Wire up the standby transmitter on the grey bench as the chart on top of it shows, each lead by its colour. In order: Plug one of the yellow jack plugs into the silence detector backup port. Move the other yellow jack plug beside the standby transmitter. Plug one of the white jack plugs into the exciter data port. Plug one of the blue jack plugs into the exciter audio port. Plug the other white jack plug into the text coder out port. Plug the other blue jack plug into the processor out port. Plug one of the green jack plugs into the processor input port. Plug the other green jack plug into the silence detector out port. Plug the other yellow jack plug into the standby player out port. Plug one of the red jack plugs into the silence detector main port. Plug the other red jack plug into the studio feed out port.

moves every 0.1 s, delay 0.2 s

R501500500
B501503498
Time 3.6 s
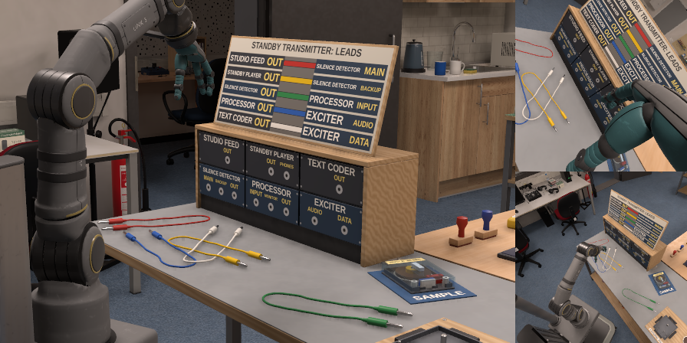C512 R468543650500600500550500587081t513490603i518589604m503590605e422536569

B504510493
B509520486
B514531478
B519541471
B522549465
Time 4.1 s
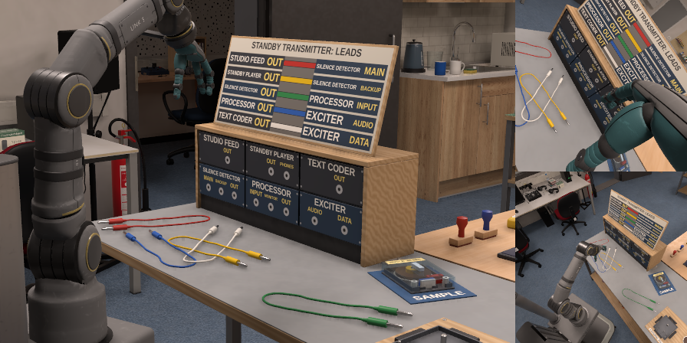C512 R467543654500600500553500585081t513490603i518589604m503590605e418536574

B526556460
B528561456
B531564453
B531565452
B531566452
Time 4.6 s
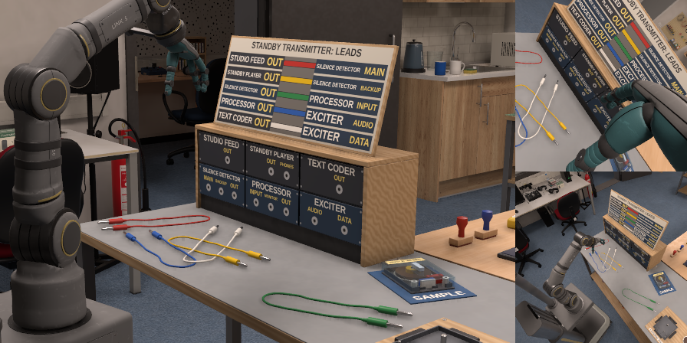C512 R462543672500600500564500577081t513490603i518589604m503590605e403536599

B530564454
B528560457
B526555460
B522548465
B518540471
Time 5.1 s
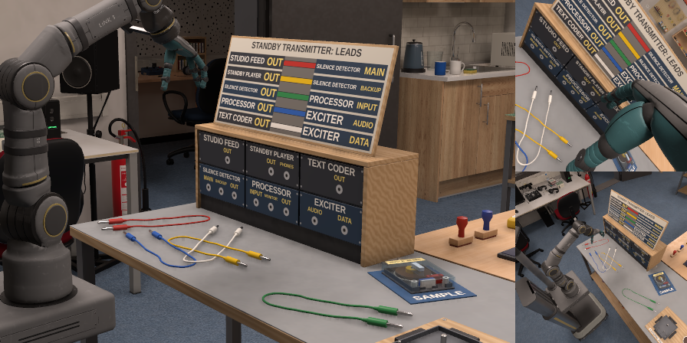C512 R460543692500600500575500566081t513490603i518589604m503590605e391536629

B513530478
B509520486
B504509493
hold
hold
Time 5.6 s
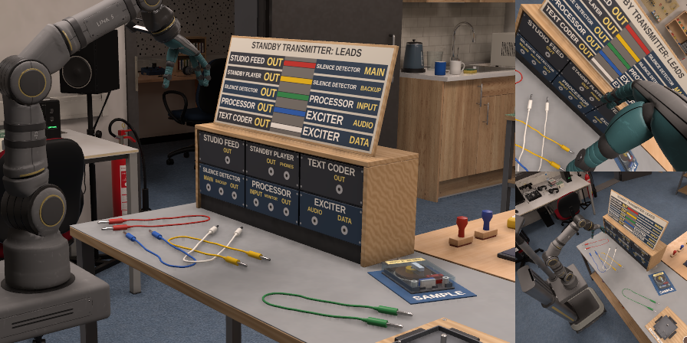C512 R461543701500600500580500560081t513490603i518589604m503590605e387536643

hold
hold
R501500501
hold
hold
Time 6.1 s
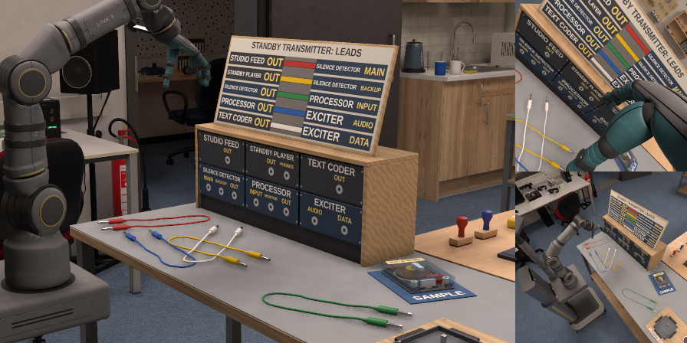C512 R461543700500600500580500560081t513490603i518589604m503590605e387536643

hold
Ri498500500m500490501
Ri497500500m500463490
Ri496500500m501451469
Ri497500500m502463462
Rm501483471
Rm501496487
Rm500498494
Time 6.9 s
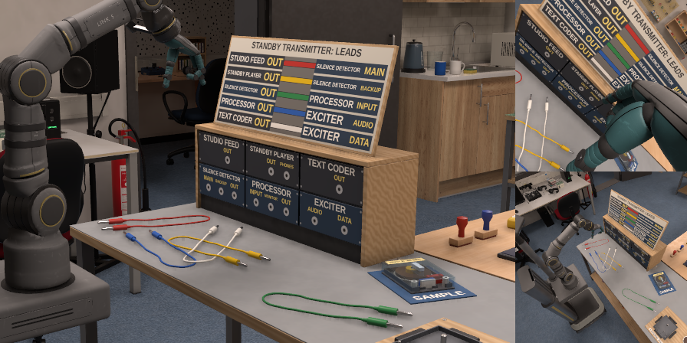C512 R461543700500600500580500560062t513490603i514589604m505539573e387536643

Rm500500496
R503498501499500499500t500505501i499496501
R507495505497499498500t500510501i499490501
R513502510494498496500t500512501i500488501
R520520514491497493500t500513500i500487500
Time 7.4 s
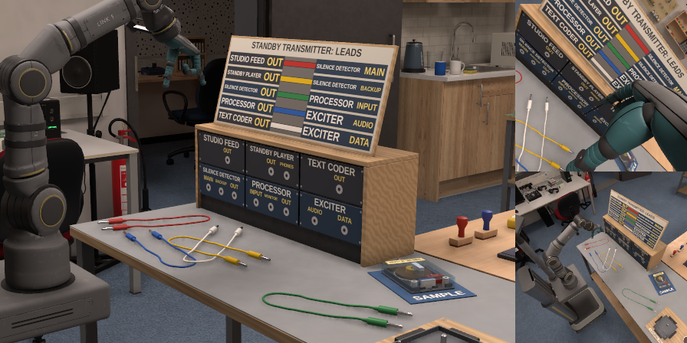C512 R461543700501600499580500560057t513492604i513586605m505537563e388536644

R524541514488497490500t500512500i500488500
R526554511488496489500t500512500i500488500
R525558508488496489500t500509500
R525559505489496490500t500512499i501489499m500500499
R524560502490497491500t500498500i500499500
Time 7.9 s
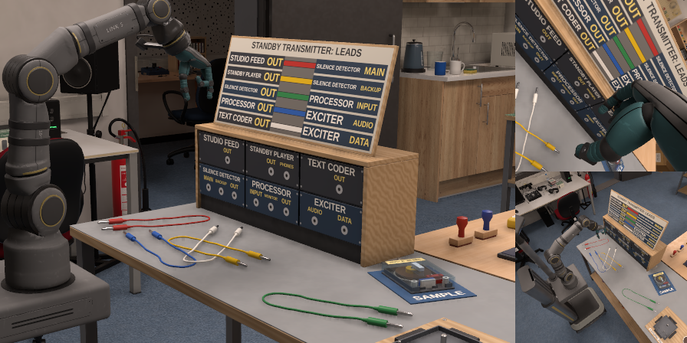C512 R470556705512598485577500564028t513511605i513566605m505537563e389536646

R523560500491497491500t500501500i500498500
R522561498491497491500t500507499i500492499
R522560497492497492500t502528492i503473491m500500498
R522561495492497492500t500502500i500501500m500500501
R522560493492498492500
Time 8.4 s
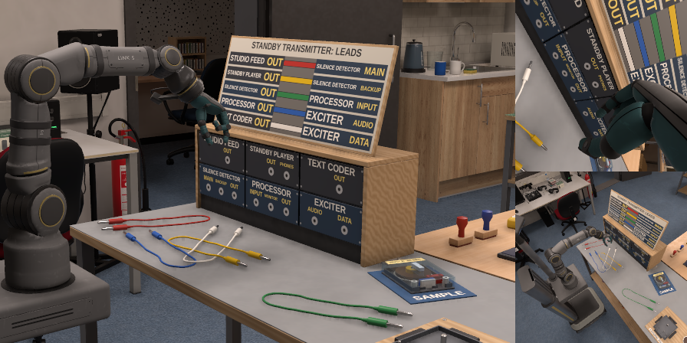C512 R481582705527592471574500568014t513520604i513556604m505537562e391536649

R521561492493498492500
R521560490493498493500
R520560489494498494500
R520560488495498494500
R517556489496498496500
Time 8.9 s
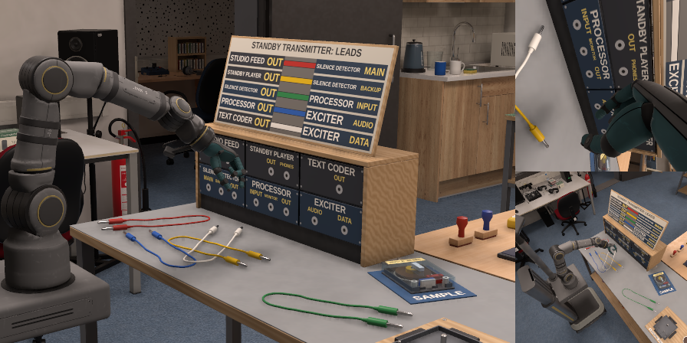C512 R490608701537584462572500570017t513519604i513560605m505537563e398538657

R513548490
R508534493
R505518496
hold
R501500500
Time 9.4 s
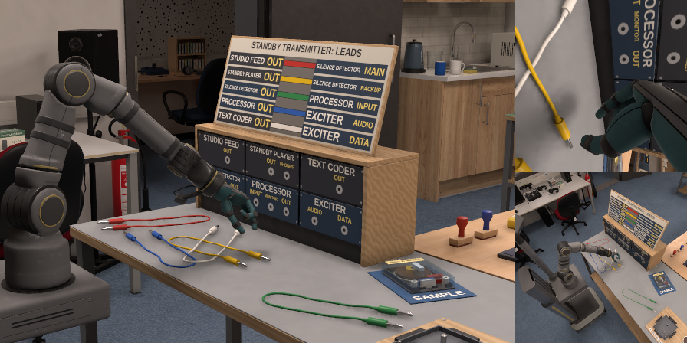C512 R496629697542581459570500571017t513519604i513560605m505537563e405542668

hold
hold
R503507497
R506515493
R508524491500501500500
R507528493
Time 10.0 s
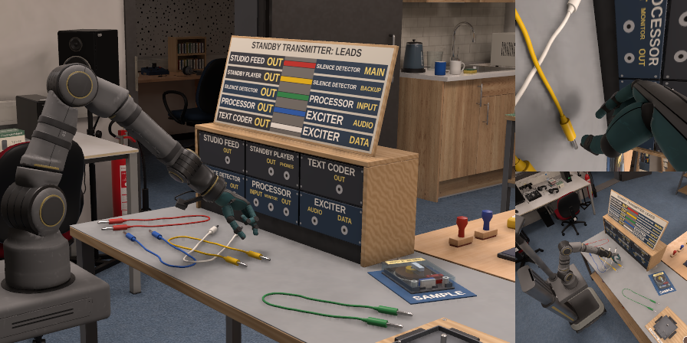C512 R497631696542581459570500571017t513519604i513560605m505537563e406542669

R505525496
R502519499
R501511500
R500507500e504503503
R500506499e502502503
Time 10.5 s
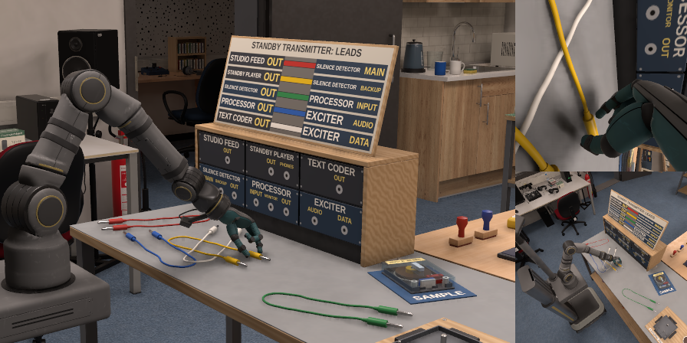C512 R499641694542581458571500571017t513519604i513560605m505537563e412546671

Re501502503
R501505499i500500501
Rt502499501
hold
Rt503499501
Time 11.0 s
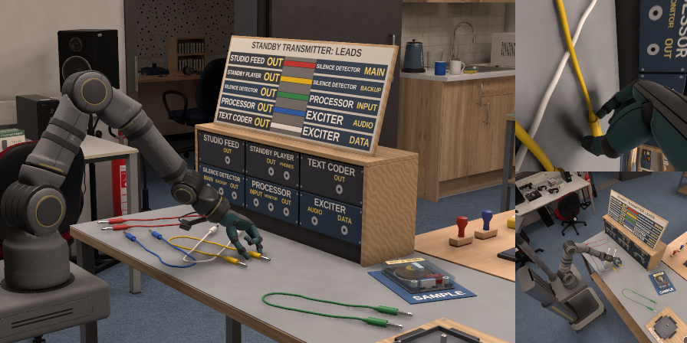C512 R499641694542581459571499571017t511519604i512560605m505537563e412546672

R501503499i501500500
R501501499t503503500i501496500
Rt502506500i501494500
hold
Rt501506500i501493500
Rt501506500i501493500
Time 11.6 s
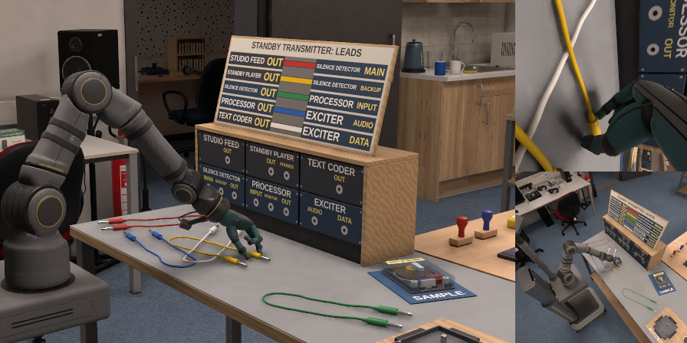C512 R499641694542581459571500571013t512522605i512558606m505537563e412546672

Rt501505500i501492500
Rt501506500i501491499
Rt501506500i502489499
Rt500506500i501490499
Rt501504498i502491497m500500499
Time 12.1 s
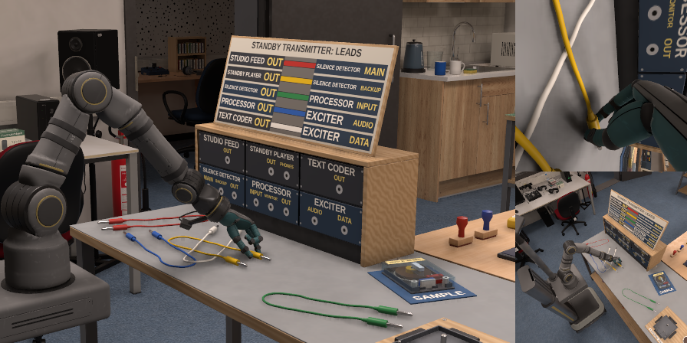C512 R499641694542581459571499571004t512529605i513553607m505537563e412546672

Rt501508496i502488495m500500498
Rt502512495i503485494m500500497
hold
Rm500500497
hold
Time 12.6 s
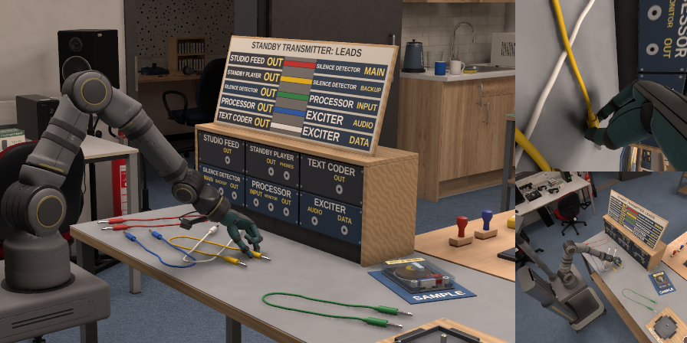C512 R499641694542581459571499571002t512530604i513551606m505537560e412546672

Rm500500497
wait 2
R503494494m500500498
R507486488
R513475479500500500500
R516469474t501508498i501490497m500500498
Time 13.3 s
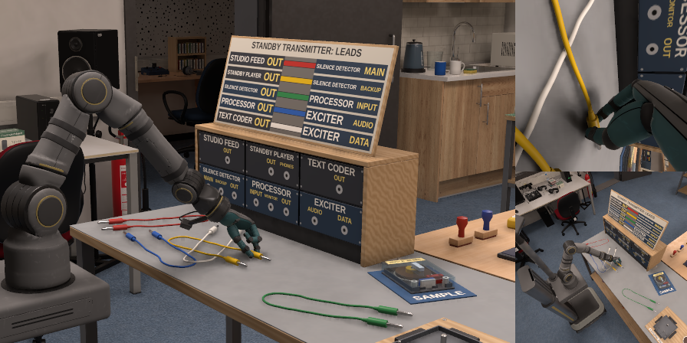C512 R499640693542581458571500571002t513530604i514551606m505537556e411545671

R519467470t501505499i500492498
R520468468m501500500
R522470467i501493498m500500501
R523472466t501508498i501493498
R524473466t501509497i501492497
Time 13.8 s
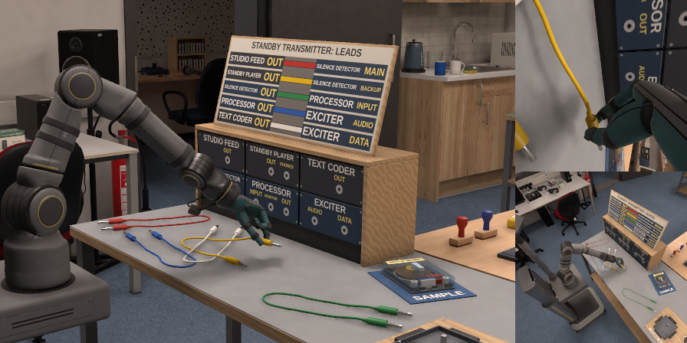C512 R506627681542581459571499571003t513528605i513550606m506537554e407542668

R524473465t501510497i501490497
R523472465t501511497i502489497m500500499
R523471466t501511496i502488496
R523470468t501510497i502489496m500501498
R523469469t501509497i502490497
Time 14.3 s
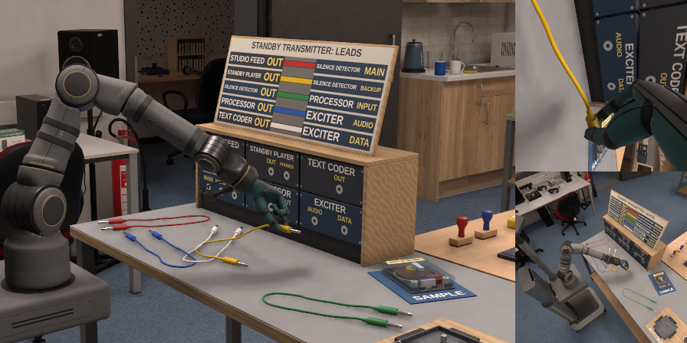C512 R516615666542581459571500571002t513529605i513551606m505537554e409543669

R522466472t501510497i502489497
R520463477t501507498i501493498e511504497
R514459489t501508498i501491497m500499501
R508458501t500507498i500492497
R497463517500496500500t500506498i500493498m500499502
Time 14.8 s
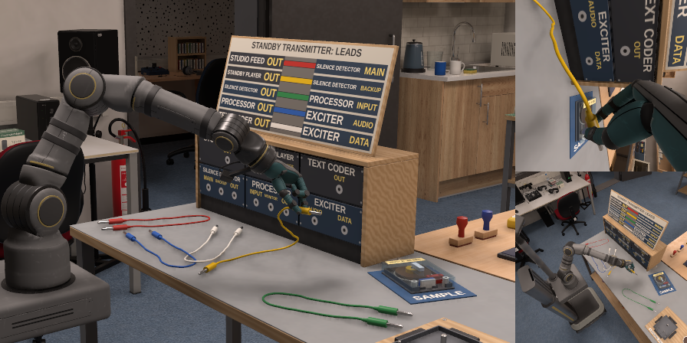C512 R525601654542581459571500571003t513529605i514551606m505538553e414545668

R489472528500492500500
R483482536500487500500t500508498i501492498
R480490539500484500500t501509497i502490497
R478495540500483500500t500506498i501493498
R476499541500483500500m500500501
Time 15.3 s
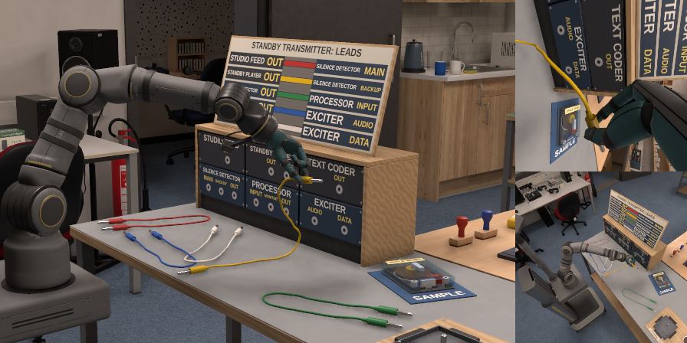C512 R523588663546581463563500577003t513529605i513551606m505537555e408543668

R475502541500483500500
R475505541500484501500
R476507541501484501500
R476509541501484501500
R476510540501484501500
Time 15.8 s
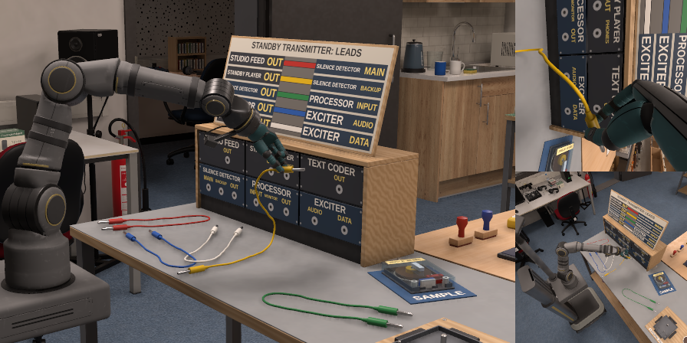C512 R513588681553581475542500591003t513529604i513551606m505537556e401539662

R475511540500484501500
R475512540500485501500
R476512540500485500500
R476513540500485500500
R476514539500485500500
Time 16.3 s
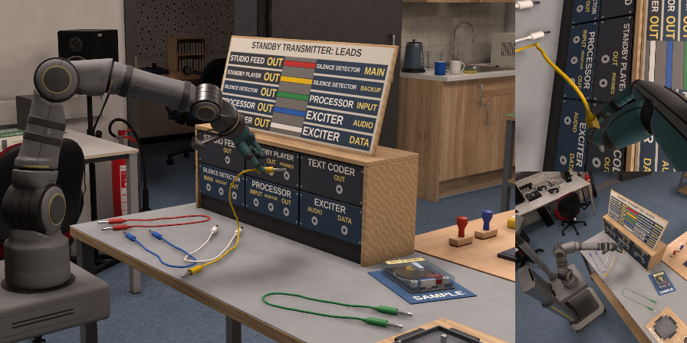C512 R502593700557581489520500598003t513529604i513551606m505537556e398538660

R476515538500486501500
R476515538500486501500
R476516539500486501500
R476517539500486501500
R476517538500486501500
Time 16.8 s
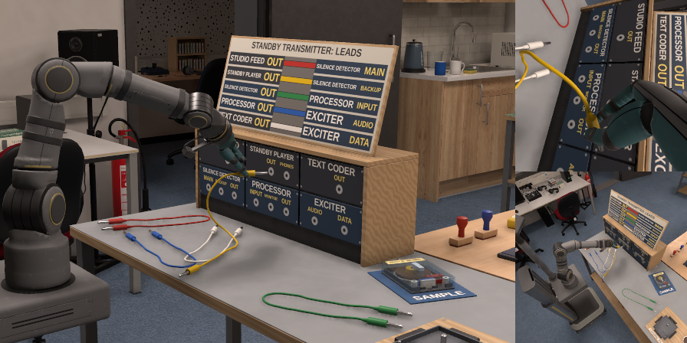C512 R492599717558581501498500600003t513529604i513551606m505537556e398539663

R477517538501486500500
R477517538501486500500
R477518538500486500500
R477518537500486501500
R477519537500486501500
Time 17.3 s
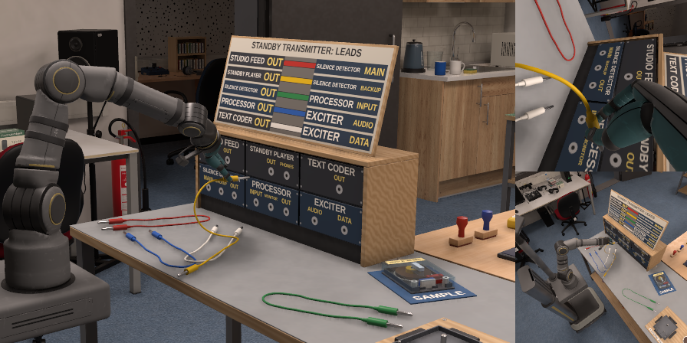C512 R482606735556582513477500597003t513529604i513551606m505537556e399541669

R477519537500486501500
R477520537500486500500
R478520537500486500500
R478520537501485500500
R479520537501485501500
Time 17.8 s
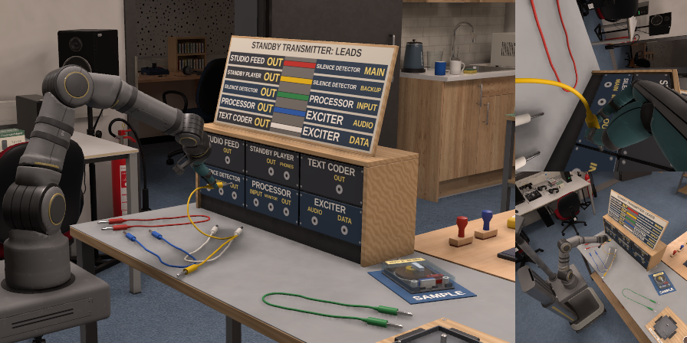C512 R472615752552582524457500591003t513529604i513551606m505537556e402545678

R480520536500485501500
R484518531500489501500
R488514525500493500500t501507498
R493508515t501508498i501492498
R497503507t501507498i501493498
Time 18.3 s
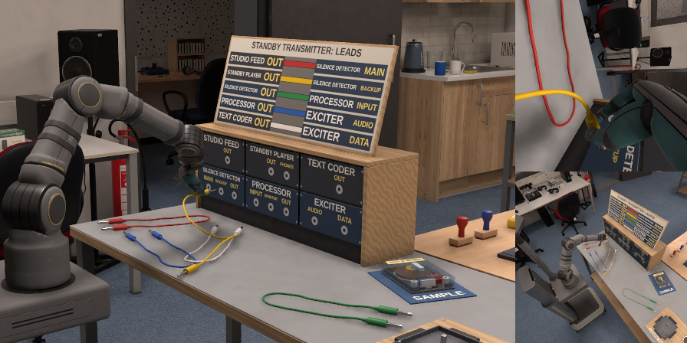C512 R463624768545583534440500580003t512529604i513551606m505537556e405552687

hold
hold
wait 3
R502499498
hold
hold
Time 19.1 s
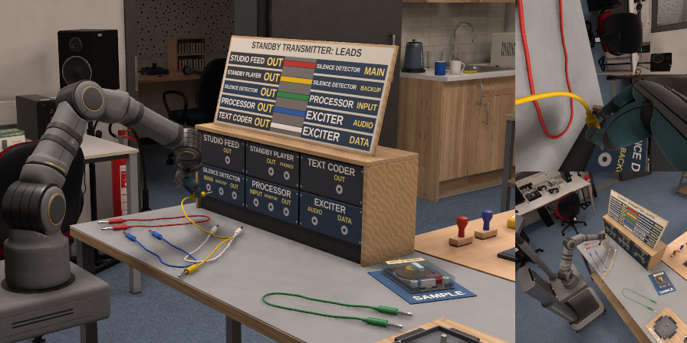C512 R462625771545582535439500579003t512529604i513551606m505537556e405553688

hold
hold
R505500507500502501500
R510500514500504501500
R512500515499504501500
R511500511t502507498
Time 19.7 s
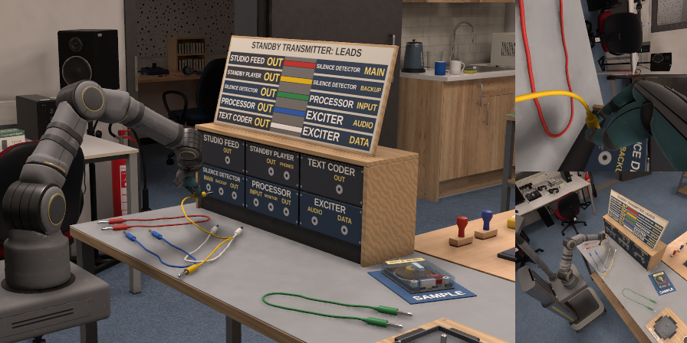C512 R463625772545583534440500580003t512529604i513551606m505537556e406555690

R508499506t502509498i501491498
R507499504t502507498i501493498
R507500504
R507500505
R506500504t501507498
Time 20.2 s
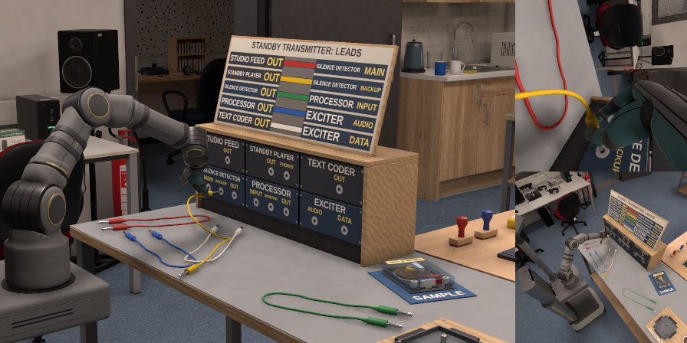C512 R467625776545583532442500581003t513529605i513551606m505537556e408558693

hold
R501499500501501500500
R500499499
hold
hold
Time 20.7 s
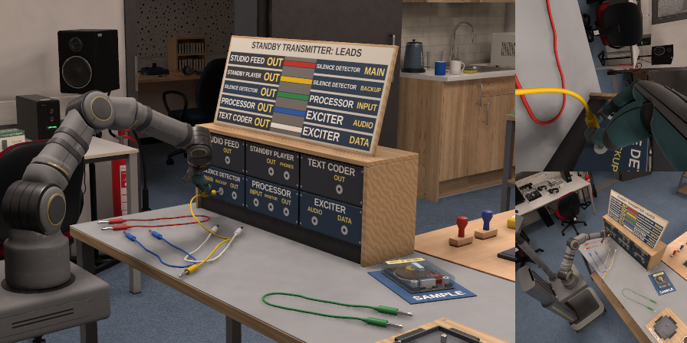C512 R469625777545583532442500582003t513529605i513551606m505537556e409560693

R501499500t501508498i501492498
R502499500t501513496i502487496
R504500502t501514495i502486495m500500498
R505501503
R507501505
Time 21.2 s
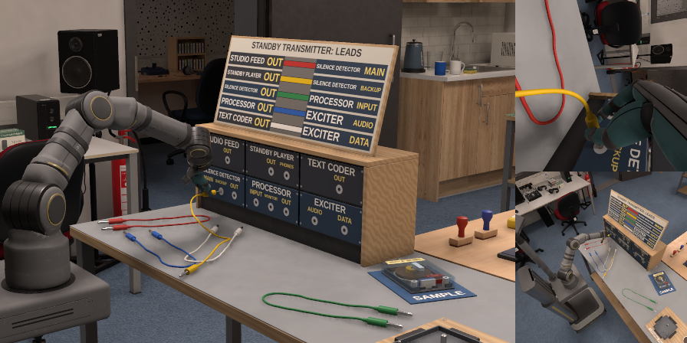C512 R469625777545583532443499582002t513529604i513550606m505537555e409560694

R508501505t502515495i503485495m500501499
R507501504t502518493i503483493m500501499
R505501502t502521492i503481492
R503501501t502524490i504478490
Rt502526488i502476488
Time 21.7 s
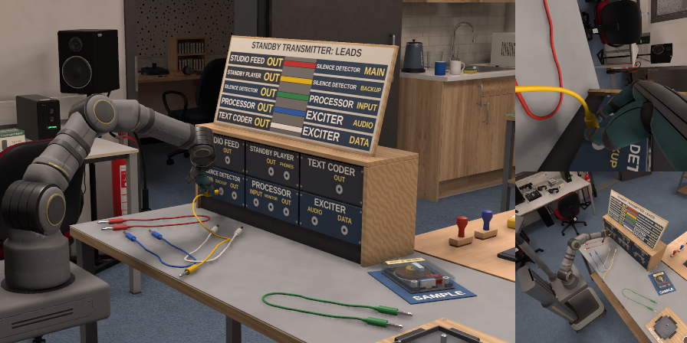C512 R471625779545583533443499582002t514529604i515549606m505538553e410562695

Rt502527487i501473486
Ri504474486
Rt502521492i503480491
R502500500t500507498i501493498
R501499500t500500499i501501500
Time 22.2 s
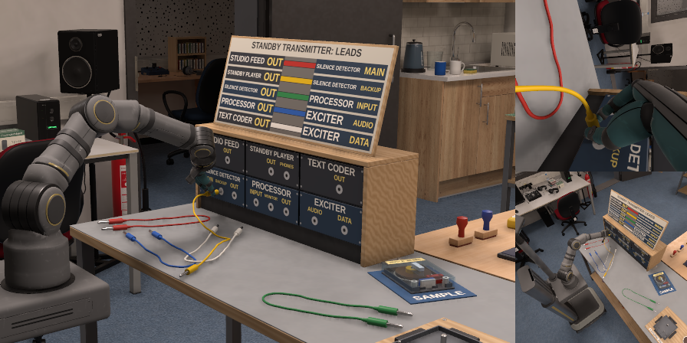C512 R471625779545583532442499582002t514529605i513549606m505538553e410562695

Rt500499499i501502500
R499499498t500499500i501502500
R492499492t500499500i500502500
R484498485t500497500i500503500
R484498486
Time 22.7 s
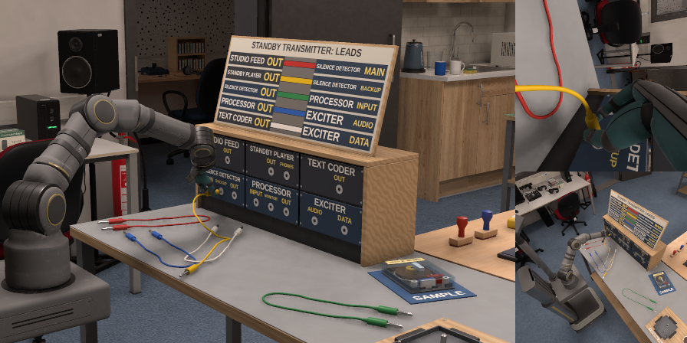C512 R470625778546583532443499582006t514526605i514552606m505538553e410561694

Rt500499500m500499503
Ri499501500m500500505
Rt499503500i499496499m500499509
Rt499505500i499494499
Ri500494500
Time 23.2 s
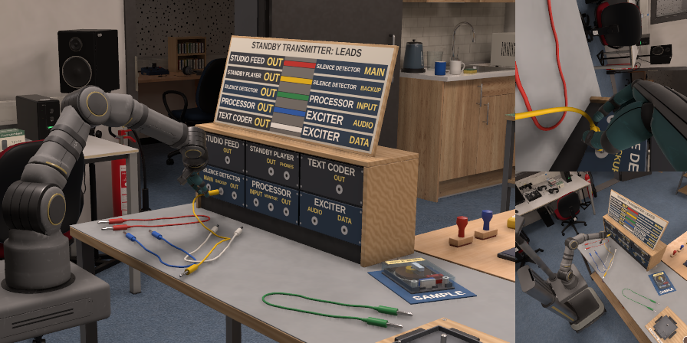C512 R466625775546583532443499582008t513525604i513554606m505537558e407557692

Rt500504500i501496500
Rt500504500i501495500
Rt500504500i501495500
Ri500496500
Rt500505498i500495498m500500499
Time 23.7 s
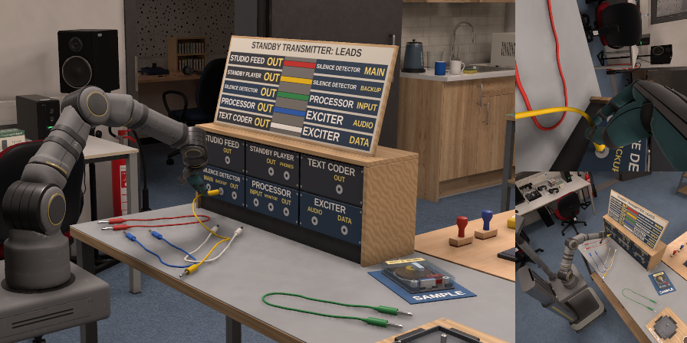C512 R466625775545583532443499582000t513530605i514547606m505537563e407557692

Rt500510497i501490496m500500497
Rt501514496i502487495
Rt501513496m500500497
R503500501m500500497
R507500504
R509501505m500500497
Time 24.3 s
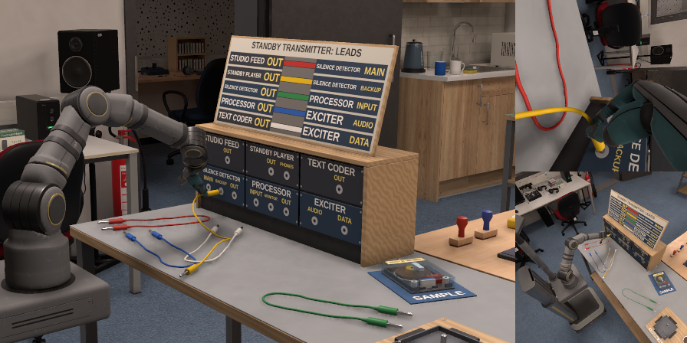C512 R466625775545583532443499582000t513532605i514546606m505537559e407557692

R512501507500500500500
R513501507
R514501508m500500498
R514501508
R513502508
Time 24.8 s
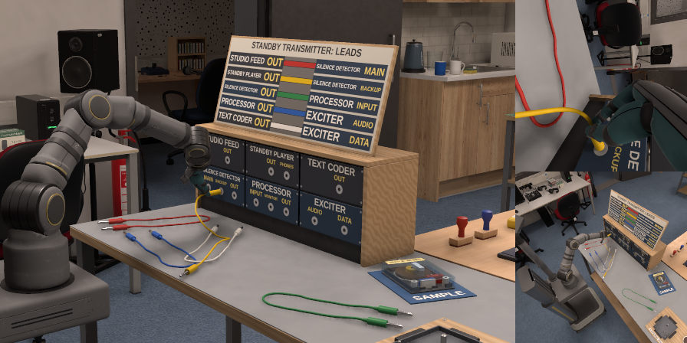C512 R468625777545583532442499582000t514532605i514546606m505537556e409560694

Rm500501498
hold
R511503504
hold
hold
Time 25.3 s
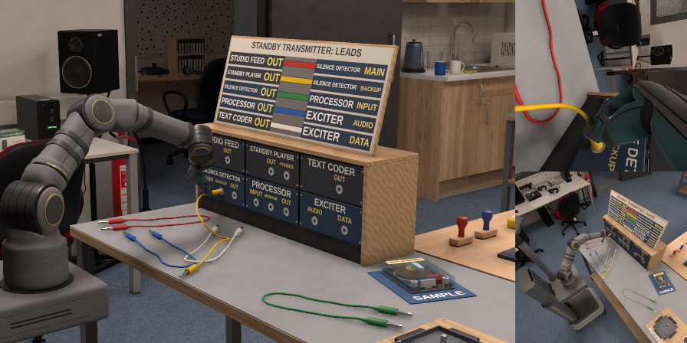C512 R469624778544584532442499581000t516529605i514543605m505538553e410562695

R505501501
R499499498t498510497i501495498m500499502
R498496498t498501499i500504500m500500505
R497492498t498495499i499510500m500499508
R497484498t498493499i499511500
R495478493t499499500i499504500
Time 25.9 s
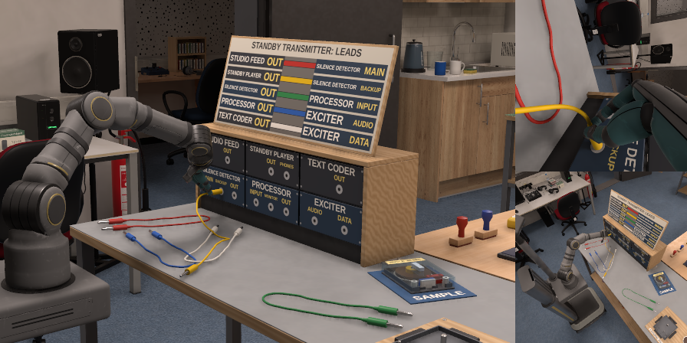C512 R469623778545583532443500582001t514529605i514547605m506537558e409560694

R491482476t499496500i499504500m500500502
R487491458500502500500t500493500i500507500
R490499449500509500500t500493500i500507500
R497503449500516500500
R504506454499522500500
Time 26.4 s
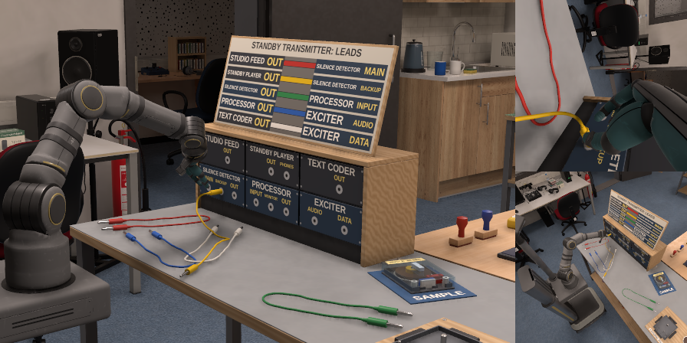C512 R465618767547583531445499583015t513520604i513559605m506537562e403550685

R509507457499524500500
R510506460499524500500
R511506461500523500500
R511506462500523500500
R512506463500524500500
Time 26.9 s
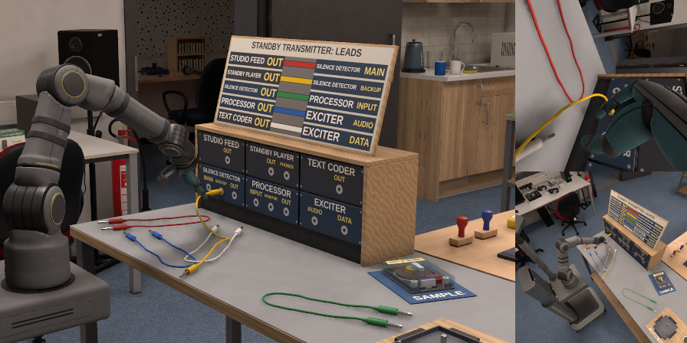C512 R467620748554583514476500597017t513519605i513560605m506537562e398542673

R511505465499524500500
R511505466499524499500
R511505467499524499500
R510506468500524499500
R510506468500524500500
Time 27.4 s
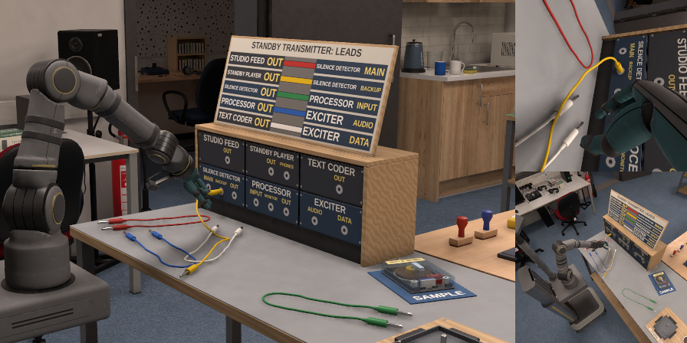C512 R472622732556582494511500599017t513519605i513560605m506537562e395539666

R509505469499524500500
R508505469499523500500
R507505470499523500500
R507504471499523499500
R507504472499524499500
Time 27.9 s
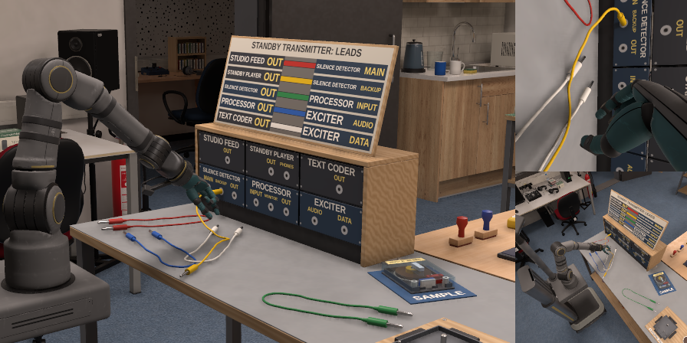C512 R475625717551582474545500589017t513519605i513560605m506537562e394538663

R506503473499524500500
R505504473499524500500
R504503474499524500500
R504503474499524499500
R503502475500524499500
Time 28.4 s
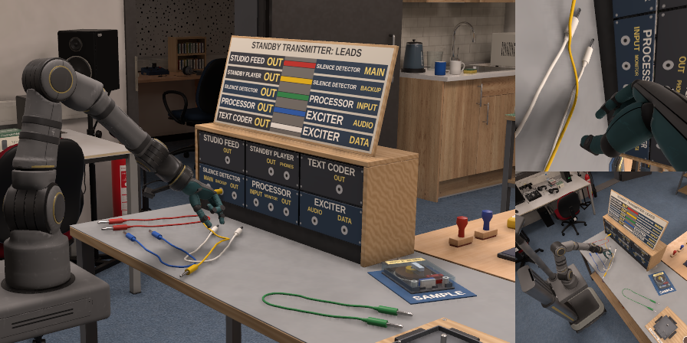C512 R477626705539581457574501568017t513519605i513560605m506537562e394539664

R502502475500524500500
R501502476499523500500
R500502477499523500500
R499502478499523500500
R498502478499524500500
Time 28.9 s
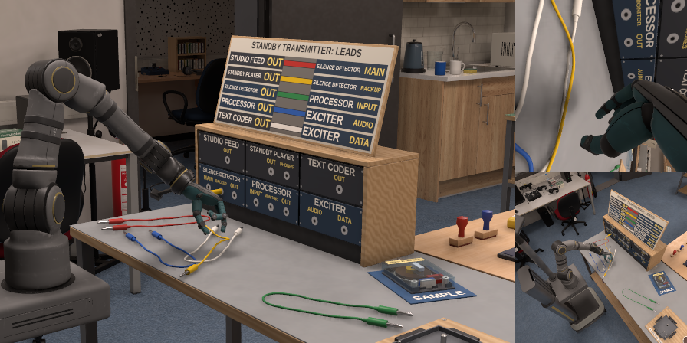C512 R476627694522581446593500538017t513519605i513560605m506537562e395540667

R497501478499524500500
R497501479499524500500
R496501480499524500500
R495501481499524500500
R493501482499523500500
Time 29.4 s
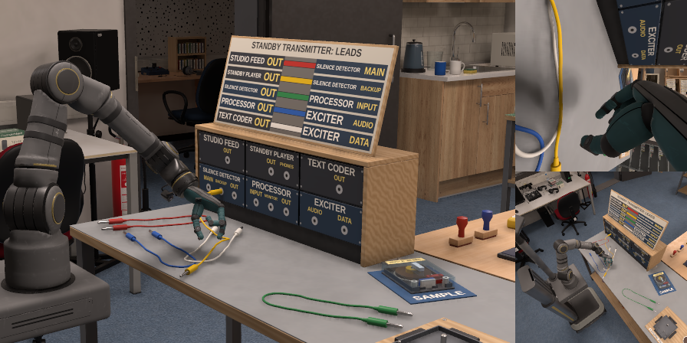C512 R474628684501580441600501502017t513519605i513560605m506537562e397541672

R492501482499523500500
R492501483499523501500
R491502484499523501500
R489503485499519500500
R488504487500513500500
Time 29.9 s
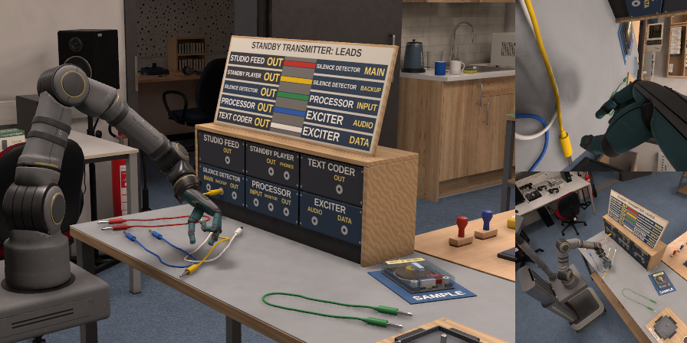C512 R470629677480580443595501468017t513519605i513560605m506537562e399544676

R491503491
hold
hold
hold
hold
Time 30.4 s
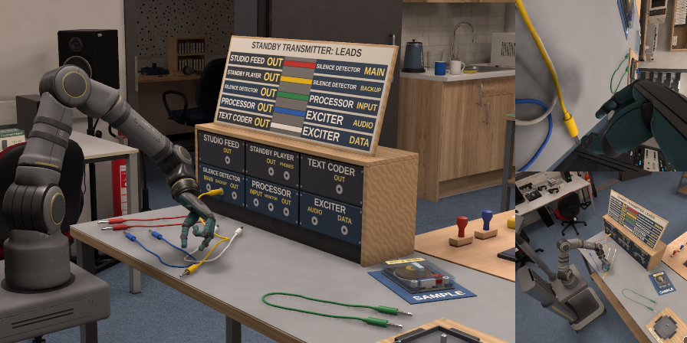C512 R466630674474580446590501457017t513519605i513560605m506537562e399544676

hold
R500507494
R500515489499500500500
R500525486
R500529488
R500526492
R500518496
R500509499
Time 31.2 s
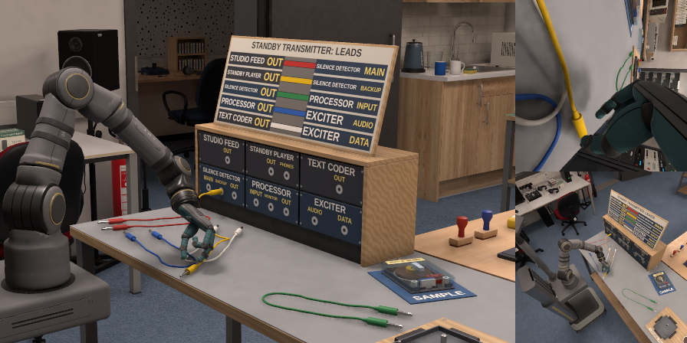C512 R466638669474579445590500457017t513519605i513560605m506537562e401547680

hold
hold
Rt500503500i500497500
Rt500505500i500495500
Rt501505500
R500501499t501505500i501494500
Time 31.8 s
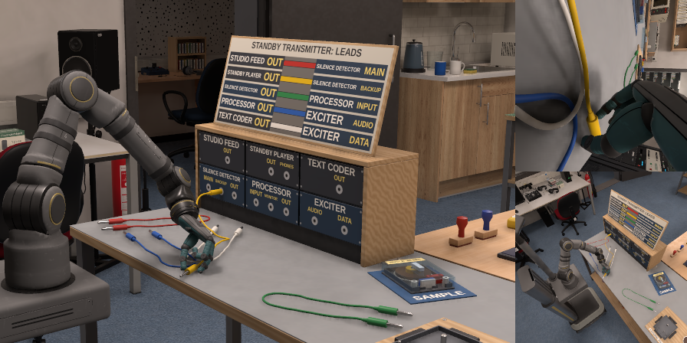C512 R466641669474579445590500457015t512521604i512560605m506537562e402547682

Rt501505500i501493500
Ri501493500
Rt501505500i501492499
Rt500505500i501491499
Rt500505500i501490499
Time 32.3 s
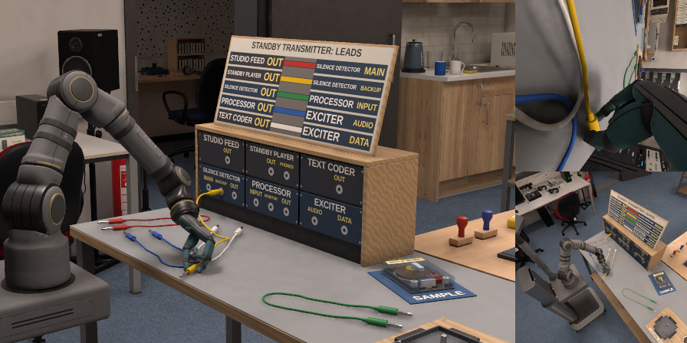C512 R466641669474579445590500457007t512527605i512556606m506537562e402547682

R500502500t500505500
Rt500502499i501494498
Rt501506498i502490497m500500499
Rt502510496i503486495m500500497
Rt502511496i503484495
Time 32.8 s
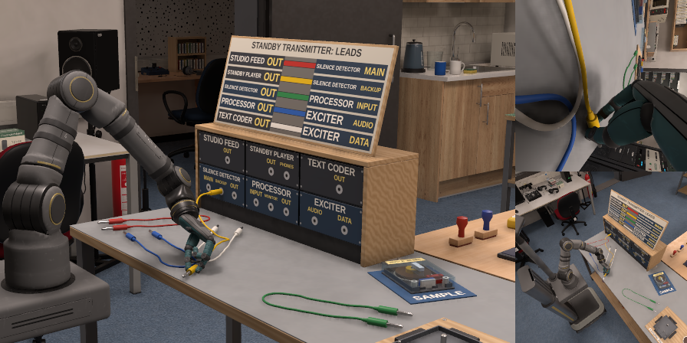C512 R466641669474579445590500457003t512530605i513553606m506537562e402547682

Rt501510497m500500497
Rm500500497
hold
Rm500500497
hold
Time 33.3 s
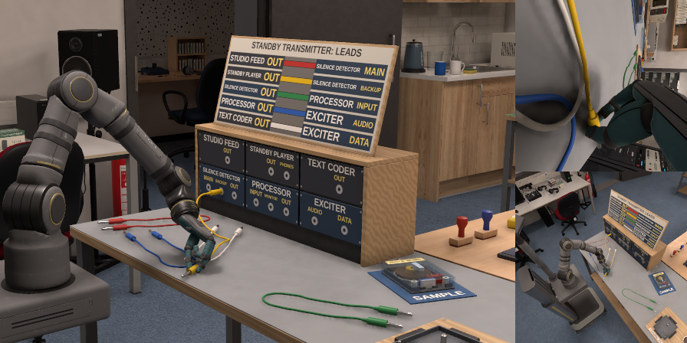C512 R466641669474579445590500457001t513531604i513553606m506537557e402547682

hold
R494491507m500500498
R489480515
R483465525501498500500
R480456532500494500500t500507498i501489497m500501498
R477452538500490500500t501508497i501488496
R476452540500487500500t501510497i501487496
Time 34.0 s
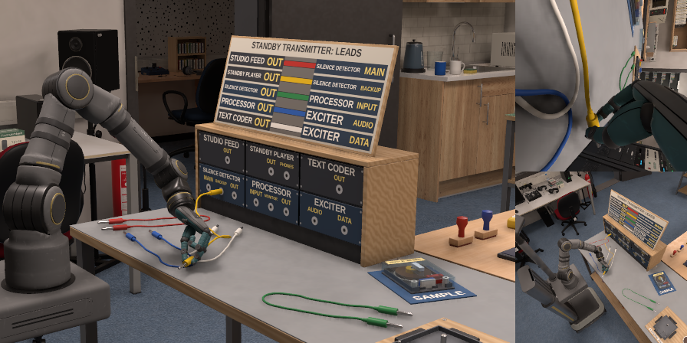C512 R462634674475580445591500458002t513530605i514551606m506537554e397543676

R476454542500486500500t501512496
R476455543500485500500
R476457545499484501500
R477458546499483501500
R477460548499482501500
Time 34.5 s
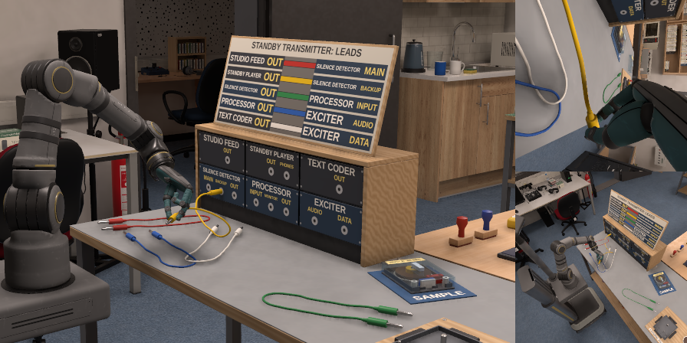C512 R452613692487580441597500477003t513529605i513551606m506538552e392539666

R477461549500482500500
R478463551500481500500
R479466552500480500500
R480469553500479500500
R480472553500478500500
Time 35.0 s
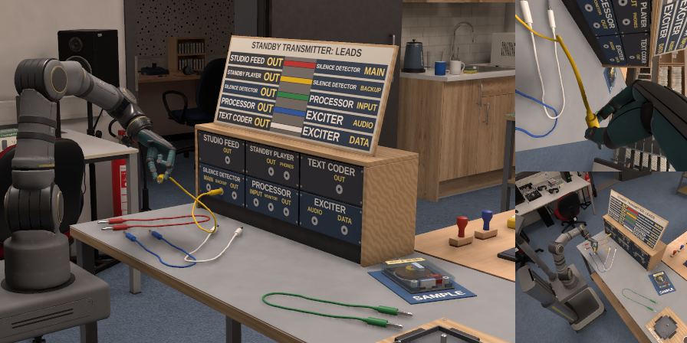C512 R443596714503579439600500505002t513530605i513551606m506538552e389539668

R482476553500477500500
R484480552500477500500
R487486550500477500500
R489491547500477500500
R492496545500476501500
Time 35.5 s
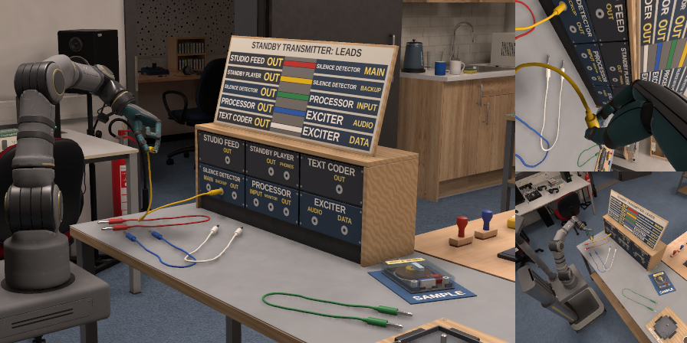C512 R436585737523579443593500537002t513530605i513551606m506538552e386543676

R494500544501476501500
R496505542501477500500
R498510540501477500500
R499515537501477500500
R502520535500477500500
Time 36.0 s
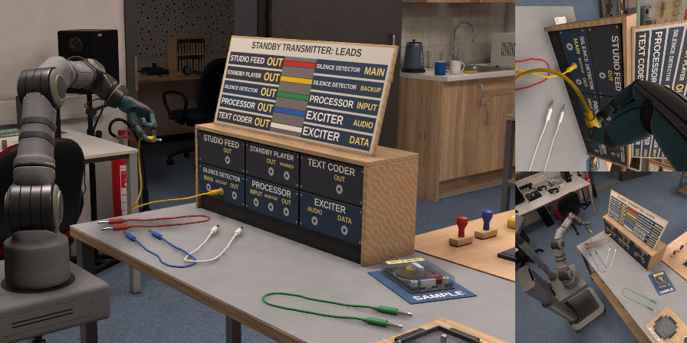C512 R433584758541579454574500567002t513530605i513551606m506538552e386546682

R504524533501477500500
R506529531500477500500
R508534528501476501500
R509539526501476501500
R511544523501477501500
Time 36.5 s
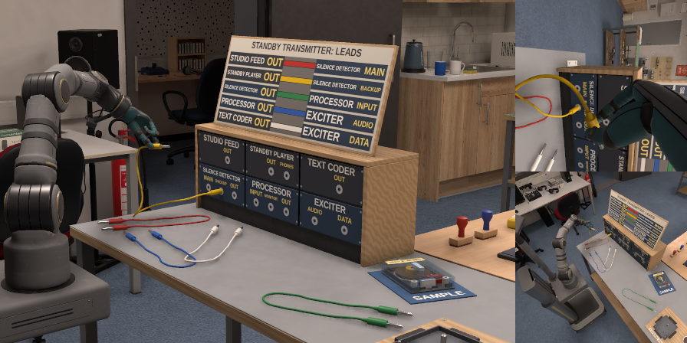C512 R434594773554579471547501588002t513530605i513551606m506538552e388548686

R512548521500477500500
R513552518500477500500
R514556515500476500500
R514560511501477501500
R513561508501477501500
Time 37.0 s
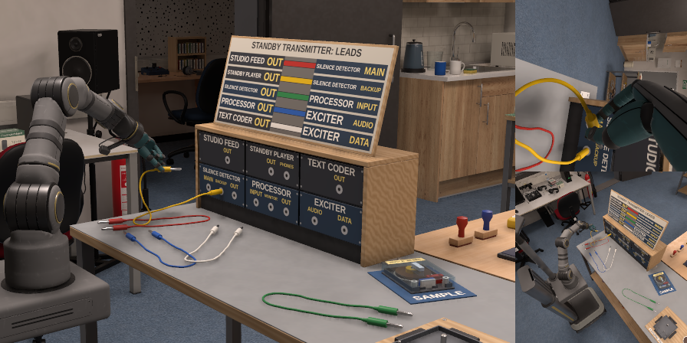C512 R439614784561579491514501599002t512530605i513551606m506538552e392552690

R510555504501480501500
R507545501500484501500
R504532500
R503521499500496500500t501508497i501491497
R501511499t501506498i501494498m500500501
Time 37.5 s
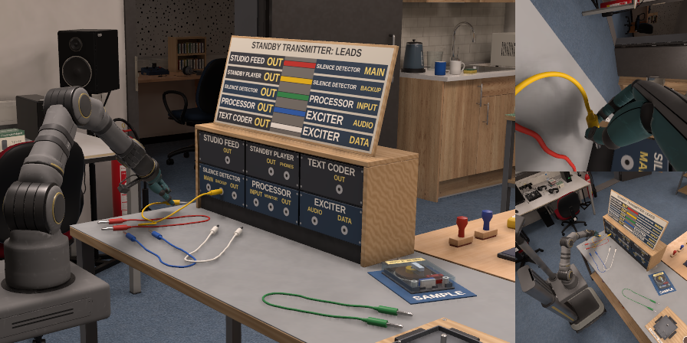C512 R443637788560580509484500599002t512530605i513551606m506538552e397558696

Rm500499502
R500503499t501507498i501493498m500499503
Rt501508498i501491498
Rt502509497i502490497m499500500
Rt501507498i501492498m500500499
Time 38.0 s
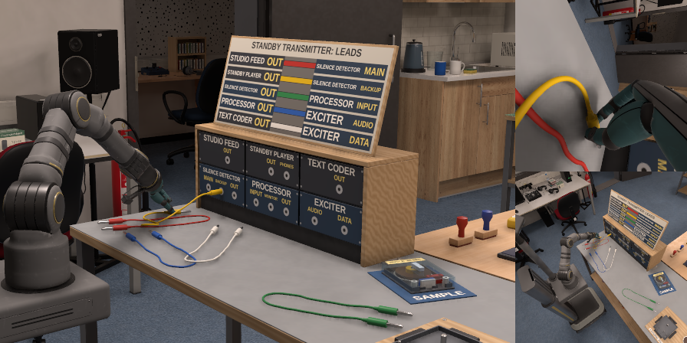C512 R444641788560579511482500598002t512529604i513551606m506537555e395560698

Rt500503499i500498499
Rt500499500i500501500m501500500
Rt500499500i500502500
Rt500498500i500503500
Rt500498500i499504500
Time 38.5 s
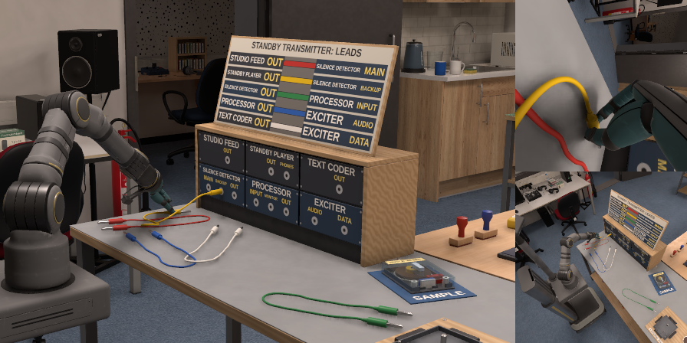C512 R444641788560579511482500598004t512528605i513551606m506537554e395560698

Rt500495500i499507500m499500502
Rt501490500i500512500
Rt501489500i500512500m499498504
Ri500511500m500498504
Rt502494499
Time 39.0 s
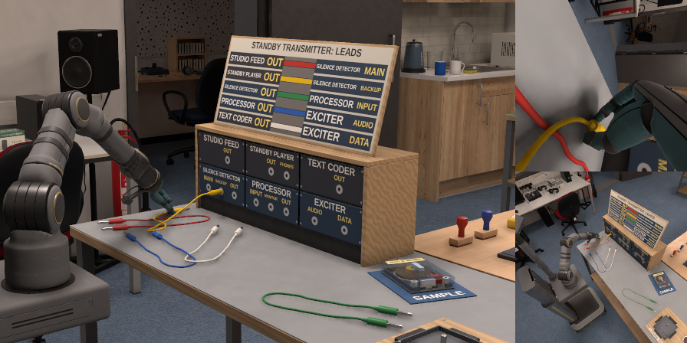C512 R443641788560579511482500598014t512521605i512557605m505537556e395560698

Rm500501504
R501500499t502499500i501502500
R499491499t501504500i501499500
R497481499t501509500i501494500m500501499
R495470498t501511499i501491499m500500497
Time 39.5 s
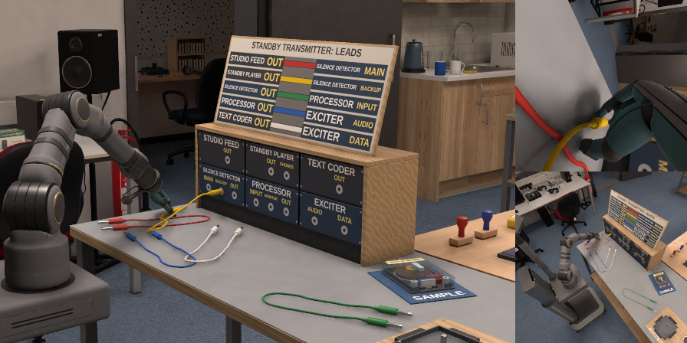C512 R443641788560579511482500598022t512515604i512564605m505536562e395559697

R494467497t501509499i501491499
R496475498t500496501i500502501m500500502
R498487499m500500502
Rt499494501
Ri499501500m500500501
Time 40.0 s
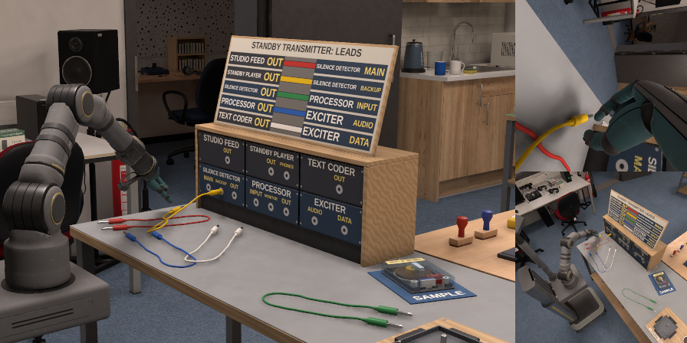C512 R441630788560579510482500598012t513523604i513557605m505536561e399554692

hold
R501498498
R504490495500502502500
R507479491500505504500
R514468484499511508500
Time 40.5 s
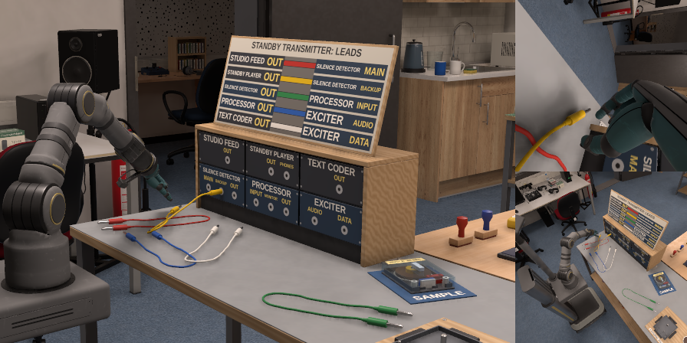C512 R441630787560579510482500598017t513519604i513560605m505536562e399554691

R519462478499515511500
R523459472499519513500
R525460469500519514500
R526462468500520514500
R527465467501519514500
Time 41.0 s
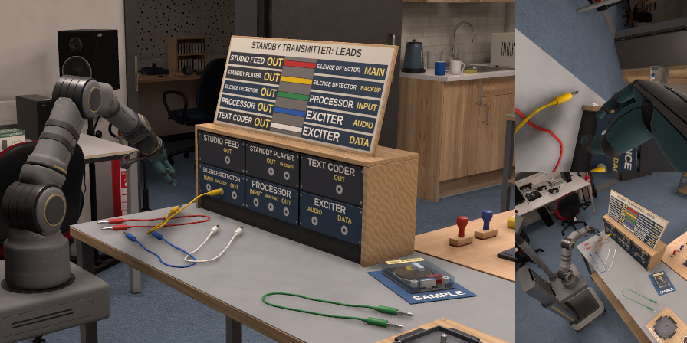C512 R447616779550587499502500600017t513519604i513560605m505536562e405548681

R527468467502519513500
R528471467503519513500
R527474468504520513500
R527478468504520513500
R526481469505520512500
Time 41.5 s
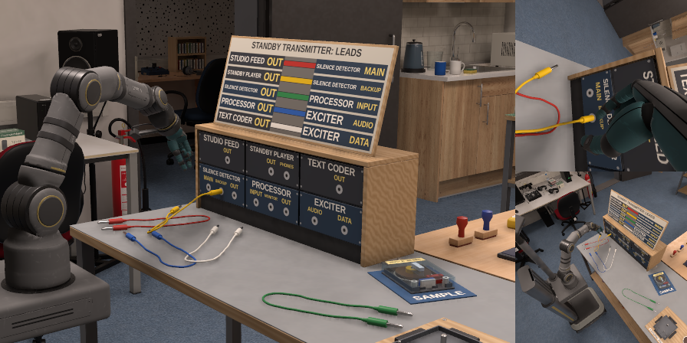C512 R458602764529595491530500595017t513519604i513560605m505536562e406544672

R526484470505519512500
R525488471506519512500
R524491471507519511500
R522495472508520510500
R521498473509520510500
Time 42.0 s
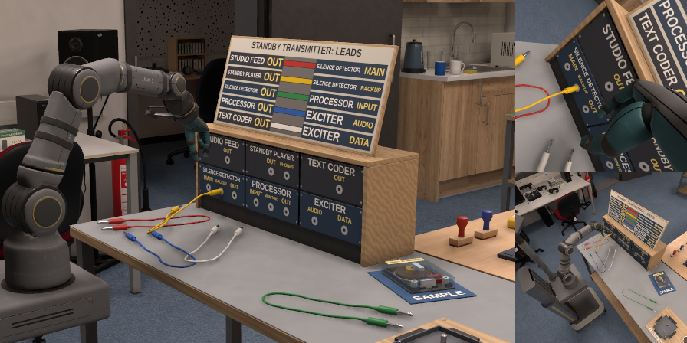C512 R468595751509599493556500583017t513519604i513560605m505536562e406542667

R520502474509519510500
R520505476510519509500
R519508477510519509500
R517511479510520508500
R515514481511519507500
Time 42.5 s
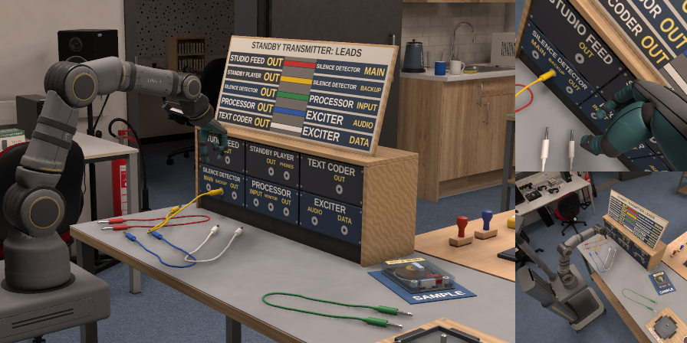C512 R476595740494600507578500563017t513519604i513560605m505536562e405540662

R515517481511519506500
R514520482512519506500
R512523484512519506500
R510526486513520505500
R509529488513520504500
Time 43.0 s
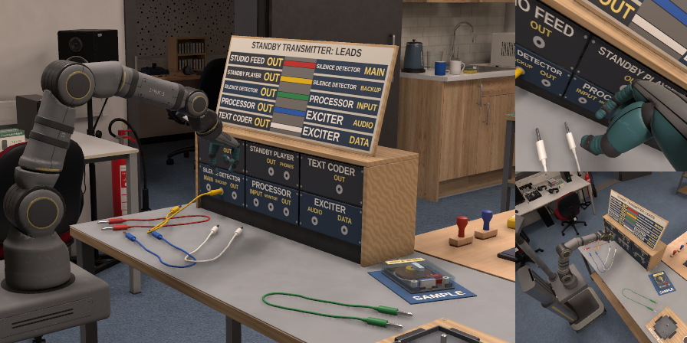C512 R482602733489596527593500538017t513519604i513560605m505536562e405540660

R507531489513520503500
R507533491513519502500
R505534493513519501500
R504536494513519501500
R502536496513519500500
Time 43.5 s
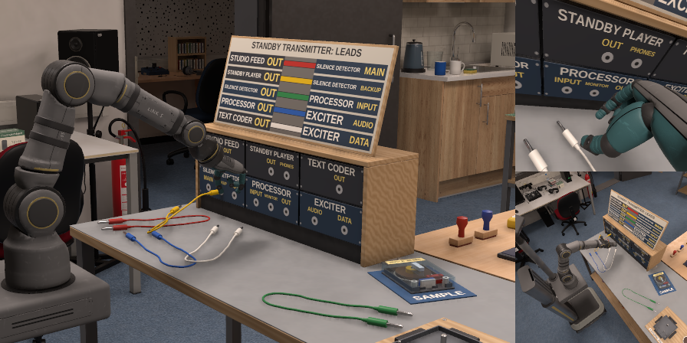C512 R485615728495588548600500509017t513519604i513560605m505536562e405540661

R501533497513519499500
R500526498511517498500
R500518498508514498500
R501510498505508499500
R501505499
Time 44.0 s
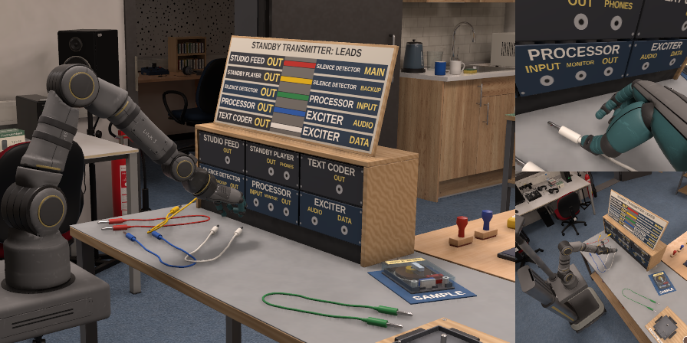C512 R486628728511577563598500482017t513519604i513560605m505536562e405543670

hold
hold
hold
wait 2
R503506511
R506514522
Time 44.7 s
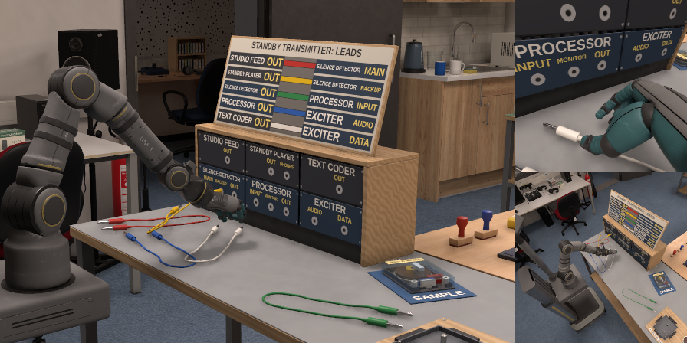C512 R487630727515575564597501477017t513519604i513560605m505536562e405543672

R508524528
R507528524499499499500
R505525514
R502518507
R501509502
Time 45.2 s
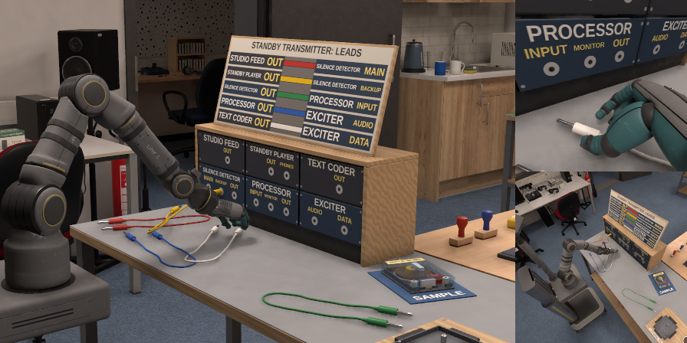C512 R489639737515576564598500478017t513519604i513560605m505536562e409550681

hold
hold
Rt499503500i500497500
Rt499505500i500495500
hold
Rt499505500i500494500
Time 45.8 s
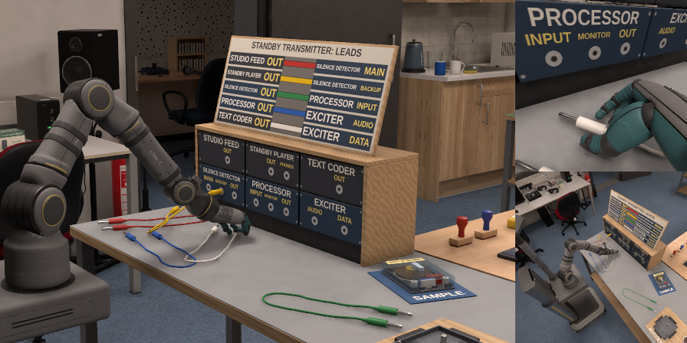C512 R489641737515575564598499478015t514520605i513559606m505536562e410551683

Rt499504500i500494500
R500501500500500501500t499504500i500494500
Rt499505500i500493500
Rt499505500i501492500
Rt499505500i501492499
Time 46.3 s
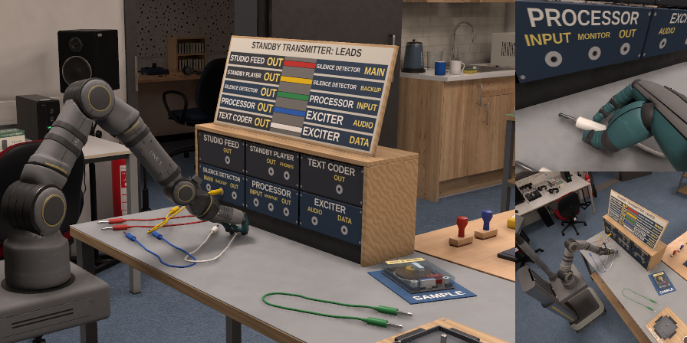C512 R489641737515575564597500478006t513526605i513552606m505536562e410551682

R499502500t500502499i501494498
Rt500507498i501491497m500500499
Rt500510496i502487495m500500497
Rt500512496i502486495
Ri502487495m500500497
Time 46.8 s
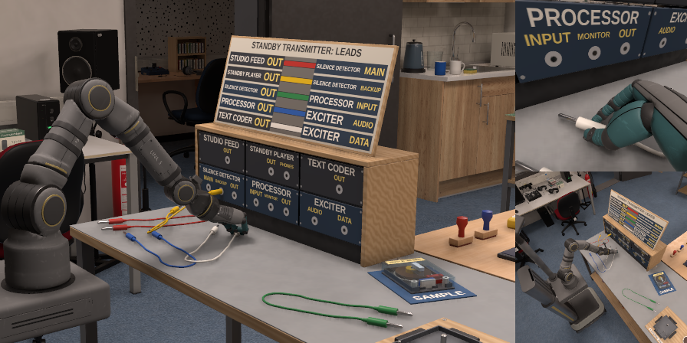C512 R489641737515575564597500478003t513528605i513550606m505536561e410551682

Rm500500497
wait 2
R508495490m500500497
R516489480
R528482467
R534479460500501500500t501508498i501491497m500500498
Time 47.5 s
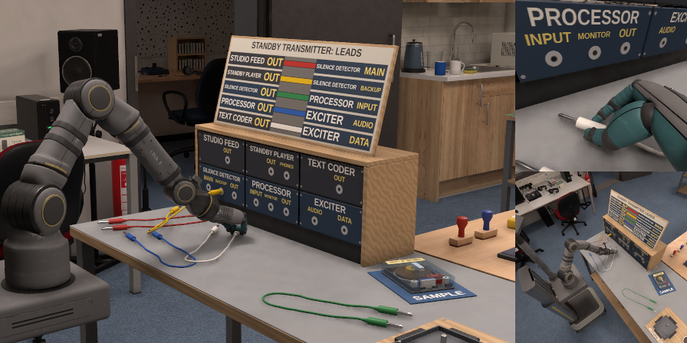C512 R490641736515576564597500478002t513528605i513549606m506537556e412550680

R538480454500505500500t501505498i501494498m500501499
R539483452500510501500t501506498m500501500
R537488451500516501500m500500501
R536490450500520502500m500500502
R534492449500522502500
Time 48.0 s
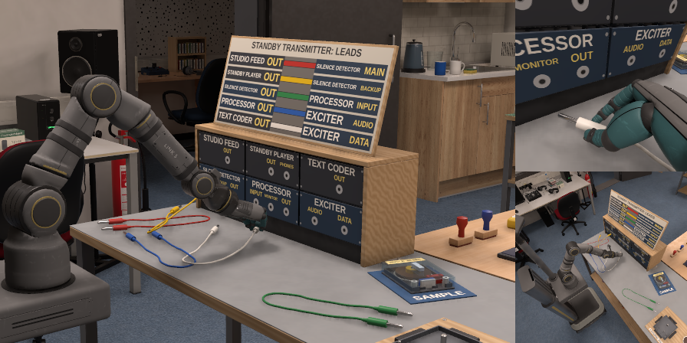C512 R505633718519576563596501471004t513527604i513549606m506537554e417547669

R534492448500522502500
R533492448500522502500
R533491448500522502500t501508498i501492498
R534489450500522502500t501509497i501491497m500500499
R535489453500522502500t501508498i501492498m500500498
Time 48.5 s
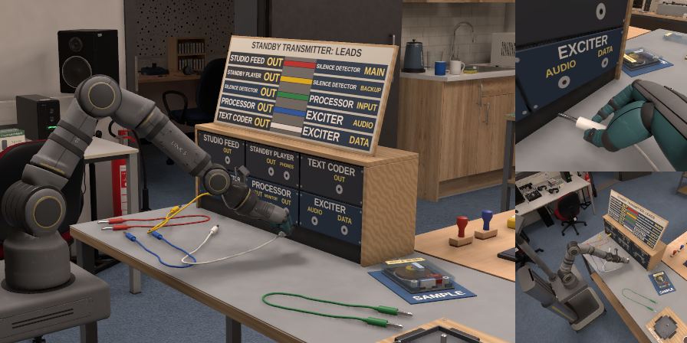C512 R520629695535576554582504442004t513527604i513549606m506537556e418550674

R532490464500519501500t501509497i501491497
R526493477500514501500t501508498i501492498
R516496490500508500500t501507498i501493498
Rt500506498i501494498m500500501
R502499499
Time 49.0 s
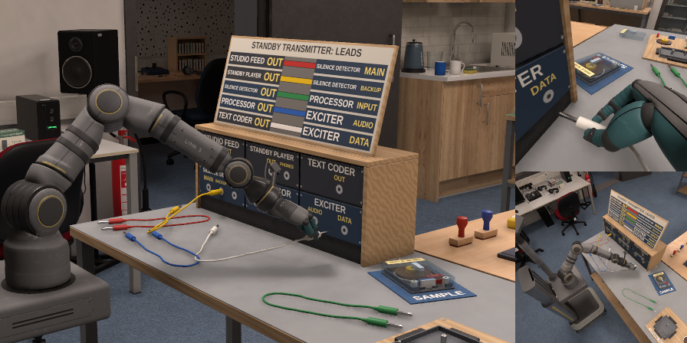C512 R533625678547577543562506422003t514527604i513549606m506537554e422557681

hold
Rm500500501
hold
hold
R500500500
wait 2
R508500504498498502500e508503496
R516500507497496503500e515507494
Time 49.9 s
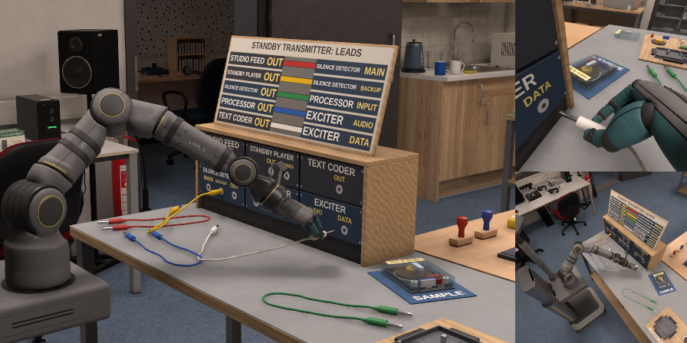C512 R534625677548577542561506421004t514527604i513549606m506537556e422558682

R518500508497496503500e516509495
R514500507499497502500e511509498
R508500506e506507501
R506500505e504506501
R506500505e504505502
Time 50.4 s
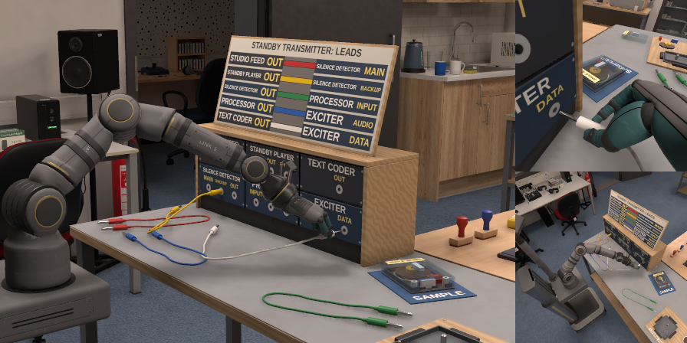C512 R540625680543580542564506424004t514527604i513549606m506537556e427561680

R507500505
hold
R503500502
hold
hold
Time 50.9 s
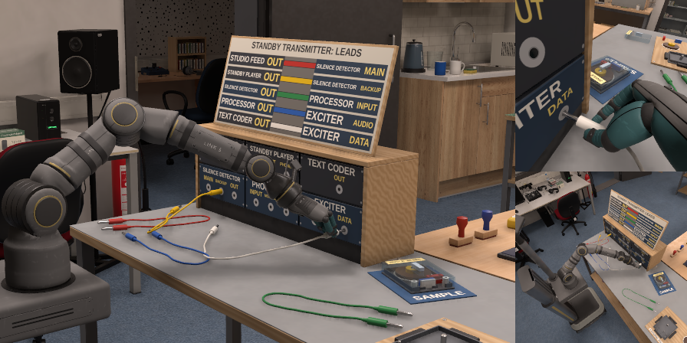C512 R542625682543580542564506424004t514527604i513549606m506537556e429563681

hold
hold
Rt500508498i501492498
R501499500t501512497i502488496
R503500502t501514496i503487495m500500499
R505500503i502487495m500500498
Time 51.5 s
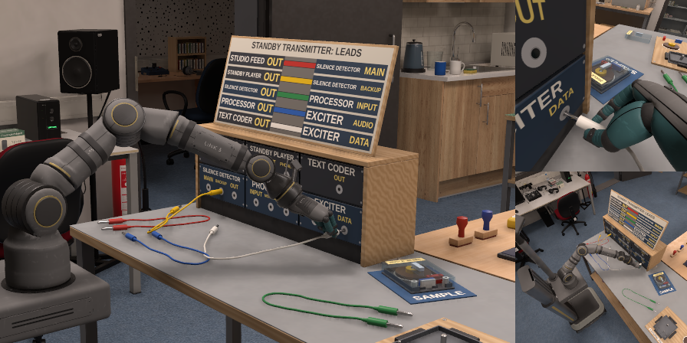C512 R542625682543580542564506424003t514527604i513549606m506537556e429563681

R507501505i502487495
R508501506t501515495i502486495m500500498
R506502506t502517494i503483494
Rt502520493i503481492
Rt503522491i504478490
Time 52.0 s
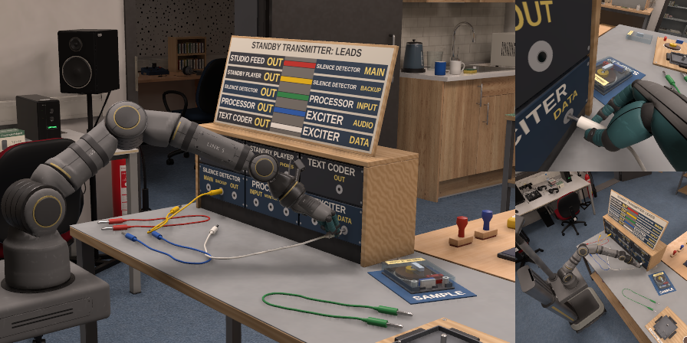C512 R544625684543580542564506424003t513528604i514549606m506537553e431565681

Rt504525489i504476488
Rt504527487i504474486
hold
Rt504526488
Ri505474487
hold
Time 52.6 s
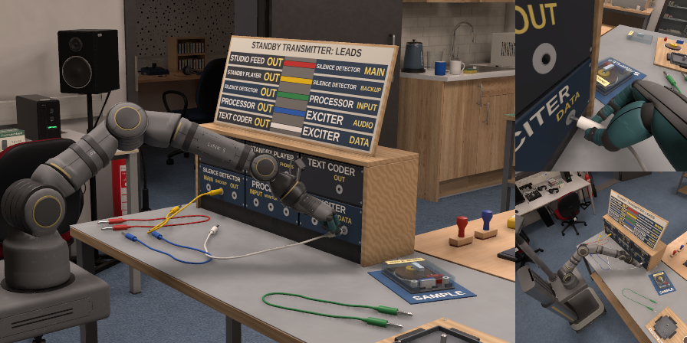C512 R544625684543580542564506424002t513528604i513548606m506537553e431565681

Rt503520492i504480491
R501501502t501507498i501493498
R500501500t500499500i500501500
Rt500499500i500501500
R498501499t500499500i500501500
R491501493t500498500i500502500
R483500488t500496499i500503499
R483499488i500503499
Rt500499500i500503500m500500502
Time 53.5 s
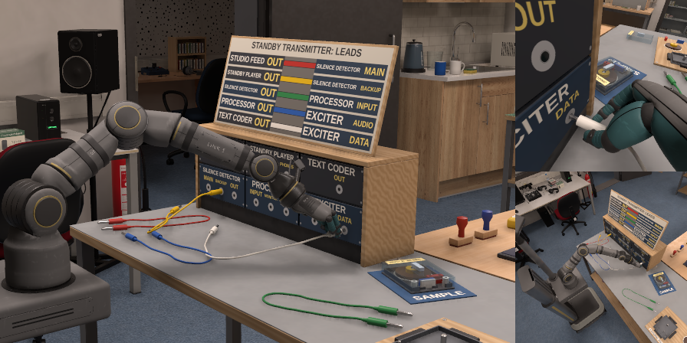C512 R543626683543580542564506424007t513525604i513551606m506537553e429563681

Rm500498503
Rt500502501i500498500m499499509
Rt500504501i500494500
Rt500505500
Rt500506500i501494500m500501502
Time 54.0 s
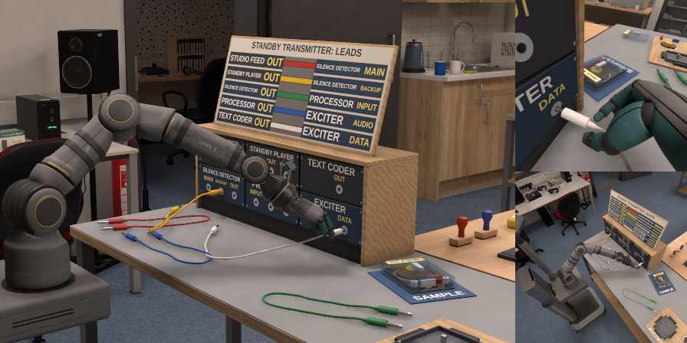C512 R539625680543580542564506424008t513524604i513553606m505536559e427560680

Rt500506500i501494500
Rt500505500i501494500
Rt500505500i500498500
Rt500505499i501492498
Rt501511497i502488496m500500498
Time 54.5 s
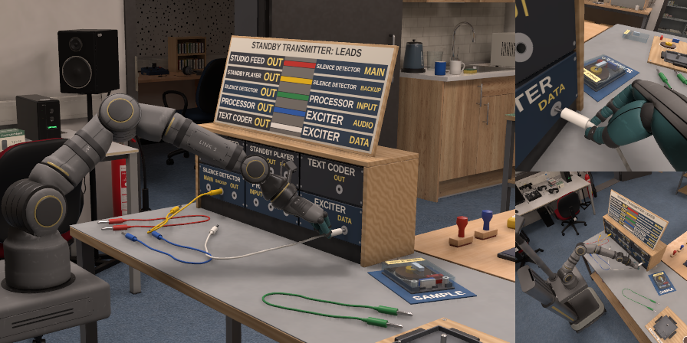C512 R539625680543580542564506424000t513530605i514547606m505537562e427560680

Rt501515495i502484494m500500497
hold
R503501502m500500497
R505501505
R508501508m500500497
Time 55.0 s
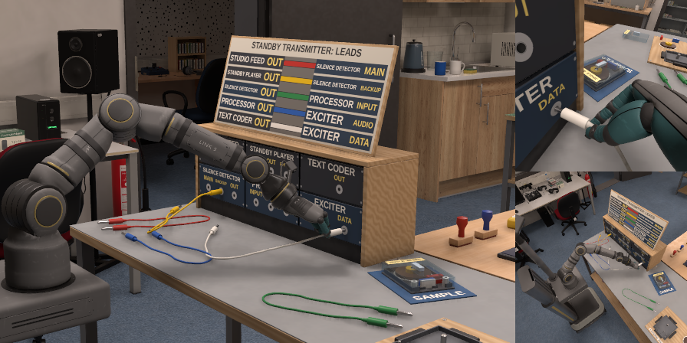C512 R539625680543580542564506424000t513531605i514545606m505537560e427561680

R509501510
R510502511
R511502511m500500498
R511501512
R511501511
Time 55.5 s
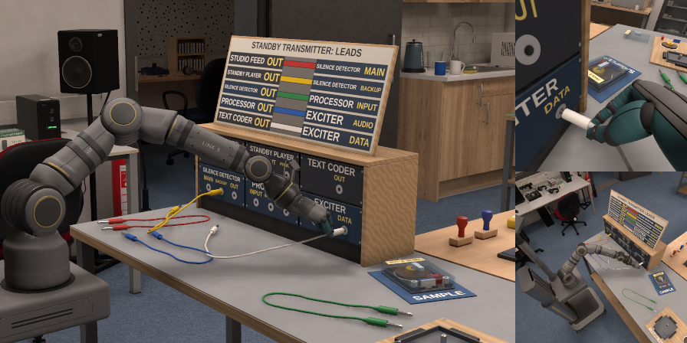C512 R541626682543580542564506423000t511532605i514545606m505537556e429564681

Rm500500498
R508500510
hold
hold
R503500504t503511496i502488495m500501500
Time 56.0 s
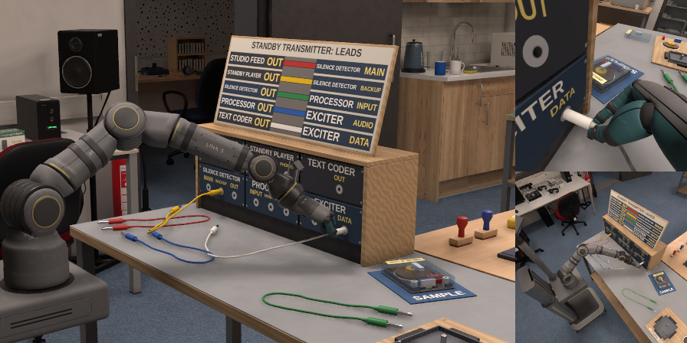C512 R543626683543580541563506423000t510532605i514545606m505537553e430565682

R498500500t503503498i501497498m500500503
R497498498t503495499i500507499m500500508
R497493498t502492500i499510500m500499507
R497484496t501491501i499510500
R496476495500499500500t500497500i499505500m500500502
R492470493500494500500t500495500i499506500m500500502
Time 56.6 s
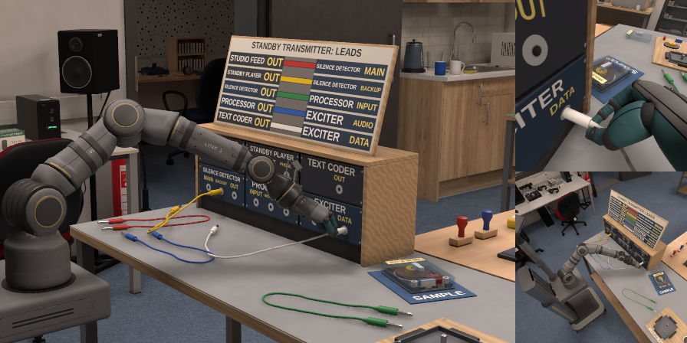C512 R542625683543580542564506424005t513527604i513552605m505536560e429562681

R488469493500488500500t500494500i500506500
R484472492500483499500
R481479494501479499500t500497500i500502500
R479485496501478499500
R478488497501477499500
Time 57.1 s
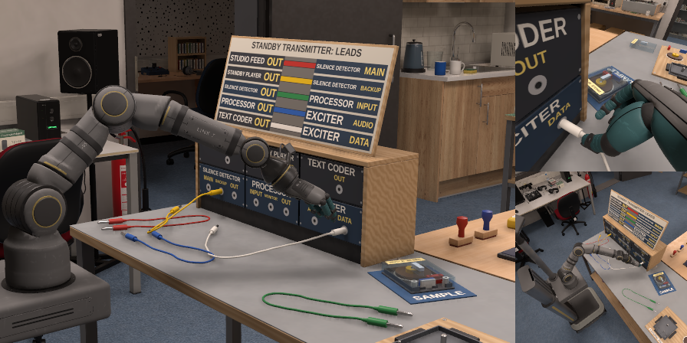C512 R537613680537579548574505433017t513519605i513560605m505536563e424551669

R476491498500477498500
R476493499500477498500
R478495500501480499500
R482497500501484500500
R489499501501490500500
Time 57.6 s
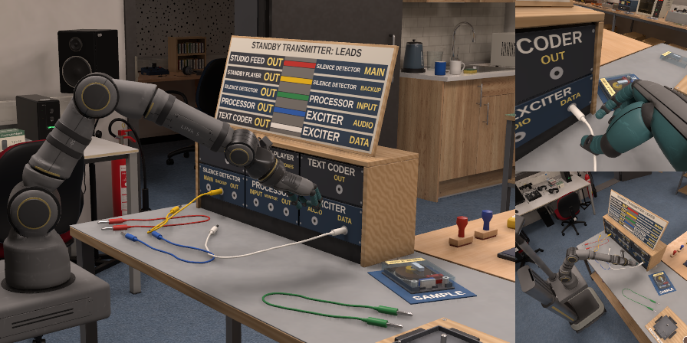C512 R527609679521578558592503462017t513519604i513560605m505536563e419544650

hold
hold
R500500500
hold
B500501500
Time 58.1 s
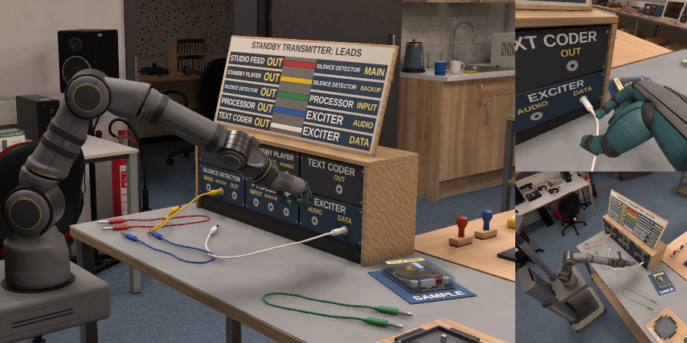C512 R522608680515578561596503473017t512519604i513560605m505536563e418544647

B500508500
B501521500
B502536500
B503550500
B503559500
B504564500
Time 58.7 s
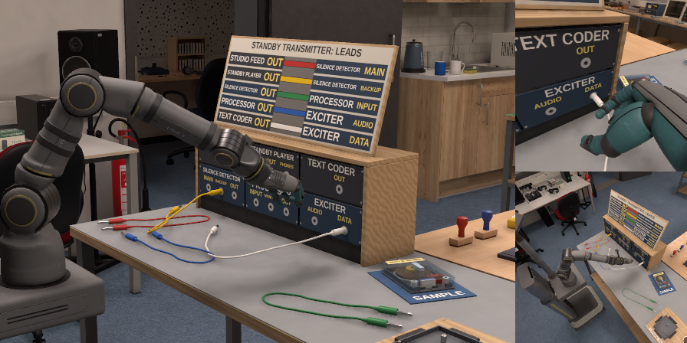C512 R516608690514578561596504473017t512519604i513560605m505536563e411543657

B504564499
B503560499
B502551500
B502539500
B502524500
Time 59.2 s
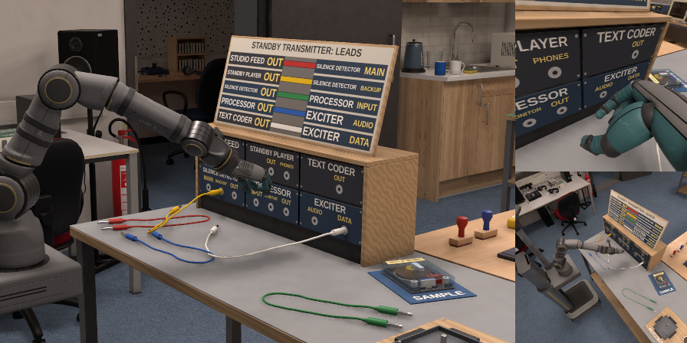C512 R498608715515578561596503472017t512519604i513560605m505536563e394543682

hold
hold
hold
R500500500
hold
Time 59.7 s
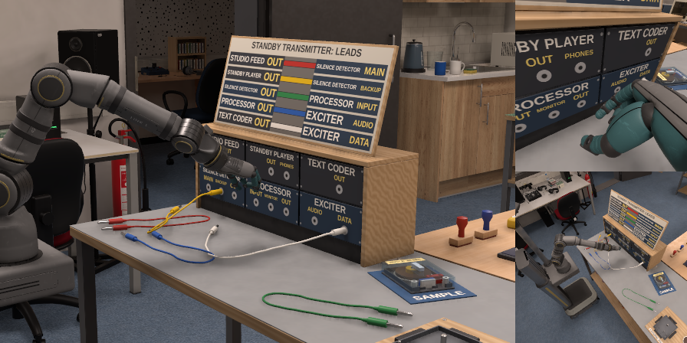C512 R496608719515578561596504472017t512519604i513560605m505536563e391543687

hold
hold
R495500500500496500500
R488501500500491500500
R479502500501485499500
R473503501501481499500
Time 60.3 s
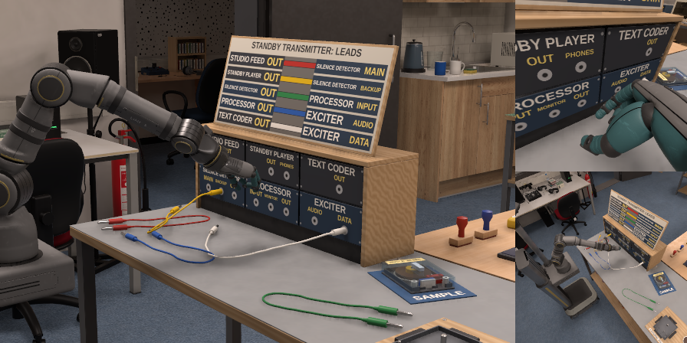C512 R494609720512578561597503476017t512519604i513560605m505536563e390543686

R469505501502479499500
R467507502501478499500
R466509502501478499500
R464510502501478499500
R462513503502478500500
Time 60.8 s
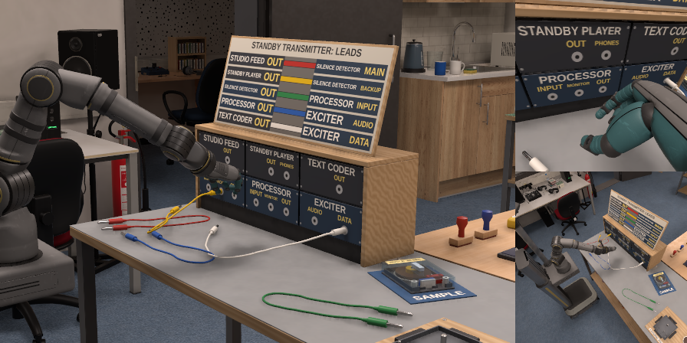C512 R480611721495577564600502506017t512519604i513560605m505536563e386542681

R461515503502478500500
R459518504502478500500
R457521504501479500500
R454526505501482500500
R453529505501486500500
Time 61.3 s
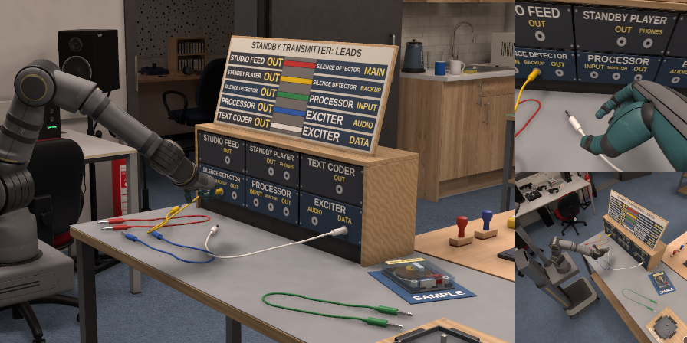C512 R462618722475576561593500538017t512519604i513560605m505536563e385541679

R460529504
R471526503500496501500
R485518501
hold
hold
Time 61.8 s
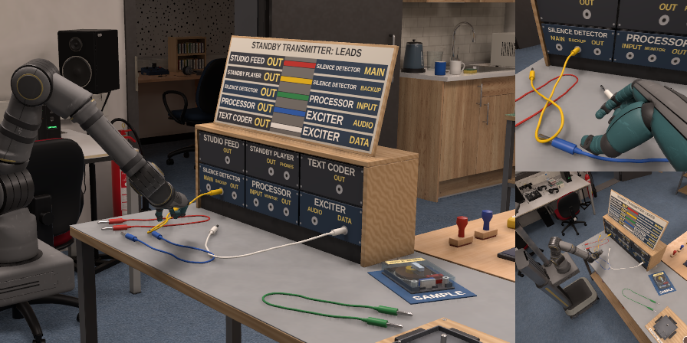C512 R446629724468575558587500549017t512519604i513560605m505536563e384541678

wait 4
R501500501
hold
hold
R501500500
hold
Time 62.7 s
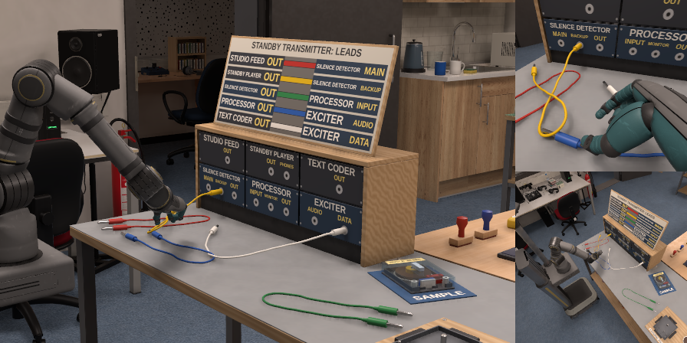C512 R446630724467575557587500549017t512519604i513560605m505536563e384541678

hold
R493507508500499500500
R487515516500498500500
R483524520
R486528517500498500500
R491524510
R496518505
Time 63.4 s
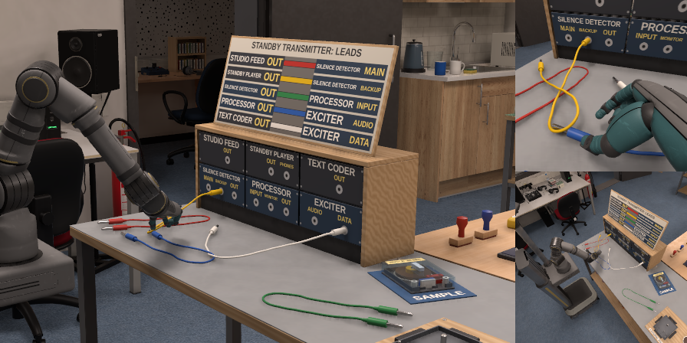C512 R441637729466575557586500551017t512519604i513560605m505536563e388543678

hold
R500504500
hold
Rt499505500i500495500
hold
Rt499505500
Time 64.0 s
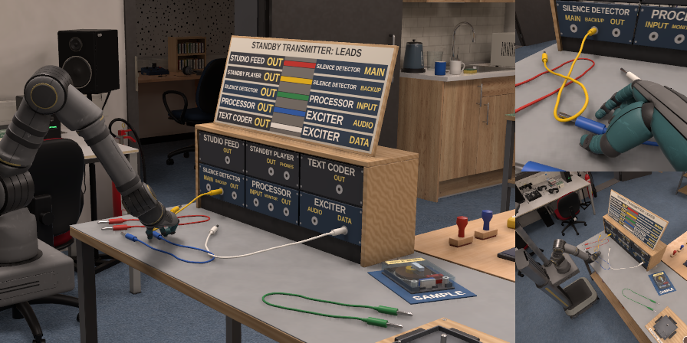C512 R440641731466575557586500552017t514519604i513560605m505536563e391545676

Rt499505500i500494500
R500502500499500500500i500494500
Rt499504500i500493500
Rt499505500i500491499
Rt499505500i500490499
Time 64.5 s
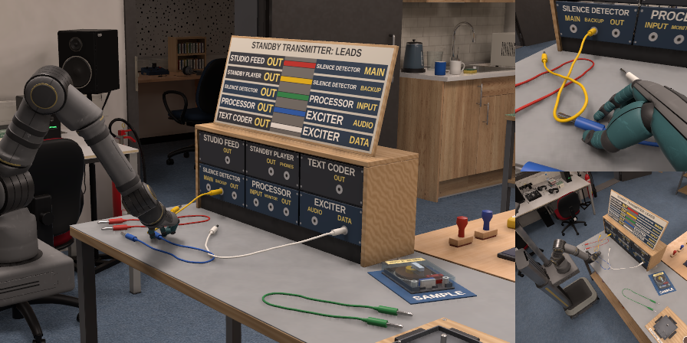C512 R441641731466575557586500552008t514526605i513556607m505536563e391545676

Rt499505500i500490499
Rt499502499i500495498
Rt500506498i501491497m500500499
Rt500510496i502488495m500500497
R500502500t500512496i502487496
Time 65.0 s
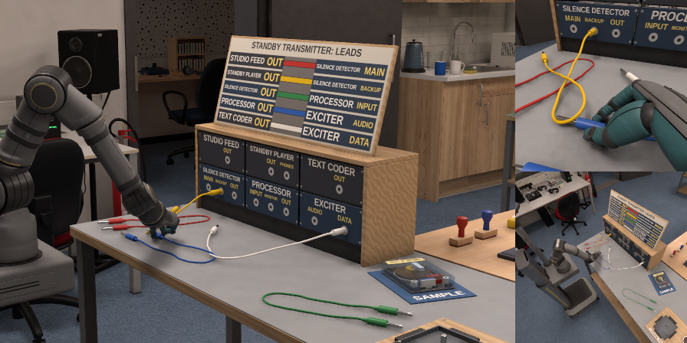C512 R440641731466575557586500552003t514528605i513551606m505536562e391545676

Rm500500497
Rm500500497
hold
hold
R500491501m500500497
R501481501
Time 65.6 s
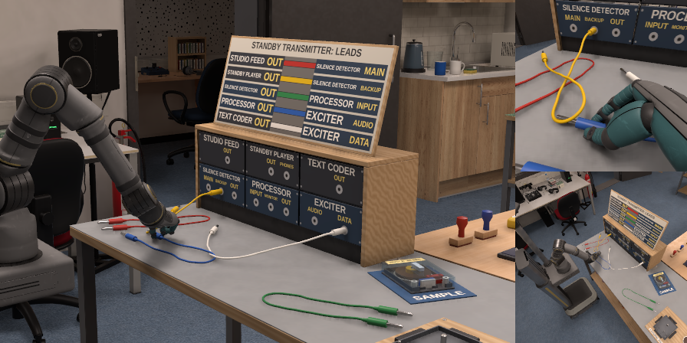C512 R440641731466575556586500552002t514528605i514550606m505537558e391545676

R506472499500503500500t500510497i501490496
R513471494500506500500t500507498i500493498m500500498
R521475487500511500500t500506498i500494498m500501499
R526479481500514499500m500501500
R529482477500517499500m500500501
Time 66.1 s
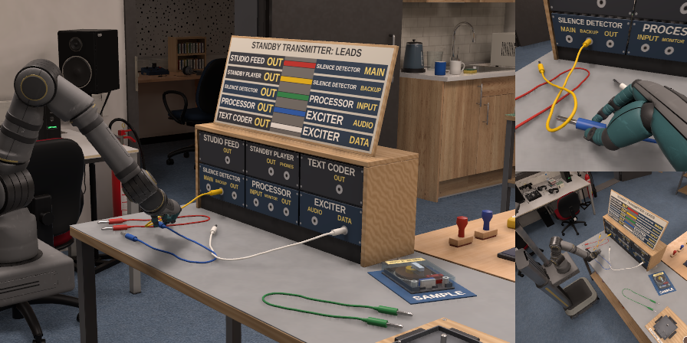C512 R444631729470576558589500546003t513528605i513550606m505537554e383541680

R530483476500517499500t501506498
R532484475500518499500
R533484475500517499500
R533484475500517499500
R534484476500517500500
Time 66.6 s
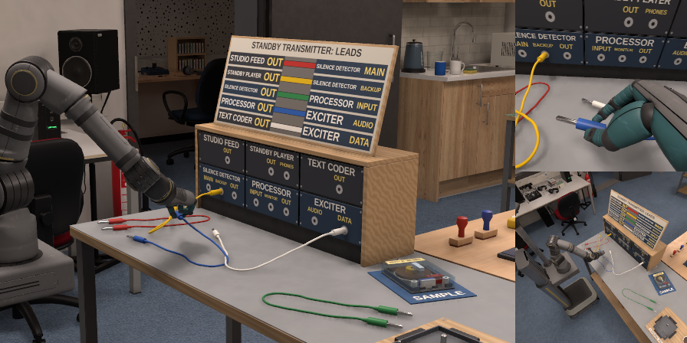C512 R457624719486576564597499522003t513528604i513550606m505537555e380539681

R534486477500518500500
R534488479500518499500
R534490479499518499500
R534492480499517499500
R534494482499517499500
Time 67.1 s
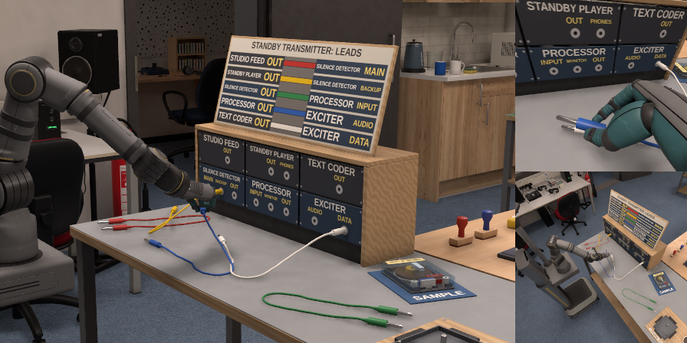C512 R472618708504576565600498497003t513528604i513550606m505537555e381540680

R534496483500517499500
R534497485500517499500e513506493
R534499486500517500500i501494498m500500501
R534501487499518500500t501508498i501493498
R533503489499518500500t501509498i501492498m500501500
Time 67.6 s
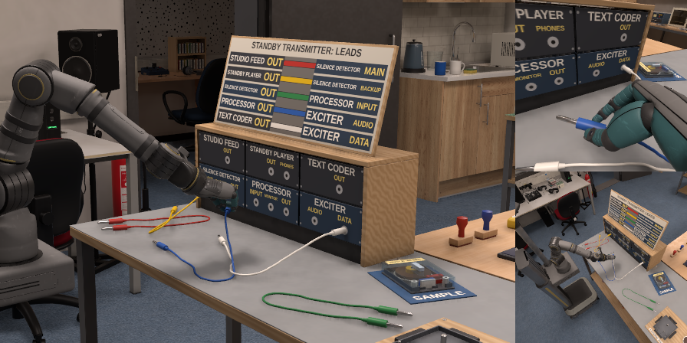C512 R487616701520576562596498472003t513528604i513550606m505537555e386542678

R533505491499518499500t501510497i502491497m500500499
R532506493499517499500t501510497i502489496m500500498
R532507495499517499500t501511497i502488496m500500498
R531508497499517499500t501512496e522513510
R531509499499518500500
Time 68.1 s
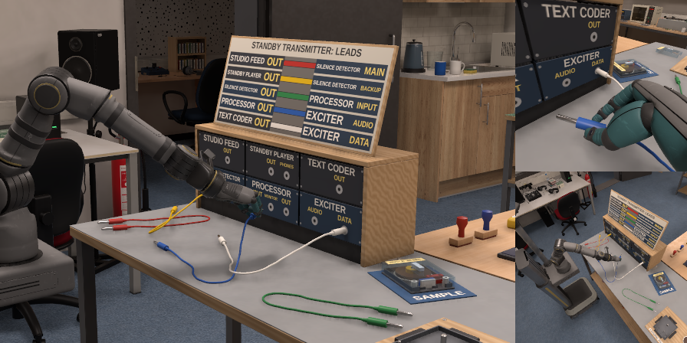C512 R502619696536577553585497448003t513528604i513550606m505537554e394546678

R530510501499517500500
R528511503499517500500
R526510505500517499500
R521508507500515499500
R516505507500512499500
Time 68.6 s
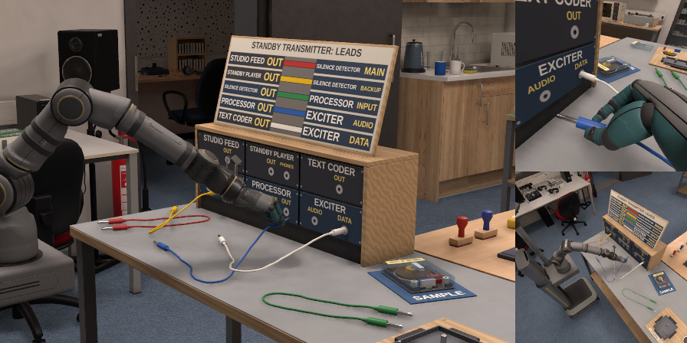C512 R515624696548577542569496428002t513529604i513550606m505537553e404554682

Rt501508498i501491497m500500499
R504501502t501505499i501494498m500500501
hold
Rm500500502
hold
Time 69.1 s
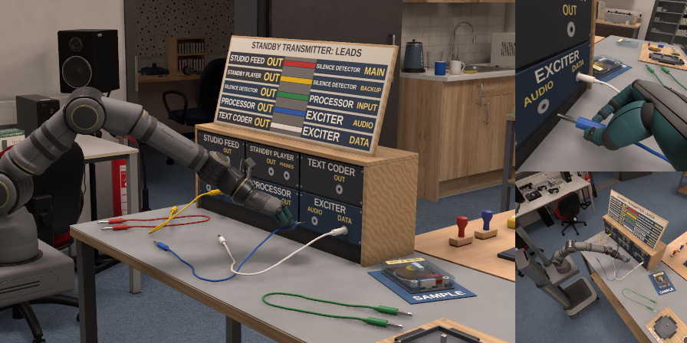C512 R519625697553577537561496421003t514528605i513550606m505537554e408557685

hold
hold
R499500500
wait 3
R508498504498503502500
R514497508497505503500
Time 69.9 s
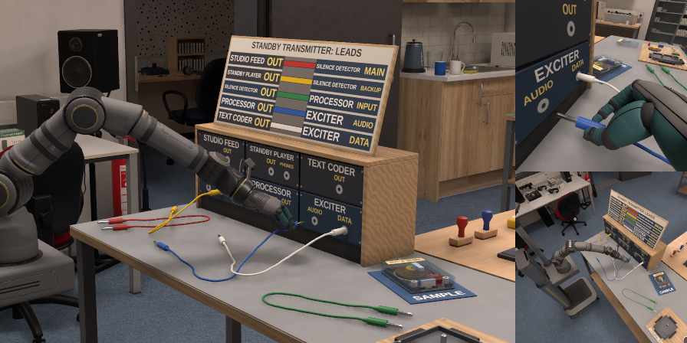C512 R519625697553577537561496421003t514528605i514550606m505537555e408557685

R516498511
R511500509499502502500
R507500506
R506499505
R507499505
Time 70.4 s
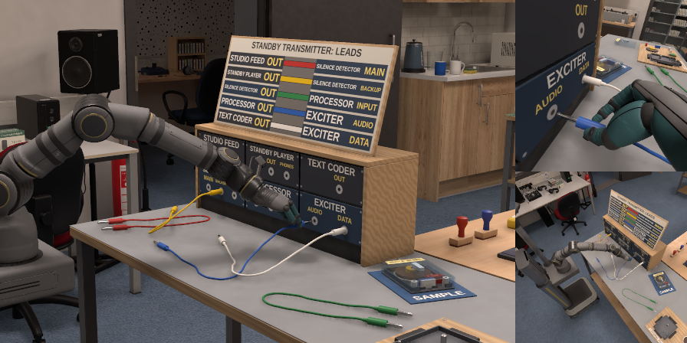C512 R524625700552579532558496419003t514528605i514550606m505537555e412562686

R507500506
hold
R502500502
hold
hold
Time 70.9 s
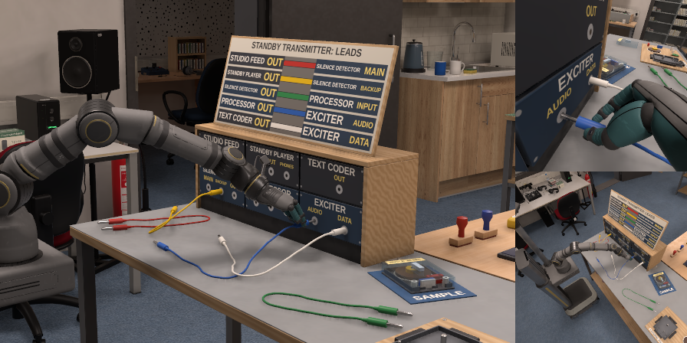C512 R526625702552579532558496419003t514528605i514550606m505537555e414564687

hold
R501499501t500510497i501491497m500500501
Rt501514495i502488496m500500499
R503500503i502487496
R505501504m500500498
R507501505
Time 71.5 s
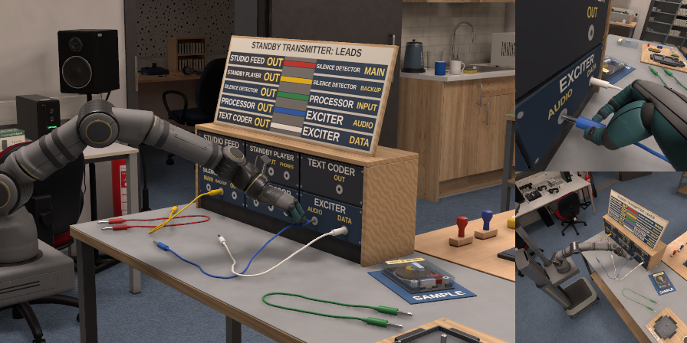C512 R527625702552579532558495419002t514529604i514550606m506537555e414565687

R507501506i502486495
R506501506t502515495i502484494
Rt503518493i503481492
Rt504521492i504479491
Rt504523490i505477489
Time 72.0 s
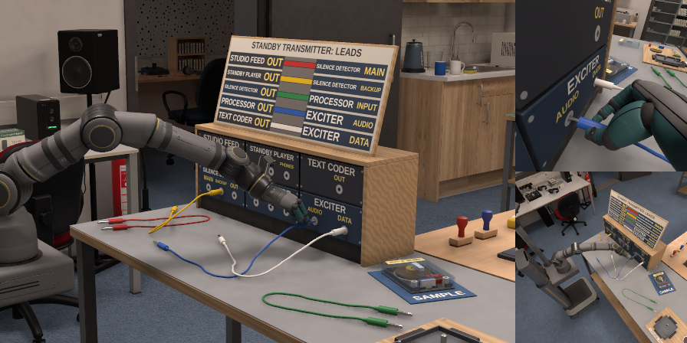C512 R529625704552579532558495418002t513529604i513550606m506537553e416567688

Rt504525489i505475488
Rt503521491i504480491
R501500500t501507498i501493498
R500500500t500499500i500501500
Rt500498500i500501500
R499500499t500498500i500502500
R491500493t501498500i500502500
R483499487t500497500i499503500
R483499487
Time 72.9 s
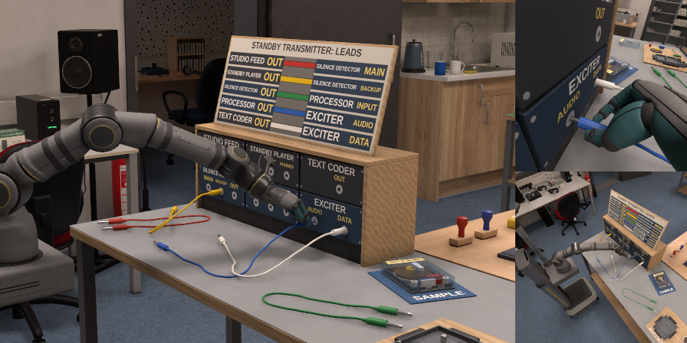C512 R528625704552579532558496419006t512527604i513552606m506537553e415566687

Rt500499500m500500502
Ri500500499m500498504
Rt500503500i501494499m500499509
Rt500505500i501493500
Rt500505500
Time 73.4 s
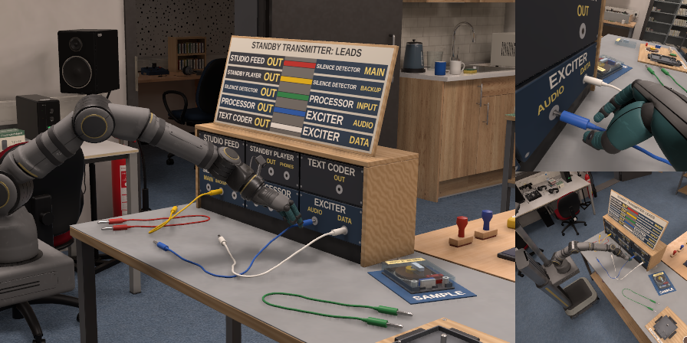C512 R524625700552579532558495419008t513525604i513554606m506536556e412562686

Rt500505500i501494500
Rt500504500i501493499
Rt500504500i501495499
Rt500502499
Rt500507498i501491498m500500499
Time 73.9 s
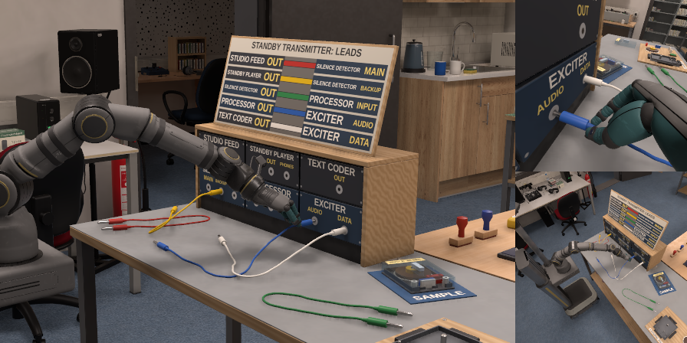C512 R524625700552579532558495419000t513530605i514546606m506536563e412562686

Rt501511496i502487495m500500497
Rt501512496i502486495
Rm500500497
R503500503t501509497i502491496m500500497
R506501505t500507498i501492497
R508502508t501508498m500500497
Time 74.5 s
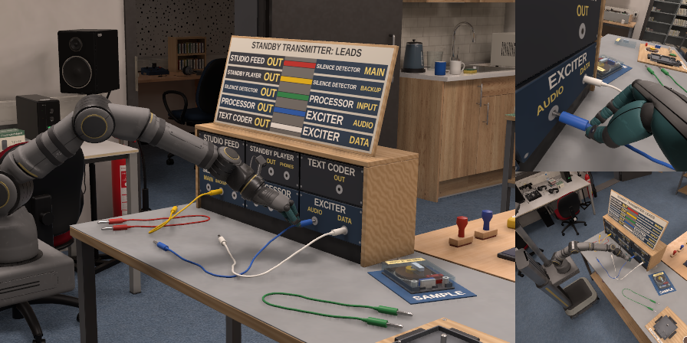C512 R524625700552579532558495419000t513531605i514545606m506536559e412562686

R509502509500500500500i501491497
R510502511t503510497i502489496m500500497
R512503512t503511497i502488496
R513503513t503512496i502487495m500501498
R512503513
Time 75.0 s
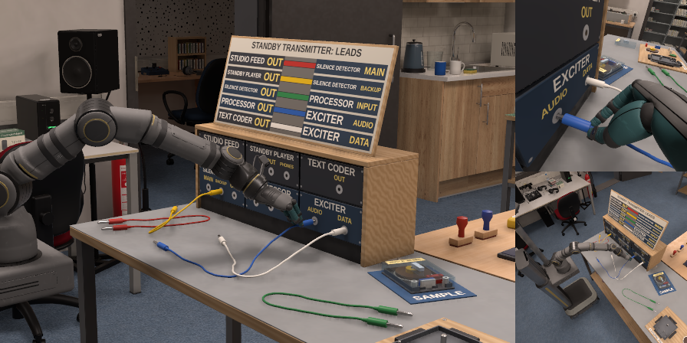C512 R526624701552580531557495418000t510531604i514545606m506537555e414565687

R509504511m500501499
hold
Rt504509498i501492497
Rm500500501
hold
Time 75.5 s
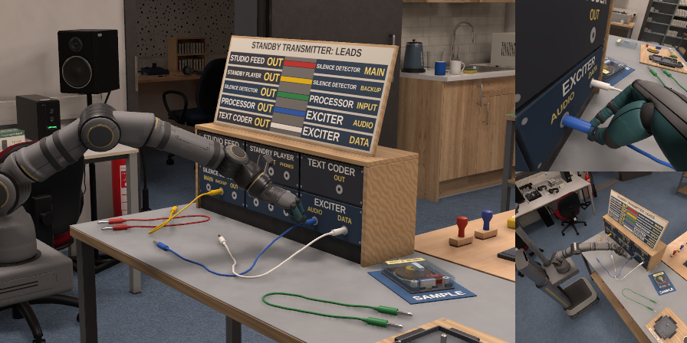C512 R528624703552580531557495418000t509530605i514545606m506538554e416567688

R506504508m500499502
R503502504t504505498i501496498m500499503
R499500499t504498499i500504499m500499506
R498496498t503494500i499510500m500499506
R497492498t503493500i499510500m500500504
R496484497i499508500
R492476495t501498500i500502500m500500502
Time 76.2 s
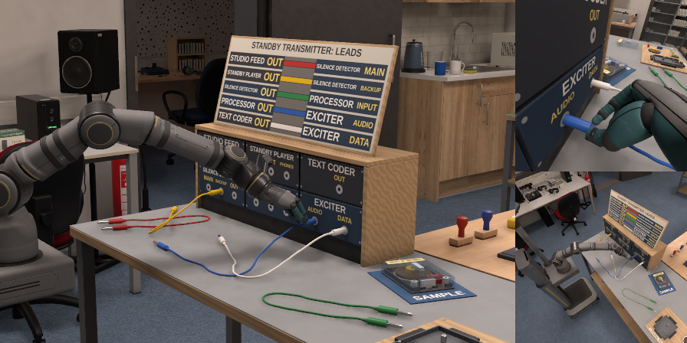C512 R527623703552579532558495418006t512526604i513552605m506536561e414565687

R481470484t500495500i500505500
R466468474t500495500i500505500
R454473464
R447479461
R443489462
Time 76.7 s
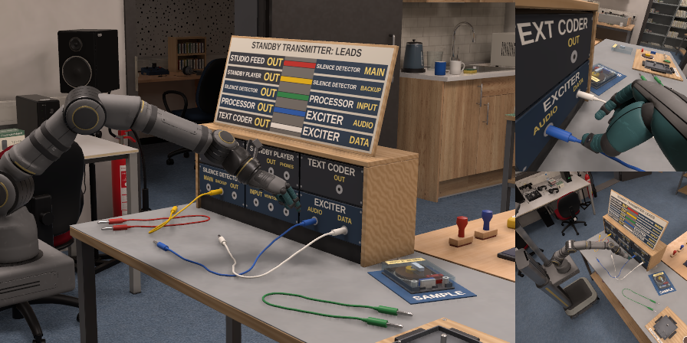C512 R517612695552579532558495418016t513520604i513559605m506536563e404553683

R441495465500499501500
R443502473500495501500
R448506482501489500500
R458510493501483500500
R469512501502479500500
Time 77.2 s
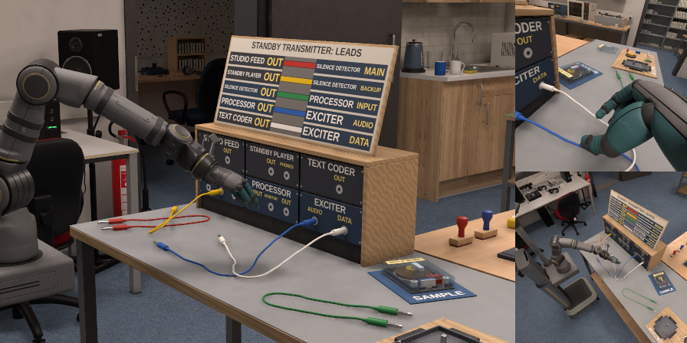C512 R493609682551579535562495421017t513519604i513560605m506536563e381540683

R479513508502477501500
R485514512502476501500
R489514515502475501500
R492514518503475501500
R496513520503476500500
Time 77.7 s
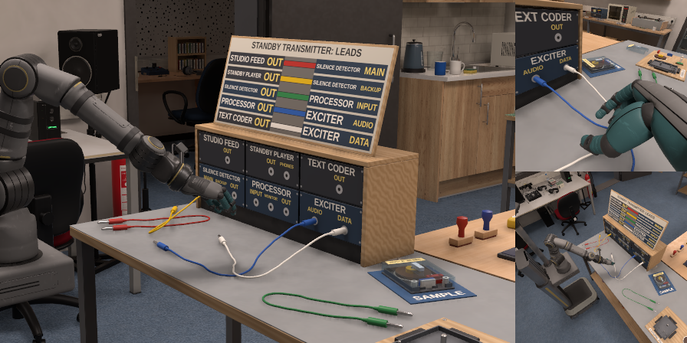C512 R482614685536578551584497446017t513519604i513560605m506536563e377538682

R498513523503476500500e517507485
R501513525502476500500e520509484
R502513526502476501500
R505513527502476501500
R506514529502476501500
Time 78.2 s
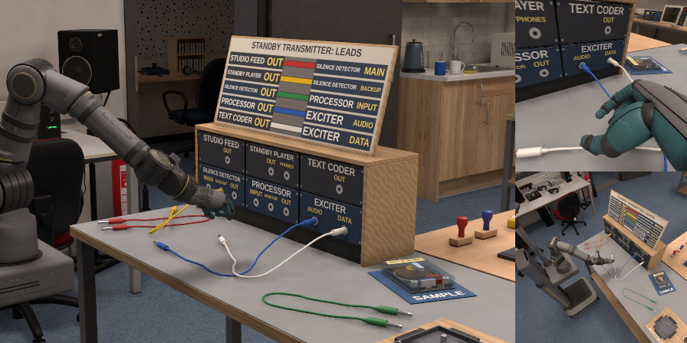C512 R480620695514576563598499480017t513519604i513560605m506536563e384542676

R508516528502476501500
R508517528502476501500
R507518523502480501500
R506516517501485501500
R504511510
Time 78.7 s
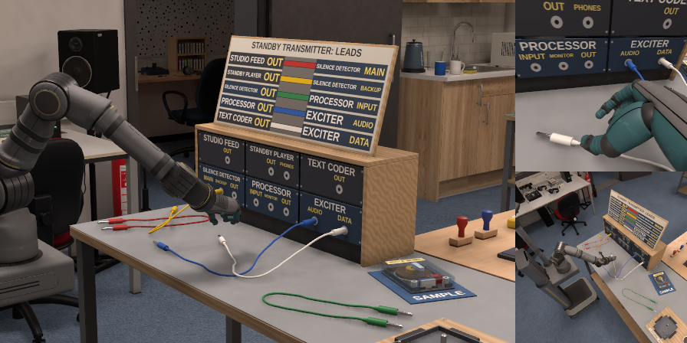C512 R483627707489574566599500515017t513519604i513560605m506536563e397550672

R502505504500497500500
hold
R500500500
hold
hold
hold
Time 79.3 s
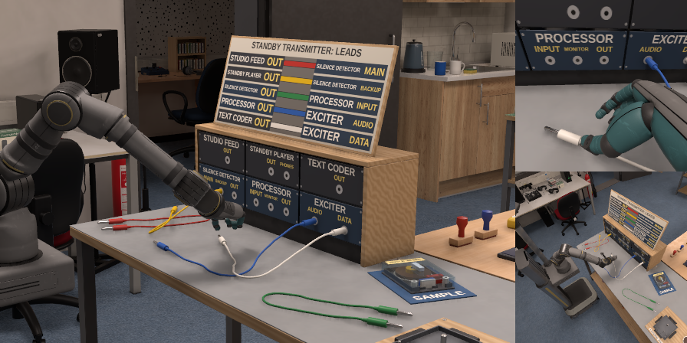C512 R483630710485574566598501522017t513519604i513560605m506536563e401553671

R497507511
R494515521500499500500
R493524526
R494528522501499499500
R497525513
R498518506
R500509502
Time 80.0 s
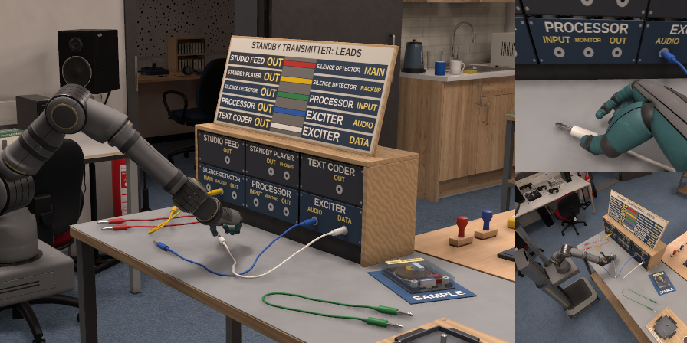C512 R481638718484573566597500523017t513519604i513560605m506536563e404556671

hold
hold
R500501501t499503500i500498500
Rt499505500i500496500
hold
Rt499504500i500496500
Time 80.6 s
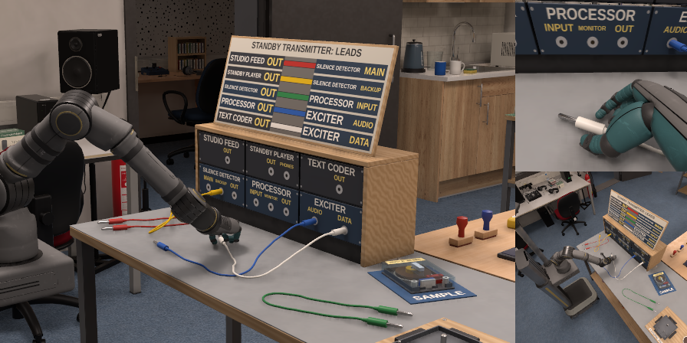C512 R481641718485573566597500523015t514520604i513559605m506536563e405557670

Rt499504500i500496500
Rt499504500i500495500
Rt499504500i500495500
Rt499505500i500495500
Rt499505500i500494500
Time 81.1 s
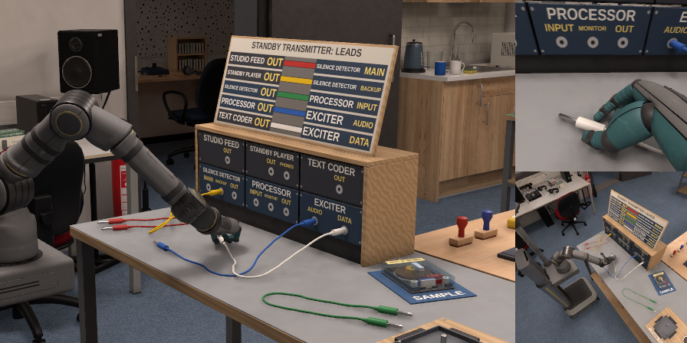C512 R481641718485573566597499523007t514525605i513554606m506536563e405557670

Rt498505500i500494500
Rt499501499i500497499
Rt500505498i501493497m500500499
Rt500509497i502489496m500500497
Rt500512496i502488496
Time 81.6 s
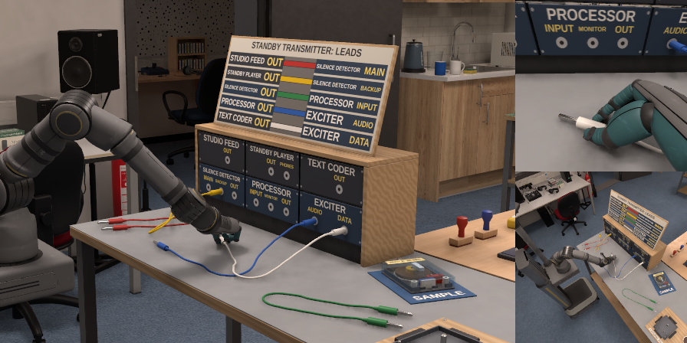C512 R481641719485573566597499523003t514528605i513551606m506536563e405557670

Rm500500497
Rm500500497
hold
Rm500500497
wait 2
R500487501500501500500m500500497
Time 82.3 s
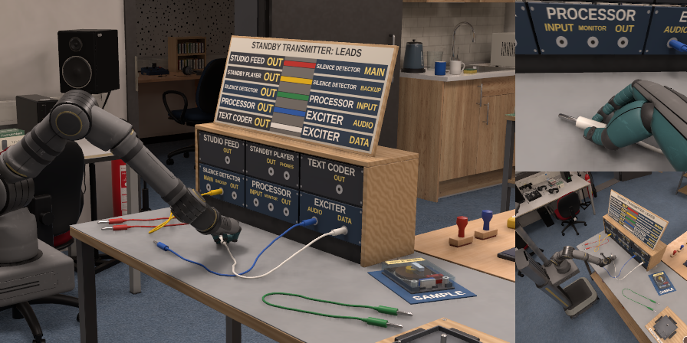C512 R481641718485573566597499523002t514529604i514550605m506536556e405557670

R501472500500503499500
R506453494500509497500t500509497i501491497
R513444486500514495500t500506498i500494498m500501499
R520440479499519493500t501505499i500495499m500501501
R525442474499520493500
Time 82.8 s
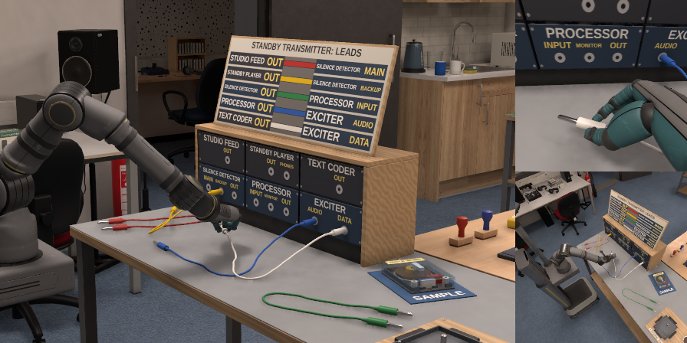C512 R483628717492574567599497515003t513528604i513550605m506537553e398550673

R529447471498522492500m500500502
R532452469498522492500
R535459469498523492500
R536465469497523492500
R537472470497523492500i501494498
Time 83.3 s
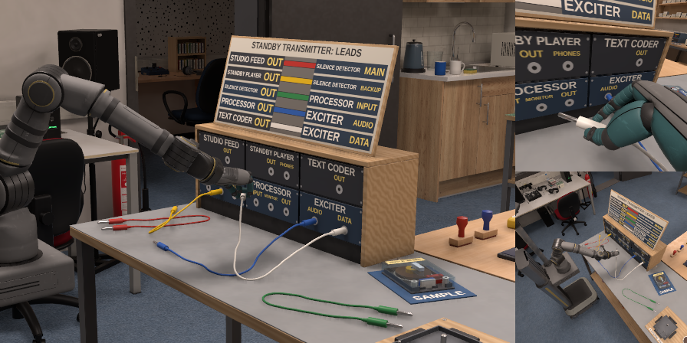C512 R496606704522575563597486483003t514528605i513551606m506537555e389544677

R536478471496523493500t500507498i501493498
R537485472495523493500t500508497i501492497m500500499
R537491474494523493500t501509497i502491497
R537498477494523493500t501510497i502490497m500501498
R537503479494523494500t501511496i502489496
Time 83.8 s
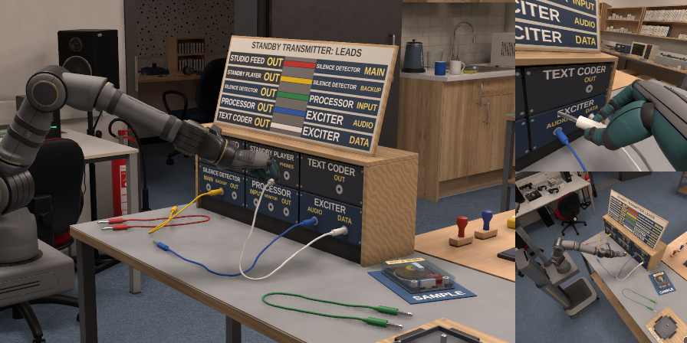C512 R512597690549574546584474453003t513529604i513550605m506537555e393545679

R537508482494523494500
R535513486493523495500
R530514493494519496500
R523512498495515497500
R514508501497509498500
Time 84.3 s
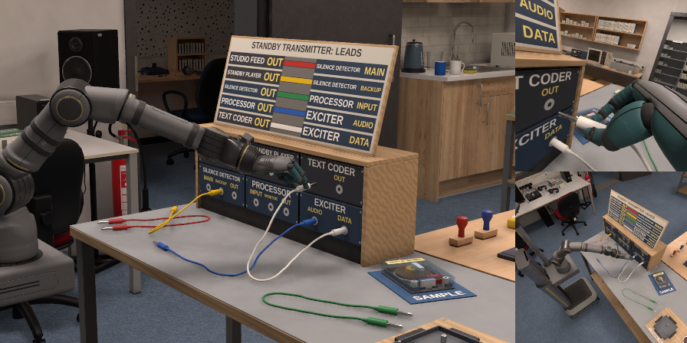C512 R528600682566573520562462431003t514529604i514550605m506538553e405554681

Rt501510497i501492497m500500499
Rt501506499i500495499
Rt501505499i500496499m500499501
Rm500499502
Rm500499503
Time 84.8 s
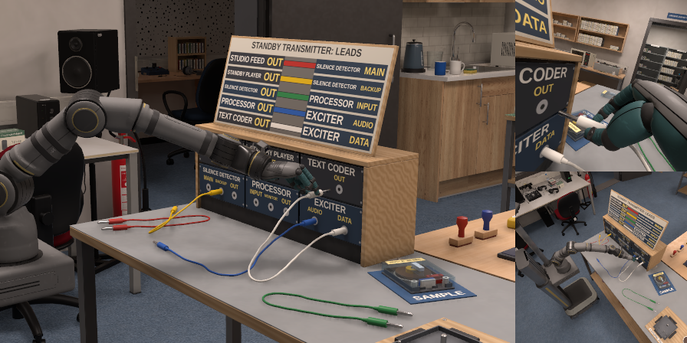C512 R532602681568572512556460428003t514528604i513551606m506538553e409558683

R501499501499500501500
R507499505498500503500
R512499510496499505500
R514501511
R511500509
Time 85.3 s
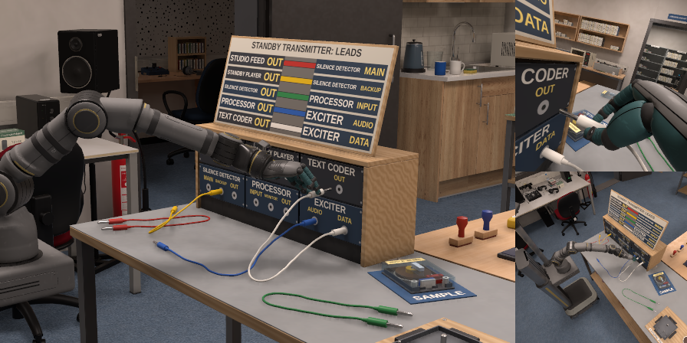C512 R533602683566574511557460428003t514528604i513551606m506537556e411560683

R507500506
R506499505
R506500505
R507500505
R505500504
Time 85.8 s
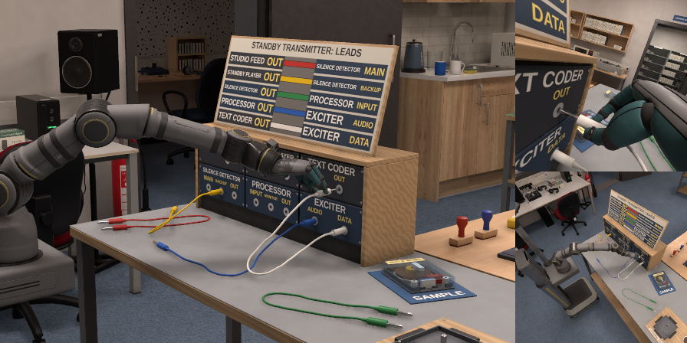C512 R537602686565576510558460430003t514528604i513551606m506537556e414565684

hold
hold
hold
R500499500
hold
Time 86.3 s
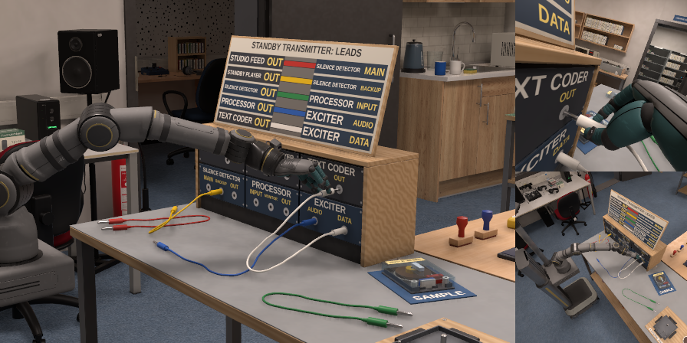C512 R538602687565575510558460430003t514528604i513551606m506537556e415566685

hold
R500500500500500501500
hold
Rt500507498i501492498
R500499501t500511496i502488496
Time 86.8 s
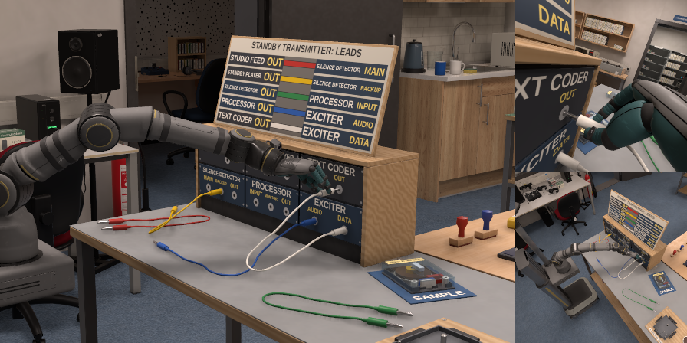C512 R538602687564576510559460430003t514528604i513551606m506537556e415566685

R501499502t500512496i502487496m500501498
R503499503t500513496
R506500504i502487495
R508501506m500500499
R508502507
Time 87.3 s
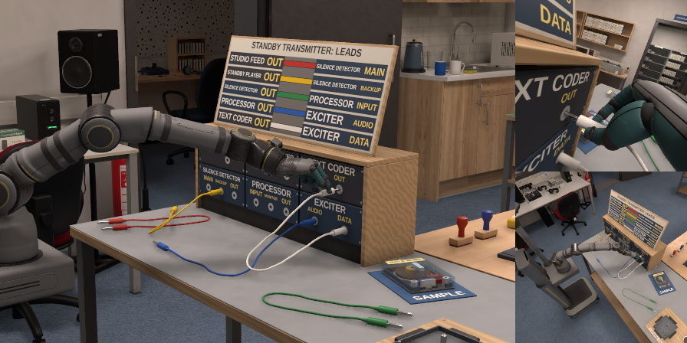C512 R539602687564576510558460429002t513529604i513550606m506538554e416567685

Rt503517494i503485494
Rt506519493i503483493
Rt507522491i504480491
Rt507524490i504478490
Rt508527488i505476488
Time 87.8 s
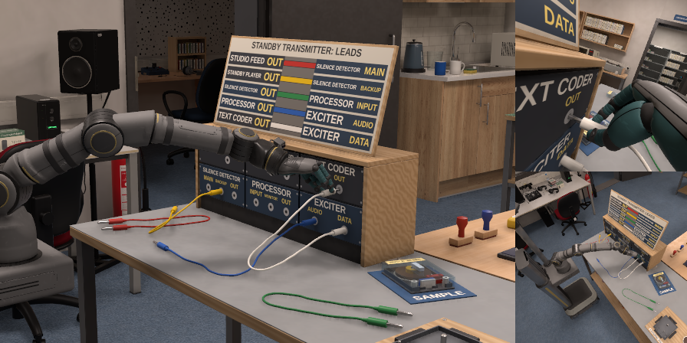C512 R540602688564576510558460429002t510529604i513549605m506538553e417570686

Ri505475488
R504502505t509532483i506470483
R507502506t510536478i508466478
R508503508t510537478
R508504508t510536478
R507504507t508536479i508465477
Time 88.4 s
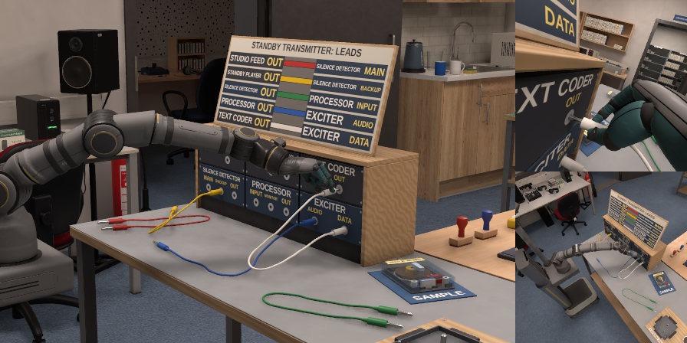C512 R541602688564576510558460429001t510530604i513549605m506538553e418571686

R506505505500499500500
R506505505
hold
hold
hold
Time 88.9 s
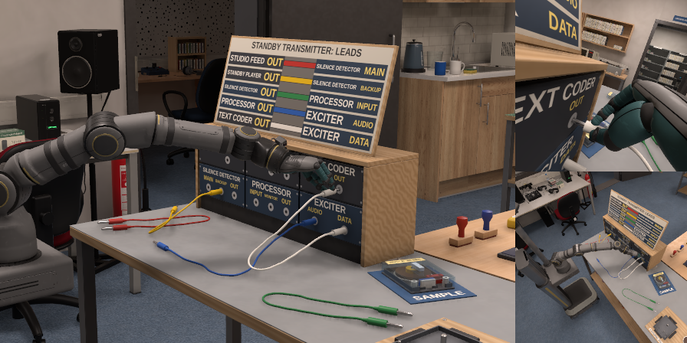C512 R541601689565576510558460429000t508531603i514546604m506538553e418571687

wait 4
R503504501t506525489i504478488
R500502500t501506498i501494498
R500502499t500499500i500501500
R499502498t500499500i499502500
R490504490t500499500i499502500
R480507483t500498500i499502500
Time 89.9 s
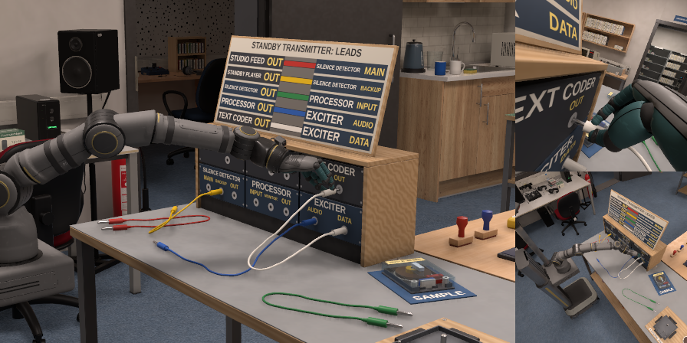C512 R541601689565576510558460430002t508528604i514548605m506538553e417570686

R480506482t500497499i500503500
R487503490i500502499
hold
Rt505502501i500500501m499499509
hold
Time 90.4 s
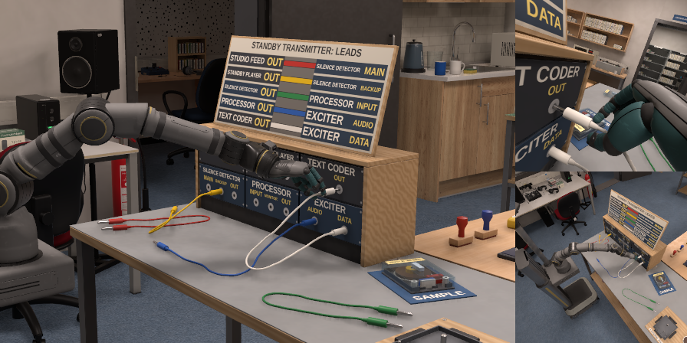C512 R535603684565576510558460430007t508525603i513552604m506538553e413562684

Rt504503501i500498501
Rt501504500i500495500
Rt500504500i500495500
Rt500504500i501495500
Rt500504500i501494500
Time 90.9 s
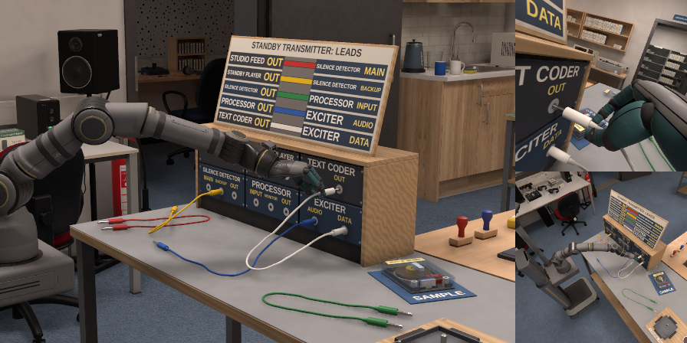C512 R535603684564576510559460430000t513529604i513549606m505537562e413562684

Rt500501500i500497499
Rt501505498i501493497m500500499
Rt501512496i502487495m500500497
Rt501513496i502488495
R501499502t500510497i501492497m500500497
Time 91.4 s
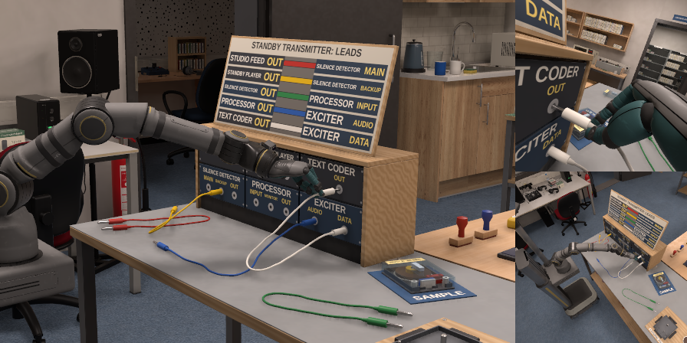C512 R535603684564576510558460430000t513530605i514544606m505537561e413562684

R502498503t500509498i501494498m500500497
R504498504i501493498
R505499506t501511497i501492497m500500497
R507500507t502513496i502491496
R508502509t502514496i502489496m500500498
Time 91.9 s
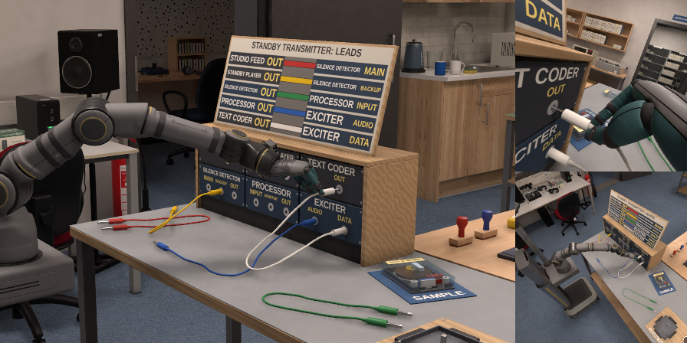C512 R536602684564576510558460429000t512529605i514544606m505537557e413563684

R509502508i502487495m500500498
R509501509t502514496
R510501511m500501498
R511502513
R513502515
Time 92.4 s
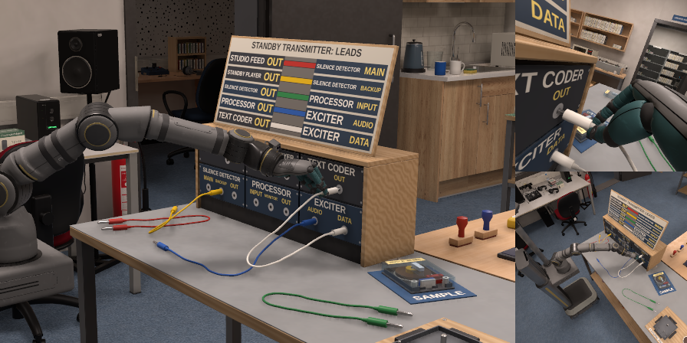C512 R538602685564576509558460429000t510531605i513546606m505537554e415566685

R513503514
R509501510
hold
hold
hold
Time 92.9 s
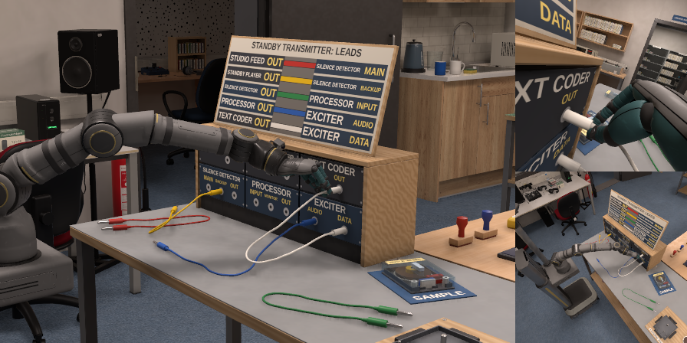C512 R540602687564576509558460429000t510530605i514545606m505538553e418570686

hold
hold
hold
hold
hold
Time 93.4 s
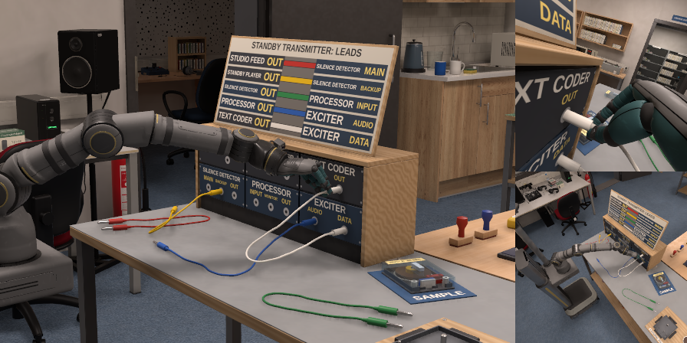C512 R540602687564576509557460429000t510530605i514545606m505538553e418570686

hold
hold
hold
hold
hold
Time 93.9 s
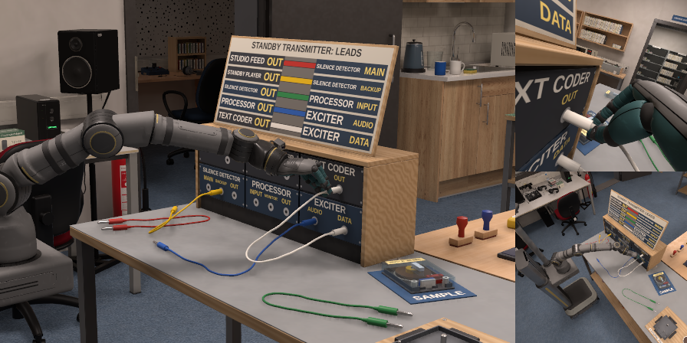C512 R540602687564576509557460429000t510530605i514545606m505538553e418570686

R503501505
R499500500t503508497i501493497m500500502
R498497499t503499499i500503499m500499506
R497493500t502494499i499510499m500500506
R495484501t501493500i499510500m500500504
R491476498t501498500i500505500m500500502
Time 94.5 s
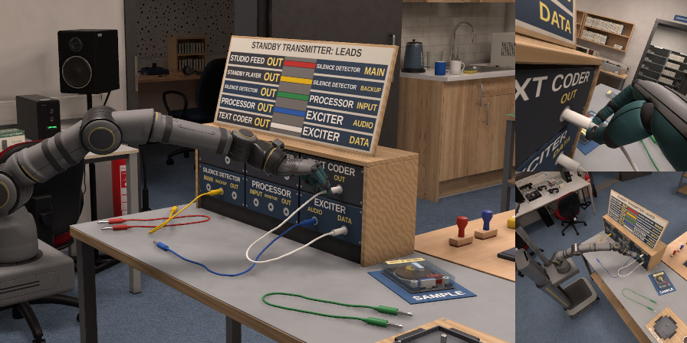C512 R539602687564576510559460430002t512528605i513548605m505537558e416567685

R480474485t500496500i499505500m500500502
R469477471500499500500t500494500i500506500
R461488461502493501500m500500502
R458500460503486502500
R458511465505480504500t500498500
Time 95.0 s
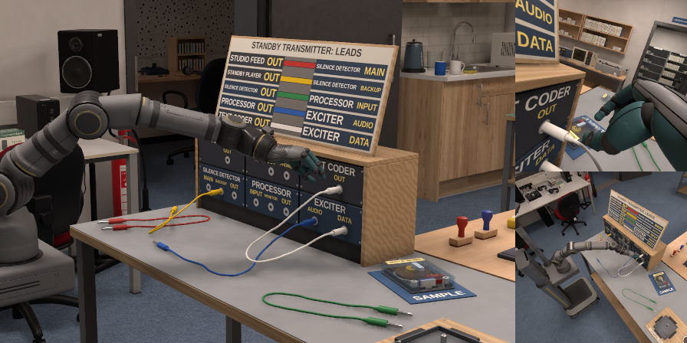C512 R530593679564576512560460431015t513521605i513559605m505537561e406555681

R459516471505478504500m500499501
R460518477505478505500e474485489
R460520482505478505500e480490491
R460522488505477505500e485493492
R460522492505477506500e489497490
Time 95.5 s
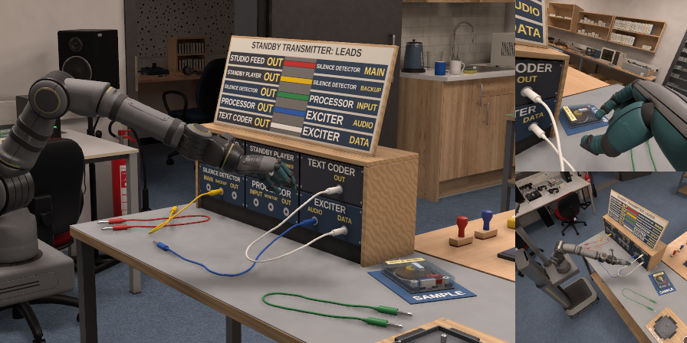C512 R512598668553577535580468450017t512519605i513560605m505536562e392546674

R462521496504477506500
R462520499504477506500
R463520503503477506500
R464520507503477506500
R464520511502477507500
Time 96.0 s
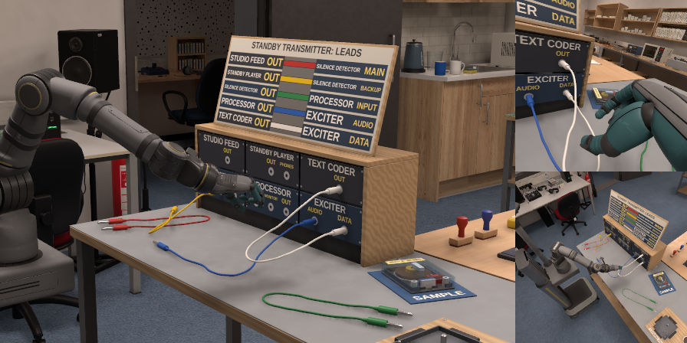C512 R494607667531578555595477478017t512519605i513560605m505536562e388545670

R464520515502477507500
R464520519502477507500
R465519522501477507500
R465519526501477507500
R464518529500478507500
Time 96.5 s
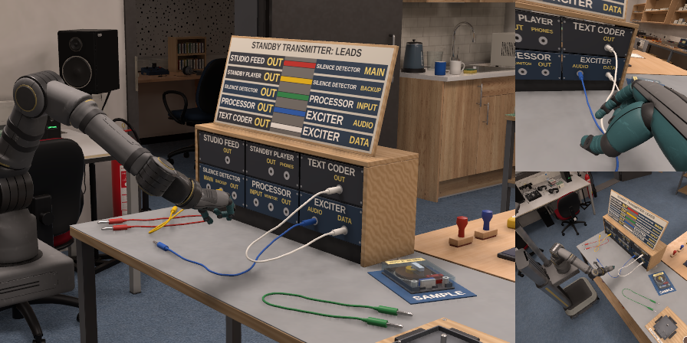C512 R477616674503577563599487511017t512519605i513560605m505536562e388546667

R464518533500478506500
R465518536499478506500
R466518540499477506500
R468517541499478507500
R472516538499484505500
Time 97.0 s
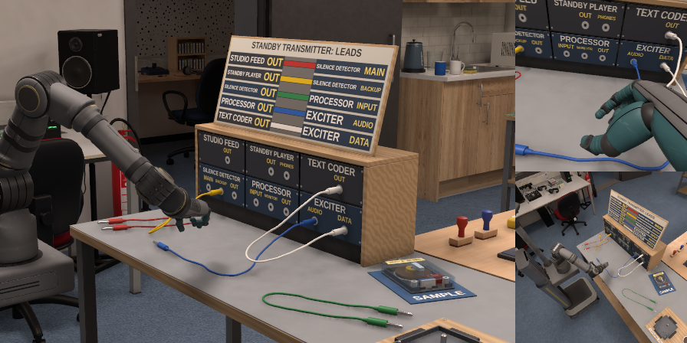C512 R461624688476577559590496543017t512519605i513560605m505536562e389546669

R478514531499491503500
R486509520
hold
R499501502
hold
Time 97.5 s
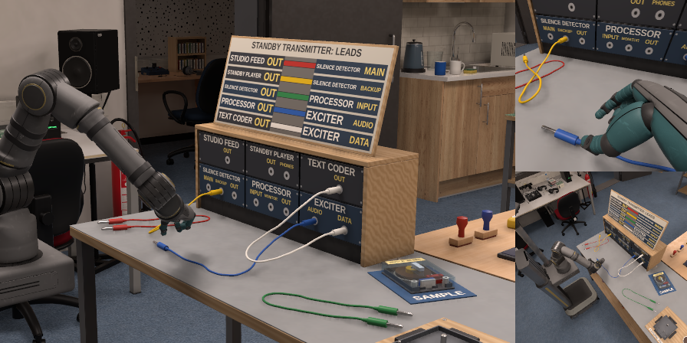C512 R452629700464576554583500555017t512519605i513560605m505536562e390546672

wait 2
R494508509
R488516518
R484526523
R486529519
R491526512
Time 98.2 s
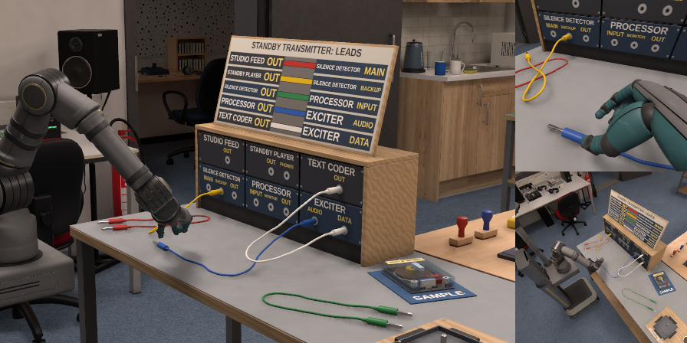C512 R449634705464576554583500555017t512519605i513560605m505536562e390546672

R496519506
hold
hold
R500502500
Rt499503500i500498500
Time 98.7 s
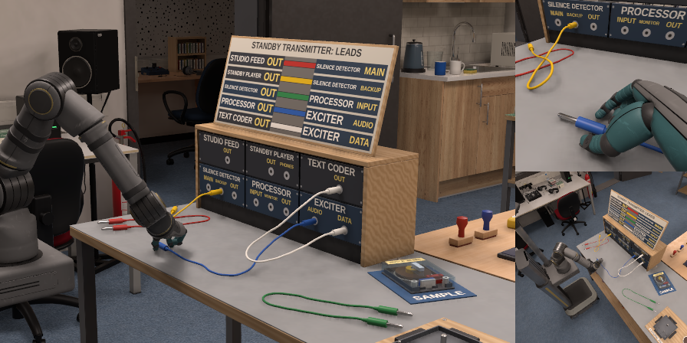C512 R446641708464576554583500555017t514519605i513560605m505536562e393548671

Rt499505500i500496500
hold
Rt498506500i499495500
Rt498505500i499495500
R500502500500499500500t498505500i499494500
Rt499506499i500493499
Rt499506499i500491499
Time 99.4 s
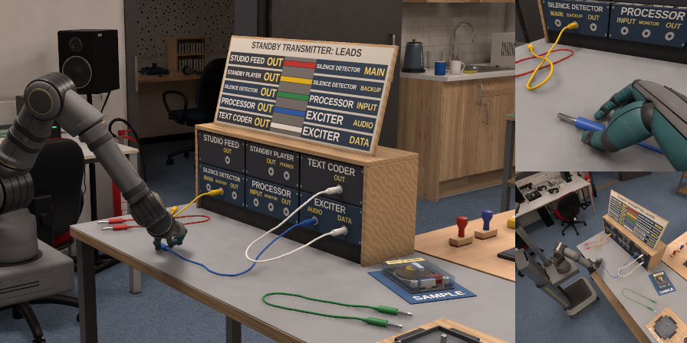C512 R447641708464576554583500555009t514525605i513558606m505536562e393548671

R499502500t499506499i500491499
Rt499504500
Rt499500500i500495499
Rt500504498i501491497m500500499
Rt501508497i502487496m500500497
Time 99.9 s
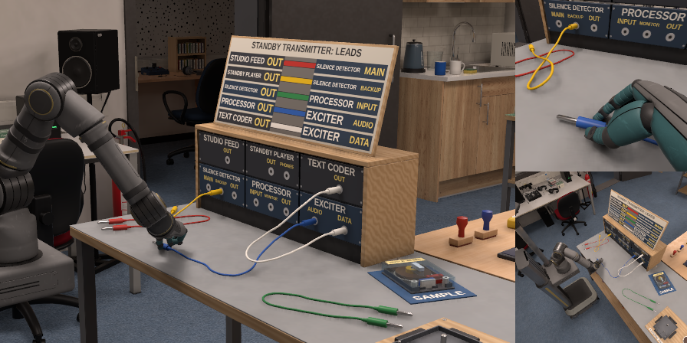C512 R447641708464576554583499556002t513530605i513554606m505536562e393548671

Rt501510496i502487495
Ri502488496m500500497
Rt500510497m500500497
hold
hold
R505491502499502500500m500500497
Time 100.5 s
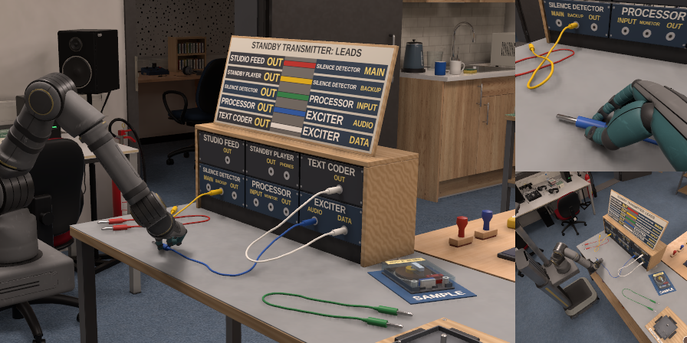C512 R446641707464576554583500556001t514530604i514551606m505536558e393548671

R512482504499506500500
R522473507499512500500t501509497i501490497
R530472508500518500500t501506498i500494498m500501498
R536474510500521500500t501505499i500495499m500501499
R539477510500523500500m500500501
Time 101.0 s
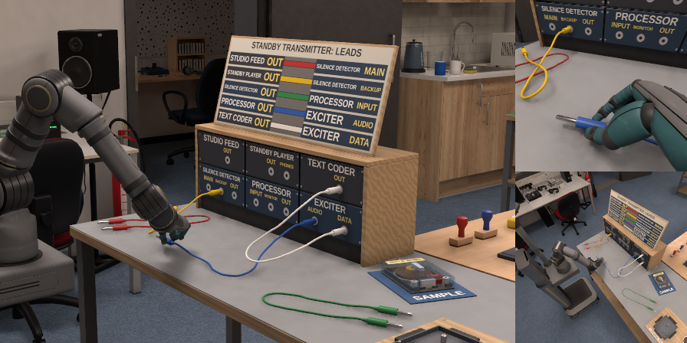C512 R451635709468576556587501549002t513530604i514551606m505536555e390545674

R539480510500523500500i501494498
R538483509499523500500t501507498i501492498m500500501
R537485508499523500500t501508497i501491497
R536487507499523500500t501509497i501491497m500501499
R534490507500524500500t501510497i501490497m500501498
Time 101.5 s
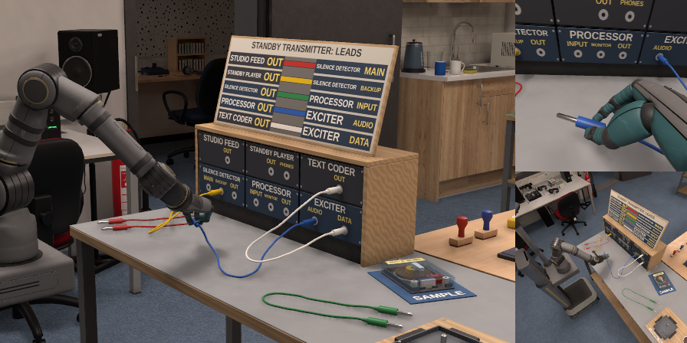C512 R468626713488577563599501517002t513529605i513552606m505537555e387543679

R533492506500524500500t501511496i501489496
R531494505500523500500
R530496504499523500500
R528497504499523500500i502489497
R526499503499523501500e510504503
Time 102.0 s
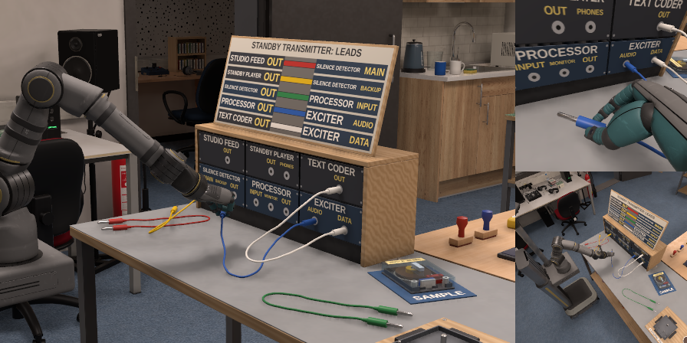C512 R483622715510577563598502482002t513530604i513551605m505538553e389543682

R524501502500523501500e511505505
R523501502500523500500t501509497i501490497e512506510
R521502502500523500500t501506498i501494498
R519503502499523500500t501507498i501493498
R518505502499523501500t501506498i501494498
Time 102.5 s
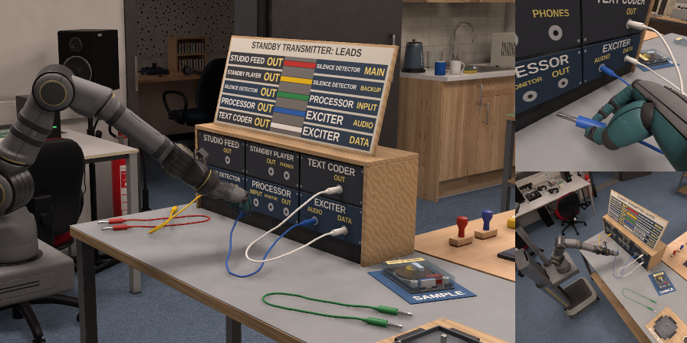C512 R495623716530577556587503450002t514530604i513551606m505538553e394545685

R516506503499523501500t500505499i500495499m500499501
R514506505500520500500i500494498m500499502
R511504505500515500500
R507502504500509500500i501494498m500500502
Ri501495499
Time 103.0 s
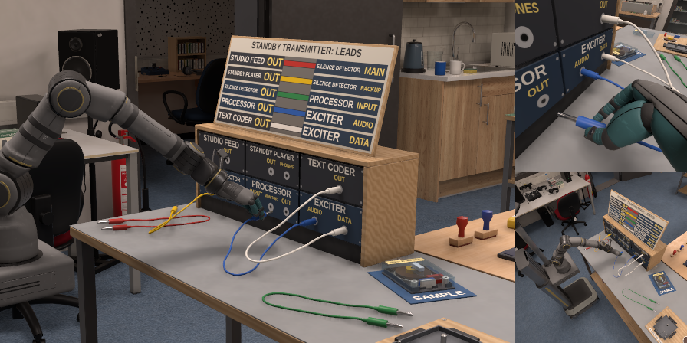C512 R503625717546578543566503425003t513529604i513552606m505537554e400550690

hold
hold
hold
hold
R506498506499504501500
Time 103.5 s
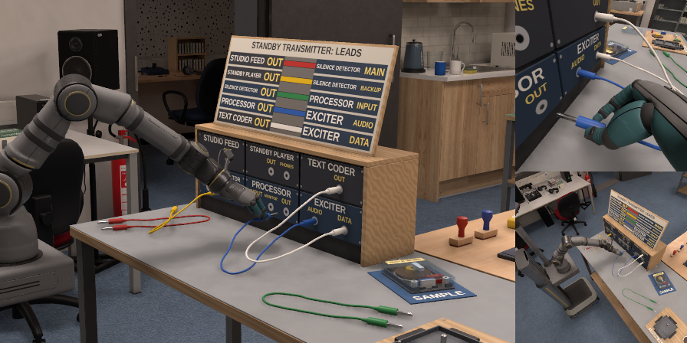C512 R504625717548578540561503421003t513529605i513552606m505537556e401551690

R510498511498507502500
R512499513498507502500
R509500510499504501500
R507500506
R506499504
R507500504
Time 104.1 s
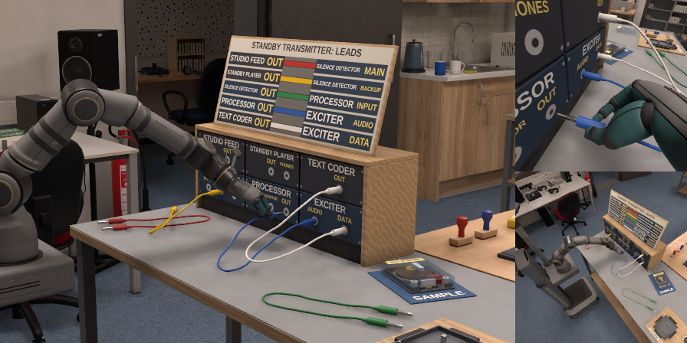C512 R508625721549580535555503417003t513529605i513552606m505537556e406554693

R507499505
R505500504
hold
hold
hold
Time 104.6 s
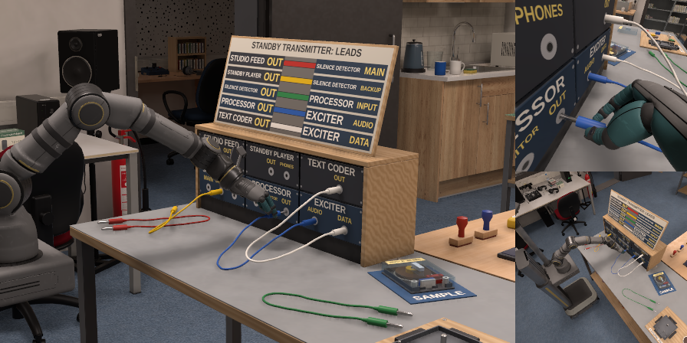C512 R510625723549580535555503417003t513529604i513552606m505537556e407556694

R501499501t501509497i501491497
Rt502512496i502487496m500500499
R503500503t502513496m500500498
R505501504i502487496
R507501505m500501498
R508501506t502514495i502486495
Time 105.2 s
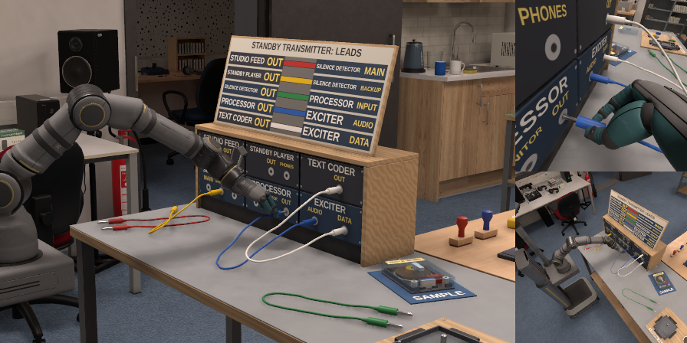C512 R511625723549580535555503417002t513530604i513551606m505537554e408557694

Rt504516494i503483494
R505501505t506519492i504481492
Rt507521491i504478491
Rt508523490i502476489
Rt509525488i501474487
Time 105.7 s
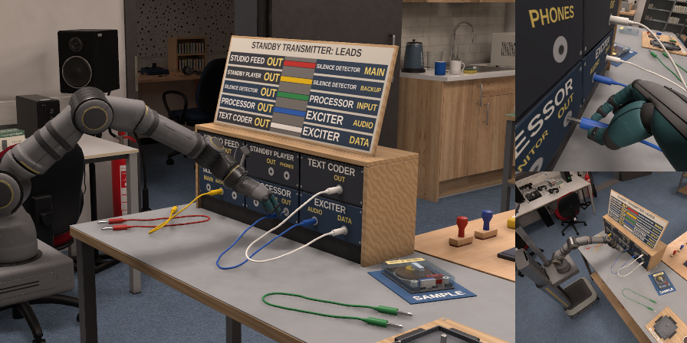C512 R512625724549580535555503417000t510532604i517550606m505538553e409559695

hold
Rt511528485i505472485
R504503504t512534479i507466479
R507503505t513535478i508465478
R507503506
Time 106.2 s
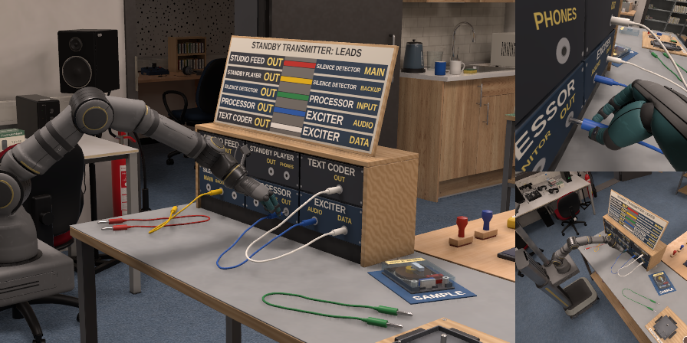C512 R512625724549579535555502417000t509532603i514550606m505538553e409559695

hold
Rt510531480i507468480
Rt505530481i508468478
hold
Ri507468478
R502504502t503522488i505475486m500500501
R500500500t501502498i501494496m500499505
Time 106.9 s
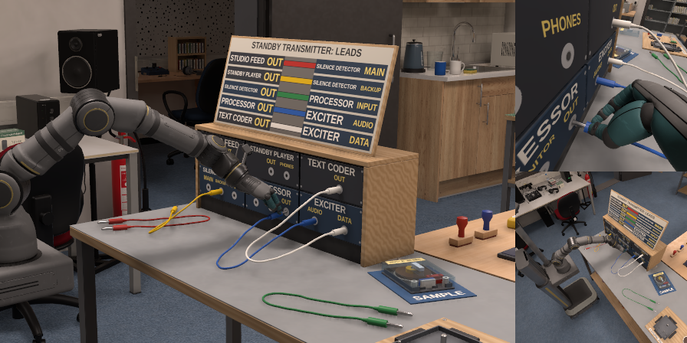C512 R513624725550579535555502417000t513535602i514547605m505538553e410560695

R498497498t500486502i499510501m500499506
R495495495t500482502i499514501m500499507
R484493486t500481502i499516502
R473492478t500492501i499507501
R474494479t500498500i500501500m500500502
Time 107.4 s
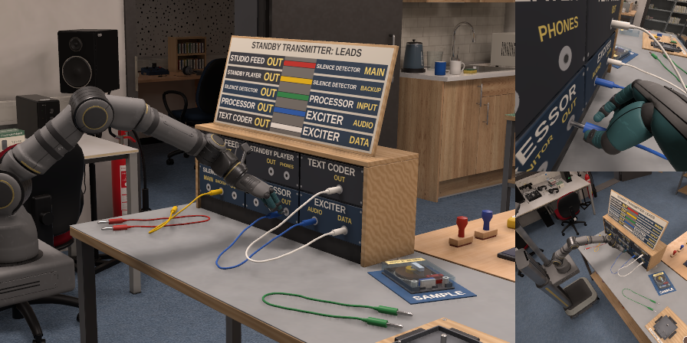C512 R512622724549579535555503417015t513520604i513559605m506536561e408557694

R484497487t500501500
hold
hold
hold
hold
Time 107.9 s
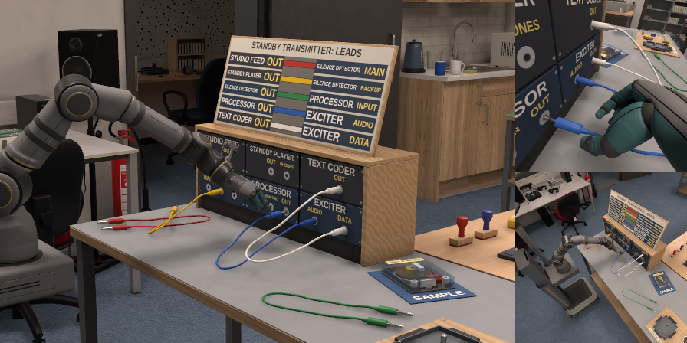C512 R505621718549579535555503417018t513518604i513560605m506536562e402551691

hold
R506504505
R512508509
R517512513
R517512513
R512509509
hold
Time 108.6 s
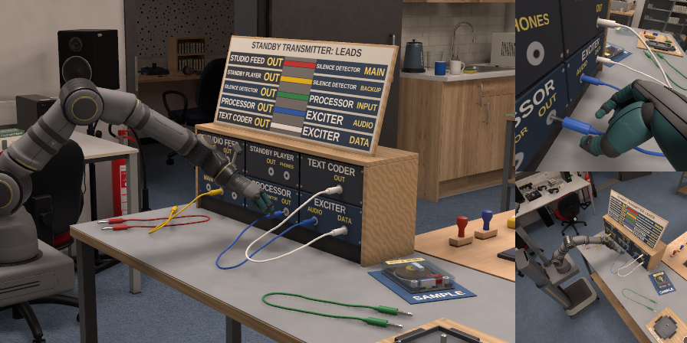C512 R509624721549580535555503417018t513518604i513560605m506536563e407556693

hold
Rt500502500i500497500
Rt500505500i500495500
Rt500501500i500499500
Rt500507498i500493498m500500499
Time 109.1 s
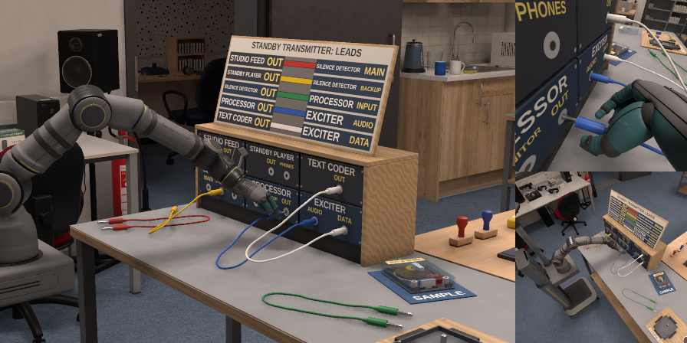C512 R511625723549580535555503417015t513520604i513558605m506536563e408557694

Rt500501500i500498500m499500500
Rt500506499i500493499m500500499
Rt501514496i502486495m500500498
Rt500499501i500502501m500500501
Rt500496501i500504501m500500501
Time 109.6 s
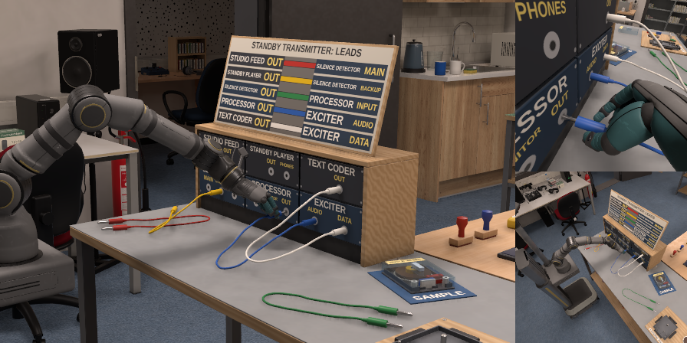C512 R511625723549580535555503417004t513527603i513550604m505536561e408557694

Rt501506499i501494499m500501500
Rt502518494i503481493m500500497
Rt502524490i504476489
R500499501m500500497
R501498501t502523490m500500497
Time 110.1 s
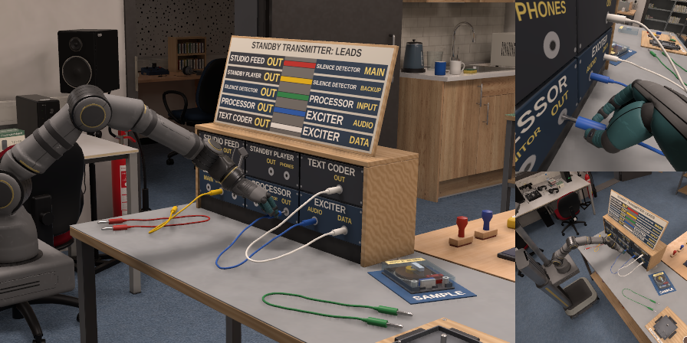C512 R511626723549580535555503417002t513528603i514549604m505537560e408557694

R502498502
R503499503m500500497
R503500504t503522490
R504500504
R505500505i504478489m500500498
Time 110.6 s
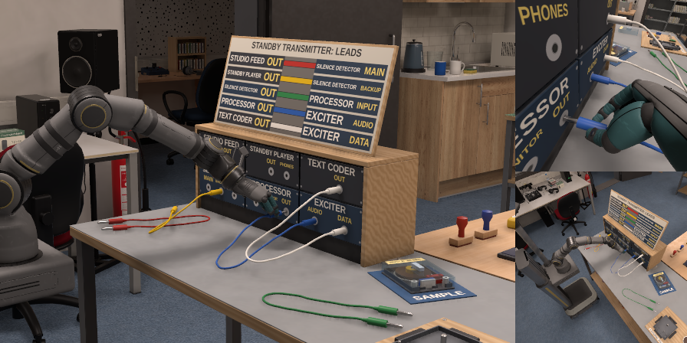C512 R511625723549580535555503417002t512529603i514549604m505537556e408558694

R506500505
R506500506
R505500506t506522491m500501498
hold
hold
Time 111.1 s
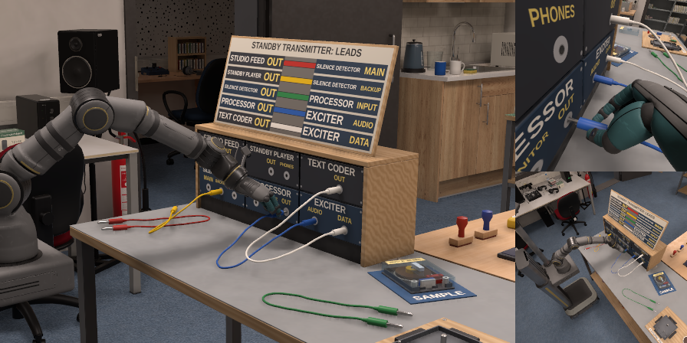C512 R513625724549580535555503417002t511529603i514549604m505537553e410559695

hold
R501500501t504517494i503483493
R501499500t501506498i501494498
R501499500t500499500i500501500
R499499499t500499500
R491499493t500499500i500501500
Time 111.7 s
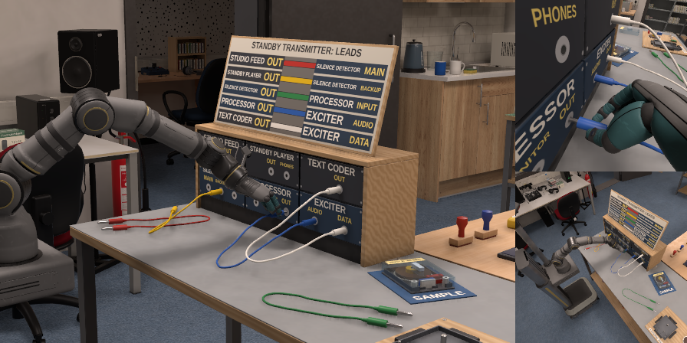C512 R513625724549580535555503417003t512528603i514549605m505538552e409559694

R483499487
R484499487
R490500493
Rt500499500m500499503
Rt501500501i499500501m500499510
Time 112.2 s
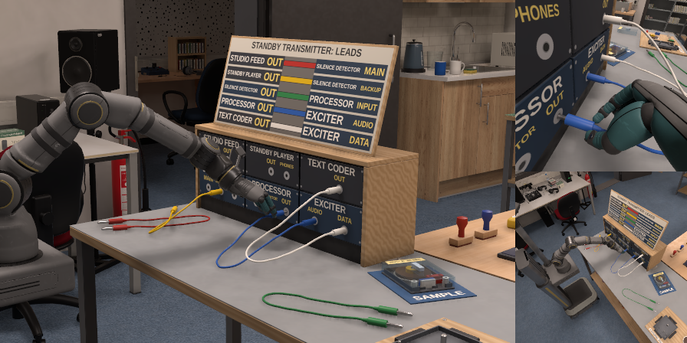C512 R508625721549579536556503417006t512526603i514551605m505538552e406555693

Rt501502501i499498501
Rt501503501i500497501
Rt501504500i501494500
Rt501505500i501493500
Rt500505500i501493499
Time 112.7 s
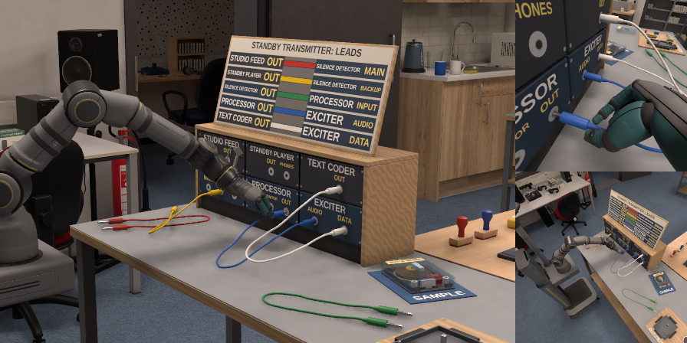C512 R508625721549579535555503417003t512528605i513549606m506537562e406555693

Rt500503500i500498499
R503500502t500505499i501493498
R506501505t501509497i502488496m500500498
R508501507t501512496i502485495m500500497
R509501509
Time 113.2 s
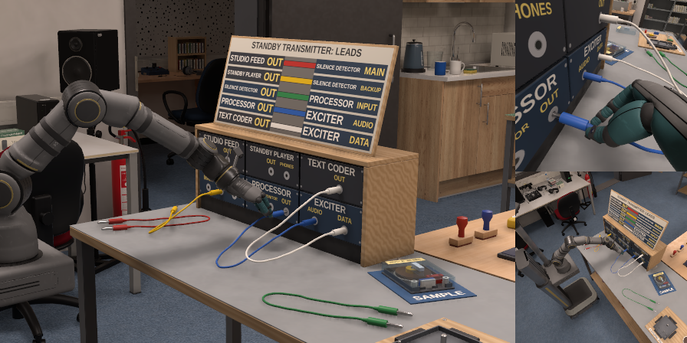C512 R508625721549580535555503417000t512531605i514546606m505537562e406555693

R510502511t503512496i503486495m500500497
R512502513i503486495
R514503515i502487495m500500497
R515503516t503509498i499491497
Rt502512497i499492497m500500498
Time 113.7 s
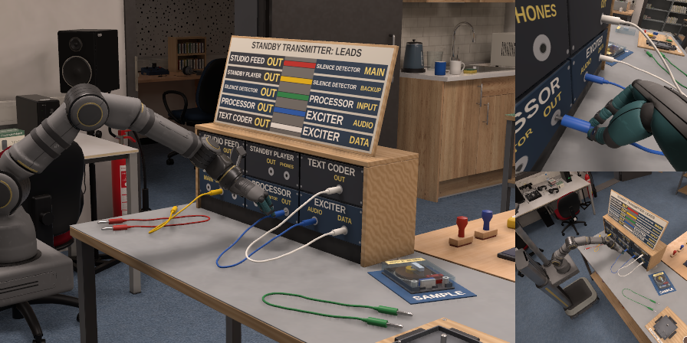C512 R511624722549580535555502416000t511530605i517542605m506537558e409558694

hold
hold
R503502504
R500500499t505508498i501496499m500500502
R499496497t504500499i499506500m500500505
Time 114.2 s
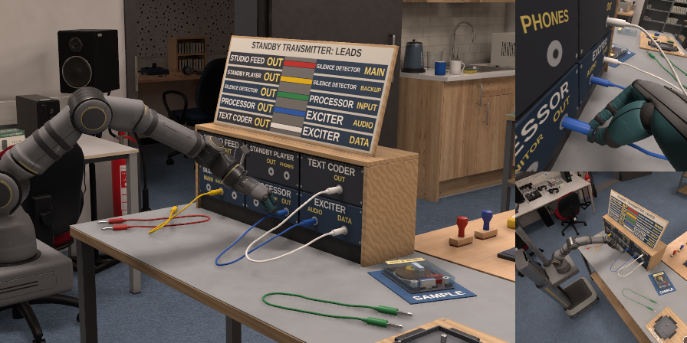C512 R512624723549580534555502416000t508529605i514542605m506537555e409558694

R498492498t504495499i499513500m500499506
R497484497t503494499i498515500m500500505
R494476496t501502500i500503499
R486464492t500499500i499503500
R477455489500502500500t500494500i500506500
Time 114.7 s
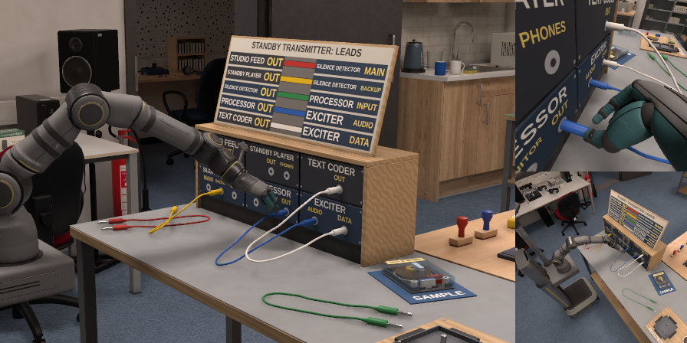C512 R511620722549579535555503417007t513526604i513553605m506537562e406555693

R467451486500507500500t500491500i500508500
R462453485500513500500
R461460483500518500500
R462467481499521500500
R466476479499522500500
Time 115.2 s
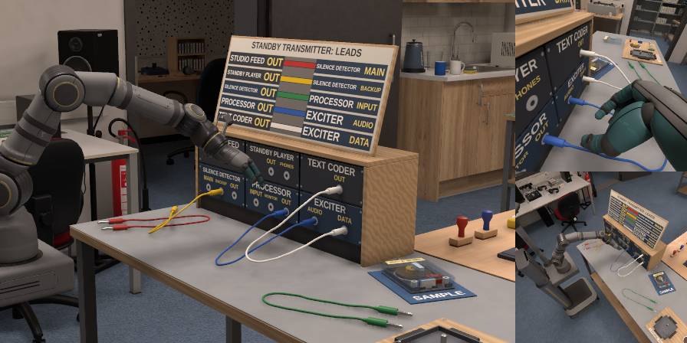C512 R498600716554579529545503411017t513519604i513559605m506537563e391544691

R470483478499522501500
R478491479500519501500
R485497483500516501500
R492500489
R497501495499505500500
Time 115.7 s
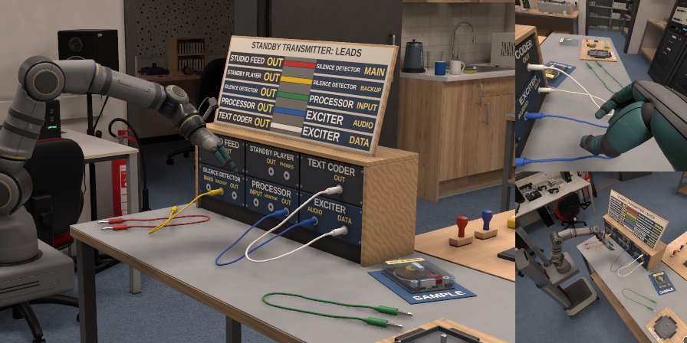C512 R485593707560579512517502401017t513519604i513560605m506537563e383540692

hold
hold
hold
hold
hold
B500498500
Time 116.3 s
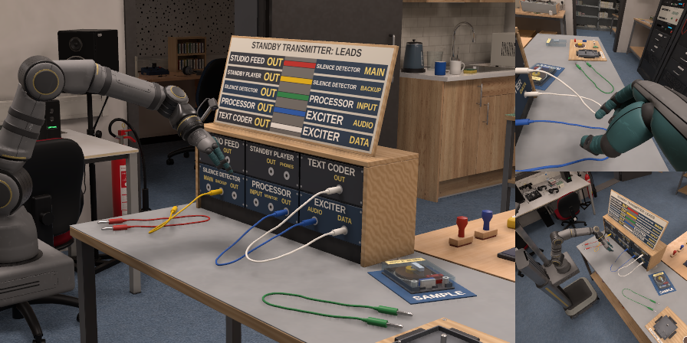C512 R484593705560579509513501401017t513519604i513560605m506537563e383540692

B500491500
B500480500
B500469500
R502500498 B500459500
B500450499
B499443499
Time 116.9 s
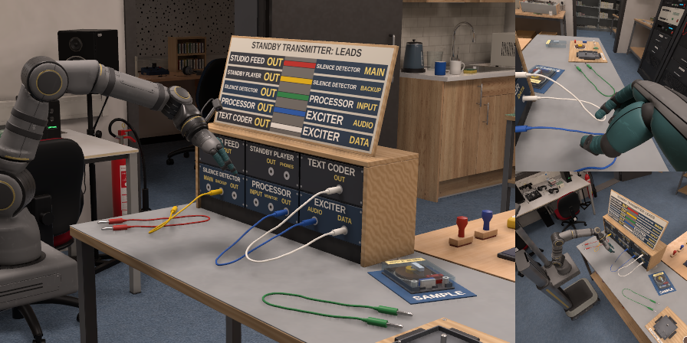C512 R490593698560579509513501401017t513519604i513560605m506537563e390540683

B499436499
B500431500
B500427500
B500426500
B499426499
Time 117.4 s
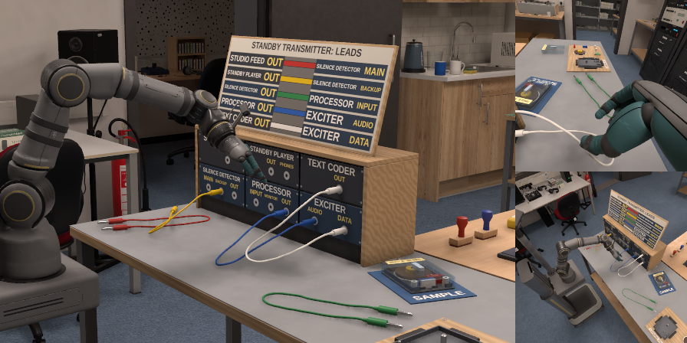C512 R508593674560579509512501401017t513519604i513560605m506537563e409540657

B500428499
B500431500
B500435500
B499441500
B499449499
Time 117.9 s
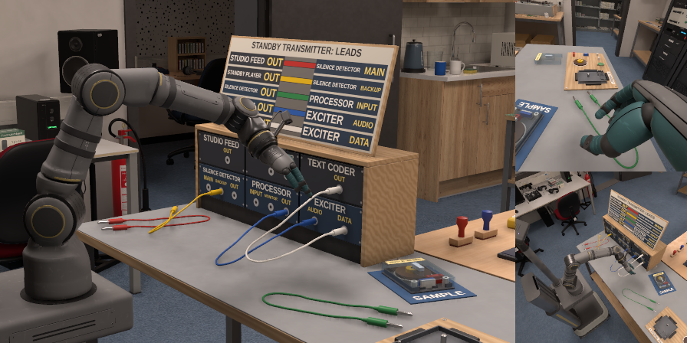C512 R530593645560579509512502401017t513519604i513560605m506537563e430540629

B500459500
B500469500
B500479500
B500489500
hold
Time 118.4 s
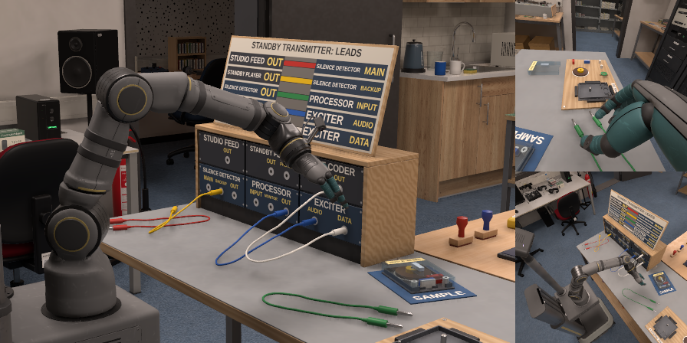C512 R543593627560579509512502401017t513519604i513560605m506537563e441540613

hold
hold
hold
hold
hold
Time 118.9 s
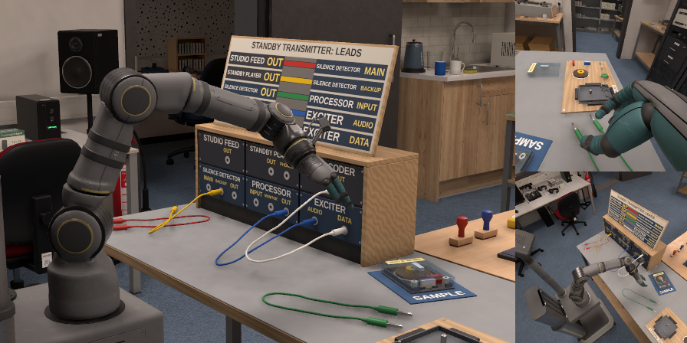C512 R544593626560579509512501401017t513519604i513560605m506537563e442540613

R497502494500504500500
R494505488500509500500
R492511479500515500500
R492517474499519500500
R495525470499521500500
R498532468499522500500
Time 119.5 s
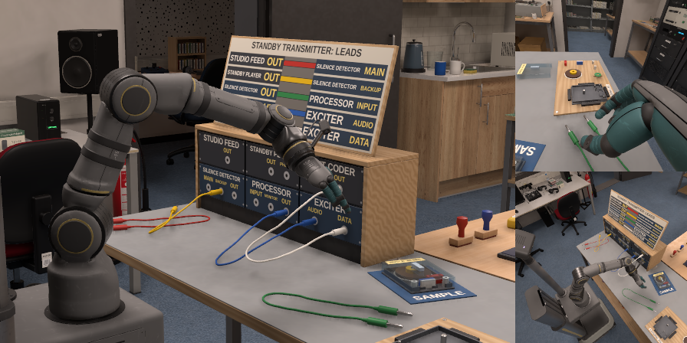C512 R541596621561579502501502400017t513519604i513560605m506537563e443541613

R502541468500522501500
R505547468500521501500
R507552471499520501500
R508553475499517500500
R506549482499512500500
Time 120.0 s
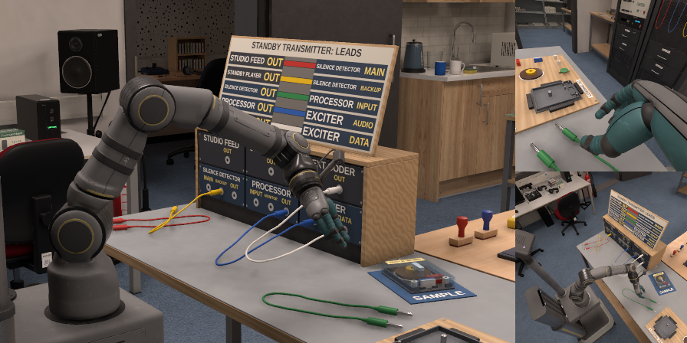C512 R541612607558580482469501405017t513519604i513560605m506537563e455547612

R504540489500506500500
R502524495
hold
R500502500
hold
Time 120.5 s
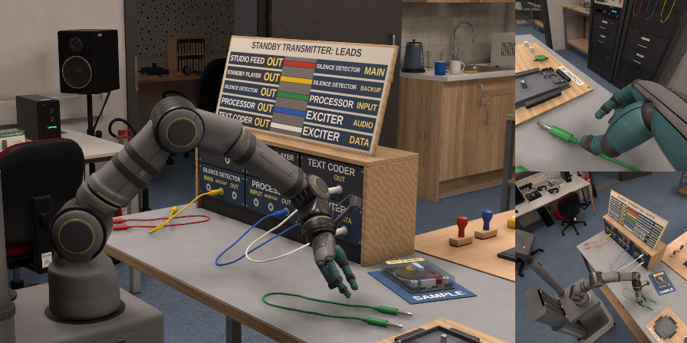C512 R543629600554580473456500410017t513519604i513560605m506537563e464554613

hold
hold
R513506494500501500500
R525514489
R532525486500502500500
R528530488
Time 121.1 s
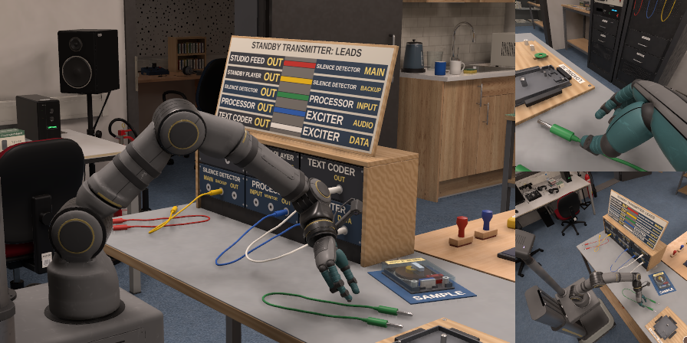C512 R546631598554580473456500410017t513519604i513560605m506537563e467557612

R518527493
R509519496
R503509499
hold
hold
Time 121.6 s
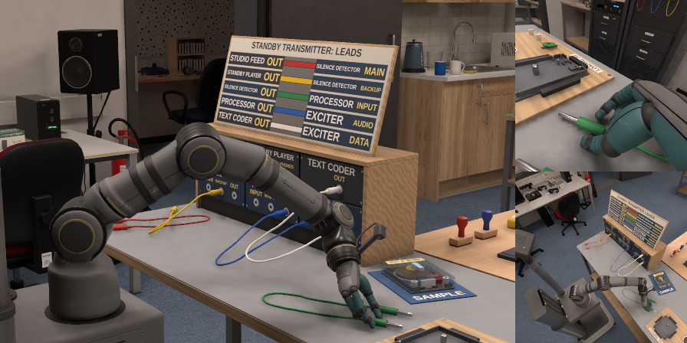C512 R554641595554580473455500411017t513519604i513560605m506537563e474566612

Rt499503500i499497500
Rt499506500i499495500
hold
R500502501t499505500i500493500
Rt500504500i501493500
Rt500504500i501493500
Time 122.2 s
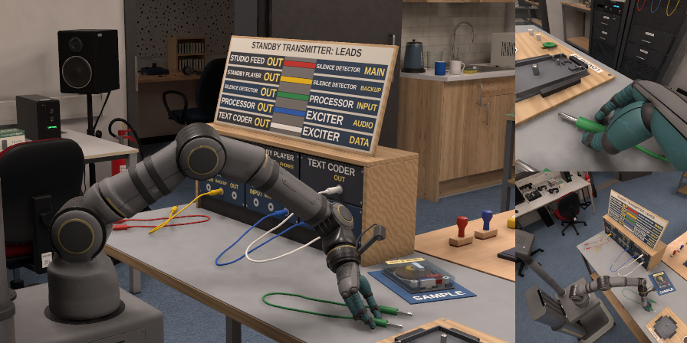C512 R554641595554579472455500411010t513524605i512556606m506537563e474566612

Rt500505500i501491499
Rt499505500i500492499
Rt499501499i500495499
Rt500505498i501493498m500500499
Rt500510497i502490496m500500497
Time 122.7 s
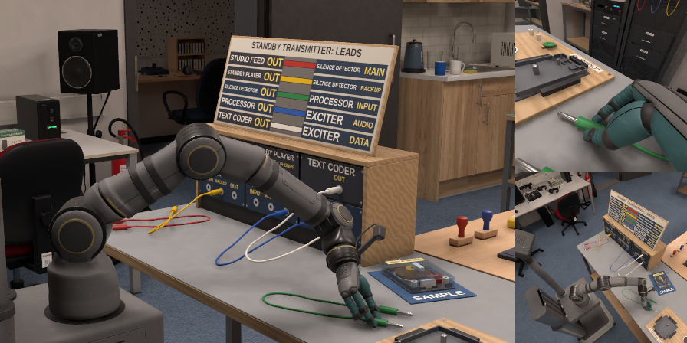C512 R554641595554579472455500411004t513527605i513550606m506537563e474566612

Rt500513496i502488495
Rt500512497m500500497
Rm500500497
Ri502489496
Rm500500497
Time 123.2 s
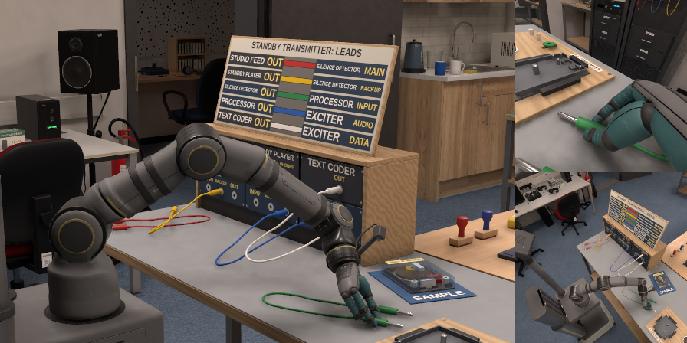C512 R554641595554579473455500411003t514527605i513549605m506537558e474566612

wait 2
R492495510t500511496m500500498
R483489520
R470481535
R462478542t500508498i501493498m500501498
R456478547500499500500t500507498i501494498
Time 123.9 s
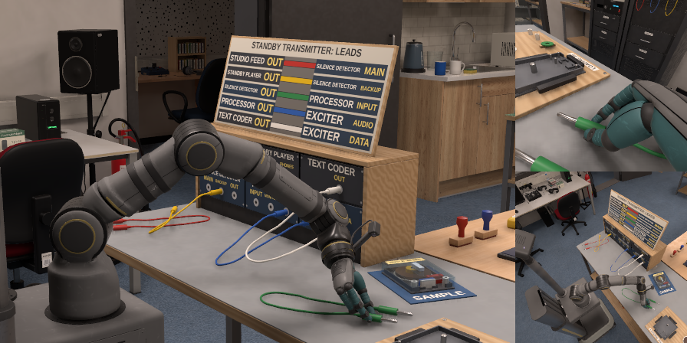C512 R549638601554579473455500411003t513527604i514549605m506537554e471562614

R454481548501498500500t501508498i501492498m500500499
R453484549502495499500t501509497i501491497
R452487549504492499500t501510497i501489496
R452489550505490499500t502511497
R453491550505489499500i502489496
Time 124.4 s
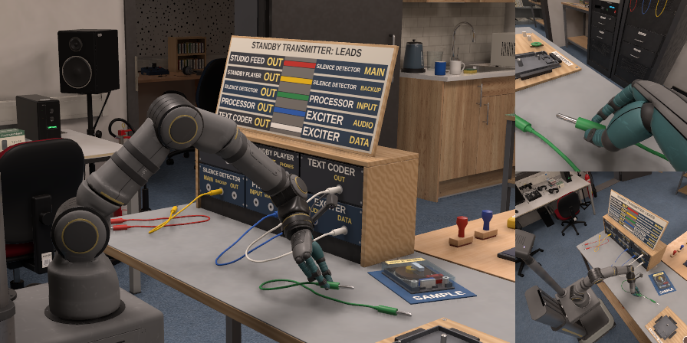C512 R530630622557579477460503408003t513527604i513549606m506538553e459551619

R455493551506488499500
R456495553506487499500
R457497554507486500500
R459497555506486500500
R461498555507486500500e489497507
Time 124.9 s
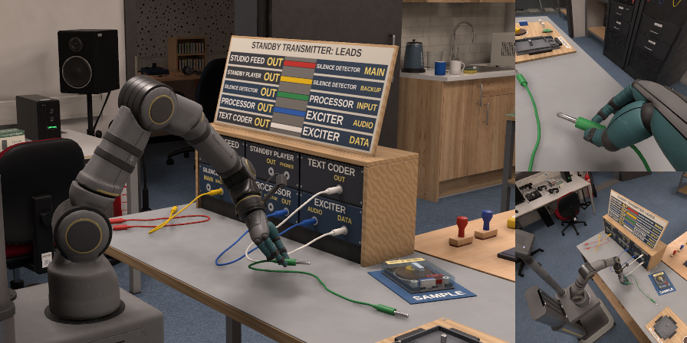C512 R511627646561579495478512403003t513527604i513549606m506538553e448544623

R463498556507485500500
R466499558508484501500
R468499559507484501500
R471499561508484501500t500510497i501491497
R473499561508484501500t501506498i501494498
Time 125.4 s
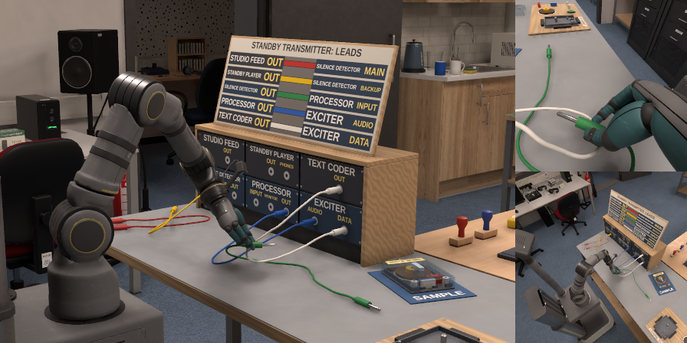C512 R495627671560578517500522402003t513527604i513549606m506538553e444544627

R476499562508483502500i501495499m500500501
R479499563508482502500t501505499m500500502
R482499565508482503500
R486499566508482503500t500506499i501493498m500500502
R489499566508482503500t501507498i501493497
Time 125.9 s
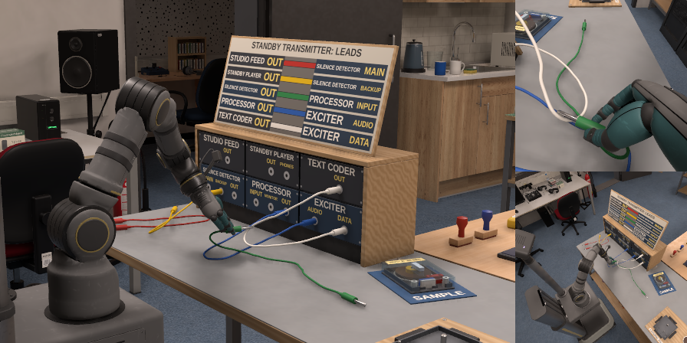C512 R484626700551576540523533408004t513527605i514549606m506537555e446548636

R494499566508481504500t501509497i501492497m500500499
R500498567509481504500t501510497i501491497
R506497565509480505500t501510497i501490497m500500498
R512498554508482504500t502511496i502489496
R516498539506485504500
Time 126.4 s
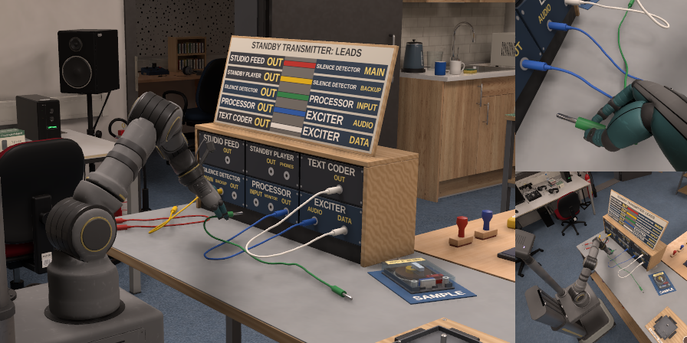C512 R482626730532573560545545422003t513528604i513549606m506538554e450558647

R513498521504491502500m500500499
R508498509i501489496
Rt501510497i500491497
Rt501506498i500494498
Rt501505499i501495499m500500501
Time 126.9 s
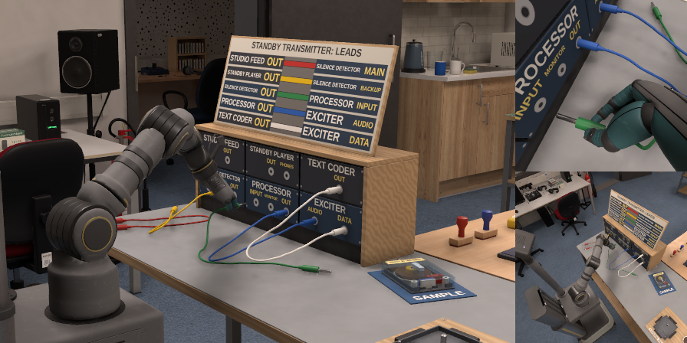C512 R485625741521570568553550431003t513528604i513549606m506538553e453563650

Rm500500502
hold
Rm500500502
hold
hold
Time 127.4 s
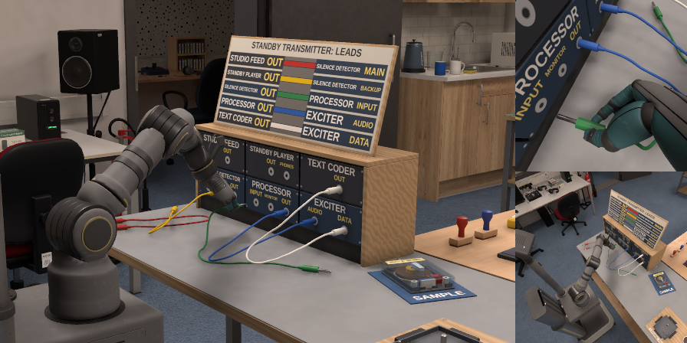C512 R486625740521570568553550432004t513527604i513549606m506537555e453563650

hold
R506500504501504499500
R511500509502508498500
R513501510
R511500508
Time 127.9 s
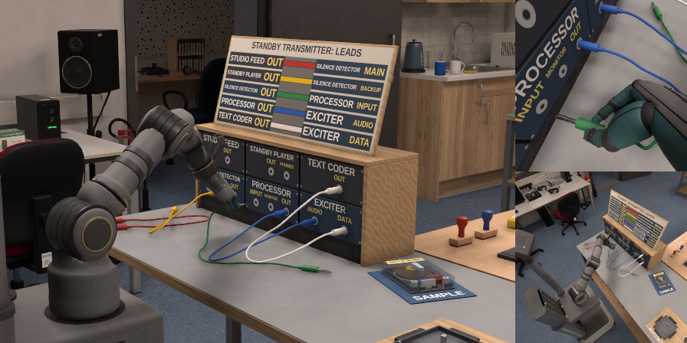C512 R487625742525569568551550430004t513527604i513549606m506537556e453565651

R508500505
R507499504
R507500504
R507499505
R506499504
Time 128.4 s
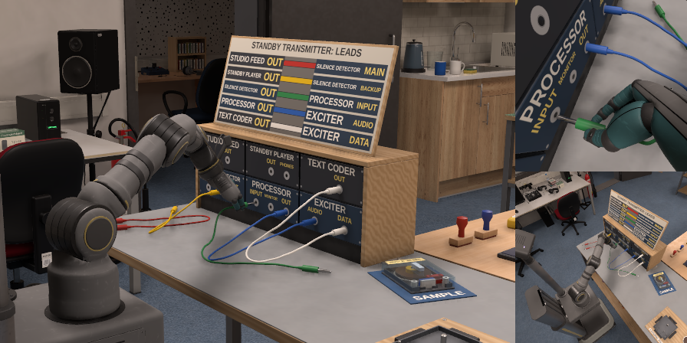C512 R491625745527569567549550429004t513527604i513549606m506537556e453569655

R503500502500501500500
hold
R501499499
hold
hold
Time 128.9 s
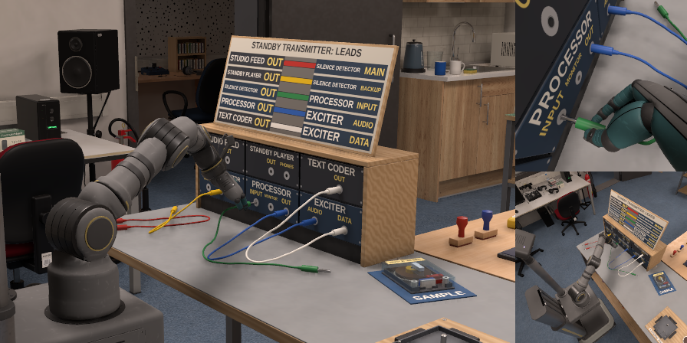C512 R492625746528569567548550428004t513527604i513550606m506537556e453571656

hold
hold
R501498499
hold
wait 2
R501499500t502507498i501493497
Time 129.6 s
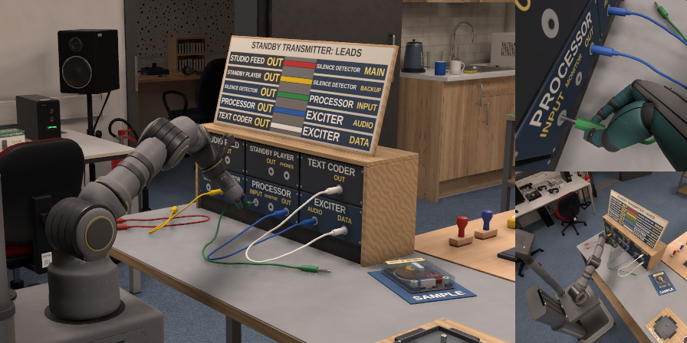C512 R493625746528569567548550428004t513527604i513550606m506537556e453570656

R501500501t502511497i501489496
R503500502t502513496i502487495m500500499
R505501503i502488496m500500498
R507501505
R508501506t503514496i502486495m500500498
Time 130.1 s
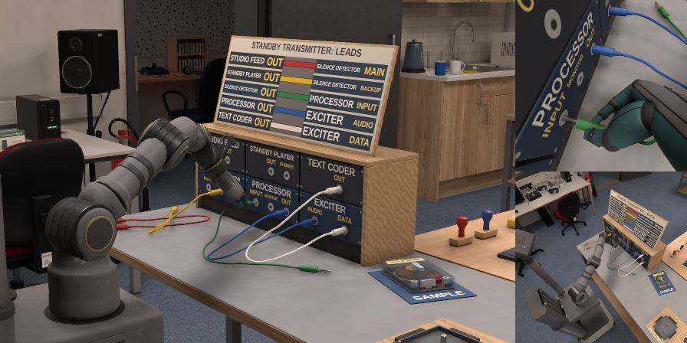C512 R493625746528569567548550428003t513528604i513549606m506538555e453571657

R507500505t504516494i503483493
Rt505518493i504480491
Rt506520492i504478490
Rt506522490i505476488
Rt506525489i505474487
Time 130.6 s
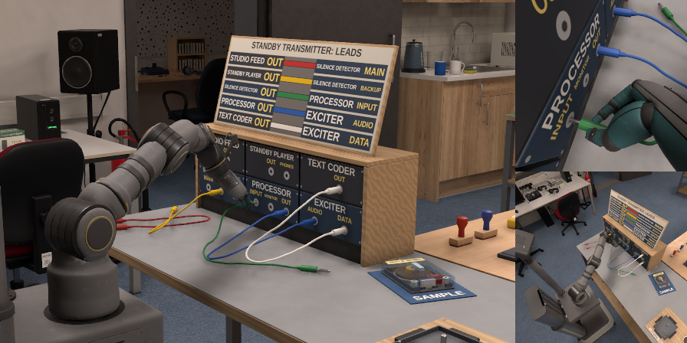C512 R495625748528569567548550428002t512529604i513549606m506538553e452574658

hold
Rt504519492i503480491
R501500500t502507498i501493498
R501499500t500499500i499501500
Rt500499500i498501500
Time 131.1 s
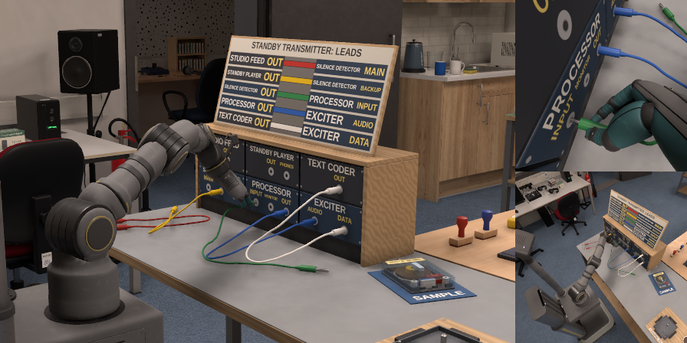C512 R495625748528569567548550428002t513529604i516549606m506538553e452574658

R499499498t500498500i499501500
R490500492t500498500i499502500
R482500485t500497500i499502499
R483500486t500498500
R490500491t500500499
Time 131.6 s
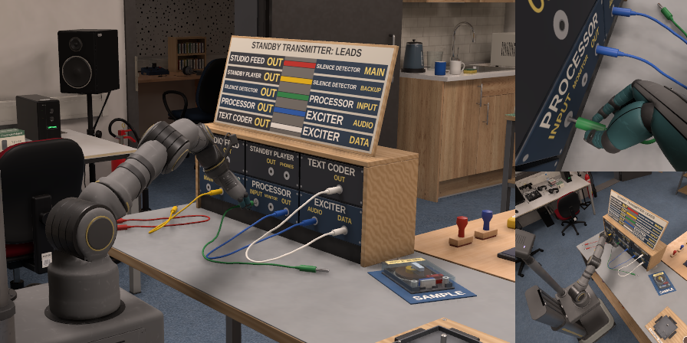C512 R492625746528569567548550428007t512526604i513553606m506538553e453570656

Rt500501500i500502500m500500502
Rt500502500i500498500m499499510
Rt501503501i501496500
hold
Rt500504500i500495500
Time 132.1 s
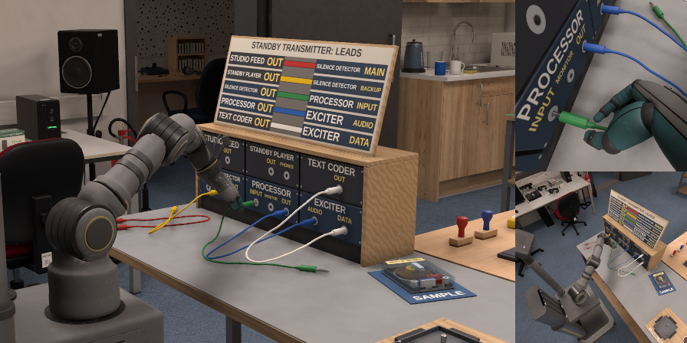C512 R490625744528569567548550428005t512526604i513552605m505536561e453568654

Rt500505500i500496500
Ri500495500
Rt500504500i501495500
Rt500502499i500497499
Rt501507498i502492497m500500498
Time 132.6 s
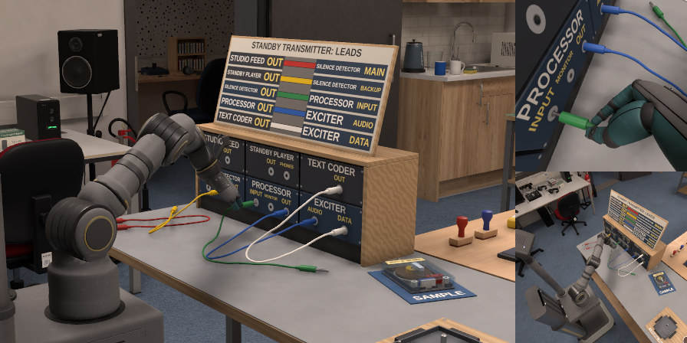C512 R490625744528569567548550428000t513531605i513547606m505536563e453568654

Rt501512496i502488495m500500497
R501499500t501513496i502487495
R503499502m500500497
R506500505
R508500507m500500497
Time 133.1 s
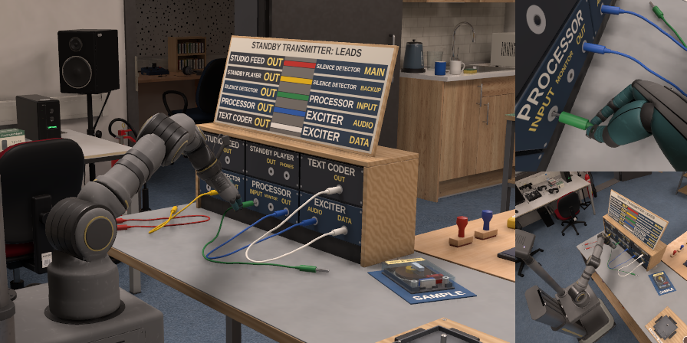C512 R490625744528569567548550428000t512532604i514546606m505537560e453568654

R510501509
R512501510
R514501511m500500497
R516502513
R515503513
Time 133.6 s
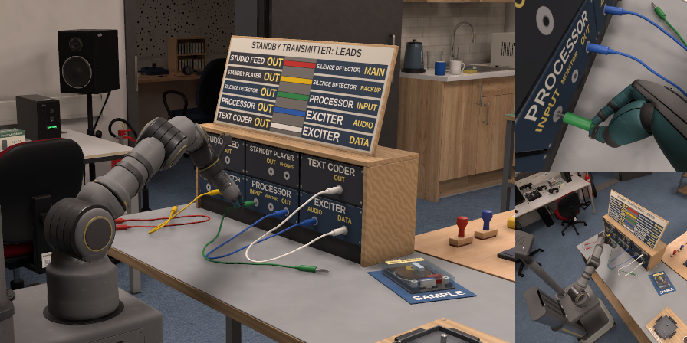C512 R491625746528569567548550428000t509533604i513547606m505537556e452571657

R510502509m500501498
hold
hold
Rt504506498i502489497
Rm500499501
R508502507i502489497m500500501
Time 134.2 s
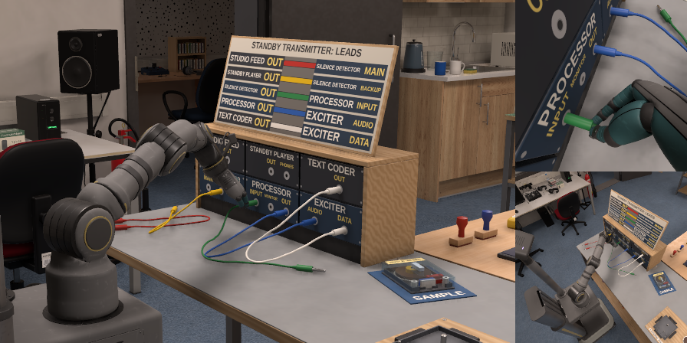C512 R493625747528570566548550428000t509534604i513549606m505538553e452574659

R504501503t504502499i501492497m500499503
R498499497t505496500i501498498m500500504
R496495494t506491501i500503498m500499507
R497491494t505491501i500504499
R498483493t503493501i499505499m500500504
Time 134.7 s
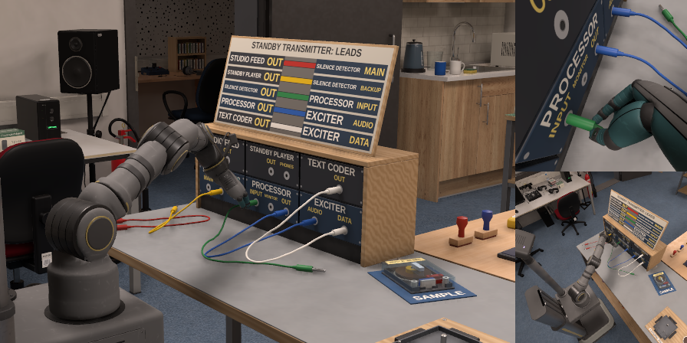C512 R493625747528569567548550428003t510529604i513551606m505537558e453572657

R496478490t501497500i500503500
R483475483498505499500t500494500i500506500
R468477477495510497500t500495500
R459482473492515495500
R461485472491518495500
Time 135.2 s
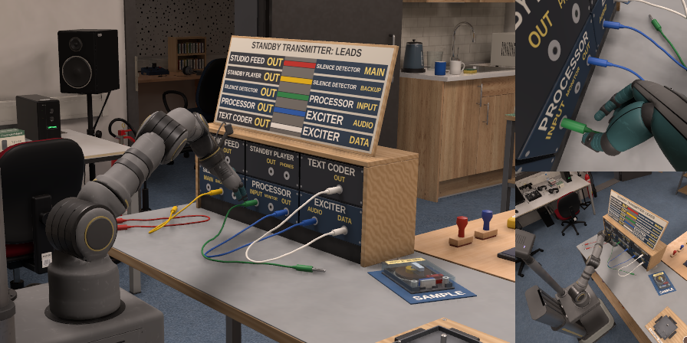C512 R488616742532570564546548425015t513520604i513559605m505537562e450565653

R470490469490520495500
R478494466490521496500
R488498461489521496500
R496502458489520497500
R504506454488520498500
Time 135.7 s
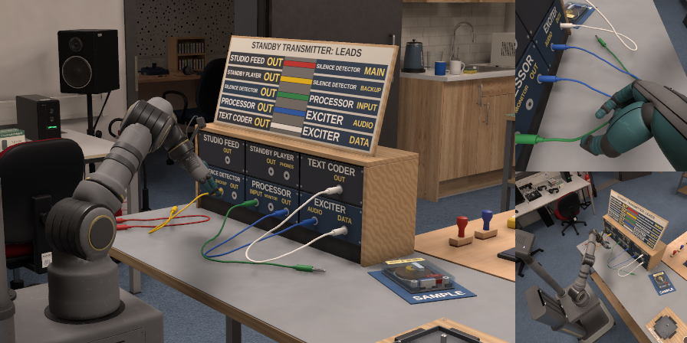C512 R476612728552574542525534409018t513518604i513560605m505537562e444561654

R512509451489520498500
R519513448489520499500
R525516446489520499500
R529519447489519500500
R531522449489518500500
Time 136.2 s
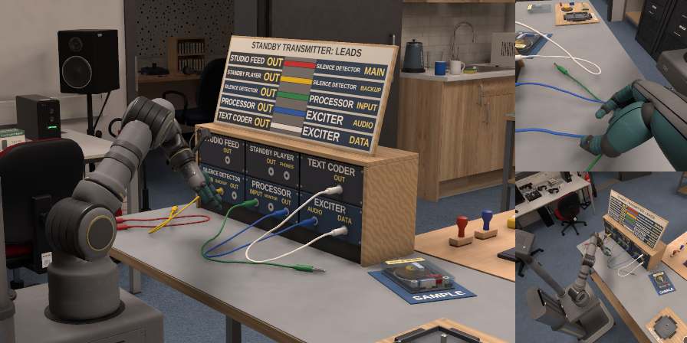C512 R480616706562577513498518402018t513518604i513560605m505537562e446558650

R532527452490517501500
R532530455490517502500
R527531465492515502500
R521529476494512502500
R522522485496507501500
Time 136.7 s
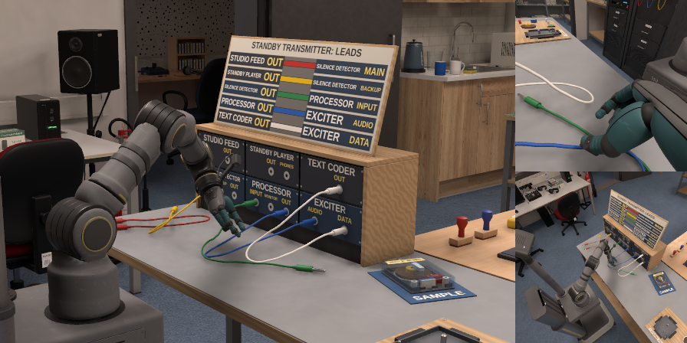C512 R493628684561578485472503404018t513518604i513560605m505537562e454562647

R527515488
R532508488
R534505488
R532503489
R528501490
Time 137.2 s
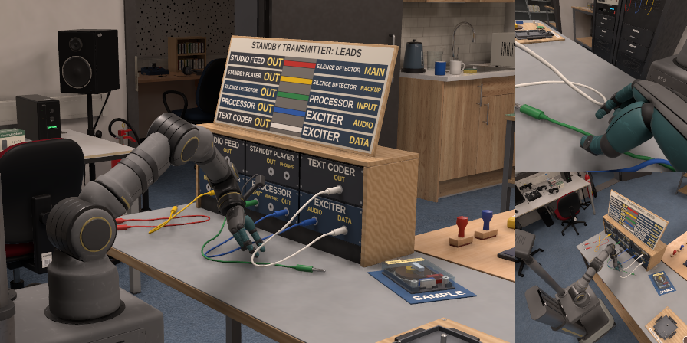C512 R505635678559578478466500406018t513518604i513560605m505537562e459567648

R523499492
R517498494
R510499496
hold
R501500499
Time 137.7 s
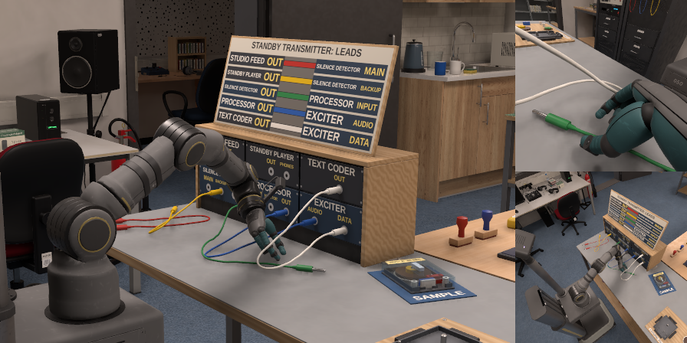C512 R514635675559578478466500406018t513518604i513560605m505537562e462569646

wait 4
R500500500
hold
hold
R512501495
R524504490
R532509487501501500500
R530513487
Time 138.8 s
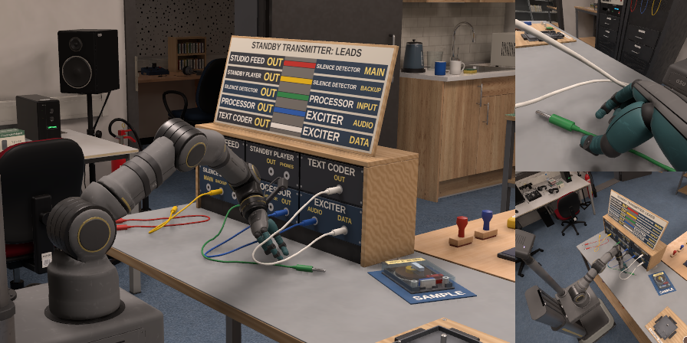C512 R517636673559578479466500406018t513518604i513560605m505537562e463570646

R520515491
R511514495500500499500
hold
R501504499
Rt499500500
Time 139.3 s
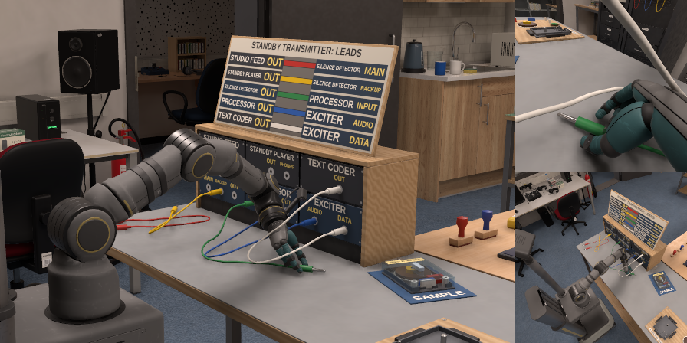C512 R525641670559578478465500406018t513519604i513560605m505537562e466574646

Rt499503500i499498500
Rt499505500i499496500
hold
Rt499505500i500495500
Rt499504500i500495500
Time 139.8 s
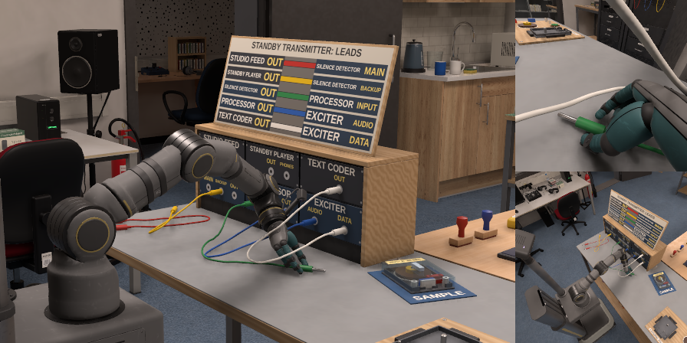C512 R525641670559577478465500406014t513522605i513559605m505537562e466574645

Rt499504500i500494500
Rt499504500i500494500
Rt499505500i500493500
R501503501t499505500i500492499
Rt500505500i501490499
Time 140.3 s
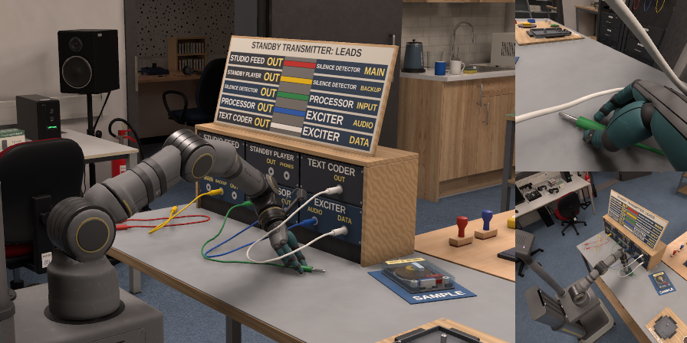C512 R525641670559577478465500406007t513527605i513556606m505537562e466574645

hold
Rt500505499i501491498
Rt500511497i502486496m500500498
Rt500514495i502483494m500500497
hold
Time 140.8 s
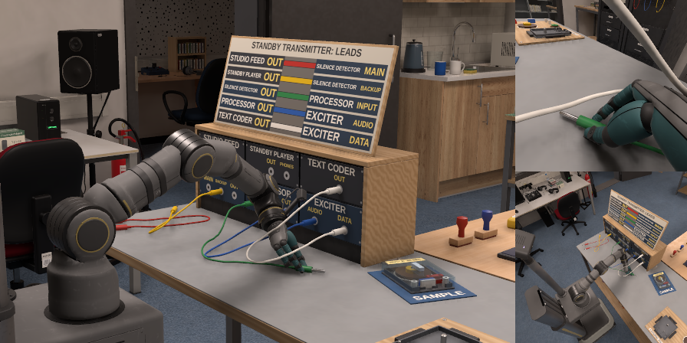C512 R525641670559577478465500406002t514529605i514551607m505537562e466574646

Rm500500497
hold
hold
R493500503m500500497
R485496506
R473494510
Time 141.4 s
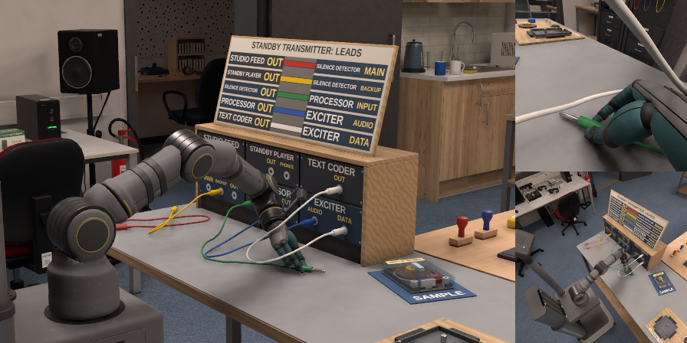C512 R525641670560577478465500406002t513530605i513550606m505537557e466574646

R465491512t501512496i502486495m500500498
R458491514t501509498i502490497m500500498
R454490516t501508498i502491498m500500499
R453489516m500500501
R453485516
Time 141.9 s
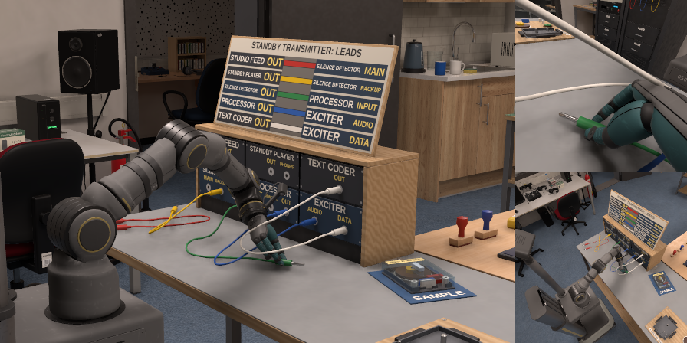C512 R510638676560577479466501406003t512529605i513550606m505537554e461569647

R457480514
R464475513
R480476512500495501500
R495479512500490501500
R508484514500486501500
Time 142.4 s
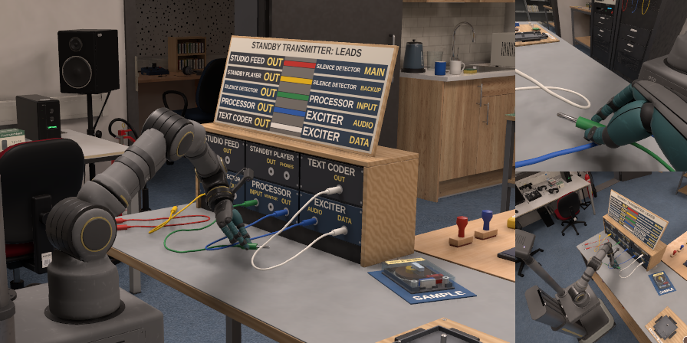C512 R493629682560578479467501406003t512529605i514550607m505537555e455563648

R513487515500486500500
R511492512500490500500
hold
R502498502500498500500
hold
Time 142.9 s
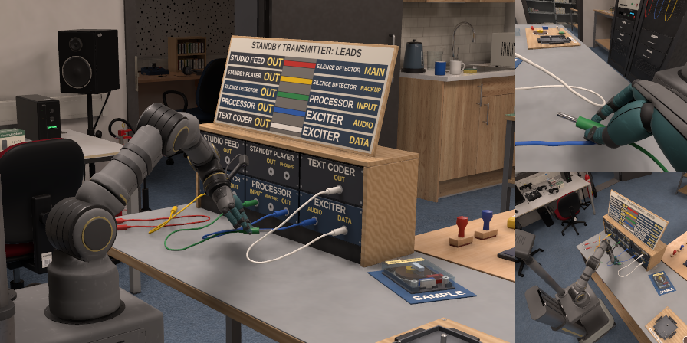C512 R497624688562578489483500402003t512529605i514550607m505537555e453562648

hold
hold
R501500499 B500501500
B500507500
B499518500
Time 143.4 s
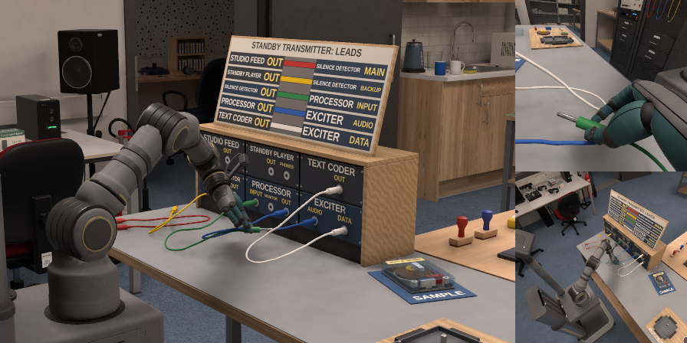C512 R497624688562578490483500401003t512529605i514550607m505537555e453562648

B499531500
B498544501
B498555501
B497563501
B498567501
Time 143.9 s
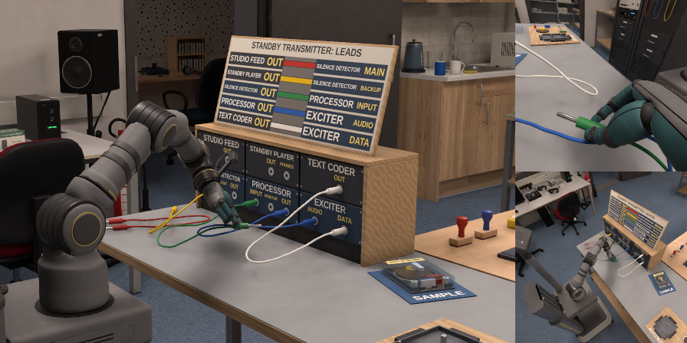C512 R486624701562578490484500401003t513529605i514550607m505537555e443562661

B497569501
B498568501
B497564500
B498557500
B498547500
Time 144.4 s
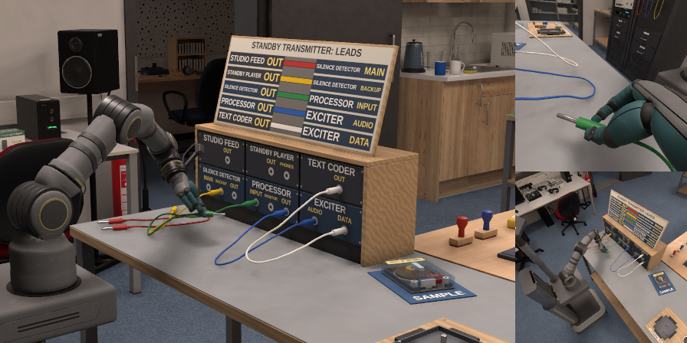C512 R465624728562578490484500401003t512529605i514550607m505537555e421562687

B499536501
B499523501
hold
hold
hold
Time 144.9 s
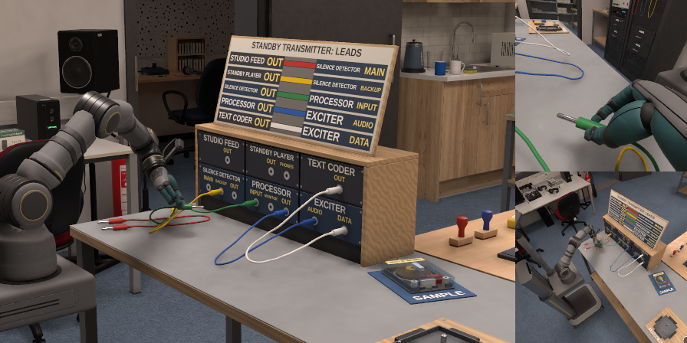C512 R454624740562578490484500401003t512529605i514550607m505537555e411561700

hold
hold
hold
hold
R505497505500496500500
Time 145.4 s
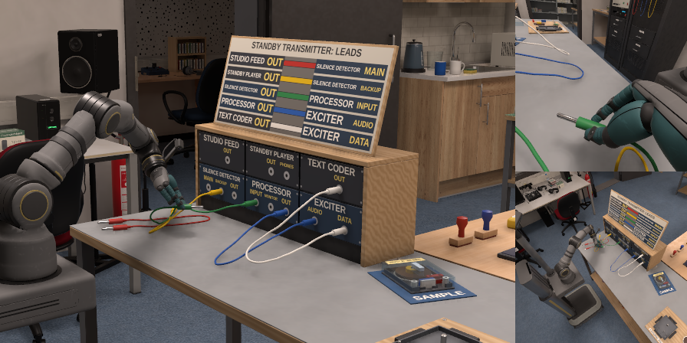C512 R455624740562578490484500401003t512529605i514550607m505537555e411562700

R510494511500491500500
R516492518500484501500
R520492522500480501500
R521493523500478501500
R520495522500478500500t501510498i501490497m500500501
R518498520500478500500t501511497i501489496
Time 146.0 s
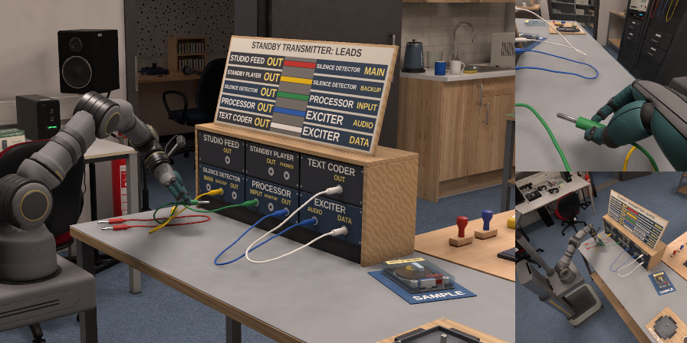C512 R460622746562579501502500400003t512529605i514550607m505537555e411562700

R516500518500478500500t501512497i501487496m500500499
R513503515500477500500t501513496m500500498
R511504512500478500500t502512496
R510506509500478501500t502511497i502489497
R509508508500478501500t502510497i502490497
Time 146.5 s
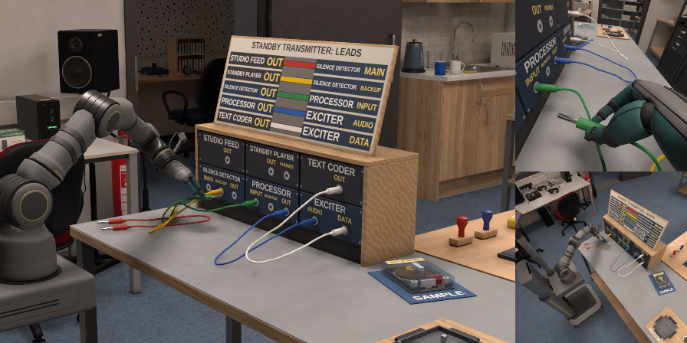C512 R467622755558579521535499406002t512529606i513550607m505537554e411560697

R508507505500481501500t502509497m500500501
R506506504500485500500i501491497
R504503502
R503501501500496500500m500500501
hold
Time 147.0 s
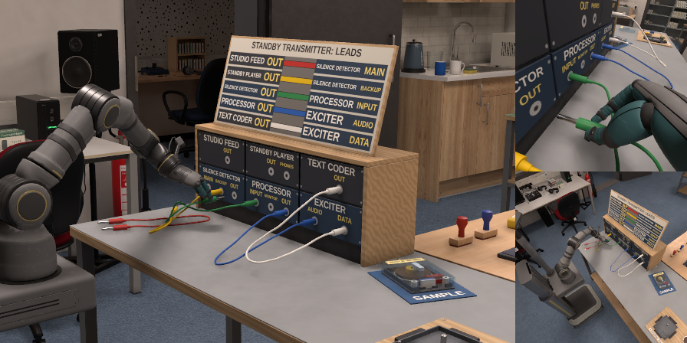C512 R470625759549579536560499420003t512528605i514550607m505537555e412556693

hold
hold
R507499506500503500500
R513498511500506500500
R515499513500506500500
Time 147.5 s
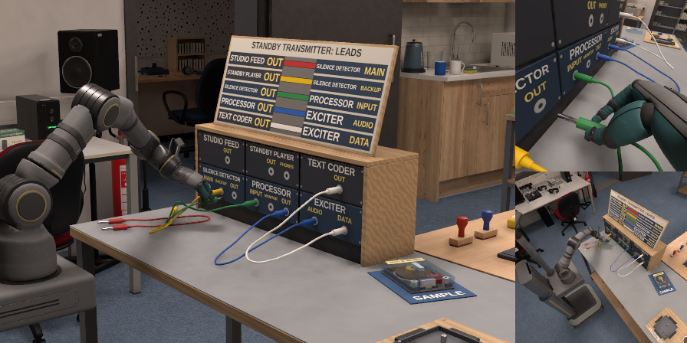C512 R471625759548579537561499421003t512529605i513550607m505537556e412557693

R512500509i501490497
R508500505t501511497i501489496
R506499504t501509497i501491497
R506499504
R507499505
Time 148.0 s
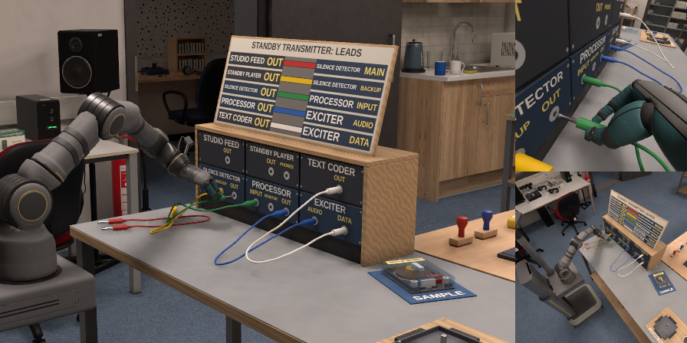C512 R476625763550580534557499418003t512528605i513550606m505537556e414562698

hold
R503500502
hold
hold
hold
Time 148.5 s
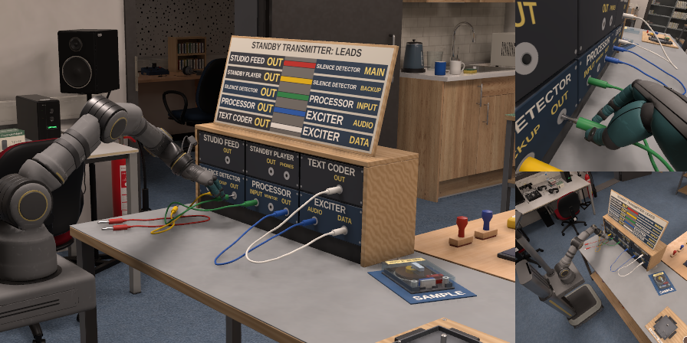C512 R478625765550579534557499418003t512528605i513550606m505537556e415564699

R501499500t502513496i502487496
R502499500t502517495i503484494m500500499
R503500502m500500498
R505500503
R507501505m500500498
R508501505t503518494i502482493
R507501505t504520493i503479492
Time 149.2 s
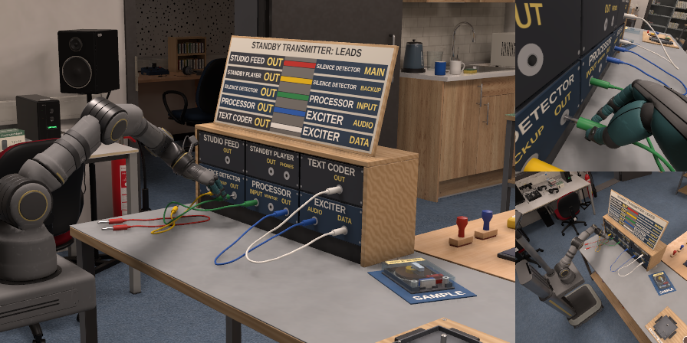C512 R479625766550580534557499418002t511529605i514550606m505537554e415565700

R506501503t506522491i505477490
Rt507524490i505474488
Rt507527488i506472486
Rt507529486i506470484
Rt505523491i504477490
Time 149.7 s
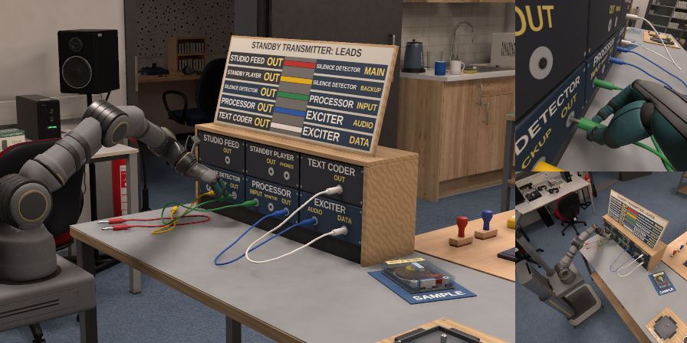C512 R480625767550579534557499418001t510530605i513549606m505537553e416567700

R501501500t501508498i501492498
R500500499t500499500i499501500
Rt500499500i499501500
R499500498t500498500i500501500
R491501492t500498500i500502500
R483502485t501495499i500505499m500500501
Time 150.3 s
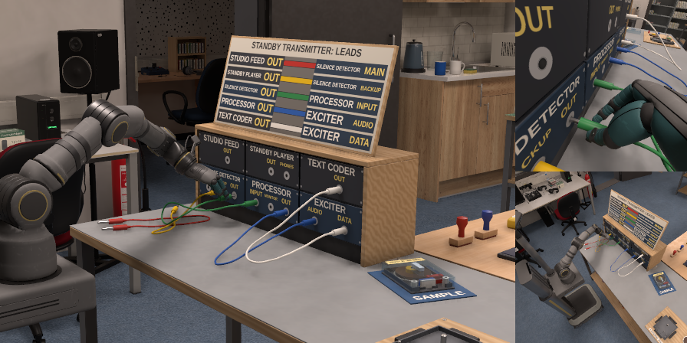C512 R480625767550579534557499418004t510528605i513552607m505537553e415566700

R484501486t502496499i500504498m500498503
R491501491t502498500i500502499m500499506
Ri500499500m500500504
R500500499t501504500i500497500m500501506
Rt501507500i500494500
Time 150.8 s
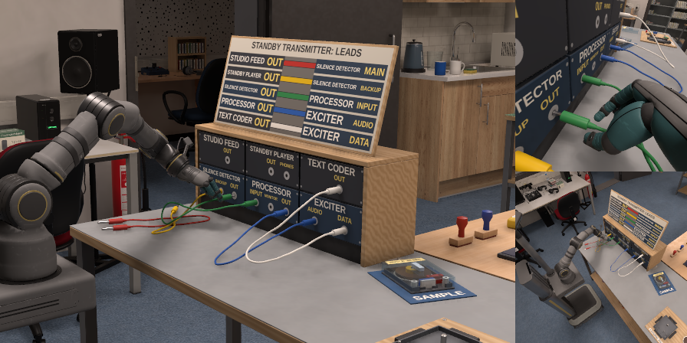C512 R475625763550579534557499418010t512524605i513556605m505536557e414562697

Ri501494500
Rt500505500i500494500
Rt500505500i501494500
Rt500505500i501494500
Rt500502499i500497499
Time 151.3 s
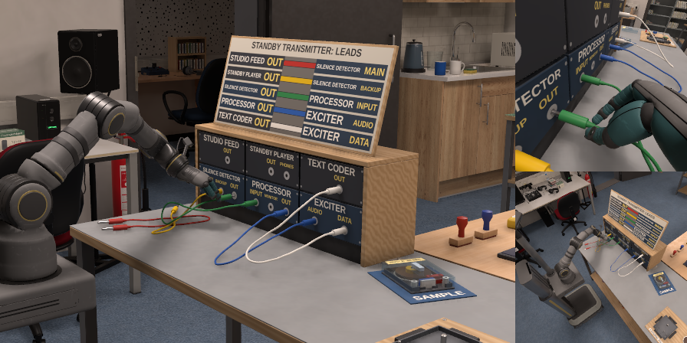C512 R475625763550579534557499418000t513531605i513549606m506537562e414562697

Rt501508497i501491497
Rt501513496i502486495m500500497
Rt501516495i502486495
R501500501
R503501503m500500497
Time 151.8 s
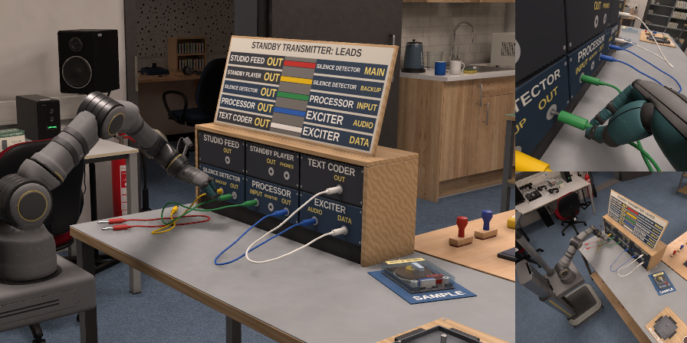C512 R475625763550579534557499418000t513531605i514544606m506537560e414561697

R506501505
R509501508
R511502509m500500497
R512503510
R514504511
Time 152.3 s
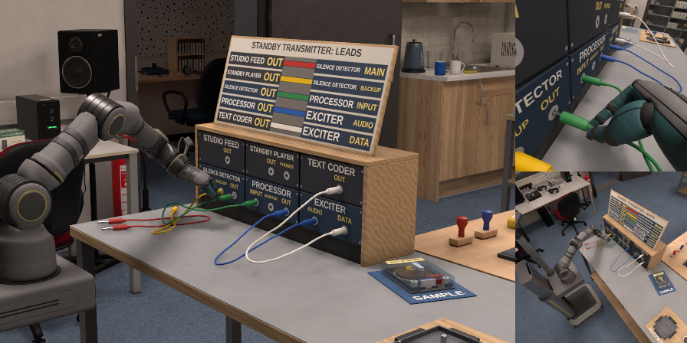C512 R476625763550580534556499417000t508532605i514544606m506537557e415563698

R516504513m500500498
R517504515
R515506512
R509505508
hold
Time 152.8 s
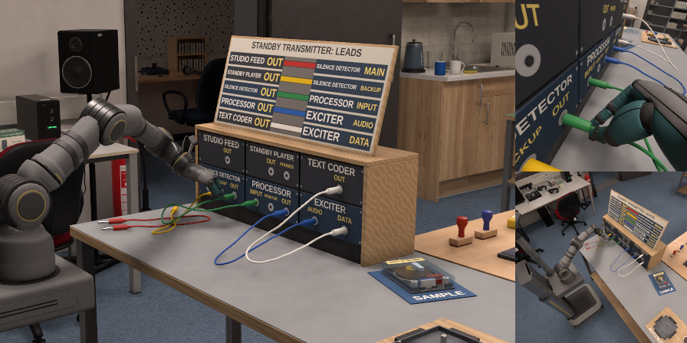C512 R479624766550580533556499417000t508532605i514545606m506537553e415567700

hold
R504503503t506513496i502488495m500501500
R499500498t506504498i501497498m500500504
R498497497t505495500i499507500m500501506
R497493497t505492500i499512500m500501506
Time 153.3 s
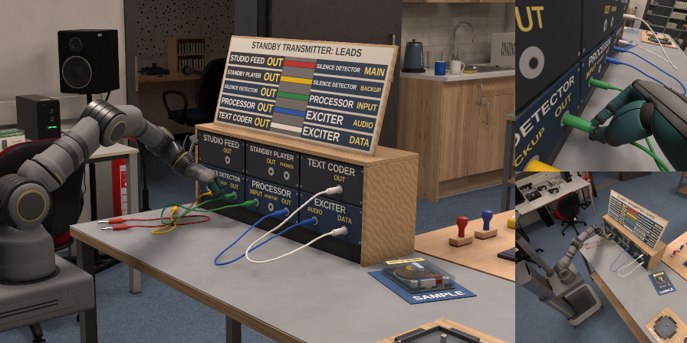C512 R478624765550580534556499417000t508531605i514545606m506537554e415565700

R496484497t503492500i499513499m500500505
R495476497t501502500i500501498m500499504
R493473501500496500500t500499500i500501499
R490474507500491500500t500495500i500505500
R486484513501485500500t500492500i500507500
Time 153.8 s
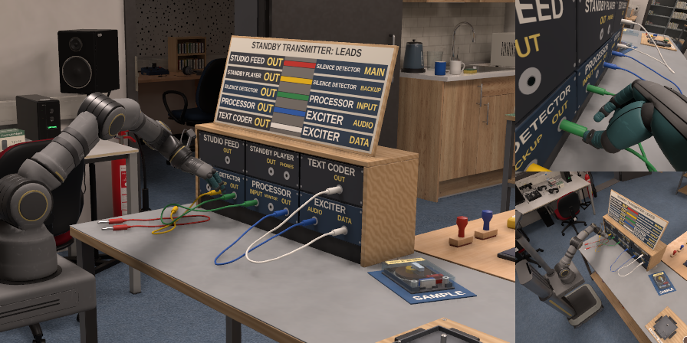C512 R476618765550579535557499418006t513526605i513553605m506537562e413561697

R482494516501481500500
R478503517500478500500
R474506517500477500500
R470508517500476500500
R468509517501476500500
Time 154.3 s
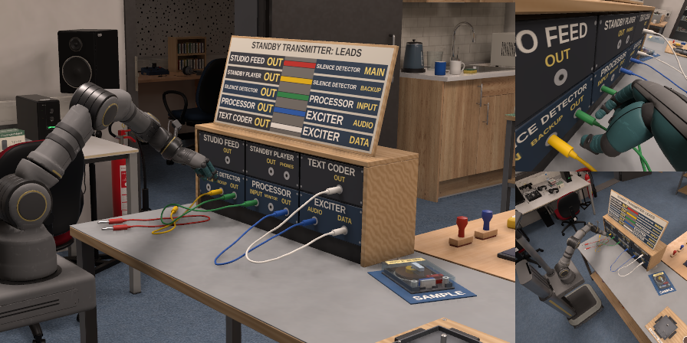C512 R468615772539579547578499437017t513519605i513560605m506537562e410555693

R465511516501476501500
R463514516501476501500
R462519514500477501500
R464523513500477500500
R473527510500480500500
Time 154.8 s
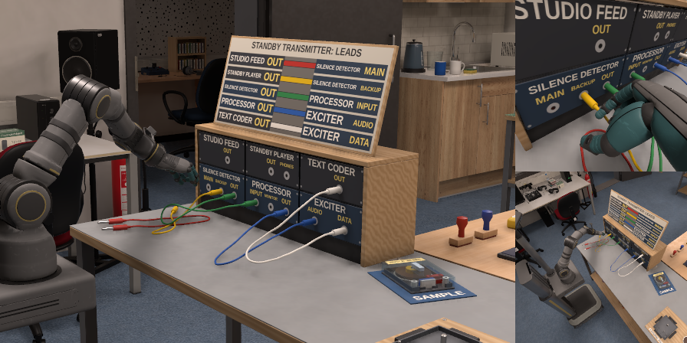C512 R452620780520579558595500468017t513519605i513560605m506537562e407551689

R483528506500484500500
R492520503
R497510500500496501500
hold
R501500499
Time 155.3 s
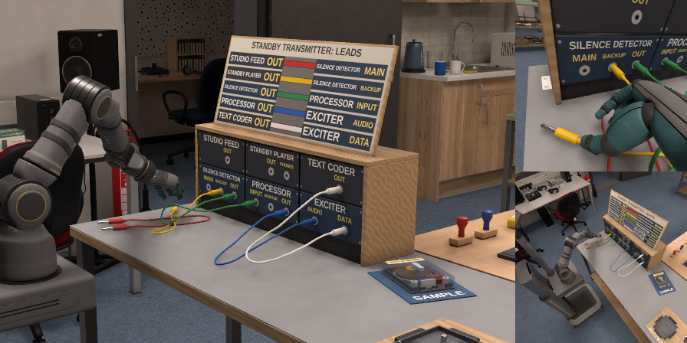C512 R444630783507579561599500489017t513519605i513560605m506537562e408552690

hold
R501501502
R502507511
R503514521500499499500
R503523525
R503528522
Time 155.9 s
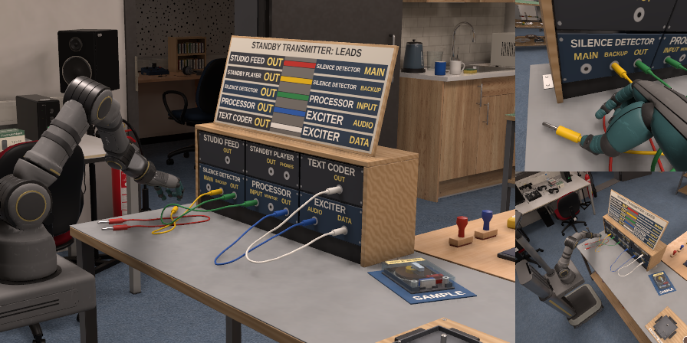C512 R444631785506579561599500489017t513519605i513560605m506537562e410554693

R502525513500499500500
R502518506
R501508501
hold
hold
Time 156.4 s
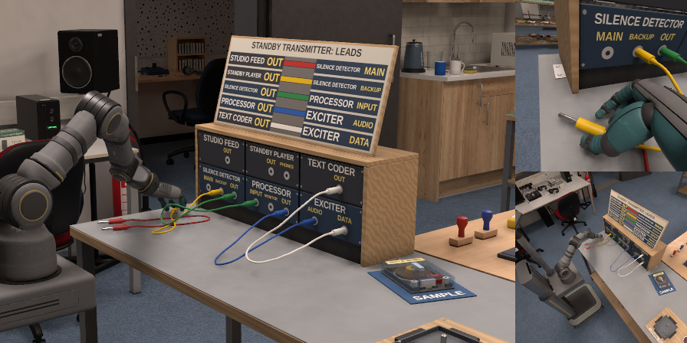C512 R445641792506579561600500490017t514519605i513560605m506537562e412562699

Rt498504500i499498500
Rt498506500i499496500
Ri500496500
Rt499506500i500495500
Rt499505500i500495500
Rt499506500i500495500
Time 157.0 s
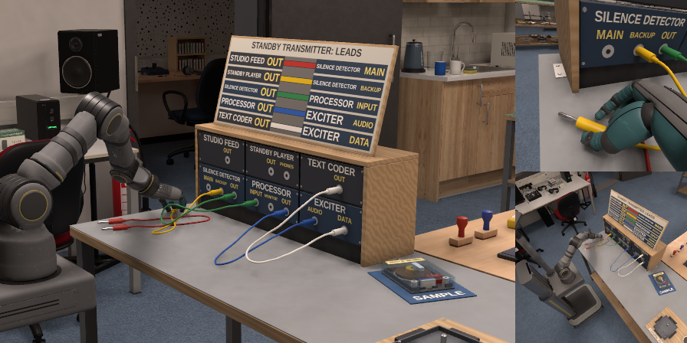C512 R445641792506579561600500491011t514523605i513557605m506537562e412562699

Rt498506500i500494500
Rt498506500i500493500
Rt499507499i501493499
Rt499504499i501496499
R500503500t499507497i501492497m500500499
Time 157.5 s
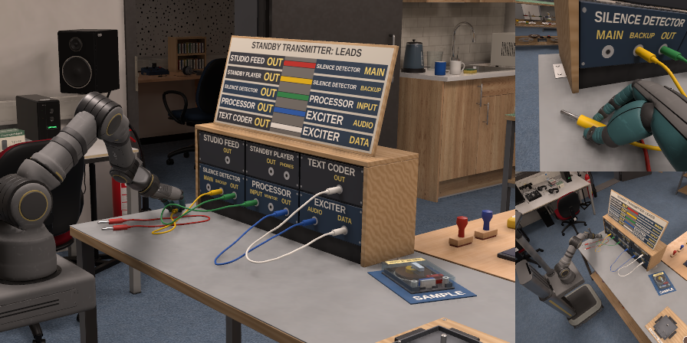C512 R445641792506579561600499490003t514529606i513553606m506537562e412562699

Rt499511496i501488496m500500497
Rt500513495i502487495
Ri502488496m500500497
Rm500500497
hold
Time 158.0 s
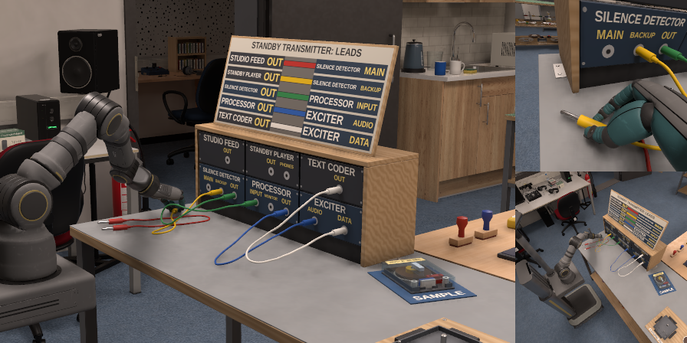C512 R445641792506579561600499490002t514530605i513551605m506537559e412562699

hold
R497493497m500500497e501496495
R493484495
R488471491
R484463487t500509497i501491497m500500498
R480460484t500506498i501494498
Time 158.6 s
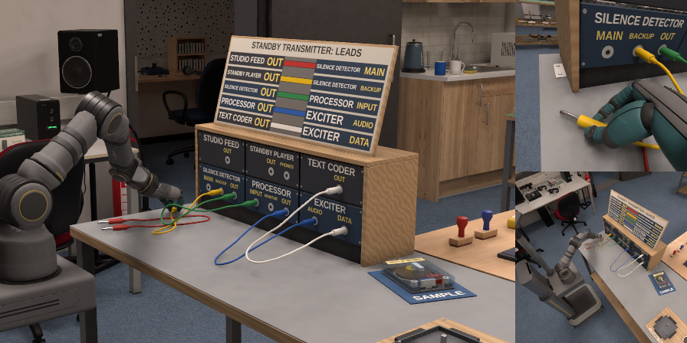C512 R443638791506579561600500490002t514530605i513551606m506537555e412559697

R479460483m499500500
R478462482500501500500t500507498i501492498m500500501
R477462481500502500500t500508498i501491498
R478462479500504500500t501510497i501490497
R480461479499506500500t501511497i502489497m500501499
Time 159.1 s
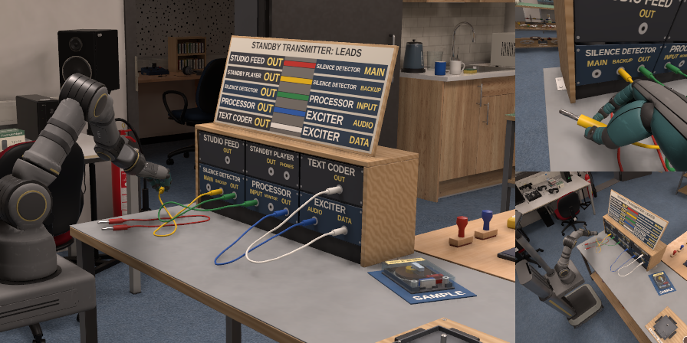C512 R435622785507579561599500490002t513530605i513552606m505537554e403547687

R484461479499508500500t501512496i502488496
R488460479498510501500i502487496
R494459478499512501500m500500499
R501458478498513500500t502512496
R509461477498515500500
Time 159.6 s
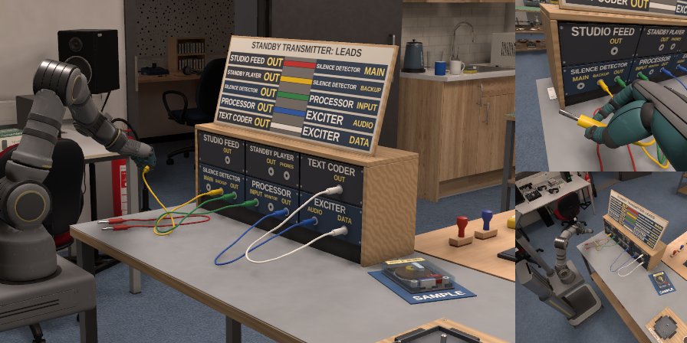C512 R427605776513579559598500479002t513530605i513552606m506538554e391540678

R516464478498516500500
R523469478498516500500t501510497i502489497
R529473478498516500500t500507498i501493498
R534479478498516500500t501506498m500500501
R538485478498517501500i501493498m500499502
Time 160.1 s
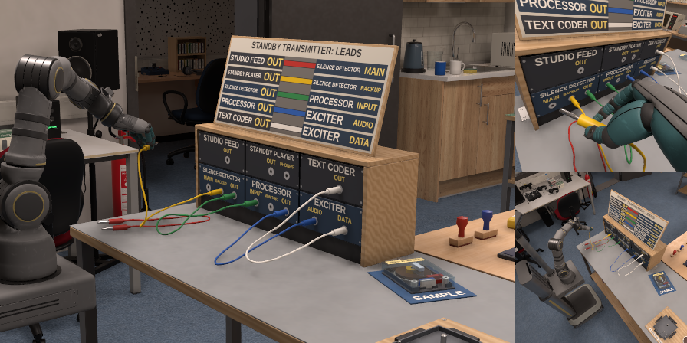C512 R432589766525581553591499458002t514530605i513552606m506538553e386538673

R540491477498516501500
R541496477499515501500m500500502
R542500477499514500500
R542504478499513500500
R542507478499512500500
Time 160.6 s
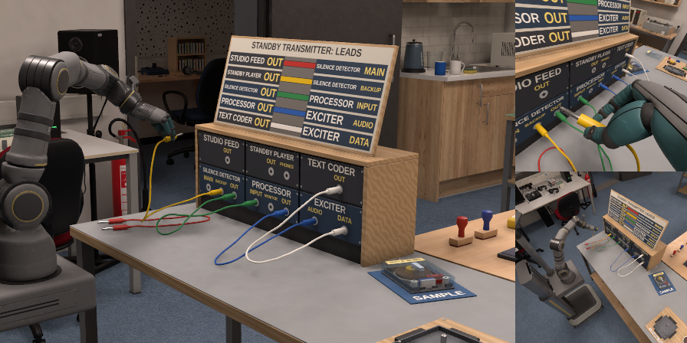C512 R448584756536582544579499438002t514530605i513552606m506537555e391539674

R541510478499511500500
R541512478499510500500
R540514478499509500500
R539516478499508501500
R539516477499507500500
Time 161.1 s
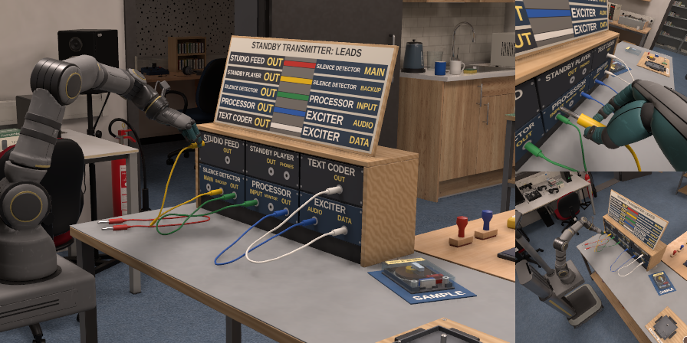C512 R466587746542583536567498426003t514530605i513552606m506537556e397541676

R538518478
R538519477500502500500
R537521478
R536521479
R532519484e517507496
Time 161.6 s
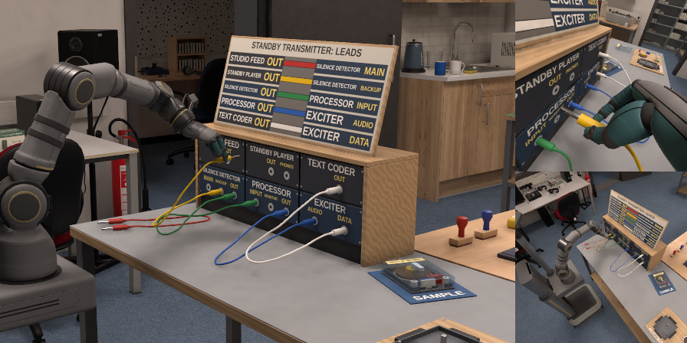C512 R483595736545584532561498421003t514530605i513552606m506537556e404543675

R526514488
R516508493
hold
hold
R500500500
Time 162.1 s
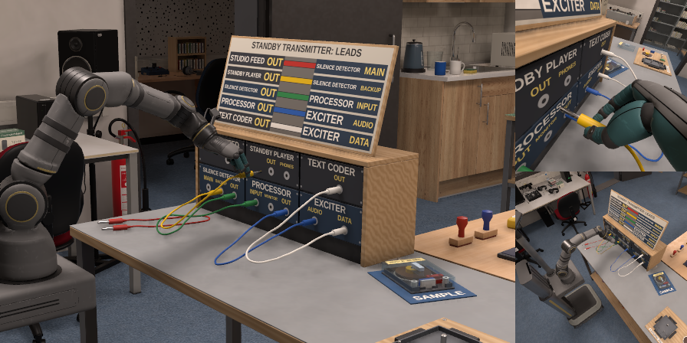C512 R494602730544584532561498421003t514530605i513552606m506537556e409546674

hold
R501500501500499500500
R507499504499497501500
R513499508498494502500
R515499509
R512500508499497501500
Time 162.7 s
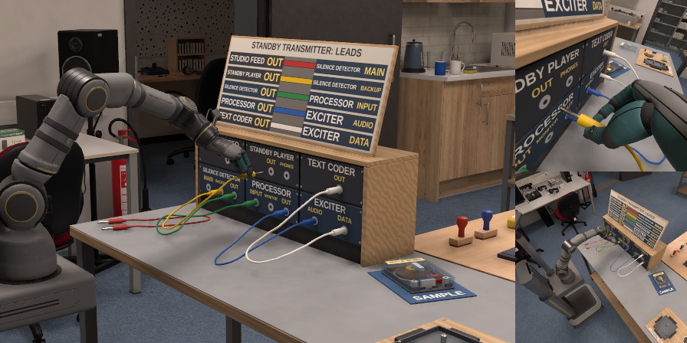C512 R496602731543584532563498423003t514530605i513552606m506537556e410547675

R508500506
R506500504
R506499504t500506499
R507499505
hold
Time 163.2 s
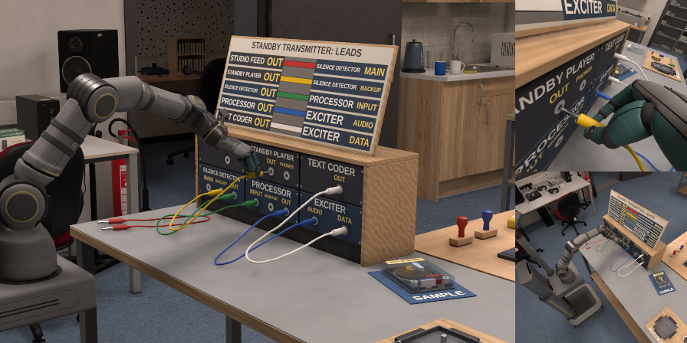C512 R500602734541585533565497424003t514529605i513552606m506537556e414550677

R503500502
hold
hold
R501500500t500510497i502490497
R502500501t500514495i502486495m500500499
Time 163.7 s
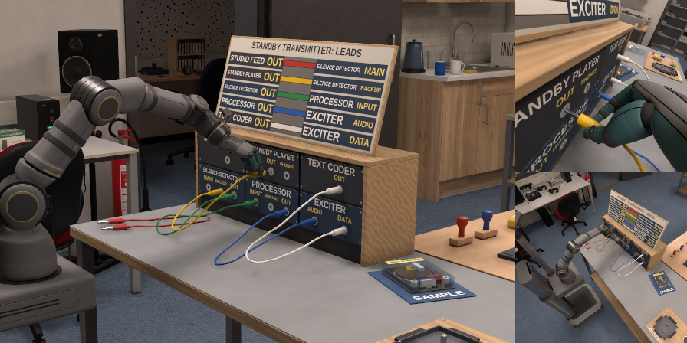C512 R501602735541585533565497424003t514529605i513552606m506537556e415551677

R503500502m500500498
R505500503t500514495i502485495
R507500505t501514495m500500498
R508501506
Rt502516494i503483493
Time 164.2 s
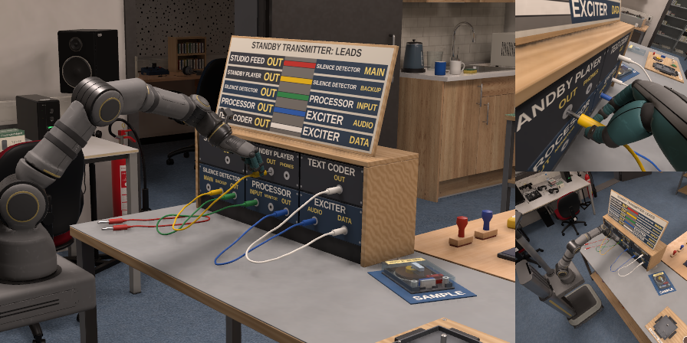C512 R502602736541585532565497424002t513530605i513551606m506538554e416552678

Rt503519493i504480492
R502501502t503522491i504478490
Rt503524490i504476489
Rt503527488i503474487
Rt503522491i503479491
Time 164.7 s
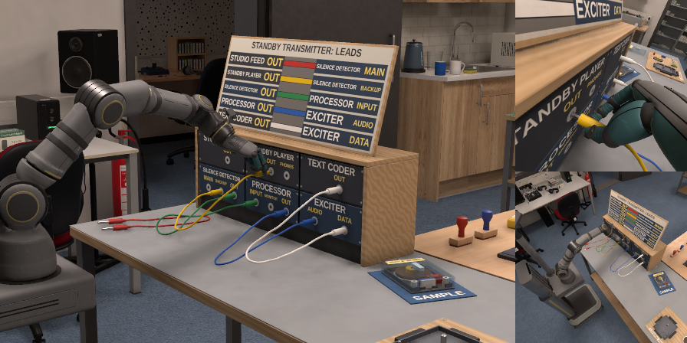C512 R504602736541585532565497424001t514530605i514550606m506537553e417553679

R501501500t501508498i502493498
R500500500t500499500i501501500
R500500499t501499500i501501500
R499500499t500498500i501502500
R492500492t500498500i501502500
R484501486t500496500i501504500
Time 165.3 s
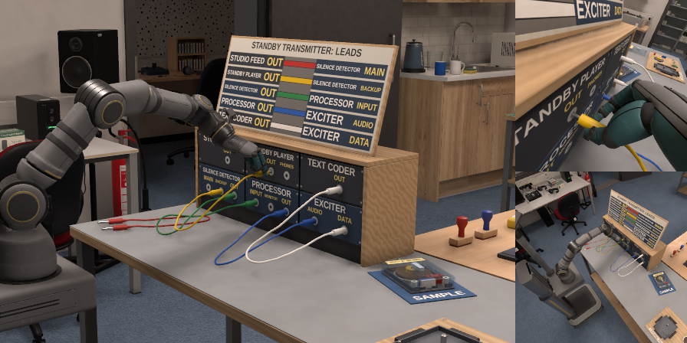C512 R503602736541585533565497424005t514528605i514553606m506537553e417553679

R485501486i500503500
R491500492i499500500m500499504
Rt499499499m500499506
Rt499506499i498497499m499500509
Rt499507499i499494499
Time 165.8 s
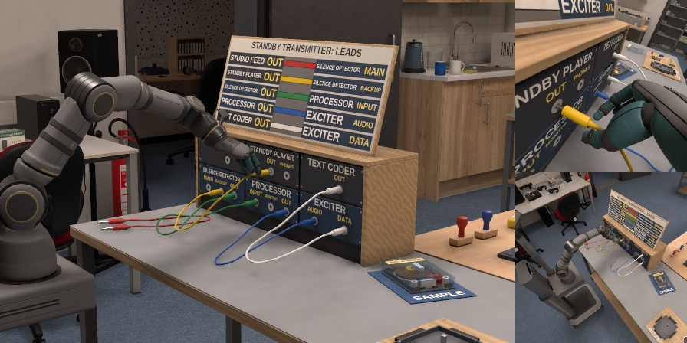C512 R499602733541585533565497424009t513524605i514555606m506536556e413549676

Rt500505500
Rt500504500i500496500m500500501
Rt500504500i500496500
Rt500504500i500496500
Rt500499500
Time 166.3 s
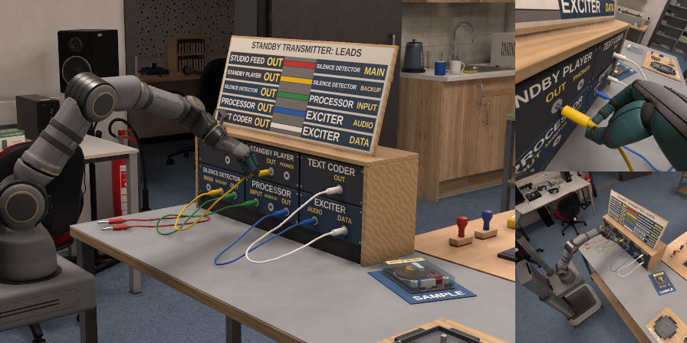C512 R499602733541585533565497424000t513531605i513549605m505537562e413549676

Rt501505499i501495499
Rt501510497i502491497m500500498
Rt501513496i502489496m500500497
R501500500
R503500502t501512496m500500497
R506501505i502489496
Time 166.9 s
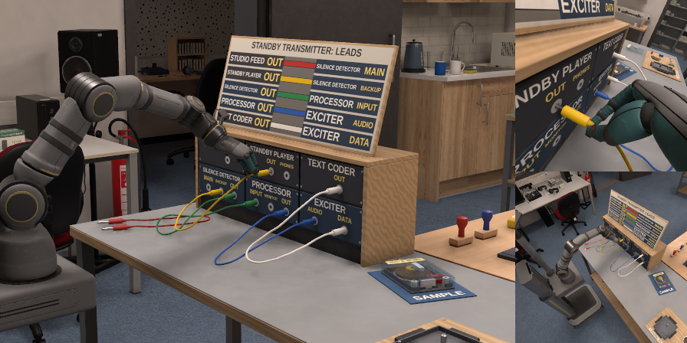C512 R499602733541585533565497424000t513533605i514547606m505537560e413549676

R508501507m500500497
R510502509
R511502510
R512503511m500500498
R512503510
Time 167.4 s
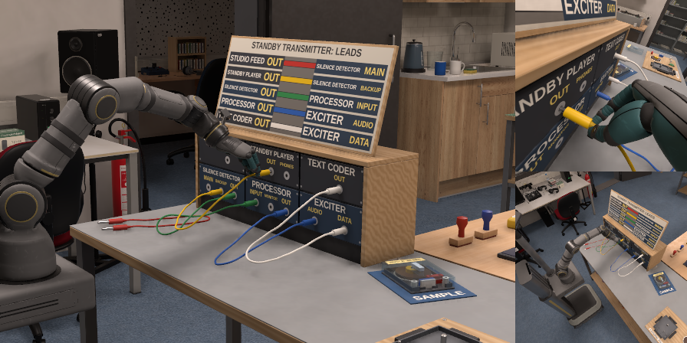C512 R501602734541585532565497424000t511533605i514547606m505537556e415551677

R511502510
R510502509m500500498
hold
hold
hold
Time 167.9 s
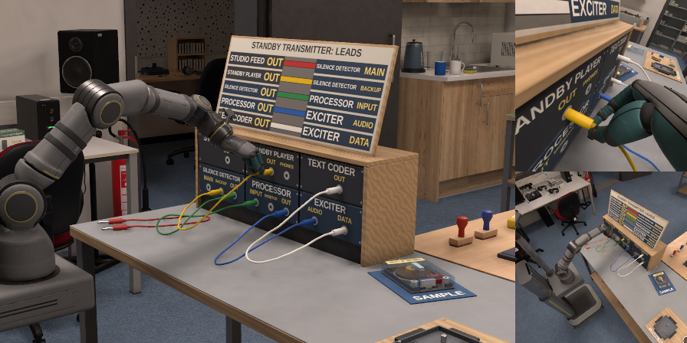C512 R503602735541586531564497423000t510532605i513547605m505537554e417553679

R503501504501498500500t504511496i502490496m500501500
R499500499t504504498i501497498m500500503
R498497498t503495500i499505500m500499504
R497492498t502492500i499508500m500499507
R496483497t502492500i499508501
R492478497t501497500i500503500m500500504
R476482499t500495500i500505500
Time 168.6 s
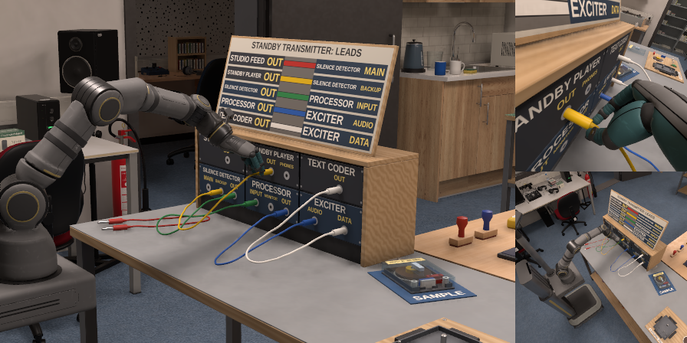C512 R502601735541585533566498424005t512526605i513552605m505536559e415550677

R457492503t500494500i500506500
R444504512i500505500m500500501
R442513518500498500500t500497500
R449517522500492500500
R457517520500485500500
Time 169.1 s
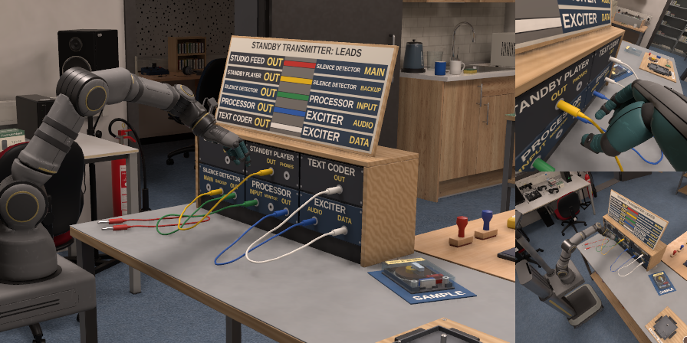C512 R487597737541585533566498425016t513519604i513560605m505536562e405544675

R464516517501480500500
R468515516501477500500
R471514515501476500500
R473513514501476500500
R475512513502477500500
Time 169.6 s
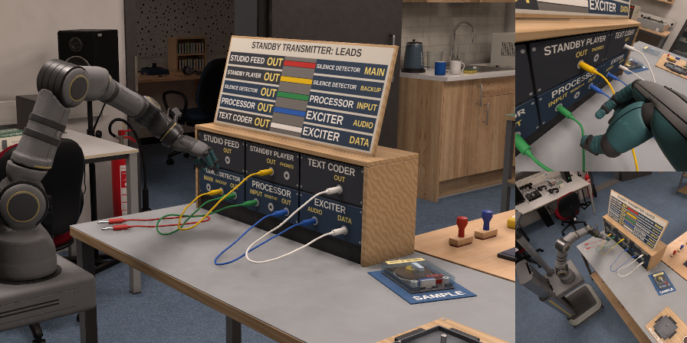C512 R469604746532584543582497443017t513519604i513560605m505536563e396540673

R476512513502477500500
R477511512502477500500
R478511512501476500500
R479511511501476501500
R480511511501476501500
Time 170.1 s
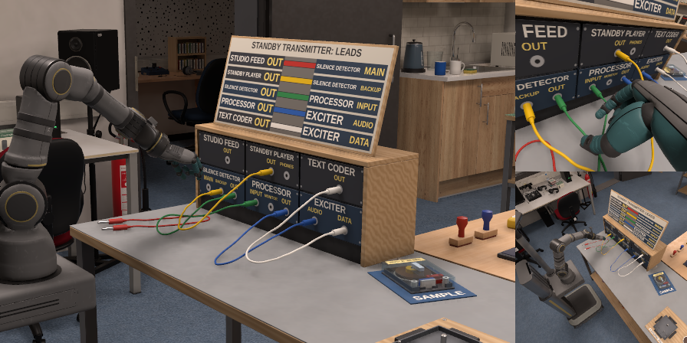C512 R457609752516583553597498475017t513519604i513560605m505536563e390538670

R481511511502477501500
R482510511502477500500
R483510510502477500500
R483510509501477501500
R485510509501478501500
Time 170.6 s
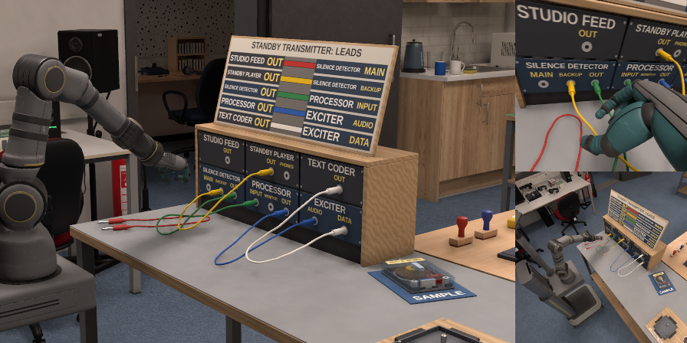C512 R448614758496582557599498510017t513519604i513560605m505536563e389537669

R486508509501480501500e519504494
R487507508501480501500e521505494
R487507508502479501500e522506495
R485508508501477501500e520506499
R485509508501476501500
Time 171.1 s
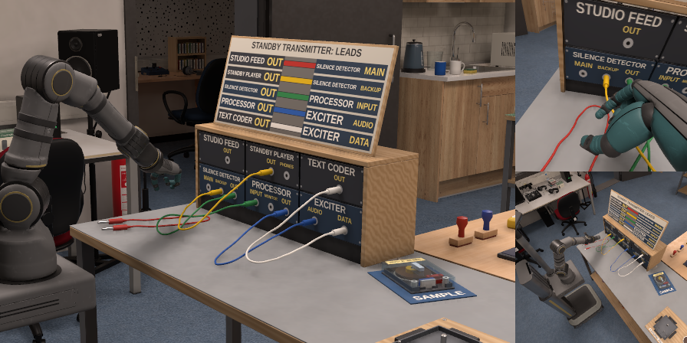C512 R441618761478581554592498540017t513519604i513560605m505536563e395539667

R486508508501476501500
R486508508501477502500
R487508508501477502500
R487507507501477501500
R488507507501476501500
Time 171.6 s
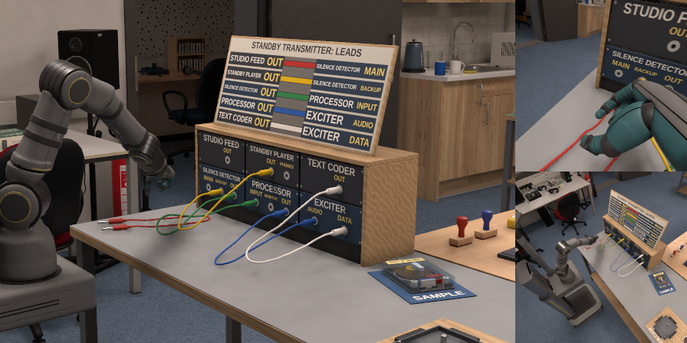C512 R434621765459580544572499570017t513519604i513560605m505536563e405543668

R488507507501476501500
R489507507500477502500
R489506506500477502500
R489506506500477502500
R490506505500477501500
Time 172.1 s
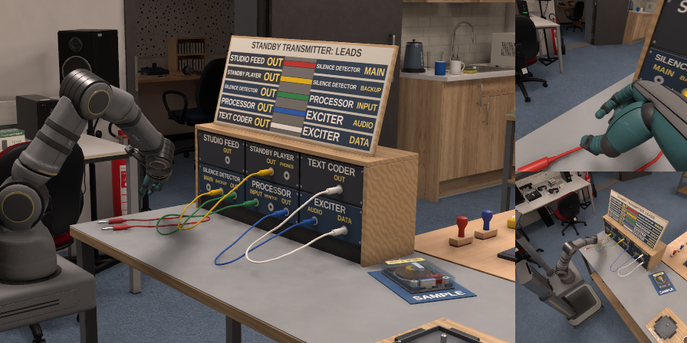C512 R428625768444579527543499590017t513519604i513560605m505536563e414548673

R491506505500477501500
R491506505500477502500
R492505505500477502500
R492505504500477502500
R493505503500477501500
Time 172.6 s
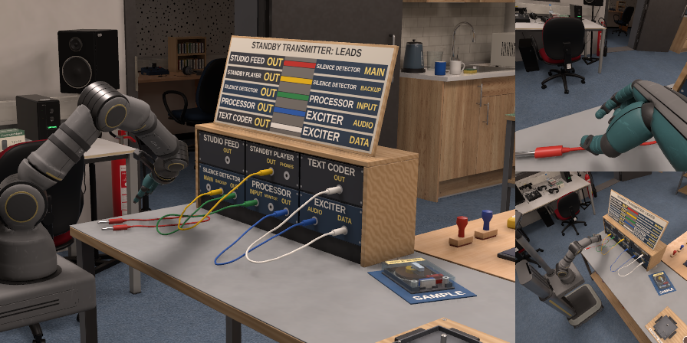C512 R423627769437577506510500600017t513519604i513560605m505536563e421557680

R494505503500476501500
R496505503500478501500
R497504502500482501500
R498502501500488501500
hold
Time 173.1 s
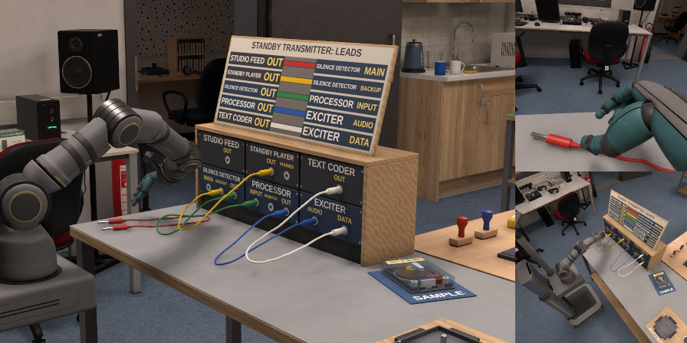C512 R420630770437576484475500597017t513519604i513560605m505536563e425567689

hold
hold
hold
R489506494
R478514488500499501500
R472523484
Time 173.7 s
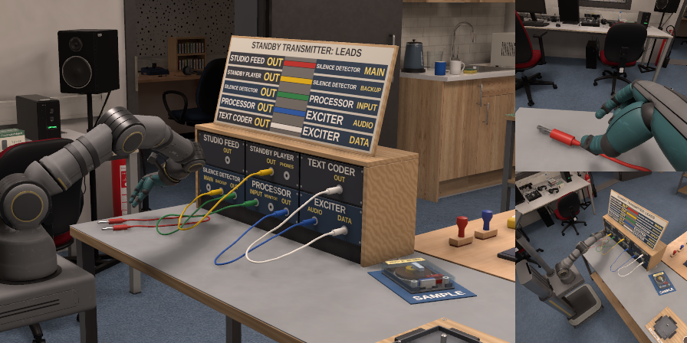C512 R420630770438576479468500595017t513519604i513560605m505536563e425569691

R476528486
R485525491
R493518496
R498509498
hold
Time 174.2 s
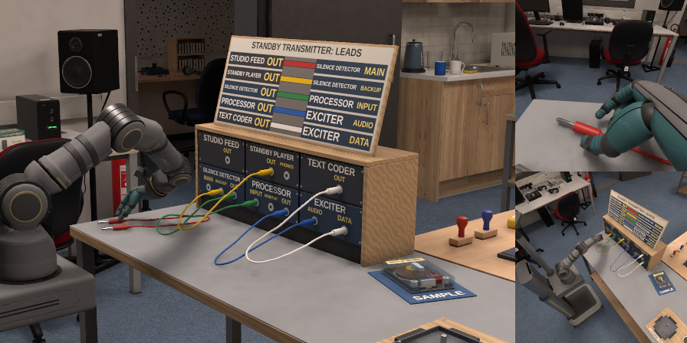C512 R410640765438575478467500594017t513519604i513560605m505536563e426568688

hold
Rt499505500i500496500
hold
Rt499505500i500495500
R500501500t499505500i500495500
Ri500495500
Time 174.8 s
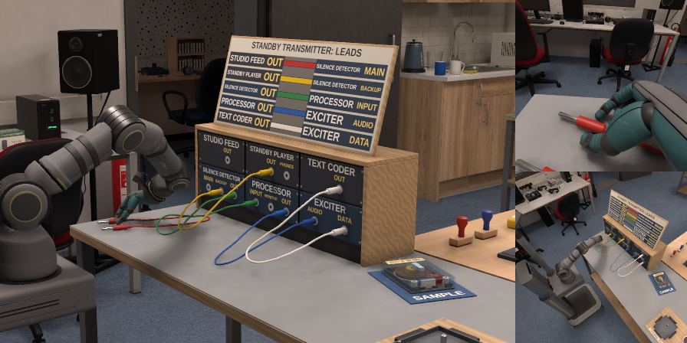C512 R410641765438575478467500594013t514522605i513558605m505536563e426568688

Rt499504500i500494500
Rt499505500i500494500
Rt498505500i500493500
Rt498505500i500492500
Rt499502499i500495499
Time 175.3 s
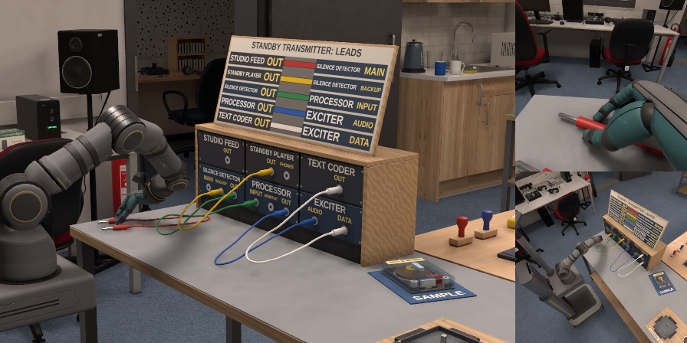C512 R410641765438575479467499594005t514527605i513553606m505536563e426568688

Rt500506498i501492497m500500499
Rt500510496i502489495m500500497
Rt500513496i502487494
Rm500500497
Rt500511496m500500497
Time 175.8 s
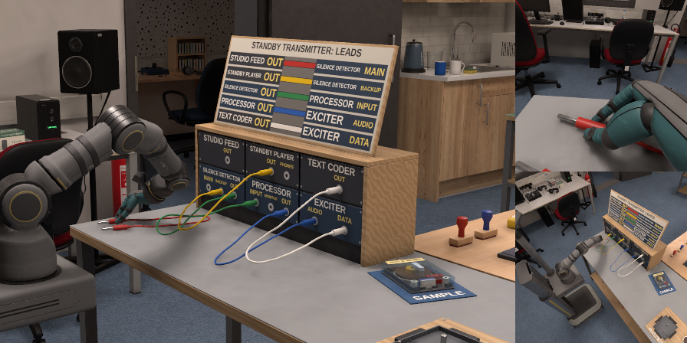C512 R410641765438575479467499594002t514529605i514550606m505536561e426568688

Ri502488496
hold
Rm500500497
hold
hold
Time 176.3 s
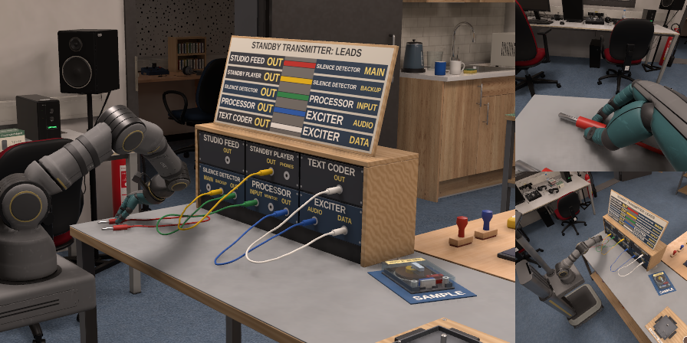C512 R410641765438575479467499594002t514529604i514550606m505537557e426568688

R503492502499502500500m500500498
R506484504499505500500
R510480505499512499500t500510497i501490496m500501498
R513483503499518499500t501506499i501493498
R516487502498522499500t501505499i501494498m500500501
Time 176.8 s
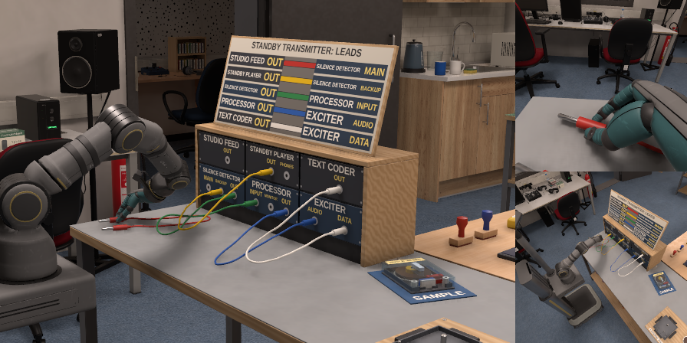C512 R411638766437575480470500595002t513529604i514550606m506537554e425566687

R517490502498523500500m500500502
R517492502498523500500
R517493501499524500500m500500502
R517494500499524500500
R516495500498524500500
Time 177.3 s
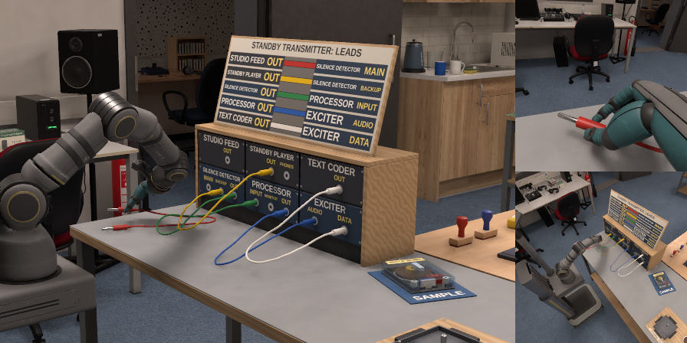C512 R418633768434575499502503600003t513528605i514550606m506537555e422558680

R516496501498523500500
R515496501498523500500
R515496501498523500500
R514496500498524500500
R513496500498523500500
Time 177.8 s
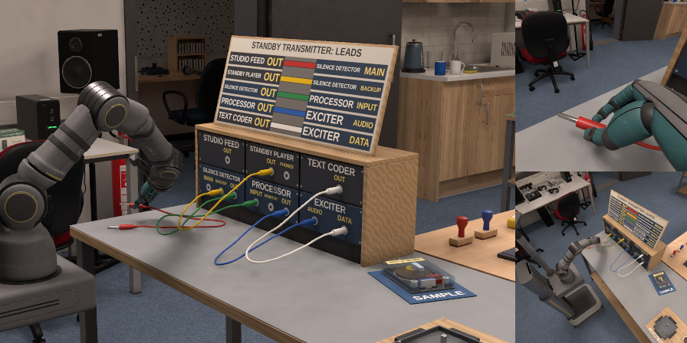C512 R425631769438575520537506593003t513528605i514550606m506537556e418552675

R513496500499523500500
R512497501499523501500
R511497501499524501500
R511497500498524501500
R510497501498524501500t502507498
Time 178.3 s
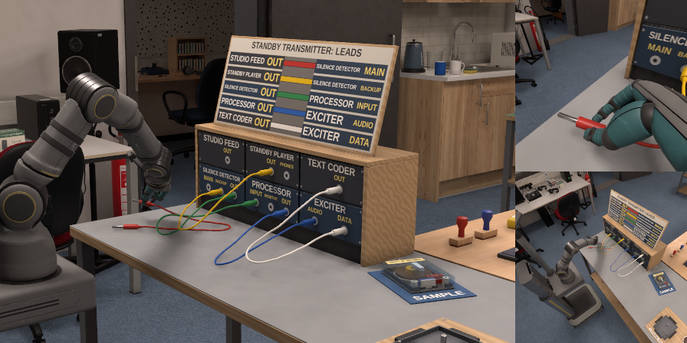C512 R430630770448576539567508574003t513528605i514550606m506537556e413548673

R510497501499523501500
R509497501499523501500
R510497501499523501500
R508497501499523501500
R508497502499524501500
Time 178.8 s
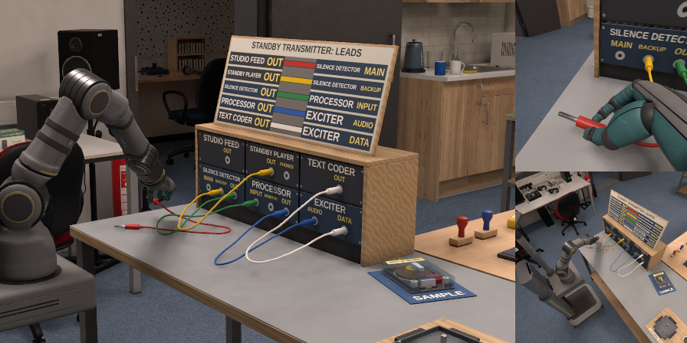C512 R435629771463576554588511546003t514528605i514550606m506537556e411546671

R508497502499524501500
R507497503499524502500
R507497503500523502500
R506498503500523502500
R506498503500523501500e504506513
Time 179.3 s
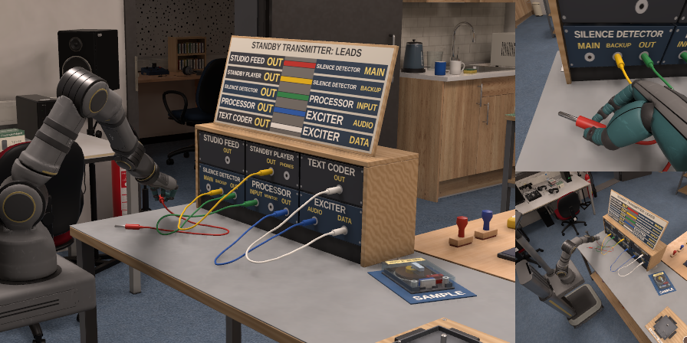C512 R439628772482576562598513512003t514528605i514550606m506537556e409546675

R506498504499524501500
R506497504499524502500
R506497506500523502500
R507497506500523502500
R507498507500523501500
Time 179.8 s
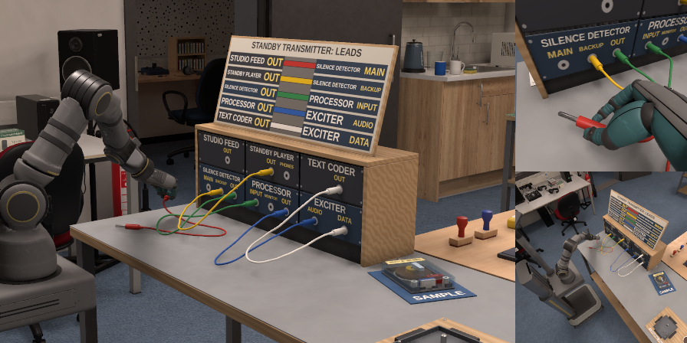C512 R442627774503576565596516477003t514528605i514550606m506537556e411549681

R508497508500524501500
R508497509501524501500
R510497510501524501500
R512498512501523501500
R514498514501522501500
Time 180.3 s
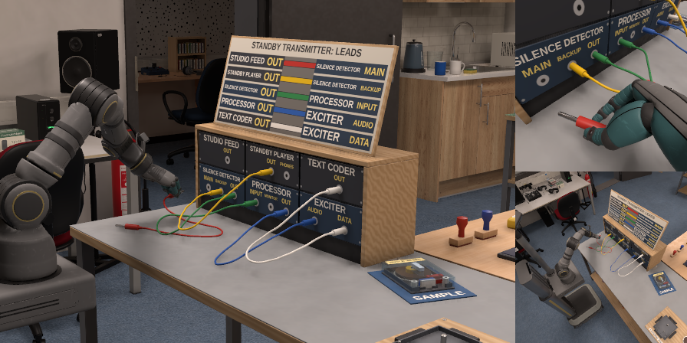C512 R446626777524576561582518445003t514528605i514550606m506537556e412555691

R515499514501520501500
R514499512501516501500
R510500508t501507498
R505499503500504500500t501508498i500492498m500500499
Rt501506498i500494498
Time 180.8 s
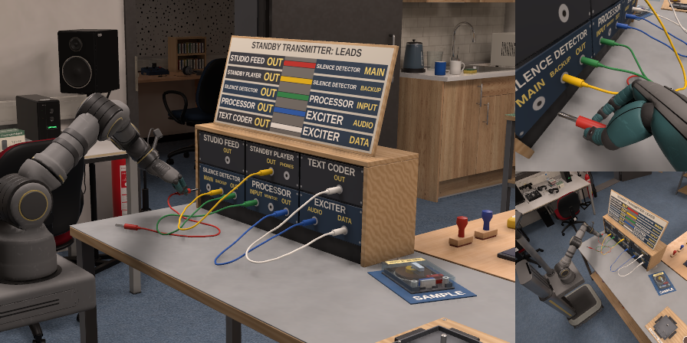C512 R453625782539576552561520424003t514528605i514550606m506537556e412565702

R500499499
Rm500500501
R501499501501500500500
R505499505501500499500
R510499510502499499500
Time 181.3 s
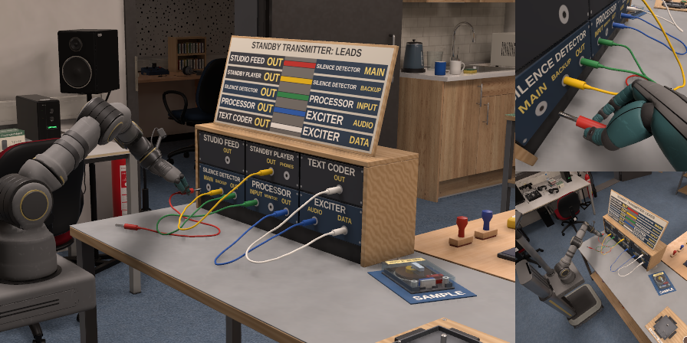C512 R453625783540576551560520423003t514528604i513551606m506537556e412566703

R511500510501499499500
R510499508
R507499505
R506499505
R507500505
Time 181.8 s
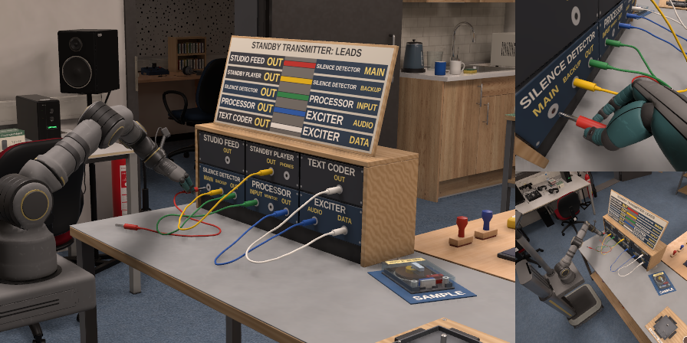C512 R457625786541575552561520423003t514528604i513551606m506537556e412569705

R508500505
R506499503
hold
hold
hold
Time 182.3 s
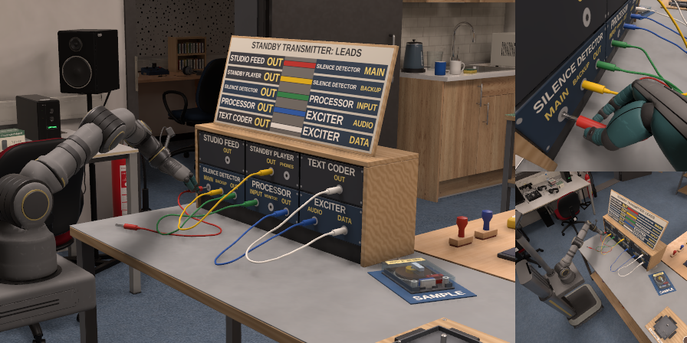C512 R459625789541575552561520423003t514528604i513551606m506537556e412571707

hold
hold
R501499499
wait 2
R501499499t501510497i502490497
R502499500t501513496i502487496m500500499
R503499502m500500498
R505500503
R507500505i502487495m500500498
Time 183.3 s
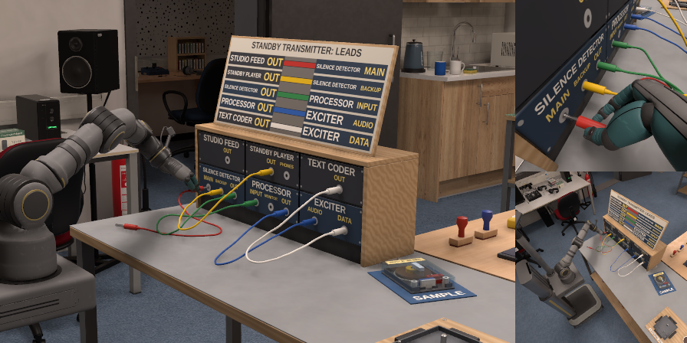C512 R460625789541575552561520423002t514529604i513550606m506537556e412572707

R508501505t502514495i503485494m500501498
R507501505t503516494i503483493
Rt504519493i504480492
Rt504521491i504478491
Rt504524489i505476489
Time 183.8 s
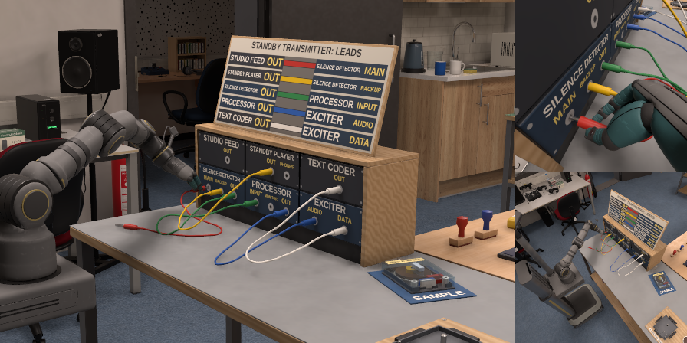C512 R461625790541575552561520423002t513529604i513550605m506538553e412574709

Rt504526488i505474487
Rt503520492i504480491
R502500500t501507498i501493498
R501499499t500499500i500501500
Rt500498500i500501500
R499500498t500498500i500501500
R492500492t501498500i500502500
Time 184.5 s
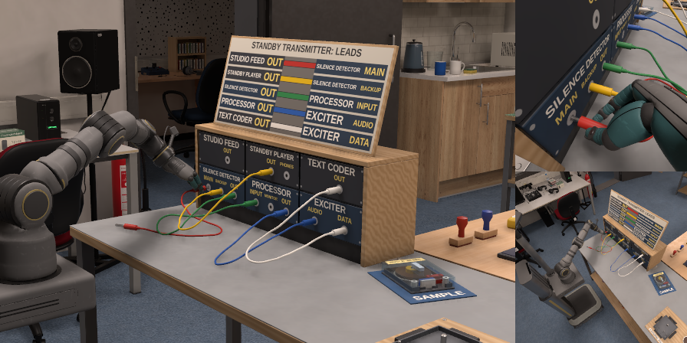C512 R462625790541575552561520423004t513528604i513552606m506538553e412574709

R484501486t501498500i500503500
R485500486t500498500
R491500491m500498503
Ri500500499m500499503
Rt499503500i500495499m499499509
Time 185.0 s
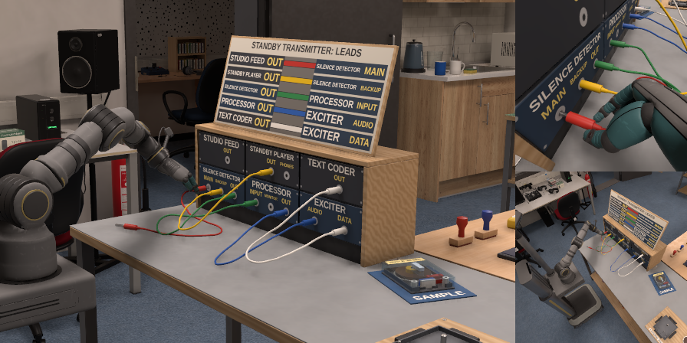C512 R457625787541575553561520423009t513525604i513555606m506538553e412569705

Rt500504500i501494500
Rt500504500i500496500
Rt500504500i500495500
Rt500504500i500495500
Rt500504500i501495500
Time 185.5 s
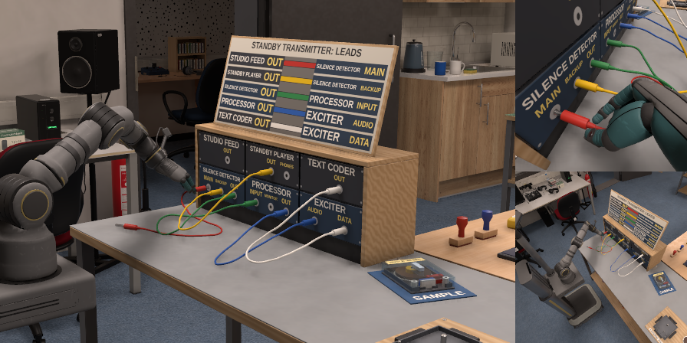C512 R457625786541575552561520423002t513529604i513550605m505536562e412569705

Rt500501500i500498500
Rt500505499i501493498
Rt501510497i502489496m501500498
Rt501512496i502486495m501500497
R501500500
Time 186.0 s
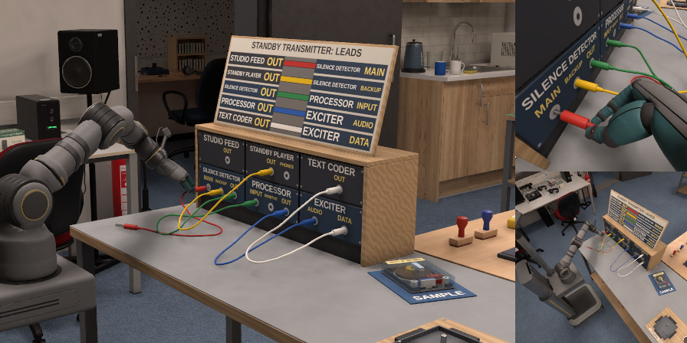C512 R457625786541575552561520423000t513531605i513547606m505537562e412569705

R503500502m500500497
R506500505t501512496
R508501507m500500497
R510501509
R512502509
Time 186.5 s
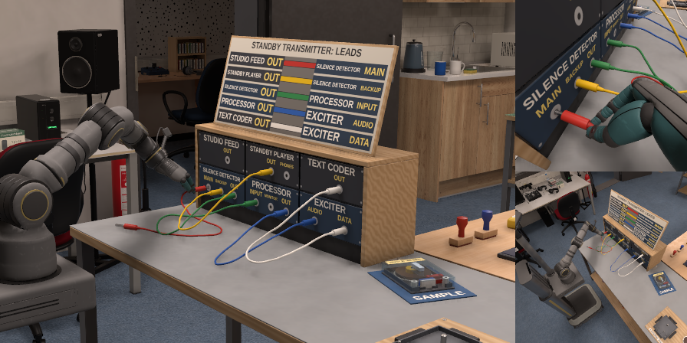C512 R457625787541575552561520423000t511532604i513546606m506537558e412570706

R514501511m500500498
R516502512
R515503511
R510502508m500501498
hold
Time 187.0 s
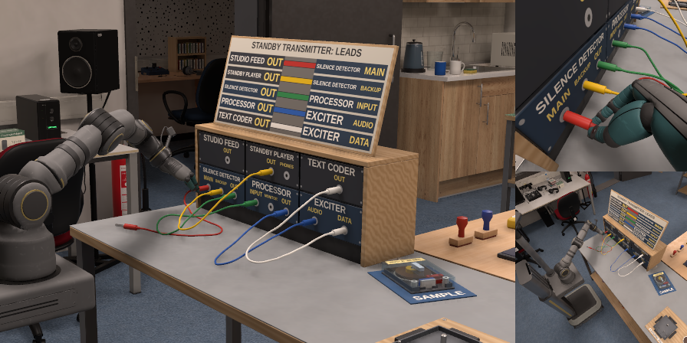C512 R460625789540576552560520423000t510533604i513547606m506537555e412574709

Rt503509498i502487496
Rt503507498i502489496m500500501
hold
R509502506i502488496m500500502
R504501502t503503499i501492498
R500499498t503496500i500500499m500498504
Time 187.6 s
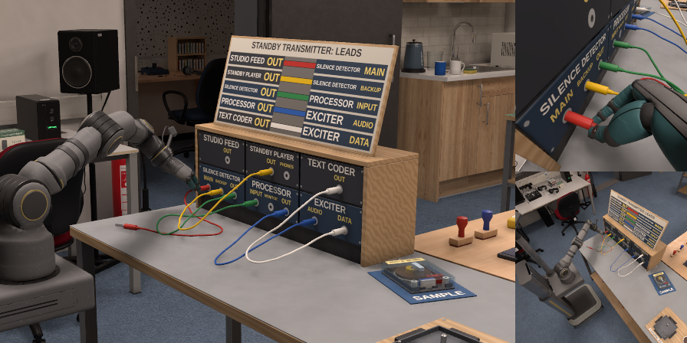C512 R460625790540576551560520423000t510533604i513549606m506538554e412574709

R499496497t503491500i500506499m500499504
R499491497t502491500i500507499
R498483495i500507499m500500502
R497475493500499500500t500498500i500502500m500500502
R496464490500494499500t500495500i500505500
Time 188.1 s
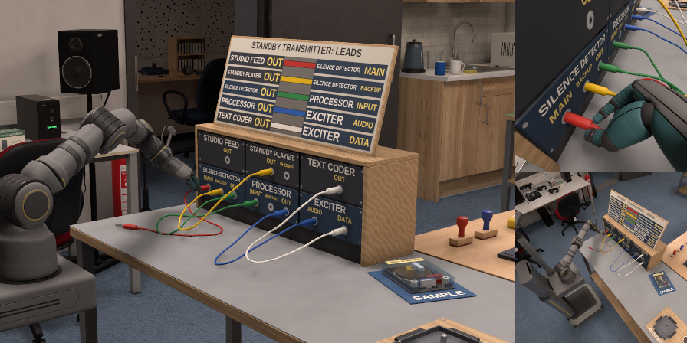C512 R460623789541575552561520423008t513525604i513554605m506537559e412571707

R497455488499489499500t500495500m500500502
R498451486499483499500
R500455486498479499500
R501461486498477498500
R501466486498476498500
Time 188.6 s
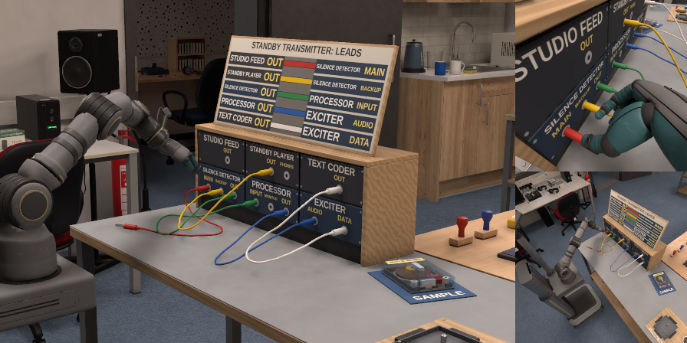C512 R458607785534575557571519432016t513519604i513559605m506536562e411558696

R501471486499476498500
R500475485499476498500
R500480485499476498500e497484463
R498484485499476498500
R498488485499476498500
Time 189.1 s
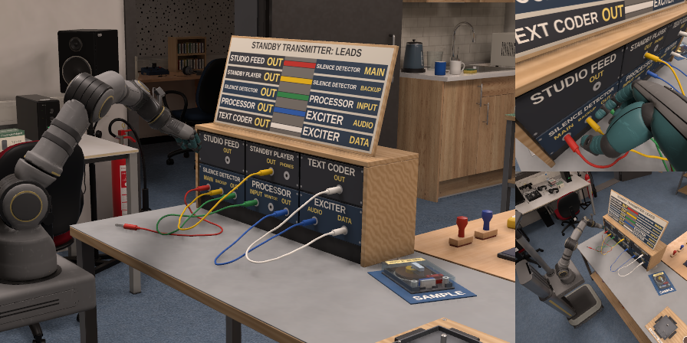C512 R457593779515576564591515462017t513519604i513560605m506536562e409548679

R496491484500476498500
R495495484500476498500
R494499484500476498500
R494504484500476498500
R493507483500476498500
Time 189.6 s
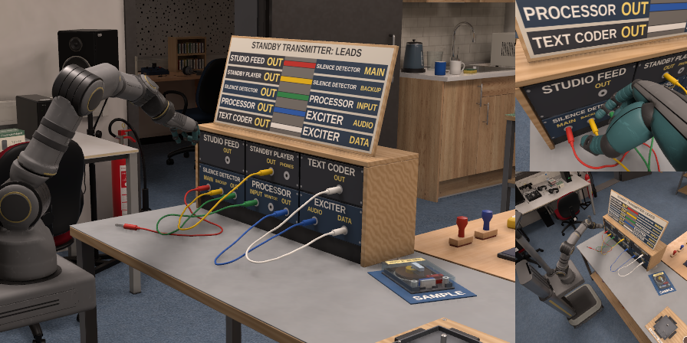C512 R454589773494576565599511496017t513519604i513560605m506536562e408544665

R491511483500476498500
R490513482500476498500
R488517483501476498500
R487520482501476498500
R486524483501476498500
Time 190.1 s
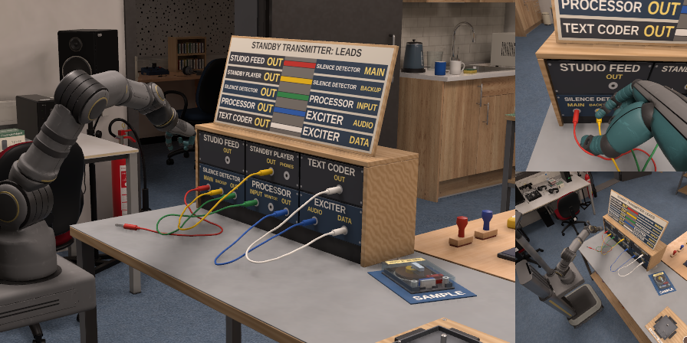C512 R450593765474577558595508532017t513519604i513560605m506536562e416549651

R485527483501475498500
R484531483501475498500
R482535482501476498500
R482538482501476498500e523546481
R481540483502476498500
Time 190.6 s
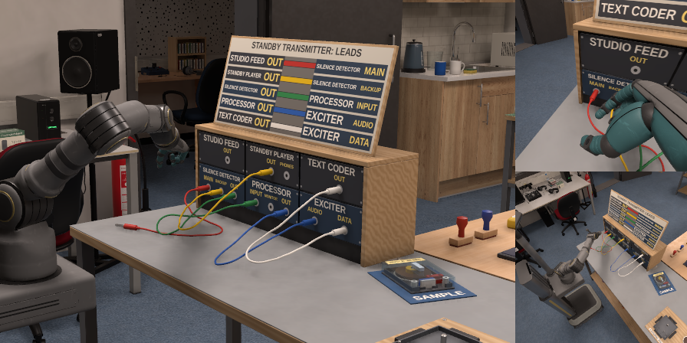C512 R442605757457577547577504563017t513519604i513560605m506536562e428566639

R481542485502476499500
R481544486501477499500
R484540489501482499500
R488534491501488499500
R493522495500494500500
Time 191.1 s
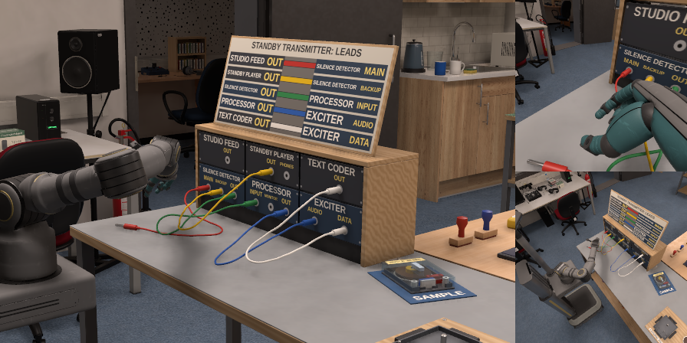C512 R434623750445577532551500586017t513519604i513560605m506536562e436587634

hold
hold
hold
hold
hold
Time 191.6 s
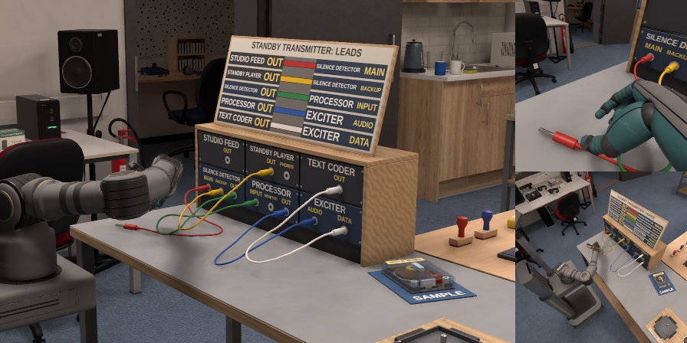C512 R431630748443577528544500590017t513519604i513560605m506536562e436592633

R490506502500499499500
R479514504
R474524506e501490506
R477528505
R486525503
R493518501
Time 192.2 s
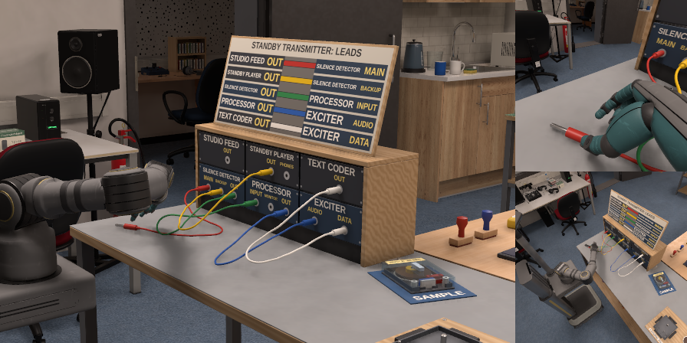C512 R424637750444578527543499590017t513519604i513560605m506536562e437589635

hold
R500504500
hold
Rt499502500i500498500
Rt499504500i500496500
hold
Rt499504500i500496500
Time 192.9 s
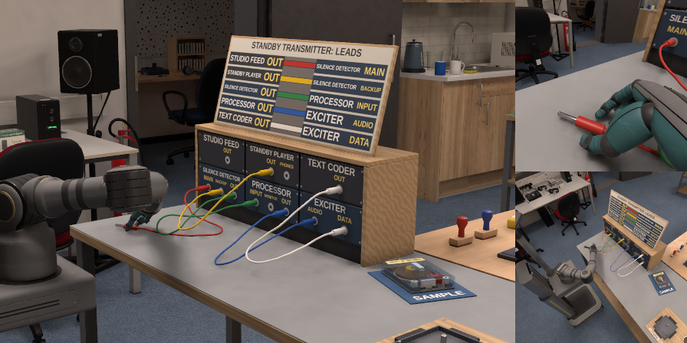C512 R422641750443578527543499590016t514519604i513559605m506536562e437589636

Rt499504500i500495500
Rt498504500
Rt499504500i500495500
Rt499504500i500494500
Rt499505500i500494500
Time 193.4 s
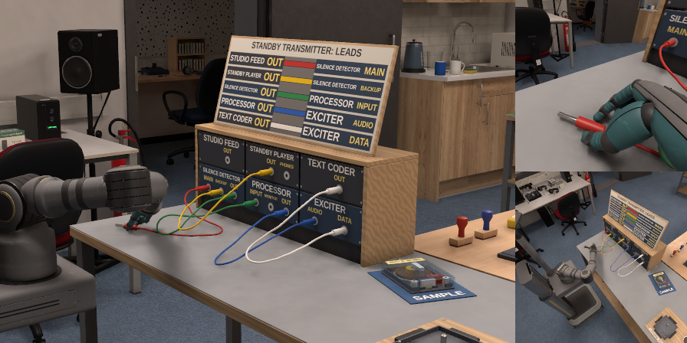C512 R422641750444578528543499590009t514524605i514554606m506536562e437589637

Rt498505500i500493500
Rt499505500i501492499
Rt499503499i500494498
Rt499507497i501490496m500500499
Rt500511496i502487495m500500497
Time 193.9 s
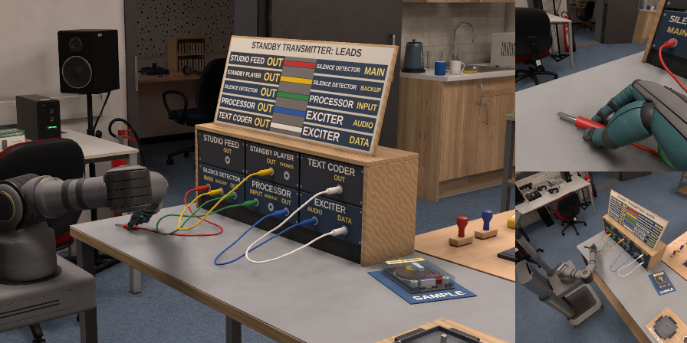C512 R422641750444578528543499590003t514527605i514550607m506536562e437589636

hold
Rm500500497
Rm500500497
hold
hold
R496492502m500500497
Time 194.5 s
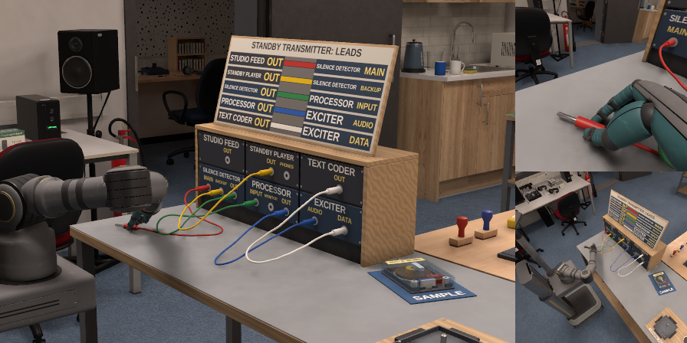C512 R422641750444578528543499590003t514527604i514549606m506537557e437589636

R492483505
R485471509t500510497i501490496
R480465511t500506498i500493498m500501499
R474462514t500505498i500494498m500501500
R472463516t501506498m500500501e493467517
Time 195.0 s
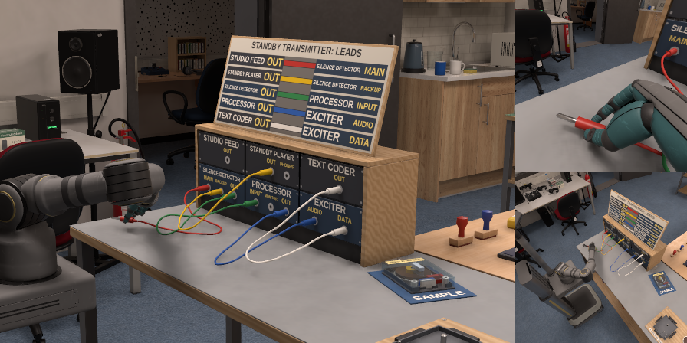C512 R418633753444578527543499590003t513527604i513549606m506537554e436584638

R470464518500501500500t501508498i501492497
R470465519500503500500t501509498i501491497
R471465519500506501500t501506499i501494499
R472465520499508501500t501507498i501493498
R474464520499510501500t501506498i501493498
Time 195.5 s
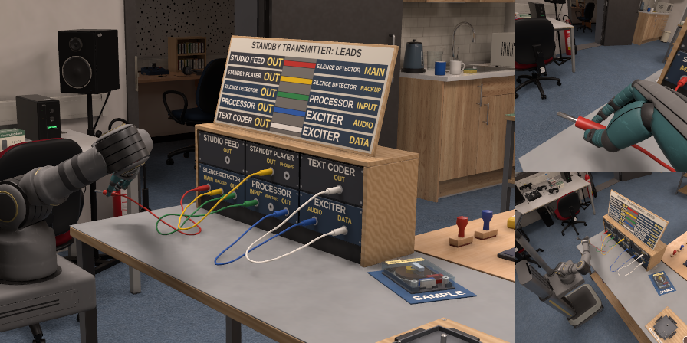C512 R405618761445578529546500589003t513527604i513549606m506537555e432568647

R475463520499511500500i501494498
R477461519499513500500i501494498m500500501e460459516
R479460519499514500500e459464514
R482460519499515500500e460469513
R485460518499516501500t501508498i501492497e463475513
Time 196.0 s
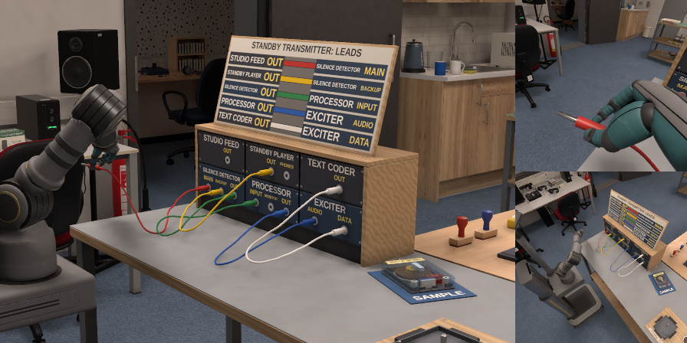C512 R395601770450579536560502580004t513527604i513549606m506537555e417550655

R490462516499516501500t501509498i501491497m500501499
R493464514499517501500t501508498i501493498
R498467511499517501500t501509498i501492498m500500498
R501470510499517501500t501506498i501494498m500500499
R504472508499517501500t501505499m500500501
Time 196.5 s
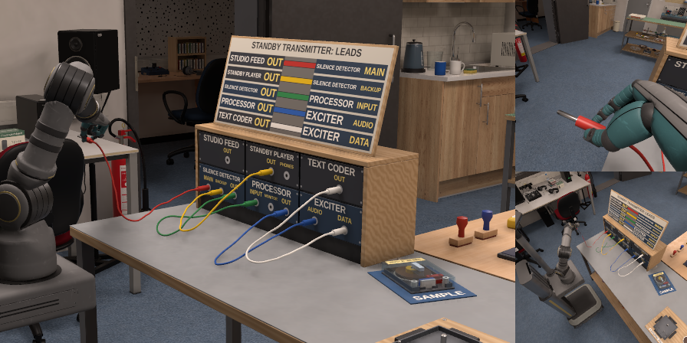C512 R390585777459579546578504562004t513528604i513549606m506538555e403541660

R507475506499517500500e473492509
R509478504499517501500e473493508
R512482503499517501500
R515485502499517501500
R517488501499517501500
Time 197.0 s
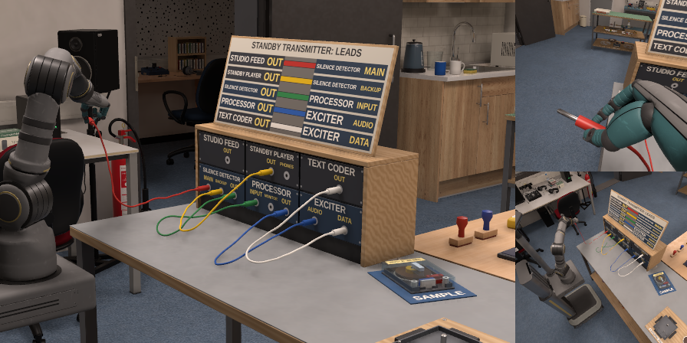C512 R393575780471579554591506540004t514527605i513549606m506538555e392538664

R520491499499517501500
R521493498499517501500
R523496497499517501500
R525498496499517501500e466500510
R527501495499517501500e468501511
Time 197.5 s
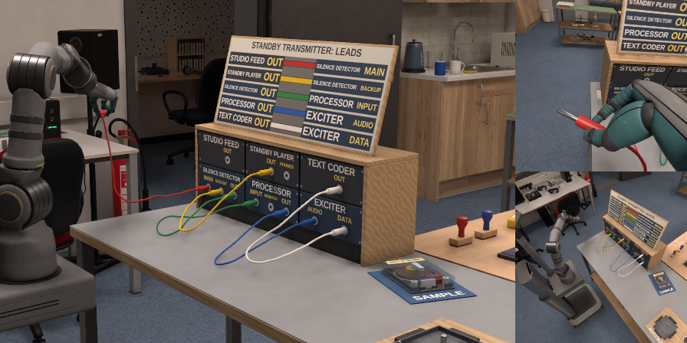C512 R402571780484580558598508516004t514527605i513549606m506538555e382537668

R529505494499517502500e473503513
R530507493499517502500e480503513
R531509492500517502500e486504513
R533511491500517501500e493503512
R534513490500517501500e497503513
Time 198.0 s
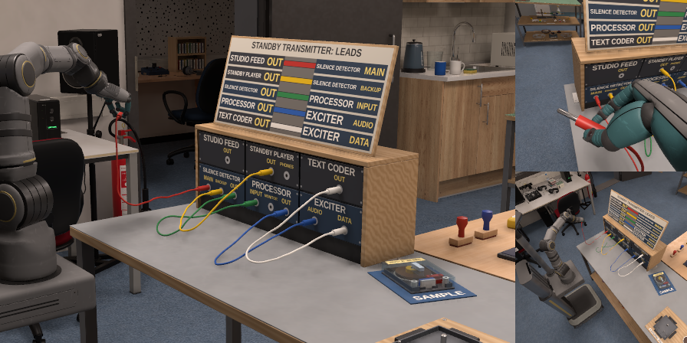C512 R414573777497580560599511491004t514527605i513549606m506538555e371538673

R536515489499517501500e499504514
R537517489499517502500e500504515
R538519489500517502500e500505517
R539521489500517502500e499506519
R540522488500517502500e501507520
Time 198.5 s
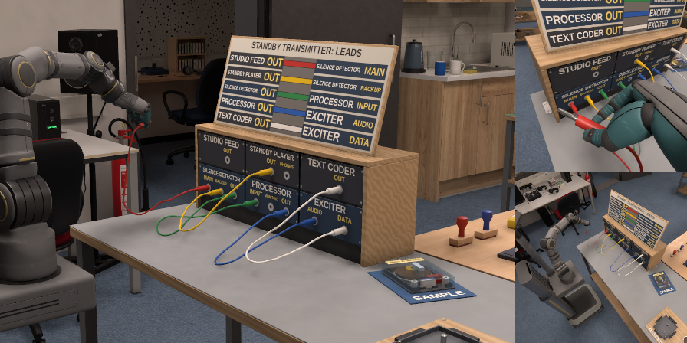C512 R430580773510581558593513466004t514527605i513549606m506538555e370539680

R540524488500517502500e502509522
R540524488500517501500e503510524
R540525489500517501500e506511525
R540525490500517501500e510512526
R540526491501516502500e514514526
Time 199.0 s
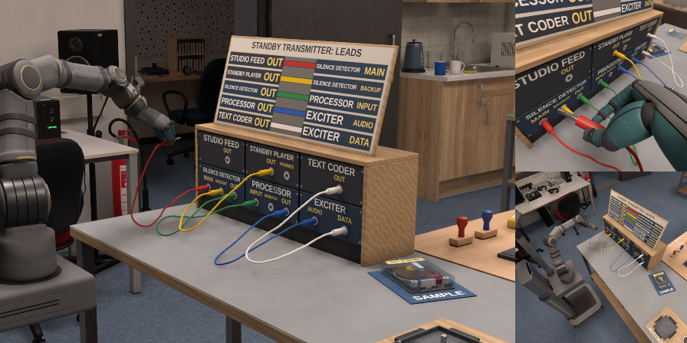C512 R447590767523581554581515443004t514527605i513549606m506538555e371543689

R538524494501516502500e518516526
R536521497501516502500e522517525
R530516500500514501500e522515521
R523510502500511501500t501507498e520513516
R513505502t501509497i501493498
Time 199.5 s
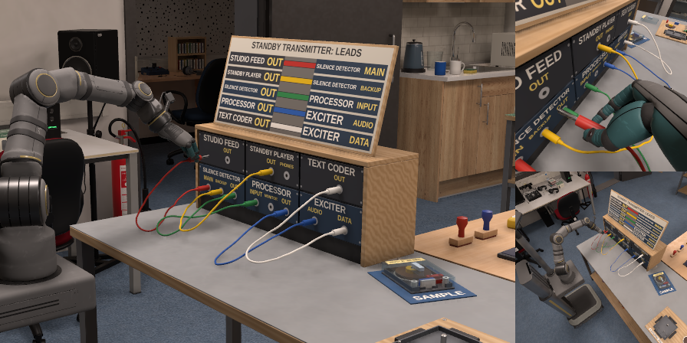C512 R463601765533581548564517426004t514527605i513549606m506538555e380550700

Rt501507498i501495499
R502500500501500500500t500506498
hold
Rt500505499i501493498
hold
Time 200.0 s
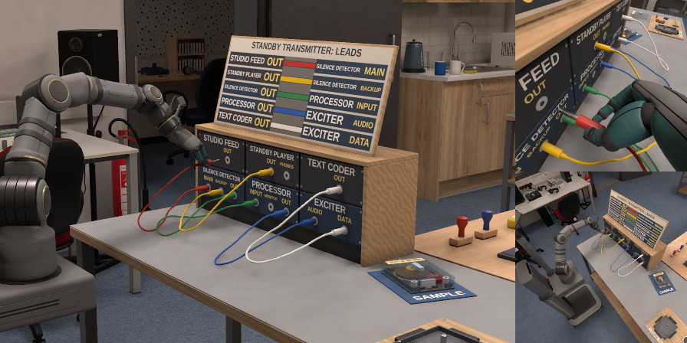C512 R467602766535581547560518422004t514528604i513550606m506538555e383552703

hold
R501499499
R501499498 B501502500
R502499496 B501504500
R502500494 B502505500
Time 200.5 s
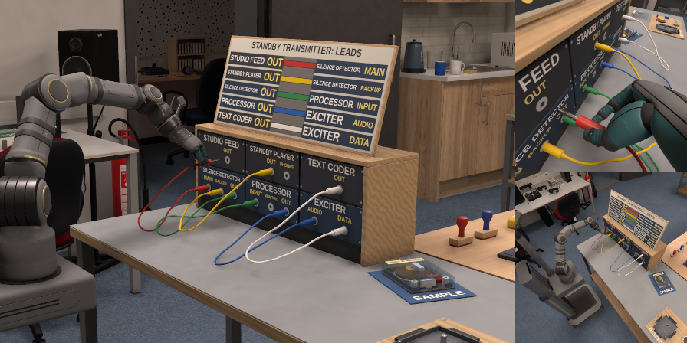C512 R467602765535581547560518422004t514527605i513550606m506538555e383552703

R503500493 B502506500
R504499490 B502508500
R505499490 B502510500
R505499488 B503511500
R506500487 B504511500
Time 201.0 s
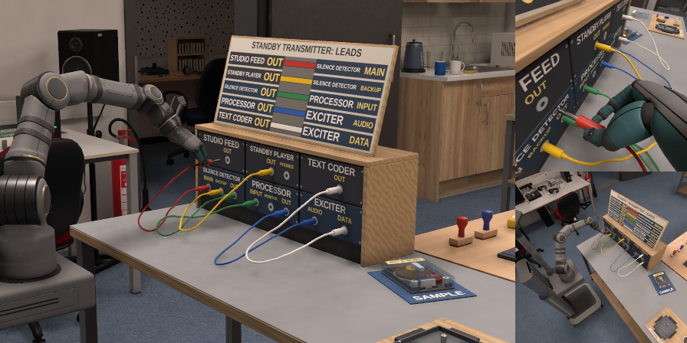C512 R466602766535581547561518423004t514527605i513550606m506538555e381550704

R507500485 B504512500
R506500484 B504514500
R506500483 B504515500
R507499483 B505516500
R508499481 B505516500
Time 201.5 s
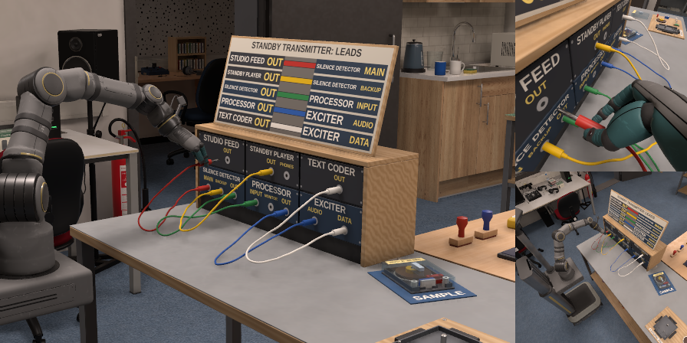C512 R466602766535581547561518423004t514527605i513550606m506538555e379548707

R509499480 B505517501
R508500481 B505517501
R508500480 B505517500
R508500480 B506517500
R508499480 B505517500
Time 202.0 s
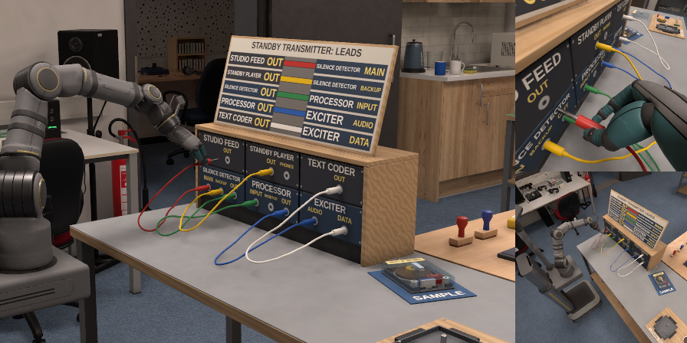C512 R466602766535581547561518423004t514527605i513550606m506538555e376545711

R508500480 B505518500
R508500480 B505517500
R508499480 B506517500
R508500482 B505516500
R508500482 B505516500
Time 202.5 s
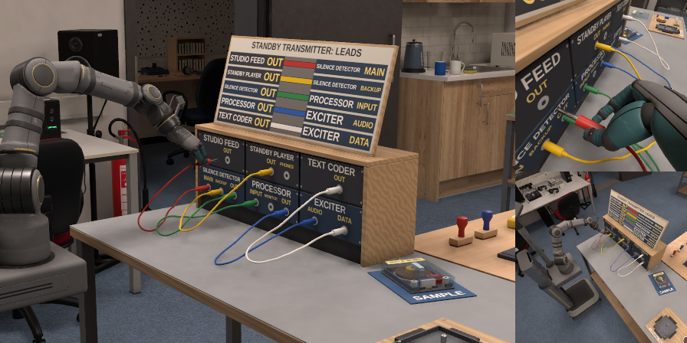C512 R466602766535581547561518423004t514527605i513550606m506538555e373542714

R507500483 B504515500
R507499483 B504514500
R507500485 B504513500
R506499486 B504512500
R506500487 B503511500
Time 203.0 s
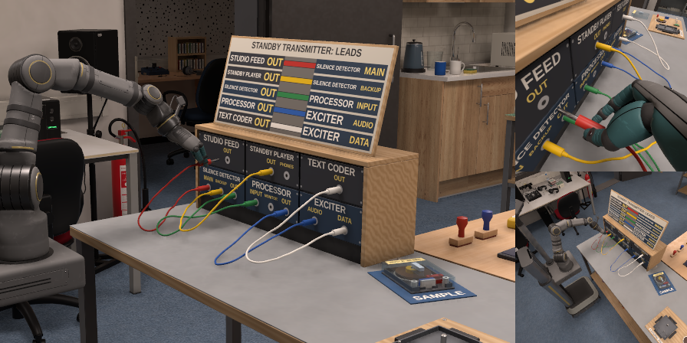C512 R466602766535581547561518423004t514527605i513550606m506538555e371541718

R505500489 B502509500
R504499490 B502508500
R504500492 B502507500
R503500493 B502505500
R502500495 B501504500
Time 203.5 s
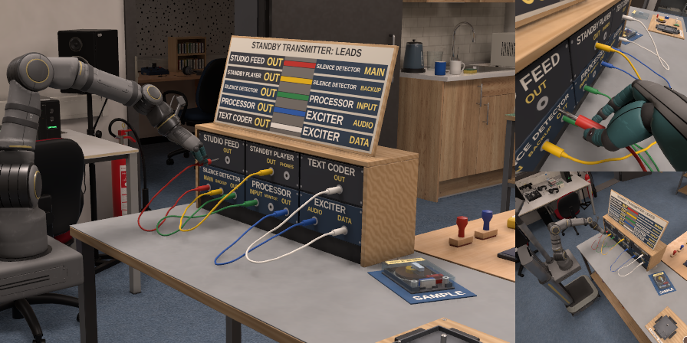C512 R466602766535581547561518423004t514527605i513550606m506538555e370540720

hold
hold
hold
R508500503498499503500
R515500508496497505500
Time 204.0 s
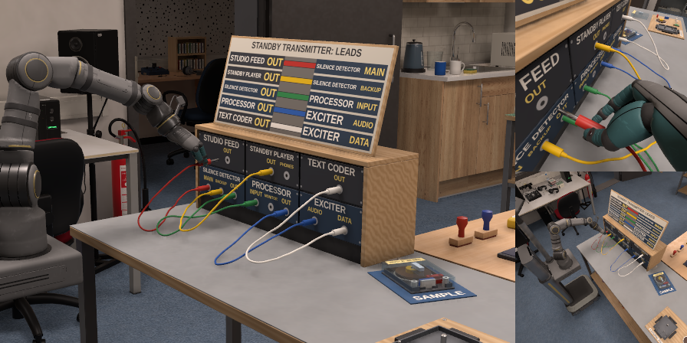C512 R466602766535581547561518423004t514527605i513550606m506538555e369540720

R517501509496497505500
R513501508
R508500505
R506499505
R507499505500500500500
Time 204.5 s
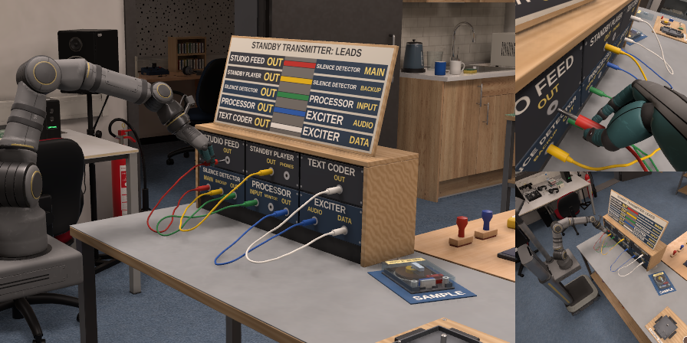C512 R471602768530585544562518424004t514527605i513550606m506538555e373543727

R508500505m500499501
hold
hold
hold
hold
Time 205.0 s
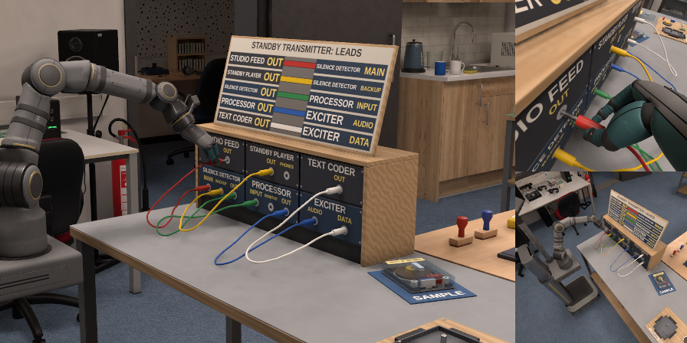C512 R473602770530585544562518423003t514527605i513550606m506537556e375544729

hold
R501500500t500510497i501490497
R502500501t501513495i502487495m500501498
R504500502
R505500504t501513496i502486495
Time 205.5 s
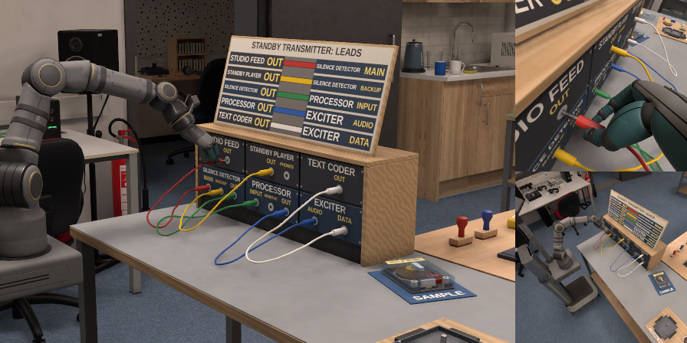C512 R474602770530585544562518424003t514528604i513549606m506537556e375544729

R507501505m500500498
R508501506t502515496i503485495
Rt503517494i503482493
R505501504t505520492i504480491
Rt505522491i504478490
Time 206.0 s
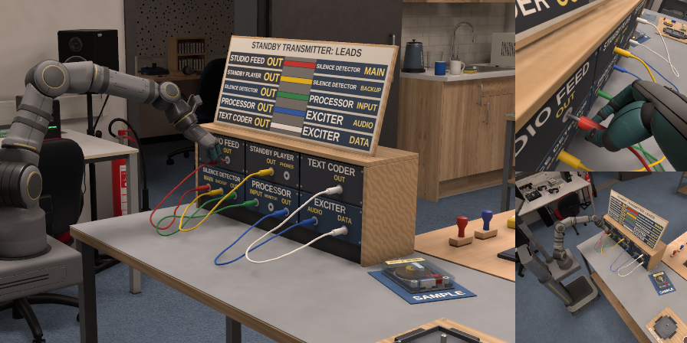C512 R476602772530585544562518423003t512528604i513549606m506537553e378546730

Rt506525489i505476488
Rt505527488i505474487
Rt504521492i504480491
R502500500t501507498i501493498
R501500499t500499500i500501500
Rt500499500i500501500
R499500498t500499500i500502500
R491500493t500498500i500502500
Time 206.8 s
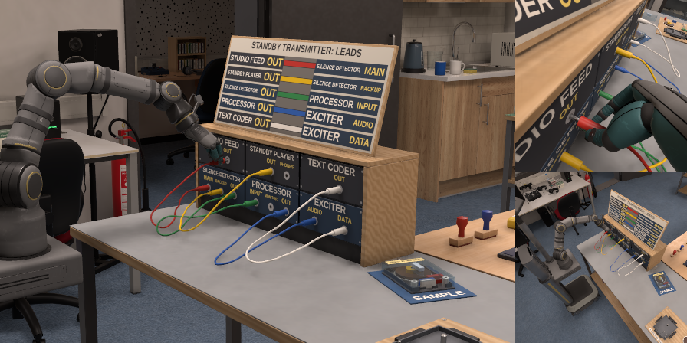C512 R476602772530585544562518424005t512527604i513550606m506537553e378546730

R483500488t501497500i500504500
R483500488i500503500
Rt501499500i500503500m500500503
Rt500501500m500499503
Rt500504500i500494499m499499509
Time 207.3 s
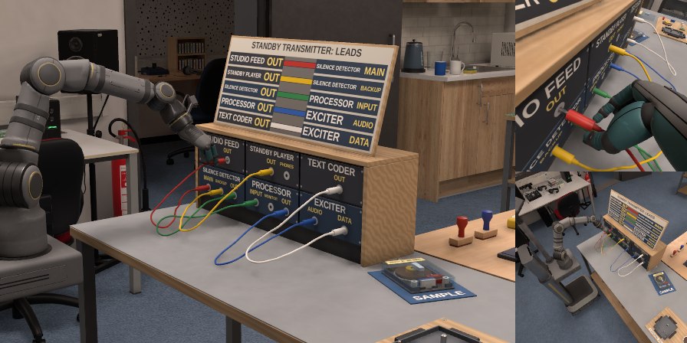C512 R471602769530584545562518424010t512523605i513554606m506537553e374542725

Rt500506500i500492499
hold
Rt500505500i500495500
Rt500505500i500495500
Rt500505500i500498500
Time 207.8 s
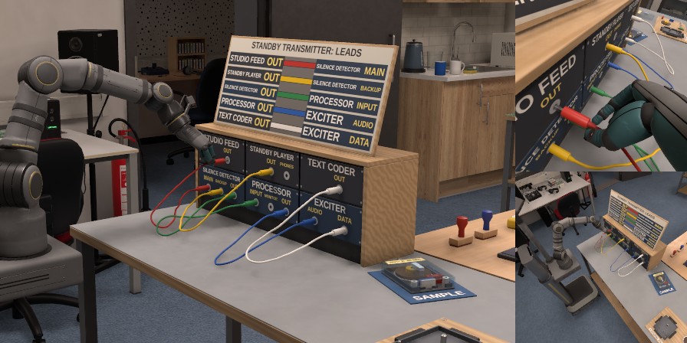C512 R471602769530585544562518424001t513529605i513548605m505536562e374542725

Rt501503499i501496499
Rt501508497i502490497m500500499
Rt501512495i502486495m500500497
Rt501513496i502486495
Rm500500497
R503500502m500500497
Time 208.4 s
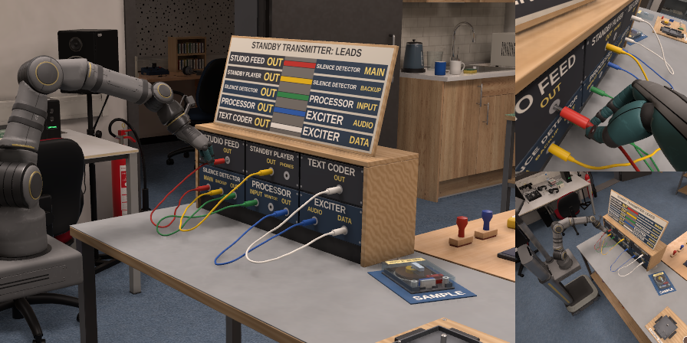C512 R471602769530585544562518424000t513531605i514545606m505536560e374542725

R506501505
R508501508m500500497
R510502509
R512502511
R513502512m500500498
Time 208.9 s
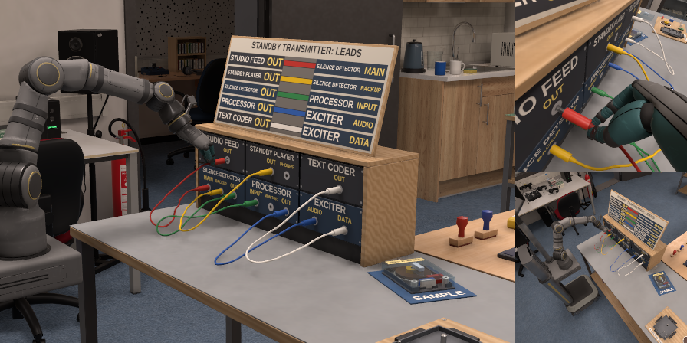C512 R472602769530585544561518423000t510532605i513546606m505537556e375544727

R514502514
R514503512
R510502509m500501498
R509502509
hold
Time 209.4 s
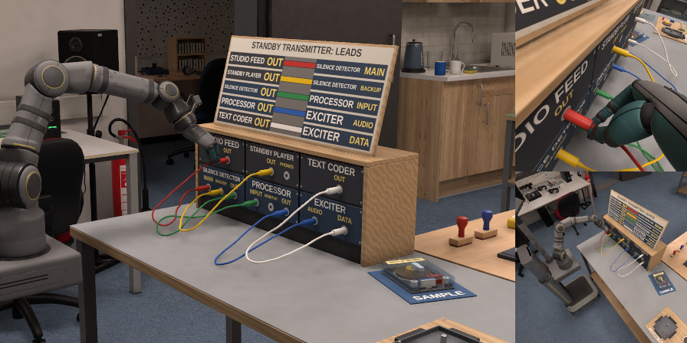C512 R474602771530585543561518423000t510531605i513546606m505537554e378546730

hold
R504501503t504511496i502487495m500500501
R500500498t504504498i501496498m500498503
R499497497t503495499i500505499m500500505
R499492496t502493500i499509500m500500505
R499484495t502493500i499509499m500500504
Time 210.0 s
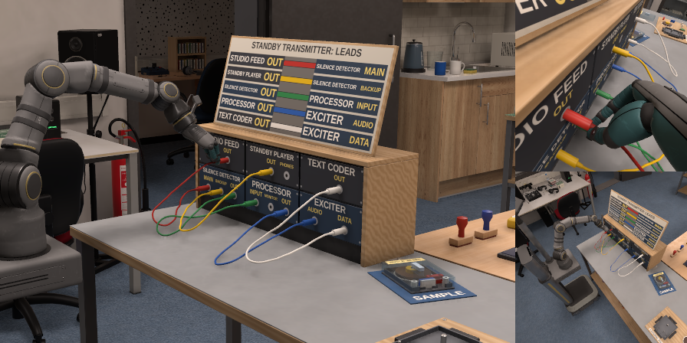C512 R474602771530585544562518423000t511530604i513547606m505536556e377545728

R496476492t500498501i499504500m500500502
R486471486t500495500i500506500m500500502
R475469478t500494500i500506500m500500502e480484468
R466471472
R462474469t500498500i500501500m500500502
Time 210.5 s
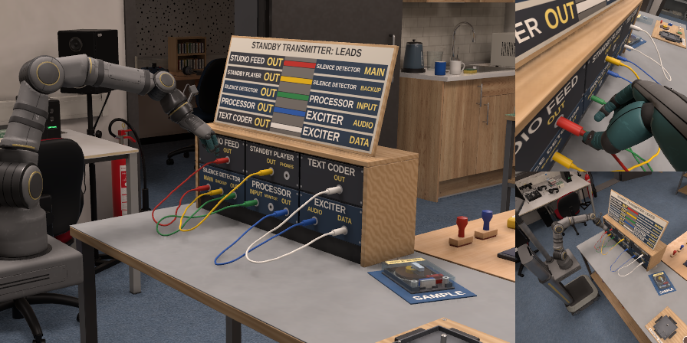C512 R470592767530584544562518424014t513521605i513558605m505537560e373541721

R461479467t500495500i500505500
R461482466t500490500i500510500e512500416
R460484466t500490500i500510500e518509418
R461484468e520516426
R466485471e513517444
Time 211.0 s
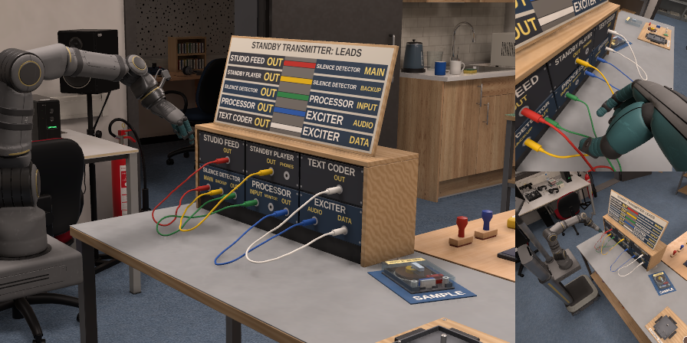C512 R452583753530584545562518424029t512511605i513568605m505537562e372538689

R473486478e510516460
R484492486
R493496494
hold
hold
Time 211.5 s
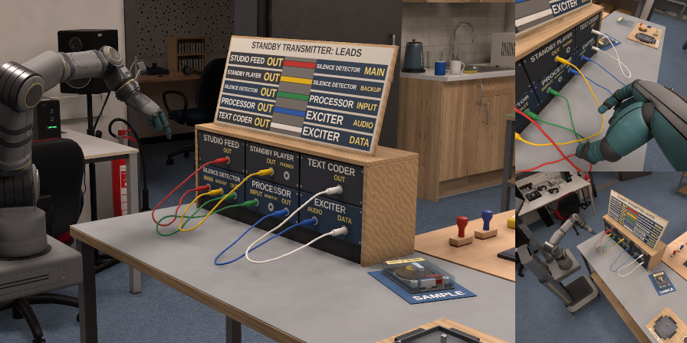C512 R442578744530584545562518424033t512508605i513570605m505537562e375543672

hold
hold
R501500501
hold
hold
R501501501
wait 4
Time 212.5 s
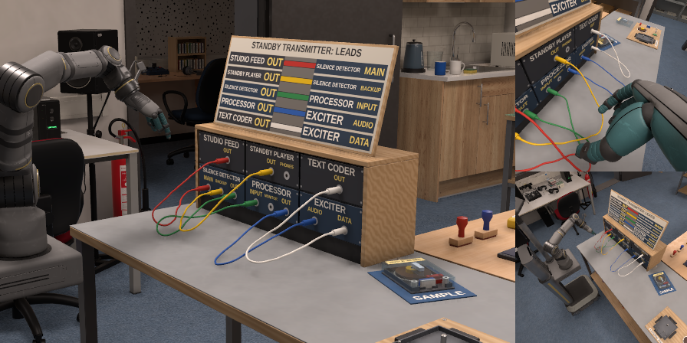C512 R442578745530585544562518424033t512508605i513570605m505537562e376543673

hold
hold
hold
hold
hold
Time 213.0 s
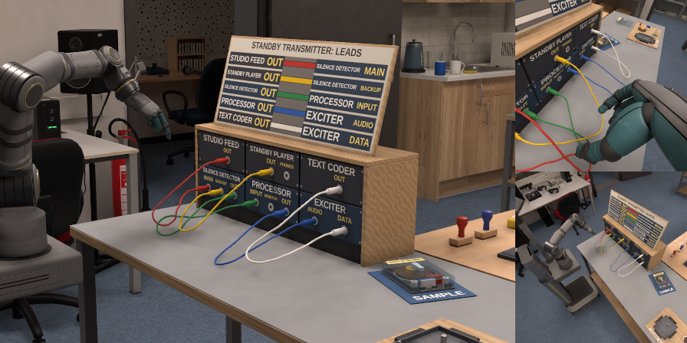C512 R442578745530584544562518424033t512508605i513570605m505537562e375543673

hold
hold
hold
hold
hold
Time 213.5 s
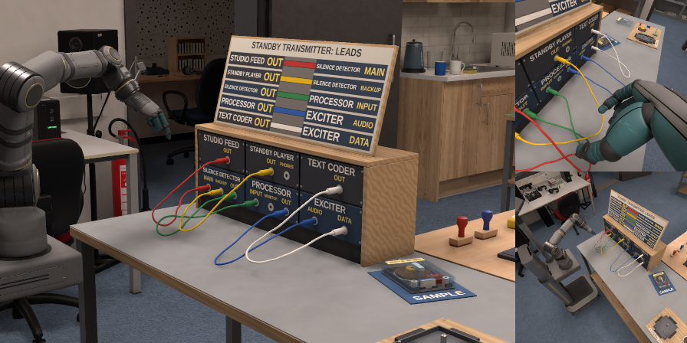C512 R442578745530584544562518424033t512508605i513570605m505537562e376543673

done
